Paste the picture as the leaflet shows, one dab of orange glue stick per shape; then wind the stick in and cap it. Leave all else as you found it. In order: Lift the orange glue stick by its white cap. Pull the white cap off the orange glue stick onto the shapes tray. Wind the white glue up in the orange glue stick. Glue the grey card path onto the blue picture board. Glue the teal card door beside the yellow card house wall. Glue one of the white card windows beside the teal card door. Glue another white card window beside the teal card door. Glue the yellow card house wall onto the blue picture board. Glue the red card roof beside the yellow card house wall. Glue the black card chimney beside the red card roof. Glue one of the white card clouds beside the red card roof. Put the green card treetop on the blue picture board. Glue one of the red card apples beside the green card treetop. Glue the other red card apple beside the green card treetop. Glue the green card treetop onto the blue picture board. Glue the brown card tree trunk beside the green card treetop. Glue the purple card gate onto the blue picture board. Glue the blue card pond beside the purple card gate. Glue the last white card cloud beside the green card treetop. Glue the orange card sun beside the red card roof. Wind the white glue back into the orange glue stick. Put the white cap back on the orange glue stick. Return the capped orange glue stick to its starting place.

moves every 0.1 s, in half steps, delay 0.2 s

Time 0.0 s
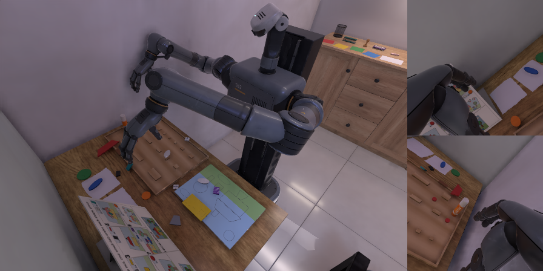C544 R428645496500600500423500436096t517487622i529606624m506607625r482607621e508644555 L454622367500600500576500565096t517513622i529394623m506393625r482393621e553588346

hold
R500494500 L500494500
R500482500e500484500 L500482500e500484500
R500468500e502466500 L500468500e500466500
R500456500e500456500 L502456500e500456500
R502448500e496454499 L502446500e500454502
R500448500e496456499 L500448500e500454502
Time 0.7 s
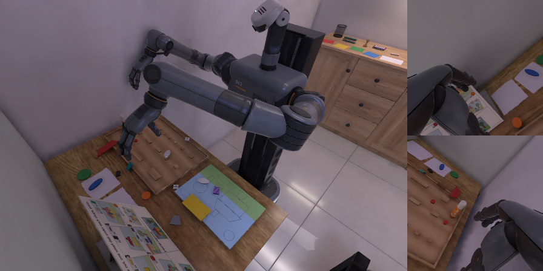C544 R428639496500600500423500436096t517487622i529606624m506607625r482607621e507640555 L453617367500600500576500565096t517513622i529394623m506393625r482393621e553584346

R500456500e498458500 L500456500e500458500
R500460500e500458500 L500460500e500460500
R502460500e502460500 L500462500e500460500
R502460500e502460500 L500462500e500458500
R500468500e506462501 L500468500e500462498
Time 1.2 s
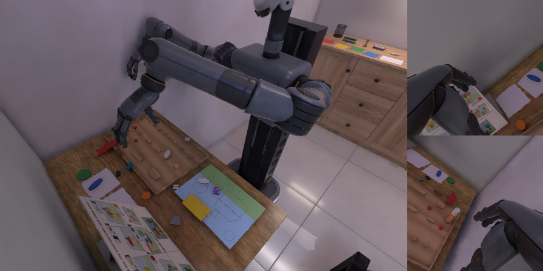C544 R428626496500600500423500436096t517487622i529606624m506607625r482607621e507628555 L454603367500600500576500565096t517513622i529394623m506393625r482393621e553572346

R500484500e506474501 L500482500e501476498
hold
hold
L500498500
hold
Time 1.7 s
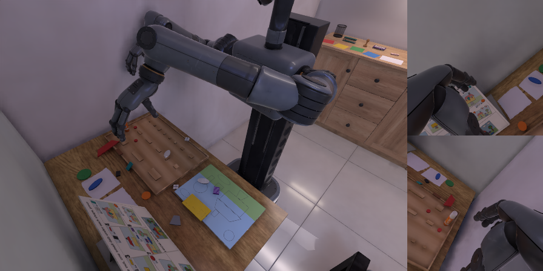C544 R428621496500600501423500436096t517487622i529606623m506607625r482607621e508620555 L454598367500600500576500565096t517513622i529394623m506393625r482393621e553564346

hold
Rm500498500
Rm500481499r501490501
Rm500456486r504458495
Ri500499500m500444464r505436468
Rm500456457r504446448
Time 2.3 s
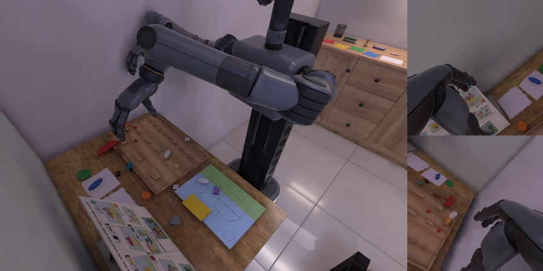C544 R428621496500600500423500436096t517487622i529606623m506602625r482605621e508620555 L454598367500600500576500565096t517513622i529394623m506393625r482393621e553564346

Rm500479467r501474452
hold
Rm500498493r500500492
Rm500500495r500500497
hold
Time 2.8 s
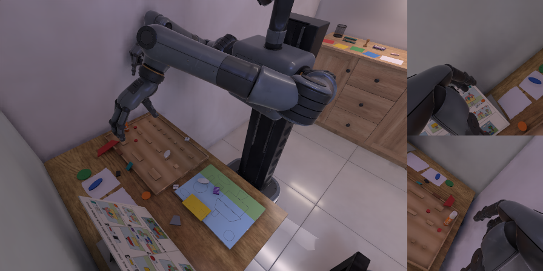C544 R428621496500600500423500436071t517487622i529605624m506544580r487540569e508620555 L454598367500600500576500565096t517513622i529394623m506393625r482393621e553564346

Lr501511502
Lr504542495
Lr505564468
Lr504554450
Lr501527455
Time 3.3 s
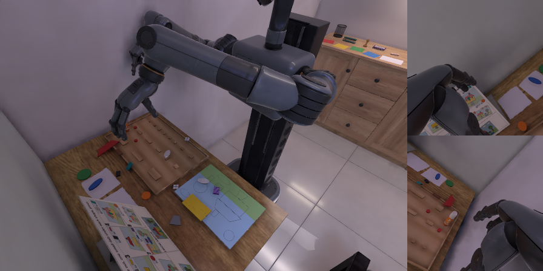C544 R428621496500600500423500436071t517487622i529605624m506544575r487540566e508620555 L454598367500600500576500565096t517513622i529394623m506393625r483407623e553564346

hold
Lr500501492
Lr500500495
L500500502r500499496
L500506508506502501500
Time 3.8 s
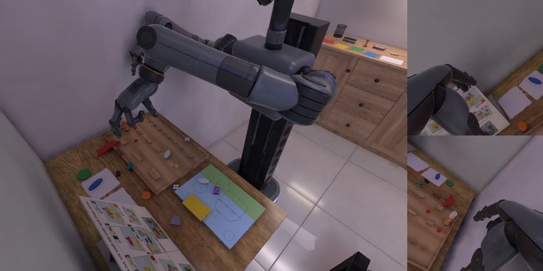C544 R428621496500600500423500436071t517487622i529605624m506544575r487540566e508620555 L454598367500600500576500565096t517513622i529394623m506393625r487461571e553564346

L499512521513502503500
L497518533524502505500
L499522548532504505500e504522489
L500524562543506507500e505528487
L503520573551504507500e509534484
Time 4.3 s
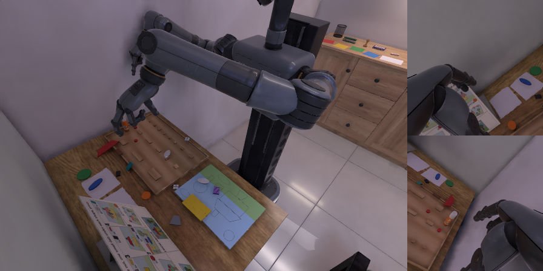C544 R428621496500600500423500436071t517487622i529605624m506544575r487540566e508620555 L453600372498599510577495563096t517513622i529394623m506393625r487460567e553567345

L505512583561500506500e508546482
L508500588571498506500e513556478
R500500500 L510484588581494506500e516558480
L513464581591490504500e524566478
L513444567598486500500e526570480
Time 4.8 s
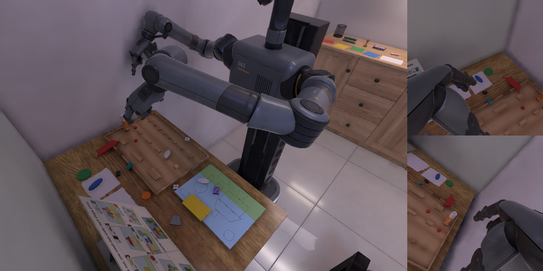C544 R428621496500600500423500436071t517487622i529605624m506544575r487540566e508620555 L454604394493581558580470552096t517513622i529394623m506393625r487460567e555577341

L514426542605480494500e529578483
L511414512614476488500e536584486
L507410476620472485500e544582488
L502414436622468478500e550582493
L499428400627468471500e555584498
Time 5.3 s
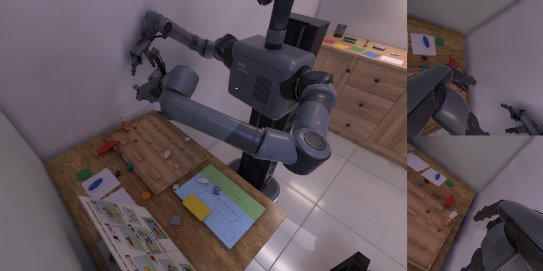C544 R428621496500600500423500436071t517487622i529605624m506544575r487540566e508620555 L457585411480502598572432516096t517513622i529394623m506393625r487460567e562596336

L498452367630468466500e560582503
L504482347628466460500e567576505
L514512341625468457500e574568508
L527538344625468455500e578558511
L539560358623468453500e577548515
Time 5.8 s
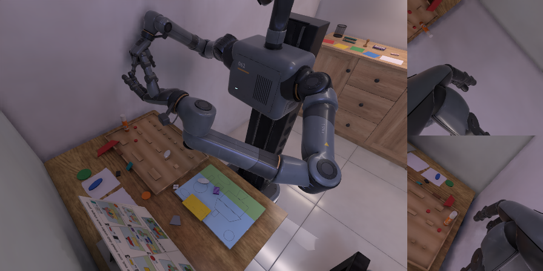C544 R428621496500600500423500436071t517487622i529605624m506544575r487540566e508620555 L455566380442426535555433450096t517513622i529394623m506393625r487460567e578616335

L549578374619468454500e574542518
L555594391615466457500e564538520
L563600401614464459500e554536522
L572610413612462462500e551536525
L580616430609458466500e548534528
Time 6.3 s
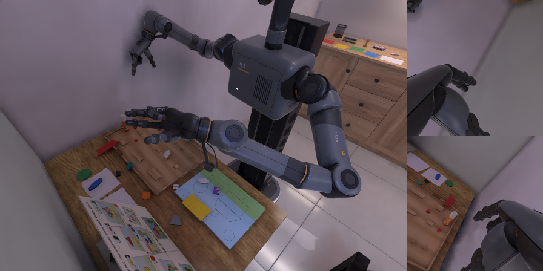C544 R428621496500600500423500436071t517487622i529605624m506544575r487540566e508620555 L465585339421473445559490420096t517513622i529394623m506393625r487460567e599627338

L588614445604456470500e544530529
L592608462596454472500
L594600478586454472500
L592590491578456474500
L590578500570456476500
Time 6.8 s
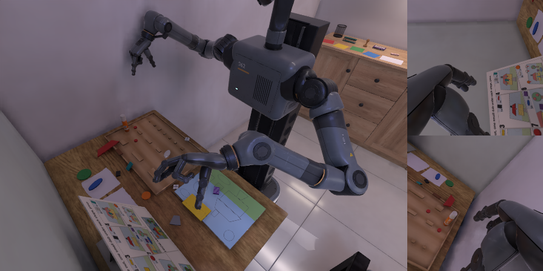C544 R428621496500600500423500436071t517487622i529605624m506544575r487540566e508620555 L489618321451560437587532462096t517513622i529394623m506393625r487460567e612636345

L586566507562458477500
L578554511553462480500
L567542515545468481500
L558534513537472483500
L548526512527476485500
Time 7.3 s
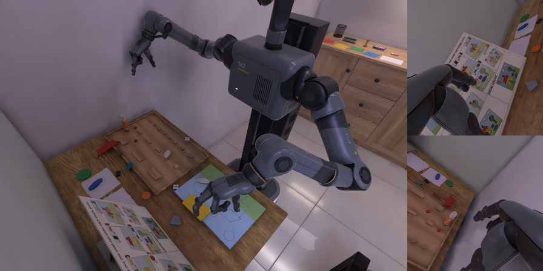C544 R428621496500600500423500436071t517487622i529605624m506544575r487540566e508620555 L514640323485596476597519517096t517513622i529394623m506393625r487460567e622640353

L537520510520482487500
L524512507514488491500
L513506503
L504500501502498500500
hold
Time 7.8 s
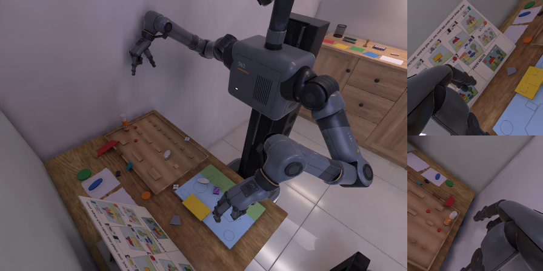C544 R428621496500600500423500436071t517487622i529605624m506544575r487540566e508620555 L526647327499600499592501538096t517513622i529394623m506393625r487460567e626641356

L500500500
hold
B500500501
B499500505
B498500512
B496500521
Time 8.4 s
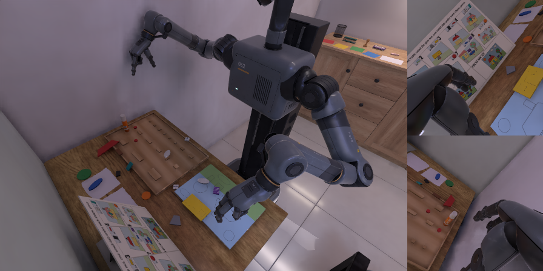C544 R428621495500600500423500436071t517487622i529605624m506544575r487540566e508620555 L527647327500600500592500539096t517513622i529394623m506393625r487460567e626641356

B494500528
R501498498 B493500535
L502498500 B492500542
L502500500 B490500548
B489499554
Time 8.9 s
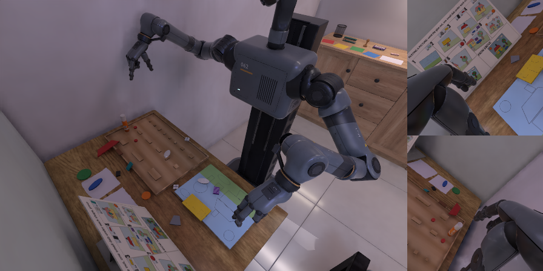C544 R427621483500600500430500429071t517487622i529605624m506544575r487540566e501620551 L542647325500600500588500548096t517513622i529394623m506393625r487460567e636641362

B488499559
B487499564
R500500498 L502500500 B486499568
B486499573
B485499576
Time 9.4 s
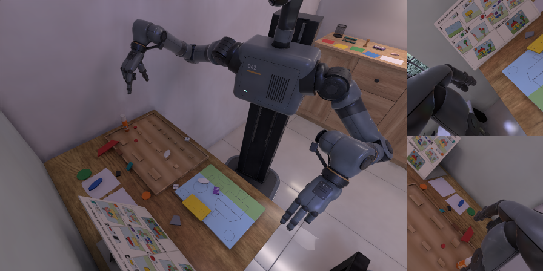C544 R430621454500600500447500415071t517487622i529605624m506544575r487540566e488620538 L577647326500600500575500566096t517513622i529394623m506393625r487460567e659641382

B484499579
B483499582
L500498502 B483498583
B484498583
B484498582
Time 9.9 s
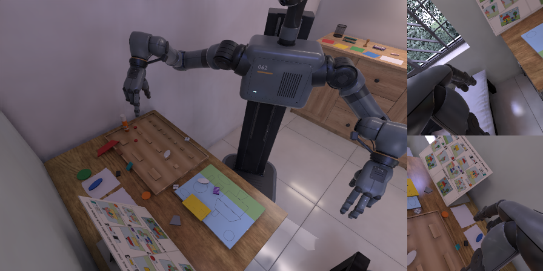C544 R443621417500600500475500403071t517487622i529605624m506544575r487540566e474620515 L622647339500600500552500585096t517513622i529394623m506393625r487460567e683641417

B483498581
B483498580
B485498577
B485499574
B485499571
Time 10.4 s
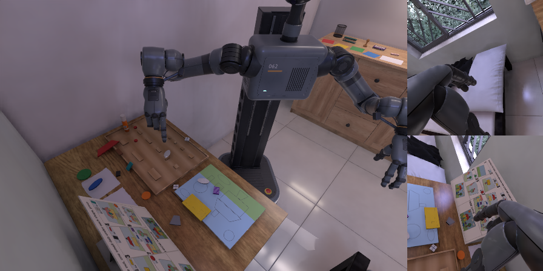C544 R468621385500600500506500400071t517487622i529605624m506544575r487540566e467620488 L663647366500600499523501597096t517513622i529394623m506393625r487460567e697641460

B487499567
B488499563
R500500500 B488499558
B489499552
B491499545
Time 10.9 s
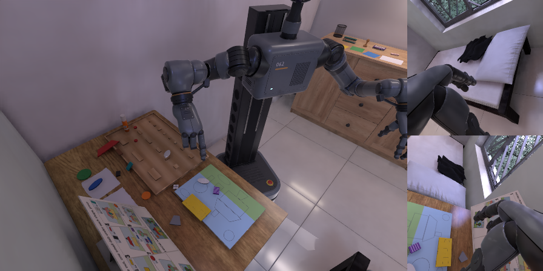C544 R496621366500600500532500405071t517487622i529605624m506544575r487540566e468620464 L689647398500600499497501600096t517513622i529394623m506393625r487460567e697641498

R498500500 L498500499 B492499539
B494499533
B495499526
B496499519
R498500500 B498499511
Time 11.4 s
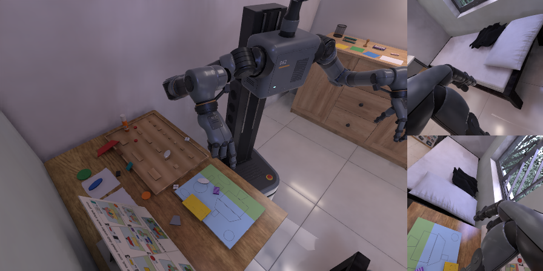C544 R514621358499600500546500411071t517487622i529605624m506544575r487540566e472620449 L700647419500600499481501598096t517513622i529394623m506393625r487460567e692641521

R496500501 L500500498
L499500496
hold
hold
B500500500
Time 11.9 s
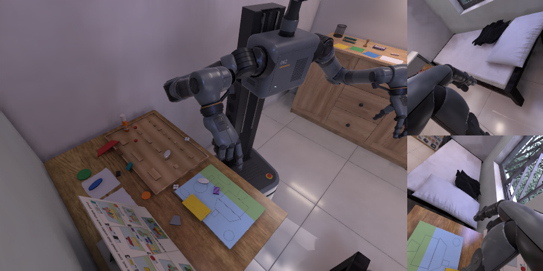C544 R517621357499600500549500413071t517487622i529605624m506544575r487540566e473620446 L701647423500600500479500598096t517513622i529394623m506393625r487460567e691641526

R500500500
R503508497
R509518494503502497500e508516490
R516528490505504497500e514528482
R527536485505504497500e517532478
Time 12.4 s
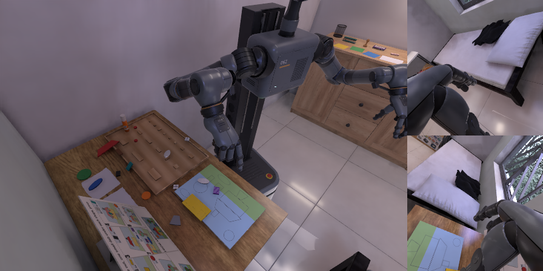C544 R518622357500600501549501413071t517487622i529605624m506544575r487540566e473620446 L701647423500600499479501598096t517513622i529394623m506393625r487460567e691641526

R539544483507504496500e524538472
R551550482509504496500e531546466
R568554482509504496500e538550460
R582554483507502496500e547552456
R599548483505500497500e554550450
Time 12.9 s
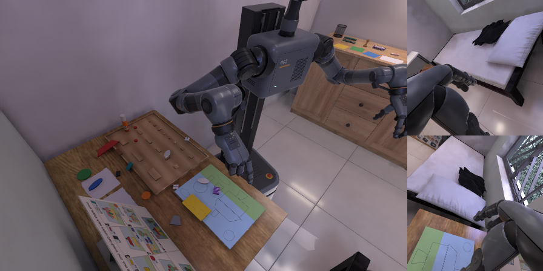C544 R528634352504600508545505411071t517487622i529605624m506544575r487540566e479630439 L701647423500600500479501598096t517513622i529394623m506393625r487460567e691641526

R612540488504498499500e559546445
R622532494502496501500e565542444
R630522501500492500500e571534444
R633512506496490501500e572528446
R628502513495492503500e570520447
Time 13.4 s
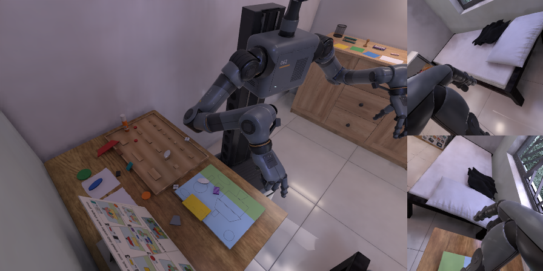C544 R558646349505599513547509412071t517487622i529605624m506544575r487540566e494643425 L701647423500600500479500598096t517513622i529394623m506393625r487460567e691642526

R622494521492492502500e569514451
R611490526490490502500e565510460
R597486527488490503500e558504466
R582484526490492500500e549500470
R563486522492494500500e538500479
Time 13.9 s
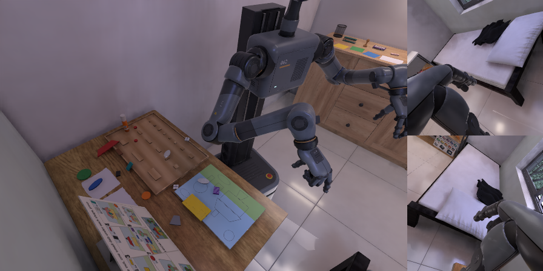C544 R592645354501600507554505416071t517487622i529605624m506544575r487540566e514648410 L701647423500600500479500598096t517513622i529394623m506393625r487460567e691641526

R545490516492496500500
R527494510
R510496506
R500498502500498500500
hold
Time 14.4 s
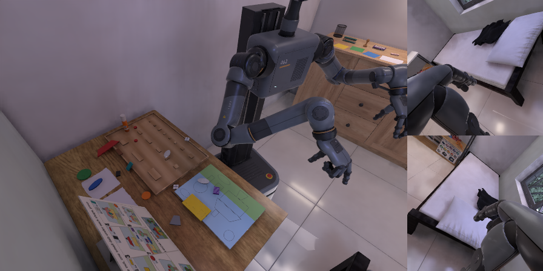C544 R605642358500600500557500418071t517487622i529605624m506544575r487540566e524647404 L701647423500600500479500598096t517513622i529394623m506393625r487460567e691641526

hold
B499500498
B494500490
B486500475
R495498503 L496498501 B477501459
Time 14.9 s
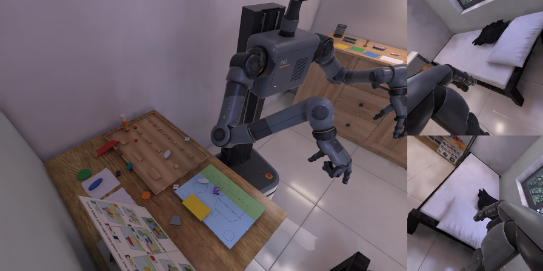C544 R605642358500600500558500418071t517487622i529605624m506544575r487540566e523647404 L701647423500600500479500598096t517513622i529394623m506393625r487460567e691641526

B470502445
L494496501 B465502436
R498500500 B461503431
R500500500500502500500 B458503426
B457504425
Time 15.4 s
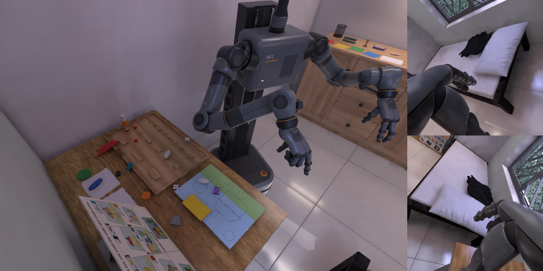C544 R574642370500600500543500410071t517487622i529605624m506544575r487540566e505647426 L680647417500600500496500600096t517513622i529394623m506393625r487460567e689641521

B458504427
B461503432
B465503442
B470502451
B477502464
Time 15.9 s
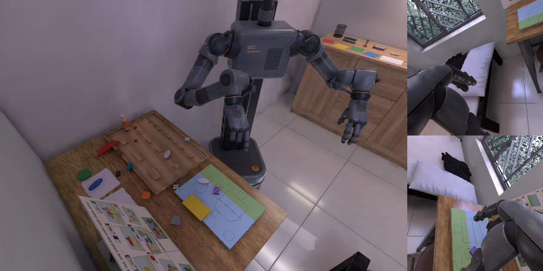C544 R531642398500600500516500401071t517487622i529605624m506544575r487540566e480647471 L646647414500600499523500597096t517513622i529394623m506393625r487460567e683641512

R503500497 L502500500 B485501478
B495501491
R505502495500498500500 L505504497 B506501498
L503504495 B519501496
B532501490
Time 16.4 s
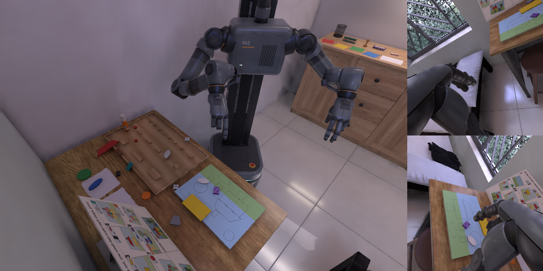C544 R519642411500600500506500400071t517487622i529605624m506544575r487540566e474647493 L634647416500600499533501594096t517513622i529394623m506393625r487460567e680641509

B543500484
B552500481
B558499481
B559499482
R500500500 B558499483
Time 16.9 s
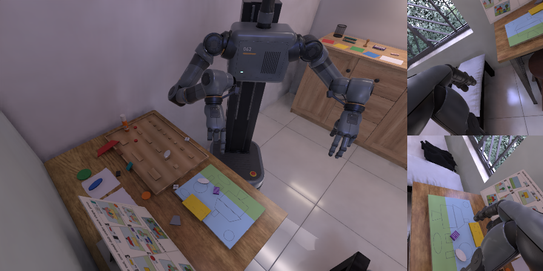C544 R514642390500600500503500400071t517487622i529605624m506544575r487540566e472647477 L629647392500600499536501593096t517513622i529394623m506393625r487460567e678641487

B553499486
B545499487
B534500490
B520500495
hold
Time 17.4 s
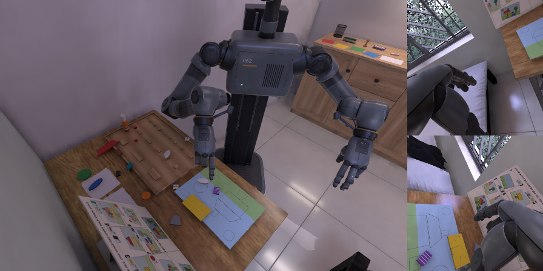C544 R504643365500600500498500400071t517487622i529605624m506544575r487540566e467647453 L620648359500600500541500591096t517513622i529394623m506393625r487460567e674641451

hold
hold
hold
hold
hold
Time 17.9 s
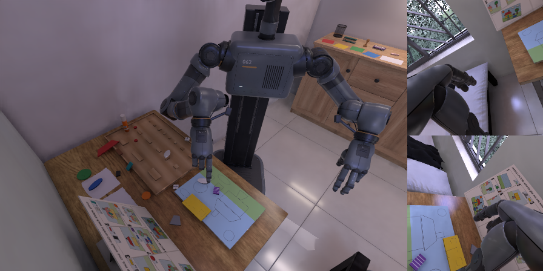C544 R503642363500600500497500400071t517487622i529605624m506544575r487540566e466647449 L618647357500600499542501591096t517513622i529394623m506393625r487460567e672641445

hold
hold
hold
hold
R488490494t500504501i499491501 L494500501503496505500t500496501i500503501m500504500
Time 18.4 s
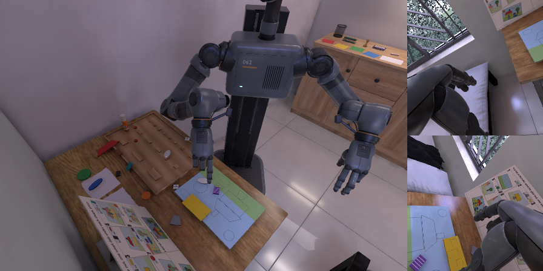C544 R503642363500600500497500400071t517487622i529605624m506544575r487540566e466647449 L619647357500600500541501591096t517513622i529394623m506393625r487460567e673641445

R475478491500504500500t500509502i499486502 L486498503509494512500t500491502i499509501m500510500
R452472497500508500500t500511502i499484498 L476496503515488521500t500489501i499511501m500512500
R430470506500512500500t500512501i499487492 L468498503520482532500t500488501i499512500m500512500
R416482528500516500500t500511496i499488487 L458498506526478539500t500488500i499511500m500512500
R410496547500518500500t500510493i499489487 L451498509531476544500t500488500i499512500m500512500
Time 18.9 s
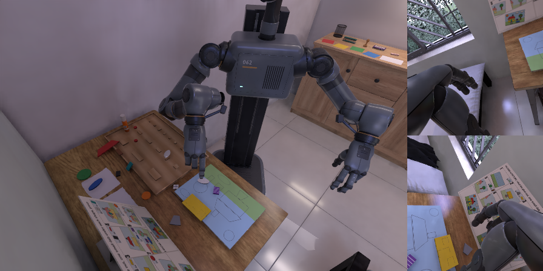C544 R495637362500600500493500400053t517496624i527589624m506544575r487540566e464646448 L615647357487599508535497594083t517503624i528404625m506403625r487460567e671643444

R411504558500520500500t500510486i500496493 L451498511531474544500t500488500i499512500m500512500
R414506561500520500500t500511486i500497496 L451498511533474544500t500488500i499511500m500512500
R414506561500520502500t500506496i500500499 L449500510535474543500t500490500i500505500m500507500
R411508560502522501500t500505503i499492497m500500498r500500498 L449502510537472543500t500498500i500505500m500505500
R414508561502522500500t500502498i500498500m500500501r500500501 L449502510536472541500t500498500i500504500m500503500
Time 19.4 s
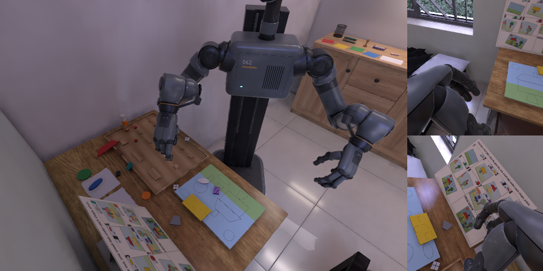C544 R471637376501600499476499403030t517514610i527577610m506544575r487540566e460648463 L600646361445579526516479596048t517486624i526422625m506421625r487460567e661651443

R416508563500520500500t501503498i500496499m500500499r500500499 L449502510536472539500t500502500i500501500m500501500
R416510565500520502500t501509494i500493498m500500498r500500498 L447504512538472538500t500494499i500503499m500503499r500500499
R419510568502520501500t500499497i500502500m500500501r500500501 L446504515540472538500t500498500i500501500m500501500
R422510569502520500500t500499499i500499500m500500501r500500501 L448504514542472538500t500495499i500503499m500503499
R424512571500522500500t499496500i500506502m500500502r500500502 L448504514539474536500t501487498i499507499m500507499r500500498
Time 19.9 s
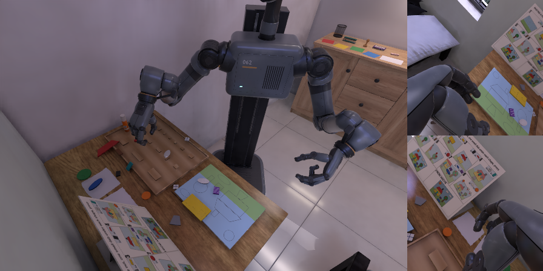C544 R447639393500600499457500410019t518521609i526569607m506544573r487540565e462650481 L584645364413541529505449586040t517482623i526426624m506426624r487460567e648660447

R426512572500522502500 L452504513536478531500t499500500i500499500m500500501r500500501
R427512576502522501500 L460502511533480525500t500503501i500498501m500498501r500500501
R430514578502520500500 L471500509523486519500t499507501
R432516579500520500500 L482500504513492513500e491502514
R435516581500522502500 L492500502507496504500t500501500
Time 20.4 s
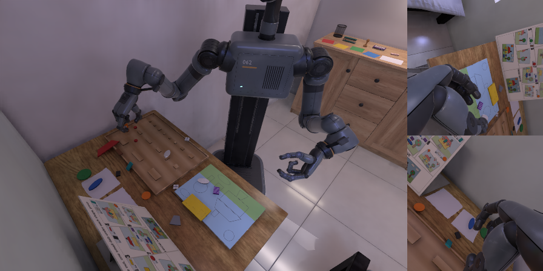C544 R427642414501600500439500420025t517518608i527575609m506544575r487540567e468652494 L571645367401505516507424565035t517479623i526427625m506427625r487460567e635665456

R437516582502522501500
R437516582502522500500 L500502500500500500500
R437518582500520500500
R439524584500520502500 L500500500
R450532584500520502500
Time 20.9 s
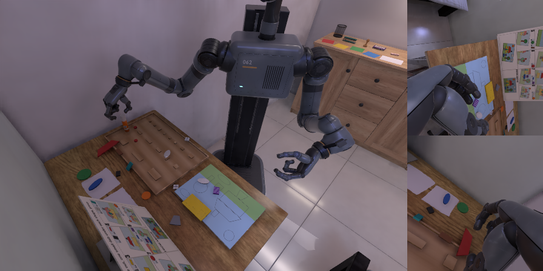C544 R409647437501600500425501434025t517518608i527575609m506544575r487540567e475652504 L569645367401500513508422562038t517481624i526426625m506426625r487460567e634666458

R472548572500516500500
R491560558500512500500
R503552538
R509536521
R506518507
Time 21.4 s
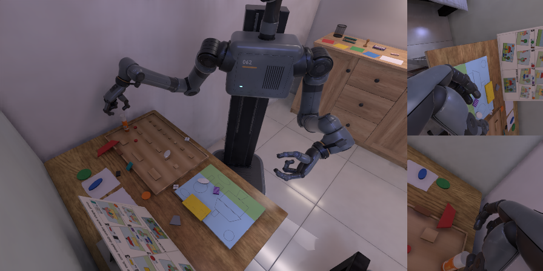C544 R400659457501600499416500446025t517518608i527575609m506544575r487540567e485654510 L569645367401500513508422562038t517481624i526426625m506426625r487460567e634666458

hold
hold
R500500500
R500502500
R501508504502502500500
R500516508
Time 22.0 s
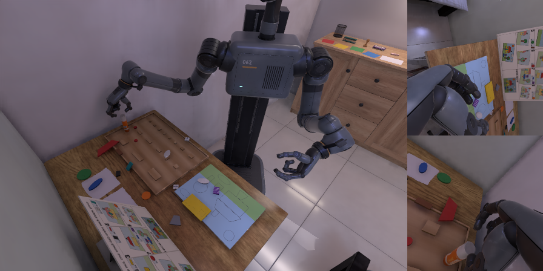C544 R401662458500600500416500446025t517518608i527575609m506544575r487540567e489655512 L569645367401500513508422562038t517481624i526426625m506426625r487460567e634666458

R499524506
R499528502500500502500t500503500i500497500
R500526500t500509500i499491500
R502522501t500512500i499488500
R500512500i499488500
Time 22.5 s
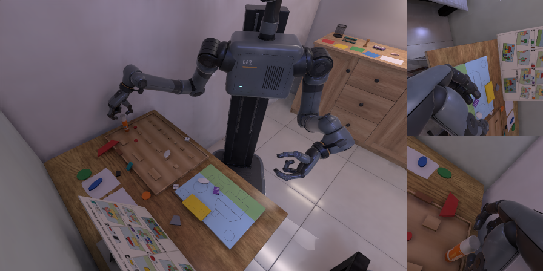C544 R401668460500600501415500447023t517519608i526574609m506544575r487540567e492656512 L569645367401500513508422562038t517481624i526426625m506426625r487460567e634666458

R500504500t500506499i499495499
Rt500496499i500499499
Rt501498498i500495497m500500499r500500499
Rt501505496i499489494m500500497r500500497
Rt502511495i499487493
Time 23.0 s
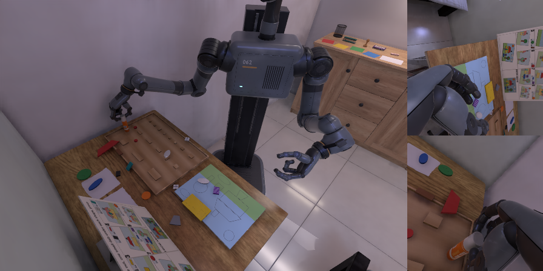C544 R401670460500600501415500447011t517526608i525564609m506544575r487540567e493656512 L569645367401500513508422562038t517481624i526426625m506426625r487460567e634666458

Ri499490495m500500497r500500497
R500498500t502514495i499485494m500500497r500500497
R500494500i499485493m500500497r500500497
R500490500m500500497r500500497
R500484500t504513494m500500497r500500497
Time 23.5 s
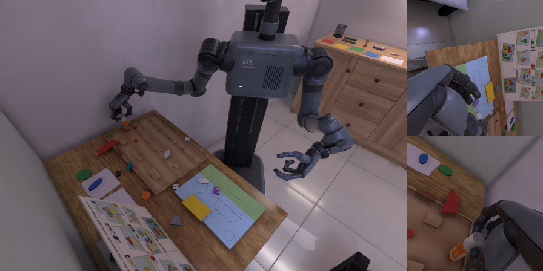C544 R401670460500600501415500447008t516528607i525561609m506544570r487540562e493656512 L569645367401500513508422562038t517481624i526426625m506426625r487460567e634666458

R500476500
R500470500m500500497r500501497
R500470500
R500482500
Ri499485491m500501498r500501499
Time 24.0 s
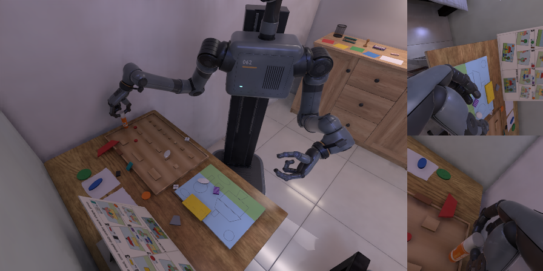C544 R401664460500600501415500447008t515528608i525561609m506544566r487541558e491655512 L569645367401500513508422562038t517481624i526426625m506426625r487460567e634666458

hold
hold
R504496489497500495500
R506494474493498489500
R512490454490496484500
R518486436484496477500
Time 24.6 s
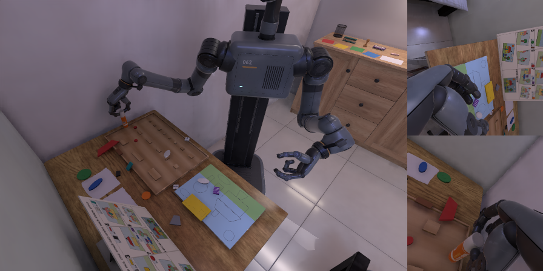C544 R401662458502600499415501447008t515528608i525561609m506545564r487542557e489655512 L569645367401500513508422562038t517481624i526426625m506426625r487460567e634666458

R525484420481496470500
R531482411480494466500
R538482407479494464500
R545484410479494464500
R550484415482494465500e480504459
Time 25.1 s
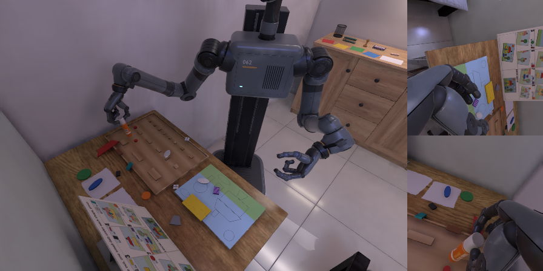C544 R409658437529594483420514442008t515528608i525561609m506545564r487542557e480656501 L569645367401500513508422562038t517481624i526426625m506426625r487460567e634666458

R557484419484494465500e481496480
R564486423486496464500e485492495
R569488426488496466500e493500487
R574490431490496467500e505508476
R579490434492496467500e504504489
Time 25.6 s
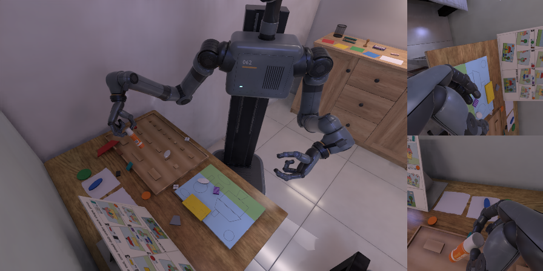C544 R425654413559576472430530435008t515528608i525561609m506545564r487542557e474656493 L569645367401500513508422562038t517481624i526426625m506426625r487460567e634666458

R585490441495498468500e508506492
R589492449497498470500e521514483
R592492452498498472500t506513494r500501500
R592494456500498471500
R596494461502496473500
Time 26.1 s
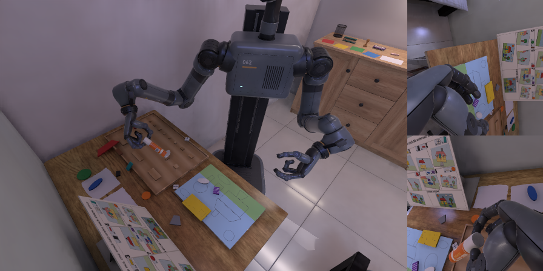C544 R449651396579554471444545431008t515528608i525561609m506545564r487542557e476659488 L569645367401500513508422562038t517481624i526426625m506426625r487460567e634666458

R597494467505496476500
R600496471505498476500
R600496473505496476500
R601496475507496478500e526508498
R603496476507496478500e514504507
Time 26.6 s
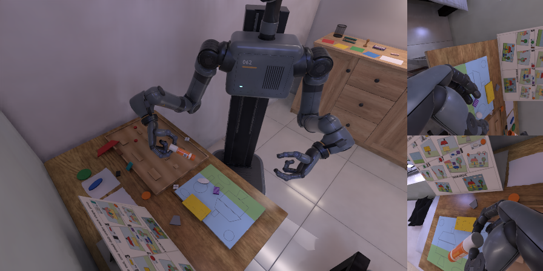C544 R477649386591533474458559431009t517528608i525561609m506545564r486543557e486663483 L569645367401500513508422562038t517481624i526426625m506426625r487460567e634666458

R601498477507496478500e515504505
R601498477507496478500e505502505
R601498477507496478500e508502500
R601498477507496478500e519506494
R603496474505496478500e508502492
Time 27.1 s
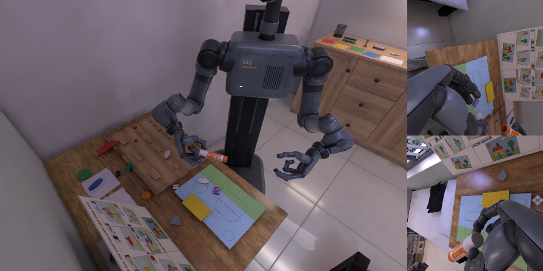C544 R505648379597515479475571435009t518528608i525561609m506545564r486543557e490664483 L569645367401500513508422562038t517481624i526426625m506426625r487460567e634666458

R601496477506498480500e508502490
R596498480507498484500e509504488
R586498482504498489500e499500488
R565498487501500494500e496500491
R541500492e503502493
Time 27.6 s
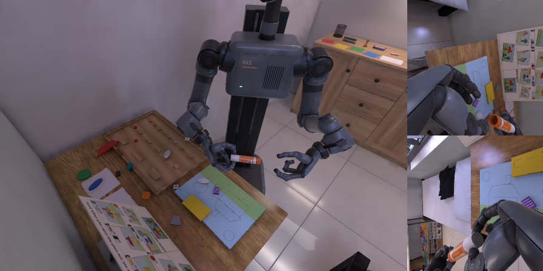C544 R533646373598498483491578438009t518528608i525561609m506545564r486543557e494666481 L569645367401500513508422562038t517481624i526426625m506426625r487460567e634666458

R518500498e505502497
hold
R500500500
hold
Rt502513494 L498500500
L492494502
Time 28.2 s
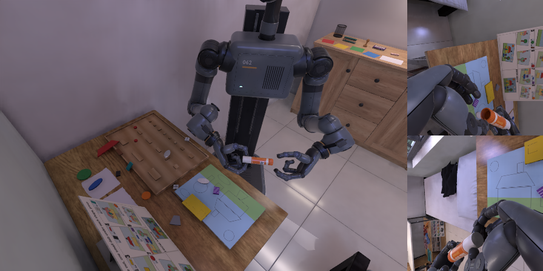C544 R541646371598496482492578438009t518528608i525561609m506545564r486543557e494666479 L569645367401500513508422562038t517481624i526426625m506426625r487460567e634666458

L485490506
L477492505e503498495
L472496504t500497500i500503500m500503500e511496493
L476498503500500498500t500491500i499509500m500509500
L480498503t500488500i499513500m500512500
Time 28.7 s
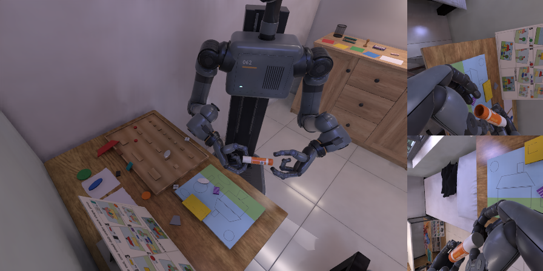C544 R541646371598497482492578438008t516528608i525561609m506545564r486543557e494666479 L565643368401500513508422562038t517481624i526426625m506426625r487460567e634666457

L488500503t500489500i499512500m500512500
Lt500497500i499507500m500506500
Lt500497499i500503499m500502499
Lt501487496i499507497m500506497r500500498
Lt503477492i499511496m500510495r500500497
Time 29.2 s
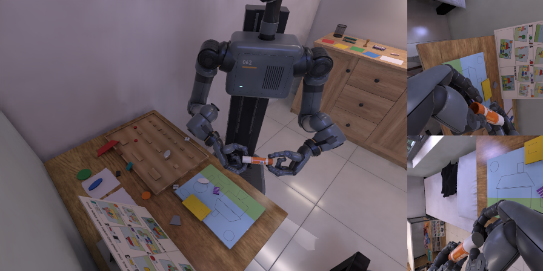C544 R541646371598496483492578438008t516528608i525561609m506545564r486543557e494666479 L562643368401501513507422562018t517472624i525438626m506437626r487460567e634666457

Lt503475490i499513495m500512494
Lt503475491i499514495m500513494r500500497
Lr500500497
R494500501
R490500500 Lr500500497
R484500502
R478500501
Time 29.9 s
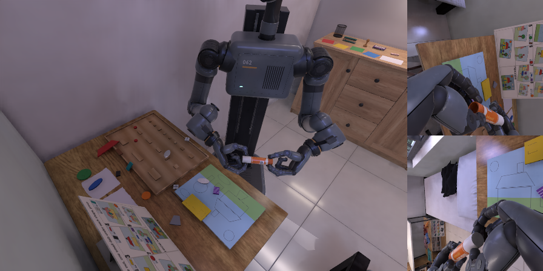C544 R541646372598496483492578438008t516528608i525561609m506545564r486543557e494666479 L561643369401501513507422562015t517469623i525438625m506438625r487460561e634666457

R476500503 Lr500499497
R476502503
R474500504
R470500503
R472500504 Lr500499499
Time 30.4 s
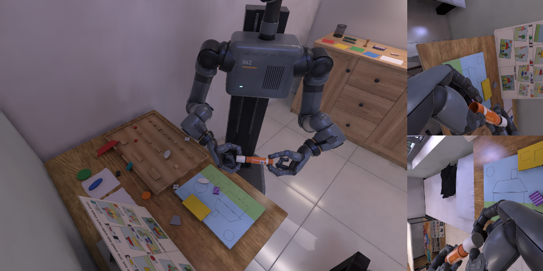C544 R535646372598497482492578438008t516528608i525561609m506545564r486543557e492665480 L562643369401501513507422562015t517469623i525439625m506438624r487459557e634666457

R478500503
R488500501
hold
hold
R492500502497496505500
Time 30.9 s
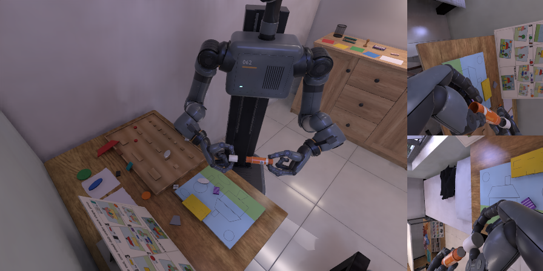C544 R529646373598497482492578438008t516528608i525561609m506545564r486543557e490665481 L562643369401501513507422562015t517469623i525439625m506438624r487458556e634666457

R482504504492492510500
R467508508486488518500
R453510511482482527500
R442514514475476534500
R432516516470472540500
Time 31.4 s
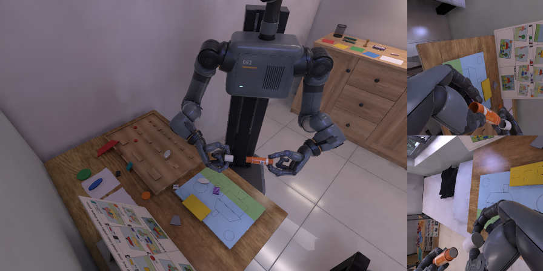C544 R524648374599506490489572432008t516528608i525561609m506545564r486543557e486663481 L562643369401501513507422562015t517469623i525439625m506438624r487458556e634666457

R428516519469472542500
R428518519467472545500t505513494 L500500500498500500500
R428520519469470544500 L500500500492500502500
R429522521471470544500 L500500500484500502500
R427526521472470546500 L500500500474500504500
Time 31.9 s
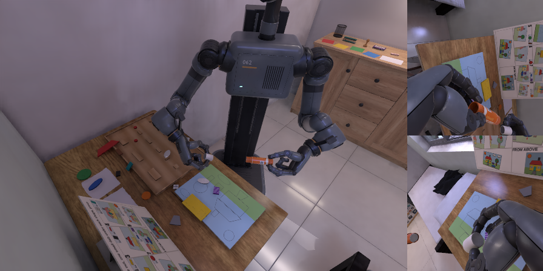C544 R504653380589544508486544411009t516528608i525561609m506545564r486543557e473657482 L562643369401501513508423563015t517469623i525439625m506438624r487458556e634666457

R429530521472470548500 L500500500468500503500
R429532523472470549500 L500502500464500504500
R427536523474472549500 L500502500464500506500
R427540523474472549500 L498502500464500506500
R430542524476472549500 L498502500464500504500
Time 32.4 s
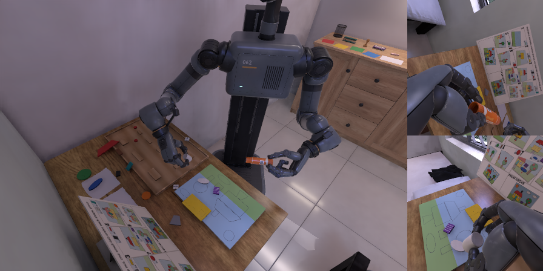C544 R483663386557581513500516401009t517528608i525561609m506545564r486543557e464650488 L562644368401501513510443582015t517469623i525439625m506438624r487458556e634666463

R430542524477474551500 L500502500464500504500
R434542524478476548500 L500502500466500504500
R451550518484480537500e513496538 L500502500472500504500
R470558511489488523500 L500502502480500503500
R487552505494494512500
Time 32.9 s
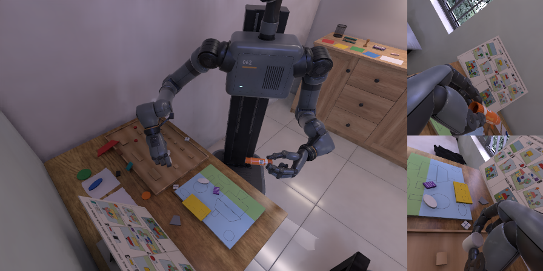C544 R463675392513599503522500402009t517528608i525561609m506545564r486543557e462645499 L561644368401502513512474596014t517469623i525439625m506438624r487458556e635665469

R496538501497498505500 L500500500498500500500
R500518500
hold
hold
R500500500
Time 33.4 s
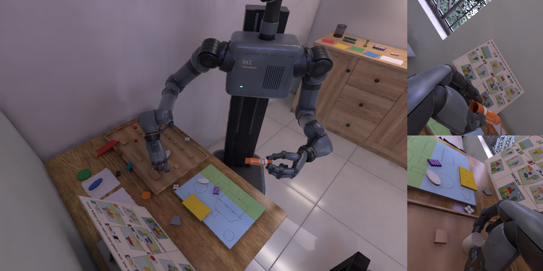C544 R460685393505600499526497404009t517528608i525561609m506545564r486543557e465646503 L561644368401502513513480597014t517469623i525439625m506438624r487458556e635665471

R500502500
hold
R500504502500500502500
R500506502
hold
R500502500
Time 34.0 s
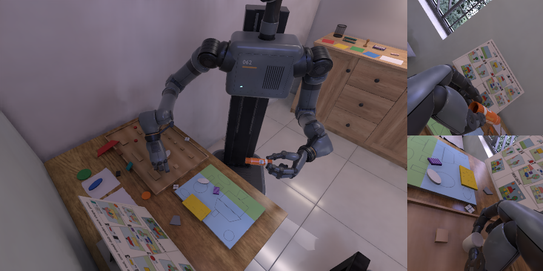C544 R460686393504600499526498404009t517528608i525561609m506545564r486543557e465646503 L561644368401502513513480597014t517469623i525439625m506438624r487458556e635665471

hold
hold
R502502500
hold
R500500500
hold
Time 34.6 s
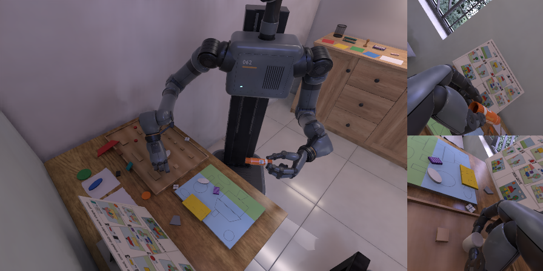C544 R460687393504600499526498404009t517528608i525561609m506545564r486543557e465646503 L561644369401502513513480597014t517469623i525439625m506438624r487458556e635665471

R500500500
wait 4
R500502500
hold
hold
R500500500
R500502500t502513494
hold
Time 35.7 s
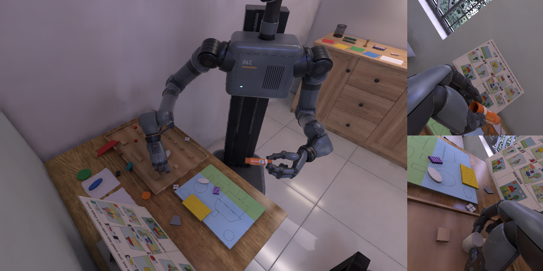C544 R460687393504600499526498404009t517528608i525561609m506545564r486543557e465646503 L561644368401502513513480597014t517469623i525439625m506438624r487458556e635665471

hold
hold
hold
hold
R500502500
hold
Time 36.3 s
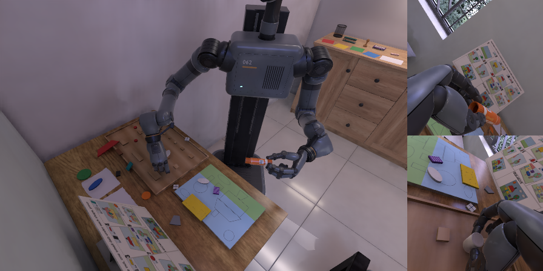C544 R460687393504600499526498404008t516528608i525561609m506545564r486543557e466646503 L561644369401502513513480597014t517469623i525439625m506438624r487458556e635665471

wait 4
R500502500
hold
hold
hold
R502502500
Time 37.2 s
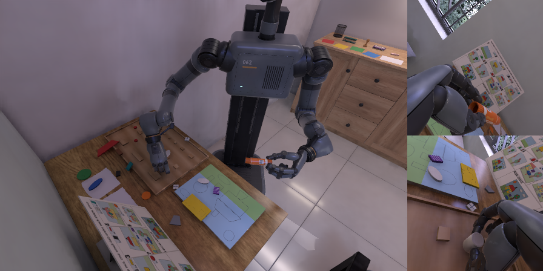C544 R460688393504600499526498404008t516528608i525561609m506545564r486543557e466647503 L561644368401502513513480597014t517469623i525439625m506438624r487458556e635665471

hold
R500500500
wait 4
R500502500
hold
Rt505513494i499484490
R500500500
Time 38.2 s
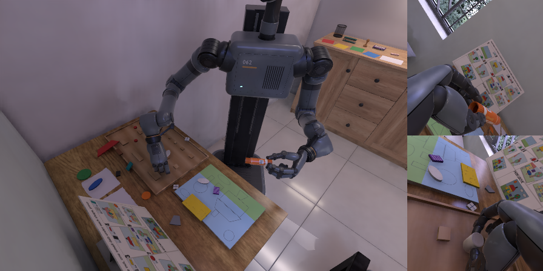C544 R460688393504600499526498404008t516528608i525561609m506545564r486543557e466647503 L561644369401502513513480597014t517469623i525439625m506438624r487458556e635665471

R500502500
hold
hold
hold
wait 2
R500502502
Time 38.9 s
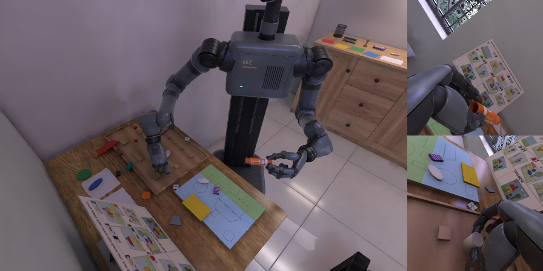C544 R460689393504600499526498404009t517528608i525561609m506545564r486543557e466647503 L561644369401502513513480597014t517469623i525439625m506438624r487458556e635665471

hold
hold
R500502500
hold
hold
hold
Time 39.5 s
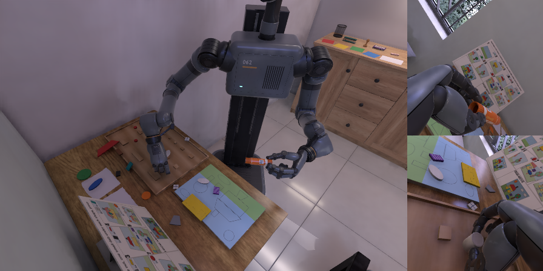C544 R460689393504600499526498404009t517528608i525561609m506545564r486543557e466647503 L561644369401502513513480597014t517469623i525439625m506438624r487458556e635665471

hold
R500500500t501507498i499492496
Rt499500500i500499500
Rt500499500i500501500
R500496500t500498500i500502500
R500484500t501497500i500502499
R504468499501502498500t501500500i500499500
R515454494508508490500t501495500i501506500m500500501r500500501
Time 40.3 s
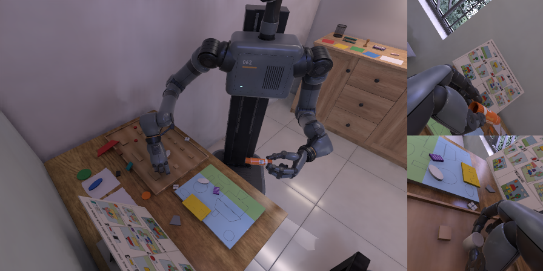C544 R460689393504600499526498404011t516526608i525563610m506545564r486543557e466647503 L561644369401502513513480597014t517469623i525439625m506438624r487458556e635665471

R530446487518516481500t500492501i501510500m500499505r500499505
R547448481531526472500t500492500m500500506
R559452478537534465500t500497499m500500506r500499505
R562454477538538462500t500501499m500500506r500499505
R562454477540538462500m500499505
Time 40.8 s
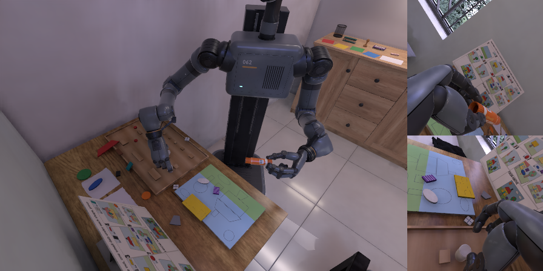C544 R467677391519598511514508401023t517518609i526571609m506544568r487542560e462646496 L561644369401502513513480597014t517469623i525439625m506438624r487458556e635665471

R562456477542538461500r500499504
R562460477543540463500
R565464479541540464500m500500501
R563466481541540466500e498498457
R563468481541538466500e482482467
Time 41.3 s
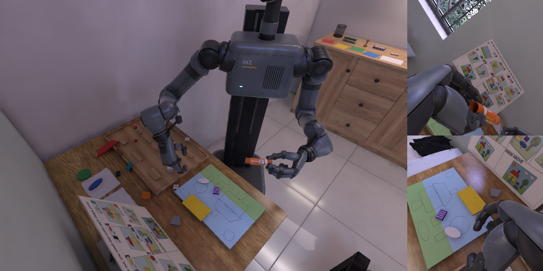C544 R485664386559575530488545411023t517519608i526573609m506544574r487541566e461649478 L561644368401502513513480597014t517469623i525439625m506438624r487458556e635665471

R562470484542540468500e485486473
R562474484544542469500e504502474
R564478483544542469500
R564478485544540469500
R565480487547540471500
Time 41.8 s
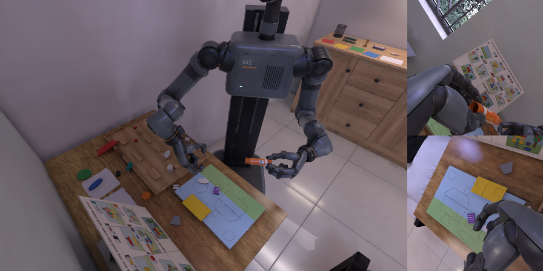C544 R504654380588540525479580444022t517519608i526573609m506544575r487540567e460648468 L561644369401502513513480597014t517469623i525439625m506438624r487458556e635665471

R565480487547540471500
R565480487543538474500
R571482488536532477500
R573488487527524483500
R559494490514514491500
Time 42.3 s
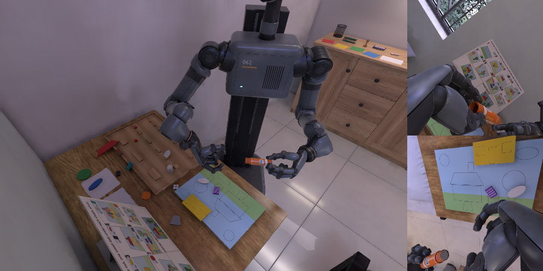C544 R523648375600508498492599489022t517519608i526573609m506544575r487540567e468654463 L561644368401502513513480597014t517469623i525439625m506438624r487458556e635665471

R540498495
R520498497
R506500501500500500500
hold
hold
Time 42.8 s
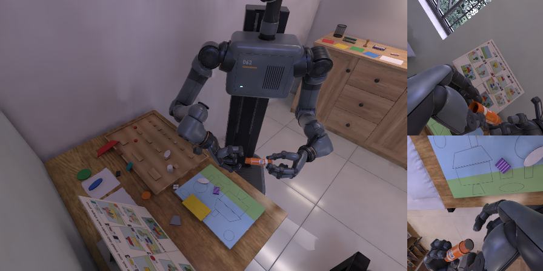C544 R536646373599500487500600502022t517519608i526573609m506544575r487540567e473656460 L561644368401502513513480597014t517469623i525439625m506438624r487458556e635665471

R508502500
R518504500500502498500
R525504500
R527504500t500503500i500497500
R522502497t500508500i499491500
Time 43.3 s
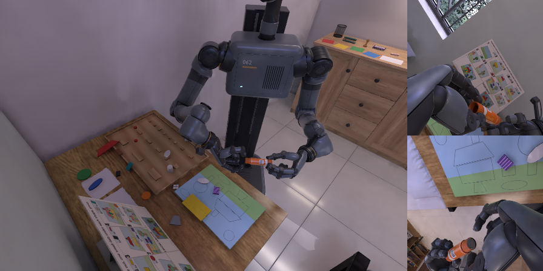C544 R539646373599499486501600502022t517519608i526573609m506544575r487540567e474657461 L561644368401502513513480597014t517469623i525439625m506438624r487458556e635665471

R518500498t500512500i499488500
R510500500i499487500
Ri499494499
Rt501493499i500499499
R502500500t501499497i500494496m500500499r500500499
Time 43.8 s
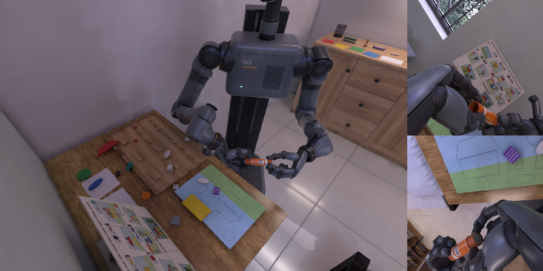C544 R544647372599500486501600502008t517528609i525562610m506544575r487540567e476658460 L561644368401502513512480597014t517469623i525439625m506438624r487458556e635665471

Rt501506496i499490494m500500497r500500497
R500500500498500499500t502514495i499485492 L500500500502500501500
R500500500484500502500m500500497r500500497 L500500500516500498500
R500500500468500505500t502514494i499483491m500500497r500500497 L500498500532500497500
R500500500456500506500m500500497r500500497 L500498498544498494500
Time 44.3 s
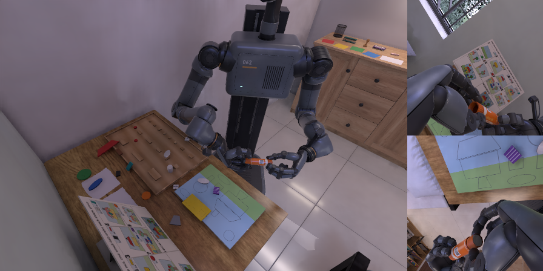C544 R544647372599499486501600500008t517527608i525560609m506544572r487541564e476658460 L561645368401501513513478597014t516469623i525439625m506438624r487458556e635665471

R500502500450502505500t502514493m500500497r500500497 L498500499550500493500
R502502500446502506500m500500497r500500497 L498500499554500494500
R502502500442500507500 L500500498558500493500
R502500500438500508500m500500497r500501497 L500500498559500490500
R501500498438502508500 L499500496561500490500
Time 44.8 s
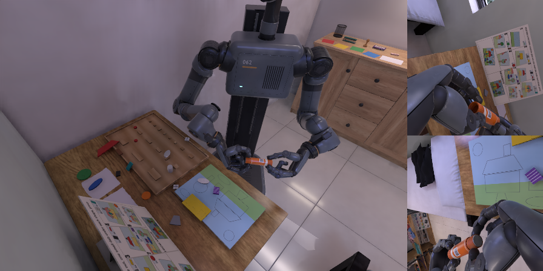C544 R544647372599499486495590457008t517527609i525560610m506544568r487541560e477660470 L561644368401501513510437577014t516469623i525439625m506438624r487458556e635666464

R501500498440502506500 L497500497562500492500
R502500500440502506500m500501498r500501499 L497502497560500492500
R502500500444502507500 L500502498555502491500
R502500500448500506500 L500500498552502492500e501486444
R502500500452500505500 L498500499546500494500e525480449
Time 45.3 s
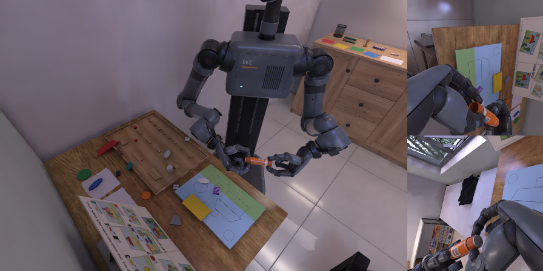C544 R543647371599499486488551415008t516527609i525559610m506544565r487542557e480661484 L561644368401501513503405531014t516469623i525439625m506438624r487458556e634664448

R502502500460500505500 L498500499540500495500e541476456
R502502500478500503500 L500500498524500497500t505475491r500499500
hold
R502500501
hold
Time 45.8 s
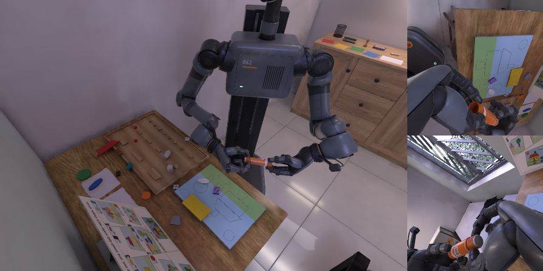C544 R543648371599500485486520403008t516527609i525559610m506545564r486542557e479660488 L561645367401501514498400498014t516469623i525439625m506438624r486457556e639660436

Rt503511494i499487493
R502500501t501504498i500495498
R500500502t500499500i500501500
Rt500498500
R498500500t500497500i500502500
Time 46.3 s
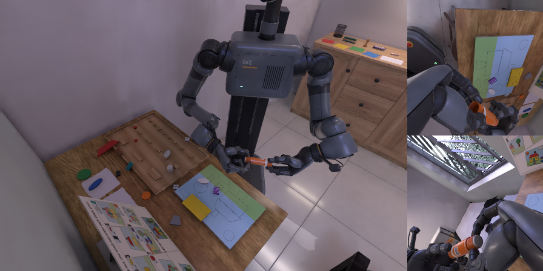C544 R543648371599499485486520403008t516527609i525560610m506545564r486542557e479660488 L561645368401502514498400498014t517469623i525439625m506438624r486457556e639660436

R484500502t500497500i500503500
R470500505t500495500i501508500m500500502r500499502
R464500506t500493499i501513499m500499505r500499505
R466500506t501496499i501509499m500500506r500498506
R478500503t501499499i500504499m500500506r500499506
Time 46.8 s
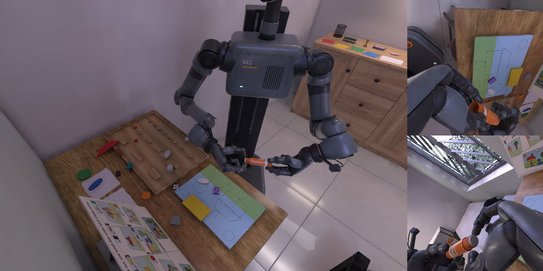C544 R539648372599499486486520403017t516522609i526566610m506545565r487542558e477658489 L561645367401501514498400498014t517469623i525439625m506438624r486457556e639660436

Rm500500506r500499505
R500500500498500500500
Rr500500502
Rt500501500m500500501r500500501
R498500499t500497500i500503500m500500501
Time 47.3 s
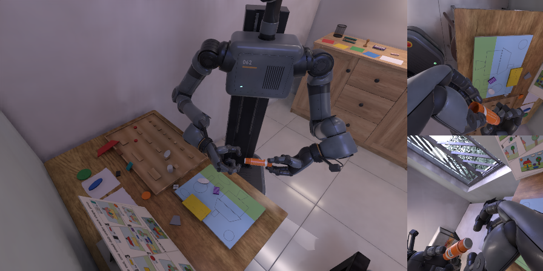C544 R535648372599499486486520403022t517520608i526572609m506544574r487540566e474656491 L561645367401501514499400498014t517469623i525439625m506438624r486457556e639660436

R493502496499500504500i500504500
R483504490499500513500
R469508482497502523500 L498500499493504497500
R457514475494502534500 L495502497484508493500
R443518468492502545500 L491504496472514486500
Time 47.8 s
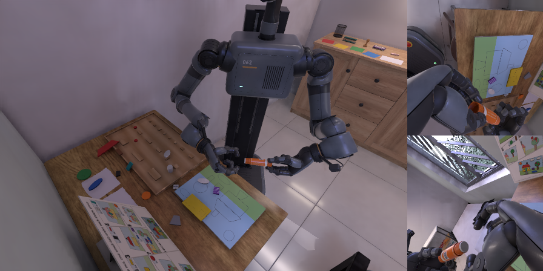C544 R533648370599506486485518403026t517517608i527576609m506544575r487540566e472656490 L561645367401501514498400499014t517469623i525439625m506438624r486457556e639660436

R431520460492504553500e466480467 L487502495463520480500
R427524457493504559500 L482504494456522477500
R426528456494502561500 L480504492451524476500
R426532456497502560500 L480504492449526475500
R428536455501502559500 L480504494451526472500
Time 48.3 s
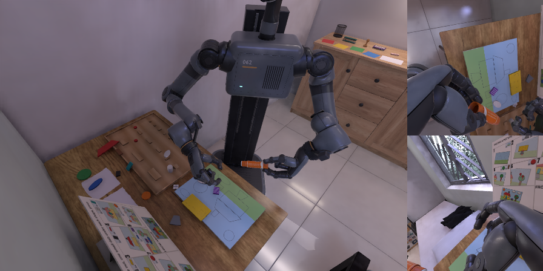C544 R515656360585549482478502403027t517517608i527576609m506544575r487540566e463651481 L558647366407524527485407532014t517469623i525439625m506438624r486457556e642656430

R430538457505502556500 L481506496452524470500t502475490m500512495
R432542456509504557500 L479508497454524468500
R434546456513504557500 L477508497457524465500
R434548456515502554500 L474510496460522460500
R437550457517502554500 L472514496461520456500
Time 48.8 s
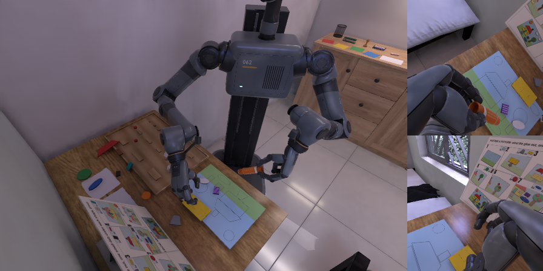C544 R494668348546588485478495403027t517517608i527576609m506544575r487540566e455643468 L553650365427562528476438575014t516469623i525439625m506438624r486457556e646649420

R442550460516504550500 L473516498465518455500
R454554468513504540500 L473518498466516452500
R470556478508502527500 L473520500466514452500
R485548489503500514500 L473530500472512459500
R495536497501500506500 L477540499478510468500
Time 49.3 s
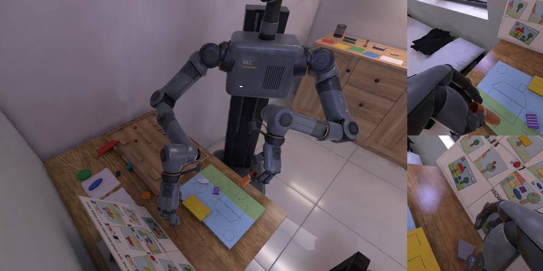C544 R476683338504600498477499403027t517517608i527576609m506544575r487540566e456639451 L547655363466593510473480594014t516469623i525439625m506438625r486457556e640639406

R502518501 L484540502488506482500e481492488
R502504501 L492534502497502495500
L498518500500500500500
R500500500
L500500500
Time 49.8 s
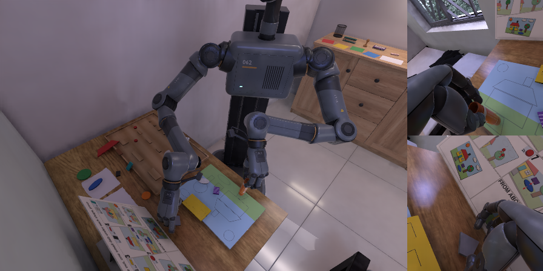C544 R475689338500600499477499403027t517517608i527576609m506544575r487540566e458640449 L543665363486599498477498597014t516469623i525439625m506438625r486457556e632635400

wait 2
R499502502 L500500500498500500500
R497506505498502499500 L498500500496500499500
R497512503 L498504500
R498516500 L498508500
R500514500 L500508498
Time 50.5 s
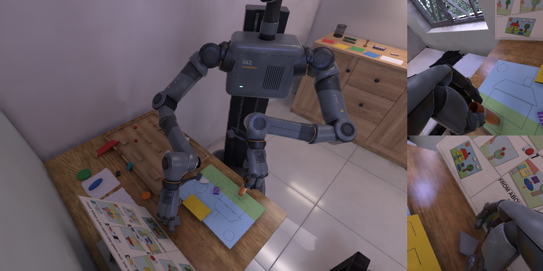C544 R475690338500600499476499403027t517517608i527576609m506544575r487540566e458641450 L543665363486599497477500597014t516469623i525439625m506438625r486457556e632636401

R502510500 L500506498
R502506500 L498504500t504475491i499513496
R500504500 L499504502
R500504500
R500506500 L500504500
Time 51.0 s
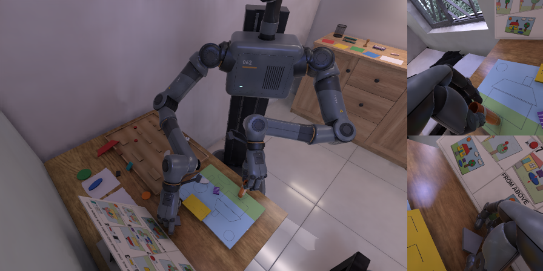C544 R475693338500600498476498403027t517517608i527576609m506544575r487540566e459642450 L542667362486599497477500597014t516469623i525439625m506438625r486457556e632636401

hold
Rt501499500
hold
hold
R500502500502500501500t500505500i499495500 L502496501
R500500500t500511500i499489500 L507484503
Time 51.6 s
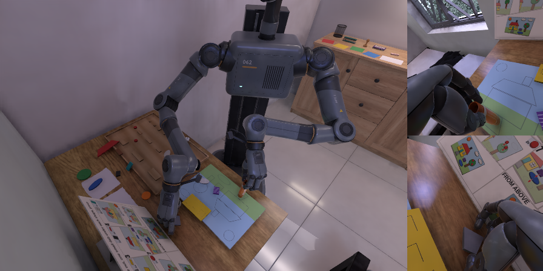C544 R474693338500600498476498403027t517517607i527576609m506544575r487540566e459642450 L542667362486599496477500597014t517469623i525439625m506438625r486457556e632636401

R500498500500500502500t500511500i499488500 L520464506
Rt500509500i499489500 L536454514
Rt500497500i500500499 L562460527
Rt501498499i500498498m500500498r500500499 L581472532e576494526
Rt502501498i500496497m500500497r500500497 L588490535500500500500e587492537
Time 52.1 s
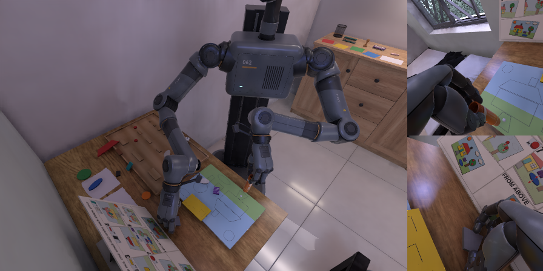C544 R474693338499600499476499403015t516524608i526568610m506544575r487540566e459642450 L548659365486599496477500597014t517469623i525439625m506438625r486457556e635635401

Rt501503499 L584504534e585494546
Rt501506499i500494499m500500497r500500497 L562510527e565494540
R500498500m500500497r500500497 L539510518e541494527
R500498500m500500497 L518506506
R500496500t500506498i499493497m500500497r500500497 L506502501
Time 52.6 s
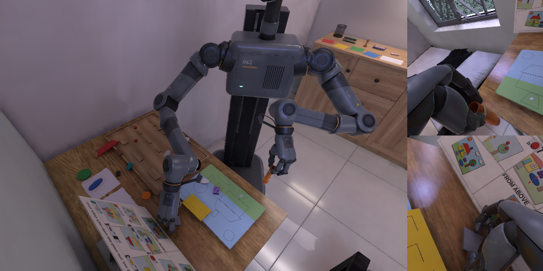C544 R475693338499600499476499403016t517523607i526567609m506544571r487540563e459642450 L569658373485599496477500597014t517469623i525439625m506438625r486457556e656634411

R500492500m500500497r500500497 L500500500
R500488500
R500482500t501505498m500500497r500501498
R500478500
R500480500
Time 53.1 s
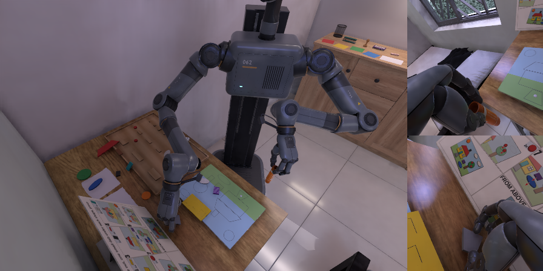C544 R475691338499600499476499403016t517523608i526567609m506544567r487540559e459641450 L570659374486599496477500597014t517469623i525439625m506438625r486457556e659633413

R500484500m500501498r500501499
R500490500
hold
Rr500501499
hold
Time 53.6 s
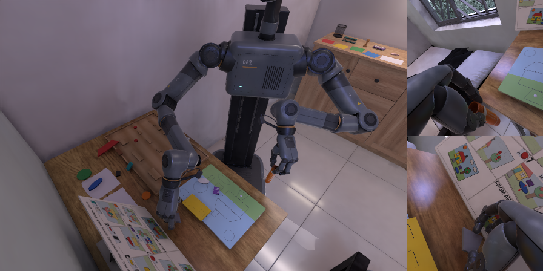C544 R475687338499600499476499403016t517523608i526567609m506545563r486542557e458640450 L570659374486599496477500597014t517469623i525439625m506438625r486457556e659633413

R500498500
R509492504500494500500
R520484508500488500500
R536478512502478500500
R549474517502464500500
R558478521502448500500
R563486522502434500500
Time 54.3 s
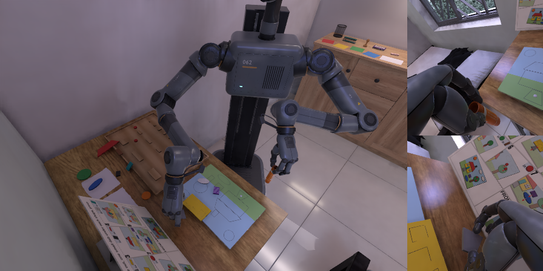C544 R481683340499600500489500401016t517523608i526567609m506545563r486543556e456639450 L570659374486599496477500597014t517469623i525439625m506438625r486457556e659633413

R565490522502426501500
R567492522502424501500
R567496522502424500500
R567496522502422500500
R565496522502422500500
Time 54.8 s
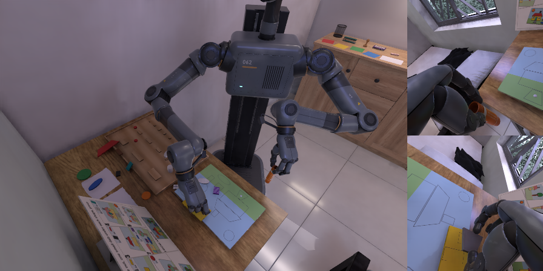C544 R498680346498600501552502414016t517523608i526567609m506545563r486543556e451632449 L570659374486599496477500597014t517469623i525439625m506438625r486457556e659633413

R565498522502424500500
R565500522502422501500
R565502522502422501500
R567502522502424501500
R565504522500424502500
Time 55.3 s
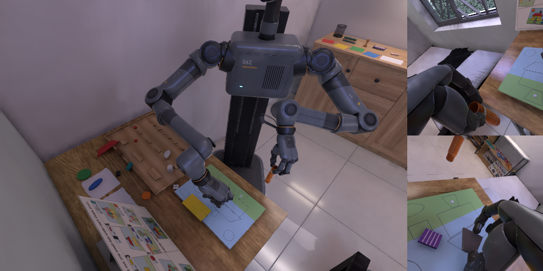C544 R516680352496600500596504472016t517523608i526567609m506545563r486543556e455628437 L570659374486599496477500597014t517469623i525439625m506438625r486457556e659633413

R563506522500424502500
R563508522500430502500
R560516521500444502500
R555526518500460502500
R542526515500474502500
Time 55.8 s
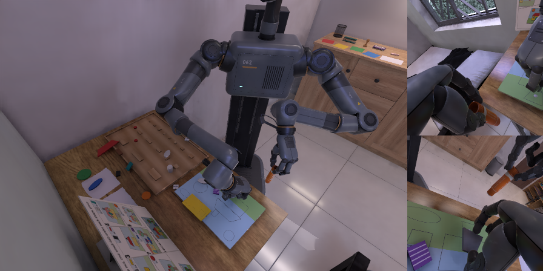C544 R534682358496600497592505540016t517523608i526567609m506545563r486543556e468627422 L570659374486599496477500597014t517469623i525439625m506438625r486457556e659633413

R527520510500486500500
R513510505
hold
hold
hold
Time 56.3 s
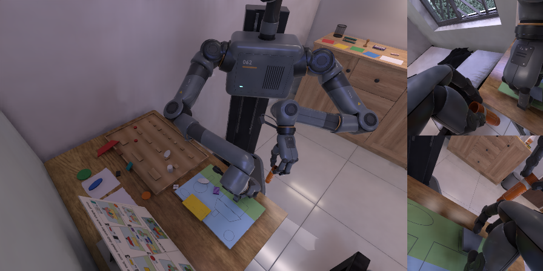C544 R542687361496600497583505555016t517523608i526567609m506545563r486543556e477629417 L570659374486599496477500597014t517469623i525439625m506438625r486457556e659633413

R503502503498502500500
R503504505
R503504503
R500504502
hold
hold
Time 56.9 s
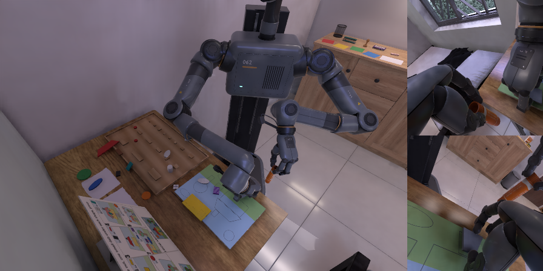C544 R543688361495600496584506555016t517523608i526567609m506545563r486543556e476630418 L570659374486599496477500597014t517469623i525439625m506438625r486457556e659633413

Ri500494498
hold
R500498500
hold
hold
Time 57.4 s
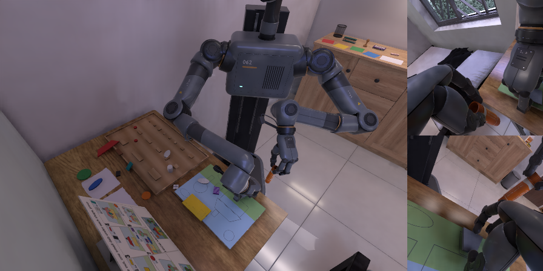C544 R543688362495600496584506555016t517523608i526567609m506545563r486543556e476630418 L570659374486599496477500597014t517469623i525439625m506438625r486457556e659633413

hold
hold
Lt503476492i499514495
hold
R500498500
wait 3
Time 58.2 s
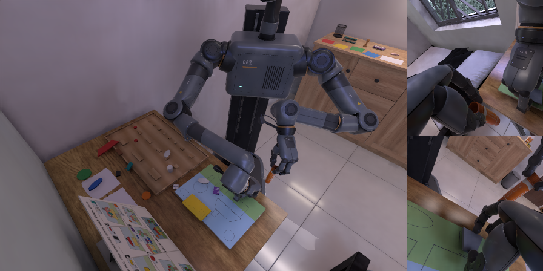C544 R543688362495600496584506555016t517523608i526567609m506545563r486543556e476630418 L570659374486599496477500597014t517469623i525439625m506438625r486457556e659633413

hold
hold
hold
R500498500
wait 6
R500498502
hold
hold
hold
hold
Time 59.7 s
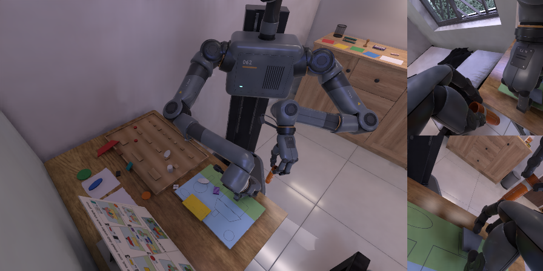C544 R543687362495600496584506555016t517523608i526567609m506545563r486543556e476630418 L570659374486599496477500597014t517469623i525439625m506438625r486457556e659633413

R500498500498500499500
R500496500
R500496500
hold
R500498500
hold
R500500500
R500502500
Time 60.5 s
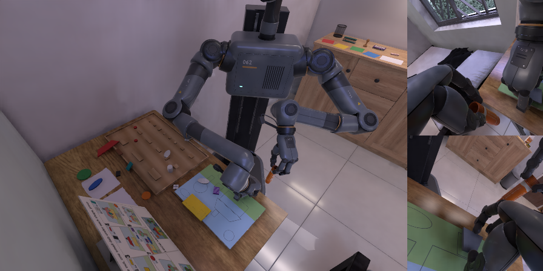C544 R543686362496600495584506555016t517523608i526567609m506545563r486543556e475630419 L570659374486599496477500597014t517469623i525439625m506438625r486457556e659633413

hold
R500502500
hold
R500502500
hold
hold
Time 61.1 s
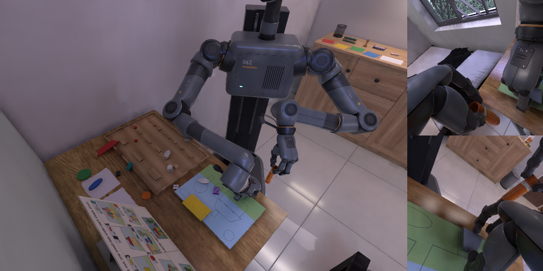C544 R543687361496600495584506554016t517523608i526567609m506545563r486543556e475630419 L570659374486599496477500597014t517469623i525439625m506438625r486457556e659633413

hold
hold
R500502502
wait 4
R498500500
R498502499
hold
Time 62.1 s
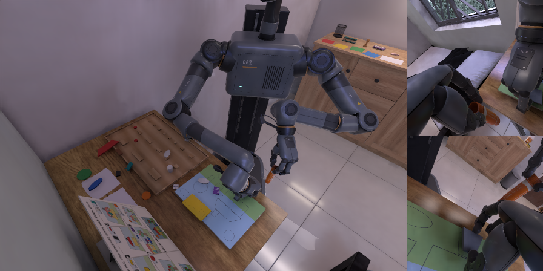C544 R543687362496600495584506555016t517523608i526567609m506545563r486543556e476630419 L570659374486599496477500597014t517469623i525439625m506438625r486457556e659633413

hold
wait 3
R500502500
hold
R500502502
hold
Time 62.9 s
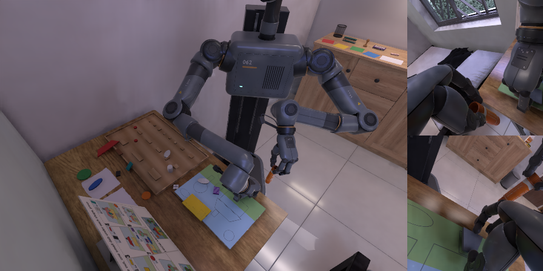C544 R542688361496600495584506555016t517523608i526567609m506545563r486543556e476630419 L570659374486599496477500597014t517469623i525439625m506438625r486457556e659633413

R500500500
hold
R500500500
hold
Rt500503499i500497499
R500498500t501500500i500499500
Rt500499500i500501500
Rt500498500i500502500
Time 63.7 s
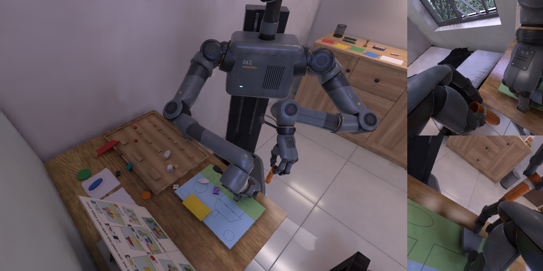C544 R543688361496600495584506555016t517523608i526567609m506545563r486543556e476630419 L570659374486599496477500597014t517469623i525439625m506438625r486457556e659633413

Rt500497500i500503500
Rt500497500i501504500m500500501r500500501
Rt500499500m500499505r500499505
Rm500500506
Rt500500499m500500506r500499505
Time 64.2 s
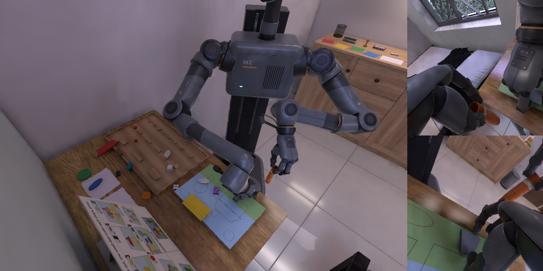C544 R543688361496600495584506555021t517521608i526570610m506545564r486543556e476630419 L570659374486599496477500597014t517469623i525439625m506438625r486457556e659633413

Rm500500506r500499505
R498496500m500499505r500499505
R495490497500500502500i500500499m500499504r500499504
R489490490
R479494482499500504500
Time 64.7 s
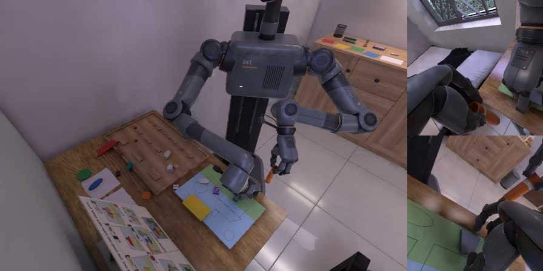C544 R542688361496600495584506555021t517520607i526572610m506544573r487541565e476630419 L570659374486599496477500597014t517469623i525439625m506438625r486457556e659633413

R475498479499500506500
R480500484499500506500
R489500490499500504500
hold
hold
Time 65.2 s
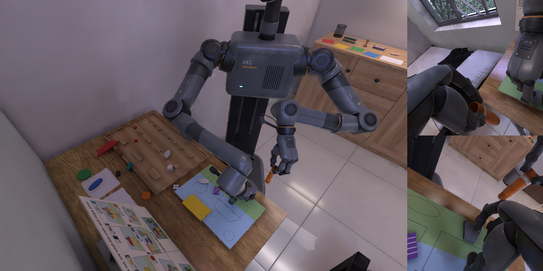C544 R537686357492600495583510554021t517520607i526572609m506544575r487540566e476628417 L570659374486599496477500597014t517469623i525439625m506438625r486457556e659633413

hold
R500498502
hold
R500500502
R500504502
hold
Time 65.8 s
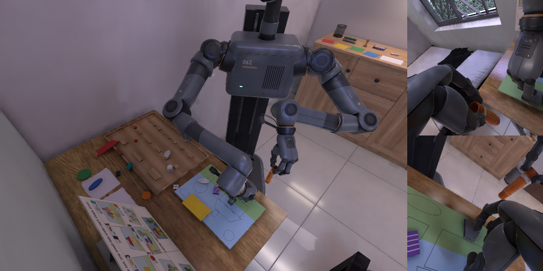C544 R537686357491599494583511554021t517520607i526572609m506544575r487540566e476627417 L570659374486599496477500597014t517469623i525439625m506438625r486457556e659633413

R500502500
hold
R500502500
hold
hold
hold
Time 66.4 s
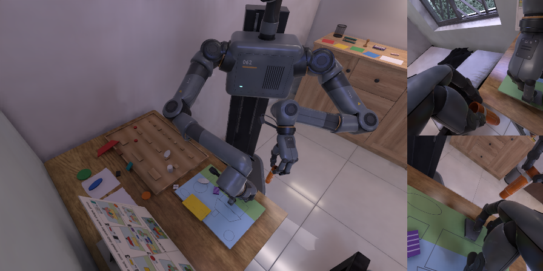C544 R537687357491599494583511554021t517520607i526572609m506544575r487540567e476628417 L570659374486599496477500597014t517469623i525439625m506438625r486457556e659633413

hold
R500500500
R500502500
hold
R500502500
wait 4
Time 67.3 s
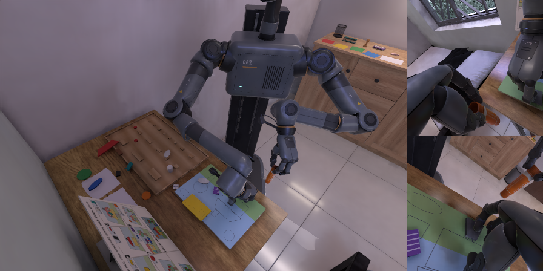C544 R537687357491599494583511554021t517520607i526572609m506544575r487540566e476628417 L570659374486599496477500597014t517469623i525439625m506438625r486457556e659633413

R500502500
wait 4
R500502500
hold
hold
hold
R500502500
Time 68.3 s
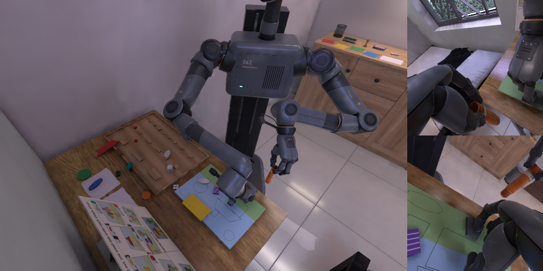C544 R537688357491599494583511554021t517520607i526572609m506544575r487540567e476628417 L570659374486599496477500597014t517469623i525439625m506438625r486457556e659633413

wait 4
R498502500
R498504500
R498504500
Ri500500501 Lt504476491m500512495
R500506500
hold
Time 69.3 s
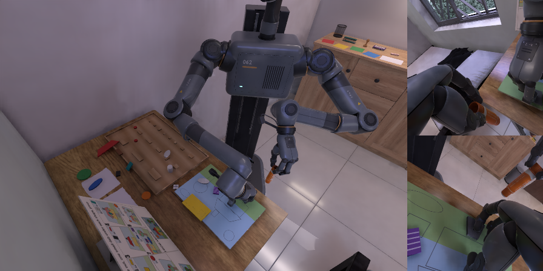C544 R537689357491599494583511554021t517520607i526572608m506544575r487540567e477628417 L570659374486599496477500597014t517469623i525439625m506438625r486457556e659633413

hold
hold
Ri500501502
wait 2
R488496503498502500500t500501500i500500501 L487494495
R477484505500504500500t500503500i500498500m500500499r500500499 L469486489
R456468512502510501500t501505499i500495498m500500497r500500497 L442482481500504500500
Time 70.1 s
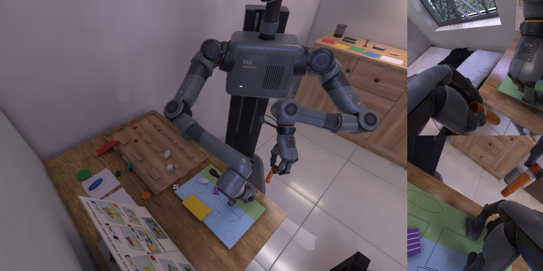C544 R537688357491599494583510554021t517520607i526571609m506544575r487540567e477628417 L570659374486599496477500597014t517469623i525439625m506438625r486457556e659633413

R439458520504518501500t501507499i500493498 L418480476500506500500
R423466524508526498500t500501500i500499500m500500501r500500501 L405484473500506500500e410494449
R412482527510532498500i500500501 L399488470500508500500e409488453
R410490527510534498500i500503501 L396492467500508500500e409486462
R412494527510534498500 L396496467500508502500e411482469
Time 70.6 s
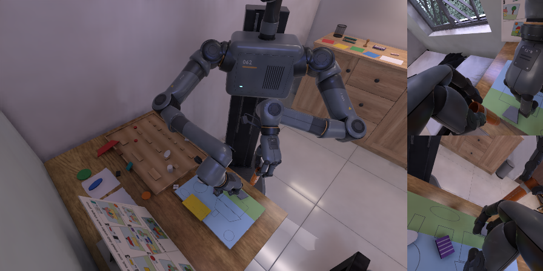C544 R521680362491600500591508540013t518525607i526567608m506544573r487540565e465626424 L550654368486599497481500598014t517469623i525439625m506438625r486457556e642634402

R412496529512534497500 L398500466499508502500e413480477
R412496529512534497500 L398504468499508502500e414478483
R412496527510534498500 L398506468499508502500e413478489
R412498527510534498500 L398512468499508502500e415476495
R410498527510536498500 L407524470499508502500
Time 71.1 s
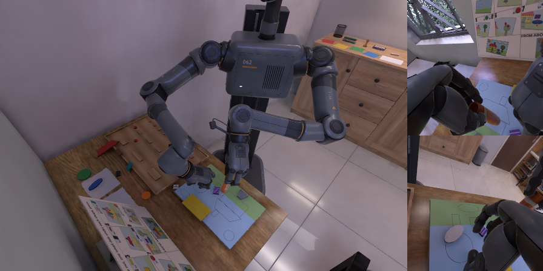C544 R496679370495599511600504508016t517523607i526569609m506544575r487540566e450622441 L522654358486599499488499599014t517469623i525439625m506438625r486457556e616629394

R410498527510536498500 L422534473
R412500527509534496500 L444534480499502502500
R412502529509534496500 L467528489
R412502529509534496500 L487516495
R412502527509534496500e486472536
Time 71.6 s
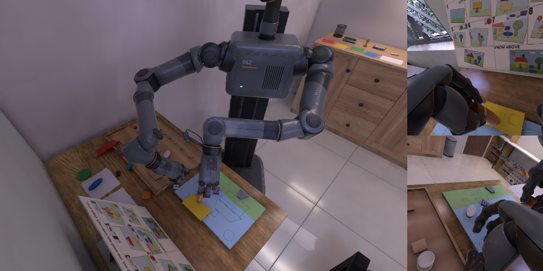C544 R472678378504598520597501475016t517523607i526569609m506544575r487540566e442616456 L500661352486599500493499600014t517469623i525439625m506438625r486457556e595624396

R414504528509534496500
R412504529509534494500
R412506529509534494500
R410506529507536494500
R410508529507534494500
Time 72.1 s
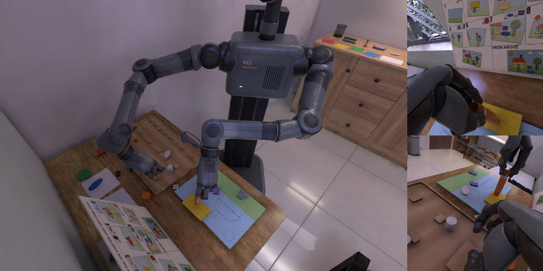C544 R448679386517595525583500445016t517523607i526569609m506544575r487540566e438610466 L499663351485599499493500600014t517469623i525439625m506438625r486457556e594624396

R410510529509534496500
R420520525507528496500
R427530523505520497500e506516482
R448530516501512498500 Lt502476491
R469522509
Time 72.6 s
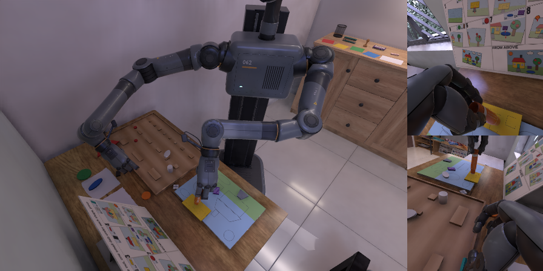C544 R424683394529592525563501422016t517523607i526569609m506544575r487540566e438611469 L499663352485599499493500600014t517469623i525439625m506438625r486457556e594624396

R487512505
R497504503502500501500
hold
hold
hold
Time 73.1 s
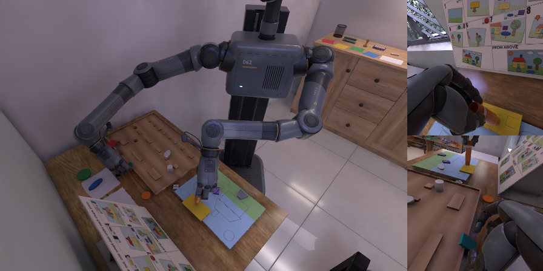C544 R418687396531592524560501420016t517523607i526569609m506544575r487540566e439614465 L499663351485599499493500600014t516469623i525439625m506438625r486457556e594624396

L501502498
L503506495500502502500
L503510497
L500510500
L498510500
L498508500
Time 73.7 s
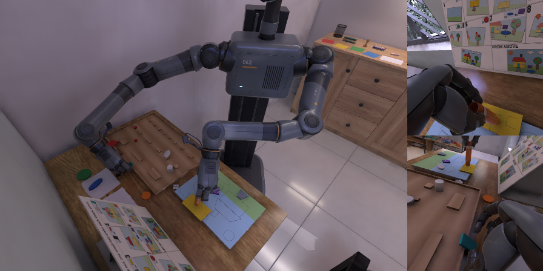C544 R418687396531592525560501420016t517523607i526569609m506544575r487540566e439614465 L500664351484599500494500600014t516469623i525439625m506438625r486457556e595625396

L500506500
hold
hold
L500504500
hold
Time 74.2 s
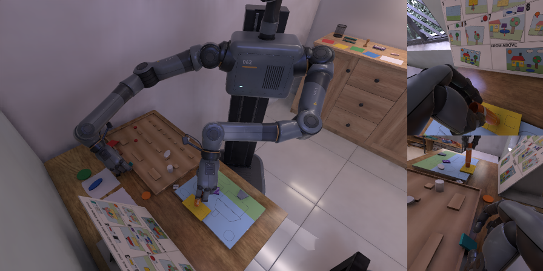C544 R418687397531592524560501420016t517523607i526569609m506544575r487540566e439614465 L499665351484599499494500600014t516469623i525439625m506438625r486457556e594625397

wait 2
R504504501 L504494499
R509508504502502501500 L507482496
R510510506 L518466488
R507510504t500502500i500497500 L532454478
Rt500504500i500495500 L553460461
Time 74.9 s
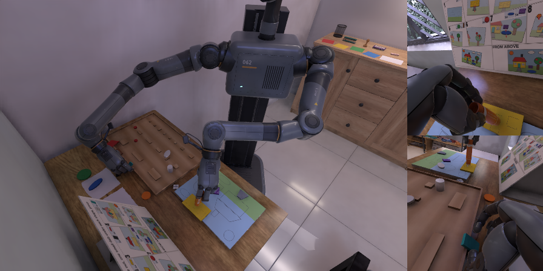C544 R420689397531592525559502420016t517523607i526569609m506544575r487540566e439614466 L500663350484599499494500600014t516469623i525439625m506438625r486457556e595625396

Rt500504500 L571472444
Rt500504500i500495500 L576492439e562496486
Ri500495500 L571504444e557496489
Ri500495500 L555508461
Rt500502500i500495500 L535508475
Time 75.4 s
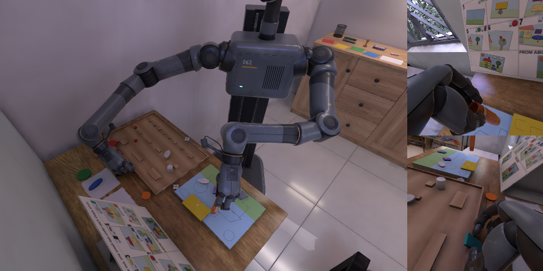C544 R420690397530592525559502419009t517528607i525563609m506544575r487540566e439614467 L517656337484599499494500600014t516469623i525439625m506438625r486457556e607623392

Rt500503500i500495500 L516506488
Rt500499500i500499499
Rt500502499i500497498m500500499r500500499
R500500502t501503498i500496497m500500497r500500497
R500496502t501505498
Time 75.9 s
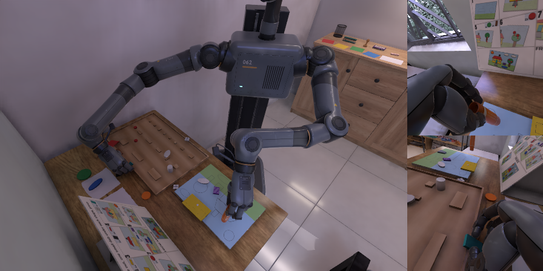C544 R420689397530592525559502419006t517528608i525559609m506544575r487540566e439614467 L524657332484599499494500600014t516469623i525439625m506438625r486457556e614623392

R500494500i500495498m500500497r500500497 Lt504476491
R500490500t500506498m500500497r500500497 L500498500
R500488500i499494497m500500497
R500484500t501507498i500493497m500500497r500500497
R500478500
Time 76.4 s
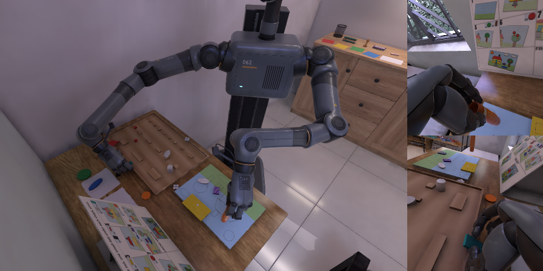C544 R420688397530592525559502419006t517529608i525559609m506544570r487540562e439613468 L523657332484599499494500600014t517469623i525439625m506438625r486457556e614623392

R502478500m500500497r500500497
R500484500
R500492500
Rt501507497m500500497r500501499
hold
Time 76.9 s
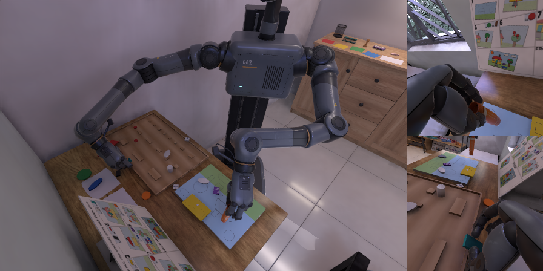C544 R420683397530592525559503419006t517529608i525559609m506544566r487540558e438611469 L523657333484599499494500600014t517469623i525439625m506438625r486457556e614623392

hold
R511492495m500501499r500501499
R525486486496502501500
R544480476493502504500
R562476467491500506500e492466520
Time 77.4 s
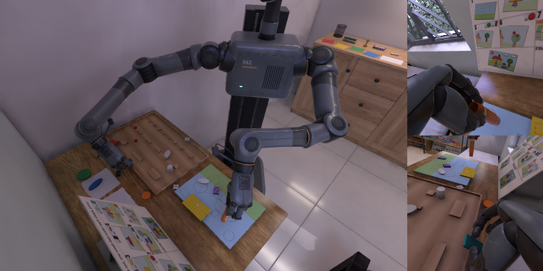C544 R422682396530592525559502419006t517529608i525559609m506544563r487542557e438610470 L523657332484599499494500600014t517469623i525439625m506438625r486457556e614623392

R578480457488500509500
R586488453484502512500
R588492453483502514500
R589492451483502514500
R589494451483502514500
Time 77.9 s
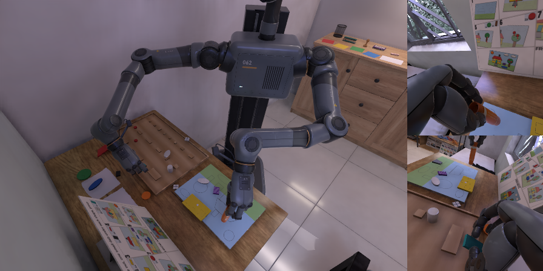C544 R441678385522596514558498419006t517529608i525559609m506545563r487542557e436603475 L523657332484599500494500600014t517469623i525439625m506438625r486457556e614624392

R587496451483502514500
R587500451485502516500
R589502451486502518500
R589504451486502518500
R591504448486500518500
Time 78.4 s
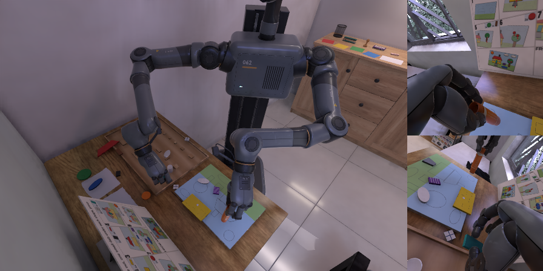C544 R465677371508600500558496418006t517529608i525559609m506545563r487542557e436601473 L523657332484599499494500600014t517469623i525439625m506438625r486457556e614624392

R593506448486500520500
R587512449488502519500
R579520453489502515500
R569528459492502510500
R549528472494502508500
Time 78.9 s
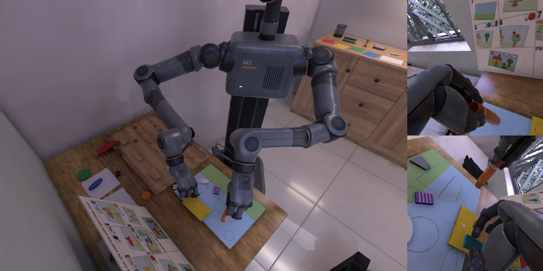C544 R489680357491599489558496419006t517529608i525559609m506545563r487542557e440616462 L523657332484599499494500600014t517469623i525439625m506438625r486457556e614624392

R527522483497500505500
R510512491
hold
hold
hold
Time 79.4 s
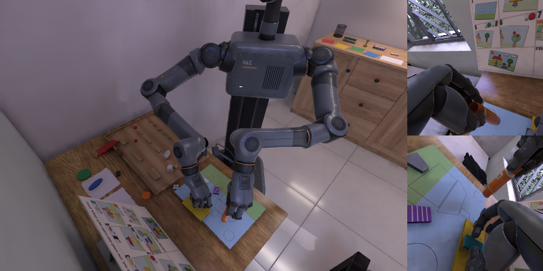C544 R498685351487598487558496418006t517529608i525559609m506545563r487542557e447627454 L523657332484599499494500600014t517469623i525439625m506438625r486457556e614624392

R500502500
R495504497501500498500
R495506495503500495500
R495506497
R500508498
R500506498
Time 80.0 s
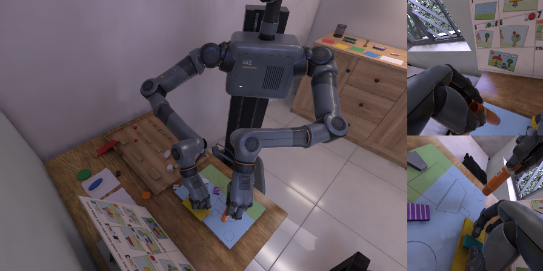C544 R497686350489599488558496418006t517529608i525559609m506545563r487542557e447627454 L523657332484599499494500600014t517469623i525439625m506438625r486457556e614624392

hold
hold
R500502500
hold
hold
hold
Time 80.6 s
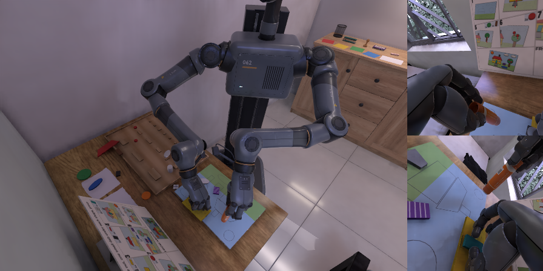C544 R497687350489599488558496418006t517529608i525559609m506545563r487542557e447628454 L523657332484599499494500600014t517469623i525439625m506438625r486457556e614624392

R500500502
hold
R500502500
hold
hold
hold
R500502500
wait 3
R500500500
R500500500502498500500
R499500502
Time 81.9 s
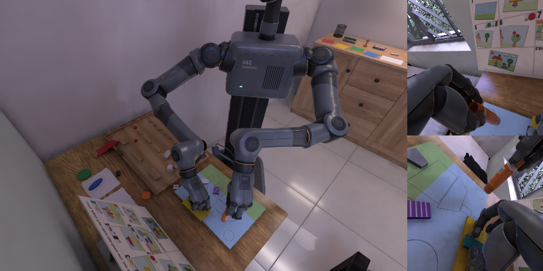C544 R497688350489599488558496418006t517529608i525559609m506545563r487542557e447628454 L523657333484599499494500600014t517469623i525439625m506438625r486457556e614624392

R499500504
hold
hold
hold
hold
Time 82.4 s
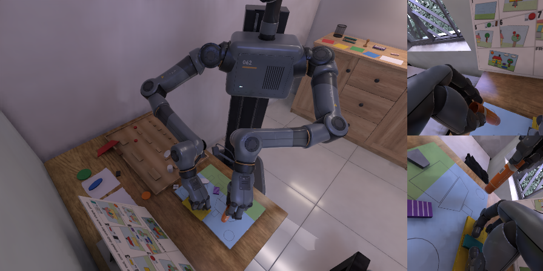C544 R497688351489599488558497419006t517529608i525559609m506545563r487542557e447627454 L523657333484599499494500600014t517469623i525439625m506438625r486457556e614624392

hold
R500498498499500502500
hold
R502498500
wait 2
R500500502
R500502502
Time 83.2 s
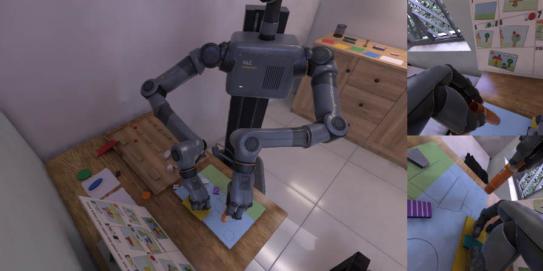C544 R497687350488599488558497419006t517529608i525559609m506545563r487542557e447628454 L523657332484599499494500600014t517469623i525439625m506438625r486457556e614624392

R498504500
R498506500
hold
R500506502
hold
hold
hold
R500508502
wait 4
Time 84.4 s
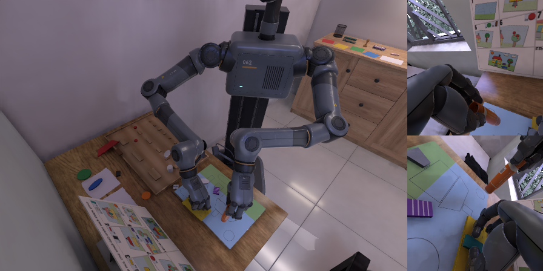C544 R497688351488599487558497419006t517529608i525559609m506545563r487542557e447628454 L523657333484599499494500600014t517469623i525439625m506438625r486457556e614624392

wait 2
R500504500
R500506500t502506498i500495498r500501500
Rt501502499i500498499r500501500
R499504502t500499500i500501500r500499500
Rt500498500r500499500
Rt500497500i500502500
Rt500497500i500503500
Rt500497500i500504500
Rt500499500i500505500m500499503r500500502
Rt500502500i500503500m500499507r500499505
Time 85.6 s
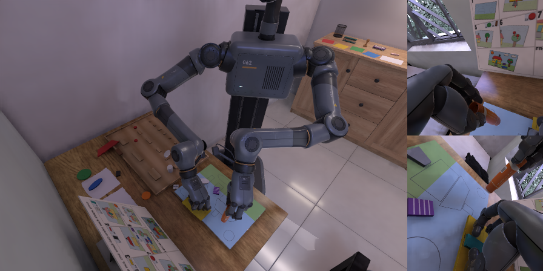C544 R497688351488599488558497419010t517526608i525561609m506545563r487542557e447628454 L523657332484599499494500600014t517469623i525439625m506438625r486457556e614624392

Rm500499509r500500506
R500498500r500499506
R498490500504500499500m500500505r500499505
R494484501510502498500
R485488506522502497500m500500502r500500502
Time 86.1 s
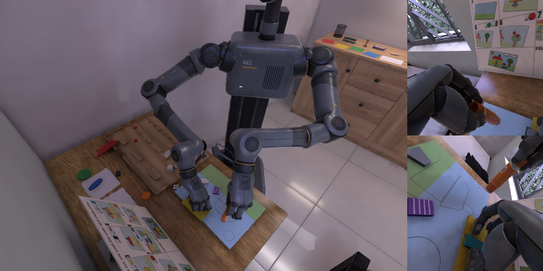C544 R497688351488599488558497419011t517527608i526565609m506543572r487541563e447628454 L523657332484599499494500600014t517469623i525439625m506438625r486457556e614624392

R478494509530502497500r500500501
R481498508528502498500
R487498505522500497500
hold
hold
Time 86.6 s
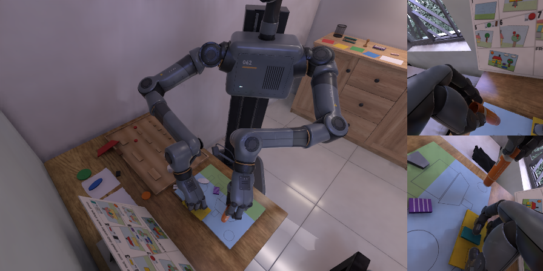C544 R493686353491599507557512419010t517527608i526565609m506543574r487540566e446622449 L523657332484599499494500600014t517469623i525439625m506438625r486457556e614624392

hold
R500498500
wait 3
R502500500
R502502500
hold
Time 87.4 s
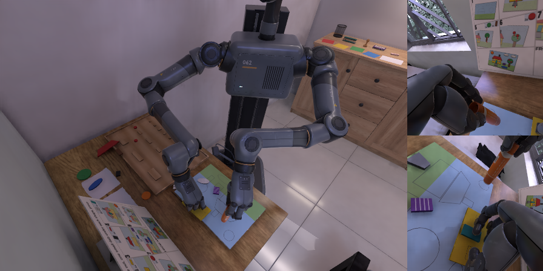C544 R492686353492599512557515419010t517527608i526565609m506543574r487540566e446622447 L523657332484599499494500600014t517469623i525439625m506438625r486457556e614624392

R500502500
R500502500
R498504500
hold
R500504500
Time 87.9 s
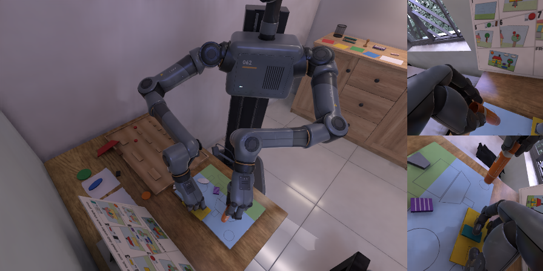C544 R492686353492599512557515419010t517527608i526565609m506543574r487540566e447622447 L523657332484599499494500600014t517469623i525439625m506438625r486457556e614624392

hold
R500504502
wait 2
R500502502502500501500i500501501
R499504502
hold
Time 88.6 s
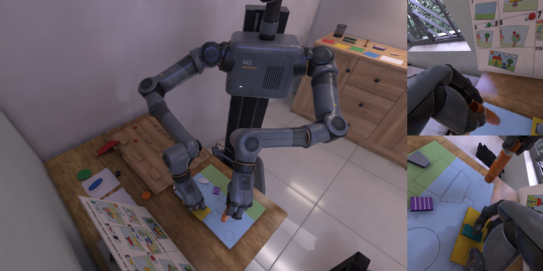C544 R492687353492599512557514419010t517528608i526564608m506543574r487540566e447622447 L523657333484599499494500600014t517469623i525439625m506438625r486457556e614624392

R499506502
Ri500502501
hold
Lt503477492
hold
Ri500502502
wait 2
R495496505500504500500 L487498507
R490486511500510500500t500497500i500505502 L473494515500498500500
R478480521498526499500t500492500i501510501 L451492526500496500500
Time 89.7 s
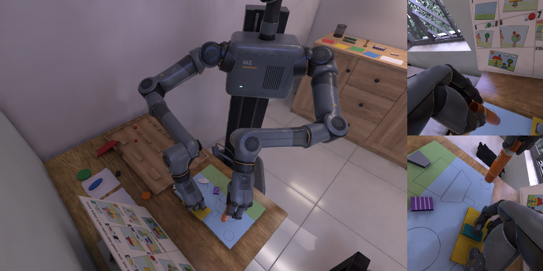C544 R492687353491599512557515419010t517528608i526565608m506543574r487540566e447622447 L523657333484599499494500600014t517469623i525439625m506438625r486457556e614624392

R468482532495544497500i500507499 L434494534498494500500
R467488534493562497500i500504499 L430510537498494500500
R471494533492574500500i500500499 L438528533500494500500
R472498531492580500500 L458532522
R472500529490580500500 L478526511
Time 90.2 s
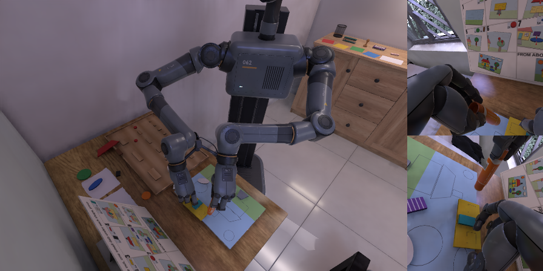C544 R486683360497599511528511405022t517520608i526574610m506543574r487540566e442620458 L510657340484599498490500599014t517469623i525439625m506438625r486457556e601623393

R474502529490580502500 L493516506
R474506531493578504500
R472520531493566504500
R472532531495552505500
R477534526499534504500
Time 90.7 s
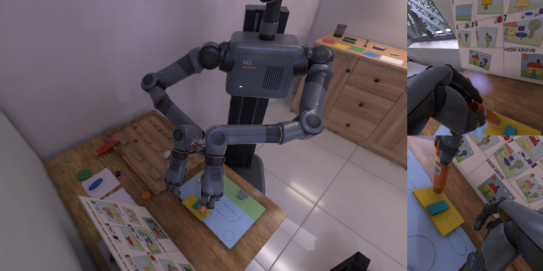C544 R478683368502600502455503411022t517520608i526574609m506543574r487540566e445629469 L503663343484599498488500599014t517469623i525439625m506438625r486457556e595624396

R484528518500518502500
R492516510
hold
hold
hold
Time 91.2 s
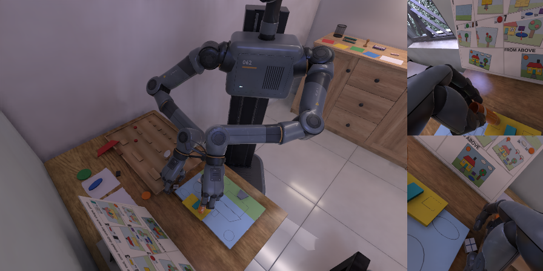C544 R473690374500600500432499427022t517520608i526574609m506543574r487540566e448635473 L503663343484599498488500599014t517469623i525439625m506438625r486457556e595624396

R500502500 L498502500
R498504500498498500500 L498504500
R498508500 L498506500
R500510502 L498510500
R502510500 L498510500
R500510500 L500508500
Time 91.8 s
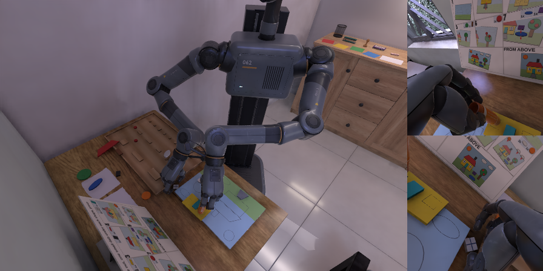C544 R472691374499600499432499426022t517520608i526574609m506543574r487540566e448635473 L503664343484599498488500599014t517469623i525439625m506438625r486457556e595625396

R500508500 L500506500
L500504500
R500506500
Ri500499500
hold
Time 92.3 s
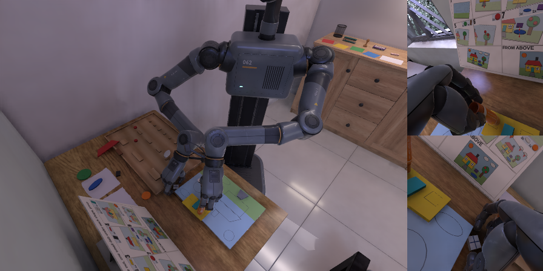C544 R473693374499600499432498426022t517520607i526573609m506543574r487540566e449636474 L503665343484599498488500599014t517469623i525439625m506438625r486457556e595625397

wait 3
R498502500t500505500i499495500 L502494500
R500500500502498501500 L509482502
R500498500 L520464508
Ri500495500 L533448517
Ri500495500 L554442529e554498483
Rt500502500i500495500 L574444536e575486477
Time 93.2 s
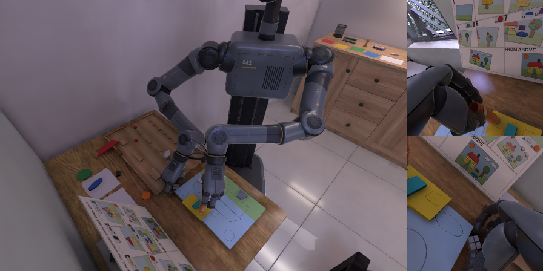C544 R472693374499600500433499426016t517524607i526568609m506543574r487540566e449636473 L505661344484599498488500599014t517469623i525439625m506438625r486457556e597625396

Rt500503500i500495500 L586452542e584490483
Rt500504500i500495500 L593462546e583506497
Rt500504500i500495500 L596472550e584516507
Rt500500499i500499500 L596478550e583514514
Rt501502499i500497498m500500499r500500499 L591488547
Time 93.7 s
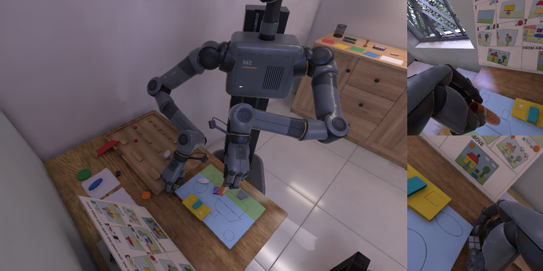C544 R473693374499600500433499426009t517527608i525562609m506543574r487540566e449636473 L525647354483599498488500599014t517469623i525439625m506438625r486457556e617625392

Rt501504498i500495497m500500497r500500497 L582500543
Rt501505499i500495497 L561506531
Rt500506498i499493497m500500497r500500497 L540510522
Rm500500497r500500497 L519508510
Rt500506498m500500497 L507504503
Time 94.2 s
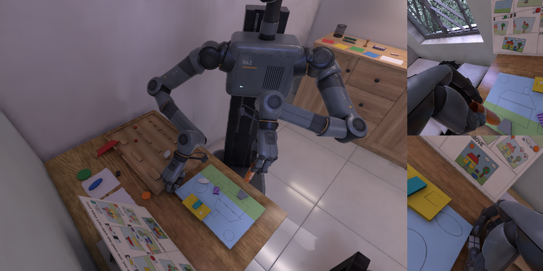C544 R473693374499600500433499426008t518528607i525561609m506544572r487540564e449636473 L547645366483599498489500599014t517469623i525439625m506438625r486457556e638629398

Rm500500497r500500497
hold
Rm500500497r500500497
hold
R500500500
R500496500m500501498r500501499
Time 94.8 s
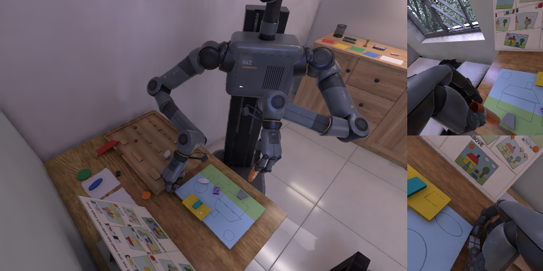C544 R473693374499600499433499426007t517528608i525560609m506544567r487540559e449636473 L550646367484599498488500599014t517469623i525439625m506438625r486457556e640630399

R500494500
R500490500
R500486500m500501499r500501499
R500482500
R500480500
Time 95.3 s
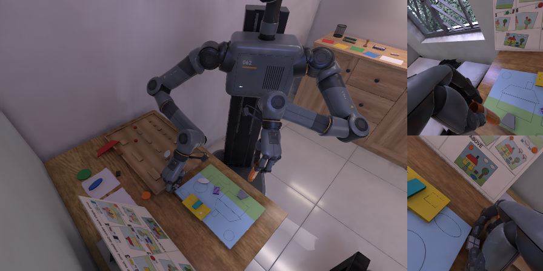C544 R473691374499600500433499426007t517529608i525560609m506545564r487541558e448636473 L550646367484599498488500599014t517469623i525439625m506438625r486457556e640630399

R500482500
R500484500
R500490500
hold
hold
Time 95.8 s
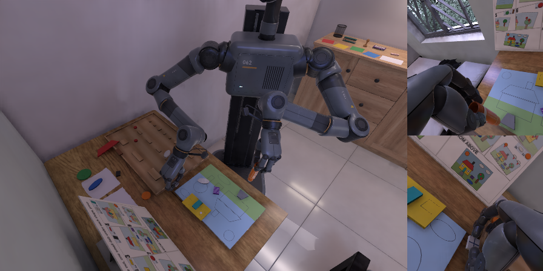C544 R472687374499600499433499426007t517529608i525560609m506545564r487542557e448634473 L550646367484599498488500599014t517469623i525439625m506438625r486457556e640630399

R507492494
R517484484500502500500
R530478468502506500500
R541474454504508499500
R550478441504512499500
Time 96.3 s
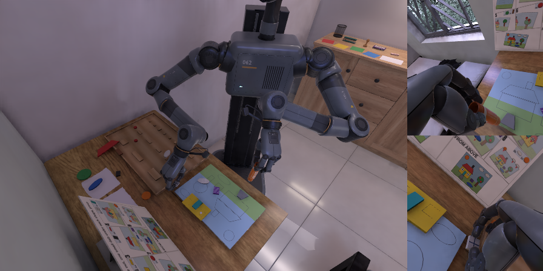C544 R474684372499600499433499426007t517529608i525560609m506545564r487542557e448635471 L550646367484599498488500599014t517469623i525439625m506438625r486457556e640630399

R558488433506518499500e551524400
R562496430506520499500
R562504430506518499500
R557514437504514499500
R547520448502510500500
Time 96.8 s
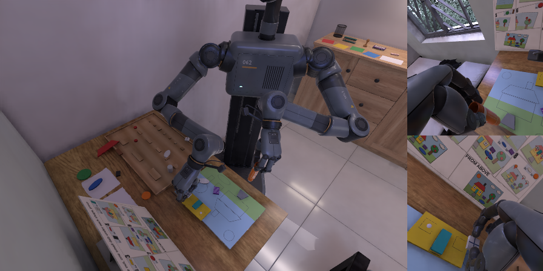C544 R488680356500600504423503436007t517529608i525560609m506545564r487542557e460642447 L550646367484599498488500599014t517469623i525439625m506438625r486457556e640630399

R533520464500506500500
R519516477500502500500
R508508490
hold
hold
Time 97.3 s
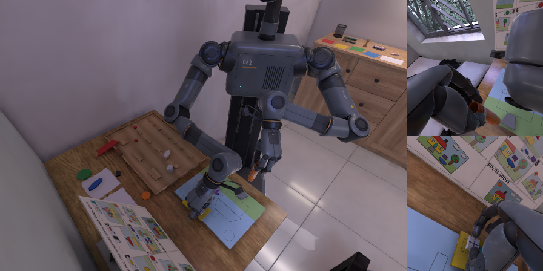C544 R499685343501600507418505443007t517529608i525560609m506545564r487542557e474643432 L550646367484599498488500599014t517469623i525439625m506438625r486457556e640630399

hold
R500502502502502500500
R499506504504504499500
R499508504
R499510502
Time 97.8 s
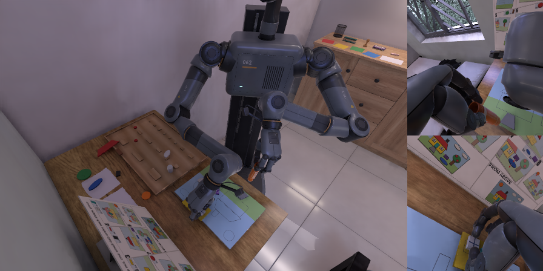C544 R499686343501600508417506444007t517529608i525560609m506545564r487542557e474643432 L550646367484599498488500599014t517469623i525439625m506438625r486457556e640630399

R500510500
R500508500
R500504502
R500502502
R500502500
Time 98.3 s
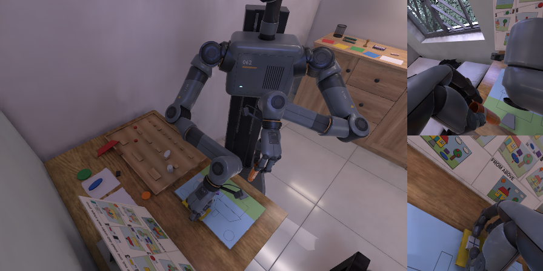C544 R499688344502600509417506445007t517529608i525560609m506545564r487542557e475644432 L550646367484599498488500599014t517469623i525439625m506438625r486457556e640630399

R500504500
hold
hold
hold
hold
hold
R500506500
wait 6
R500502500
R500504500t501505498i500496498r500501500
Rt500502499i500498499
R500504502t500499500i500501500r500499500
Rt500498500i500501500r500499500
Rt500497500i500502500
Rt500497500i500503500
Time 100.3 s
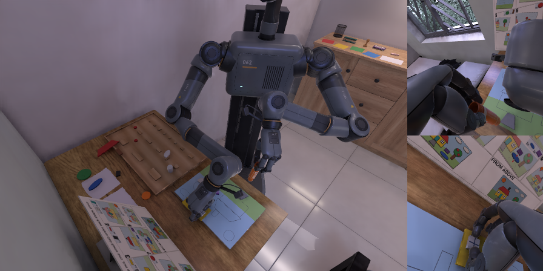C544 R499688344502600509417506445007t517529608i525560609m506545564r486542557e475644433 L550646367484599498488500599014t517469623i525439625m506438625r486457556e640630399

Rt500497500i500503500
Rt500499500i500504500
Rt500501500i500503501
R500498500
hold
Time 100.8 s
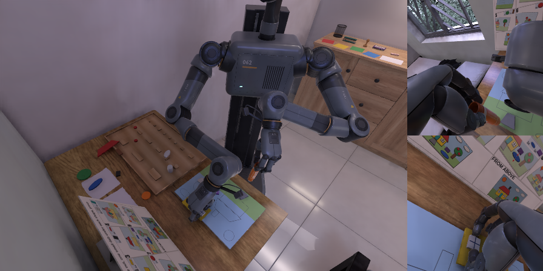C544 R500689344502600509417506445013t517525607i525563608m506545564r487542557e475644433 L550646367484599498488500599014t517469623i525439625m506438625r486457556e640630399

R500494500
R500488500
R500484500i500501500m500499503r500499503
R500486500m500499507r500499505
R500492500t500501500m500498507r500500507
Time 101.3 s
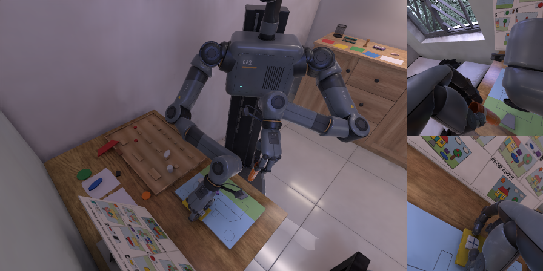C544 R500687344502600509417506445012t517526607i526565609m506545564r487542557e474644433 L550646367484599498488500599014t517469623i525439625m506438625r486457556e640630399

Rm500499507r500499506
Rm500500505r500500505
hold
R500498500 L500498500
R500490500r500500501e500488498 L500490500e498490500
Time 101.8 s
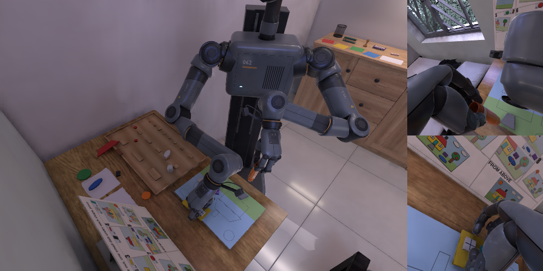C544 R500686344502600509417506445011t517527607i526566609m506543573r487540565e474644432 L550646367484599498488500599014t517469623i525439625m506438625r486457556e640630399

R500474500e500472500 L500474500e498474500
R500458500e500460500 L500458502e500460498
R500450502e500458498 L500450502e497456497
R500452500e500458498 L500450500e497458497
R500458500e500460500 L500458500e498460499
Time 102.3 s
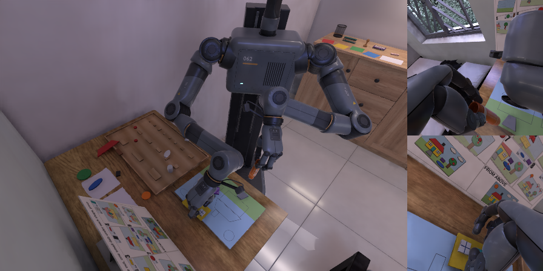C544 R500680344502600509417506445011t517527607i526566609m506544574r487540567e474638432 L550641367484599499488500599014t517469623i525439625m506438625r486457556e640625399

R500460500e500460500 L500462500e500460500
R500470500e500462502 L500470500e502462501
R500484500e502474501 L500484500e503474503
hold
hold
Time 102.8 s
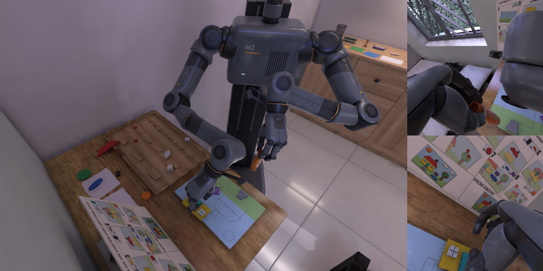C544 R499668344502600509417506445011t517527607i526566609m506544574r487540567e474627432 L550629367484599498488500599014t517469623i525439625m506438625r486457556e640614399

hold
hold
hold
Re518516508 L500498502
Re541536517
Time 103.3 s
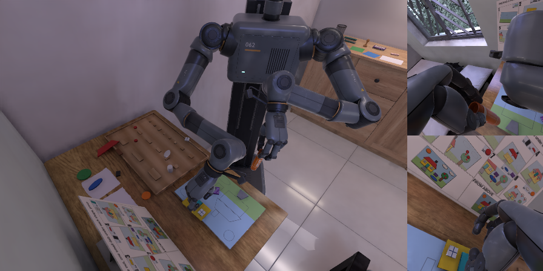C544 R500668344502600509417506445011t517527607i526566609m506544574r487540567e474626432 L550629367484599499488500599014t517469623i525439625m506438625r486457556e640612399

R502500500e556544520
Re562542519
Re564536518
Re568532517
Re569526515
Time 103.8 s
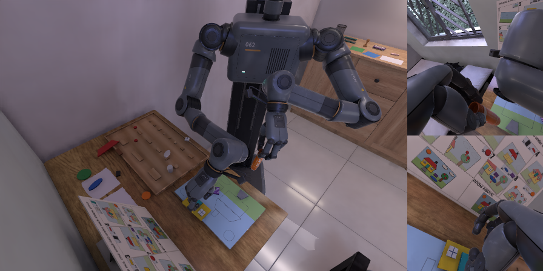C544 R499668344502600509417507445011t517527607i526566609m506544574r487540567e485634436 L550629367484599499488500599014t517469623i525439625m506438625r486457556e640612399

Re554516510
hold
hold
hold
R498490511t500496500i500504500e487500505
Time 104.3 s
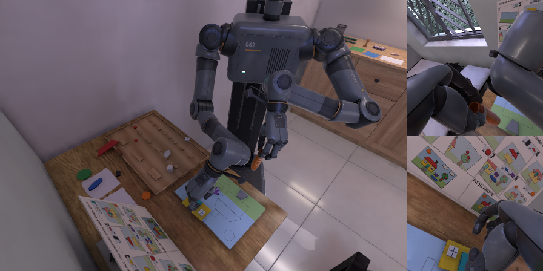C544 R500668344502600509417507445011t517527607i526566609m506544574r487540567e500640439 L550628367484599498488500599014t517469623i525439625m506438625r486457556e640612399

R495480524498504500500e472500511
R491474543498512500500e470506519
R487472560500520500500e480512529
R484482565499528502500e487512534
R484496565499534502500e498514535
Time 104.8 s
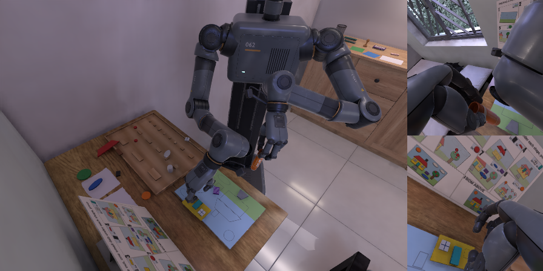C544 R498664351502600508414506450017t517524607i526570609m506544574r487540567e495641441 L550629367484599499488500599014t517469623i525439625m506438625r486457556e640612399

R484506565498536500500
R486508565498536500500e539522544 L498498499
R485510569499536502500e572526553 L487494497
R483514578500536502500e579522560 L472492496500502500500
R481516588500534502500e567516569 L448498489498508500500
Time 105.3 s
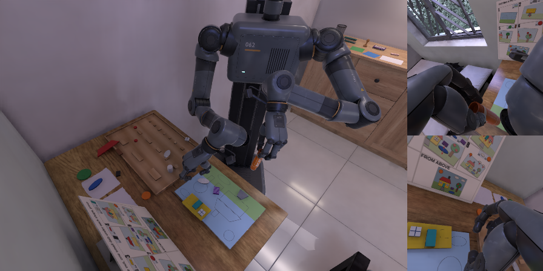C544 R494663369503600504402503480017t517523607i526570609m506544574r487540567e497645453 L549628367484599499488500599014t517469623i525439625m506438625r486457556e640612399

R479518597499534504500e553512578 L425506485498514500500
R480520601499532504500e541506581 L414524483498518499500
R480520601500530502500 L410538482496520499500
R482518601500528502500 L412546481496520501500
R483520603501528504500e514490585 L412550481497520503500
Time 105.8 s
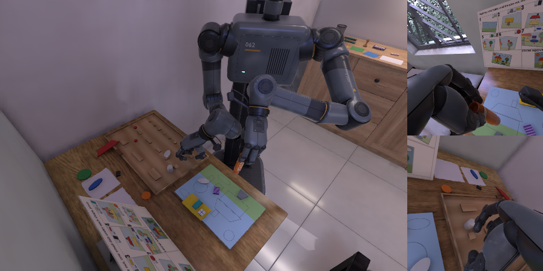C544 R489667394501600501401501511017t517523607i526570609m506544574r487540567e514650473 L532631363485599499500501600014t517469623i525439625m506438625r486457556e628610394

R484524600501526504500e504486587 L414552483497520503500
R485528596500524502500e504480587 L416554483497520503500
R485534594500520500500 L418560482497520503500
R488542591500514500500 L422564483498518500500
R491546584500510502500 L431566487498512500500
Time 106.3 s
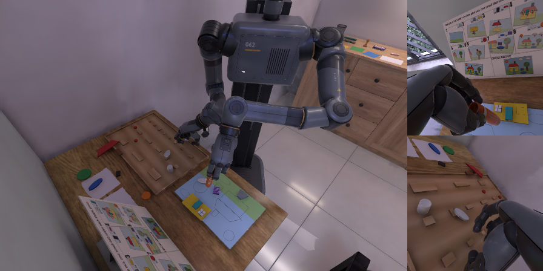C544 R484674421499600500406499534017t517523607i526570609m506544574r487540567e517646497 L508646358484599500518503598014t517469623i525439625m506438625r486457556e612610394

R492544572500508502500 L442562489497508503500
R494536553 L461550493e464504512
R497524531 L478534495499502502500
R499512515 L491518496
hold
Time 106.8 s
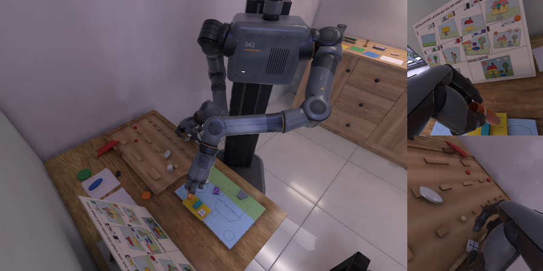C544 R482685441498600500409498541017t517523607i526570609m506544574r487540567e521636517 L492661355485599500527504596014t517469623i525439625m506438625r486457556e597611398

hold
R500500500500502500500
hold
hold
L501502496502502500500
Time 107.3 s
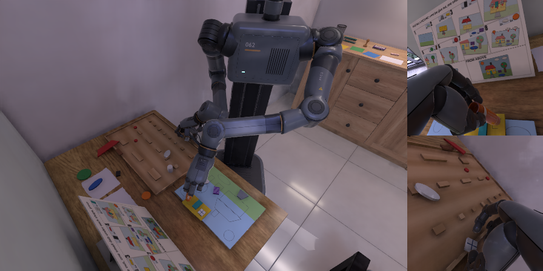C544 R482686442498600500409498541017t517523607i526570609m506544574r487540567e521635519 L492663355484599500527505596014t517469623i525439625m506438625r486457556e595611398

L501506494502502501500
L501510496
L500512500
L498510500
L498508500
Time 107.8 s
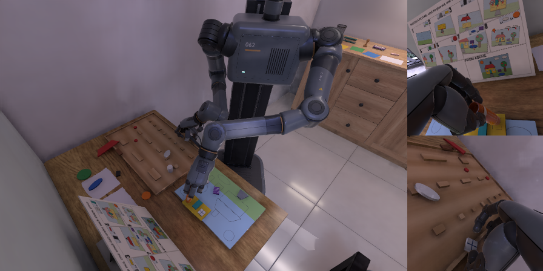C544 R482686442498600500409498542017t517523607i526570609m506544574r487540567e521635519 L492664354483599501528504596014t517469623i525439625m506438625r486457556e596611398

hold
L500506500
L500506500
R500500500 L500504502
hold
hold
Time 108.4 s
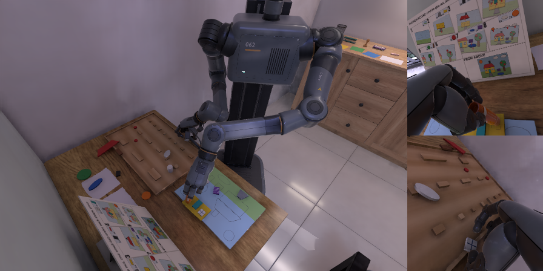C544 R482686442498600500409498542017t517523607i526570609m506544574r487540567e521635519 L491665354483599501528504596014t517469623i525439625m506438625r486457556e595612399

hold
R500506502 L502494500
R499514506501502498500e493498504 L506484499
R499516504e484500504 L516470496
R499512502t501503500i500497499e482500502 L530460497
R500506502t500505500i499495499 L548450495
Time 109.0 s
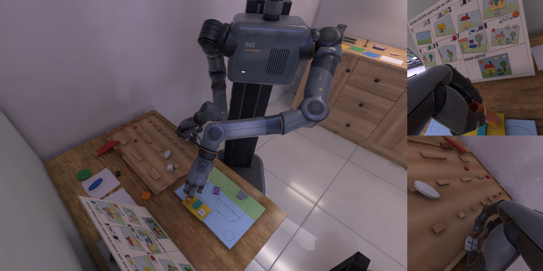C544 R482687442499600501409499542017t517523607i526570609m506544574r487540567e521635519 L492664354483599501528504596014t517469623i525439625m506438625r486457556e596612399

L562442492
R502500500t500503500i500495500 L575448489
Ri499496500 L586458488e581490485
Rt500501500i499496500 L591468487e586490492
Rt500502500i499496500 L591474487e584492499
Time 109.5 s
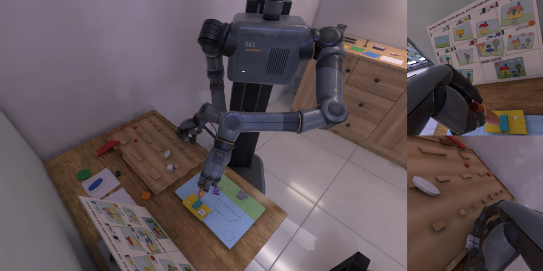C544 R482689443499600501409499542010t517528608i526565608m506544574r487540567e519635520 L506651352483599500528505596014t517469623i525439625m506438625r486457556e611610394

Rt500503500i499496500 L588484488e579494506
Rt500500499i500499500 L578496490e571496512
R500500500t501502498i500498498m500500499r500500498 L558504493
R500498500i500497498m500500497r500500497 L536506494
R498496500t501504499i500496498 L516504496
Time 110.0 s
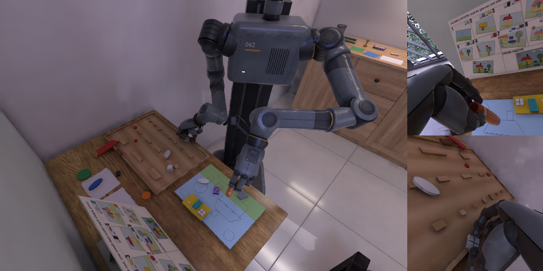C544 R482689443499600501409499542007t517529608i525561609m506544574r487540567e519635520 L530645349483598500528504596014t517469623i525439625m506438625r486457556e633608394

R498494500m500500497r500500497 L504502499
R500492500t500505499i499495498m500500497r500500497
R500488500t500506498i499494498m500500497
R500484500m500500497r500500497
R500480500
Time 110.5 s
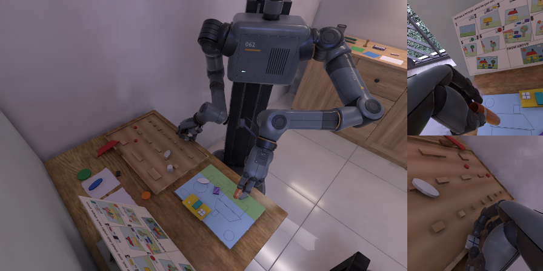C544 R482688443499600501409499542007t517529607i525560609m506544571r487540562e519635520 L535646348483599501528504596014t517469623i525439625m506438625r486457556e638608396

R500480500t501507498i499493497m500500497r500500497
R500484500
R500492502
Rm500500497r500501499
hold
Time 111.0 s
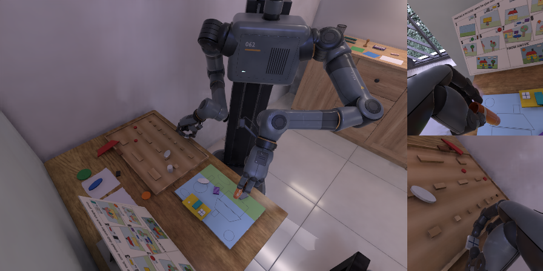C544 R482683443499600501409499542006t517529608i525560609m506544566r487540559e519635520 L535646348483599501528504596014t517469623i525439625m506438625r486457556e638608396

hold
R501494487500498500500m500501499r500501499
R503486470500494500500
R504480448500486500500
R504478427500480500500e470538443
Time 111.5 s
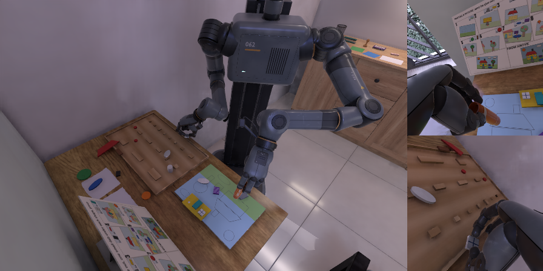C544 R482682442499600501409499542006t517529608i525560609m506544563r487542557e519635519 L535646348483599501528504596014t517469623i525439625m506438625r486457556e638608396

R504484413500472500500
R505490406500466500500
R507492404500464500500
R507492404500464500500e463522429
R507494404500464500500
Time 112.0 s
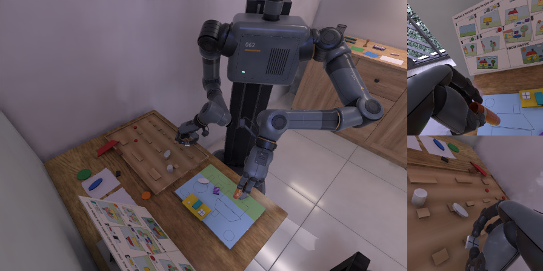C544 R483678421499600501402499521007t517529608i525560609m506545563r487542557e512645504 L535646348483599501528504596014t517469623i525439625m506438625r486457556e638609396

R507496404500464500500
R507498406500464500500
R507502406500464500500e463504437
R507504406500462500500e453498437
R505504408498464499500e459494440
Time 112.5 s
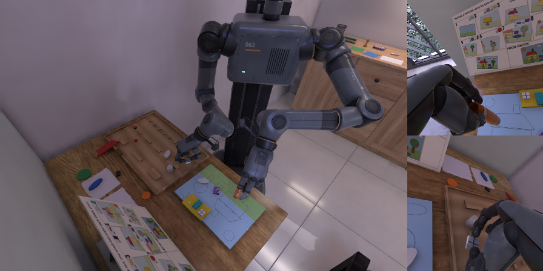C544 R485677395499600502401499487007t517529608i525560609m506545563r487542557e503649484 L535646348483599501528504596014t517469623i525439625m506438625r486457556e638608396

R505508408498464499500
R505512408500464500500
R506522412500470500500
R505532425498480499500
R504530448498488499500
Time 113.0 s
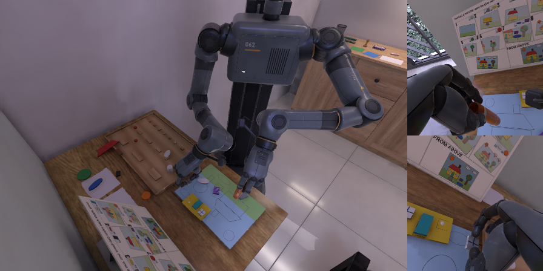C544 R486679369498600503411500454007t517529608i525560609m506545563r487542557e494648466 L535646348483599501528504596014t517469623i525439625m506438625r486457556e638608396

R503524469
R501514487498498500500
hold
hold
hold
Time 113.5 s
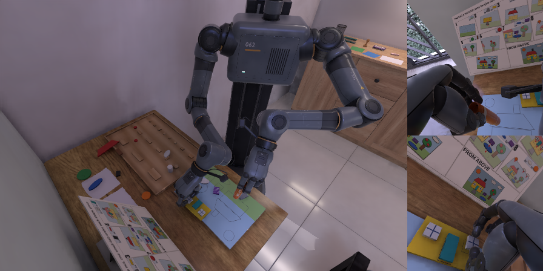C544 R487685355498600503417500444007t517529608i525560609m506545563r487542557e494646457 L535646348483599501528504596014t517469623i525439625m506438625r486457556e638608396

R500500500
R500502500501500498500
R500504502503500497500
R500506502504502499500
R500510502
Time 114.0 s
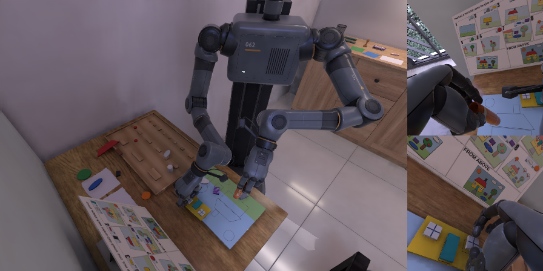C544 R487686356499600503417501444007t517529608i525560609m506545563r487542557e493646457 L535646348483599501528504596014t517469623i525439625m506438625r486457556e638608396

R500510500
R500510500
R502506501
R500504502
R500504500
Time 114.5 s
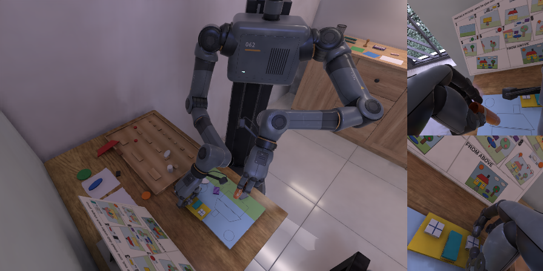C544 R487688356499600504417501445007t517529608i525560609m506545563r487542557e494646456 L535646348483599501528504596014t517469623i525439625m506438625r486457556e638608396

hold
R500504502
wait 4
R500506500
hold
hold
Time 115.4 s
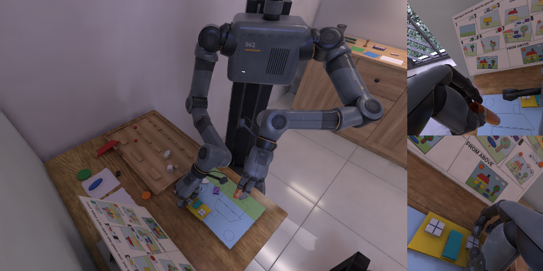C544 R487688356499600504417501445007t517529608i525560609m506545563r487542557e494646457 L535646348483599501528504596014t517469623i525439625m506438625r486457556e638608396

R500506502
hold
R500508502
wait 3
R500506500 L502486500
Rt502505498i500495497r500501500 L508470498
R500504502t501502499i500498499r500501500 L519458495
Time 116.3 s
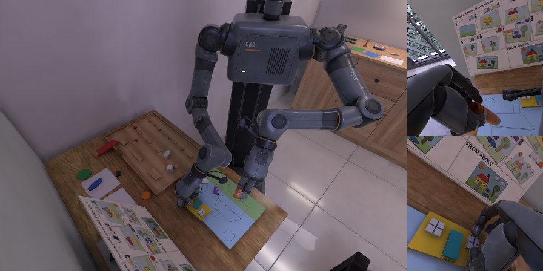C544 R487688356499600504417501445007t517529608i525560609m506545563r487542557e494646457 L535646348483599501528504596014t517469623i525439625m506438625r486457556e638608396

Rt500499500i500501500r500499500 L532456495
Ri500501500r500499500 L536474496
R500500500t500497500i500502500 L534494496
R502486500t500497500i500503500 L520502497
R507474496500496500500t500497500i500503500
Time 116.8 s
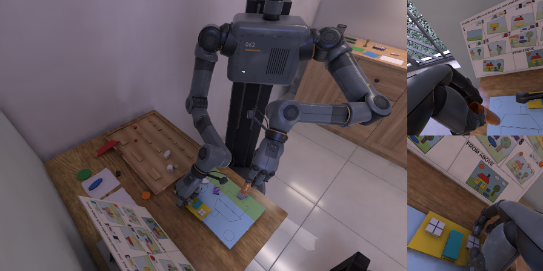C544 R487688356499600504417501445008t517528608i525561609m506545563r487542557e494646457 L541637348483599501528504596014t517469623i525439625m506438625r486457556e643605396

R522476487496486499500t500493501i501509500m500499505r500499504
R534486480492480500500t500489501i501514500m500498507r500498506
R531506483494484499500t500485507i501517505m500498508r500498506 L500500500
R520518487498492499500t500489506i501513507m500500506r500500506
R509516494m500501505r500500504
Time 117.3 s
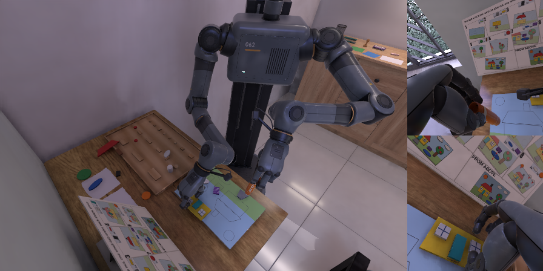C544 R492684353499600501422500438020t517520608i526570609m506544567r487541560e494646456 L543637347483599501528504596014t517469623i525439625m506438625r486457556e645605397

R502506500i500502502
R499500502498500500500
Rm500500501r500500501
R500500500
hold
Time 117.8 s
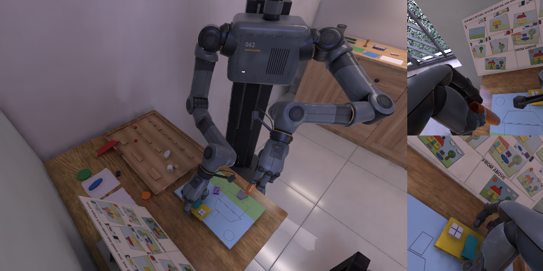C544 R494687352499600500424499435037t517509614i527582616m506544574r487540566e495646456 L543637347483599501528504596014t517469623i525439625m506438625r486457556e645605397

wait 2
R500500500
R502502500 Lt502477492
R502506500
R500508500t501503496i500498496
R498510500t501508493i500492493
R500510500t500503499i500499500
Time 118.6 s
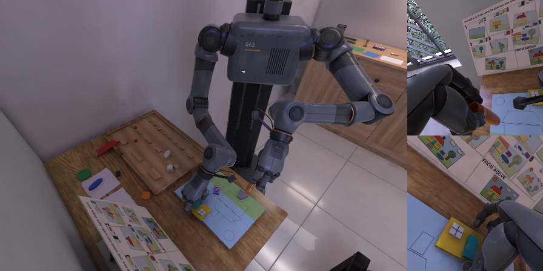C544 R495688351499600500424499435037t517509614i527582615m506544575r487540567e495646456 L543637347483599501528504596014t516469623i525439625m506438625r486457556e645605397

R500506500t500504499i500496499m500500499r500500499
Rt500501500i500499499m500500499
Rt501504499i500495497m500500498r500500498
Ri500496498m500500497r500501498
Rr500500498
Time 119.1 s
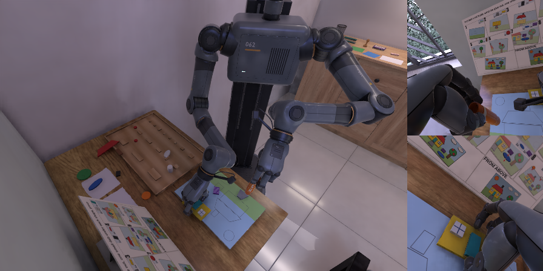C544 R495689351499600500424499435030t517514611i527578612m506544574r487540566e495646456 L543637347483599501528504596014t516469623i525439625m506438625r486457556e645605397

R500500500m500500498r500501498
R500498500m500500498r500500498
R500494500
R500490500
R500488500
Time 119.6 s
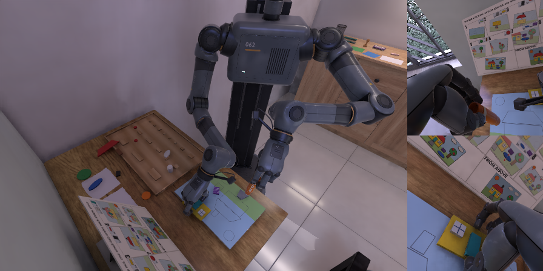C544 R495689351499600500424499435030t517514610i527578610m506544571r487541563e495646456 L543637347483599501528504596014t516469623i525439625m506438625r486457556e645605397

R500482500t500505499i500495499m500500499r500501498
R500478500t500506499i500494499m500500498
R500480500r500501498
R500484502t501507498i500493498m500500498r500500498
R500490500t501508499i499492498m500500498r500500498
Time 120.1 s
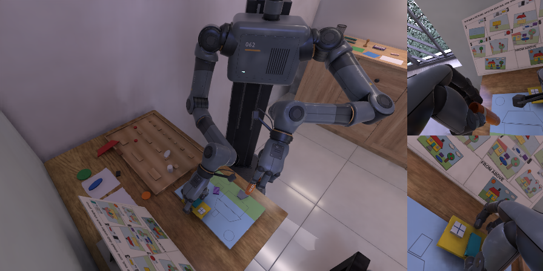C544 R494685351499600500424499435030t517514610i527578610m506544569r487541561e495646455 L543637347483599501528504596014t516469623i525439625m506438625r486457556e645605397

Rm500500498
Rt501509498i499491497m500501498r500501499
Rt502510498i499490497m500501498r500501499
R500498502 L499500502
R497490507 L494502508
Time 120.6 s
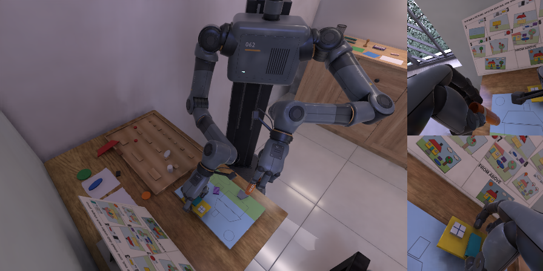C544 R494683351499600500424499435030t516514610i527578611m506544566r487542559e495646455 L543637347483599501528504596014t516469623i525439625m506438625r486457556e645605397

R493482512501502498500 L487508513498502499500
R483484524503504493500m500500499r500500499 L481530517496506499500e494508501
R477488532504506491500 L482554519496508501500t504477492
R479496532504506493500 L482570519496508501500
R485500524503504495500e489502515 L480580519496508499500
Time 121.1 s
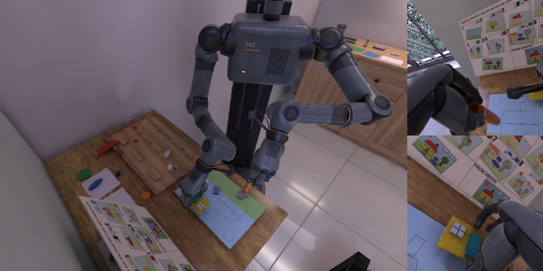C544 R493680354502600501423502436030t516514610i527578611m506545564r486543558e494646457 L541640350484599500530505595014t516469623i525439625m506438625r486457556e644606397

R493502512 L482578519
R499502502502500500500 L485566514498502500500
L490548511498502500500
L496530507
L499514502
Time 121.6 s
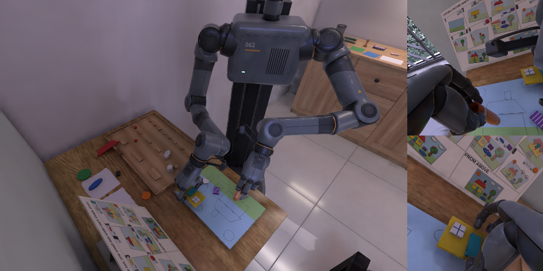C544 R489680359506600503421506439030t516514610i527578611m506545564r486543557e493647461 L536660354484599498535508593014t517469623i525439625m506438625r486457556e641615401

hold
L500500500
hold
hold
L501502498500502502500
L501506496
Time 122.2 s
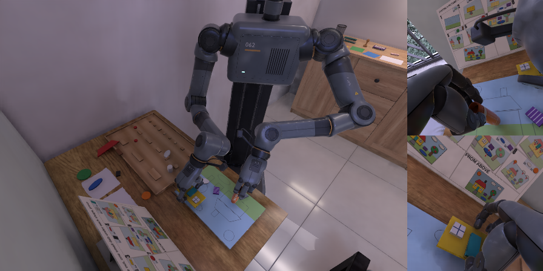C544 R490680359506600503421506438030t516514610i527578611m506545564r486543557e493647461 L535664355484599497536508593014t517469623i525439625m506438625r486457556e640617402

L500510498
L498510500
L498508500
L500508500
L500506500
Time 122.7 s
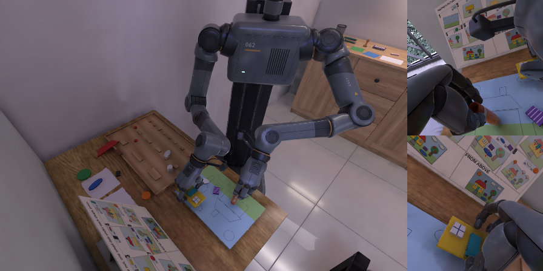C544 R490680359506600503421506438030t516514610i527578611m506545564r486543557e493647461 L535666354483599498537508593014t517469623i525439625m506438625r486457556e640618403

hold
hold
hold
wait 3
R512496497 L504494499
R526492496 L508482500
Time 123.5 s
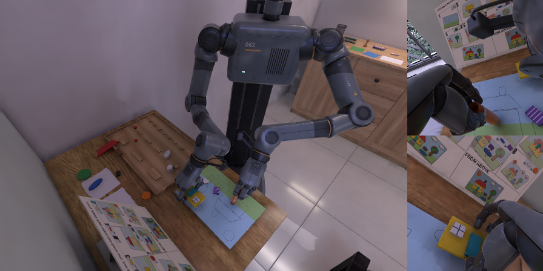C544 R490680359506600503421506438030t516514610i527578611m506545564r486543557e493647461 L535667354483599497537509593014t517469623i525439625m506438625r486457556e640618403

R548486495501502498500e512498483 L524466497
R568484492e506494474 L544454494
R584486489501502498500e502490465 L570456492
R589494487503502497500e505490458 L592468489
R591502487503502495500e506488455 L604484486
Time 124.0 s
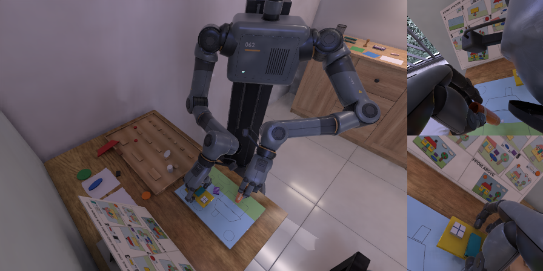C544 R500677358507600503421508439030t516514610i527578611m506545564r486543557e495646457 L540660354483599497537509593014t517469623i525439625m506438625r486457556e645615403

R592512489503502495500e509486457 L606496486
R578526490e503484460 L600506487
R560538492501502498500e499486467 L592514489
R538536495t503511498e502492481 L568514491
R524526497 L544510494
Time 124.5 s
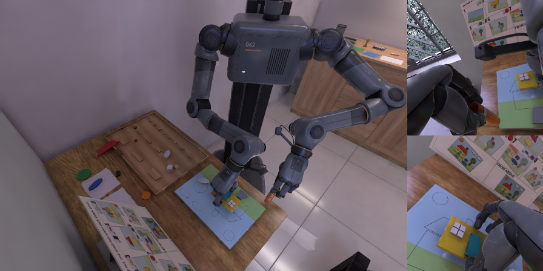C544 R524680355509599505420511441030t516514610i527578611m506545564r486543557e496643445 L568656350483598497537509593014t517469623i525439625m506438625r486457556e667605412

R512512497 L522504497
hold
hold
hold
hold
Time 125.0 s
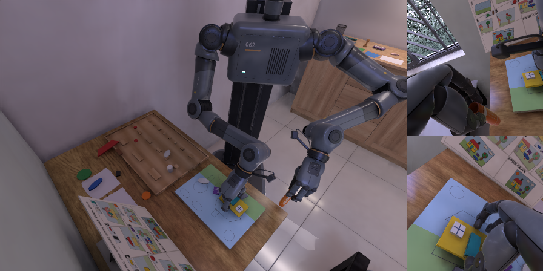C544 R530686354510599506420512442030t517514610i527578611m506545564r486543557e498641442 L578659349483599498537509593014t517469623i525439625m506438625r486457556e674600418

R501502504500498498500t502509498i499492497
R501502506498496499500t502508499i499492498
R499502506498496499500i499493498
R499504506t502507499
R501506504500498500500
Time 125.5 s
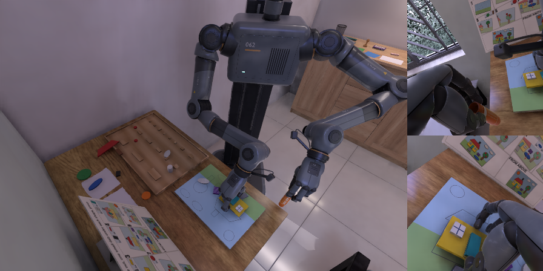C544 R530686354511599505421512440030t517514610i527578611m506545564r486543557e497642443 L578659349483599498537508593014t517469623i525439625m506438625r486457556e674600417

R502508501i499494498
R502510500
R500508500
R500504500t501506499
R500502502
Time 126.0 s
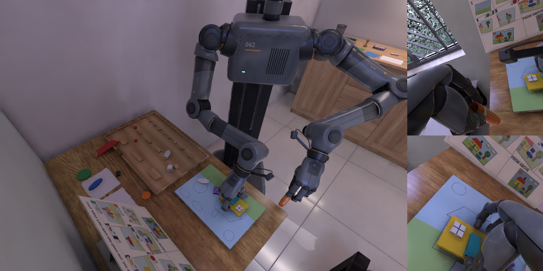C544 R530688355511599505422512439030t518514610i527578611m506545564r486543557e496642445 L578659349483599498537508593014t517469623i525439625m506438625r486457556e674600417

R500502502
R500504500
hold
hold
hold
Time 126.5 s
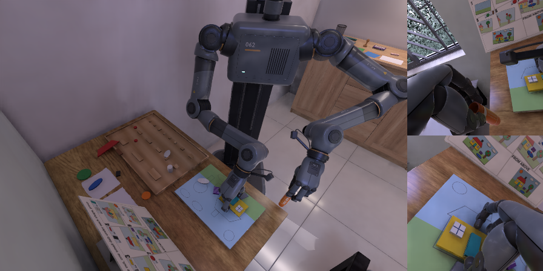C544 R530688355511599505422512439031t517514610i527578610m506545564r486543557e497642445 L578659349483599498537509593014t517469623i525439625m506438625r486457556e674600417

R500500500t501503500i500497500
R500500502t500501500i500500501
R500496502t500499501i500501501
R500490502t500498503i500502503
R502482500i500502503
R505478503500496500500t500498502i500503504m500499504r500499504
R519484512499482502500t500498501m500498507r500498506
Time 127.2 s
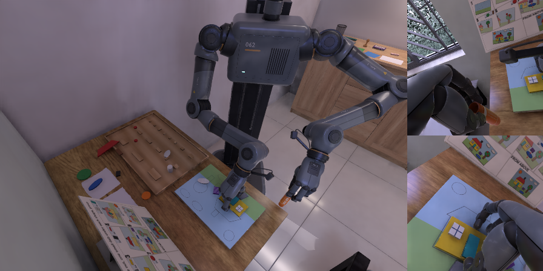C544 R531687355511599505422512439033t517513612i527579612m506545564r486543557e496642445 L578659349483599498537508593014t517469623i525439625m506438625r486457556e674601417

R534496523499468504500i500502501m500498507r500498507
R539500528499464504500m500500506r500499505
R537500526499466504500m500501505r500500504 L500500500
R529500520501472504500
R519500512500482502500
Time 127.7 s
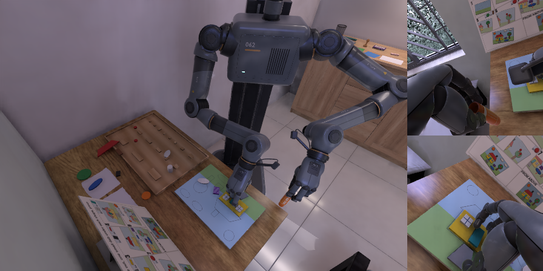C544 R538684360507600506437509422036t517510614i527582615m506543572r487540564e494643447 L578659349483599498537509593014t517469623i525439625m506438625r486457556e674600417

R510500506500492500500
R503500503500498500500
hold
hold
R500500498
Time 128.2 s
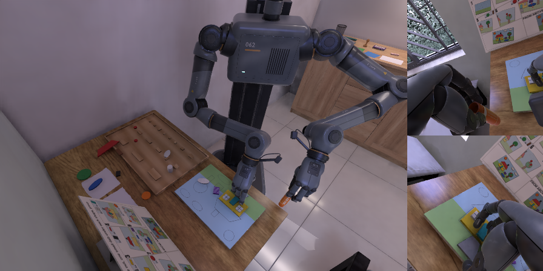C544 R542684363504600507447508416036t517510614i527582615m506544575r487541566e493643448 L578659349483599498537509593014t517469623i525439625m506438625r486457556e673601417

hold
R497500497498500500500
R498504499
R500508500
R500508500
R500506500
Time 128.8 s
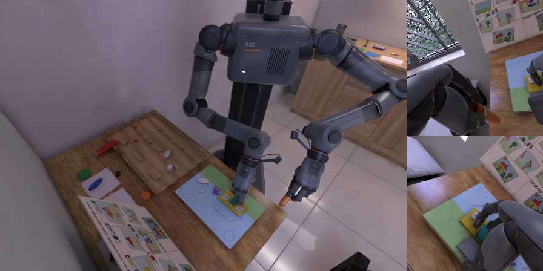C544 R541685362504600506447507416036t517510614i527582615m506544575r487541566e493643448 L578659349483599498537509593014t517469623i525439625m506438625r486457556e673601417

R500506502
R500506502
R500506502
R500506502
hold
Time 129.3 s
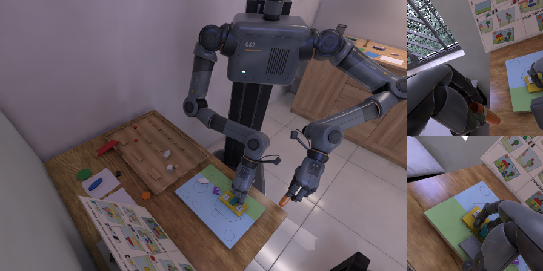C544 R541687362504600506447507416036t517510614i527582615m506544575r487541566e493643449 L578659349483599498537509593014t517469623i525439625m506438625r486457556e673601417

R500506500
hold
Ri500501501
R500506502
Ri500502502
hold
R500508502
hold
R500508502
hold
Ri500502501
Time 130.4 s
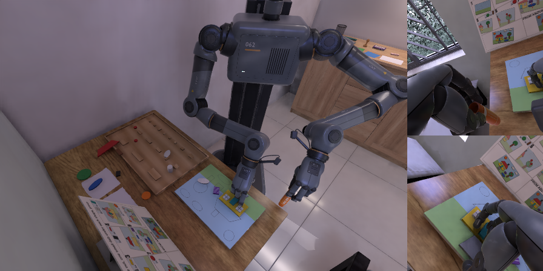C544 R541687362504600505447506416036t517510614i527582615m506544575r487541566e493643449 L578659349483599498537509593014t517469623i525439625m506438625r486457556e673601417

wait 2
R489498505504502501500t500504495i500497496 L487496499t502477492
R474486512504504501500t500503500i500497500 L473492498
R451472520502512500500t500506500i500494499m500500497r500500497 L450488497
R431466528500520502500t500507499i499493498 L432484497
R414476536501526504500t500500497i500500497m500500501r500500501 L415484497
R404488539503532503500t500497500i500503500m500500502e467500545 L406490495e430526453
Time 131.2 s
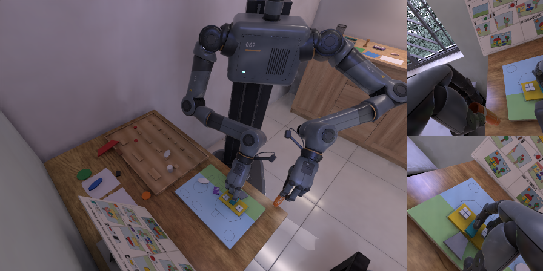C544 R534683365504600506441507419030t517515613i527578614m506544573r487541565e490644451 L571657348483599498537508593014t516469623i525439625m506438625r486457556e670603414

R400494540503536503500t500499500i500501500m500500501r500500501e467498545 L406496493e424522454
R401496541503538503500t500498500i500501500m500500501r500500501e474498545 L406500495e421522461
R401496541503538503500t500502498i500498498m500500499r500500499e477498544 L407508497e419522468
R401496541503536503500t500504498i500496498m500500497r500500497e479496544 L409514496e418520472
R401498541503536503500t500505499i500495498r500500497e481496541 L421528498
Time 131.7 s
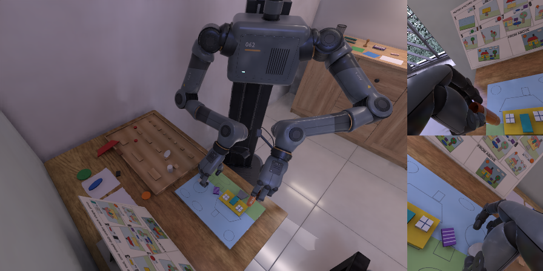C544 R507680377503600506418507443029t517515611i527577612m506544574r487541566e482644464 L545656347483599498537508593014t516469623i525439625m506438625r486457556e650610402

R400498540503536505500t500499498i500502498m500500502r500500502e484494539 L436536496
R401498541503538505500e485494534 L456532498
R401498541503538503500m500500503r500500503e487494532 L475522500
R401498541503536503500e488494529 L490514500500502500500
R399498542505536503500t500499500e489492523
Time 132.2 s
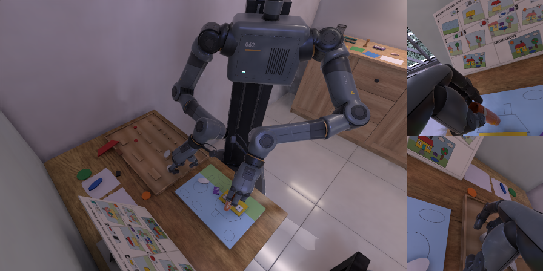C544 R479679389503600508403505475028t517516608i527577609m506544575r487541567e477642476 L527663346484599498537508593014t516469623i525439625m506438625r486457556e632615398

R398500540505538503500e490492519
R400500540503538503500e491494514
R400502540503536503500e490494511
R399502542504536501500e489494505
R401502541504536501500e487492499
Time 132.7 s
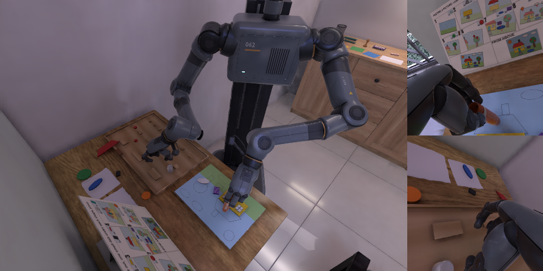C544 R451679400504599509401503510030t517515608i527578609m506544575r487541567e474640482 L526664346484599498538508592014t516469623i525439625m506438625r486457556e630615398

R400502540505538503500e486492493
R400502540505538503500e483490488
R398504540504536501500e480490484
R399504542504536501500e477488479
R401504541504536501500e475484473
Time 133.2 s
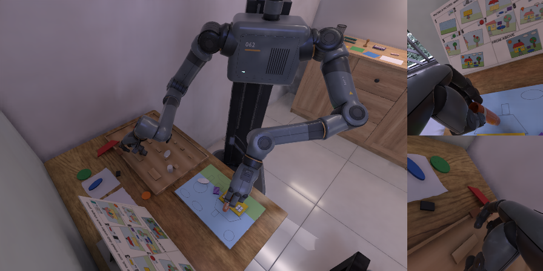C544 R424679412507599511410502544030t517515608i527578609m506544575r487541567e470638482 L526664346483599498538508592014t516469623i525439625m506438625r486457556e630615398

R401504541504536501500e472480467
R400508540504536501500e469476464
R410520535502528501500e471476464
R421530531503520503500e478476466
R446530523501512504500
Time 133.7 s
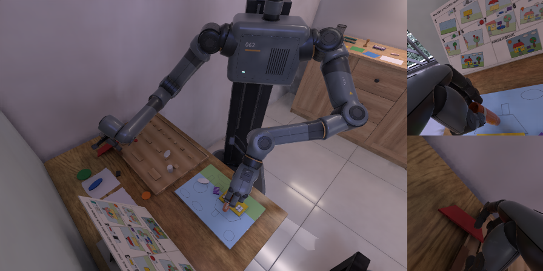C544 R396682423512599512431500572030t517515608i527578609m506544575r487541567e463633473 L526664346483599498538508592014t516469623i525439625m506438625r486457556e630615398

R468522514500506502500 Lt504477492
R485512506
hold
hold
hold
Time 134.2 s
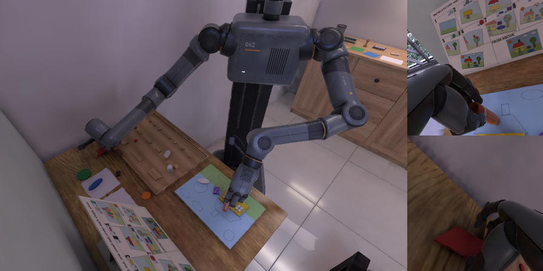C544 R385688428513598512437499578030t517515608i527578609m506544575r487541567e459629467 L526664346484599498538508592014t517469623i525439625m506438625r486457556e630615398

hold
L502502500
L502506500500498500500
L500510500
L498510500
L498508500
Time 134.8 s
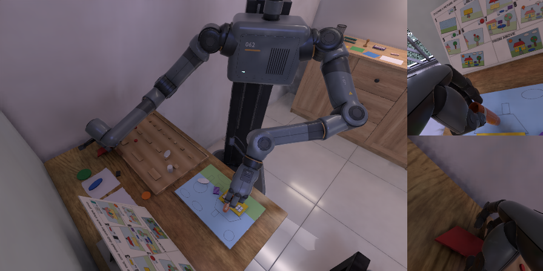C544 R386688428512599512437498578030t517515608i527578609m506544575r487541567e459629467 L527665346484599498537508593014t517469623i525439625m506438625r486457556e630616398

L500508500
L500506500
hold
hold
hold
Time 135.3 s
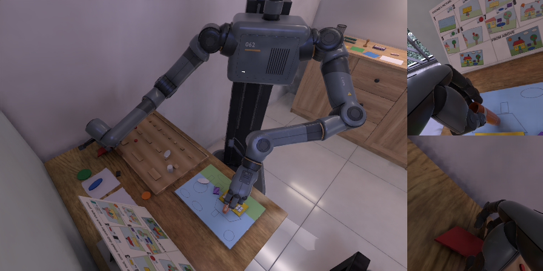C544 R386688428512599512437498578030t517515608i527578609m506544575r487541567e459629467 L526667346483599498537508593014t517469623i525439625m506438625r486457556e630616399

hold
L500504500
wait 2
R504502499501500504500 L504494499
R506506499503500505500 L510482500
R506508501 L524464497
R504508501t500503500i500497500 L544454494
R503506503t500508500i499491500 L570456492
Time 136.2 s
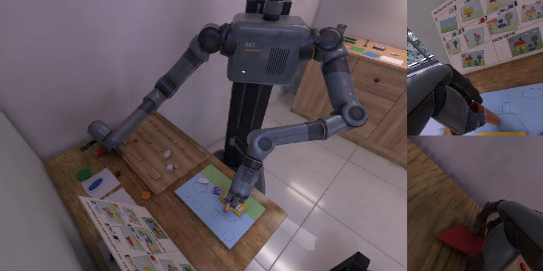C544 R386689428510599513437496578030t517515608i527578609m506544575r487541567e459630467 L528664346483599498537508593014t517469623i525439625m506438625r486457556e631616398

R500502502t500512500i499488500 L592466489e583472514
R500500500t500511500i499488500 L604482486e589470522
Rt500505500i500499500 L606498486e585472532
Rt501498498i500498498m500500499r500500499 L602508487e578474535
Rt501499498i500497497m500500497r500500497 L591514487e566478536
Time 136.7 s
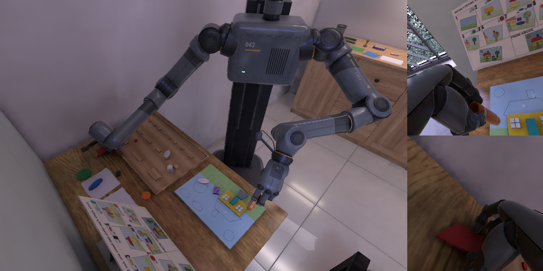C544 R387689428510599513437496578018t517522609i526570610m506544575r487541567e460630467 L550656343483599498537508593014t517469623i525439625m506438625r486457556e649610401

L568514491500500500500e546484528
Rt501502499i500496499m500500497r500500497 L544510494
Rt500504500m500500497r500500497 L520506497
R500498500t500504499i499495499m500500497r500500497 L506502499
Rt500505499i499494499m500500497r500500497
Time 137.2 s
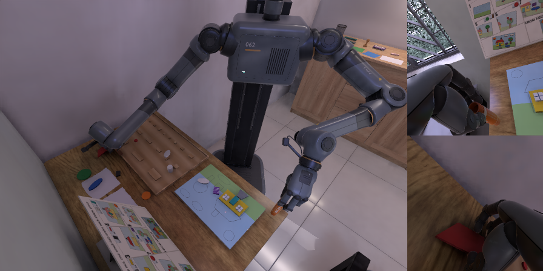C544 R387690428510599513437496578019t517521607i526569608m506544572r487541564e460630467 L569659340483599497537509593014t517469623i525439625m506438625r486457556e664604409

R499496502i500493498m500500497r500500497
R500490502t501506499i499492498m500500497
R500486500t501506498m500500497r500501497
R500482500
R500480500m500500497
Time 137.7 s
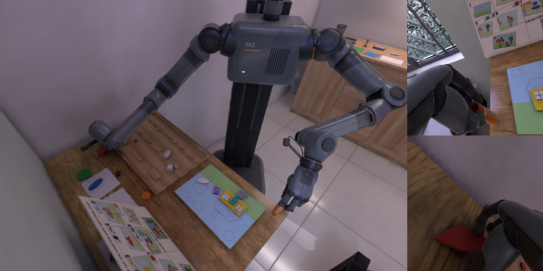C544 R387688428510599513437496578018t517522608i526569609m506544567r487541559e460630468 L570659340483599498537508593014t517469623i525439625m506438625r486457556e665604410

R500480500m500501498r500501499
R500482500
hold
hold
hold
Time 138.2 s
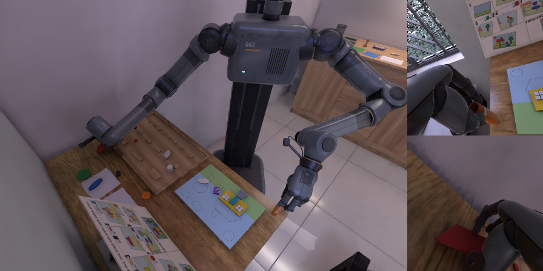C544 R387683428510599513437496578019t517522608i526569610m506545564r486542557e459630469 L570659340483599498537508593014t517469623i525439625m506438625r486457556e665604410

R512492491
R529484483500496500500
R549480472498488500500
R567480462496482501500
R583486452496476499500e523520521
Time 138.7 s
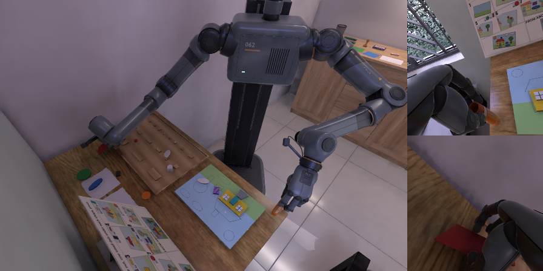C544 R391681425509599513435496576019t517522608i526569610m506545564r486542557e460631469 L569659340483599498537508593014t517469623i525439625m506438625r486457556e665604410

R591492448493472497500e523518519
R594496445493470497500e526520515
R592496446493470497500e524518507
R592496444493470496500e523516503
R592496446493470496500e522514499
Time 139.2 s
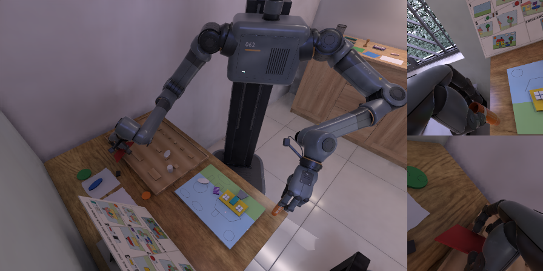C544 R414678411507599510418500557019t517522608i526569610m506545564r486542557e466636475 L569659340483599498537508593014t517469623i525439625m506438625r486457556e665604410

R592496446493470497500e519512495
R592496446495470497500
R592498446495470495500 Lt502477492
R592500446493470496500
R592498444493468496500
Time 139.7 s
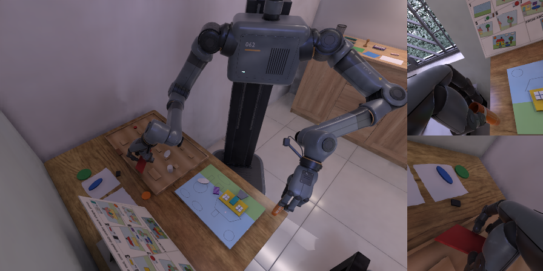C544 R440677396507600506405505531019t517522608i526569610m506545564r486542557e472640474 L570659340483599498537508593014t517469623i525439625m506438625r486457556e665604410

R592498446495468495500e511504477
R592500446495470495500t502505499i500492496e510504471
R590502446494470493500e515504468
R590502444496470493500e519504465
R592502444496468493500e520502463
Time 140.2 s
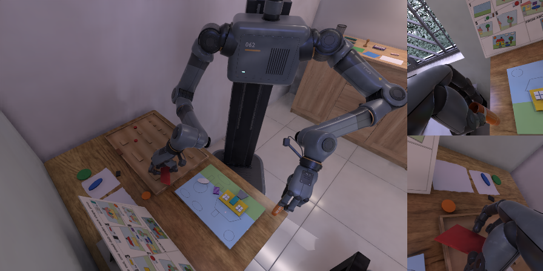C544 R465677380510599503400510502019t517522608i526569610m506545564r486542557e477642468 L570659340483599498537508593014t516469623i525439625m506438625r486457556e665604410

R592504446496468493500e522502462
R592504446496470493500e522500460
R592504444496470493500
R590502444496470493500
R590504446496470493500
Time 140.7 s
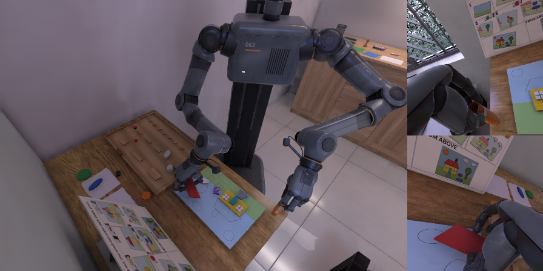C544 R491678365515599504405515472019t517521609i526569609m506545564r486542557e483643457 L570659340483599498537508593014t516469623i525439625m506438625r486457556e665604410

R588508447496470493500
R583520450496474493500
R570530457497482495500e525490466
R549530470497490497500
R529524483498496499500
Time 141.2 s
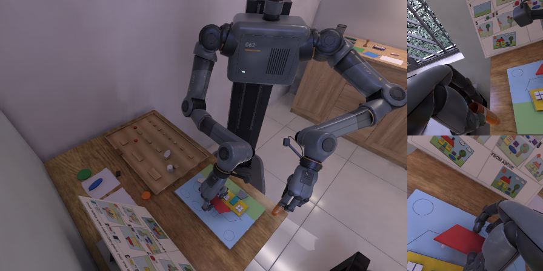C544 R515682350520598507417520448019t517521609i526569609m506545564r486542557e491641444 L570659340483599498537508593014t516469623i525439625m506438625r486457556e665604410

R513514493
hold
hold
hold
hold
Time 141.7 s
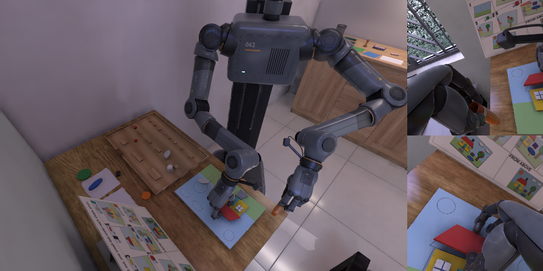C544 R521686346520598506419520445019t517521609i526569609m506545564r486542557e495640440 L570659340483599498537508593014t516469623i525439625m506438625r486457556e665604410

hold
R500500502500498498500
R498504500496494493500
R498506500496494493500
R500510502499498496500
R504510501
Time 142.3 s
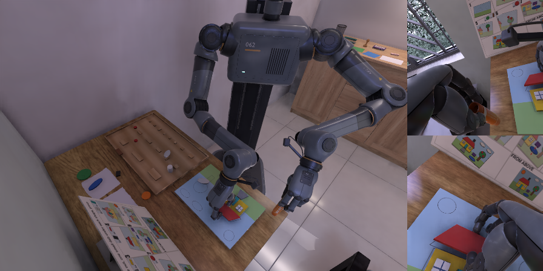C544 R521687346523597505421522443019t517521609i526569609m506545564r486542557e494640441 L570659340483599498537508593014t516469623i525439625m506438625r486457556e665604410

R504508499
R502504500t500506498
R500502500
R500502502
R500504502
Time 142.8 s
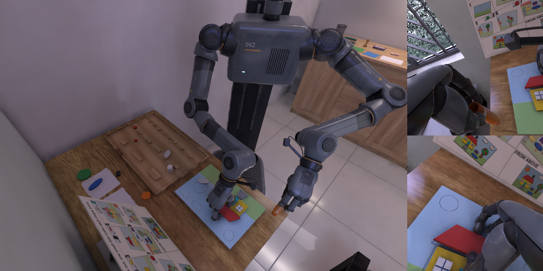C544 R521689346524597505421522442019t517521609i526569609m506545564r486542557e494640442 L570659340483599498537508593014t516469623i525439625m506438625r486457556e665604410

hold
hold
R500504500
hold
hold
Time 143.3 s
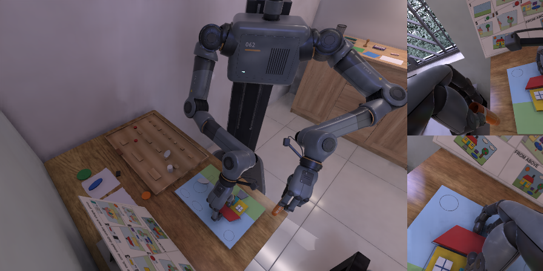C544 R521689346524597505421522442019t516521609i526568609m506545564r486542557e494641442 L570659340483599498537508593014t516469623i525439625m506438625r486457556e665604410

R500502500
Rt501505498i499495499 Lt504477492
R500502502t501502499i500498499
Rt500499500i500501500
Rt500498500i500501500
R500500500t500497500i500502500
Rt500496500i500505500m500500502r500499501
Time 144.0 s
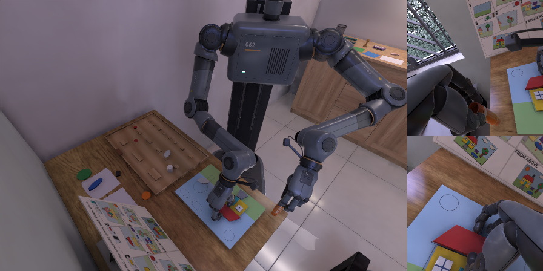C544 R521689346524597505421522442019t517521609i526568608m506545564r486542557e494641442 L570659340483599498537508593014t517469623i525439625m506438625r486457556e665604410

Rt500499499m500499505r500499505
Rm500498507r500498506
Rt501501499i500502501m500499508r500498506
Rr500499505
R500498500m500501504r500500504
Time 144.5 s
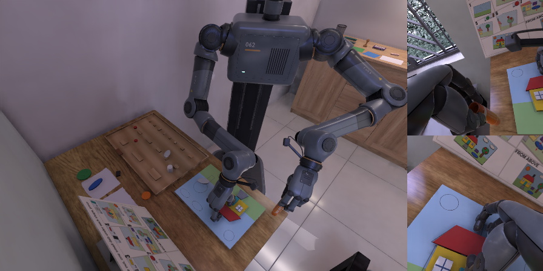C544 R521689346524597505421522442024t516518608i526573608m506544568r487541561e494641442 L570659340483599498537508593014t517469623i525439625m506438625r486457556e665604410

R500488502
R503480503500500502500
R514484515506500507500m500500501
R526492525509498510500
R526496523509498510500
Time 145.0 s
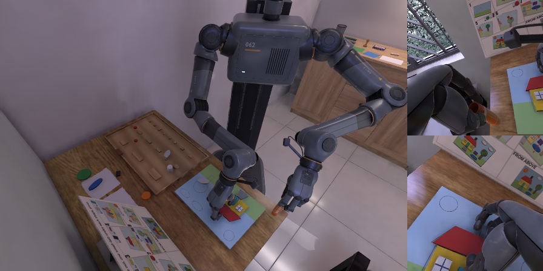C544 R522687347524597505421522442025t517518608i526574609m506544574r487540566e494641442 L570659340483599498537508593014t517469623i525439625m506438625r486457556e665604410

R518498516508498508500
R508500508
hold
hold
R500500500
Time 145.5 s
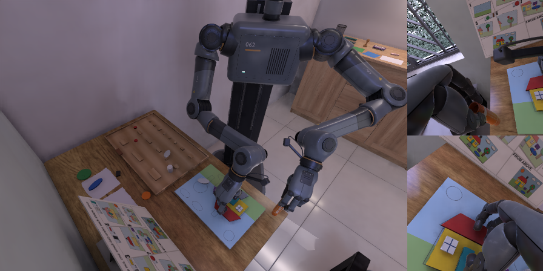C544 R527686352516598512421520443024t517518608i526574609m506544575r487540566e497641441 L570659340483599498537508593014t517469623i525439625m506438625r486457556e665604410

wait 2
R500500498500502500500
R500504498
R500506500
R500508502
R500506502
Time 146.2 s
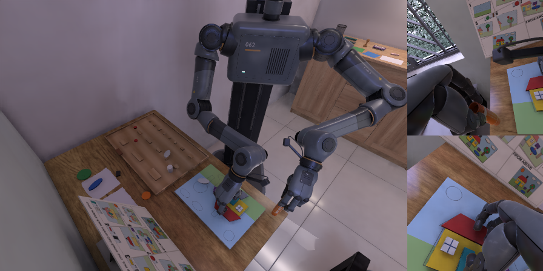C544 R527686351516598512420520443024t517518608i526574609m506544575r487540566e497641440 L570659340483599498537508593014t517469623i525439625m506438625r486457556e665604410

R500506502
R502506500
R502506500
R502506501
R500506502 Lt502477492
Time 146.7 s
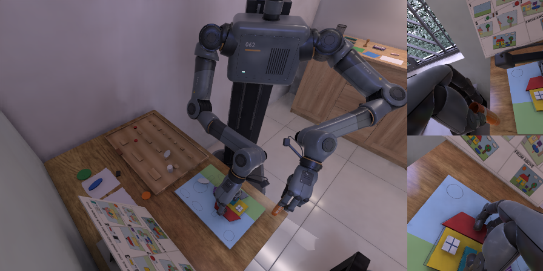C544 R527688352516598512420520443024t517518608i526574609m506544575r487540566e498641441 L570659340483599498537508593014t517469623i525439625m506438625r486457556e665604410

hold
hold
R500506502
hold
hold
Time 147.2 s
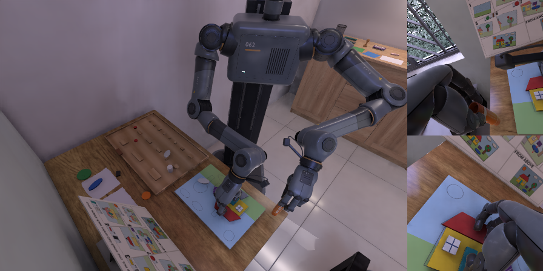C544 R527688351516598511420519443024t517518608i526574608m506544575r487540566e498641441 L570659340483599498537508593014t516469623i525439625m506438625r486457556e665604410

hold
hold
R500508502
hold
Ri500502502
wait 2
R497494505 L488496501
R487482507t500503500i500499501 L472492502
R458472514500504500500t500505500i499494500 L449486503500502500500
R431468522499506502500t500505500i499494499 L428484507
R414478528499510502500i500495499 L412486510500502500500
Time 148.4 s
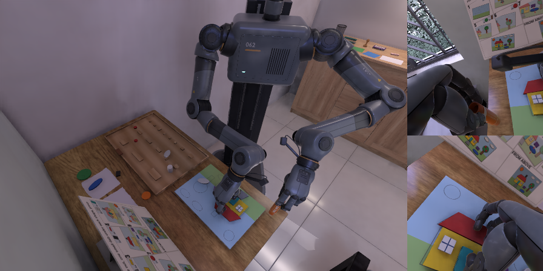C544 R525685353516598511420520444023t517519608i526574610m506544575r487540566e497641442 L566658340483599498537508593014t516469623i525439625m506438625r486457556e663605409

R406490530499514502500t500502500 L406490510500502500500e430514463
R403494533499514504500 L403494508500504500500e426510464
R403494533499514506500t500498500i500498500e452496542 L405500508e421512471
R403494533497514507500t500501499i500496499m500500498r500500499 L406508510500502500500
R403496533497514505500t500499500i500499500m500499500r500500501 L406514510500504500500
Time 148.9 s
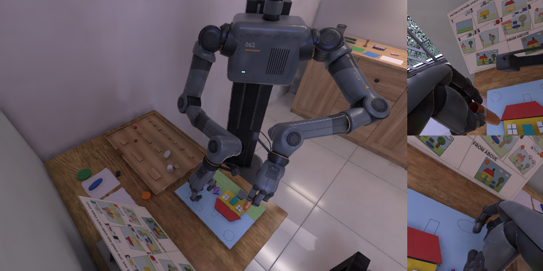C544 R500681361514599508413516453016t517524608i526568609m506544575r487540566e486642452 L541655343483599499540508592014t516469623i525439625m506438625r486457556e646609399

R403498533499514504500t500502500i500502500m500500501 L418526509
R405498532499514504500m500500501r500500501 L434536507
R405498532499514506500t500501500e466488539 L456534504498500500500
R403500533499514506500e465486537 L474524504
R403500533499514506500e471488535 L490512502
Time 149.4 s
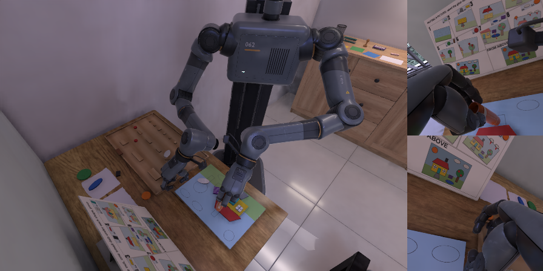C544 R473680370510599504407511465015t517525608i526568609m506544575r487540567e476641464 L518662345484599500541507591014t516469623i525439625m506438625r486457556e625614396

R405502532499514506500e475488533 L498504500
R405504532497516505500e476486530
R403504533497516505500
R401504533499514506500
R403506533499514506500
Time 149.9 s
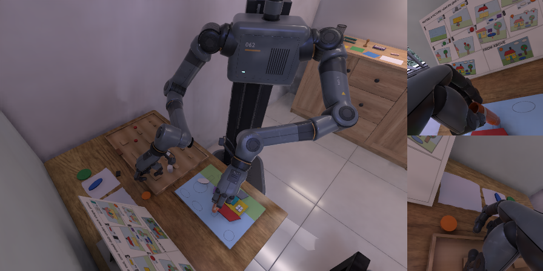C544 R446681379506600501403506478015t517525608i526568609m506544575r487540567e468637474 L516664345484599499541508591014t516469623i525439625m506438625r486457556e621615397

R405508532499514506500
R406512530499512506500e480484513
R416524528499510504500e483484508
R428534525499508504500e491490504
R448534516499506502500
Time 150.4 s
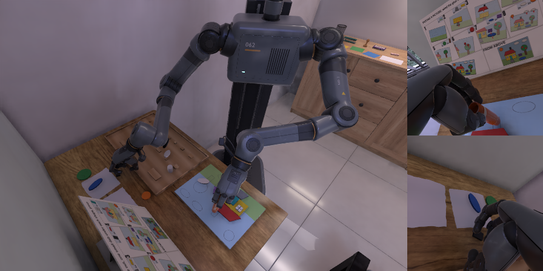C544 R419683388501600501401501490015t517525608i526568609m506544575r487540567e463633479 L516664345484599499541508591014t516469623i525439625m506438625r486457556e621615397

R471526509
R489512505
R499504502500500502500
hold
hold
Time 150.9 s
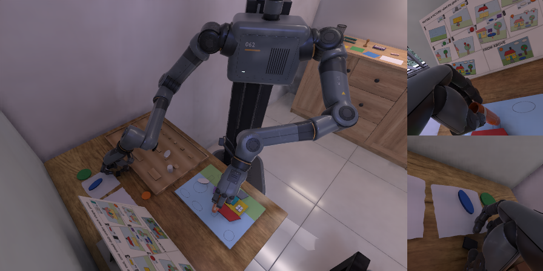C544 R409690391500600500400500493015t517525608i526568609m506544575r487540567e461632479 L516664345484599499541508591014t516469623i525439625m506438625r486457556e621615397

hold
L500502498
R500498500 L501506498
L500508498
L500510498
L500510500
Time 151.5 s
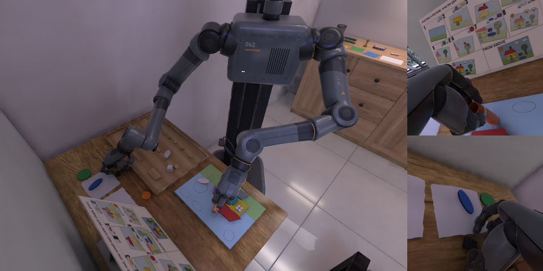C544 R409690391500600500400500493015t517525608i526568609m506544575r487540567e461632479 L516665345484599499541508591014t516469623i525439625m506438625r486457556e621615397

L500508500
L498506500
hold
hold
Lt504477492i500513495
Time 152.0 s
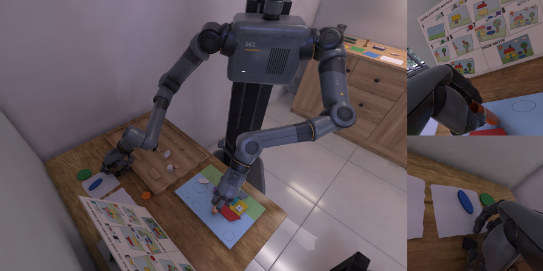C544 R409690391500600500400500493015t517525608i526568609m506544575r487540567e461632479 L516667344484599499541508591014t516469623i525439625m506438625r486457556e620616397

hold
hold
hold
R500502500
R500506500499500502500
R500508500
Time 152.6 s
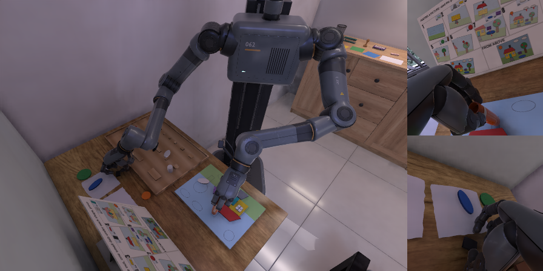C544 R409690391500600500400500493015t517525608i526568609m506544575r487540567e461632479 L516667344484599499541508591014t517469623i525439625m506438625r486457556e620616397

R500510500
R500512500
R500510500
R500508500
hold
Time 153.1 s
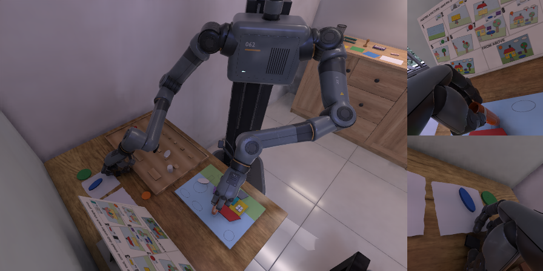C544 R409693391499600500400499493015t517525608i526568609m506544575r487540567e462633479 L516667344484599499541508591014t517469623i525439625m506438625r486457556e620616397

R500504500
R500506500
L500504500
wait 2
R500502500t500505501i500496501 L502494500
R500500500501502498500 L506484499
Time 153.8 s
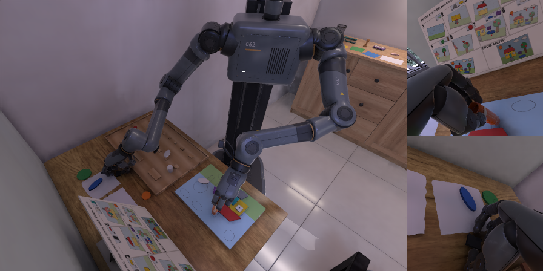C544 R409693391499600500400499493015t517525607i526568608m506544575r487540567e462633479 L516667344484599499541508591014t517469623i525439625m506438625r486457556e620616397

R498498500t500504500i500495500 L516468496
R500500500t500502500i500495500 L530458495
Ri500495500 L554460494
Rt500501500i500495500 L576470491
Ri500499500 L586488488e576486509
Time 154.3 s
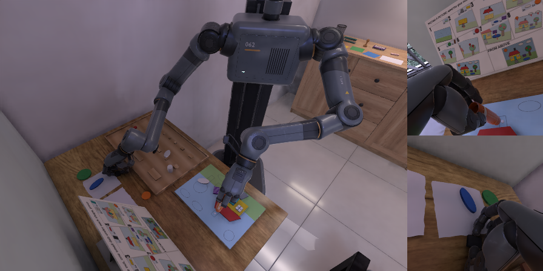C544 R409693391500600500400500494007t517530608i525562609m506544575r487540567e462633478 L521660344484599499541508591014t517469623i525439625m506438625r486457556e624614396

Rt500501499i500498499m500500499r500500499 L580504490500500500500e571488512
Rt501504498i500495497m500500497r500500497 L560508492
R498500500t501506498i500493497 L537508493t502477491i500513495
Rm500500497r500500497 L516504496
R498498500m500500497r500500497
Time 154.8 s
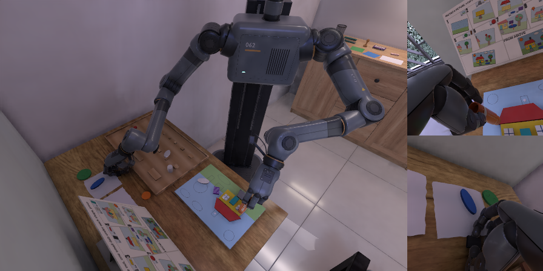C544 R409693391500600500400500494005t517530607i525560609m506544573r487540565e462633478 L541658341483599498541509591014t517469623i525439625m506438625r486457556e642611399

R500496500i499493497m500500497r500500497
R500494500t500507498m500500497r500500497
R500490500m500500497r500500497
R500488500 L502500501
R500484500m500500497r500501497
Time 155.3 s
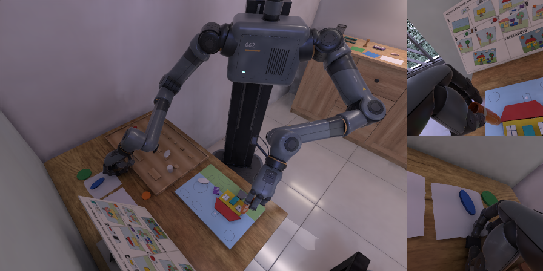C544 R409692391500600500400500494005t517530608i525559609m506544569r487540561e462633478 L542659341484599498541508591014t516470623i525439624m506438625r486457556e644611400

R500478502 L500500500
R500480502m500500497r500501498
R502484500t502507497i500494497m500501498r500501499
Rm500501498r500501499
Rr500501499
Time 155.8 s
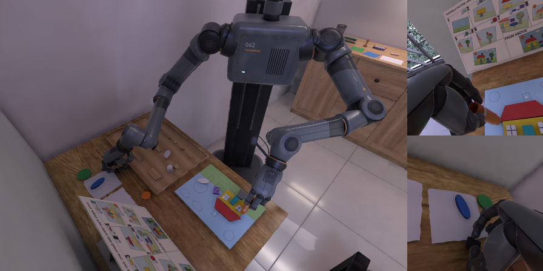C544 R409687391500600500400500494004t516531608i525558609m506544565r487541557e461632479 L542659341484599498541508591014t516470623i525439624m506438625r486457556e644611400

hold
hold
R509490496500496500500
R524482488500492500500
R543474480500484502500
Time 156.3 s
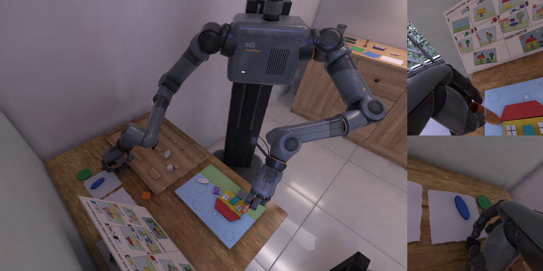C544 R409686391500600500400500494004t517531608i525558609m506545563r486543556e461632479 L542659341484599498541508591014t516470623i525439624m506438625r486457556e644611400

R560472474500474502500e496494511
R577478468500460500500e493492516
R588486461500448500500e493492516
R593492458500442502500e493492512
R597494457500440502500e491490506
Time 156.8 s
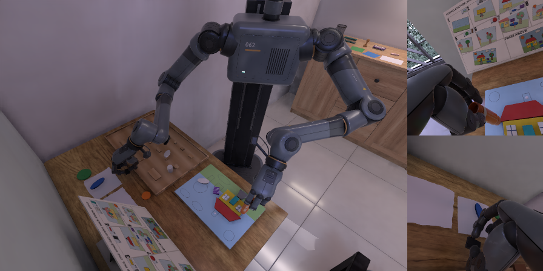C544 R425680384499600500405499468004t517531608i525558609m506545563r486543556e461631482 L542659341484599498541508591014t516470623i525439624m506438625r486457556e644611400

R597494457500440500500
R595494458498440500500
R595496458498438500500
R595498458498438500500
R595500458500440500500
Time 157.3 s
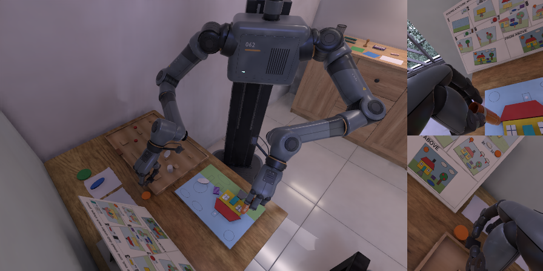C544 R451679372497600499438497422004t517531608i525558609m506545563r486543556e458629482 L542659341484599498541508591014t516470623i525439624m506438625r486457556e644611400

R596500455500438498500e483484461
R596502455498438499500e483482455
R594502456498438500500
R593504458498438500500
R595504458498438499500
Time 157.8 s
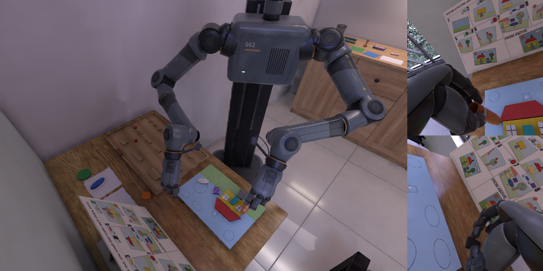C544 R478679360497600497491497400004t517531608i525558609m506545563r486543556e455626473 L542659341484599498541508591014t516470623i525439624m506438625r486457556e644611400

R592506456498440499500
R591508456498444500500
R581516461498454500500
R568526468500468498500 Lt504476492i500512496
R548526477500482498500
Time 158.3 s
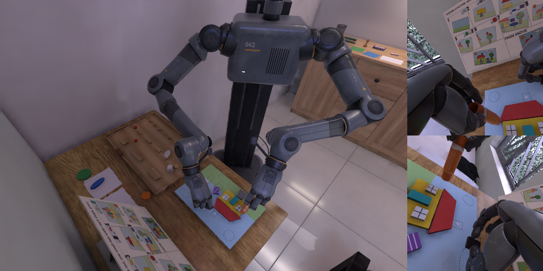C544 R503681348498600495545496411004t517531608i525558609m506545563r486543556e455622454 L542659341484599498541508591014t516470623i525439624m506438625r486457556e644611400

R529520485500492498500
R513510495
R504502499
R500500500498500500500
hold
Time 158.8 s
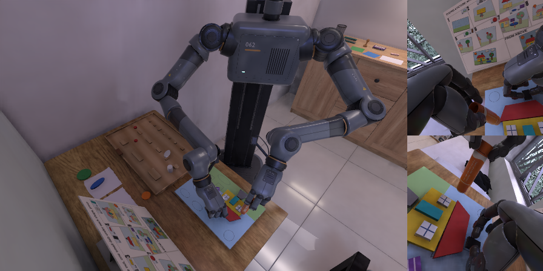C544 R513687344500600495556496417004t517531608i525558609m506545563r486543556e461623445 L542659341484599498541508591014t517469623i525439625m506438625r486457556e644611400

hold
hold
R501500496500500502500
R501504494501500504500
R499506496
R500508498
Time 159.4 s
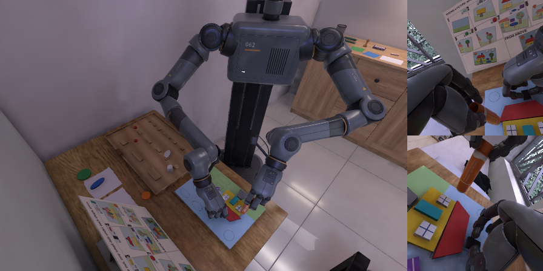C544 R513687343499600494556496417004t517531608i525558609m506545563r486543556e461624444 L542659341484599498541508591014t517469623i525439625m506438625r486457556e644611400

hold
R500504500
hold
R500504502
R500504502
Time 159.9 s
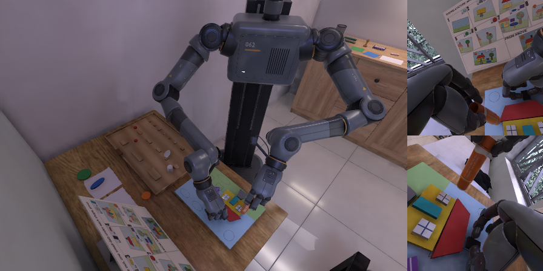C544 R512689343498600494556497417004t517531608i525558609m506545563r486543556e462624444 L542659341484599498541508591014t517469623i525439625m506438625r486457556e644611400

R500504502
R500504500
hold
R500504500
hold
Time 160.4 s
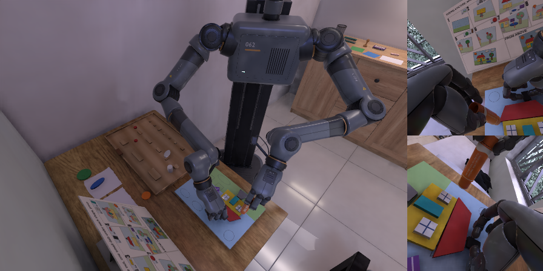C544 R513689343498600494556496417004t517531608i525558609m506545563r486543556e462624444 L542659341484599498541508591014t517469623i525439625m506438625r486457556e644611400

hold
hold
hold
R500506500
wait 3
R499508502
hold
hold
R498506500
Rt501505498i500495498 Lt502477492
R500504502t500502499i500498499
Rt500499500i500501500
Rt500498500i500502500
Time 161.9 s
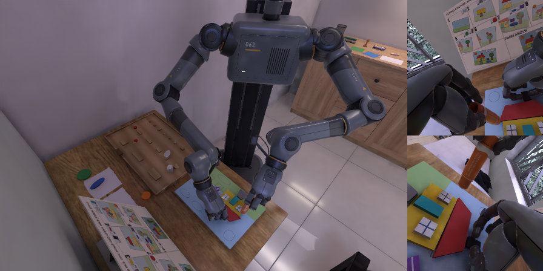C544 R513689343498600494556496417005t517531607i525559609m506545563r486543556e462624444 L542659341484599498541508591014t517469623i525439625m506438625r486457556e644611400

R498502500t500497500i500503500
Rt500497500i500503500
Ri500503500
Rt501500500i500503500m500499503r500499503
Rm500500506r500498506
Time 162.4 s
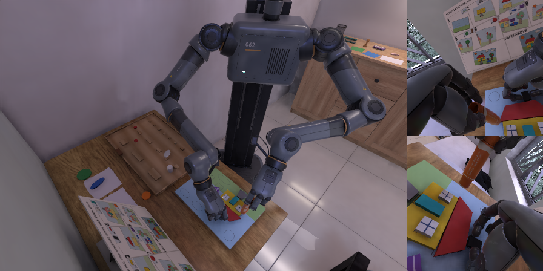C544 R512690343498600495556497417009t516528607i525562609m506545563r486543556e462624444 L542659341484599498541508591014t516469623i525439625m506438625r486457556e644611400

Rm500500506r500497507
R500496500m500500506r500499506
R500486502m500500505r500500505
R499476506500502500500t500497500i500503500m500499505
R494470526500510500500t500492502i501508500
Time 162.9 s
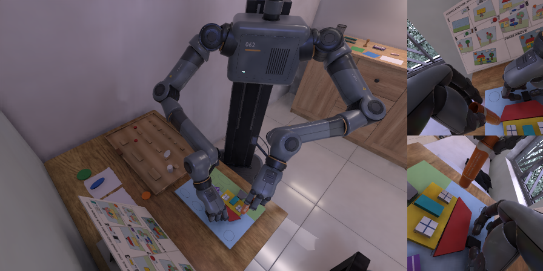C544 R512689343498600494556497417009t517528607i526564609m506544571r487540564e462624444 L542659341484599498541508591014t516469623i525439625m506438625r486457556e644611400

R486470546500522500500 L499498502
R481476560502538500500t500495500 L487494505
R480486566503552497500 L471492507502502500500
R478494567503562497500 L451490509
R478498565503568497500 L429486514503504497500
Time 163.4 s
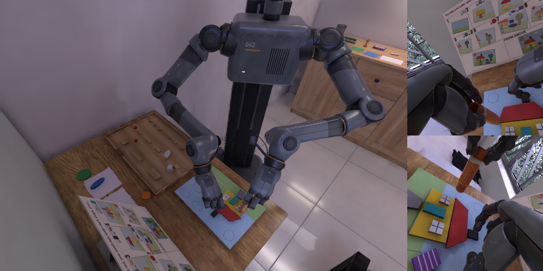C544 R509682354497600496536497407020t517521608i526572609m506544575r487540566e459626454 L540658342484599499541508591014t516469623i525439625m506438625r486457556e643611399

R480504562501566498500 L414488518505508497500
R480510562501562498500 L404492520507510496500e416486476
R481518558502548500500 L404500520507508494500e409484480
R483524551502532500500 L406508520507508494500e408488491
R489524540502518500500 L416524517505508497500e416498501
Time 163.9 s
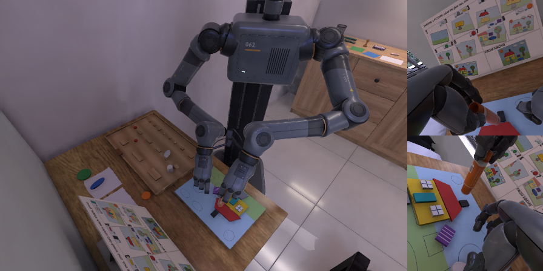C544 R503683371499600498478498402020t517521608i526572609m506544575r487540566e467637475 L518656346487599505547502588014t516469623i525439625m506438625r486457556e626610394

R492518527500510500500 L429534514504506499500e428502508
R497510513 L453532509
L472524504
R502502501 L488514503
hold
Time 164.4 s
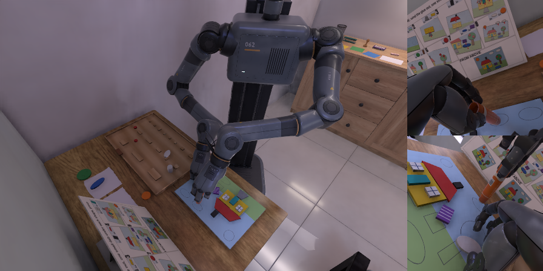C544 R501687379500600499466498406020t517521608i526572609m506544575r487540566e470638484 L499663350490599510552496586014t516469623i525439625m506438625r486457556e605609394

hold
hold
R500500500 L502500500
R500504500502502500500 L501504498502500500500
R500508500 L501508498
R500510500 L500510500
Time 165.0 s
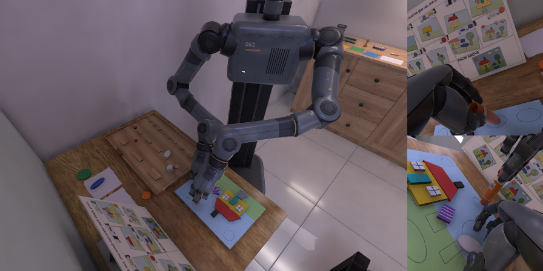C544 R501687379499600499466499406020t517521608i526572609m506544575r487540566e470638484 L499664350490599510551497586014t516469623i525439625m506438625r486457556e603610395

R500510500 L499510502
R500508502 L499508502
R500506502 L500506502
R500506500 L500504500
L500504500
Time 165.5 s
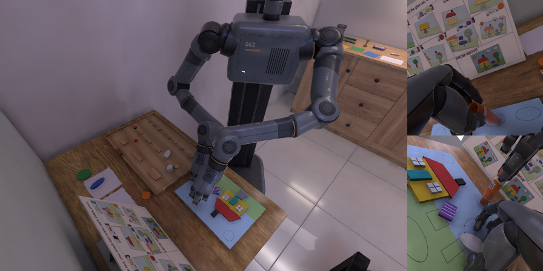C544 R501690379500600500465500406020t517521608i526572609m506544575r487540566e471639484 L499666350490599511551496586014t516469623i525439625m506438625r486457556e602610396

R500504500
R500506500
R500506500
hold
hold
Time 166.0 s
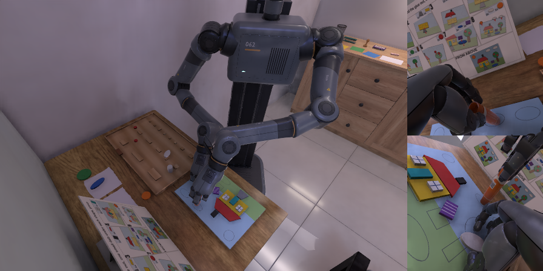C544 R501691379500600499465499406020t517521607i526572609m506544575r487540566e471639484 L499667351490599510551496586014t516469623i525439625m506438625r486457556e602611396

R500502500t500505500i499495500 L501494498
R500498498500500500500t500511500i499489500 L505484495
Rt500511500i499488500 L516472490
R500498500t500509500i499490500 L528462487
Rt501496500i500500499 L548458477
Rt501498498i500498497m500500499r500500499 L566458466
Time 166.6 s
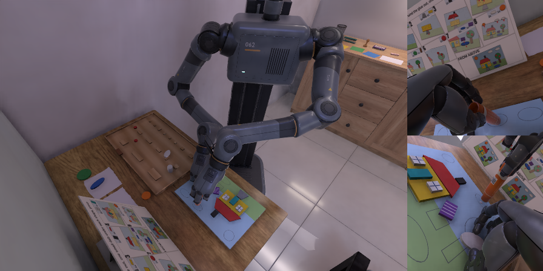C544 R501690379500600499465499406010t517527608i526564609m506544575r487540566e471639484 L500664349490599510551496586014t516469623i525439625m506438625r486457556e604610395

Rt502501497i500496496m500500497r500500497 L579474461
Rt501504498 L585490458e570488492
Rt501506499i500495499m500500497r500500497 L587500457
R500498500t500505499m500500497r500500497 L585504460t504476492i500512496
R500496500i499493499m500500497 L577510462
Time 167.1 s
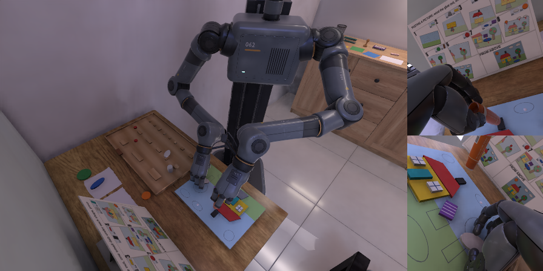C544 R501690379500600499465499406010t518526607i525563608m506544572r487540564e471639484 L518655340490599510551497586014t516469623i525439625m506438625r486457556e620607392

R500494500t500505498m500500497r500500497 L568512466
R498492500i500493497m500500497r500500497 L552512476
R498488500 L533510484
R500482500m500500497r500501497 L515504492
R500480500
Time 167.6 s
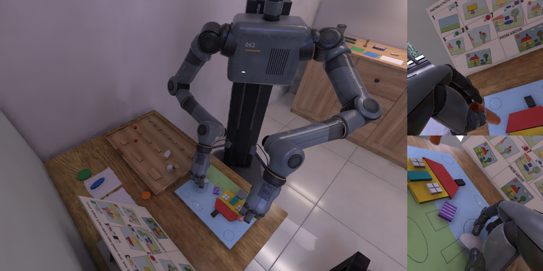C544 R501689379500600499465499406010t517527608i525563610m506544568r487541560e471639484 L538658331490599511551496586014t517469623i525439625m506438625r486457556e634606393

R500480500 L500500500
R500484502m500501498r500501499
R502490500
R500498500
R500500500
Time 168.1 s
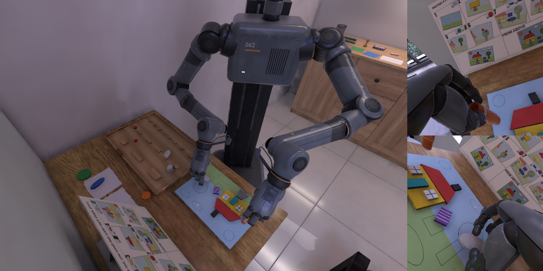C544 R501684379500600499465499406010t517527608i525563609m506544565r487542557e470638484 L540659330490599511551496586014t517469623i525439625m506438625r486457556e635606394

hold
R500500498
R497496488500504500500
R496492474500510500500
R492490459502524500500
R489488443504538499500
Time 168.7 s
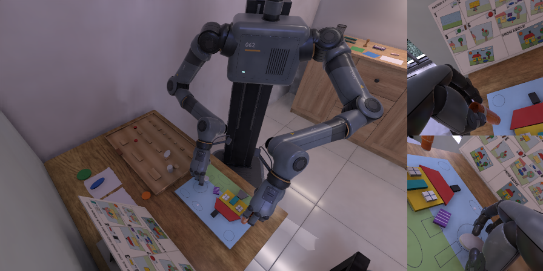C544 R501683378500600499464499407010t517527608i525563609m506545564r486542557e471639483 L540658330490599511551496586014t517469623i525439625m506438625r486457556e635606394

R487492433505552497500e550520415
R486498429505560495500e556514405
R487510433505554497500e553506412 Lt502477491
R488520441503542497500
R490522455501526498500
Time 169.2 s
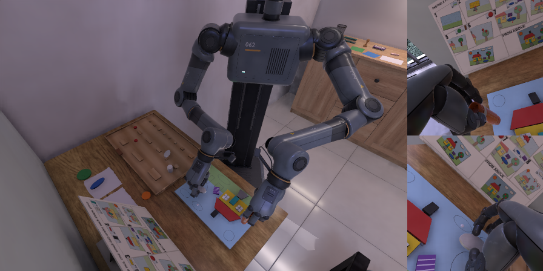C544 R497682363503600502430504428010t517527608i525563609m506545564r486542557e482644464 L540659330490599510551496586014t517469624i525439625m506438625r486457556e635606394

R494520473500512500500
R497512486
hold
hold
hold
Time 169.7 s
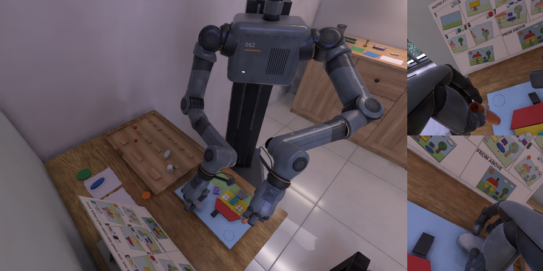C544 R495687352505600504416507445010t517527608i525563609m506545564r486542557e489643451 L540659330490599511551496586014t517469623i525439625m506438625r486457556e635606394

R500500502500500498500
R500504502
R500508502500500498500
R500510502
R500510502
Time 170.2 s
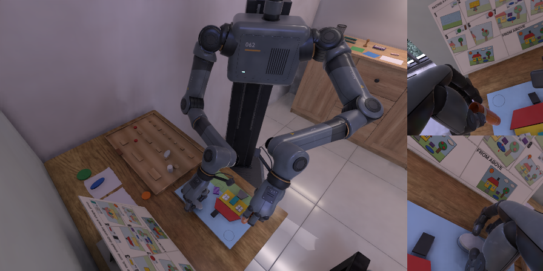C544 R495688352506600503417507445010t517527608i525563609m506545564r486542557e489643451 L540659330490599511551496586014t517469623i525439625m506438625r486457556e635606394

R500508502
R500506500
R500504500
hold
R502502501
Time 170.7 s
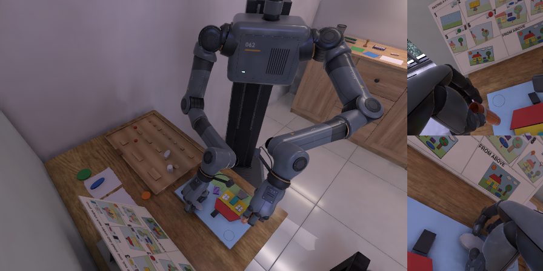C544 R495690352507600503417507445010t517527608i525563609m506545564r486542557e489644452 L540659330490599511551496586014t517469623i525439625m506438625r486457556e635606394

hold
R500502500
hold
hold
R500500500
R500498500501498498500
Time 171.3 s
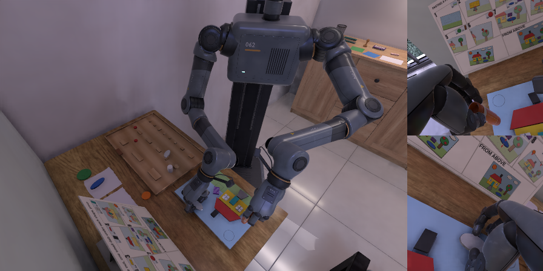C544 R496690353507600503417507445010t517527608i525563609m506545564r486542557e490644452 L540659330490599511551496586014t517469623i525439625m506438625r486457556e635606394

R498498499
R496498499
hold
hold
hold
hold
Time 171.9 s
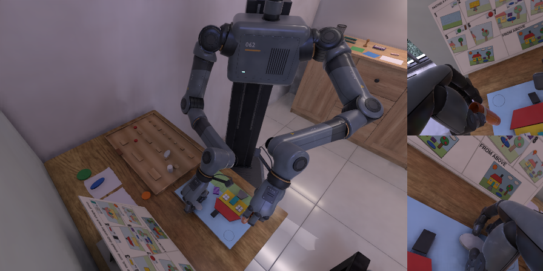C544 R495690352508600504417509445010t517527608i525563609m506545564r486542557e489643452 L540659330490599511551496586014t517469623i525439625m506438625r486457556e635606394

R500500498500502502500 Lt503477492i500512496m500513494
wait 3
R500498500
R500500500
R502502500
R502506501
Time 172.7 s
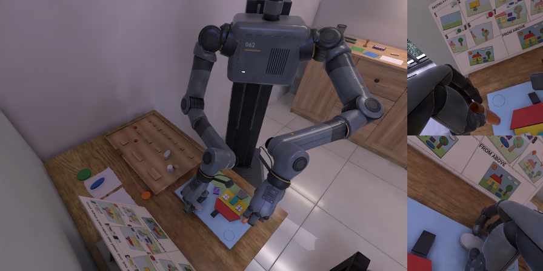C544 R495690352507600504417508445010t516527608i525563609m506545564r486542557e489643451 L540659330490599511551496586014t517469623i525439625m506438625r486457556e635606394

R502508501t502504498r500501500
R500508502
R500508502500500500500
hold
hold
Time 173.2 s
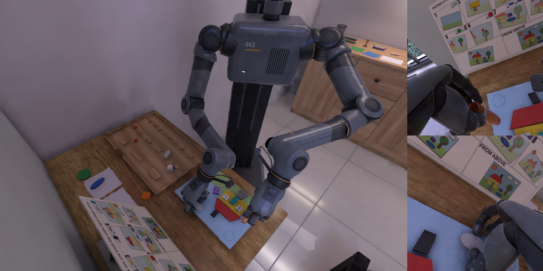C544 R495690352507600504417508445010t517527608i525563609m506545564r486543557e490643452 L540658330490599510551496586014t517469623i525439625m506438625r486457556e635606394

R500504500
R500506500t502503499i500494498
Rt501501499i500498499
Rt500499500i500501500
Rt500498500i500502500
Rt500497500i500502500
R500504502t500497500i500503500
Rt500497500i500504501
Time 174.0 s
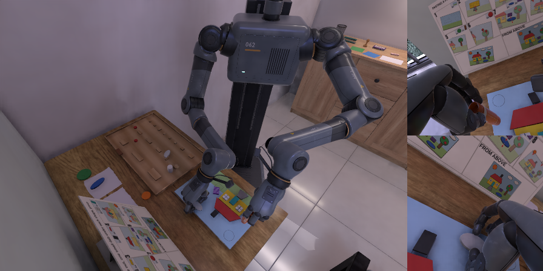C544 R495690352507600503417508445011t517526607i525564608m506545564r486543557e490643452 L540659330490599511551496586014t517469623i525439625m506438625r486457556e635606394

Rt500499500i500504501
Rt500501500
Rt500501500i500504502
R498500500
R496488501i500504502
R486476503t500498500i501507501m500500501r500499501
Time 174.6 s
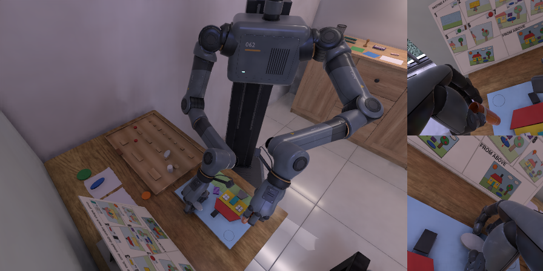C544 R495691352507600503417507445015t517524607i526566608m506545564r486543557e490644452 L540658330490599511551496586014t517469623i525439625m506438625r486457556e635606394

R461466511t500492500i501509499m500499505r500499505
R431466522500502500500t500487505i501512504m500498507r500497507
R412476529498504500500t501488507i501511507m500499508r500498507
R402488531499506502500m500500506r500499505
R398494530t500496504m500501504r500500503e457488535
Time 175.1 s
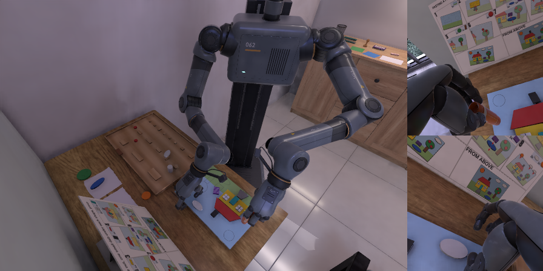C544 R487684355507600503416507446026t517518608i527577610m506544568r487542561e486643455 L540659330490599511551496586014t517469623i525439625m506438625r486457556e635606394

R398494530500504502500t500498502r500500502e456486533
R398494530499506502500e461486534
R400496531499506502500m500500501
R399496532499506502500
R399496532499506502500
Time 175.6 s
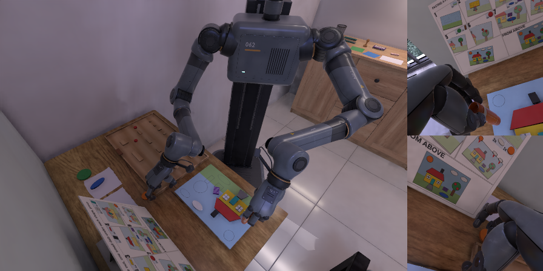C544 R459682363505600502414506450038t517509615i527584617m506544574r487540566e474640465 L540659330490599511551496586014t517469623i525439625m506438625r486457556e635606394

R399498532501506504500
R400500529501506504500e470480519
R398502530499506502500e470480519
R398500530499506502500e473480517
R399502532499506502500
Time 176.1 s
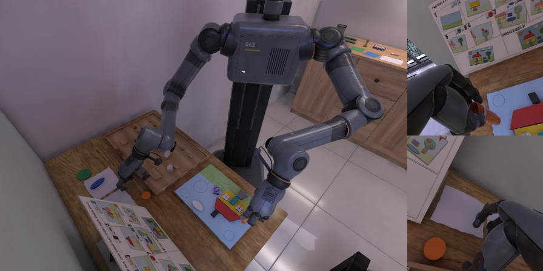C544 R431681372503600502411504455038t517509615i527584617m506544575r487540566e466636472 L540659330490599511551496586014t517469623i525439625m506438625r486457556e635606394

R400504531499506502500
R400506531499506502500
R399504532499504504500
R399506532499504504500
R400508529499506502500
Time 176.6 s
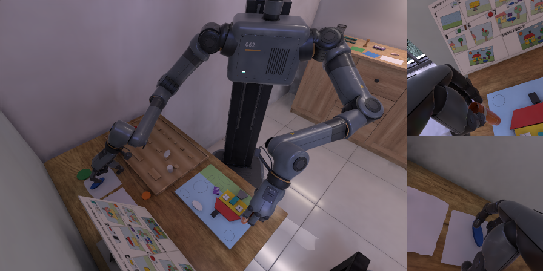C544 R403682381502600501409502459038t517509615i527584617m506544575r487540566e460631474 L540659330490599511551496586014t517469623i525439625m506438625r486457556e635606394

R410518527499506502500
R421528524
R442530517
R465522510
R486512503
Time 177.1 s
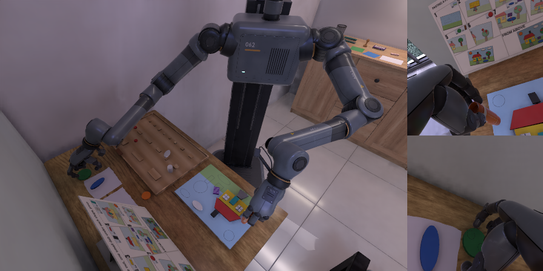C544 R377687389500600500407500463038t517509615i527584617m506544575r487540566e455626468 L540659330490599510551496586014t517469623i525439625m506438625r486457556e635606394

hold
R502500500500502502500
hold
hold
hold
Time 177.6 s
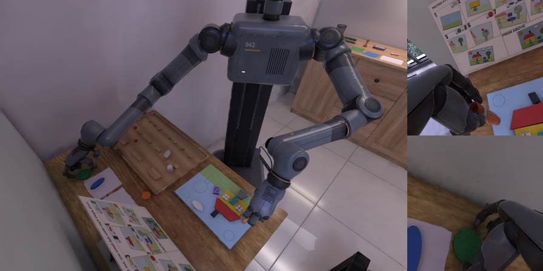C544 R372690390499600500407499464038t517509615i527584617m506544575r487540566e454625465 L540659330490599511551496586014t517469623i525439625m506438625r486457556e635606394

R502500500
R502500500498500500500
R502504501
R500506502
R500506500
R500504498
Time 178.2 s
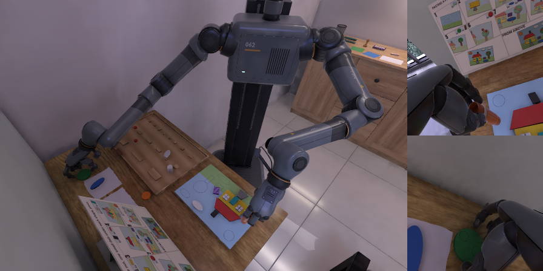C544 R372690390499600499407499464038t517509615i527584617m506544575r487540566e455625465 L540659330490599511551496586014t517469623i525439625m506438625r486457556e635606394

R500506500
hold
R500506500
hold
hold
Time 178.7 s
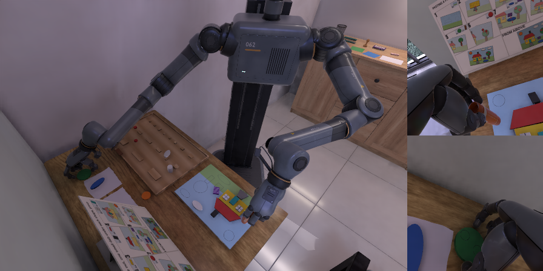C544 R372691390499600499407499464038t517509615i527584617m506544575r487540566e455625465 L540658330490599511551496586014t517469623i525439625m506438625r486457556e635606394

R502506500500502502500t501506493i500494493
Rt500511492i499489492
Rt500503500i500497500m500500499
Rt500502503i500499503m500500497r500500498
R500502500i500498503r500500497
Rt501503498i500497497m500500497
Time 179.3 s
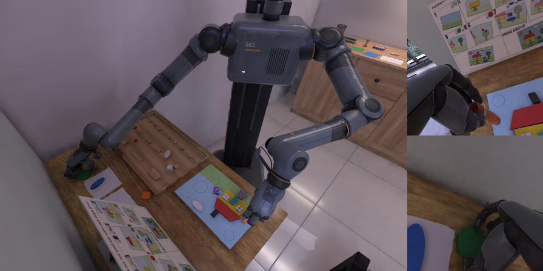C544 R372691390498600499407498464031t517514611i527579613m506544574r487540566e455625465 L540659330490599511551496586014t517469623i525439625m506438625r486457556e635606394

R500506500m500500497r500500497
Rm500500497r500500497
R500500500i500497499m500500497
R500496502r500501498
R500490500
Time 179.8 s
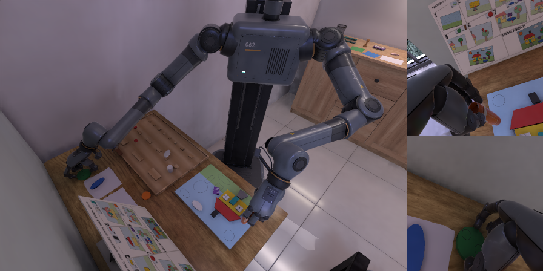C544 R372691390498600499407498464031t517514610i527579611m506544569r487540562e455625465 L540659330490599511551496586014t517469623i525439625m506438625r486457556e635606394

R500486500t500504499i500496499m500500499r500501499
R500482500t500505499i499495499m500500498r500501498
R500480502t500506499m500500497
R500480502i500494499r500501498
R500484500m500501498r500501498
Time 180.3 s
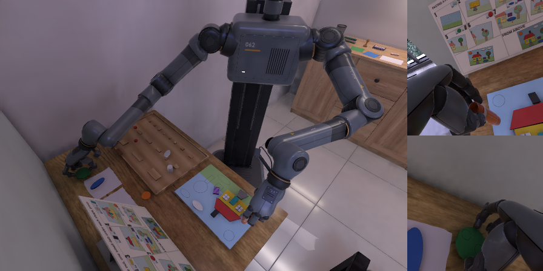C544 R372688390498600499407498464031t517514610i527579612m506544567r487542559e455625466 L540659330490599511551496586014t517469623i525439625m506438625r486457556e635606394

R500490500m500501498
Rt501506499
hold
hold
R512492497
R528484496
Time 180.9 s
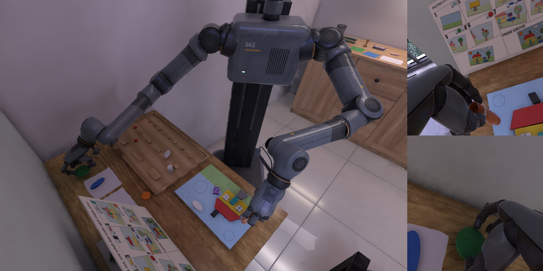C544 R372685390498600499407498464031t516514610i527579612m506545564r486543557e454625467 L540659330490599511551496586014t517469623i525439625m506438625r486457556e635606394

R552478494
R574476493
R590480491
R598488488500498498500
R604494486e523522528
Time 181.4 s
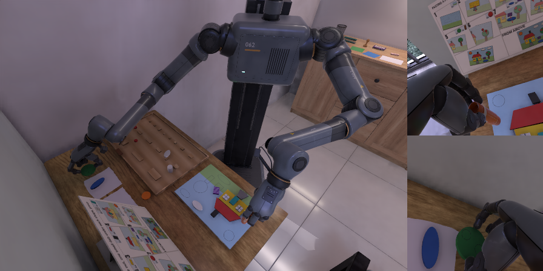C544 R383681389498600499407498464031t516514610i527579612m506545564r486543557e456628474 L540659330490599511551496586014t517469623i525439625m506438625r486457556e635606394

R604496486e523520521
R604496486500498500500e526520516
R604496486
R604498488
R604498486500498498500
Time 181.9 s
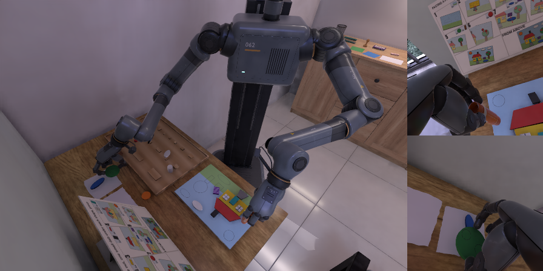C544 R411678385498600498407497463031t516514610i527579612m506545564r486543557e463634481 L540658330490599511551496586014t517469623i525439625m506438625r486457556e635606394

R602500487
R604502486e525518494
R604502486e525516492
R602502487500498500500
R602502487
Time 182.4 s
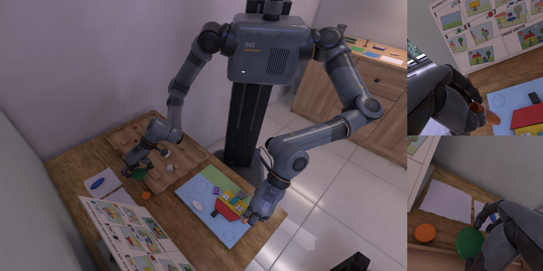C544 R439678381498600498407497463031t516514610i527579612m506545564r486543557e472640481 L540659330490599511551496586014t517469623i525439625m506438625r486457556e635606394

R602504487500498498500
R600506487
R600506487e532512478
R602506487500498500500e531512476
R600510487e537512475
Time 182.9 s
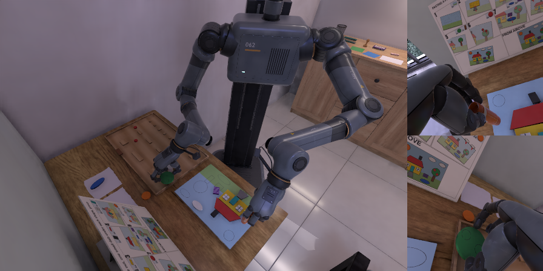C544 R467679377498600497408497461031t516514610i527579612m506545564r486543557e482645477 L540659330490599511551496586014t517469623i525439625m506438625r486457556e635606394

R592518489500498498500e538512477
R580528490e535508482
R556528493
R534520496
R516512498
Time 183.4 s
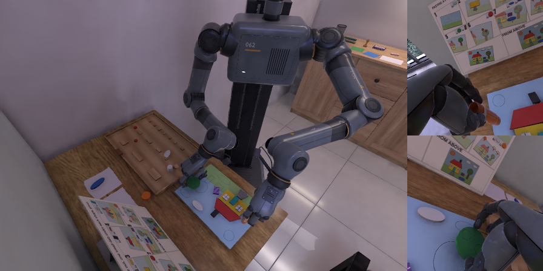C544 R493683374499600497408497460031t516514610i527579612m506545564r486543557e491648471 L540659330490599511551496586014t517469623i525439625m506438625r486457556e635606394

hold
Rt502506499
hold
hold
R498502500
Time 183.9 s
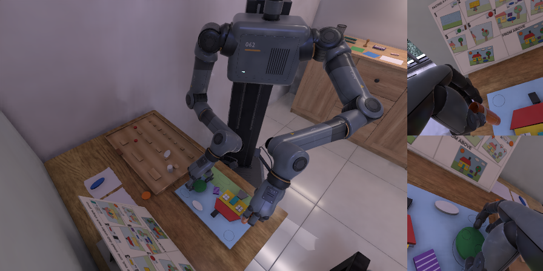C544 R498686373499600497408498460031t517514610i527579612m506545564r486543557e494648470 L540659330490599511551496586014t517469623i525439625m506438625r486457556e635606394

R499506502498500499500
R499510502
R500510500
R500508500
R500506500
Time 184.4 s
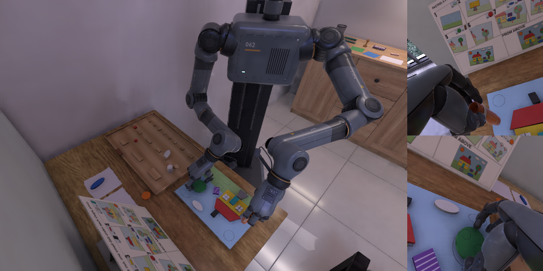C544 R498687373500600496408498460031t517514610i527579612m506545564r486543557e494648471 L540659330490599511551496586014t517469623i525439625m506438625r486457556e635606394

R500506500
R500504500
R500506500
hold
hold
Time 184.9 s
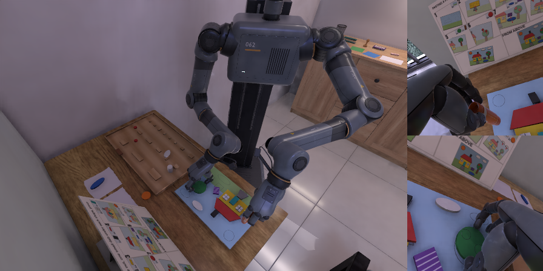C544 R498689373499600495408498460031t517514610i527579612m506545564r486543557e494648471 L540658330490599510551496586014t517469623i525439625m506438625r486457556e635606394

R500504500
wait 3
R500502500t500504500i499495499
Rt500501500i500498500
R500500500t500499501i500500501
R500496500t500498502i500502502
R500490502t500498503i500503503 L499500502
R499480502t500497504i500503504m500500502r500499501 L492496508
R490470509t500501499i500498496m500499511r500497510 L482490519
R469464526500506500500t500509495i499491494m500499511 L465486537499502502500
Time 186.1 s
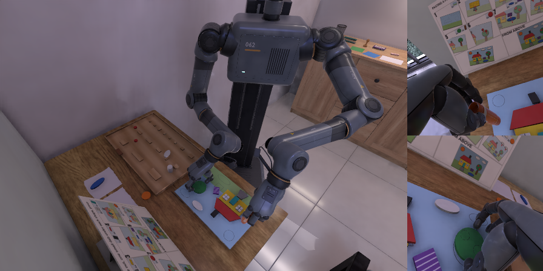C544 R498687373500600496408498460034t517512612i527581614m506545564r486543557e494648471 L540659330490599511551496586014t517469623i525439625m506438625r486457556e635606394

R445466546502514500500t500511494i499489494 L450484551497502503500
R430476559502522500500t500510496i499490498 L438486562494502501500
R421488566502528501500t500505498e485494551 L433490567493504504500
R417494568502530501500t500502500e485492551 L432496571493504504500
R419494568502530500500e491492549 L432500569495504503500
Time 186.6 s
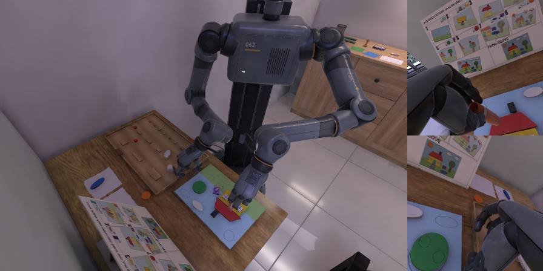C544 R485679384499600496404498472018t517522608i526570609m506544575r487540567e492648478 L527655342488599507553500585014t517469623i525439625m506438625r486457556e631609394

R419494568502532500500t500501500e496492546 L432506569495504503500
R417496568502532501500t500499499i500499499e497492542 L435512566493504504500
R419498568502530501500t501501499i500496499m500500498r500500498e497492540 L442524561
R419500568502530500500t500501500i500501500m500500501r500501500e498490535 L451532553497502503500
R419502566502532500500m500500501r500501500e501490531 L465528535
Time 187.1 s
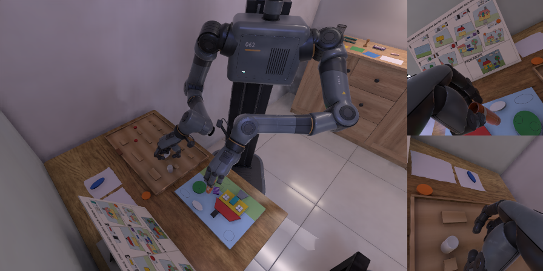C544 R462678404499600498400499501015t517524607i526567609m506544575r487540567e489645492 L509657361485599502556507583014t517469623i525439625m506438625r486457556e621614396

R419504566502532501500i500502501m500500501r500500501e500492527 L480520521
R419506568502530501500 L490512511
R419506568502530500500
R419508568502530500500
R421514566502530500500e492494510
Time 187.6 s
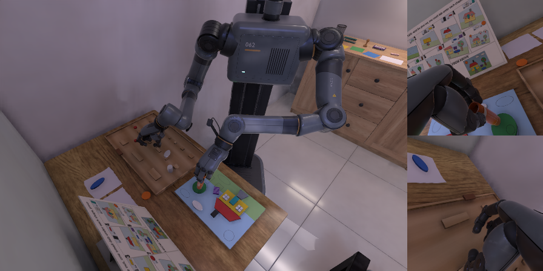C544 R439679423499600500405499530014t517525608i526568609m506544575r487540567e489643500 L502663368484599501556508582014t517469623i525439625m506438625r486457556e614619399

R430526559502524501500e490492511
R438536551500518502500e492494510
R457536535500510502500
R476528520500504500500
R490514509
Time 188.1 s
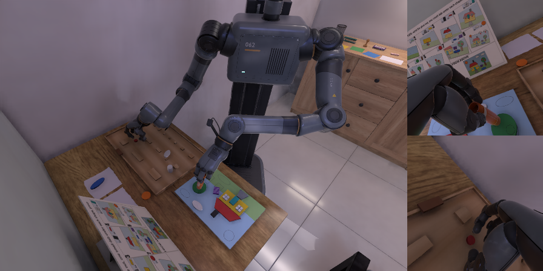C544 R420685439500600501414499551014t517525608i526568609m506544575r487540567e488641504 L502663368484599501556508582014t517469623i525439625m506438625r486457556e614619399

hold
R500498500500500502500
hold
R502500500
L501500498
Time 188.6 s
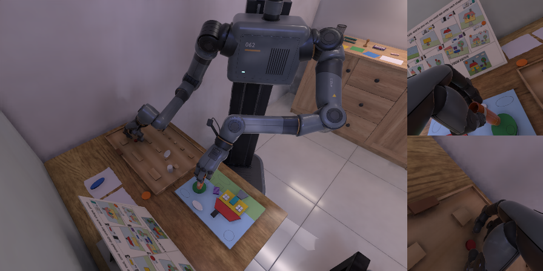C544 R418688441499600501414499552014t517525608i526568609m506544575r487540567e488641504 L502663368484599501556508582014t517469623i525439625m506438625r486457556e614619399

L501502496
L501504496498500500500
L501504498
L500508498
L498510499500500502500
L498508500
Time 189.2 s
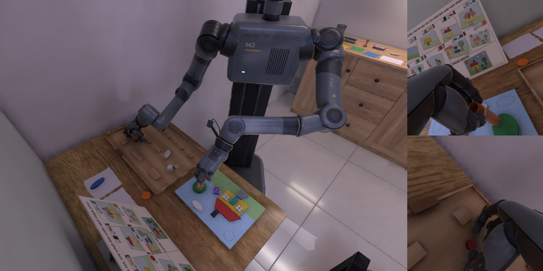C544 R418688441499600501414499552014t517525608i526568609m506544575r487540567e488641504 L502663367484599500556509582014t517469623i525439625m506438625r486457556e614619399

L500506500
L500506500
hold
L500504502
hold
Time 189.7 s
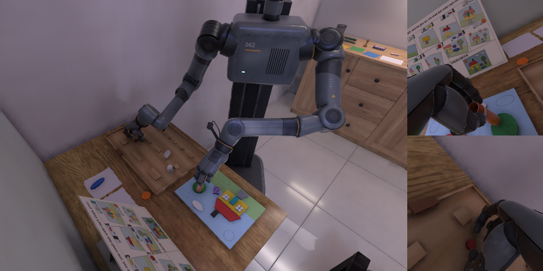C544 R418688441499600501414499552014t517525608i526568609m506544575r487540567e488641504 L502665367483599500556509582014t517469623i525439625m506438625r486457556e614620400

hold
hold
hold
hold
R499502502
R499504504
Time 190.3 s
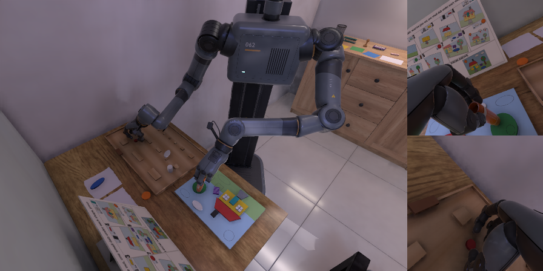C544 R418688441499600501414499552014t517525608i526568609m506544575r487540567e488641504 L502666367483599500556510582014t517469623i525439625m506438625r486457556e614620400

R499508504
R499512502
R500512500
R500510498
R500508500
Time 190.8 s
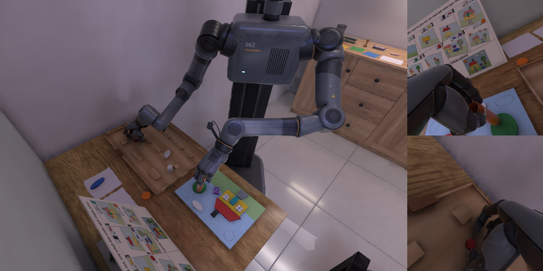C544 R418690442499600501414499552014t517525608i526568609m506544575r487540567e488641504 L502666367483599500556510582014t517469623i525439625m506438625r486457556e614620400

R500506500
R500506500
R500506500i500501500
hold
R500506500t500499500
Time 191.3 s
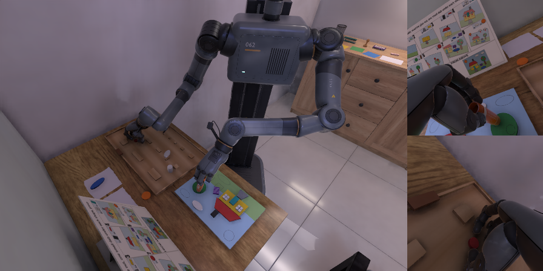C544 R418691441499600501414499552014t517525607i526567609m506544575r487540567e488641504 L502666367483599500556510582014t517469623i525439625m506438625r486457556e614620400

hold
R500506500t500499501
hold
hold
Ri500501501 Lt502478493i500512496
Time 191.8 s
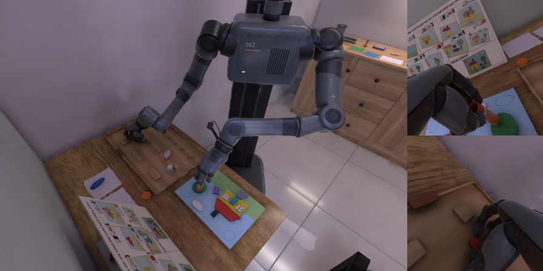C544 R418692441499600501414499552015t517525607i526568608m506544575r487540567e488641504 L502666367483599500556510582014t517469623i525439625m506438625r486457556e614620400

R500504500t500504501i500496501 L500498500
R500500500 L504488499
R500500500t500504500i500495500 L516474496
Rt500503500i500495500 L532458495
Ri500495500 L556454493t502477492i500512496
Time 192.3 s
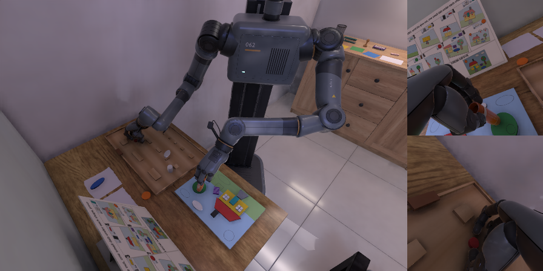C544 R418691441499600501414499552011t517527608i526565609m506544575r487540567e488641504 L502665367483599500556509582015t516470623i525439625m506438625r486457556e614620400

Ri500495500 L582460489e577482495
Rt500502500i500495500 L600476487e593482503
Rt500499499i500499499 L606492486e600486514
Rt500502499i500497498m500500497r500500498 L606504486e598486523
Rt501504498i500496497r500500497 L599512485e589484529
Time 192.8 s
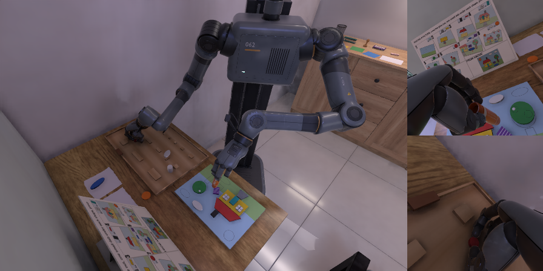C544 R417691441499600501414499552005t517530608i525560609m506544575r487540567e488641504 L520654365483599500556510582014t516470623i525439625m506438625r486457556e632616399

Rm500500497 L582514489
R500498500t501506498i500495498m500500497r500500497 L556512493
R500496500i500494498m500500497r500500497 L532508497
R498496500m500500497 L512504499
R498494500t501506498m500500497r500500497
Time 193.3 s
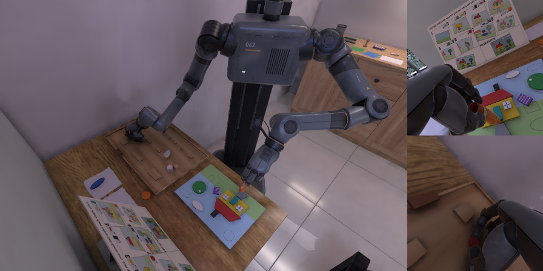C544 R418691441499600501414499552005t517530607i525559608m506544571r487540564e488641504 L544657362483599500556510582014t516470623i525439625m506438625r486457556e653613406

R500490500m500500497
R500486500
R500480500m500500497r500501497
R500478500
R500482500
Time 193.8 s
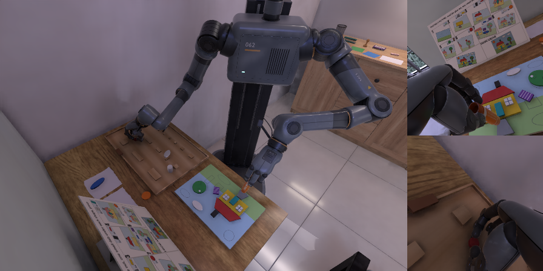C544 R418689441499600501414499552004t517531607i525559609m506544567r487540560e488641504 L545657361483599500556509582014t516470623i525439625m506438625r486457556e655612407

R500488500i500494497m500501498r500501499
Lt504477492i500512496
hold
hold
R509492494500498500500
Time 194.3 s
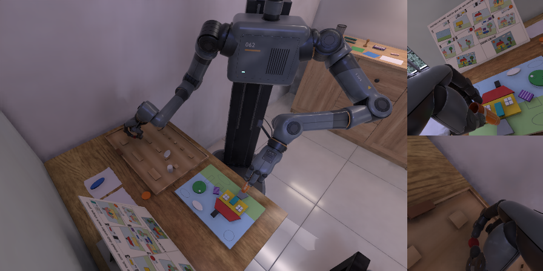C544 R418685441499600501414499552005t517531607i525559609m506545564r487542557e488641504 L545657362483599500556509582014t516470623i525439625m506438625r486457556e655612407

R521482483500496500500
R536476467500490500500 L500500500
R551472453500482500500e499500496
R563478444500472500500e498498499
R570488439500466498500e500500498
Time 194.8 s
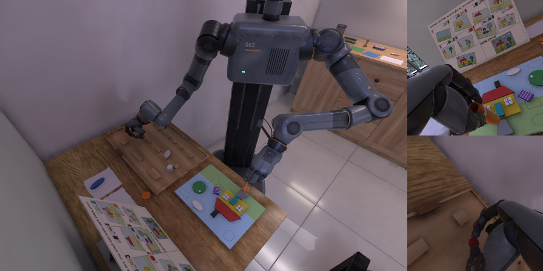C544 R422682437499600501412499548005t517531607i525559609m506545563r487542557e488642504 L545657362483599500556509582014t517470624i525439625m506438625r486457556e655612406

R573492436498466499500e499504494
R573492434498464500500
R573494434500464500500
R571496436500464498500
R573498436498464499500
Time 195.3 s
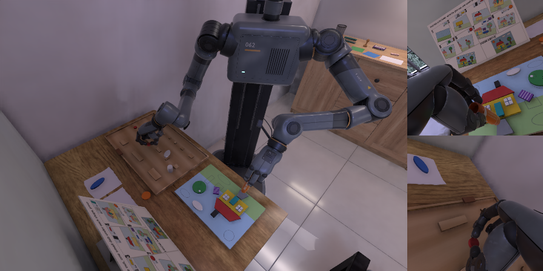C544 R441678420499600500402499519005t517531607i525559609m506545563r487542557e488642502 L545657362483599500556509582014t517470624i525439625m506438625r486457556e655613406

R571498436498464499500e488502476
R571498436500464498500e485502471
R571502436500464498500e490506465
R571504436500464500500e494508464
R571502436498464500500e493506461
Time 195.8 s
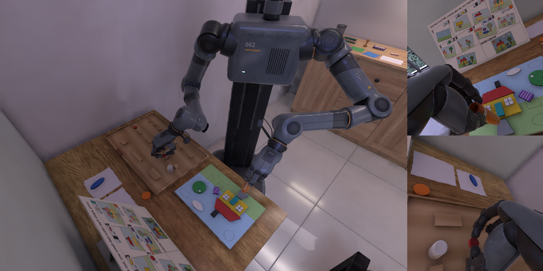C544 R461677402499600500401499485005t517531607i525559609m506545563r487542557e485643495 L545657361483599500556509582014t517470624i525439625m506438625r486457556e655612407

R570502437498466499500e495504460
R570506437500464498500e496506456
R571508436500464498500e499506453
R570510439500466498500e501504452
R565518442498472499500e506502455
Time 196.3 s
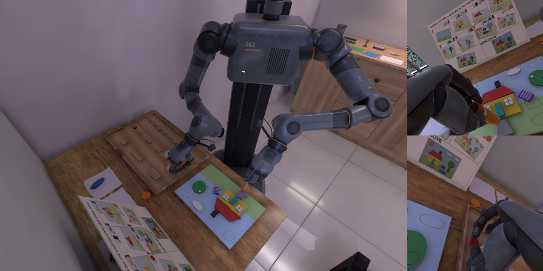C544 R480678384499600499412499453005t517531607i525559609m506545563r487542557e484645483 L545657362483599500556509582014t517470624i525439625m506438625r486457556e655612407

R556526450498480499500e509504461 Lt502476491i500512496
R541526464500488498500
R524522478500494498500
R512512491
hold
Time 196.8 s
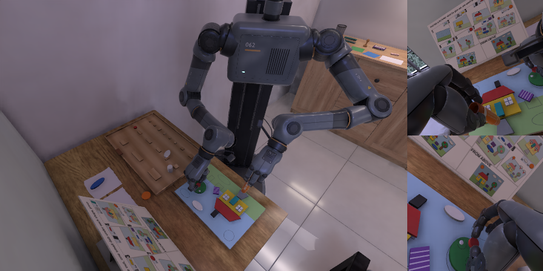C544 R497684369500600499425500434005t517531607i525559609m506545563r487542557e486646471 L545657361483599500556509582014t516470623i525439625m506438625r486457556e655613407

hold
R498500500
hold
hold
R500502500502500501500t502506498i499493496r500501499
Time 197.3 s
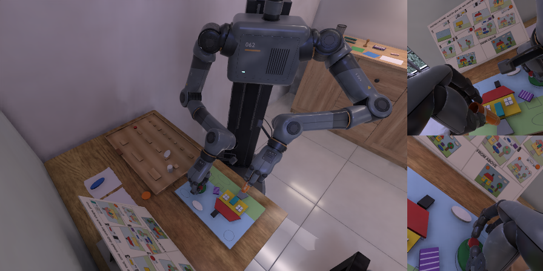C544 R498685368501600499426500433005t517531607i525559609m506545563r487542557e486646470 L545657362483599500556509582014t516469623i525439625m506438625r486457556e655613406

R498504499507500504500
R498506499510500506500
R500510500
R500510500
R500508500
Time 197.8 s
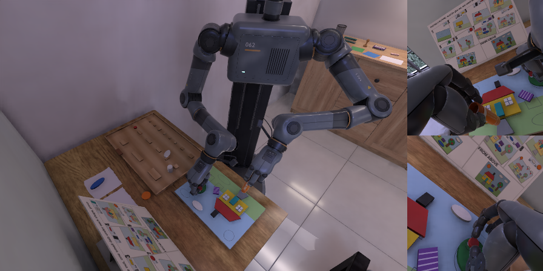C544 R498686368498600503426501433005t517530607i525559609m506545563r486543556e487646468 L545657361483599500556509582014t516469623i525439625m506438625r486457556e655613406

R500506500
R500504500
hold
R500502502
hold
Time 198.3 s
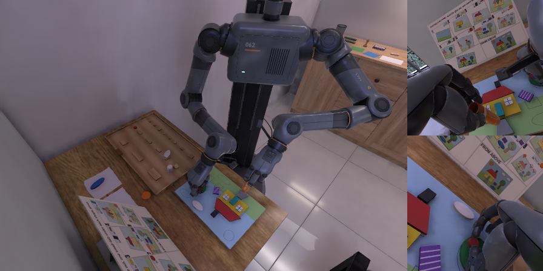C544 R498688368498600504426501433005t517530607i525559609m506545563r486543556e487646468 L545657361483599500556509582014t516469623i525439625m506438625r486457556e655613406

R500500500
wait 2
R500500500
hold
R500502500
hold
R500502500
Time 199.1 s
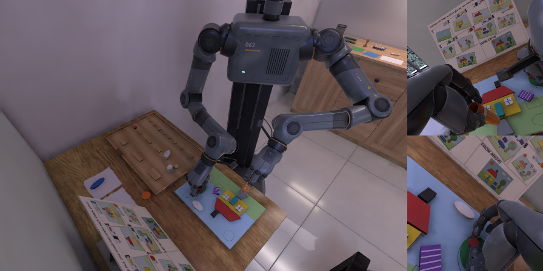C544 R498689368498600504426501433005t517530607i525559609m506545563r486543556e487646468 L545657361483599500556509582014t516469623i525439625m506438625r486457556e655613406

R500504500
hold
R500504502
hold
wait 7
R500500500
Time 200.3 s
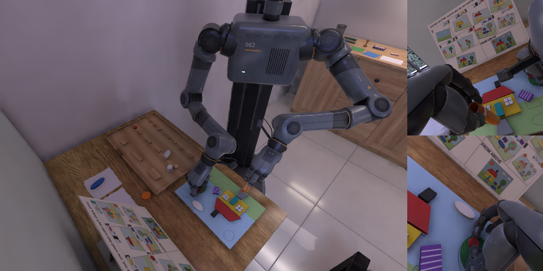C544 R498689368498600503426501433005t517530607i525559609m506545563r486543556e487646468 L545657362483599500556509582014t516469623i525439625m506438625r486457556e655613406

R500500500502500500500
R496500499
R494500499
R494500499
hold
hold
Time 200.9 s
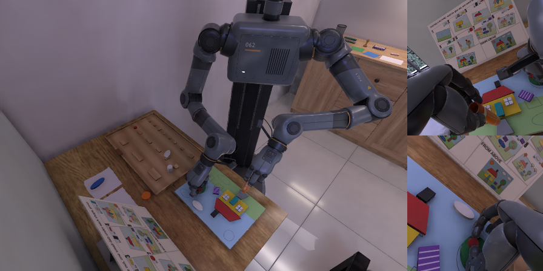C544 R497689368498600504426502433005t517530607i525558609m506545563r486543556e487646468 L545657361483599500556509582014t516469623i525439625m506438625r486457556e655613407

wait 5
R502500500
R502498500
hold
R500500500
R500502500
R500506500 Lt504477492i500512496
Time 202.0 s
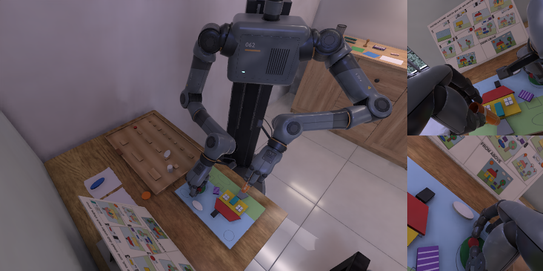C544 R497689368498600504426502433005t517530607i525558609m506545563r486543556e487646468 L545657361483599500556509582014t516469623i525439625m506438625r486457556e655613406

R500508502
R500508502t502506499
hold
hold
R500504500
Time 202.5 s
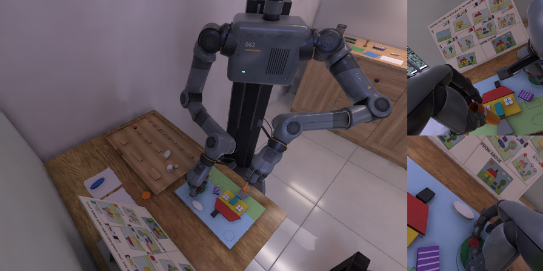C544 R497689368498600504426501433005t517530607i525558609m506545563r486543556e487646468 L545657362483599500556509582014t517470623i525439625m506438625r486457556e655612406

R500506502t502504499i500495497
Rt501501500i500498499
Rt500499500i500501500
R500504502t500498500i500501500
Rt500498500i500502500
R500504500t500497500i500503500
hold
Rt500498501i500503501
R500500502t500498501 Lt502476492i500512496
R500490502i500502501
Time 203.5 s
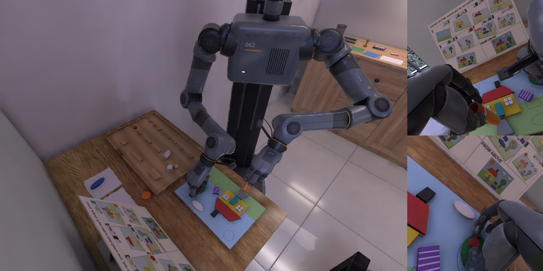C544 R497689368498600504426501433009t517527607i525561608m506545563r486543556e487646468 L545657362483599500556509582014t517470623i525439625m506438625r486457556e655613406

R500482502502500500500
R502482508506500490500t500501500i500502500m500499504r500499503
R502488516508500482500t500503500m500500506r500499505
R502494518508500482500i500501500m500500506r500499505
R501498514507500488500m500500506r500499505
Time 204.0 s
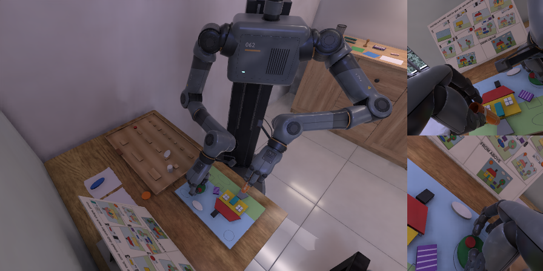C544 R497686370503600507426507433011t517526608i525564609m506544565r486542557e487646468 L545657361483599500556509582014t517470624i525439625m506438625r486457556e655613407

R501498506504500493500m500500505r500499505
R500500502m500499505r500499505
R500500500
L500500500
R498498500t500496500i500503500 L498500500
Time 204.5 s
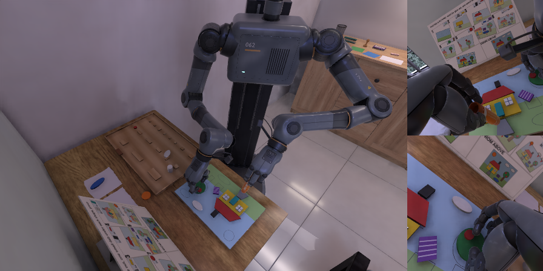C544 R498686372512599511427516434009t517529608i526564609m506544574r487541565e488647470 L545657361483599500556509582014t517470624i525439625m506438625r486457556e655612406

R491490506500502502500i500504500 L487496505
R480478513500504502500 L472490511
R461468527498510500500 L449486518
R443466546498516500500 L427486523500502500500
R432476561499520502500 L410488529498504499500
R426490569499524504500e482490566 L405492532498504499500e416510474
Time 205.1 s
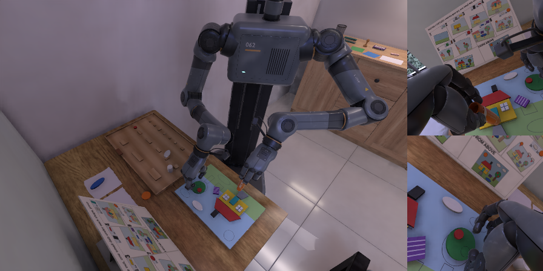C544 R493681375511599510424515436014t517525608i526568609m506544575r487541566e487646473 L539656363483599500556509582014t517470624i525439625m506438625r486457556e649614404

R423494573499526504500 L405500534500504500500e413508481
R425494573499524504500 L407510532500504500500e414512491
R425496575499524504500 L416524528e422516500
R425496575499526504500 L430536524499502502500e434516507
R427496574499526504500 L451534518
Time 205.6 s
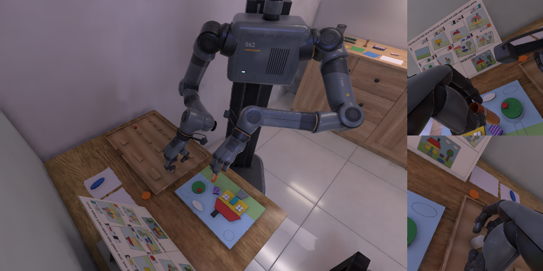C544 R473677394510599506412512454014t517525608i526568609m506544575r487541566e483643491 L513655372484599501559509580014t517470624i525439625m506438625r486457556e626618399

R427498576499526504500 L472526511
R427500576499526506500 L489514505500500500500
R429500576501526506500
R430502578501526504500
R430504580499526504500e513478546
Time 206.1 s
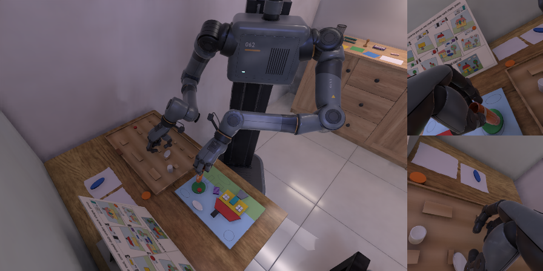C544 R452676415507600502403507477014t517525608i526568609m506544575r487541566e486638509 L501663376484599500560509579014t517470624i525439625m506438625r486457556e615621401

R430504580499526506500e512478542
R430504580501526506500e514480534
R430506580501526506500e517482529
R432506579501526506500e514486525
R434508579501524504500e513488522
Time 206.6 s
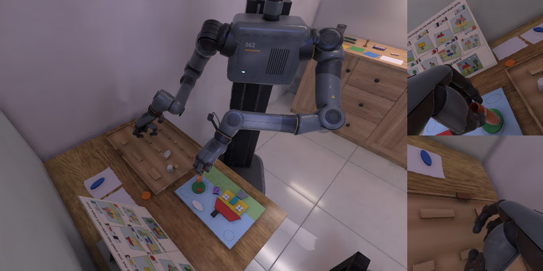C544 R433677437503600501400503502014t517525608i526568609m506544575r487541566e490632520 L501663376484599500560509579014t517470624i525439625m506438625r486457556e615621401

R436512578499524504500e510490516
R445526574501520504500
R455538564501514504500
R472538546501508504500
R488530527500504502500
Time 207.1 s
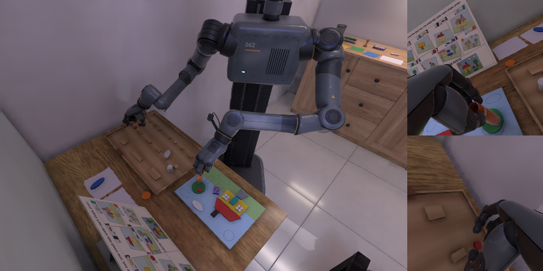C544 R415681459500600500403500524014t517525608i526568609m506544575r487541566e493629526 L501663376484599500560509579014t517470624i525439625m506438625r486457556e615621401

R496514511
hold
R500500500 Lt502476491i500512496m499512495
hold
L500500500
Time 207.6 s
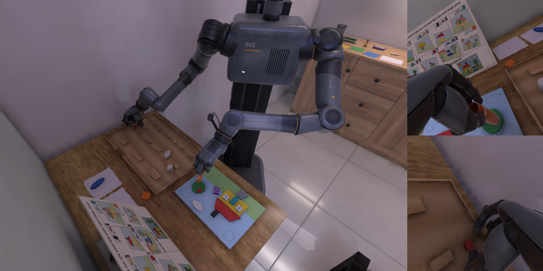C544 R411687466499600501404499528014t517525608i526568609m506544575r487541566e495629527 L501663376484599500560509579014t517470624i525439625m506438625r486457556e615621401

L500502498
L497502497502502501500
L497502495504502501500
L497504495
L496508499502500500500
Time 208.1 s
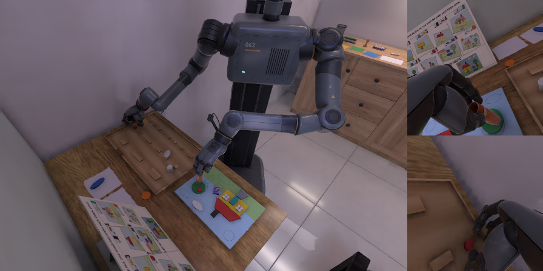C544 R411687466499600501404499528014t517525608i526568609m506544575r487541566e495629527 L501663376484599501560509579014t516469623i525439625m506438625r486457556e615621401

L498510500
L498510500
L498510500
hold
L502506500
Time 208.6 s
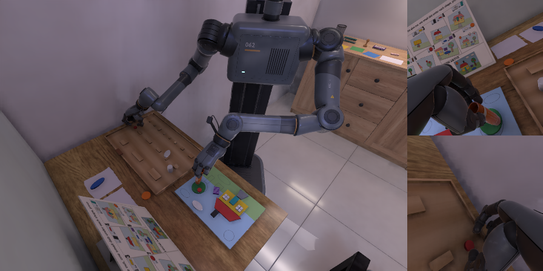C544 R411687466499600501404499528014t517525608i526568609m506544575r487541566e495629527 L500665375484599503561507579014t516469623i525439625m506438625r486457556e614621401

hold
hold
hold
L500504500
hold
hold
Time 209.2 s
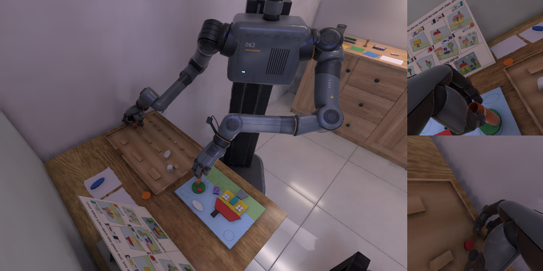C544 R411687466499600501404499528014t517525608i526568609m506544575r487541566e495629527 L500666375484599503561508579014t516469623i525439625m506438625r486457556e613621401

L502504500
hold
L502502500
R500508500 L504494499
R500514500 L510482498
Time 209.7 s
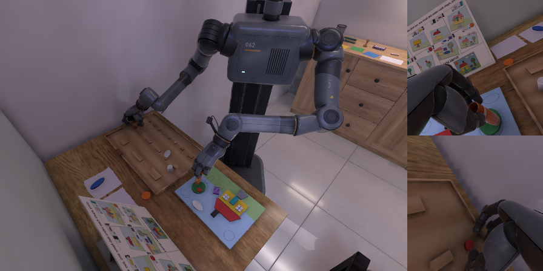C544 R411687466499600501404499528014t517525608i526568609m506544575r487541566e495629527 L500665375484599503561508579014t516469623i525439625m506438625r486457556e613621401

R500516500 L524464497
R500514502t501503500i500497500 L544454494t504477491i500512496
Rt500505500i499495500 L570458490
R500500500 L592468489e588484498
Rt500503500i500495500 L604482486e600482508
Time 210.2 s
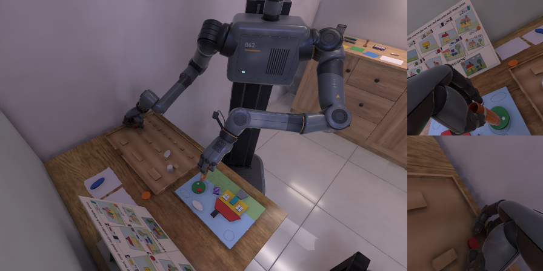C544 R411691466499600501404499528013t517526608i526567609m506544575r487541566e495630526 L507658374484599503561508579014t517469623i525439625m506438625r486457556e619620400

Ri499495500 L607498485e603484519
Rt500501500i499495500 L604508486e597484527
Rt500502500i500495500 L594514489e587482529
Rt500498500i500499500 L570512490
Rt501501499i500498499m500500499 L544510494
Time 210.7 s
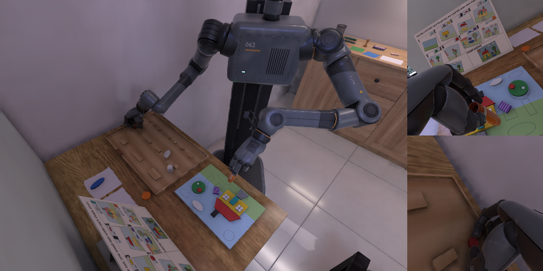C544 R411691466499600501404499528005t517530608i525559609m506544575r487541566e495630526 L535655371483599503561508579014t517469623i525439625m506438625r486457556e645616403

Rt501502498i500497498m500500497r500500498 L520506497
R500500500t501504498i500496498r500500497
R500498500t500504499m500500497
R500494500i500495498m500500497r500500497
R500490500t500505499m500500497r500500497
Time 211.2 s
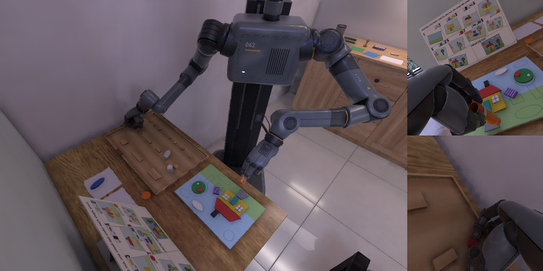C544 R411690466499600501404499528004t518530607i525558609m506544572r487541564e495630526 L544657370484599503561508579014t517469623i525439625m506438625r486457556e655614408

R500488500t501506498i500494497m500500497
R500484500t501508497i499494497m500500497r500500497e495492505 L500500500
R500480500e496492507
R500480500m500500497r500501497e497494505
R500484500e499496504
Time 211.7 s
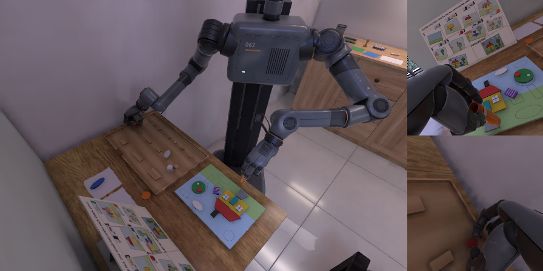C544 R411687466499600501404499528004t516530608i525558609m506544568r487541560e495629527 L543657369484599503561508579014t517469623i525439625m506438625r486457556e655613408

R500490500
Ri499493497m500501498r500501498
hold
hold
R506490488 Lt502477492i500512496
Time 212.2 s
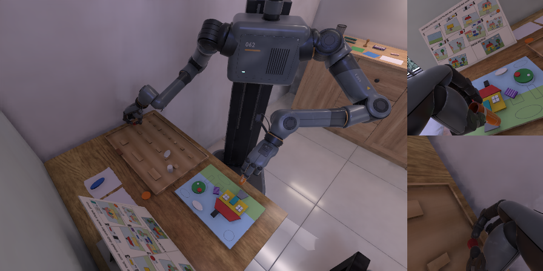C544 R411684466499600501404499528004t516530608i525558609m506544564r487542557e494628527 L543657369484599503561507579014t517469623i525439625m506438625r486457556e655613408

R515480474498496500500
R530476452498490500500
R546476434500484500500
R560482422500480500500e491508488
R569490418500476500500e489508486
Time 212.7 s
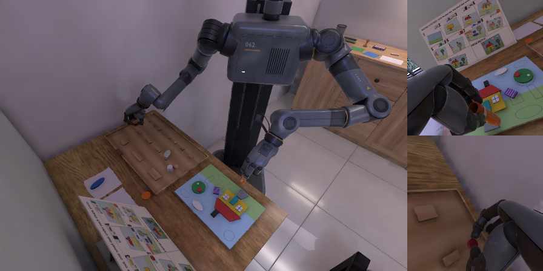C544 R416680458498600500403499523004t516530608i525558610m506545564r486543556e494629526 L543657370484599503561507579014t517469623i525439625m506438625r486457556e655613408

R573494417500474500500e490514482
R573494417500474498500t503507498e488516476
R573494417500474498500e487518470
R573494417500474498500e486520464
R574496419500474500500e485520462
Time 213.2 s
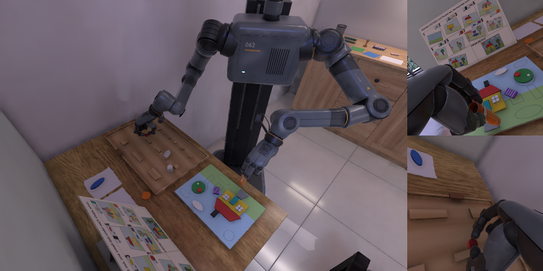C544 R435677435498600500400498500004t517530608i525558610m506545564r486543556e492632522 L543657369484599503561508579014t517469623i525439625m506438625r486457556e655614407

R574498421500474500500e486522458
R576500421500474498500e487522454
R576502421500474498500e488522449
R577502423500474498500e492522446
R579502424500474498500e493522444
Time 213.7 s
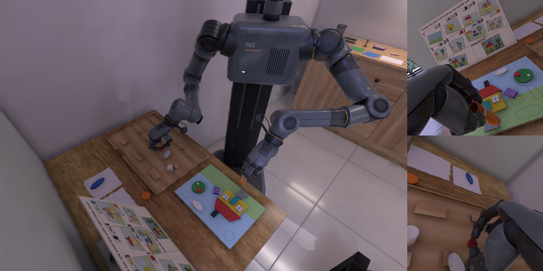C544 R456677413499600500403499475004t517530608i525558610m506545564r486543556e488638510 L543657369484599503561508579014t517469623i525439625m506438625r486457556e655614408

R581504424498474499500
R579506426498474500500
R579504426500474500500
R579506426500474498500
R575516433500476498500e505512441
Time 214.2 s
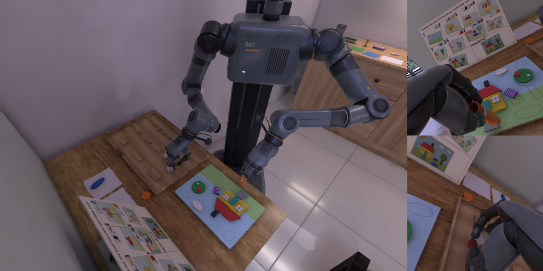C544 R477678392499600499412498452004t517530608i525557610m506545564r486543556e486644494 L543657369484599503561507579014t517469623i525439625m506438625r486457556e655613408

R567526445500482498500e507508451
R549528464498490499500
R530524481498494499500
R513514493
hold
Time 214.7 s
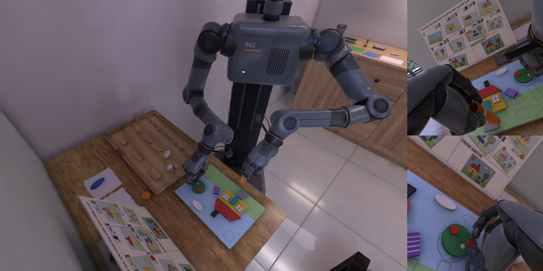C544 R495684377499600499421499438004t517530608i525557610m506545564r486543556e489647479 L543657369484599503561507579014t517469623i525439625m506438625r486457556e655613408

R500500500
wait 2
R498502500502500501500
R498506500503500503500
R500508500502498501500 Li500512496m500513494
R500510500
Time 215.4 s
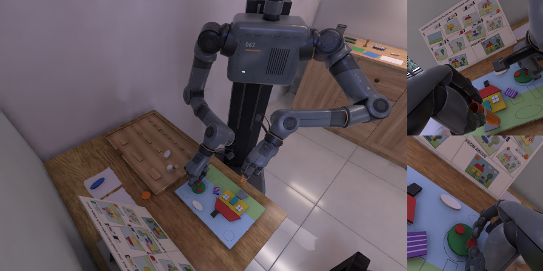C544 R495685376499600500422499438004t517530608i525557610m506545564r486543556e490647478 L543657369484599503561508579014t517469623i525439625m506438625r486457556e655614408

R498510500500500500500
R498508500
R500504500
hold
R500504500
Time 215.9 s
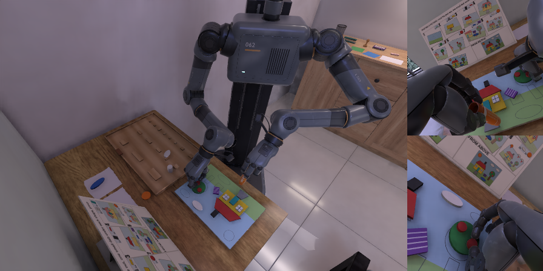C544 R495688376499600501422499437004t517530608i525557610m506545564r486543556e490647478 L543657369484599503561508579014t517469623i525439625m506438625r486457556e655614408

hold
hold
R500500500
hold
R502502500
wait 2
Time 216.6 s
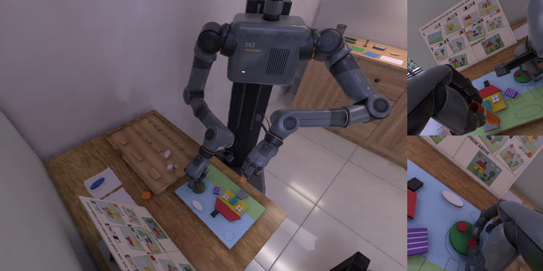C544 R495688376499600501422499437004t517530608i525558610m506545564r486543556e490647478 L543657369484599503561507579014t517469623i525439625m506438625r486457556e655614408

R502502500
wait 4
R502504500
hold
R500506502
hold
hold
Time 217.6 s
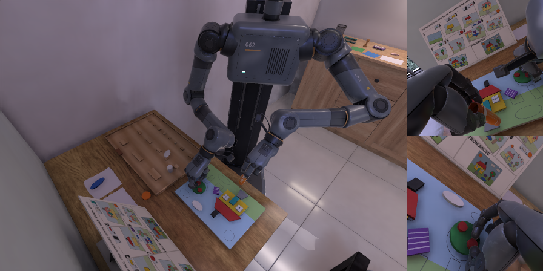C544 R496688376499600500422499437004t517530608i525558610m506545564r486543556e490647478 L543657370484599503561508579014t517469623i525439625m506438625r486457556e655613408

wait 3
R500502500
R500504500t501505498i499494497
Rt500502499i500498499
R500502502t500499500i500501500
Ri500502500
Rt500497500i500503500
Rt500496500i500503500
Rt500496500i500504500
Rt500499500i500505500m500499505r500499504
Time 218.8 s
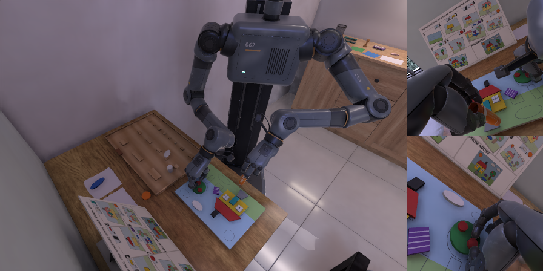C544 R496688376499600501422499437006t517529608i525559610m506545564r486543556e490647478 L543657369484599503561507579014t517469623i525439625m506438625r486457556e655614408

Rt500502500i500503500m500500506r500499505
Rm500500506r500499505
R500498498m500500506r500499506
R501488496m500500505r500499505
R501482494500498500500t500498500i500503499r500499504
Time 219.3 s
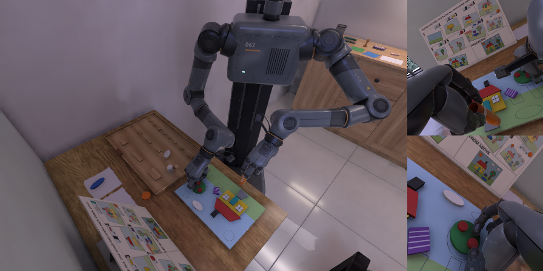C544 R496688376499600501422499437010t517528608i526564610m506544569r487541561e490647478 L543657369484599503561508579014t517469623i525439625m506438625r486457556e655613408

R503490487498496500500t500492500i501508499m500500502r500500502
R504502481498494500500t500487500i501513499
R503504485t500485507i501517508r500500501
R501502494500498500500t500488507i501511508
Ri500507506
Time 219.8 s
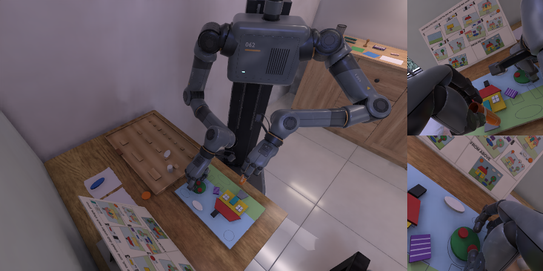C544 R496686373499600500424499435019t517522608i526571609m506544574r487540566e490647476 L543657369484599503561508579014t517469623i525439625m506438625r486457556e655613408

Rt500496502
hold
hold
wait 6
R499500502498500499500
R499502502
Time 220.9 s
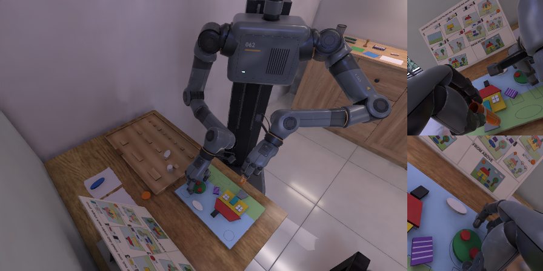C544 R496687373499600500425499434038t517509615i527583616m506544574r487540567e490647475 L543657369484599503561507579014t517469623i525439625m506438625r486457556e655614408

R500506500
R500510500
R500510500
R500508500
hold
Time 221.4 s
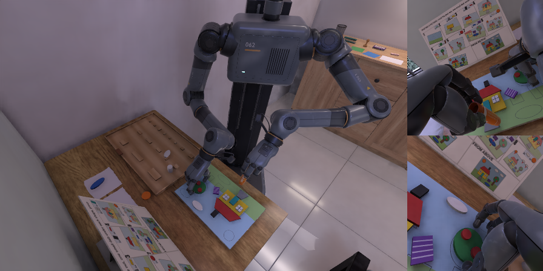C544 R496688373499600499425499434038t517509615i527583616m506544574r487540567e490647476 L543657369484599503561507579014t517469623i525439625m506438625r486457556e655614408

R500506500
hold
R500504500t501499501
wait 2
R500506502t501506493i500495492
R502506501500498502500t500511493i499490493
Rt500503500i500497500
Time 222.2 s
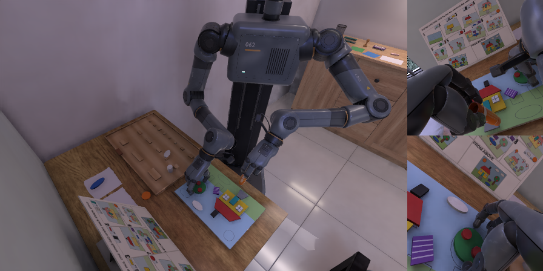C544 R496688373500600499425499434038t517509615i527583616m506544574r487540567e490647476 L543657370484599503561508579014t517469623i525439625m506438625r486457556e655614408

R500502500500500500500t500503501i500498502m500500498r500500497
Ri500497502m500500497
Ri500498499r500500497
R498504500m500500497r500500497
Lt504478492m500514493
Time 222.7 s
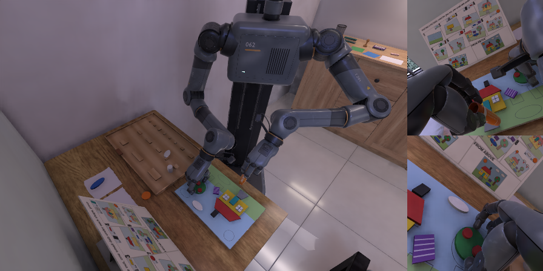C544 R497688373499600499425498434030t517514611i527578613m506544572r487540564e490647476 L544657370484599503561508579014t517469623i525439625m506438625r486457556e655613408

R500500500i500498499m500500497r500501498
R500498500
R500494500m500500498r500501499
R500488500t501504499i500497499m500500498r500501499
R500482500i500496499m500500498r500501498
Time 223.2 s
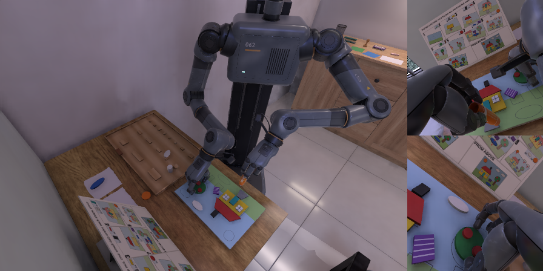C544 R496688373499600499425499434030t517514611i527578612m506544569r487541561e490647476 L543657369484599503561507579014t518470623i525439625m506439624r486457556e655614408

R500478502t501505499i500495499m500500497r500501497 Lt502477492m500513494
R500480502
R500484500t500506499m500501498r500500498
R500490500m500501498
Rr500500499
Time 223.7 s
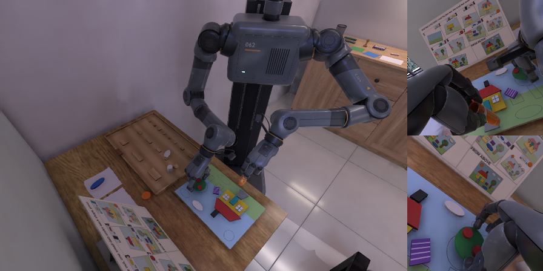C544 R496683373499600499425499434030t517514611i527578612m506544565r487542558e490647476 L543657369484599503561508579014t518470623i525439625m506439624r486457556e655613408

hold
hold
R496494511 L488496501
R489486525 L472492502500504500500
R482480547 L451490503502508500500t501477492i500513495
R475480567500502500500 L433488503504512499500
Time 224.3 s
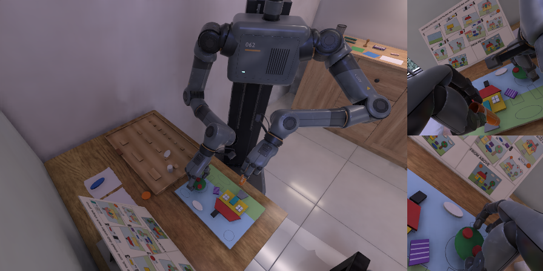C544 R496682374499600499425499434031t516514611i527578612m506545564r486542557e490647476 L542657369484599503561508579014t518470623i525439625m506439624r486457556e654614407

R468488581e480482581 L417488503503518497500
R467496588502504501500e480474589 L406494503503522497500
R468506585e486468590 L404502504505522497500
R473512578500502500500e489466585 L409512505505522497500
R481510558e492472563 L421530504504516499500
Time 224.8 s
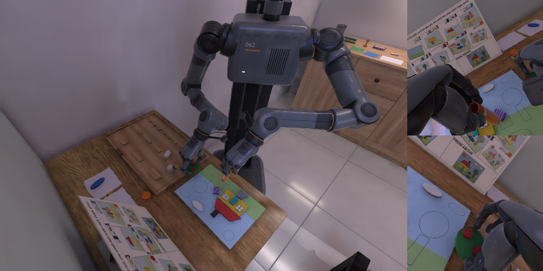C544 R489678392499600499424498435031t516514611i527578612m506545564r486542557e486643495 L523655370487599508571504570014t516470623i525440624m506439624r486457556e637613398

R488508536e496480538 L437540502502510500500
R495506515 L459536501500506500500
R499502504 L477526499
L492514500
hold
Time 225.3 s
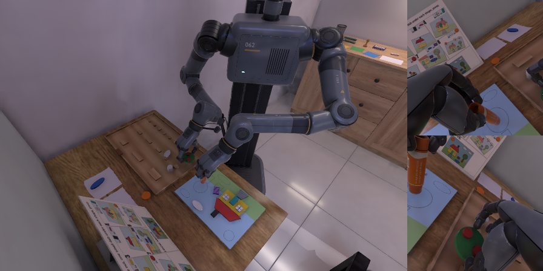C544 R484680406499600499423498436031t516514611i527578612m506545564r486542557e484637510 L504662371491599513580499560014t516470623i525440624m506439624r486457556e617612395

hold
L500500500
L500502498
L497504497
L497506497
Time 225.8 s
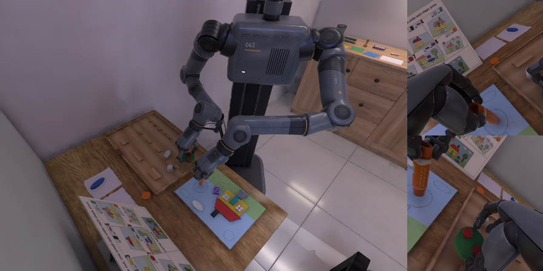C544 R484680406499600499423498436031t516514611i527578612m506545564r486542557e484637510 L503664371490599513580500560014t516470623i525440624m506439624r486457556e616613395

L498510499i500511496
L498512500
L499510502
L499508502
L500506502
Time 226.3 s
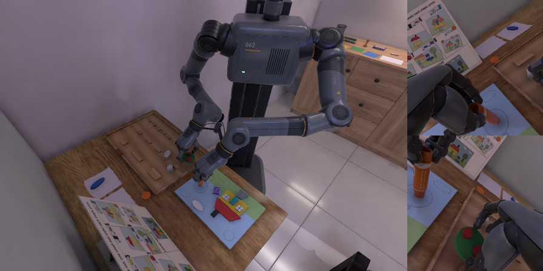C544 R484680406499600499423498436031t516514611i527578612m506545564r486542557e484637510 L502666371490599513580500560014t516470623i525439625m506439624r486457556e615614396

hold
L502506500500500498500
hold
L500504500
hold
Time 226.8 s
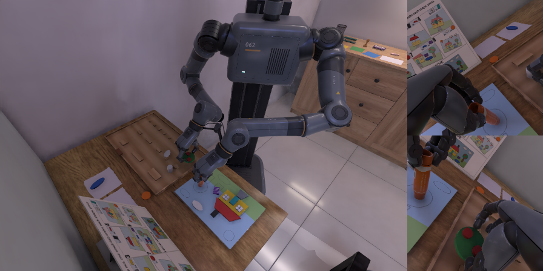C544 R485680406499600499423498436031t516514611i527578612m506545564r486542557e484637510 L502667371490599513580500560014t516470623i525439624m506439624r486457556e615615396

hold
hold
L503496497
R501500498 L505486495
R505496487 L510470491
R512490473 L520460487
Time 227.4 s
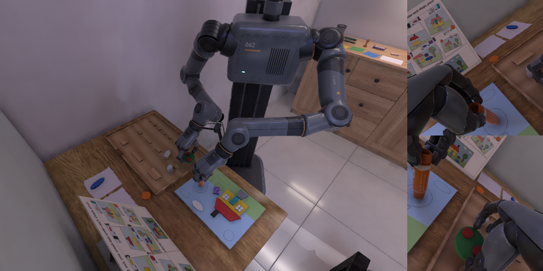C544 R484680406499600499423498436031t516514611i527578612m506545564r486542557e484637510 L502666371491599513580500560014t516470623i525439624m506439624r486457556e615614396

R523486449500502500500 L533448476
R533486429 L545438465
R538492415 L556444456
R538502409500502502500e519528397 L562454451
R534520418e516518410 L563468453
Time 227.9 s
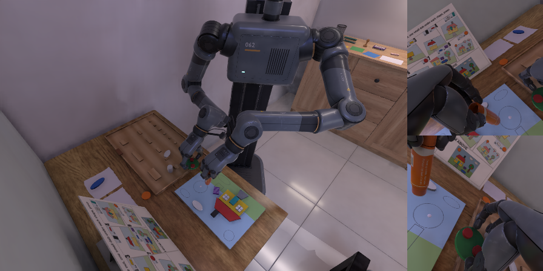C544 R490678393499600499423498437031t516514611i527578612m506545564r486542557e486643498 L510653365490599512580500560014t516470623i525439624m506439624r486457556e622609393

R528536434500502500500e517510432 L556480458
R521538456 L542494470
R513528475 L526500480
R504514489 L512502491t504476492i500511496m500512494
hold
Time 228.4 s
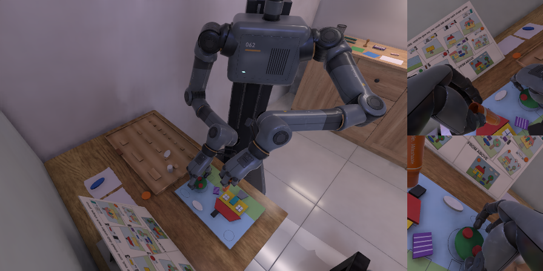C544 R498685375498600500422499438031t516514611i527578612m506545564r486542557e491648476 L525647353491599513580500560014t516470623i525439624m506439624r486457556e634603392

L500500500
hold
hold
R499504502
R499506502
R499508502
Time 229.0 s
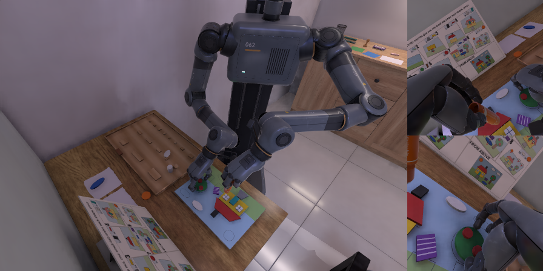C544 R498686374498600500422498438031t516514611i527578612m506545564r486542557e492648475 L526647353491599513580500560014t517470623i525439625m506439624r486457556e635603392

R498510500t502505499
R500510500
R500508500
hold
R500506502
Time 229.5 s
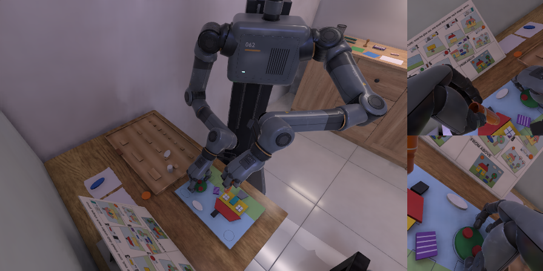C544 R498688374498600500422498438031t517514611i527578612m506545564r486542557e492648476 L526647353491599513580500560014t517470623i525439625m506439624r486457556e635603392

hold
R500504500
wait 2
R500500500 Lt502476492i500512496m500512495
R500500500502500500500
R502502501 L500500500
R505502503
hold
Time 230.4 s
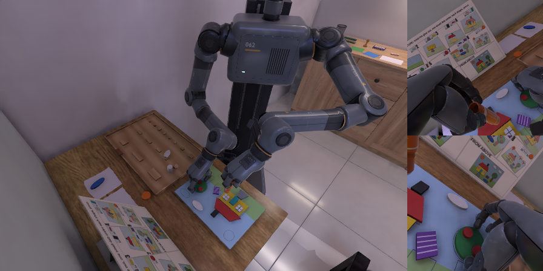C544 R498689374498600500422499438031t517514611i527578612m506545564r486542557e492648476 L526647353491599513580500560014t517470623i525439625m506438624r486457556e635603392

hold
hold
hold
R502504501
hold
R502506501
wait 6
Rt500505499
Rt500504499i500495499
R502504500t500501500i500498500
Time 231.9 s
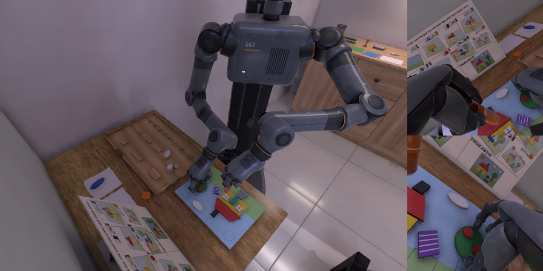C544 R498689375498600500422498438031t517515610i527579612m506545564r486542557e492648476 L526647353491599513580500560014t517470624i525439625m506438625r486457556e635603392

R502502500t500500501i500500501
R500498500t500499502i500502502
R500492502t500497504i500503504 L500500502
R497480503i500503504 L495496513
R489470505t500500498i500497496m500499511r500498510 L486496528499500502500
R463464517t500508494i499491494 L475502551495500503500
R433466532t500510494i499489494 L469512571491500504500
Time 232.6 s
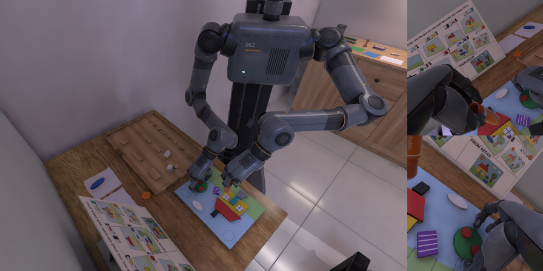C544 R498687375498600500422499438035t517512614i527582616m506545564r486542557e492648476 L525647354491599513580500560014t517470624i525439625m506438625r486457556e635603392

R413476541500502500500t500509496i499490497 L464528582489500507500
R406486544500504500500m500500501e461482552 L462544583489500507500
R403492543500504500500e461478552 L467556571493502506500
R403494543500504500500i500499500e467476551 L476560555495502503500
R404494545500504500500 L484550537
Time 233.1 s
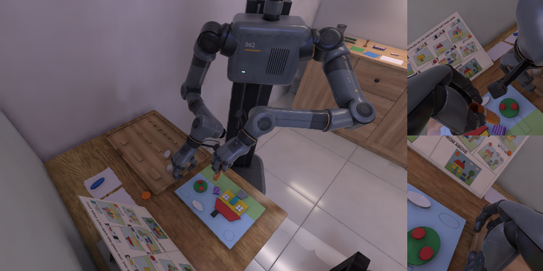C544 R480679383499600500421499439017t517523607i526569609m506544574r487540567e485645486 L517653372486599505580509559014t517470624i525439625m506438625r486457556e633613397

R404496545500504502500 L490534521
R404498545500504502500i500498500m500500499r500500499 L496518511
R404500545500504500500t500501500i500500501m500500501r500499500
R402502545500504500500m500500501r500499500e478470538
R404502545500504500500i500501500m500500501r500500501e477470534
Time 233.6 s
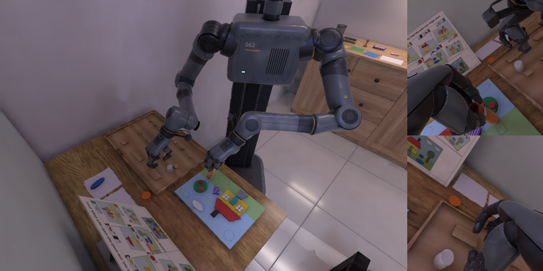C544 R453678396499600501419499442015t517524607i526568609m506544575r487540567e478638500 L512664381485599502580511558014t517470624i525439625m506438625r486457556e630621402

R404504545500504500500e480474529
R404506545500504500500r500501500e483476524
R402508545499504502500e484476520
R404510545499504502500e483478516
R413522541500504500500e485484508
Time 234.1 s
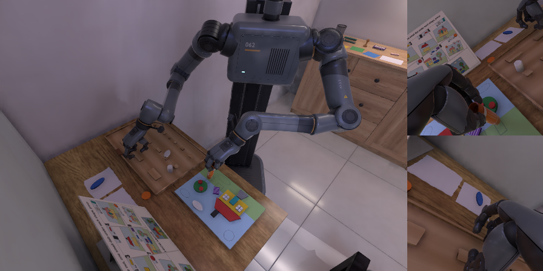C544 R426679409500600501417500445014t518525607i526568609m506544575r487540567e472631509 L513664381485599503580511559014t517470624i525439625m506438625r486457556e630621402

R424530534e488490501
R446530525e493496497
R467524516e497500497
R485512508500502502500e500500498
hold
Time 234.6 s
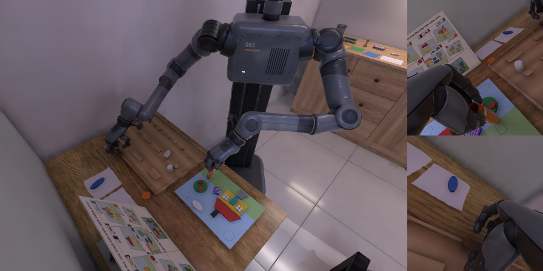C544 R404685419500600500416500446014t518525607i526568609m506544575r487541567e468627511 L512664381485599502580511559014t517470624i525439625m506438625r486457556e630621402

hold
hold
L500500500
L500504500
L500506500500498500500
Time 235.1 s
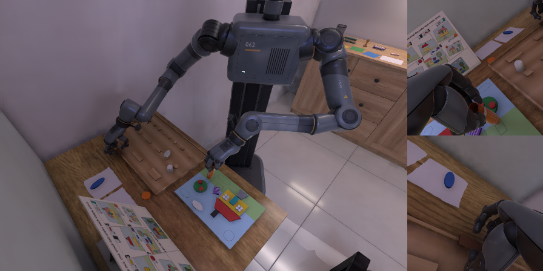C544 R402687420499600501415499447014t518525607i526568609m506544575r487541567e468627510 L513664381485599502580511559014t517470624i525439625m506438625r486457556e630621402

L500510500
L499512502
L499510502
L498508500
L498508500
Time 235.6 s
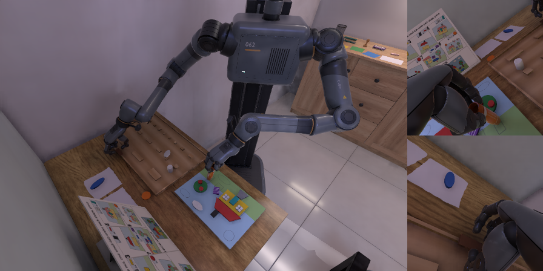C544 R402687420499600501415499447014t518525607i526568609m506544575r487541567e468627510 L512667381485599502580511559014t517470624i525439625m506438625r486457556e630622403

hold
L502506500
L502504500
hold
hold
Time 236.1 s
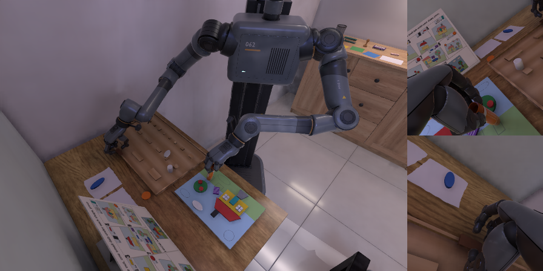C544 R402687420499600501415499447014t518525607i526568609m506544575r487541567e468627510 L512667381484599502580511559014t517470623i525439625m506438625r486457556e629623403

hold
R498504499498500500500 L504496499
R498508499498502500500 L508484498
R498510500498502499500 L516468496
R500510500t500502500i500497500 L530458495
R500506500t500505500i500495500 L556460493
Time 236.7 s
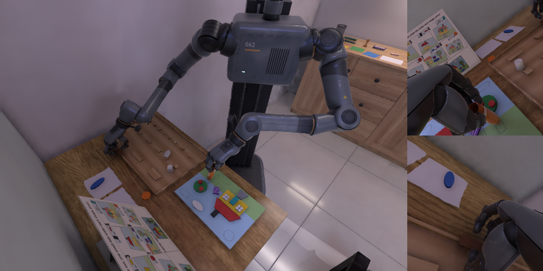C544 R402688419499600499415499448014t518525607i526568609m506544575r487541567e468627510 L513665381485599502580511559014t517470624i525439625m506438625r486457556e630622403

L576470491
Ri500495500 L584488489
Ri500495500 L580504490500500500500e574476520
Rt500501500i500495500 L560508492
Rt500502500i500495500 L538508495
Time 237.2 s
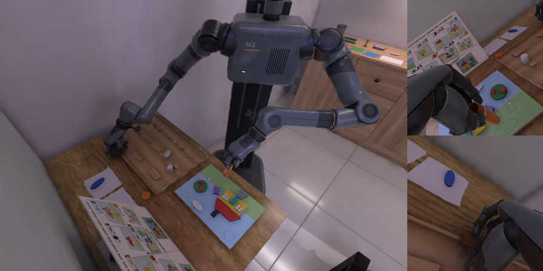C544 R402689419499600499415499448007t518530607i525562609m506544575r487541567e468628509 L531657379484599502580511559014t517470624i525439625m506438625r486457556e646617404

Rt500498500i500499500 L518506498
Rt500501499i500498498m500500499r500500499
Rt500502499i500497498m500500497r500500497 Lt503476491i500511497
R500500500t500503499
R500496500t501504499i500497499m500500497r500500497
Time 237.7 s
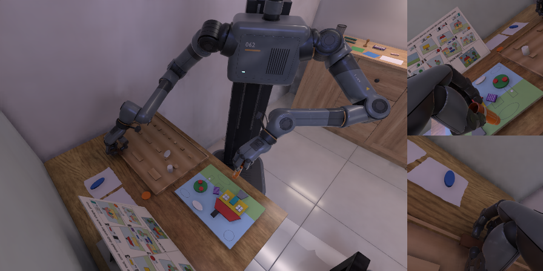C544 R402689419499600499415499448005t517529607i525558608m506544575r487541566e468628509 L538659378484599502580511559014t517470624i525439625m506438625r486457556e654614407

R500494500t501505499i500496499m500500497r500500497
R500492500i500495498m500500497r500500497
R500488500t501506498m500500497r500500497
R500482500t501507497i500493497m500500497r500500497
R500478500t501508497m500500497
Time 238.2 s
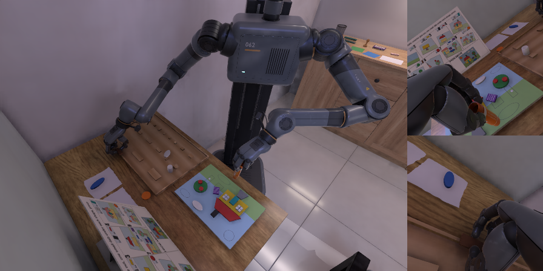C544 R402688419499600499415499448005t517530608i525558609m506544570r487541561e468628510 L538659378485599502580511559014t517469623i525439625m506438625r486457556e654614407

R500480500m500500497r500501498
R500484502
R500490502m500500497r500501498
hold
R500500500
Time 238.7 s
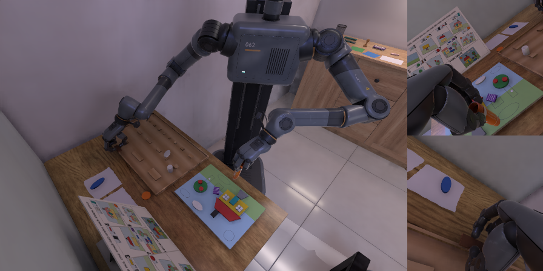C544 R402683420499600499415499448004t517530608i525558610m506544566r487542558e468626511 L538659378485599502580511559014t517469623i525439625m506438625r486457556e654614407

hold
R502500500 Li500512495
R513494495
R528486489
R551480482500494500500
R572478475502490500500
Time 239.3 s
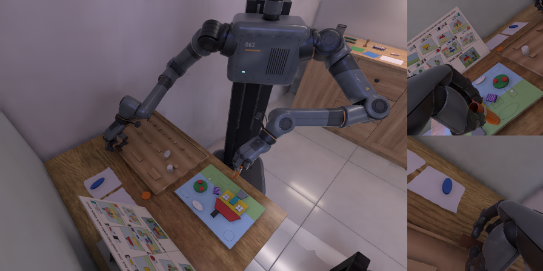C544 R404682419499600499415499448004t517530608i525558610m506544564r487542557e468626511 L538659378485599502580511559014t517469623i525439625m506438625r486457556e654614407

R587484470502484500500e508500508
R595490466500478500500e506500507
R599494465502476500500e505502505
R599494465501474498500e504504499
R599494465501472498500e499502496
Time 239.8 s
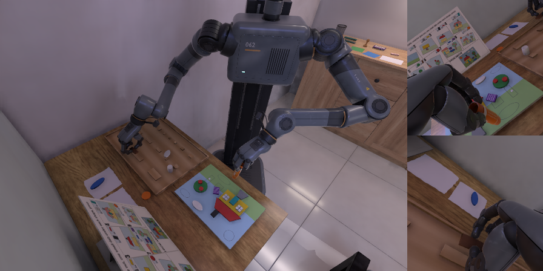C544 R426677411499600500423499436004t517530608i525558610m506544564r487542557e470627513 L538659378485599502580511559014t517469623i525439625m506438625r486457556e654614407

R599496465501470498500e496502491
R599496465502466500500e491500488
R599498465502462500500e484500483
R597500465502456500500
R597502465502450500500
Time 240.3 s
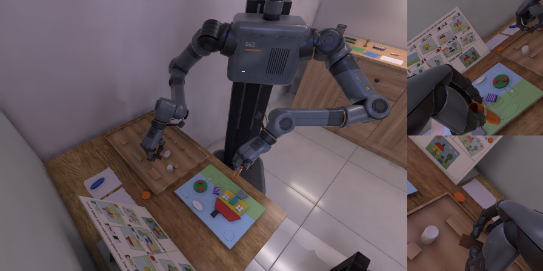C544 R453676401499600501445501417004t517530608i525558610m506544564r487542557e470628511 L538659378485599502580511559014t517469623i525439625m506438625r486457556e654614407

R599502465504444499500
R599504465504440499500
R598506463503438497500
R598506463503436497500
R595510466504438499500
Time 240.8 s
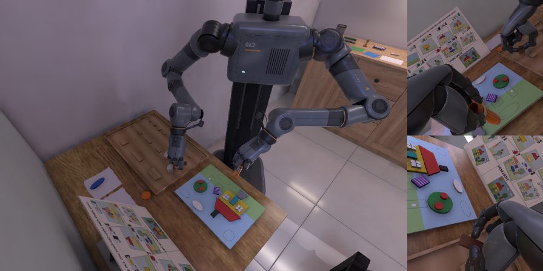C544 R480677391497600504493504400004t517530608i525558610m506544564r487542557e462627502 L538659378485599502580511559014t517469623i525439625m506438625r486457556e654614407

R589518467502442500500
R576528472502450500500
R561536478502462500500
R540532485502474500500
R522522491500484498500
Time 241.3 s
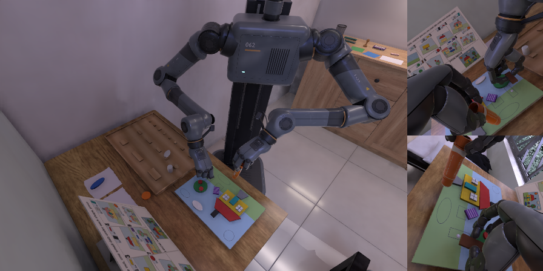C544 R504683382494600505544507411004t517530608i525558610m506544564r487542557e456627482 L538659378485599502580511559014t517469623i525439625m506438625r486457556e654614407

R509512496
R502504500
R500500500500500500500
hold
hold
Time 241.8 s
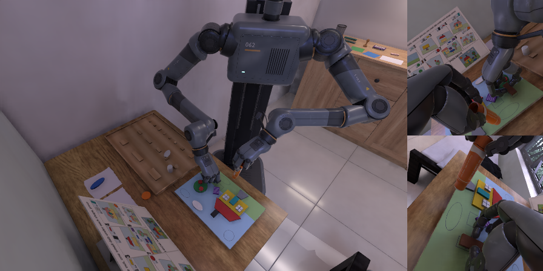C544 R508687381494600505553507416004t517530608i525558610m506544564r487542557e457628477 L538659378485599502580511559014t517469623i525439625m506438625r486457556e654614407

R500502500501498498500
R500504500501498496500
R500506500501498496500
R500508500
R500504500500500500500
R500502500
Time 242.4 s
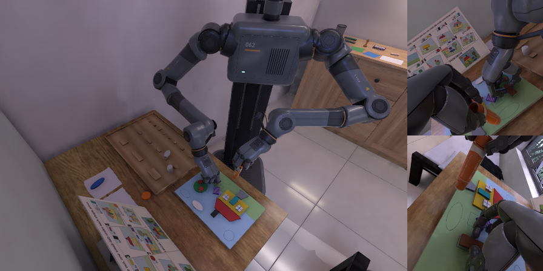C544 R509688381496600506554507416004t517530608i525558610m506544564r487542557e456628476 L538659378485599502580511559014t517469623i525439625m506438625r486457556e654614407

R500502502
hold
R500502500
hold
hold
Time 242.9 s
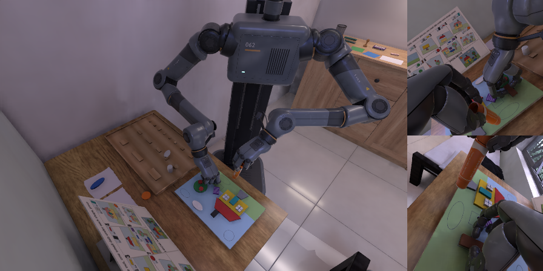C544 R509689381496600506554507416004t517530608i525558610m506544564r487542557e457628476 L538659378485599502580511559014t517469623i525439625m506438625r486457556e654614407

Lt502476491i500511496
hold
hold
hold
R500502500
hold
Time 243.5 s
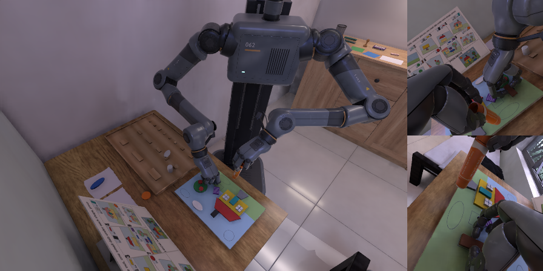C544 R509689381496600506554507416004t517530608i525558610m506544564r487542557e457628476 L538659378485599502580511559014t516469623i525439624m506438625r486457556e654614407

hold
R500500502
hold
R500502500
hold
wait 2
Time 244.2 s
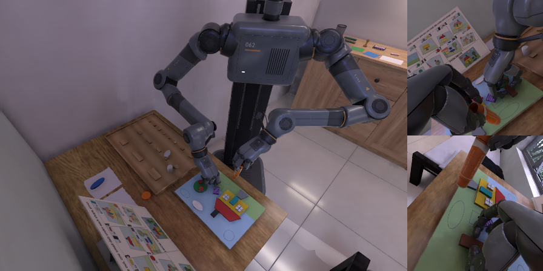C544 R508690381496600506554507416004t517530608i525558610m506544564r487542557e457628476 L538659378485599502580511559014t516469623i525439624m506438625r486457556e654614407

hold
hold
R500502500
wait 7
R499504502
hold
hold
R498506500
hold
hold
hold
R499508502
hold
hold
R499506502 L505490497
Rt501505498i499494497m500501499r500501499 L514478491
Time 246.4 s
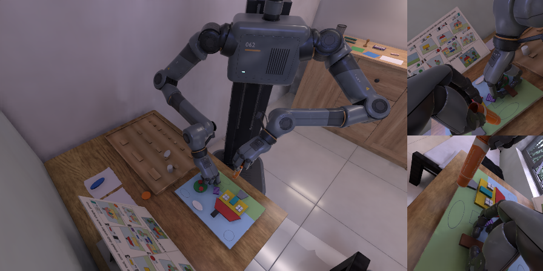C544 R508690381496600506554507416004t517530608i525558610m506544564r487542557e457628476 L538659378484599502580511559014t516469623i525439624m506438625r486457556e654614407

R500504502t501502499i500498499m500501500r500501500 L525462484
Rt500499500i500501500m500499500r500499500 L538452477
Rt500498500i500502500m500499501r500499501 L554458467
R500500500t500497500i500503500 L569470459
R500486500500502500500t500497500i500503500 L578486455
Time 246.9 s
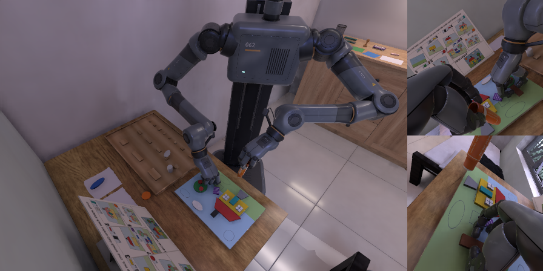C544 R508690381496600506554507416005t517530607i525558609m506545564r486542557e457628476 L544651375484599502580511559014t516469623i525439624m506438625r486457556e659608407

R501472498500508500500t500497500i500503500 L579500453
R504472491498526500500t500492501i501509500m500500505r500499504 L572510457t504476491i500511497m500513494e538452522
R507474484498546499500t500493501i501510500m500500506r500499505 L563512463
R509484486498562499500t500496500m500499507r500499506 L545510473
R509494488496572501500m500500506r500500505 L529508483
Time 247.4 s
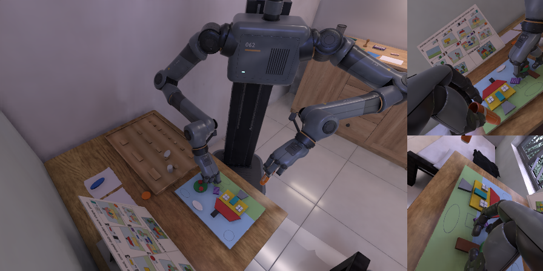C544 R509686380497600506546506412012t517525608i525564609m506544565r487541558e458629477 L564648363484599502580511559014t516469623i525439625m506438625r486457556e673594413

R507498488495576503500i500501500r500500504 L515504492
R506498488494578501500m500501503r500500503
R506500490496576501500
R508500490497576503500
R509500488497578505500e585524466
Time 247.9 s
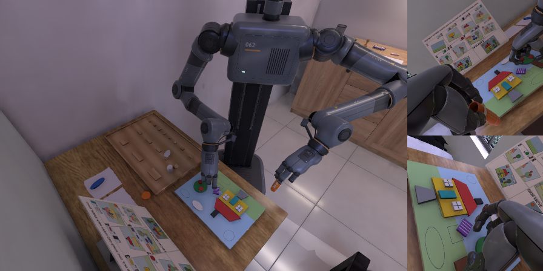C544 R511683376501600503481503402020t517521608i526572609m506543574r487540566e479643481 L571650359484599502580511559014t517469623i525438625m506438625r486457556e675590415

R509500488497578505500e562514451
R508502490497576505500e532504433
R506504488499574504500e533500431
R507508486499568504500e552500439 Lt502477491i500512496
R511512485499556502500
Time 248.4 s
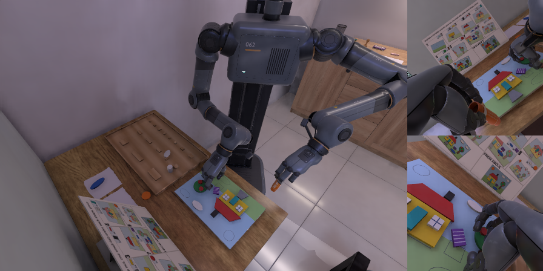C544 R513683374499600499420499440020t517521608i526572609m506544575r487540566e497649471 L571650359484599502580511559014t517469623i525438625m506438625r486457556e675590415

R509516486499538502500
R506514490500524502500
R503508495
hold
R500500500500500500500
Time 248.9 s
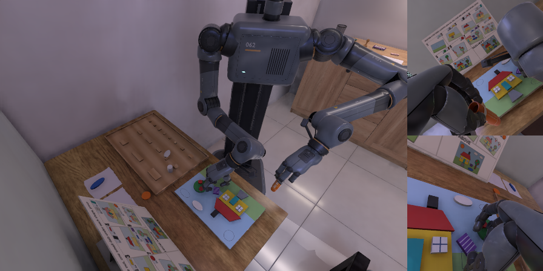C544 R515687370497600499402496482020t517521608i526572609m506544575r487540566e509648458 L571650358484599502580511559014t517469623i525438625m506438625r486457556e675590415

hold
hold
R500506500
R500510500498502500500
R500512502
R500512502
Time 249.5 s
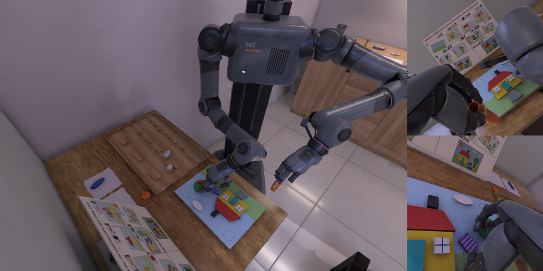C544 R515688370496600500402496483020t517521608i526572609m506544575r487540566e509648458 L571650359484599502580511559014t517469623i525438625m506438625r486457556e675590415

hold
hold
Rt500503500i500497500
Rt500505500i499495500
Ri499495500
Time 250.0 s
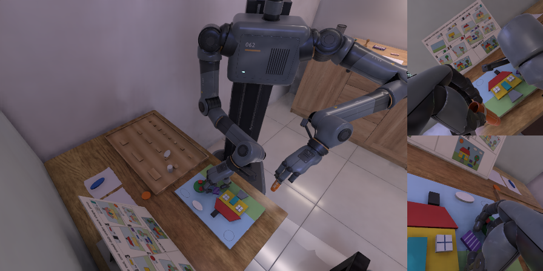C544 R515690370496600499401496484020t517521608i526571609m506544575r487540566e510648458 L571650359484599502580511559014t517469623i525438625m506438625r486457556e675590415

Ri499494500
R498500500t500502500i499494500 Lt501477492i500512496
Ri499494500
Rt500502500i499494500
Rt500500499i500498498
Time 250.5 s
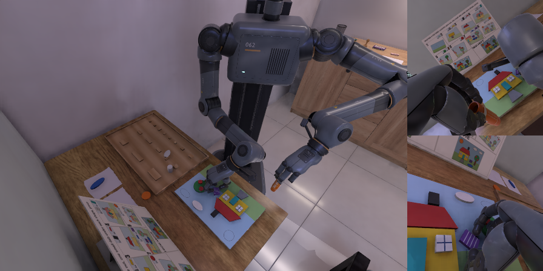C544 R515690370496600499401496484011t517526608i525563610m506544575r487540566e510648458 L571650359484599502580511559014t517469623i525438625m506438625r486457556e675590415

Rt501503498i500497497m500500498r500500498
Rm500500497r500500497
Rt501503499i500497499
Rm500500497r500500497
Rm500500497r500500497
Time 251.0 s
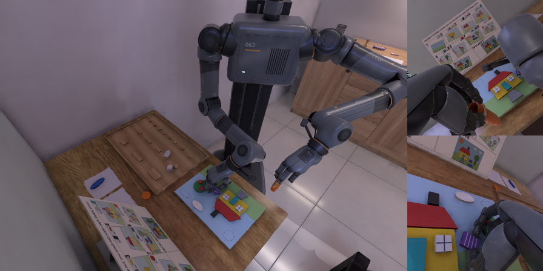C544 R515690370496600499401496484009t517527607i525562609m506544573r487540564e510648458 L571650359484599502580511559014t516469623i525439625m506438625r486457556e675590415

R500500500m500500497
R500498500
R500496500m500500498r500501499
R500494500
R500492500
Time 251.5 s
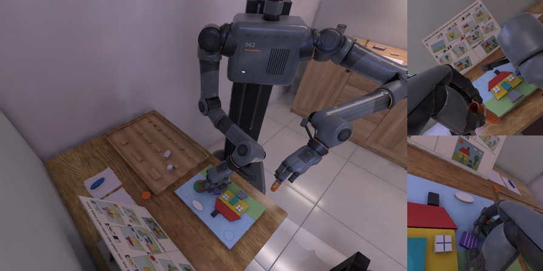C544 R515689370496600499401496484009t517528608i525562609m506544569r487540561e510648458 L571650359484599502580511559014t516469623i525439625m506438625r486457556e675590415

R500488500
R500482500
R500480500
R500480500
R500484500
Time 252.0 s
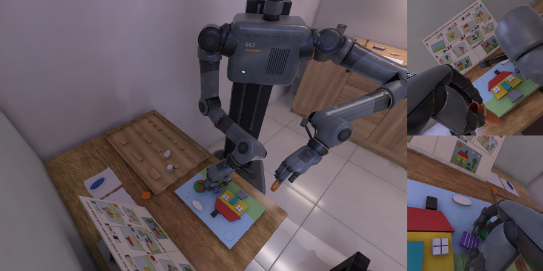C544 R515686370496600499401496484009t517528608i525562609m506544568r487541560e510648458 L571650359484599502580511559014t516469623i525439625m506438625r486457556e675590415

hold
R500498500
hold
Lt503476491i500511496
R499498502 L498498500
R495492513500498502500 L486496503
R490486529500496502500 L473492506
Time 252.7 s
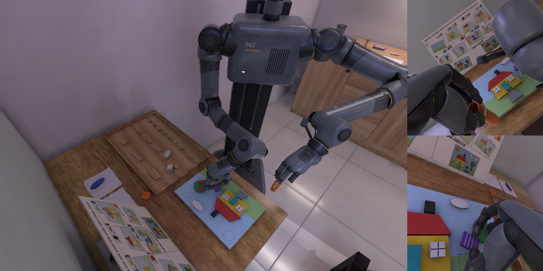C544 R515683370496600499401496484009t517528608i525562609m506544568r487541560e510648458 L571650359484599502580511559014t516469623i525439625m506438625r486457556e675590415

R484480553500490500500 L451490511501498498500
R476478575500484500500e458508575 L430490518503496497500
R470486591500478500500t500502499i499495498e444502597 L415496522505496497500
R465498596502474500500m500500499r500500499e439492611 L406504522505496497500
R468508594502474501500t500503499i499494498m500500498r500501498e442480612 L405510522507494496500
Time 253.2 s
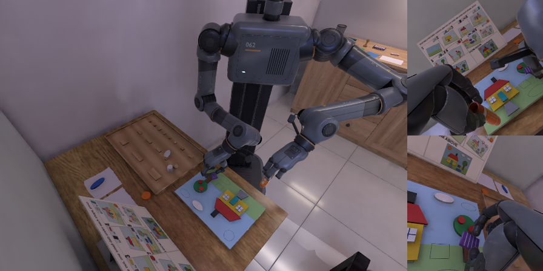C544 R510678383495600498404495474009t517528608i525562609m506544568r487541560e504650469 L559648362486599504579509561014t516469623i525439625m506438625r486457556e669595410

R474512584500480502500t501504498i500494497e449472600 L408516521507494496500
R482512564500488500500i499493497m500501498r500501498 L410526521505496497500
R489510540t501505497m500501498r500501498 L416536519503496497500
R492506518t501504498 L430546516503496497500
Rt501502499i499495498r500500499 L443552513
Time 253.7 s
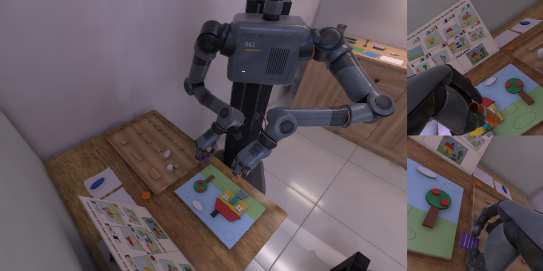C544 R503680405496600498410495457009t517528608i525561610m506545565r487542558e490644497 L533653368489599510576502565014t516469623i525439625m506438625r486457556e648606399

Ri500496498m500499501r500499501 L463544509500498500500
Rm500499502r500499502 L479530505
L492514502t504477492i500511497
Rm500500502r500499502
L500500500
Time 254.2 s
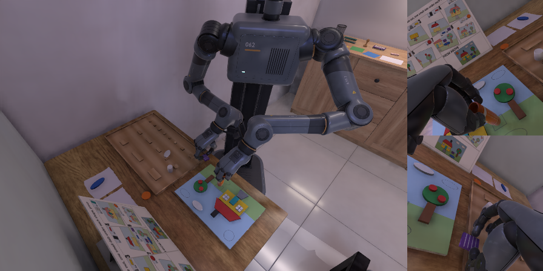C544 R503681407496600498410495457008t517528608i525561610m506544565r487542558e489643499 L521664370491599511575500566014t516469623i525439625m506438625r486457556e634614398

hold
L500500502500500502500
L500502502501500504500
L502506501499500506500
L502508501
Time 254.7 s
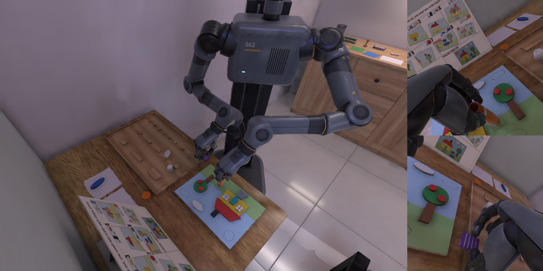C544 R503681407496600498410495457008t517528608i525561610m506544567r487541560e489643499 L521664371489599511575500566014t517469623i525439625m506438625r486457556e634615398

L500510502
L498510500
L498508500
L500504500
L500504502
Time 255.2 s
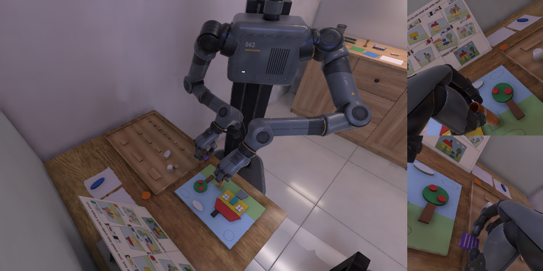C544 R503681407496600498410495457008t517528608i525561610m506544567r487541560e489643499 L521667371487599511575502566014t517469623i525439625m506438625r486457556e635617400

hold
R500500500 L500504500
hold
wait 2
L502494500
R501498498500498500500 L507484496
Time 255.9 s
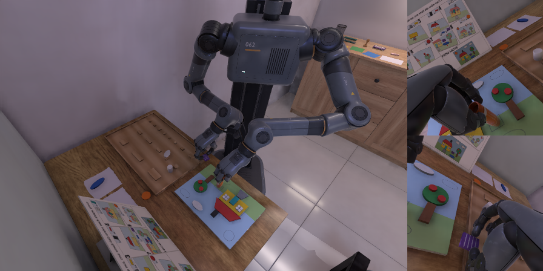C544 R503681407496600498410495457008t517528608i525561610m506544567r487541560e489643499 L521667371487599511575503566014t517469623i525439625m506438625r486457556e635617400

R505496487 L516470490
R512492473500496500500 L531460483
R523486449500492500500 L550458470
R531486429500488500500 L568464458
R536492416500482500500e509516416 L579480453
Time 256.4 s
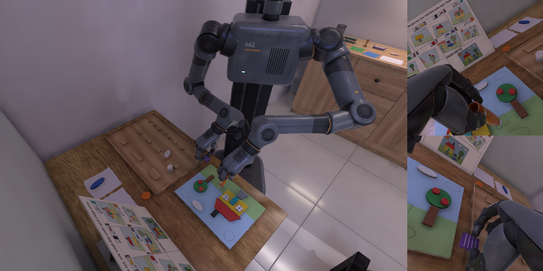C544 R504680404496600498411495455008t517528608i525561610m506544567r487541560e490644496 L525661369487599511575503566014t517469623i525439625m506438625r486457556e638614399

R538502409500480500500e507512414 L585494450t502477492i500512496
R536520418500482500500t502502498i500495497e512506427 L579506453
R530536434500488500500t502503498m500500499r500501499e512502446 L571512459
R520538454498494500500t502504498i500494497m500500498r500501498 L552510469
R510528473i499493497 L533508482
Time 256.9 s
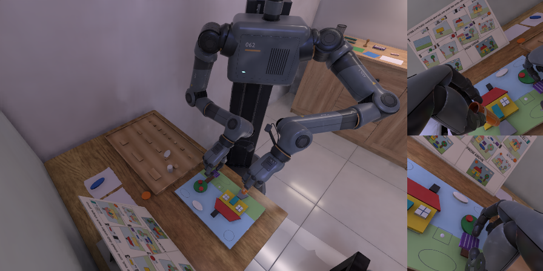C544 R513680381496600498419495442008t517528608i525561610m506544567r487541560e494648475 L546657356487599511575503566014t517469623i525439625m506438625r486457556e654605401

R504516491500498498500t501505498i499493496m500501498r500501498 L515504492
R502506500t501504498
Rt501502498i499495497 L500500500
Ri500496498m500499501r500499501
R500500500498500499500m500499502r500499502
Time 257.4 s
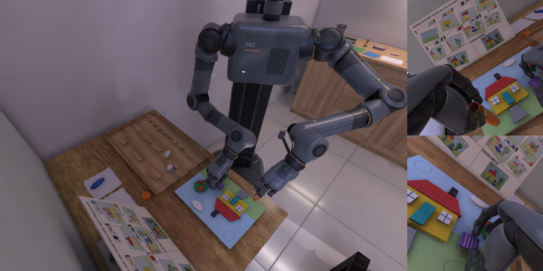C544 R517687374496600498420495440009t517528608i525561610m506545564r486543557e495648469 L554658351487599511575503566014t517469623i525439625m506438625r486457556e658602403

R496502501492502494500t501502499
R494506501489502490500m500500502r500500502
R496508501492500492500
R498510500
R500508500
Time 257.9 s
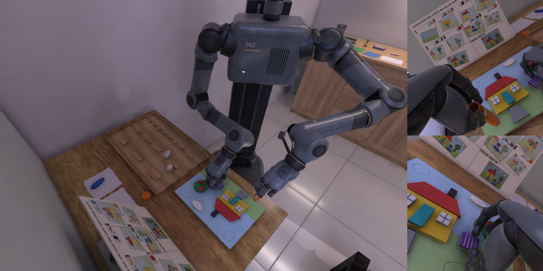C544 R516687374500600493420496440009t517528608i525562610m506544566r487542559e494648472 L554659351487599511575502566014t517469623i525439625m506438625r486457556e658602403

R500508500
R500506500
R500504500
hold
R500504502i499494498
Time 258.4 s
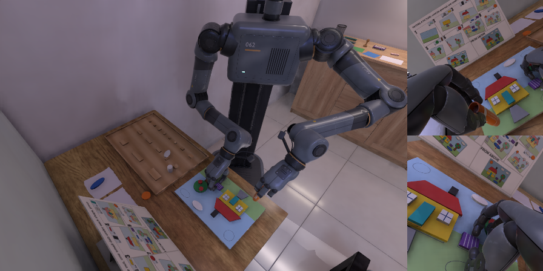C544 R516689374502600492420496440009t517528608i525562610m506544567r487542560e494648473 L554659351487599511575502566014t517469623i525439625m506438625r486457556e658602403

Rt501503498i499494497m500500499r500500499
Rt501504498i499493497m500500498r500500498
Rm500500497
Rt501505498i499492496r500501498
Rm500501498
hold
R500506500r500500499
hold
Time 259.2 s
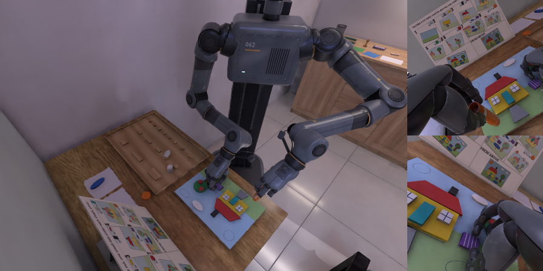C544 R516689374502600491420496440009t517528608i525562610m506545564r486543557e494648473 L554659351487599511575502566014t517469623i525439625m506438625r486457556e658602403

R500506502
hold
Lt501477492i500512496
R500508502
hold
hold
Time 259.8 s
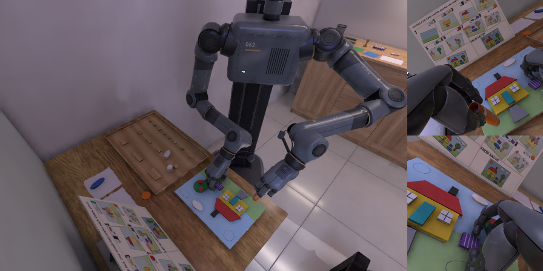C544 R516690374502600491420496440009t517528608i525562610m506545563r486543556e494648473 L554659352487599511575502566014t517469623i525439625m506438625r486457556e658602403

R500506500
Rt501504498i499494497
R500504502t501501499i500498499
Rt500499500i500501500
Rt500498500i500501500
Rt500497500i500502500
Rt500497500i500503500
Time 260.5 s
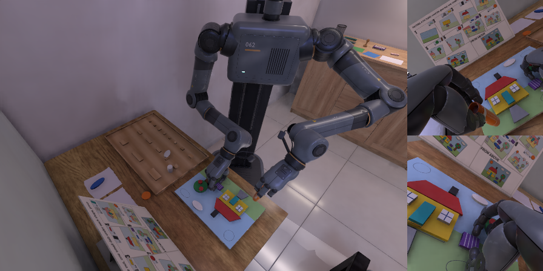C544 R516690374502600491420496440009t517528607i525562609m506545563r486543556e494648473 L554659351487599511575502566014t516469623i525439625m506438625r486457556e658602403

Ri500504500
Rt500500501m500500501
Rt500501500i500503500m500499505r500499505
R500498500i500501500m500500506r500497506
R498496500m500500506r500498507 L498498500
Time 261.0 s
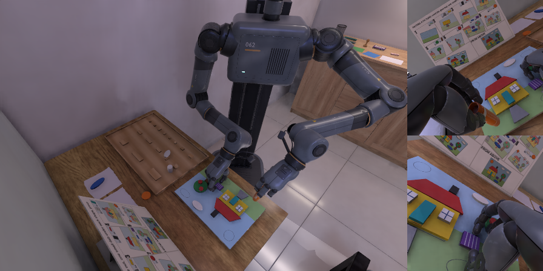C544 R516690375502600492420496440015t517524607i526566609m506545564r486543556e494648473 L554659351487599511575502566014t516469623i525439625m506438625r486457556e658602403

R498484499m500500506r500499505 L494490508
R492468500500502500500t500497500i500502500r500500504 L487478515
R474448502500506500500t500495500i500504499m500499504r500500503 L478464528498500500500t503477492i500512496
R451438503500510502500 L466450541496500501500
R427446503502518501500i500503500 L454446552494500501500
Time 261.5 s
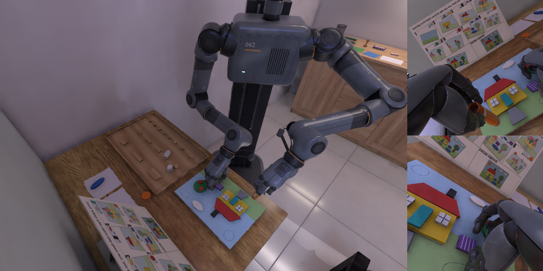C544 R515686374502600492419496441014t517525607i526568609m506545573r487540565e494648473 L553656353487599511575502566014t516469623i525439625m506438625r486457556e658602403

R408460503502526501500e482496494 L446448560493500504500e483504490
R398472503502532501500e482496492 L443454565493500504500
R396478502500534502500e486496491 L444460566493500504500
R396482502500536502500e489496486 L445470564493502504500
R396482502503536503500e487494480 L450482559493502504500
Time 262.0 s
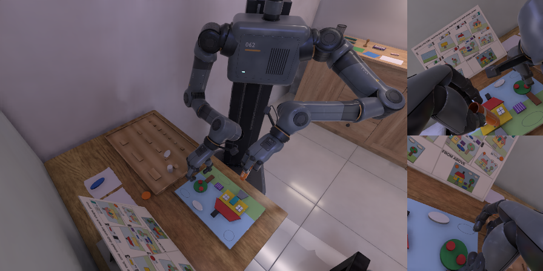C544 R494673375499600493409496458021t517521607i526572609m506544575r487540567e491648473 L540643367485599505574508566014t516470623i525439625m506438625r486457556e654603401

R396482504503534503500e484494477 L463494545
R396484504502534501500e484492475 L476500528
R396484502502536501500e483490469 L489500513
R396486502502536501500e480488466 L497500505
R396488502502536501500e475486465
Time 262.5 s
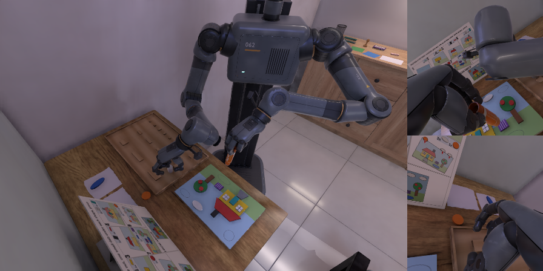C544 R465669376496600495401496490021t517521607i526572609m506544575r487540567e487646468 L528638381482598500575513565014t516470623i525439625m506438625r486457556e645608399

R396488502502536501500
R394488504502536501500
R394490504502536501500 Lt504476492i500512496
R396492502502534501500
R394492502502534501500
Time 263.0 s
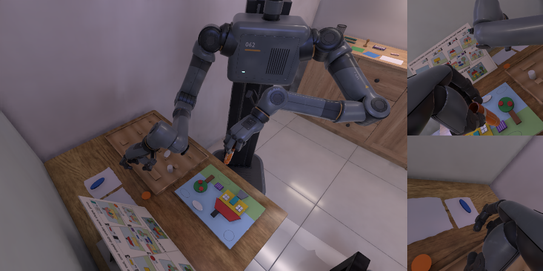C544 R436665377495600499403495525021t517521607i526572609m506544575r487540567e480642457 L528638381482598501575513565014t516470623i525439625m506438625r486457556e645608398

R394492502502536501500e461456447
R396492502501534504500e459448446
R402494502501530504500
R413498504500524502500
R435500503500514500500
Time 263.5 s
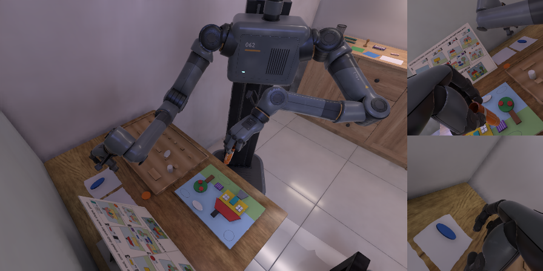C544 R407664378495600504417494555021t517521607i526572609m506544575r487540567e471630442 L528639381482598501575513565014t517470623i525439625m506438625r486457556e645608398

R457502502500506502500
R480502501
R494500499
hold
hold
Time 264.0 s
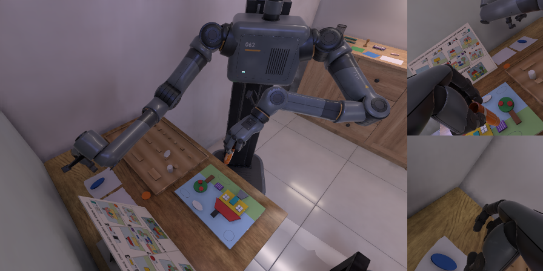C544 R391664379496600505425493566021t517521607i526572609m506544575r487540567e466620433 L528639381482598501575513565014t517469623i525439625m506438625r486457556e645608398

L500500500
R502508500e499510502 L500508500e500510500
R502522500e499524502 L500522500e500524500
R500538500e500536500 L500538500e500538500
R498548500e502542500 L500548498e500544502
R500550500e502542500 L500550498e501546504
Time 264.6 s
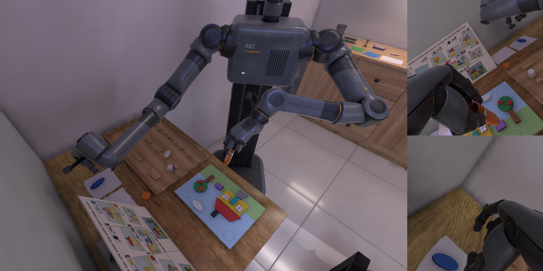C544 R391666379495600505425493565021t517521607i526572609m506544575r487540567e466622433 L528641381482598501575513565014t517470623i525439625m506438625r486457556e645611399

R500544500e500540500 L500544500e500542502
R500540500e500540500 L500540502e500540500
R500538500e500540500 L502540501e502540500
R500540500e500542500 L502540500e500540500
R500540500e500542500 L500542500e500542500
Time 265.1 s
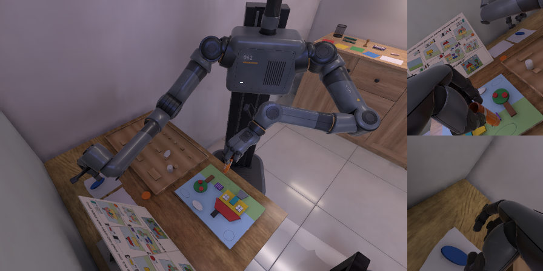C544 R391679379495600505425493565021t517521607i526572609m506544575r487540567e466634433 L528654381482598501575513565014t517470623i525439625m506438625r486457556e645623399

R500534500e500542500 L500534500e500538498
R500522500e498534500 L500520500e499528496
L500506500
hold
hold
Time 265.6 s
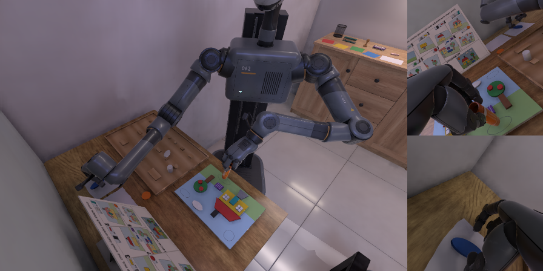C544 R391689379495600505425493565021t517521607i526572609m506544575r487540567e466645433 L528663381482598501575513565014t517470623i525439625m506438625r486457556e645633399

hold
hold
L500502500
L502506500
L501510498500500502500
L500514498
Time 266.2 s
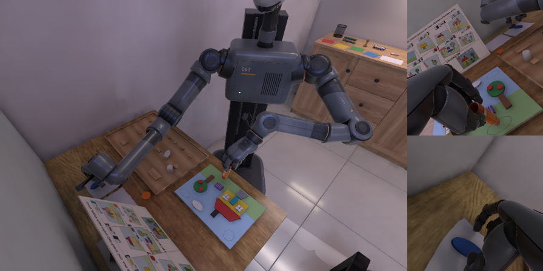C544 R391689379495600505425493565021t517521607i526572609m506544575r487540567e466645433 L528664381482598501575513565014t517469623i525439625m506438625r486457556e645633399

L498514500
L498512500
L498510500
L498508500
hold
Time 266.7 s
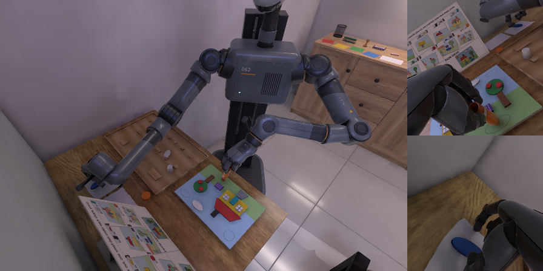C544 R391689379495600505425493565021t517521607i526572609m506544575r487540567e466645433 L528667381482598501575513565014t517469623i525439625m506438625r486457556e645635400

L502506500502500500500
L502504500
hold
hold
hold
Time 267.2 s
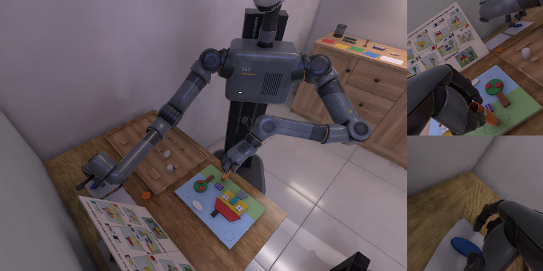C544 R391689379495600505425493565021t517521607i526572609m506544575r487540567e466645433 L528667381481598501575513565014t517469623i525439625m506438624r486457556e645635400

R509506502500504500500 L504496499
R515514505500508500500 L508486498
R511516504500508500500 L517470492
R505514503t501503500i500497500 L531460483
R502508501t500508500i499491500 L550458470
Rt500512500i499488500 L567464460t502476491i500512495m499512495
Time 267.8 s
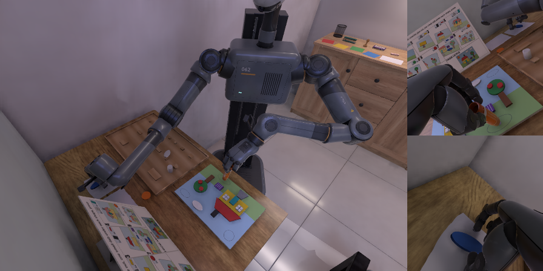C544 R393691380495600505428493569021t517521607i526572609m506544575r487540567e467646433 L530664380481598501575513565014t517470623i525439625m506438625r486457556e647633399

Rt500510500i499488500 L579478453
Ri499495500 L585494450
R500502500t501496499i500498498 L579506453
Rt501498498i500496496m500500498r500500498 L571512459e548462532
Rt501501497i499494495m500500497r500500497 L550512470
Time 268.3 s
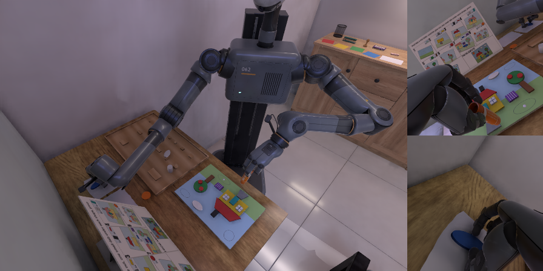C544 R393692380495600505428493569009t517528609i525563611m506544575r487540567e467646433 L548656369481598501575513565014t516469623i525439625m506438625r486457556e663623405

Ri500496498 L532508480
R500498500t501506498i500494498m500500497r500500497 L516504490
Rm500500497r500500497
R500496500m500500497
R500494500m500500497r500500497
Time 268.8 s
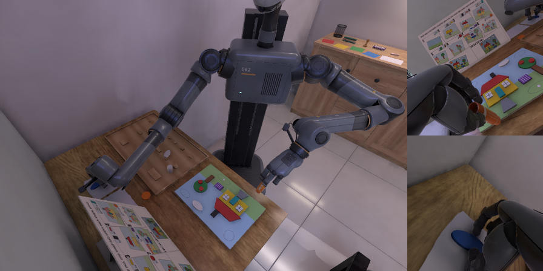C544 R393692380495600505428493569010t517527607i525562609m506544571r487540563e467646433 L560659362481598502575513565014t516469623i525439625m506438625r486457556e672617411

R500490500
R500488502m500500497r500501497
R500484502
R500480500i499492497m500500497r500501498
R500480500 Lt504477492i500512496
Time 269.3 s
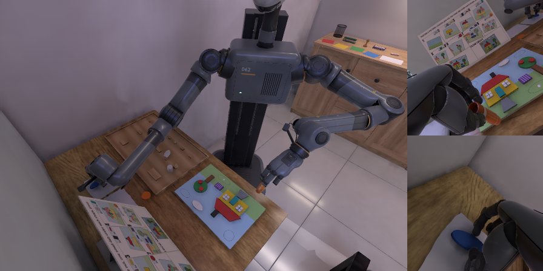C544 R393690380495600505428493569009t517527608i525562609m506544567r487541559e467646433 L560659362481598501575513565014t516469623i525439625m506438625r486457556e672617411

R500484500
R500490500m500501499r500501499
hold
hold
hold
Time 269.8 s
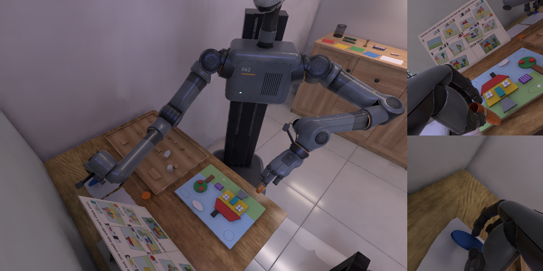C544 R393686380495600505428493569009t517527608i525562610m506544564r487542557e466646433 L560659362481598501575513565014t517469623i525439625m506438625r486457556e672617411

R500496500 L500496500
R500484500e499486502 L500484500e500484500
R500468500e499470502 L500468500e500468500
R500456502e500462502 L500456500e500460500
R500454502e500462502 L502454501e500458500
R500458500e500462500 L500458500e500460500
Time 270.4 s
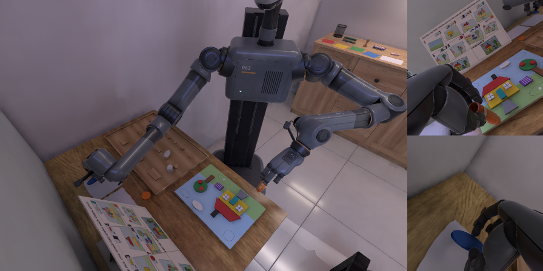C544 R393682380495600505428493569010t517527608i525562610m506545564r486542557e466642434 L560655361481598501575513565014t517469623i525439625m506438625r486457556e672613411

R500462500e500462500 L500462500e500462500
R500462500e500462502 L500460500e500462500
R500462500e500462502 L500462500e500462500
R500462500e500462500 L500464500e500462500
R500464500e502464500 L500464500e500464500
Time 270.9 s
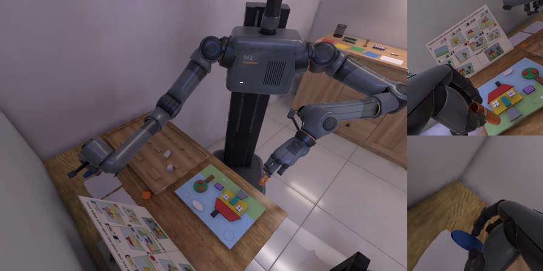C544 R393670380495600505428493569010t517527608i525562610m506545564r486542557e466632434 L560643361481598502575513565014t517469623i525439625m506438625r486457556e672602411

R500466500e502466501 L500466500e500466500
R500474500e502466501 L500474502e499470502
Re502478501 L500488502e499482502
Rt500503498
hold
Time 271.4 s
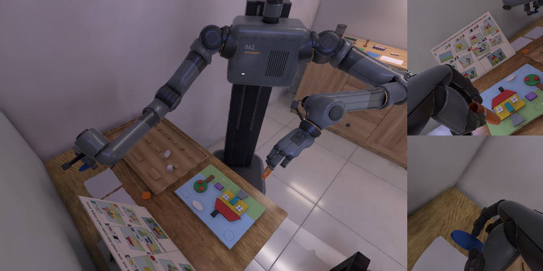C544 R393661380495600505428493569010t517527608i525562610m506545564r486542557e466621434 L560634362481598501575513565014t517469623i525439625m506438625r486457556e672593411

hold
hold
R515496503498498500500
R533496503498494500500
R560500503500486502500
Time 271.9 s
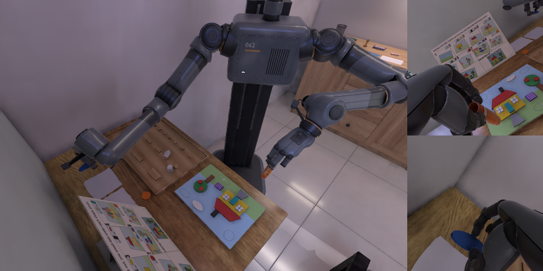C544 R393661380495600505428493569010t517527608i525562610m506545564r486542557e466621434 L560634362481598502575513565014t517469623i525439625m506438625r486457556e672592411

R581500504502480501500
R597504504502472501500
R606506504502466501500
R610508505502464501500
R610508505502464501500e532534556
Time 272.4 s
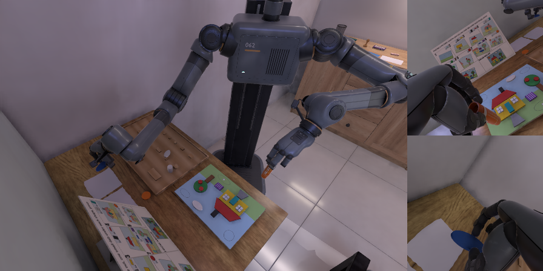C544 R411661380493600504418492557010t517527608i525562610m506545564r486542557e472633444 L560634362481598502575513565014t517469623i525439625m506438625r486457556e672592411

R608508504501466504500e527528553
R608510504500466502500e528524549
R608510504502464501500e527522545 Lt502477491i500512496
R610510505502464501500e524518544
R608514506500464502500e536518541
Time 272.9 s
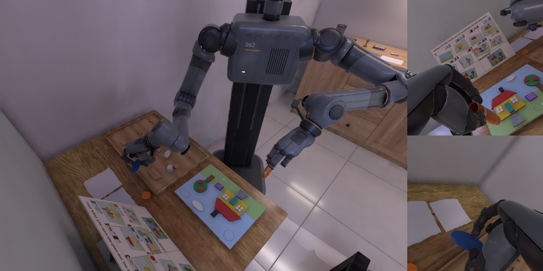C544 R440663381488599502404488526010t517527608i525562610m506545564r486542557e481643460 L560634362481598502575513565014t517469623i525439625m506438625r486457556e672592411

R608514504500464502500e562522539
R608514504500464502500e564520538
R606514504499464502500
R606516506499464502500
R606518506499466502500
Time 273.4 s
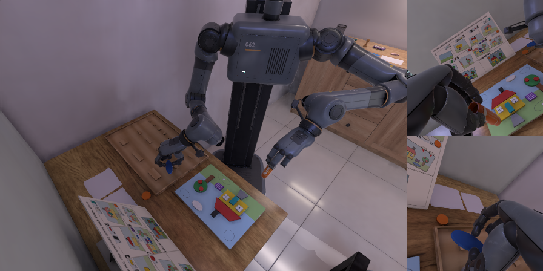C544 R470666382486599498401486492010t517527608i525562610m506545564r486542557e494648471 L560634362481598501575513565014t517469623i525439625m506438625r486457556e672592411

R606520504499466502500
R606520504499464502500e504500518
R604526507500466502500e501500512
R595534505500470502500
R583548503498476500500e500500500
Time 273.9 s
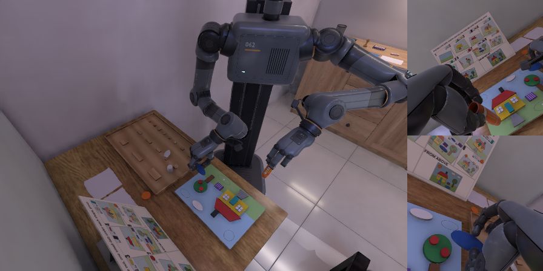C544 R500671383484598491410482460010t517527608i525562610m506545564r486542557e498649479 L560634362481598501575513565014t517469623i525439625m506438625r486457556e672592411

R568558503500484500500e497500495
R544550502500490500500
R525534500
R511518502 L500500500
hold
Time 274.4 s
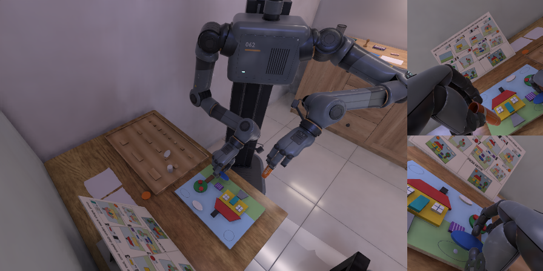C544 R520683384484598488420480443010t517527608i525562610m506545564r486542557e499649479 L560634362481598501575513565014t517469623i525439625m506438625r486457556e672592411

hold
R500500500
R500500500501500498500
R500500498504500493500
R498502499508500490500
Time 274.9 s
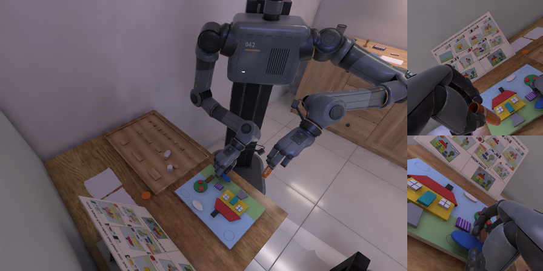C544 R522686384485598488420481442010t517527608i525562610m506545564r486542557e499649479 L560634362481598501575513565014t517469623i525439625m506438625r486457556e672592411

R498502499509500488500
R498504499511502487500
R500508498506500492500
R500512498501500498500
R500512500
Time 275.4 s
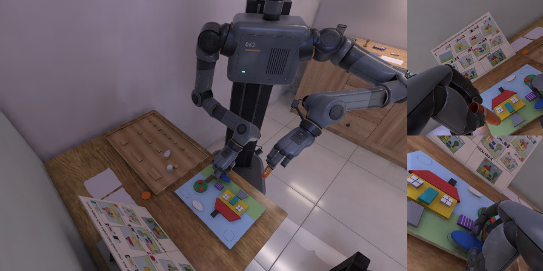C544 R522687384495600496419494442010t517527608i525562610m506545564r486542557e501649479 L560634362481598501575513565014t517469623i525439625m506438625r486457556e672592411

R500510500i500492495
R500506500
hold
R500502500
R500504500
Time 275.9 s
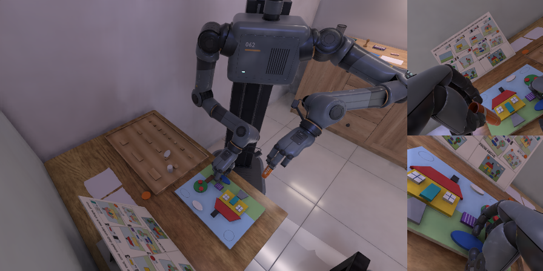C544 R522689384495600496419494442010t517527608i525562610m506545564r486542557e501649479 L560634362481598501575513565014t517469623i525439625m506438625r486457556e672592411

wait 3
R500504500 Lt503477492i500512496m500513494
R500506502
hold
hold
R500506500
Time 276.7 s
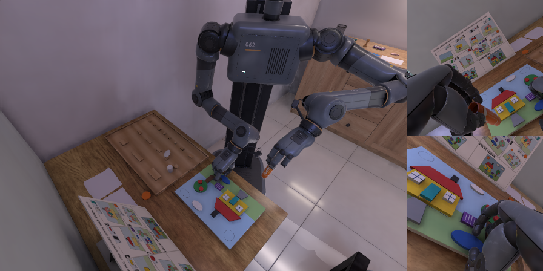C544 R522690384495600496419494442010t517527608i525563609m506545564r486542557e501649479 L560634362481598501575513565014t517469623i525439625m506438625r486457556e672592411

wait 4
Re493500497
R500502502t500502499i500494497
Rt500501500i500498499e490500494
R500500500t500499500i500501500
Rt500498500
R500498500t500497500i500502500
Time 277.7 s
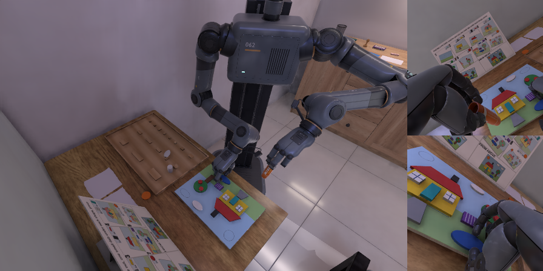C544 R522689384495600496419494442010t517528608i525563609m506545564r486542557e500649478 L560634362481598501575513565014t517469623i525439625m506438625r486457556e672592411

R500496500t500498500
R498494500t500501500i500503500m500499504r500499504 L498498500
R497484503m500500506r500498506 L488494501
R489472507500502500500t500499500i500504500m500500506r500498507 L469490501
R467466516501510498500t500496500i500504500m500500506r500499505 L445492502500502500500
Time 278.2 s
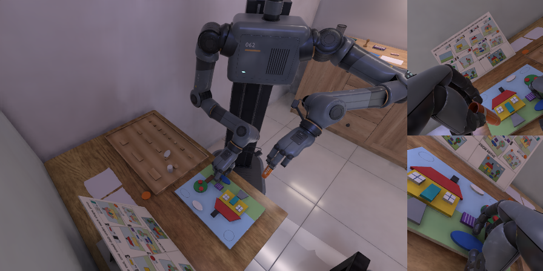C544 R522689384495600496419494442013t517525608i526565609m506545564r487542557e499649478 L560634362481598501575513565014t517469623i525439625m506438625r486457556e672592411

R443466528501518494500m500500505r500500504 L423498504
R430476535500526492500m500499504r500500503 L408510503500504500500
R429486537500532490500e494494536 L402522504
R430494537502534489500 L402530504498504500500
R430496535502534489500m500500501 L404532504498504500500
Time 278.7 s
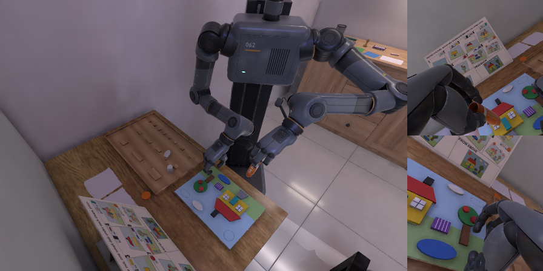C544 R511681389499600496412497453018t517522608i526570609m506544574r487540566e498649484 L544633362482598502576513564014t517469623i525439625m506438625r486457556e658598401

R430496535500534490500 L404534504500504500500
R430498535500536490500 L405538506500504500500
R430500537500536490500e508494525 L405540506e413518487
R432500536498534490500e505494523 L406542503499502502500
R432502536498534490500e499494521 L410548502499504502500
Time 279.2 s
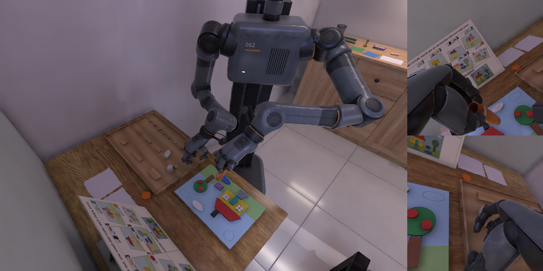C544 R492679400509599495402508484018t517522608i526570609m506544575r487540566e499647493 L517643363483598503579512561014t517469623i525439625m506438625r486457556e634607394

R432506536498534490500e484492518 L418554502
R430506535498534490500e486492518 L429558502498502500500
R430510535496534491500e501496514 L441560501
R434520536496528493500e508496515 L461548501
R438530533499522494500e504496516 L478534501
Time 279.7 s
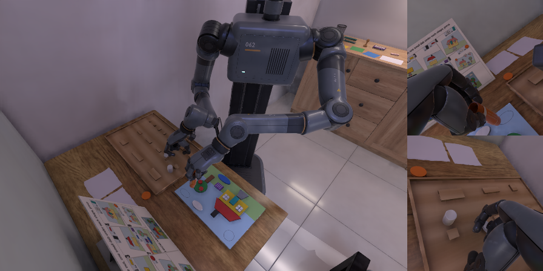C544 R473680409516598488403518517018t517522608i526570609m506544575r487540566e498645499 L494656364483598503580512559014t517469623i525439625m506438625r486457556e610611394

R454530525499514496500 L492518500
R473522515500508500500 L498506500500500502500
R487512507
hold
hold
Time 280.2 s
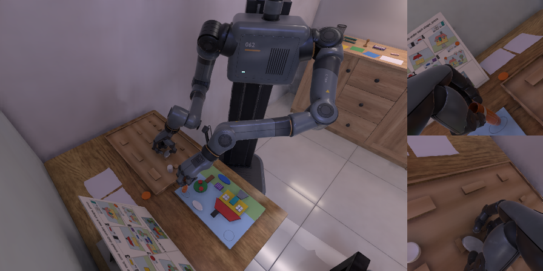C544 R459687417519597483409524534018t517522608i526570609m506544575r487540566e499644502 L487664364482598503580513558014t517469623i525439625m506438625r486457556e603613397

hold
hold
L501502498496500499500
L501506498494500499500
L500510498
L500512500
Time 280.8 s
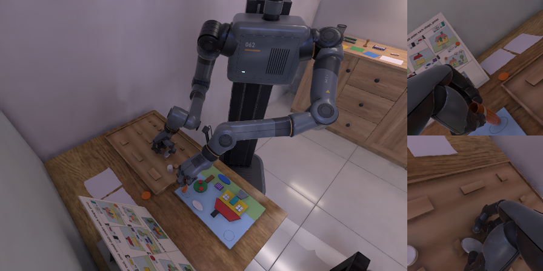C544 R458687417518597483409523534018t517522608i526570609m506544575r487540566e499644502 L487665364482598502580513558014t517469623i525439625m506438625r486457556e604614397

L500510500
L498508500
L498506500
L500506500
hold
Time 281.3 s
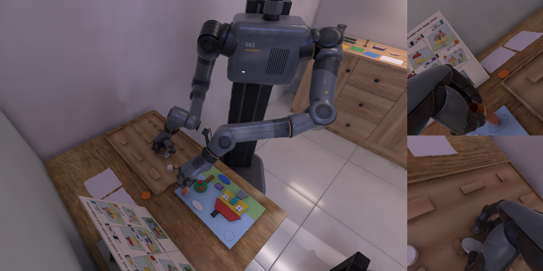C544 R458687417518597483409523534018t517522608i526570609m506544575r487540566e499644502 L487667364482598500580514558014t517469623i525439625m506438625r486457556e603615398

hold
hold
L500504500
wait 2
R500504498498500499500e493498504 L504496499
R501510498497500497500e487496505 L508484498
R501512498499500496500e492496502 L517470492
R502510500t501503500i500497499e498498500 L531460483
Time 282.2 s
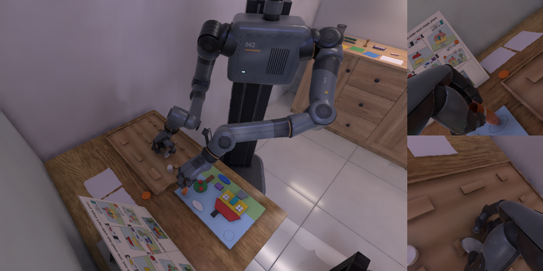C544 R458688417519597483409524534018t517522608i526570609m506544575r487540566e498644503 L487667364482598500580514558014t517469623i525439625m506438625r486457556e603615398

Rt500508500i499491499 L550458470
Rt501512500i499488500 L569464459
Rt500510500i499489500 L581478452
R502500500t500502500i500499500 L583494450
Rt501498498i500497497m500500499r500500499 L579506451
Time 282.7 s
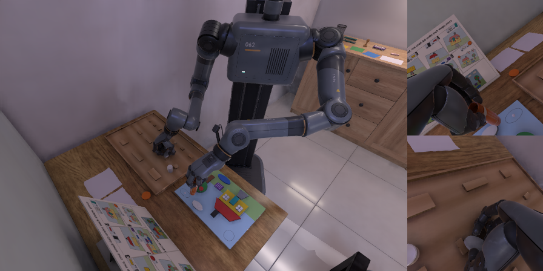C544 R459690417520596482409525534009t517528608i525563609m506544575r487540566e497644503 L498657357482598500580515558014t517469623i525439625m506438625r486457556e614610394

Rt501500497i499495496m500500497r500500497 L568512458
Rt501502497i499494496 L550512470e534486498
Rt501504498i500496498m500500497r500500497 L533508482
Rt501506498i499493498m500500497r500500497 L516504490500500498500
R500498500i499493497m500500497
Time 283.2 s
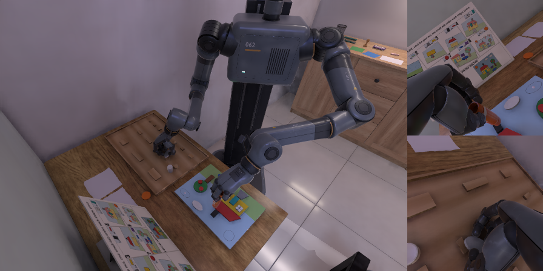C544 R459690416520596482409525534010t517526608i525562609m506544573r487540564e497644503 L518658346482598500580514558014t517469623i525439625m506438625r486457556e629607393

R500496500m500500497r500500497
R500494500m500500497r500500497
R500490500
R500488500m500500497r500501497
R500484500
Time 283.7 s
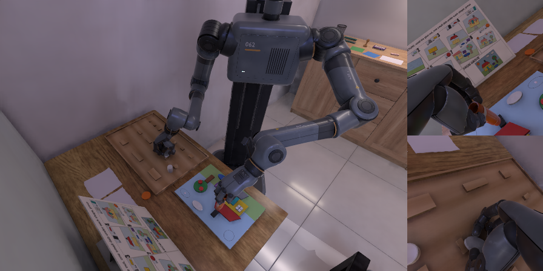C544 R459689417520596482409525534009t516527608i525562610m506544568r487540560e497644503 L520659344483599500580514558014t517469623i525439625m506438625r486457556e631606393

R500480500m500500497
R500480500
R500484500m500501498r500502499
R500490500
hold
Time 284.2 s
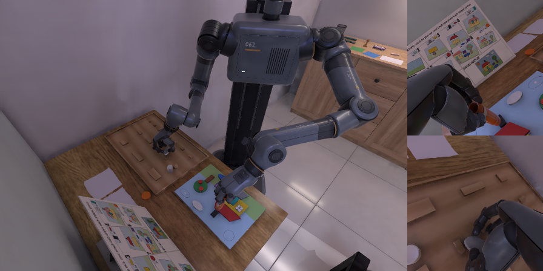C544 R459685417520596482409525534009t516527608i525562610m506544564r487541557e497644503 L520659344483599500580514558014t517469623i525439625m506438625r486457556e631606393

hold
hold
R506494488500498500500
R513488475500492502500
R521484456503484503500
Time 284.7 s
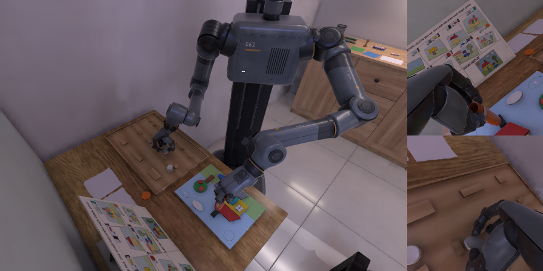C544 R459683416520596482409525534009t516527608i525562610m506545563r486543556e497644502 L520659344483599500580514558014t517469623i525439625m506438625r486457556e631606393

R528482442503476505500
R529486438504470507500e468506458
R529492440504466507500e464502461
R529494440502464508500
R529496440502464508500
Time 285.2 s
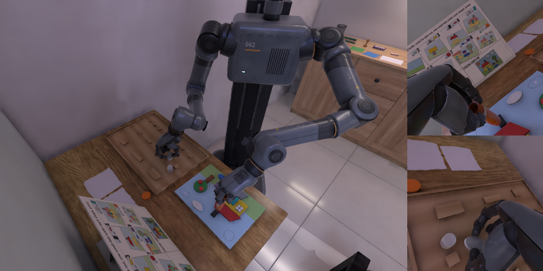C544 R466679402518598489403520515009t516527608i525562610m506545563r486543556e492646493 L520659344483599500580514558014t517469623i525439625m506438625r486457556e631606393

R528498442502466508500
R528498442502466508500
R528500444500464508500
R528502444500464508500
R530504444500466508500e477492462
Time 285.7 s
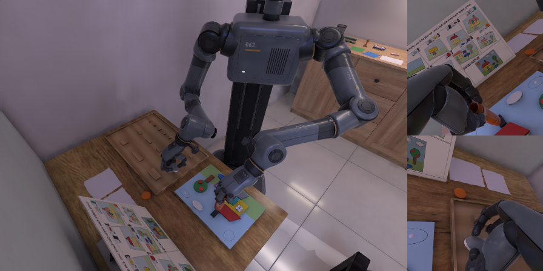C544 R473679386513599497402512481009t516527608i525562609m506545563r486543556e485646482 L520659344483599500580514558014t517469623i525439625m506438625r486457556e631606393

R530510442500466508500
R529522440499470506500
R530530442499476506500
R523530456499484504500
R514524472498492500500
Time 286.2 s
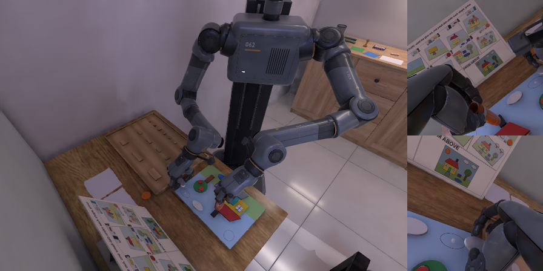C544 R481683370505600501412505453009t516527608i525562609m506545563r486543556e480644470 L520659344483599500580514558014t517469623i525439625m506438625r486457556e631606393

R507512486
hold
R500500502
hold
hold
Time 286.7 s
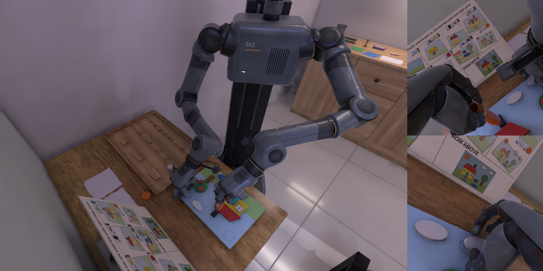C544 R483687364504600501415504447009t516527608i525562609m506545563r486543556e481644465 L520659344483599500580514558014t517469623i525439625m506438625r486457556e631606393

R502502501500500498500
R504506501
R504510501500500498500
R504510499
R502510500
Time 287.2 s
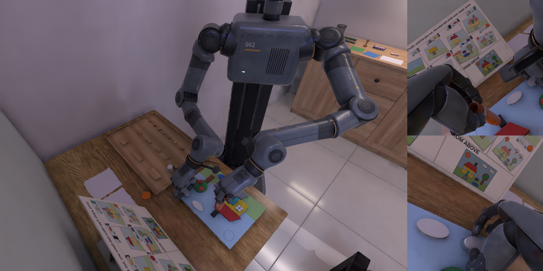C544 R484688365505600501415505447009t516527608i525562609m506545563r486543556e482644465 L520659344483599500580514558014t517469623i525439625m506438625r486457556e631606393

R500506500
R500504500
R500504500
Li500512496m500514493
R500504500
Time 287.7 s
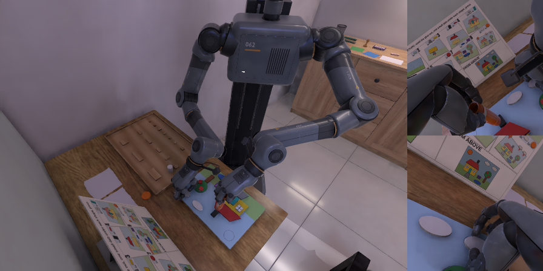C544 R484690365506600501415505448009t516527608i525562609m506545563r486543556e482644465 L520659344483599500580514558014t517469623i525439625m506438625r486457556e631606393

hold
hold
hold
R500506502
Rt503505498i499492496
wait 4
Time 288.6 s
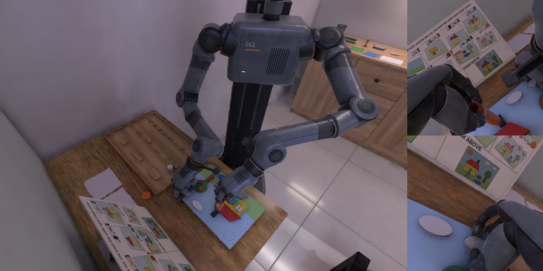C544 R484690365506600500415505447010t516527608i525562609m506545563r486543556e482644466 L520659344483599500580514558014t517469623i525439625m506438624r486457556e631606393

hold
hold
hold
R500504500 L505498487500498500500
R500502500t502504498i500494497 L510494473
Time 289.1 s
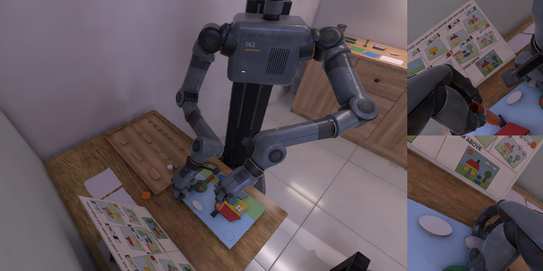C544 R484690365506600500415505447010t517527608i525562609m506545563r486543556e482644466 L520659344483599500580514558014t517469623i525439625m506438624r486457556e631606393

Rt501501499i500498499 L519492450498496500500
R500500500t500499500i500501500 L525496433494494501500
Rt500498500 L529512430494494499500
R500498500t500497500i500502500 L527528438496494499500
R500496502t500499500i500504500m500499503r500499502 L517530457
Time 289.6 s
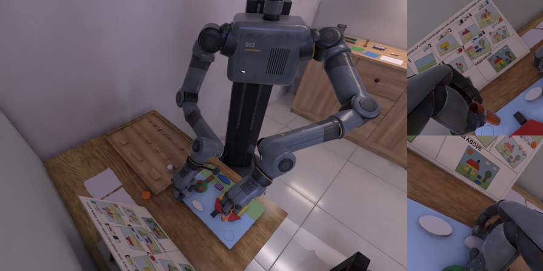C544 R484690365506600501415505447010t517527608i525563609m506545563r486543556e482644466 L525658332483598497578516560014t517469623i525439625m506438624r486457556e630604392

R500492500t500501500m500499507r500499505 L509526477498498500500
R496484501500498500500i500502500m500498507r500499505 L504514491
R490474500500492500500t500498500i500503500m500500507r500499505 L501506498
R467472499500478502500t501492500i501508500m500500505r500499505
R448476496499462502500t500490500i501510500r500499504
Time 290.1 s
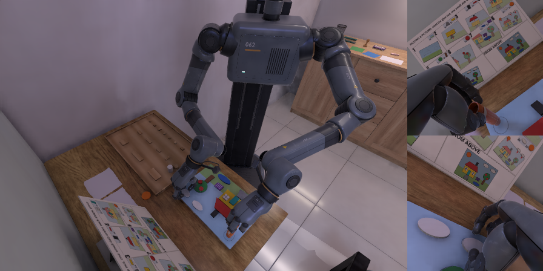C544 R484687365506600501416505446012t517526608i526566609m506543570r487542561e482644466 L528664324483598495577516562014t517469623i525439625m506438624r486457556e627605392

R441486495499444502500r500499504
R442492499499428502500t500496500m500500501
R444494499496422501500e414440536
R446496498496422501500
R446500498496420501500
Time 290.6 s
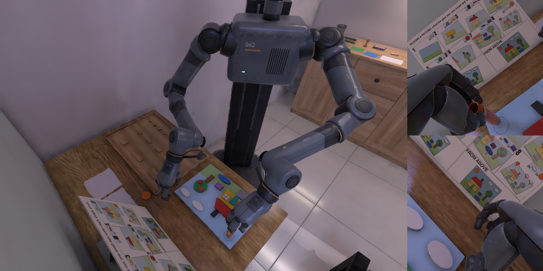C544 R470683364503600502452503412027t517516608i527576609m506543574r487540567e467637472 L528664324483598495577516562014t517469623i525439625m506438624r486457556e627605392

R448502498496420501500
R448502498496424501500
R448506498498430499500e457430467
R444516497498440499500
R443528495498452499500
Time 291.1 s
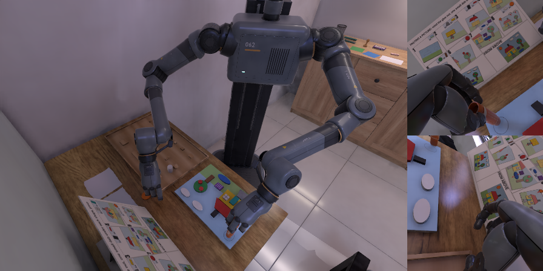C544 R456683363500600501524501403028t517516608i527577609m506543575r487540567e447616473 L528664324483598495577516562014t517469623i525439625m506438624r486457556e627605392

R454530496498468499500
R471524499498482500500
R484514500498492500500
hold
hold
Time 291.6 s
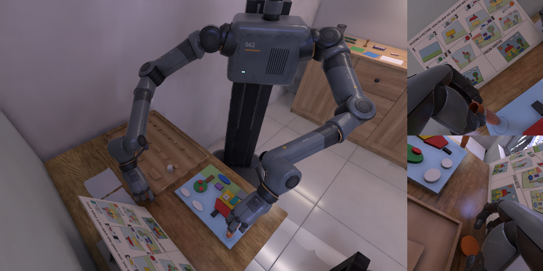C544 R444690362501600499554499416028t517516608i527577609m506543575r487540567e446612464 L528664323483598495577516562014t517469623i525439625m506438624r486457556e627605392

hold
hold
R500502500502500501500 L500502500
R500504500 L502504500502502500500
R500506498 L500508500
R500508498 L500508498
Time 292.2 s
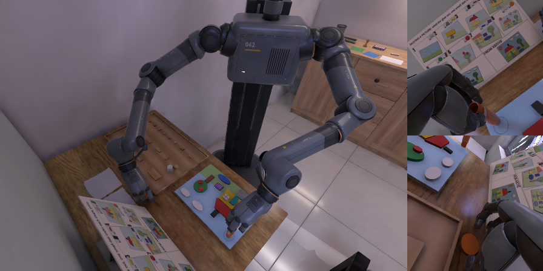C544 R444690362500600499555499416028t517516608i527577609m506543575r487540567e446613463 L528664324483598495577516562014t517469623i525439625m506438624r486457556e627605392

L498510500
R502502500 L498508500
R500502502 L500506500
R500502502
L500506500
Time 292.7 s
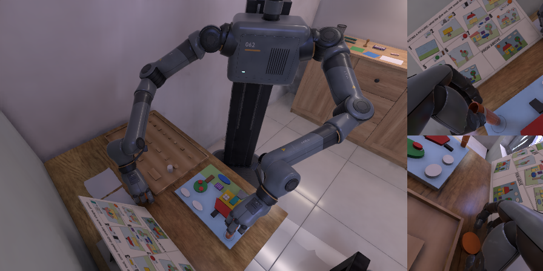C544 R444692362500600500555499416028t517516608i527577609m506543575r487540567e447613462 L528667323483599496577516562014t517469623i525439625m506438624r486457556e626606392

hold
R500502498
R500504498 L502504500
hold
hold
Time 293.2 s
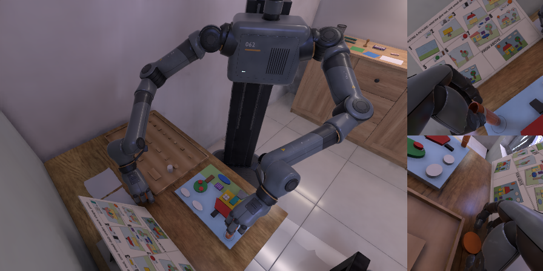C544 R444692362500600499555499416028t517516608i527577609m506543575r487540567e447614462 L528667323483598496577516562014t517469623i525439625m506438624r486457556e626606392

hold
R500500500
hold
R500502500
R500504500
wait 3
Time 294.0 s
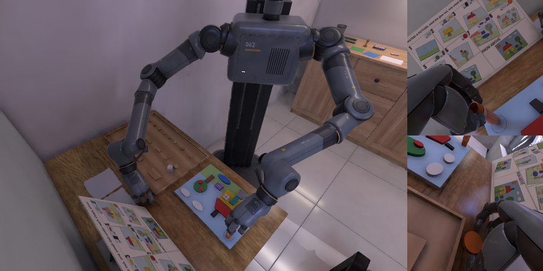C544 R444693362500600499555499416028t517516608i527577609m506543575r487540567e447614462 L528667323483598496577516562014t517469623i525439625m506438624r486457556e626606392

hold
hold
R500502500
hold
R500502500
R500504500 L500504500
hold
hold
Ri500501500
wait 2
R500500500t500504500i500495500 L504494499
R500498500t500510500i499490500 L507482496
Rt500512500i499488500 L516464488
R500496500t500510500i499489500 L530454479
Rt500499500i500500499 L555460461t502477492i500512496m500513494
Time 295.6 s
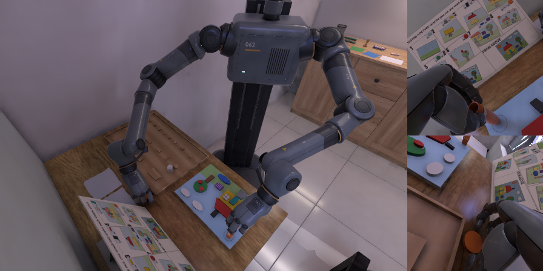C544 R444693362500600500555500416022t517519608i526573609m506543575r487540567e447614462 L529665323483599496577516562014t517470623i525439625m506438624r486457556e627605392

Rt501498499i500498498m500500499r500500499 L571474444
Rt501499498i500498497m500500497r500500497 L576490439
L569504445
Rt501503499i500496499m500500497r500500497 L552510459
R500498500m500500497r500500497 L535508473
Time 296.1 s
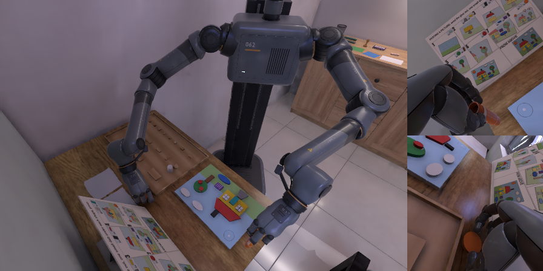C544 R444693362500600500555500416018t517521608i526568608m506543574r487540566e447614462 L544657312483598496577516562014t517470623i525439625m506438624r486457556e633598390

R500496500t500504499m500500497r500500497 L516504490
R500494500t500505499i499494499m500500497r500500497
R500492500i499492498m500500497r500500497
R500488500t500505498m500500497 L500500500
R500482500
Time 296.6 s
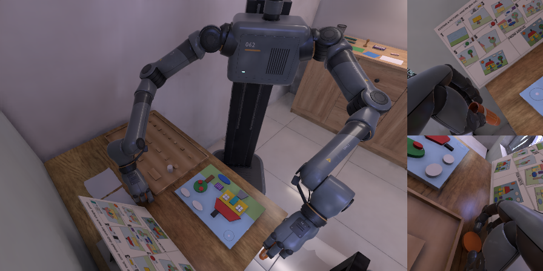C544 R444692362500600500555500416017t517523608i526568609m506543569r487540561e447613462 L552659305483598496577516562014t517470623i525439625m506438624r486457556e633598390

R500478500t501506498m500500497r500501498
R500480502
R500484502500500498500
R500492500i499492496m500501499r500501499
hold
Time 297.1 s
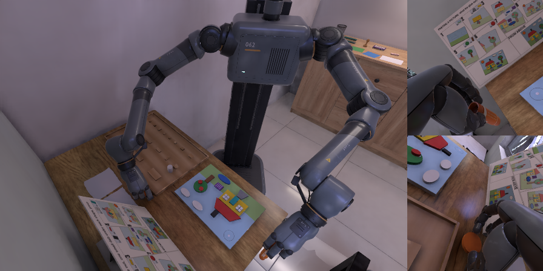C544 R444687362500600499555499416016t516523608i526568610m506544565r487541558e446611463 L552659305483598496577516562014t517470623i525439625m506438624r486457556e633598390

hold
hold
R511492495
R524484490500502500500
R543476480500506500500
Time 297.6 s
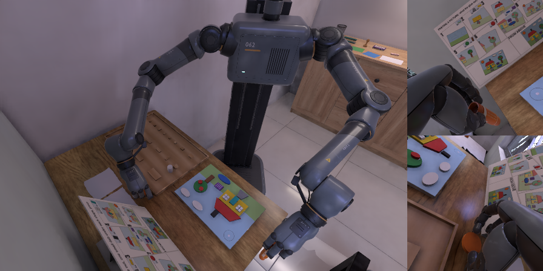C544 R444686362501600499555499416017t516523608i526568609m506544564r487542557e445611463 L552659305483598496577516562014t517470623i525439625m506438624r486457556e633598390

R561472471500510500500
R576476464498512500500
R585486460498514500500
R591490456498516500500
R589492457500516500500
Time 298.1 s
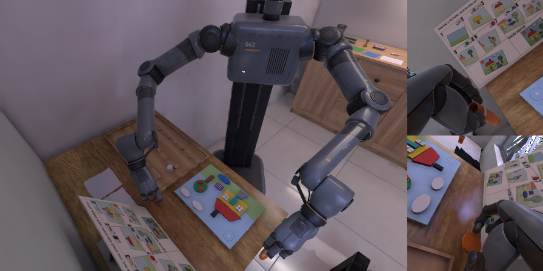C544 R457681356501600499549499413017t516523608i526568609m506544564r487542557e446611462 L552659305483599496577516562014t517470623i525439625m506438624r486457556e633598390

R591496456500516500500
R591498456498516500500
R591498456498518500500
R591500456498518500500
R589504457498516500500
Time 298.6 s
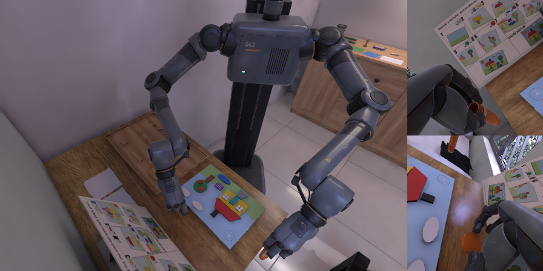C544 R482679343500600499535499406017t516522608i526568609m506544564r487542557e454620453 L552659305483599496577516562014t517470623i525439625m506438624r486457556e633598390

R589506459498516500500
R589508457499516502500
R587512459499516502500
R582520463498514500500
R567528468498510500500
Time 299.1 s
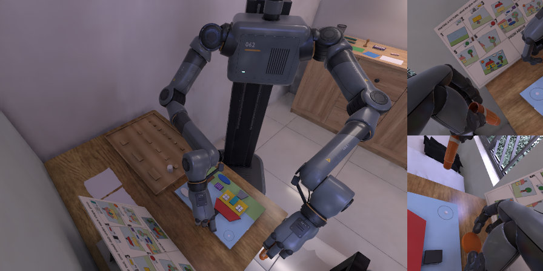C544 R506680331499600498519498402017t516522608i526567609m506544564r487542557e471629440 L552659305483599496577516562014t517470623i525439625m506438624r486457556e633598390

R548526477
R528520487
R511512495
hold
hold
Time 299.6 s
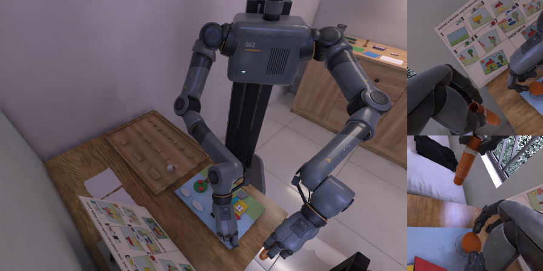C544 R523686323499600497512498401017t516522608i526568609m506544564r487542557e485631431 L552659305483598496577516562014t517470623i525439625m506438624r486457556e633598390

hold
R500500500500502500500
R500502502
R501506504498500499500
R501508504
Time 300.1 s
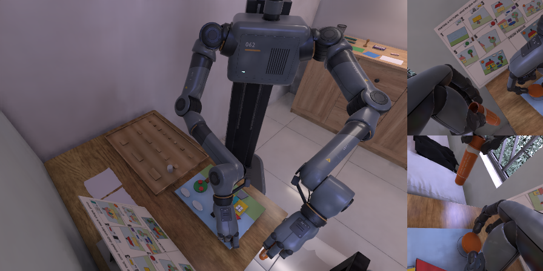C544 R523687323499600497511497401017t516522608i526568609m506544564r487542557e486631431 L552659305483598496577516562014t517470623i525439625m506438624r486457556e633598390

R500510502
R500508500
R500506498
hold
R500502500
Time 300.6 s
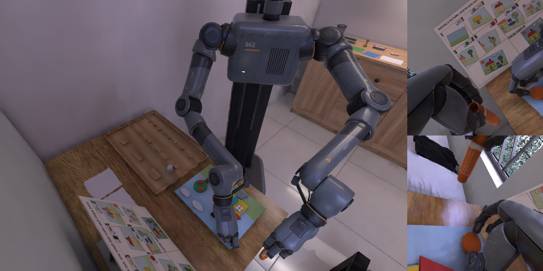C544 R523689323499600496511496401017t516522608i526568609m506544564r487542557e486632432 L552659305483598496577516562014t517470623i525439625m506438624r486457556e633598390

Rt502506498r500501499
hold
hold
R500502502
R499504502
R499506502
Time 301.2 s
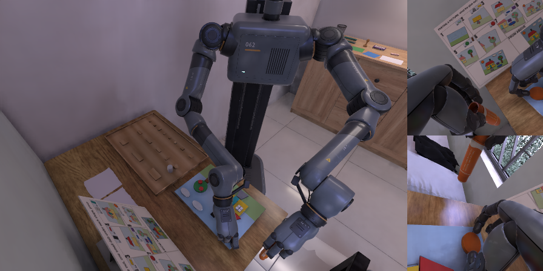C544 R523689323499600496511496401017t517522609i526567609m506544564r486543556e487632432 L552659305483598496577516562014t517470623i525439625m506438624r486457556e633598390

hold
hold
R500506500
hold
hold
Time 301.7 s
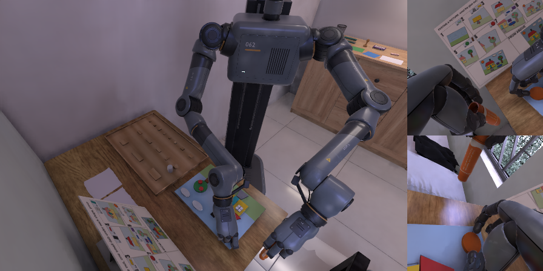C544 R523690323499600496511496401017t517523608i526568609m506544564r486543556e487632432 L552659305483598496577516562014t517470623i525439625m506438624r486457556e633598390

R500508500
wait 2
R498504500t502510497i499488494m500500501r500499501
R499502502t502509497i499489495
Rt501503499i500496498m500500501r500500501 L501498504506496501500
R500500500t500499500i500501500m500500499r500501499 L503494514515488503500
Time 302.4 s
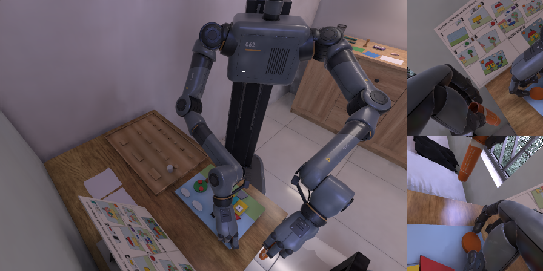C544 R523690323500600496511496401017t517523608i526568609m506544564r486543556e487632432 L552659305483598496577516562014t517470623i525439625m506438624r486457556e633598390

R500498500t500498500m500500499r500501499 L504488526528480504500
R500496500t500497500i500502500 L506488536538472504500e516484498
R500484500t500496500i501505500m500500502r500499501 L508486543546466506500e520482499
R499470502t500498500m500500506r500498506 L511484547553464506500e521484503
R501454512500502490500r500498507 L512482551555462506500
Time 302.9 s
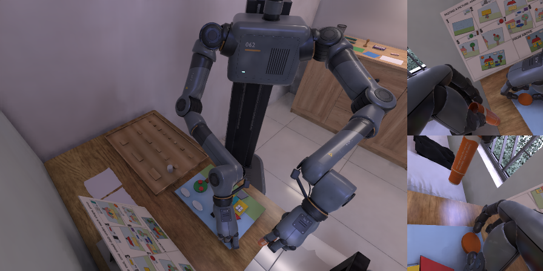C544 R523689323499600496511496401020t517520608i526569609m506544564r486543556e486632432 L553657312479596516564501577014t517470623i525439625m506438624r486457556e636596390

R500444525499504478500m500500506r500498508 L510484551553462506500
R497442542499506461500m500500505 L510488551553460508500
R499444556500506447500m500499505r500499504 L510488553553460508500
R498444564501506440500r500500502 L512488553553460508500
R499444566500508438500m500500502 L512490553551460509500e534496515
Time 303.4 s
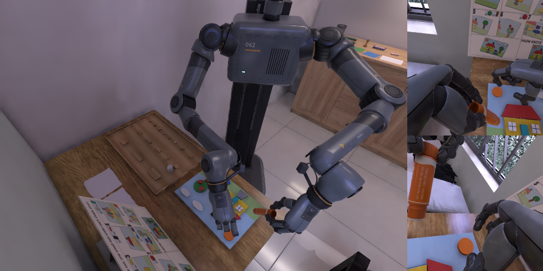C544 R524675330521598495506493400023t517519608i526573609m506544572r487540565e480634439 L555652327460577550534462586014t517470623i525439625m506438624r486457556e643594391

R499448566502508436500 L513492555551460509500e539498520
R499454566504508437500 L513492555551458509500e542500523
R501458566506508437500 L513494555549458509500e545500526
R501462566510508436500 L513494555548458512500
R501468566512508438500 L513494557550456511500
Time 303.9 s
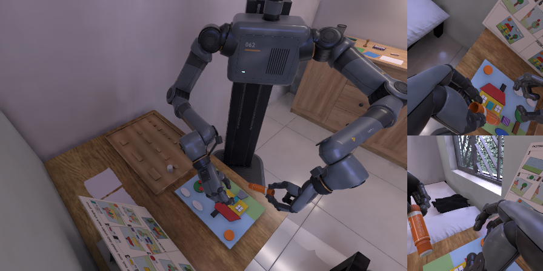C544 R525660348571570491494494400023t517519608i526573609m506544575r487540567e472639462 L557649343432545558507425566014t517470623i525439625m506438624r486457556e653593396

R503472565515508439500 L512494559550456511500
R505474565515508439500 L512496559547456510500
R508478560515508441500 L511496557547456510500
R523482548513506452500 L508494554543460510500
R540486532508504465500 L507494548539464507500
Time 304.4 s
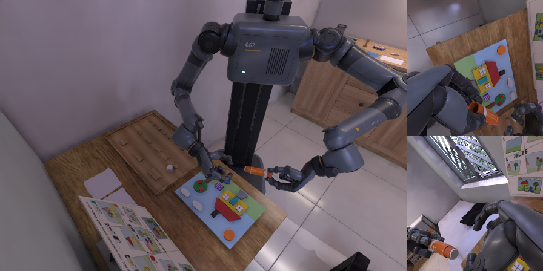C544 R527650366597521489486512402023t517519608i526573609m506544575r487540567e474641483 L560646358408514536495404526014t517470623i525439625m506438624r486457556e667593406

R542494515504500481500 L506498536528474506500
R533498503503500493500 L505500521517484504500
R518500498 L500498510509494502500
hold
hold
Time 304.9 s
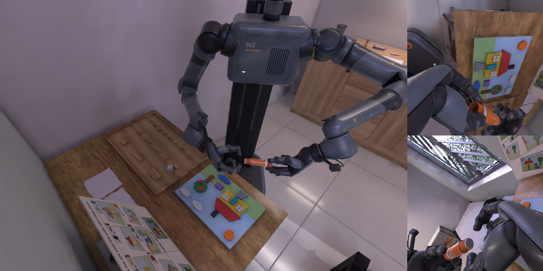C544 R536647372599500487487520403023t517519608i526573609m506544575r487540567e482643492 L561645367401502513498400498014t517470623i525439625m506438624r486457556e675590415

L500500500500500500500
hold
R502502500 Lt503476492i500512496m500512495
R509502496
R517500494500500498500
R521500493
R523502495t500503500i500497500
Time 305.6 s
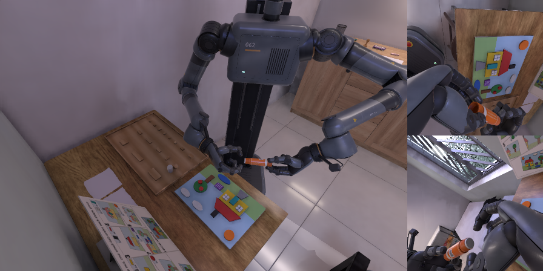C544 R537647371599500487487520403023t517519608i526573609m506544575r487540567e482643491 L561645367401501513498400498014t517470623i525439625m506438625r486457556e675590415

R522500497t500509500i499491500
R518498498t500512500i499488500
Ri499488500
R502500500t500506499i499494499
Rt500497499i500499499
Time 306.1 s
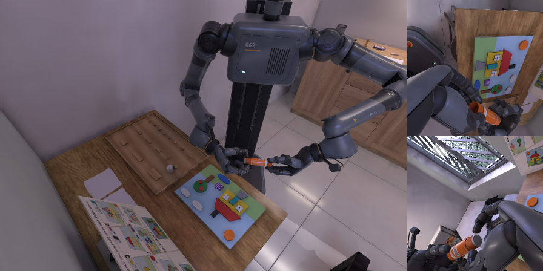C544 R543647370599499487487520403012t517526608i526566609m506544575r487540567e485645489 L561645367401501513498400498014t517469623i525439625m506438625r486457556e675590415

Rt501499497i500494496m500500499r500500499
Rt501505496i499489494m500500497r500500497
R500500500502500500500t502511495i499487493 L500500500498500500500
R500500500514500497500i499489494m500500497r500500497 L500500500484500504500e505492505
R500500500530500495500t502514494i499485493m500500497r500500497 L500500502470500505500
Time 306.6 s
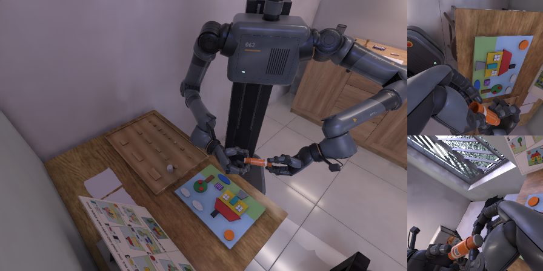C544 R543647370599499487487520403008t517527607i525559608m506544574r487540566e485645489 L561645367401501513498400498014t517469623i525439625m506438625r486457556e675590415

R500500502540500495500t503514494m500500497r500500497 L500498502462500505500
R501500504544498496500m500500497r500500497 L500498502456500506500
R501498504548498495500m500500497r500500497 L500498502450498507500
R502500501552500494500 L500498502446498508500
R502498501556500493500m500500497r500501497 L499498504445500509500e514546542
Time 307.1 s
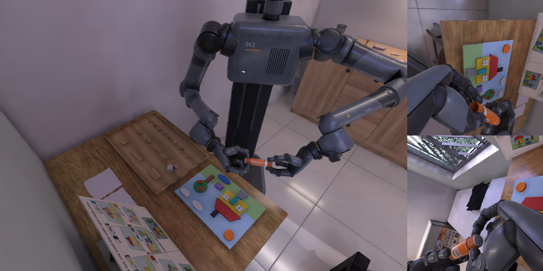C544 R543647370599499487489547412007t515528608i525559609m506544569r487540561e484644488 L561645367401501513502403525014t517469623i525439625m506438625r486457556e678588418

R500498502556498493500 L497498505445500509500
R500498502556498493500 L497496505443500509500
R502498500558498493500i499485491m500501498r500501499 L499498504443498509500
R502498500556498493500 L500500502443498509500
R502498500552500494500 L499498502445498511500
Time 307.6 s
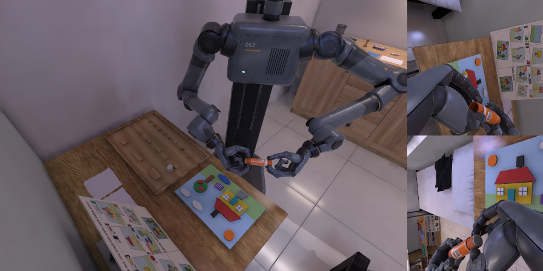C544 R543647371599498487495585447007t515528608i525559610m506544565r487541557e482645479 L561644368401502513508429570014t517469623i525439625m506438625r486457556e681602430

R500500500550500495500 L499500502449500510500
R500498500548498495500 L499500504454500506500
R502498500542498496500 L499500502459498508500
R502498500534498496500 L500500502464500506500
R502498500520498497500 L500500502479500505500
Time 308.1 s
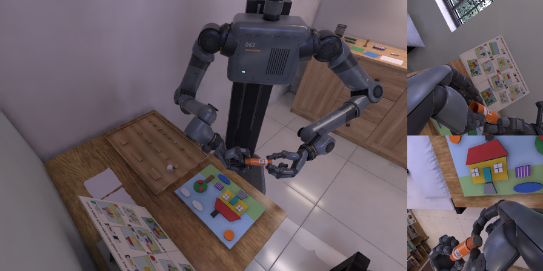C544 R543646371599498487501600494007t515528608i525559610m506545564r487542557e479643467 L561644368401501512511471595014t517469623i525439625m506438625r486457556e675621446

R500500498 L499500502
hold
Rt506514493r500501500
Rt504511495i499489494
Rt502504498i500496498r500501500
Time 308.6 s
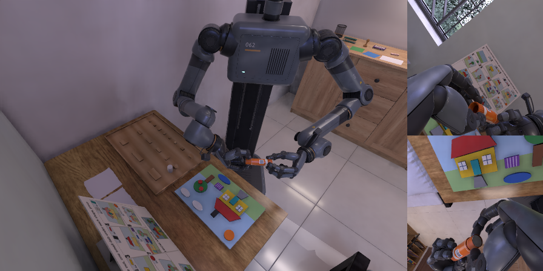C544 R543646371599499487503599511007t515528608i525559610m506545564r487542557e479642462 L561644369401500511511488599014t517469623i525439625m506438625r486457556e672626450

Rt500499500i500501500r500499500
Rt500498500r500499500
R496500501t500497500i500502500
R484500502t500497500i500503500
R470502503t501495500i501507500m500500502r500499502
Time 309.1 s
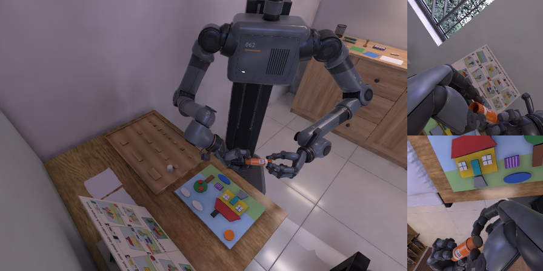C544 R543646371599499487503599511009t515527608i525560610m506545564r487542557e479642462 L561644369401500511511488599014t517470623i525439625m506438625r486457556e672626450

R452504507493494504500t501492499i501512499m500499505r500499505
R437506511484486510500t502499499i501504499m500498507r500499505
R431510512471474517500t502496499i501506499m500499507r500499506 L500500498508500498500
R431514512462466521500t501496500i500505500m500500506r500499505 L500500498520500497500
R433512513456464524500t501497500r500500504 L500498500530500497500
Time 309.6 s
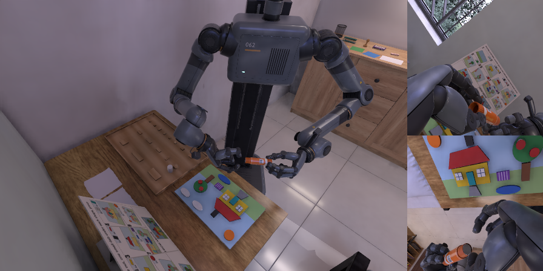C544 R533647373600502492499600505021t516520608i526570609m506544568r487541561e474640464 L561644369401500512512488599014t517469623i525439625m506438625r486457556e672626450

R434512515455464527500r500500503 L500500500536502496500
R434514517457462526500m500500501 L500498500537502493500
R436516515457462526500 L500498498539500493500
R436516515457464526500 L500500498540500495500
R434516517459462528500 L500500500540500495500
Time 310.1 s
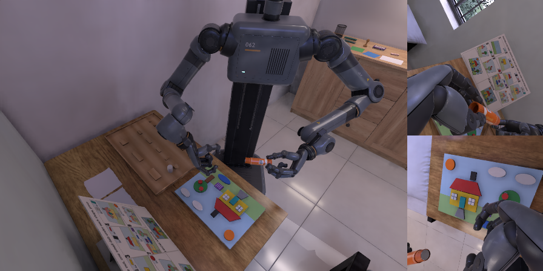C544 R514652378594528520481591462025t517518608i527575609m506544574r487540566e464634467 L561644368401500512511461591014t517469623i525439625m506438625r486457556e677618444

R435520519460462530500 L500498500539502493500
R437522519460462530500 L498498499537502493500
R437522519460462532500 L500498498532500495500
R437524519462462531500 L502500500524500497500e502450465
R437526521463462533500
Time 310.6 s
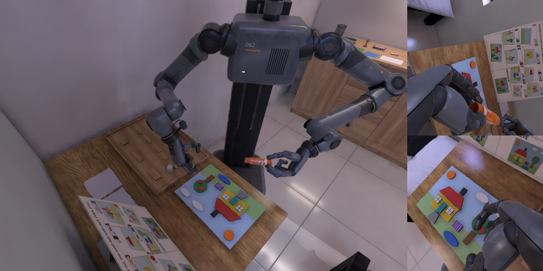C544 R495658383571562533481562424025t517518607i527575609m506544575r487540567e457628476 L561644368401501513508429570014t517469623i525439625m506438625r486457556e681603431

R439528520463464533500
R439530522463464535500
R438532525463462535500
R438532523465464535500
R441534522465466535500
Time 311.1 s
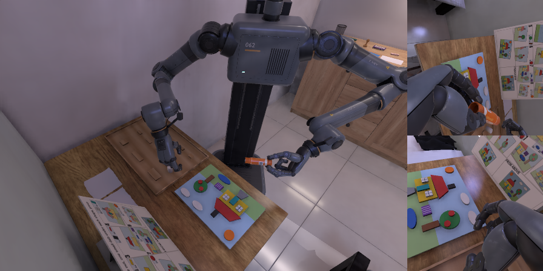C544 R476667389535591525499527404025t517518607i527575609m506544575r487540567e453622490 L561644368401501512507422562014t517469623i525439625m506438625r486457556e681597427

R451538520470470530500 L500500500502500500500
R463542517478476521500
R478540509489488513500 L500498500500500500500
R492534502495496505500
R498520500 L500500498
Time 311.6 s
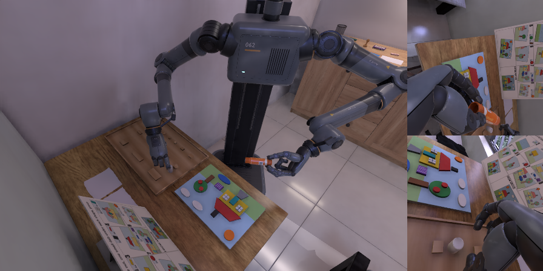C544 R460677393502600502525502403025t517518607i527575609m506544575r487540567e455618503 L561644368401501513507422562014t517469623i525439625m506438625r486457556e681596426

hold
hold
hold
R512498497500498500500
R524498497500494500500
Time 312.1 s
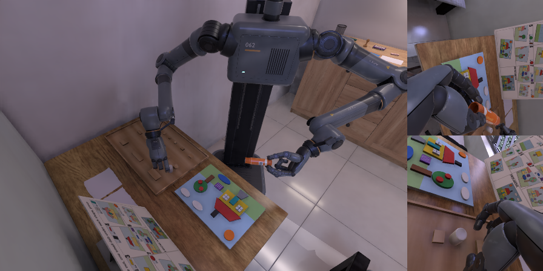C544 R459682394500600500527500404025t517518607i527575609m506544575r487540567e456619504 L561644368401501513507422562014t517469623i525439625m506438625r486457556e681596426

R528498496500492500500
R524498497500492500500
R514500499
R506500501
hold
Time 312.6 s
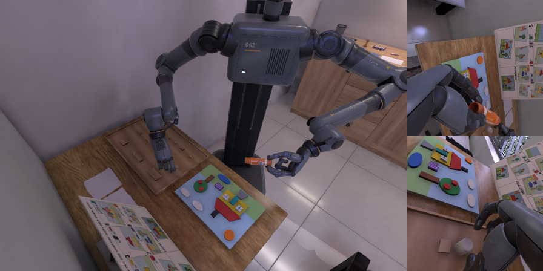C544 R465681393500600500532500405025t517518607i527575609m506544575r487540567e456620503 L561644368401501513507422562014t517469623i525439625m506438625r486457556e681596426

hold
R498508500
R498518500
R500526498
R500526498500498500500t500503500i500497500
R500524500t500508500i499492500
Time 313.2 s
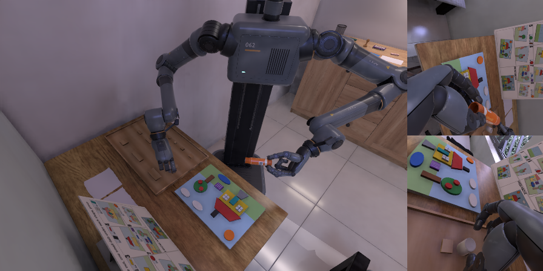C544 R465683393500600500532500405025t517518607i527575609m506544575r487540567e456620503 L561644368401501513507422562014t517469623i525439625m506438625r486457556e681596426

R500520500t500512500i499488500
R500512500i499488500e510510500
Rt500507500i500495500
Rt500499500
Rt501498499i500495497m500500499r500500499
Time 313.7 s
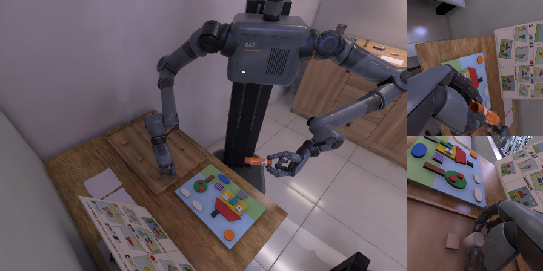C544 R465689393500600500533500406010t517528608i525564609m506544575r487540567e458623501 L561644368401501513507422562014t517469623i525439625m506438625r486457556e681596426

Rt501504497i499489494m500500497r500500497
Rt501510495i499486492
Ri499489494m500500497r500500497
R500498502t502514495i499485493m500500497r500500497
R500496500m500500497r500500497
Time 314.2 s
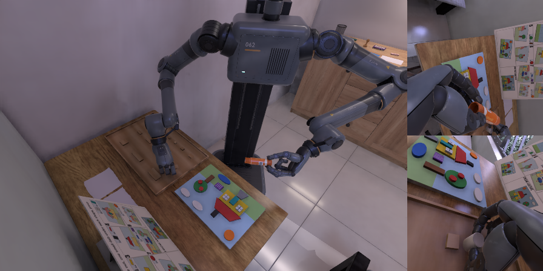C544 R465689393500600500533500406009t517527607i525561608m506544572r487540564e458623501 L561644368401501513507422562014t517469623i525439625m506438625r486457556e681596426

R500492500i499484492m500500497r500500497
R500482500m500500497r500500497
R500474500
R500470500t503514493m500500497r500501497
R500472500
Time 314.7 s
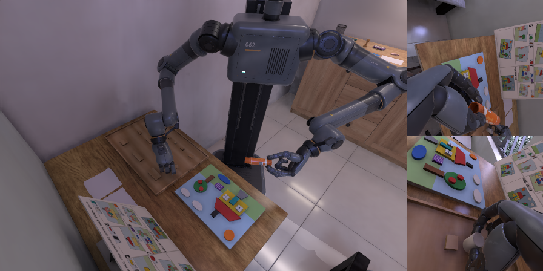C544 R465687393500600500533500406008t516528608i525561609m506544568r487540560e458622502 L561644368401501513507422562014t517469623i525439625m506438625r486457556e681596426

R500482500
R500494500m500501498r500501499
hold
hold
R506494499503504495500
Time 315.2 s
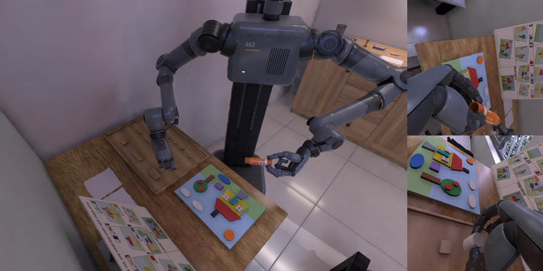C544 R465681393500600500533500405008t516528608i525561610m506544564r487542557e456620503 L561644368401501513507422562014t517469623i525439625m506438625r486457556e681596426

R513488495506508488500 Lt502476491i500511496
R524478488510512479500
R536470486514518472500
R545460481518524463500
R553454480521528456500
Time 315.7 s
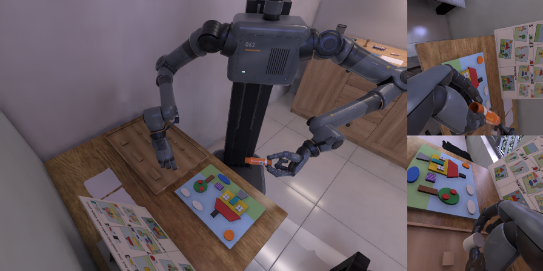C544 R469678391512599505525502403008t516528608i525561610m506545564r487542557e456621501 L561644368401501513507422562014t516469623i525439625m506438625r486457556e681596426

R559452478522530454500
R559452478522530454500
R559454478524532451500
R559460480526532453500
R561464480528530454500
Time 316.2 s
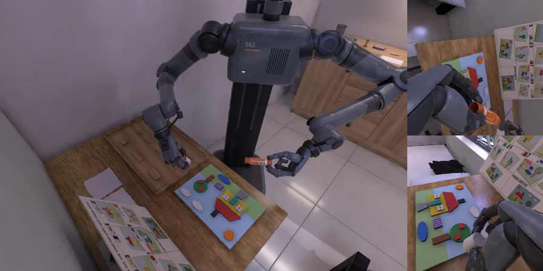C544 R486665386554583514501516401008t516528608i525561610m506545564r487542557e458626493 L561644368401501513507422562014t516469623i525439625m506438625r486457556e681596426

R563466479528530454500
R561470480529532456500
R561472482531532456500
R564474483531532458500
R564476483531532458500
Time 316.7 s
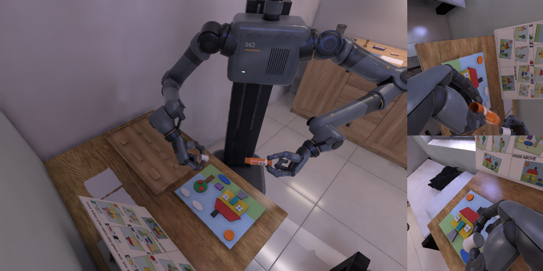C544 R504654380587548510485545412008t516528608i525561610m506545564r487542557e464633487 L561644368401501513507422562014t516469623i525439625m506438625r486457556e681596426

R564478483531532458500
R564480483530530460500
R566484485524522470500
R567492489516514482500
R555496491508508490500
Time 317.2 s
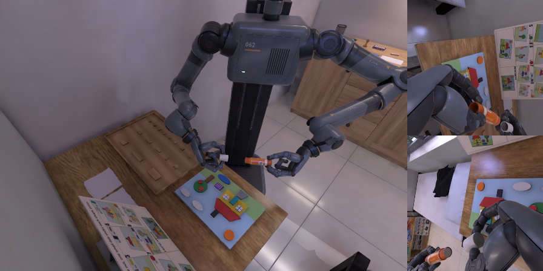C544 R522647374599510491486574434008t516528608i525561610m506545564r487542557e474640486 L561644368401501513507422562014t516469623i525439625m506438625r486457556e681596426

R536498496
R518500498
hold
hold
hold
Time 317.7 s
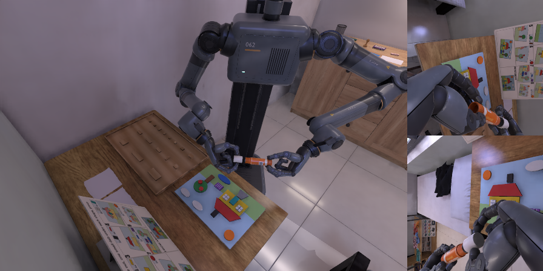C544 R533646372599504486488578439008t516528608i525561610m506545564r487542557e480643484 L561644368401501513507422562014t516469623i525439625m506438625r486457556e681596426

R506508499498492490500
R511512495497486478500
R511508493497486478500
R509504496496486484500
R508502498498492490500t504513494i499484490r500501500
R506500501
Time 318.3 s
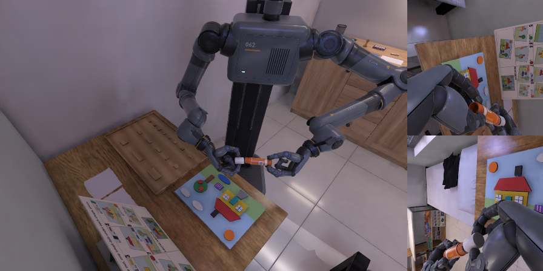C544 R535647372600492494502577437008t516528608i525561610m506545564r487542557e481644481 L561644368401501513507422562014t516469623i525439625m506438625r486457556e681596426

R504498501
R503498503500500502500
R503496503
R501496504501502504500
R501496504502508510500
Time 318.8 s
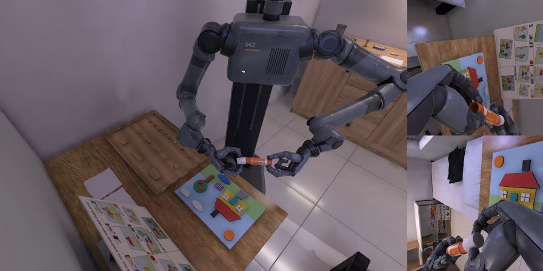C544 R536647372599488498508577436009t517528608i525561610m506545564r486543557e481644480 L561644368401501513507422562014t516469623i525439625m506438625r486457556e681596426

R501496504501512514500
R501496504502514518500
R503496503502516518500
R504496501501512512500 L500500500
R506498499501506506500
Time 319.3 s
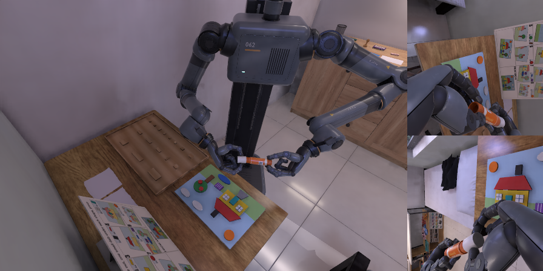C544 R537647373599499490495578438009t517528608i525561610m506545564r486543557e480644483 L561644368401501513507422562014t516469623i525439625m506438625r486457556e681596426

R507502496500500502500
R507502496500498498500
R504502499
hold
R500500500
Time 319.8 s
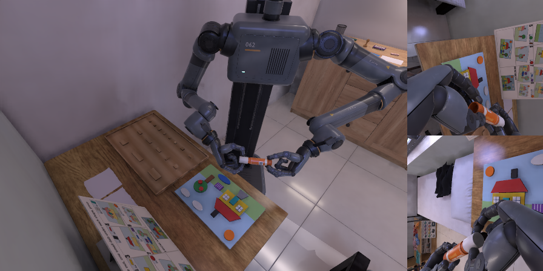C544 R538647372599504485487578438009t517528608i525561610m506545564r486543557e481644483 L561644368401501513507422562014t516469623i525439625m506438625r486457556e681596426

hold
R502500500
R508500498
R514500499
R516500498
R518500498
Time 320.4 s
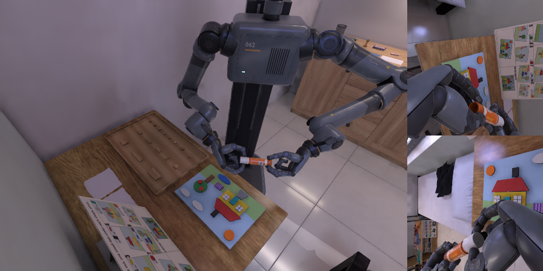C544 R539647372599504485488578438009t517528608i525561610m506545564r486543557e482644483 L561644368401501513507422562014t516469623i525439625m506438625r486457556e681596426

R516500500
R515498501
hold
hold
R512498499
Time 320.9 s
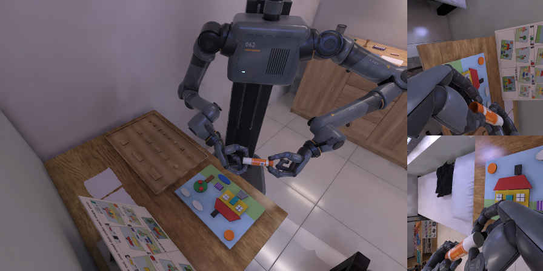C544 R541647371599504485487578438009t518528607i525561609m506545564r486543557e483645483 L562644368401501512507422562014t516469623i525439625m506438625r486457556e681596427

hold
R513498501
R513498501
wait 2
R500500500
R499498502
R495498503
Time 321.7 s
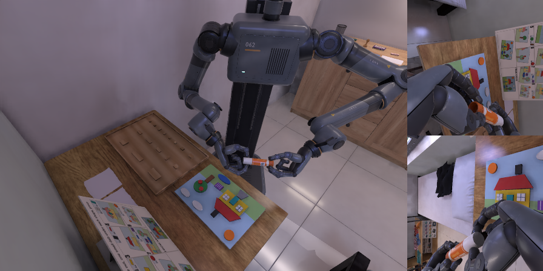C544 R542647371599504485487578438009t518528607i525561609m506545564r486543557e483645482 L562644368401501512506422562014t516469623i525439625m506438625r486457556e681595427

R492500502
R494500501
hold
hold
Lt503482494i500509498m500510496
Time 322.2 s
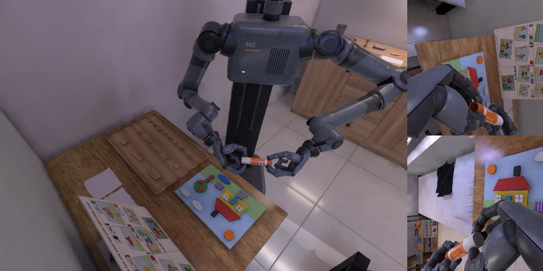C544 R540647372599504485488578438009t518528608i525561610m506545564r486543557e482644483 L561644368401501513507422562014t516469623i525439625m506438625r486457556e681597426

L502500501t501494499i500503500m500504499
Lt500501500i500499500m500499500
L504500499t499501500
L516500498t500501499i500498499m500498499
R496500501 L530500497t500502499i500498499m500498499
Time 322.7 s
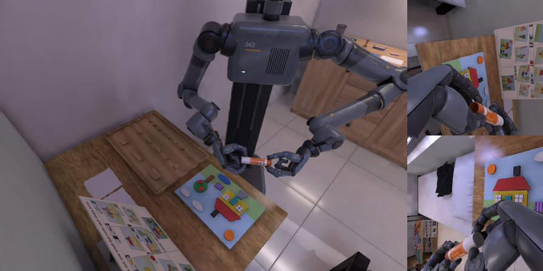C544 R540647372599504485488578438009t518528608i525561610m506545564r486543557e482644483 L561644368401501513507422562017t517471624i525437625m506436625r486457556e681596427

R488500501 L534500496t500505500i501494500m500495500r500501502
R478500503 L532498497t500509500i501490500m500491500r500501505
R472498504 L520500497t500507501i501492500m500493500r500501505
R472498504 L506500499r500501505
R484498502 Li500499500r500501505
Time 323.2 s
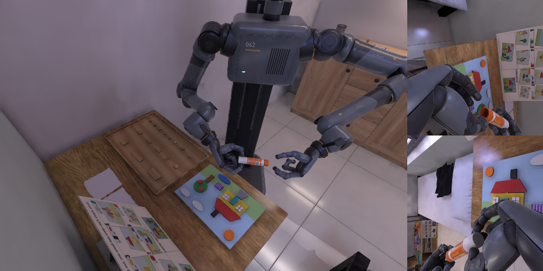C544 R537647372599504485487578438009t518528608i525561609m506545564r486543557e481644484 L569644367401501512507422562031t516477623i526429625m506429625r487458559e683586425

R496500501 Lr500501504
Lr500501503
Lr500501502
L500500500
R489500498500500502500
R466504496501504506500e500500502
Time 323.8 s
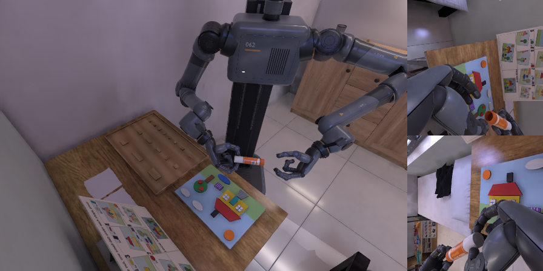C544 R534647373599504485487578438009t518528608i525561609m506545564r486543557e480643485 L569644367401501512507422562036t516480624i526427625m506427625r487460566e683584424

R435510493501508514500e503500505
R400516494503512524500t502513494e499500506
R361522501506514536500e496498507
R319528517510514551500e490494509
R273534548517512572500e479486515
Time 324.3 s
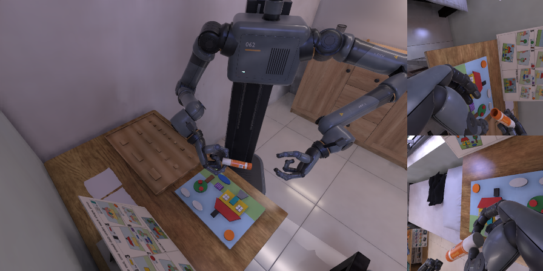C544 R520649371597515480476577441009t518528608i525561609m506545564r486543557e479643486 L569644367401501512507422562036t516480624i526427625m506427625r487460567e682583424

R234536594524508593500e475480533
R232526636525502601500e484478557
R254512670526500597500e507480583
R288498691524502587500e534484595
R322484699521504573500e557488594
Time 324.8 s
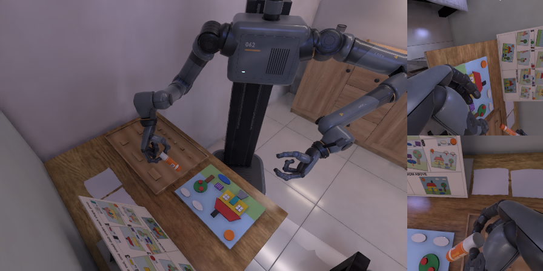C544 R455660391560577480424548455008t517528608i525561609m506545564r486543557e475639494 L569644367401501513507422562036t516480624i526427625m506427625r487460567e682583424

R361474690519508557500e563488578
R399470665516510542500e561490558
R428472634511510530500e550492540
R453476599509508521500e537496526
R472482566505506513500e524498515
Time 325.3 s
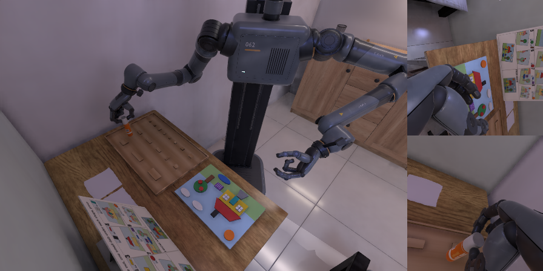C544 R409655442505600496406503465008t517528608i525561609m506545564r486543557e488635515 L569644367401501513507422562036t516480624i526427625m506427625r487460567e682583424

R487490534e512498507
Re504500501
R500500502502500501500
hold
R500500500
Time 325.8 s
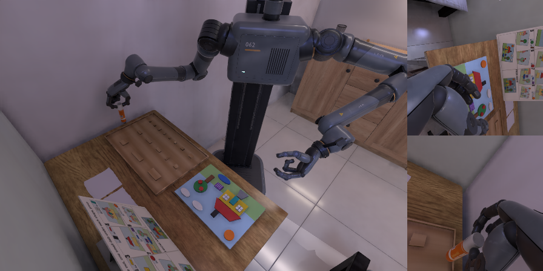C544 R402651458494600500405494469008t517528608i525561609m506545564r486543557e494635519 L569644367401501513507422562036t516480624i526427625m506427625r487460567e682583424

R500506500
R500518498500500498500
R500536498499500496500
R498558499499500496500
R498564499499500496500
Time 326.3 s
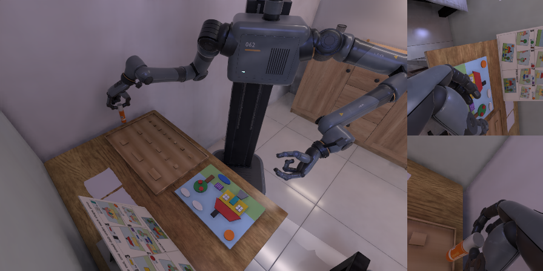C544 R402653458494600501405494469009t517528608i525561609m506545564r486543557e495635519 L569644367401501512507422562036t516480624i526427625m506427625r487460567e682583424

R500552498499500496500
R500534500
R500516500
hold
hold
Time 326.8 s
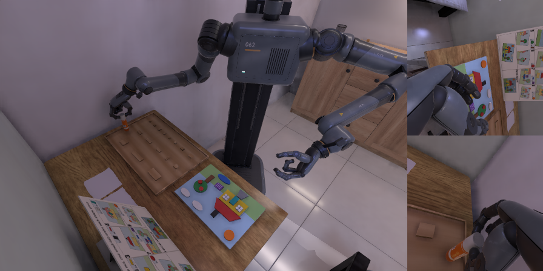C544 R402667458498600500405498469009t517528608i525561609m506545564r486543557e498637517 L569644367401501513507422562036t516480624i526427625m506427625r487460567e682583424

hold
R500498502502500500500
R500500502
R500504500
R500508500
R500508500
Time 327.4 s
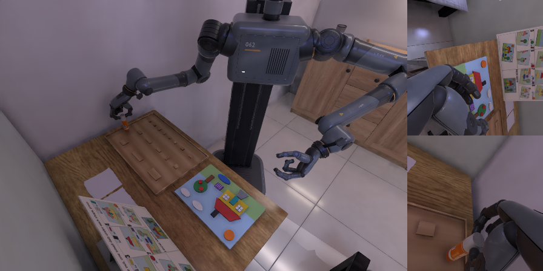C544 R402668458498600501405498469009t517528608i525561609m506545564r486543557e498637517 L569644367401501513507422562036t516480624i526427625m506427625r487460567e682583424

R500506500
R500506500
hold
R500502502
R500502502
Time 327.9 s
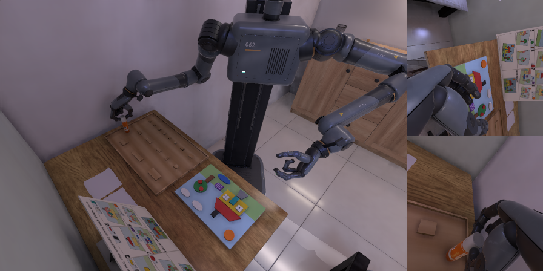C544 R402670458498600501405498469009t517528608i525561609m506545564r486543557e498637516 L569644367401501513507422562036t516480624i526427625m506427625r487460567e682583424

R500502500
hold
hold
R500500500t502511497i499486492e496494507
Rt501505498i500494497e493490512
Rt500499500i500501500
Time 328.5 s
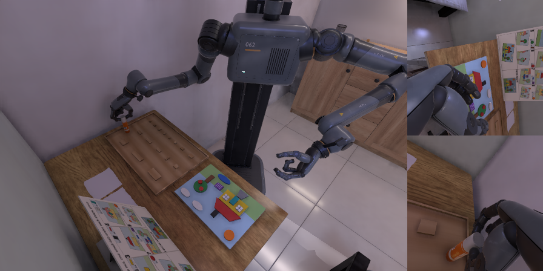C544 R402670458498600501405498469009t517528608i525561609m506545564r486543557e498637516 L569644367401501513507422562036t516480624i526427625m506427625r487460567e682583424

R500498500500500498500
R500486500t500498500i500502500
R501468498t500497500i500502500
R508446492t500494501i500505499m500500501
R520430481t500491501i501510499m500499505r500498504
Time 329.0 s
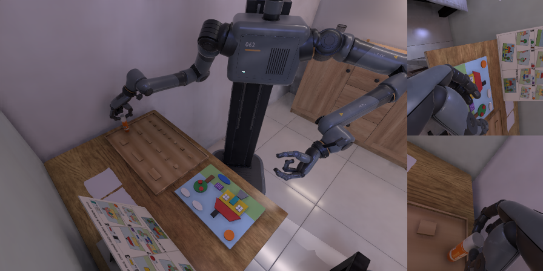C544 R402668458498600501405499469011t517526608i525563610m506545564r486543557e497636518 L569644367401501513507422562036t516480624i526427625m506427625r487460567e682583424

R542442459t501495499i501508499m500498507r500497506
R562462438t500499499m500499508r500498507
R567476435i500501500m500500506r500500506
R562482440t500502500m500501504r500500504
R545486457
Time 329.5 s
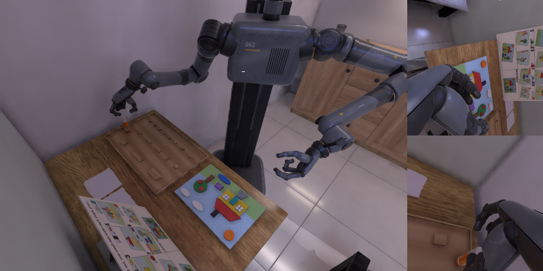C544 R412654447498600500405498469022t517519608i526572609m506543571r487540563e495637516 L569644367401501512507422562036t516480624i526427625m506427625r487460567e682583424

R528492471m500500502e494504491
R513496487m500500501r500500501
R503498497
hold
hold
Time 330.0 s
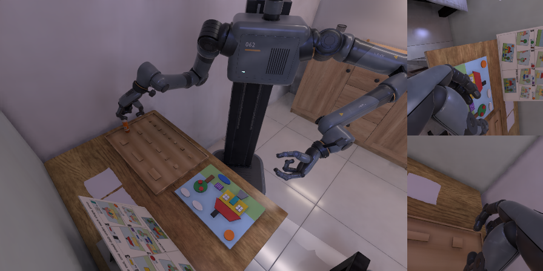C544 R421651439498600501405499469021t517521608i526572609m506544575r487540566e495639513 L569644367401501512507422562036t516480624i526427625m506427625r487460567e682583424

R500500500
hold
hold
hold
hold
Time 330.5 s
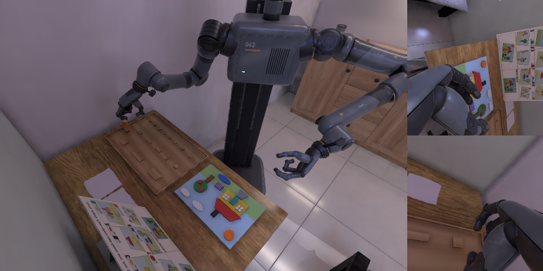C544 R421651439498600501405499469021t517521608i526572609m506544575r487540567e495639513 L569644367401501513507422562036t516480624i526427625m506427625r487460567e682583424

hold
hold
hold
hold
hold
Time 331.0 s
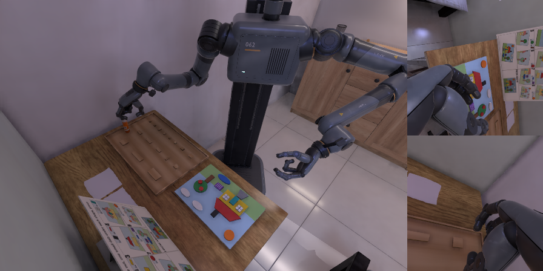C544 R421651439498600501405499469021t517521608i526572609m506544575r487540567e495639513 L569644367401501513507422562036t516480624i526427625m506427625r487460567e682583424

done
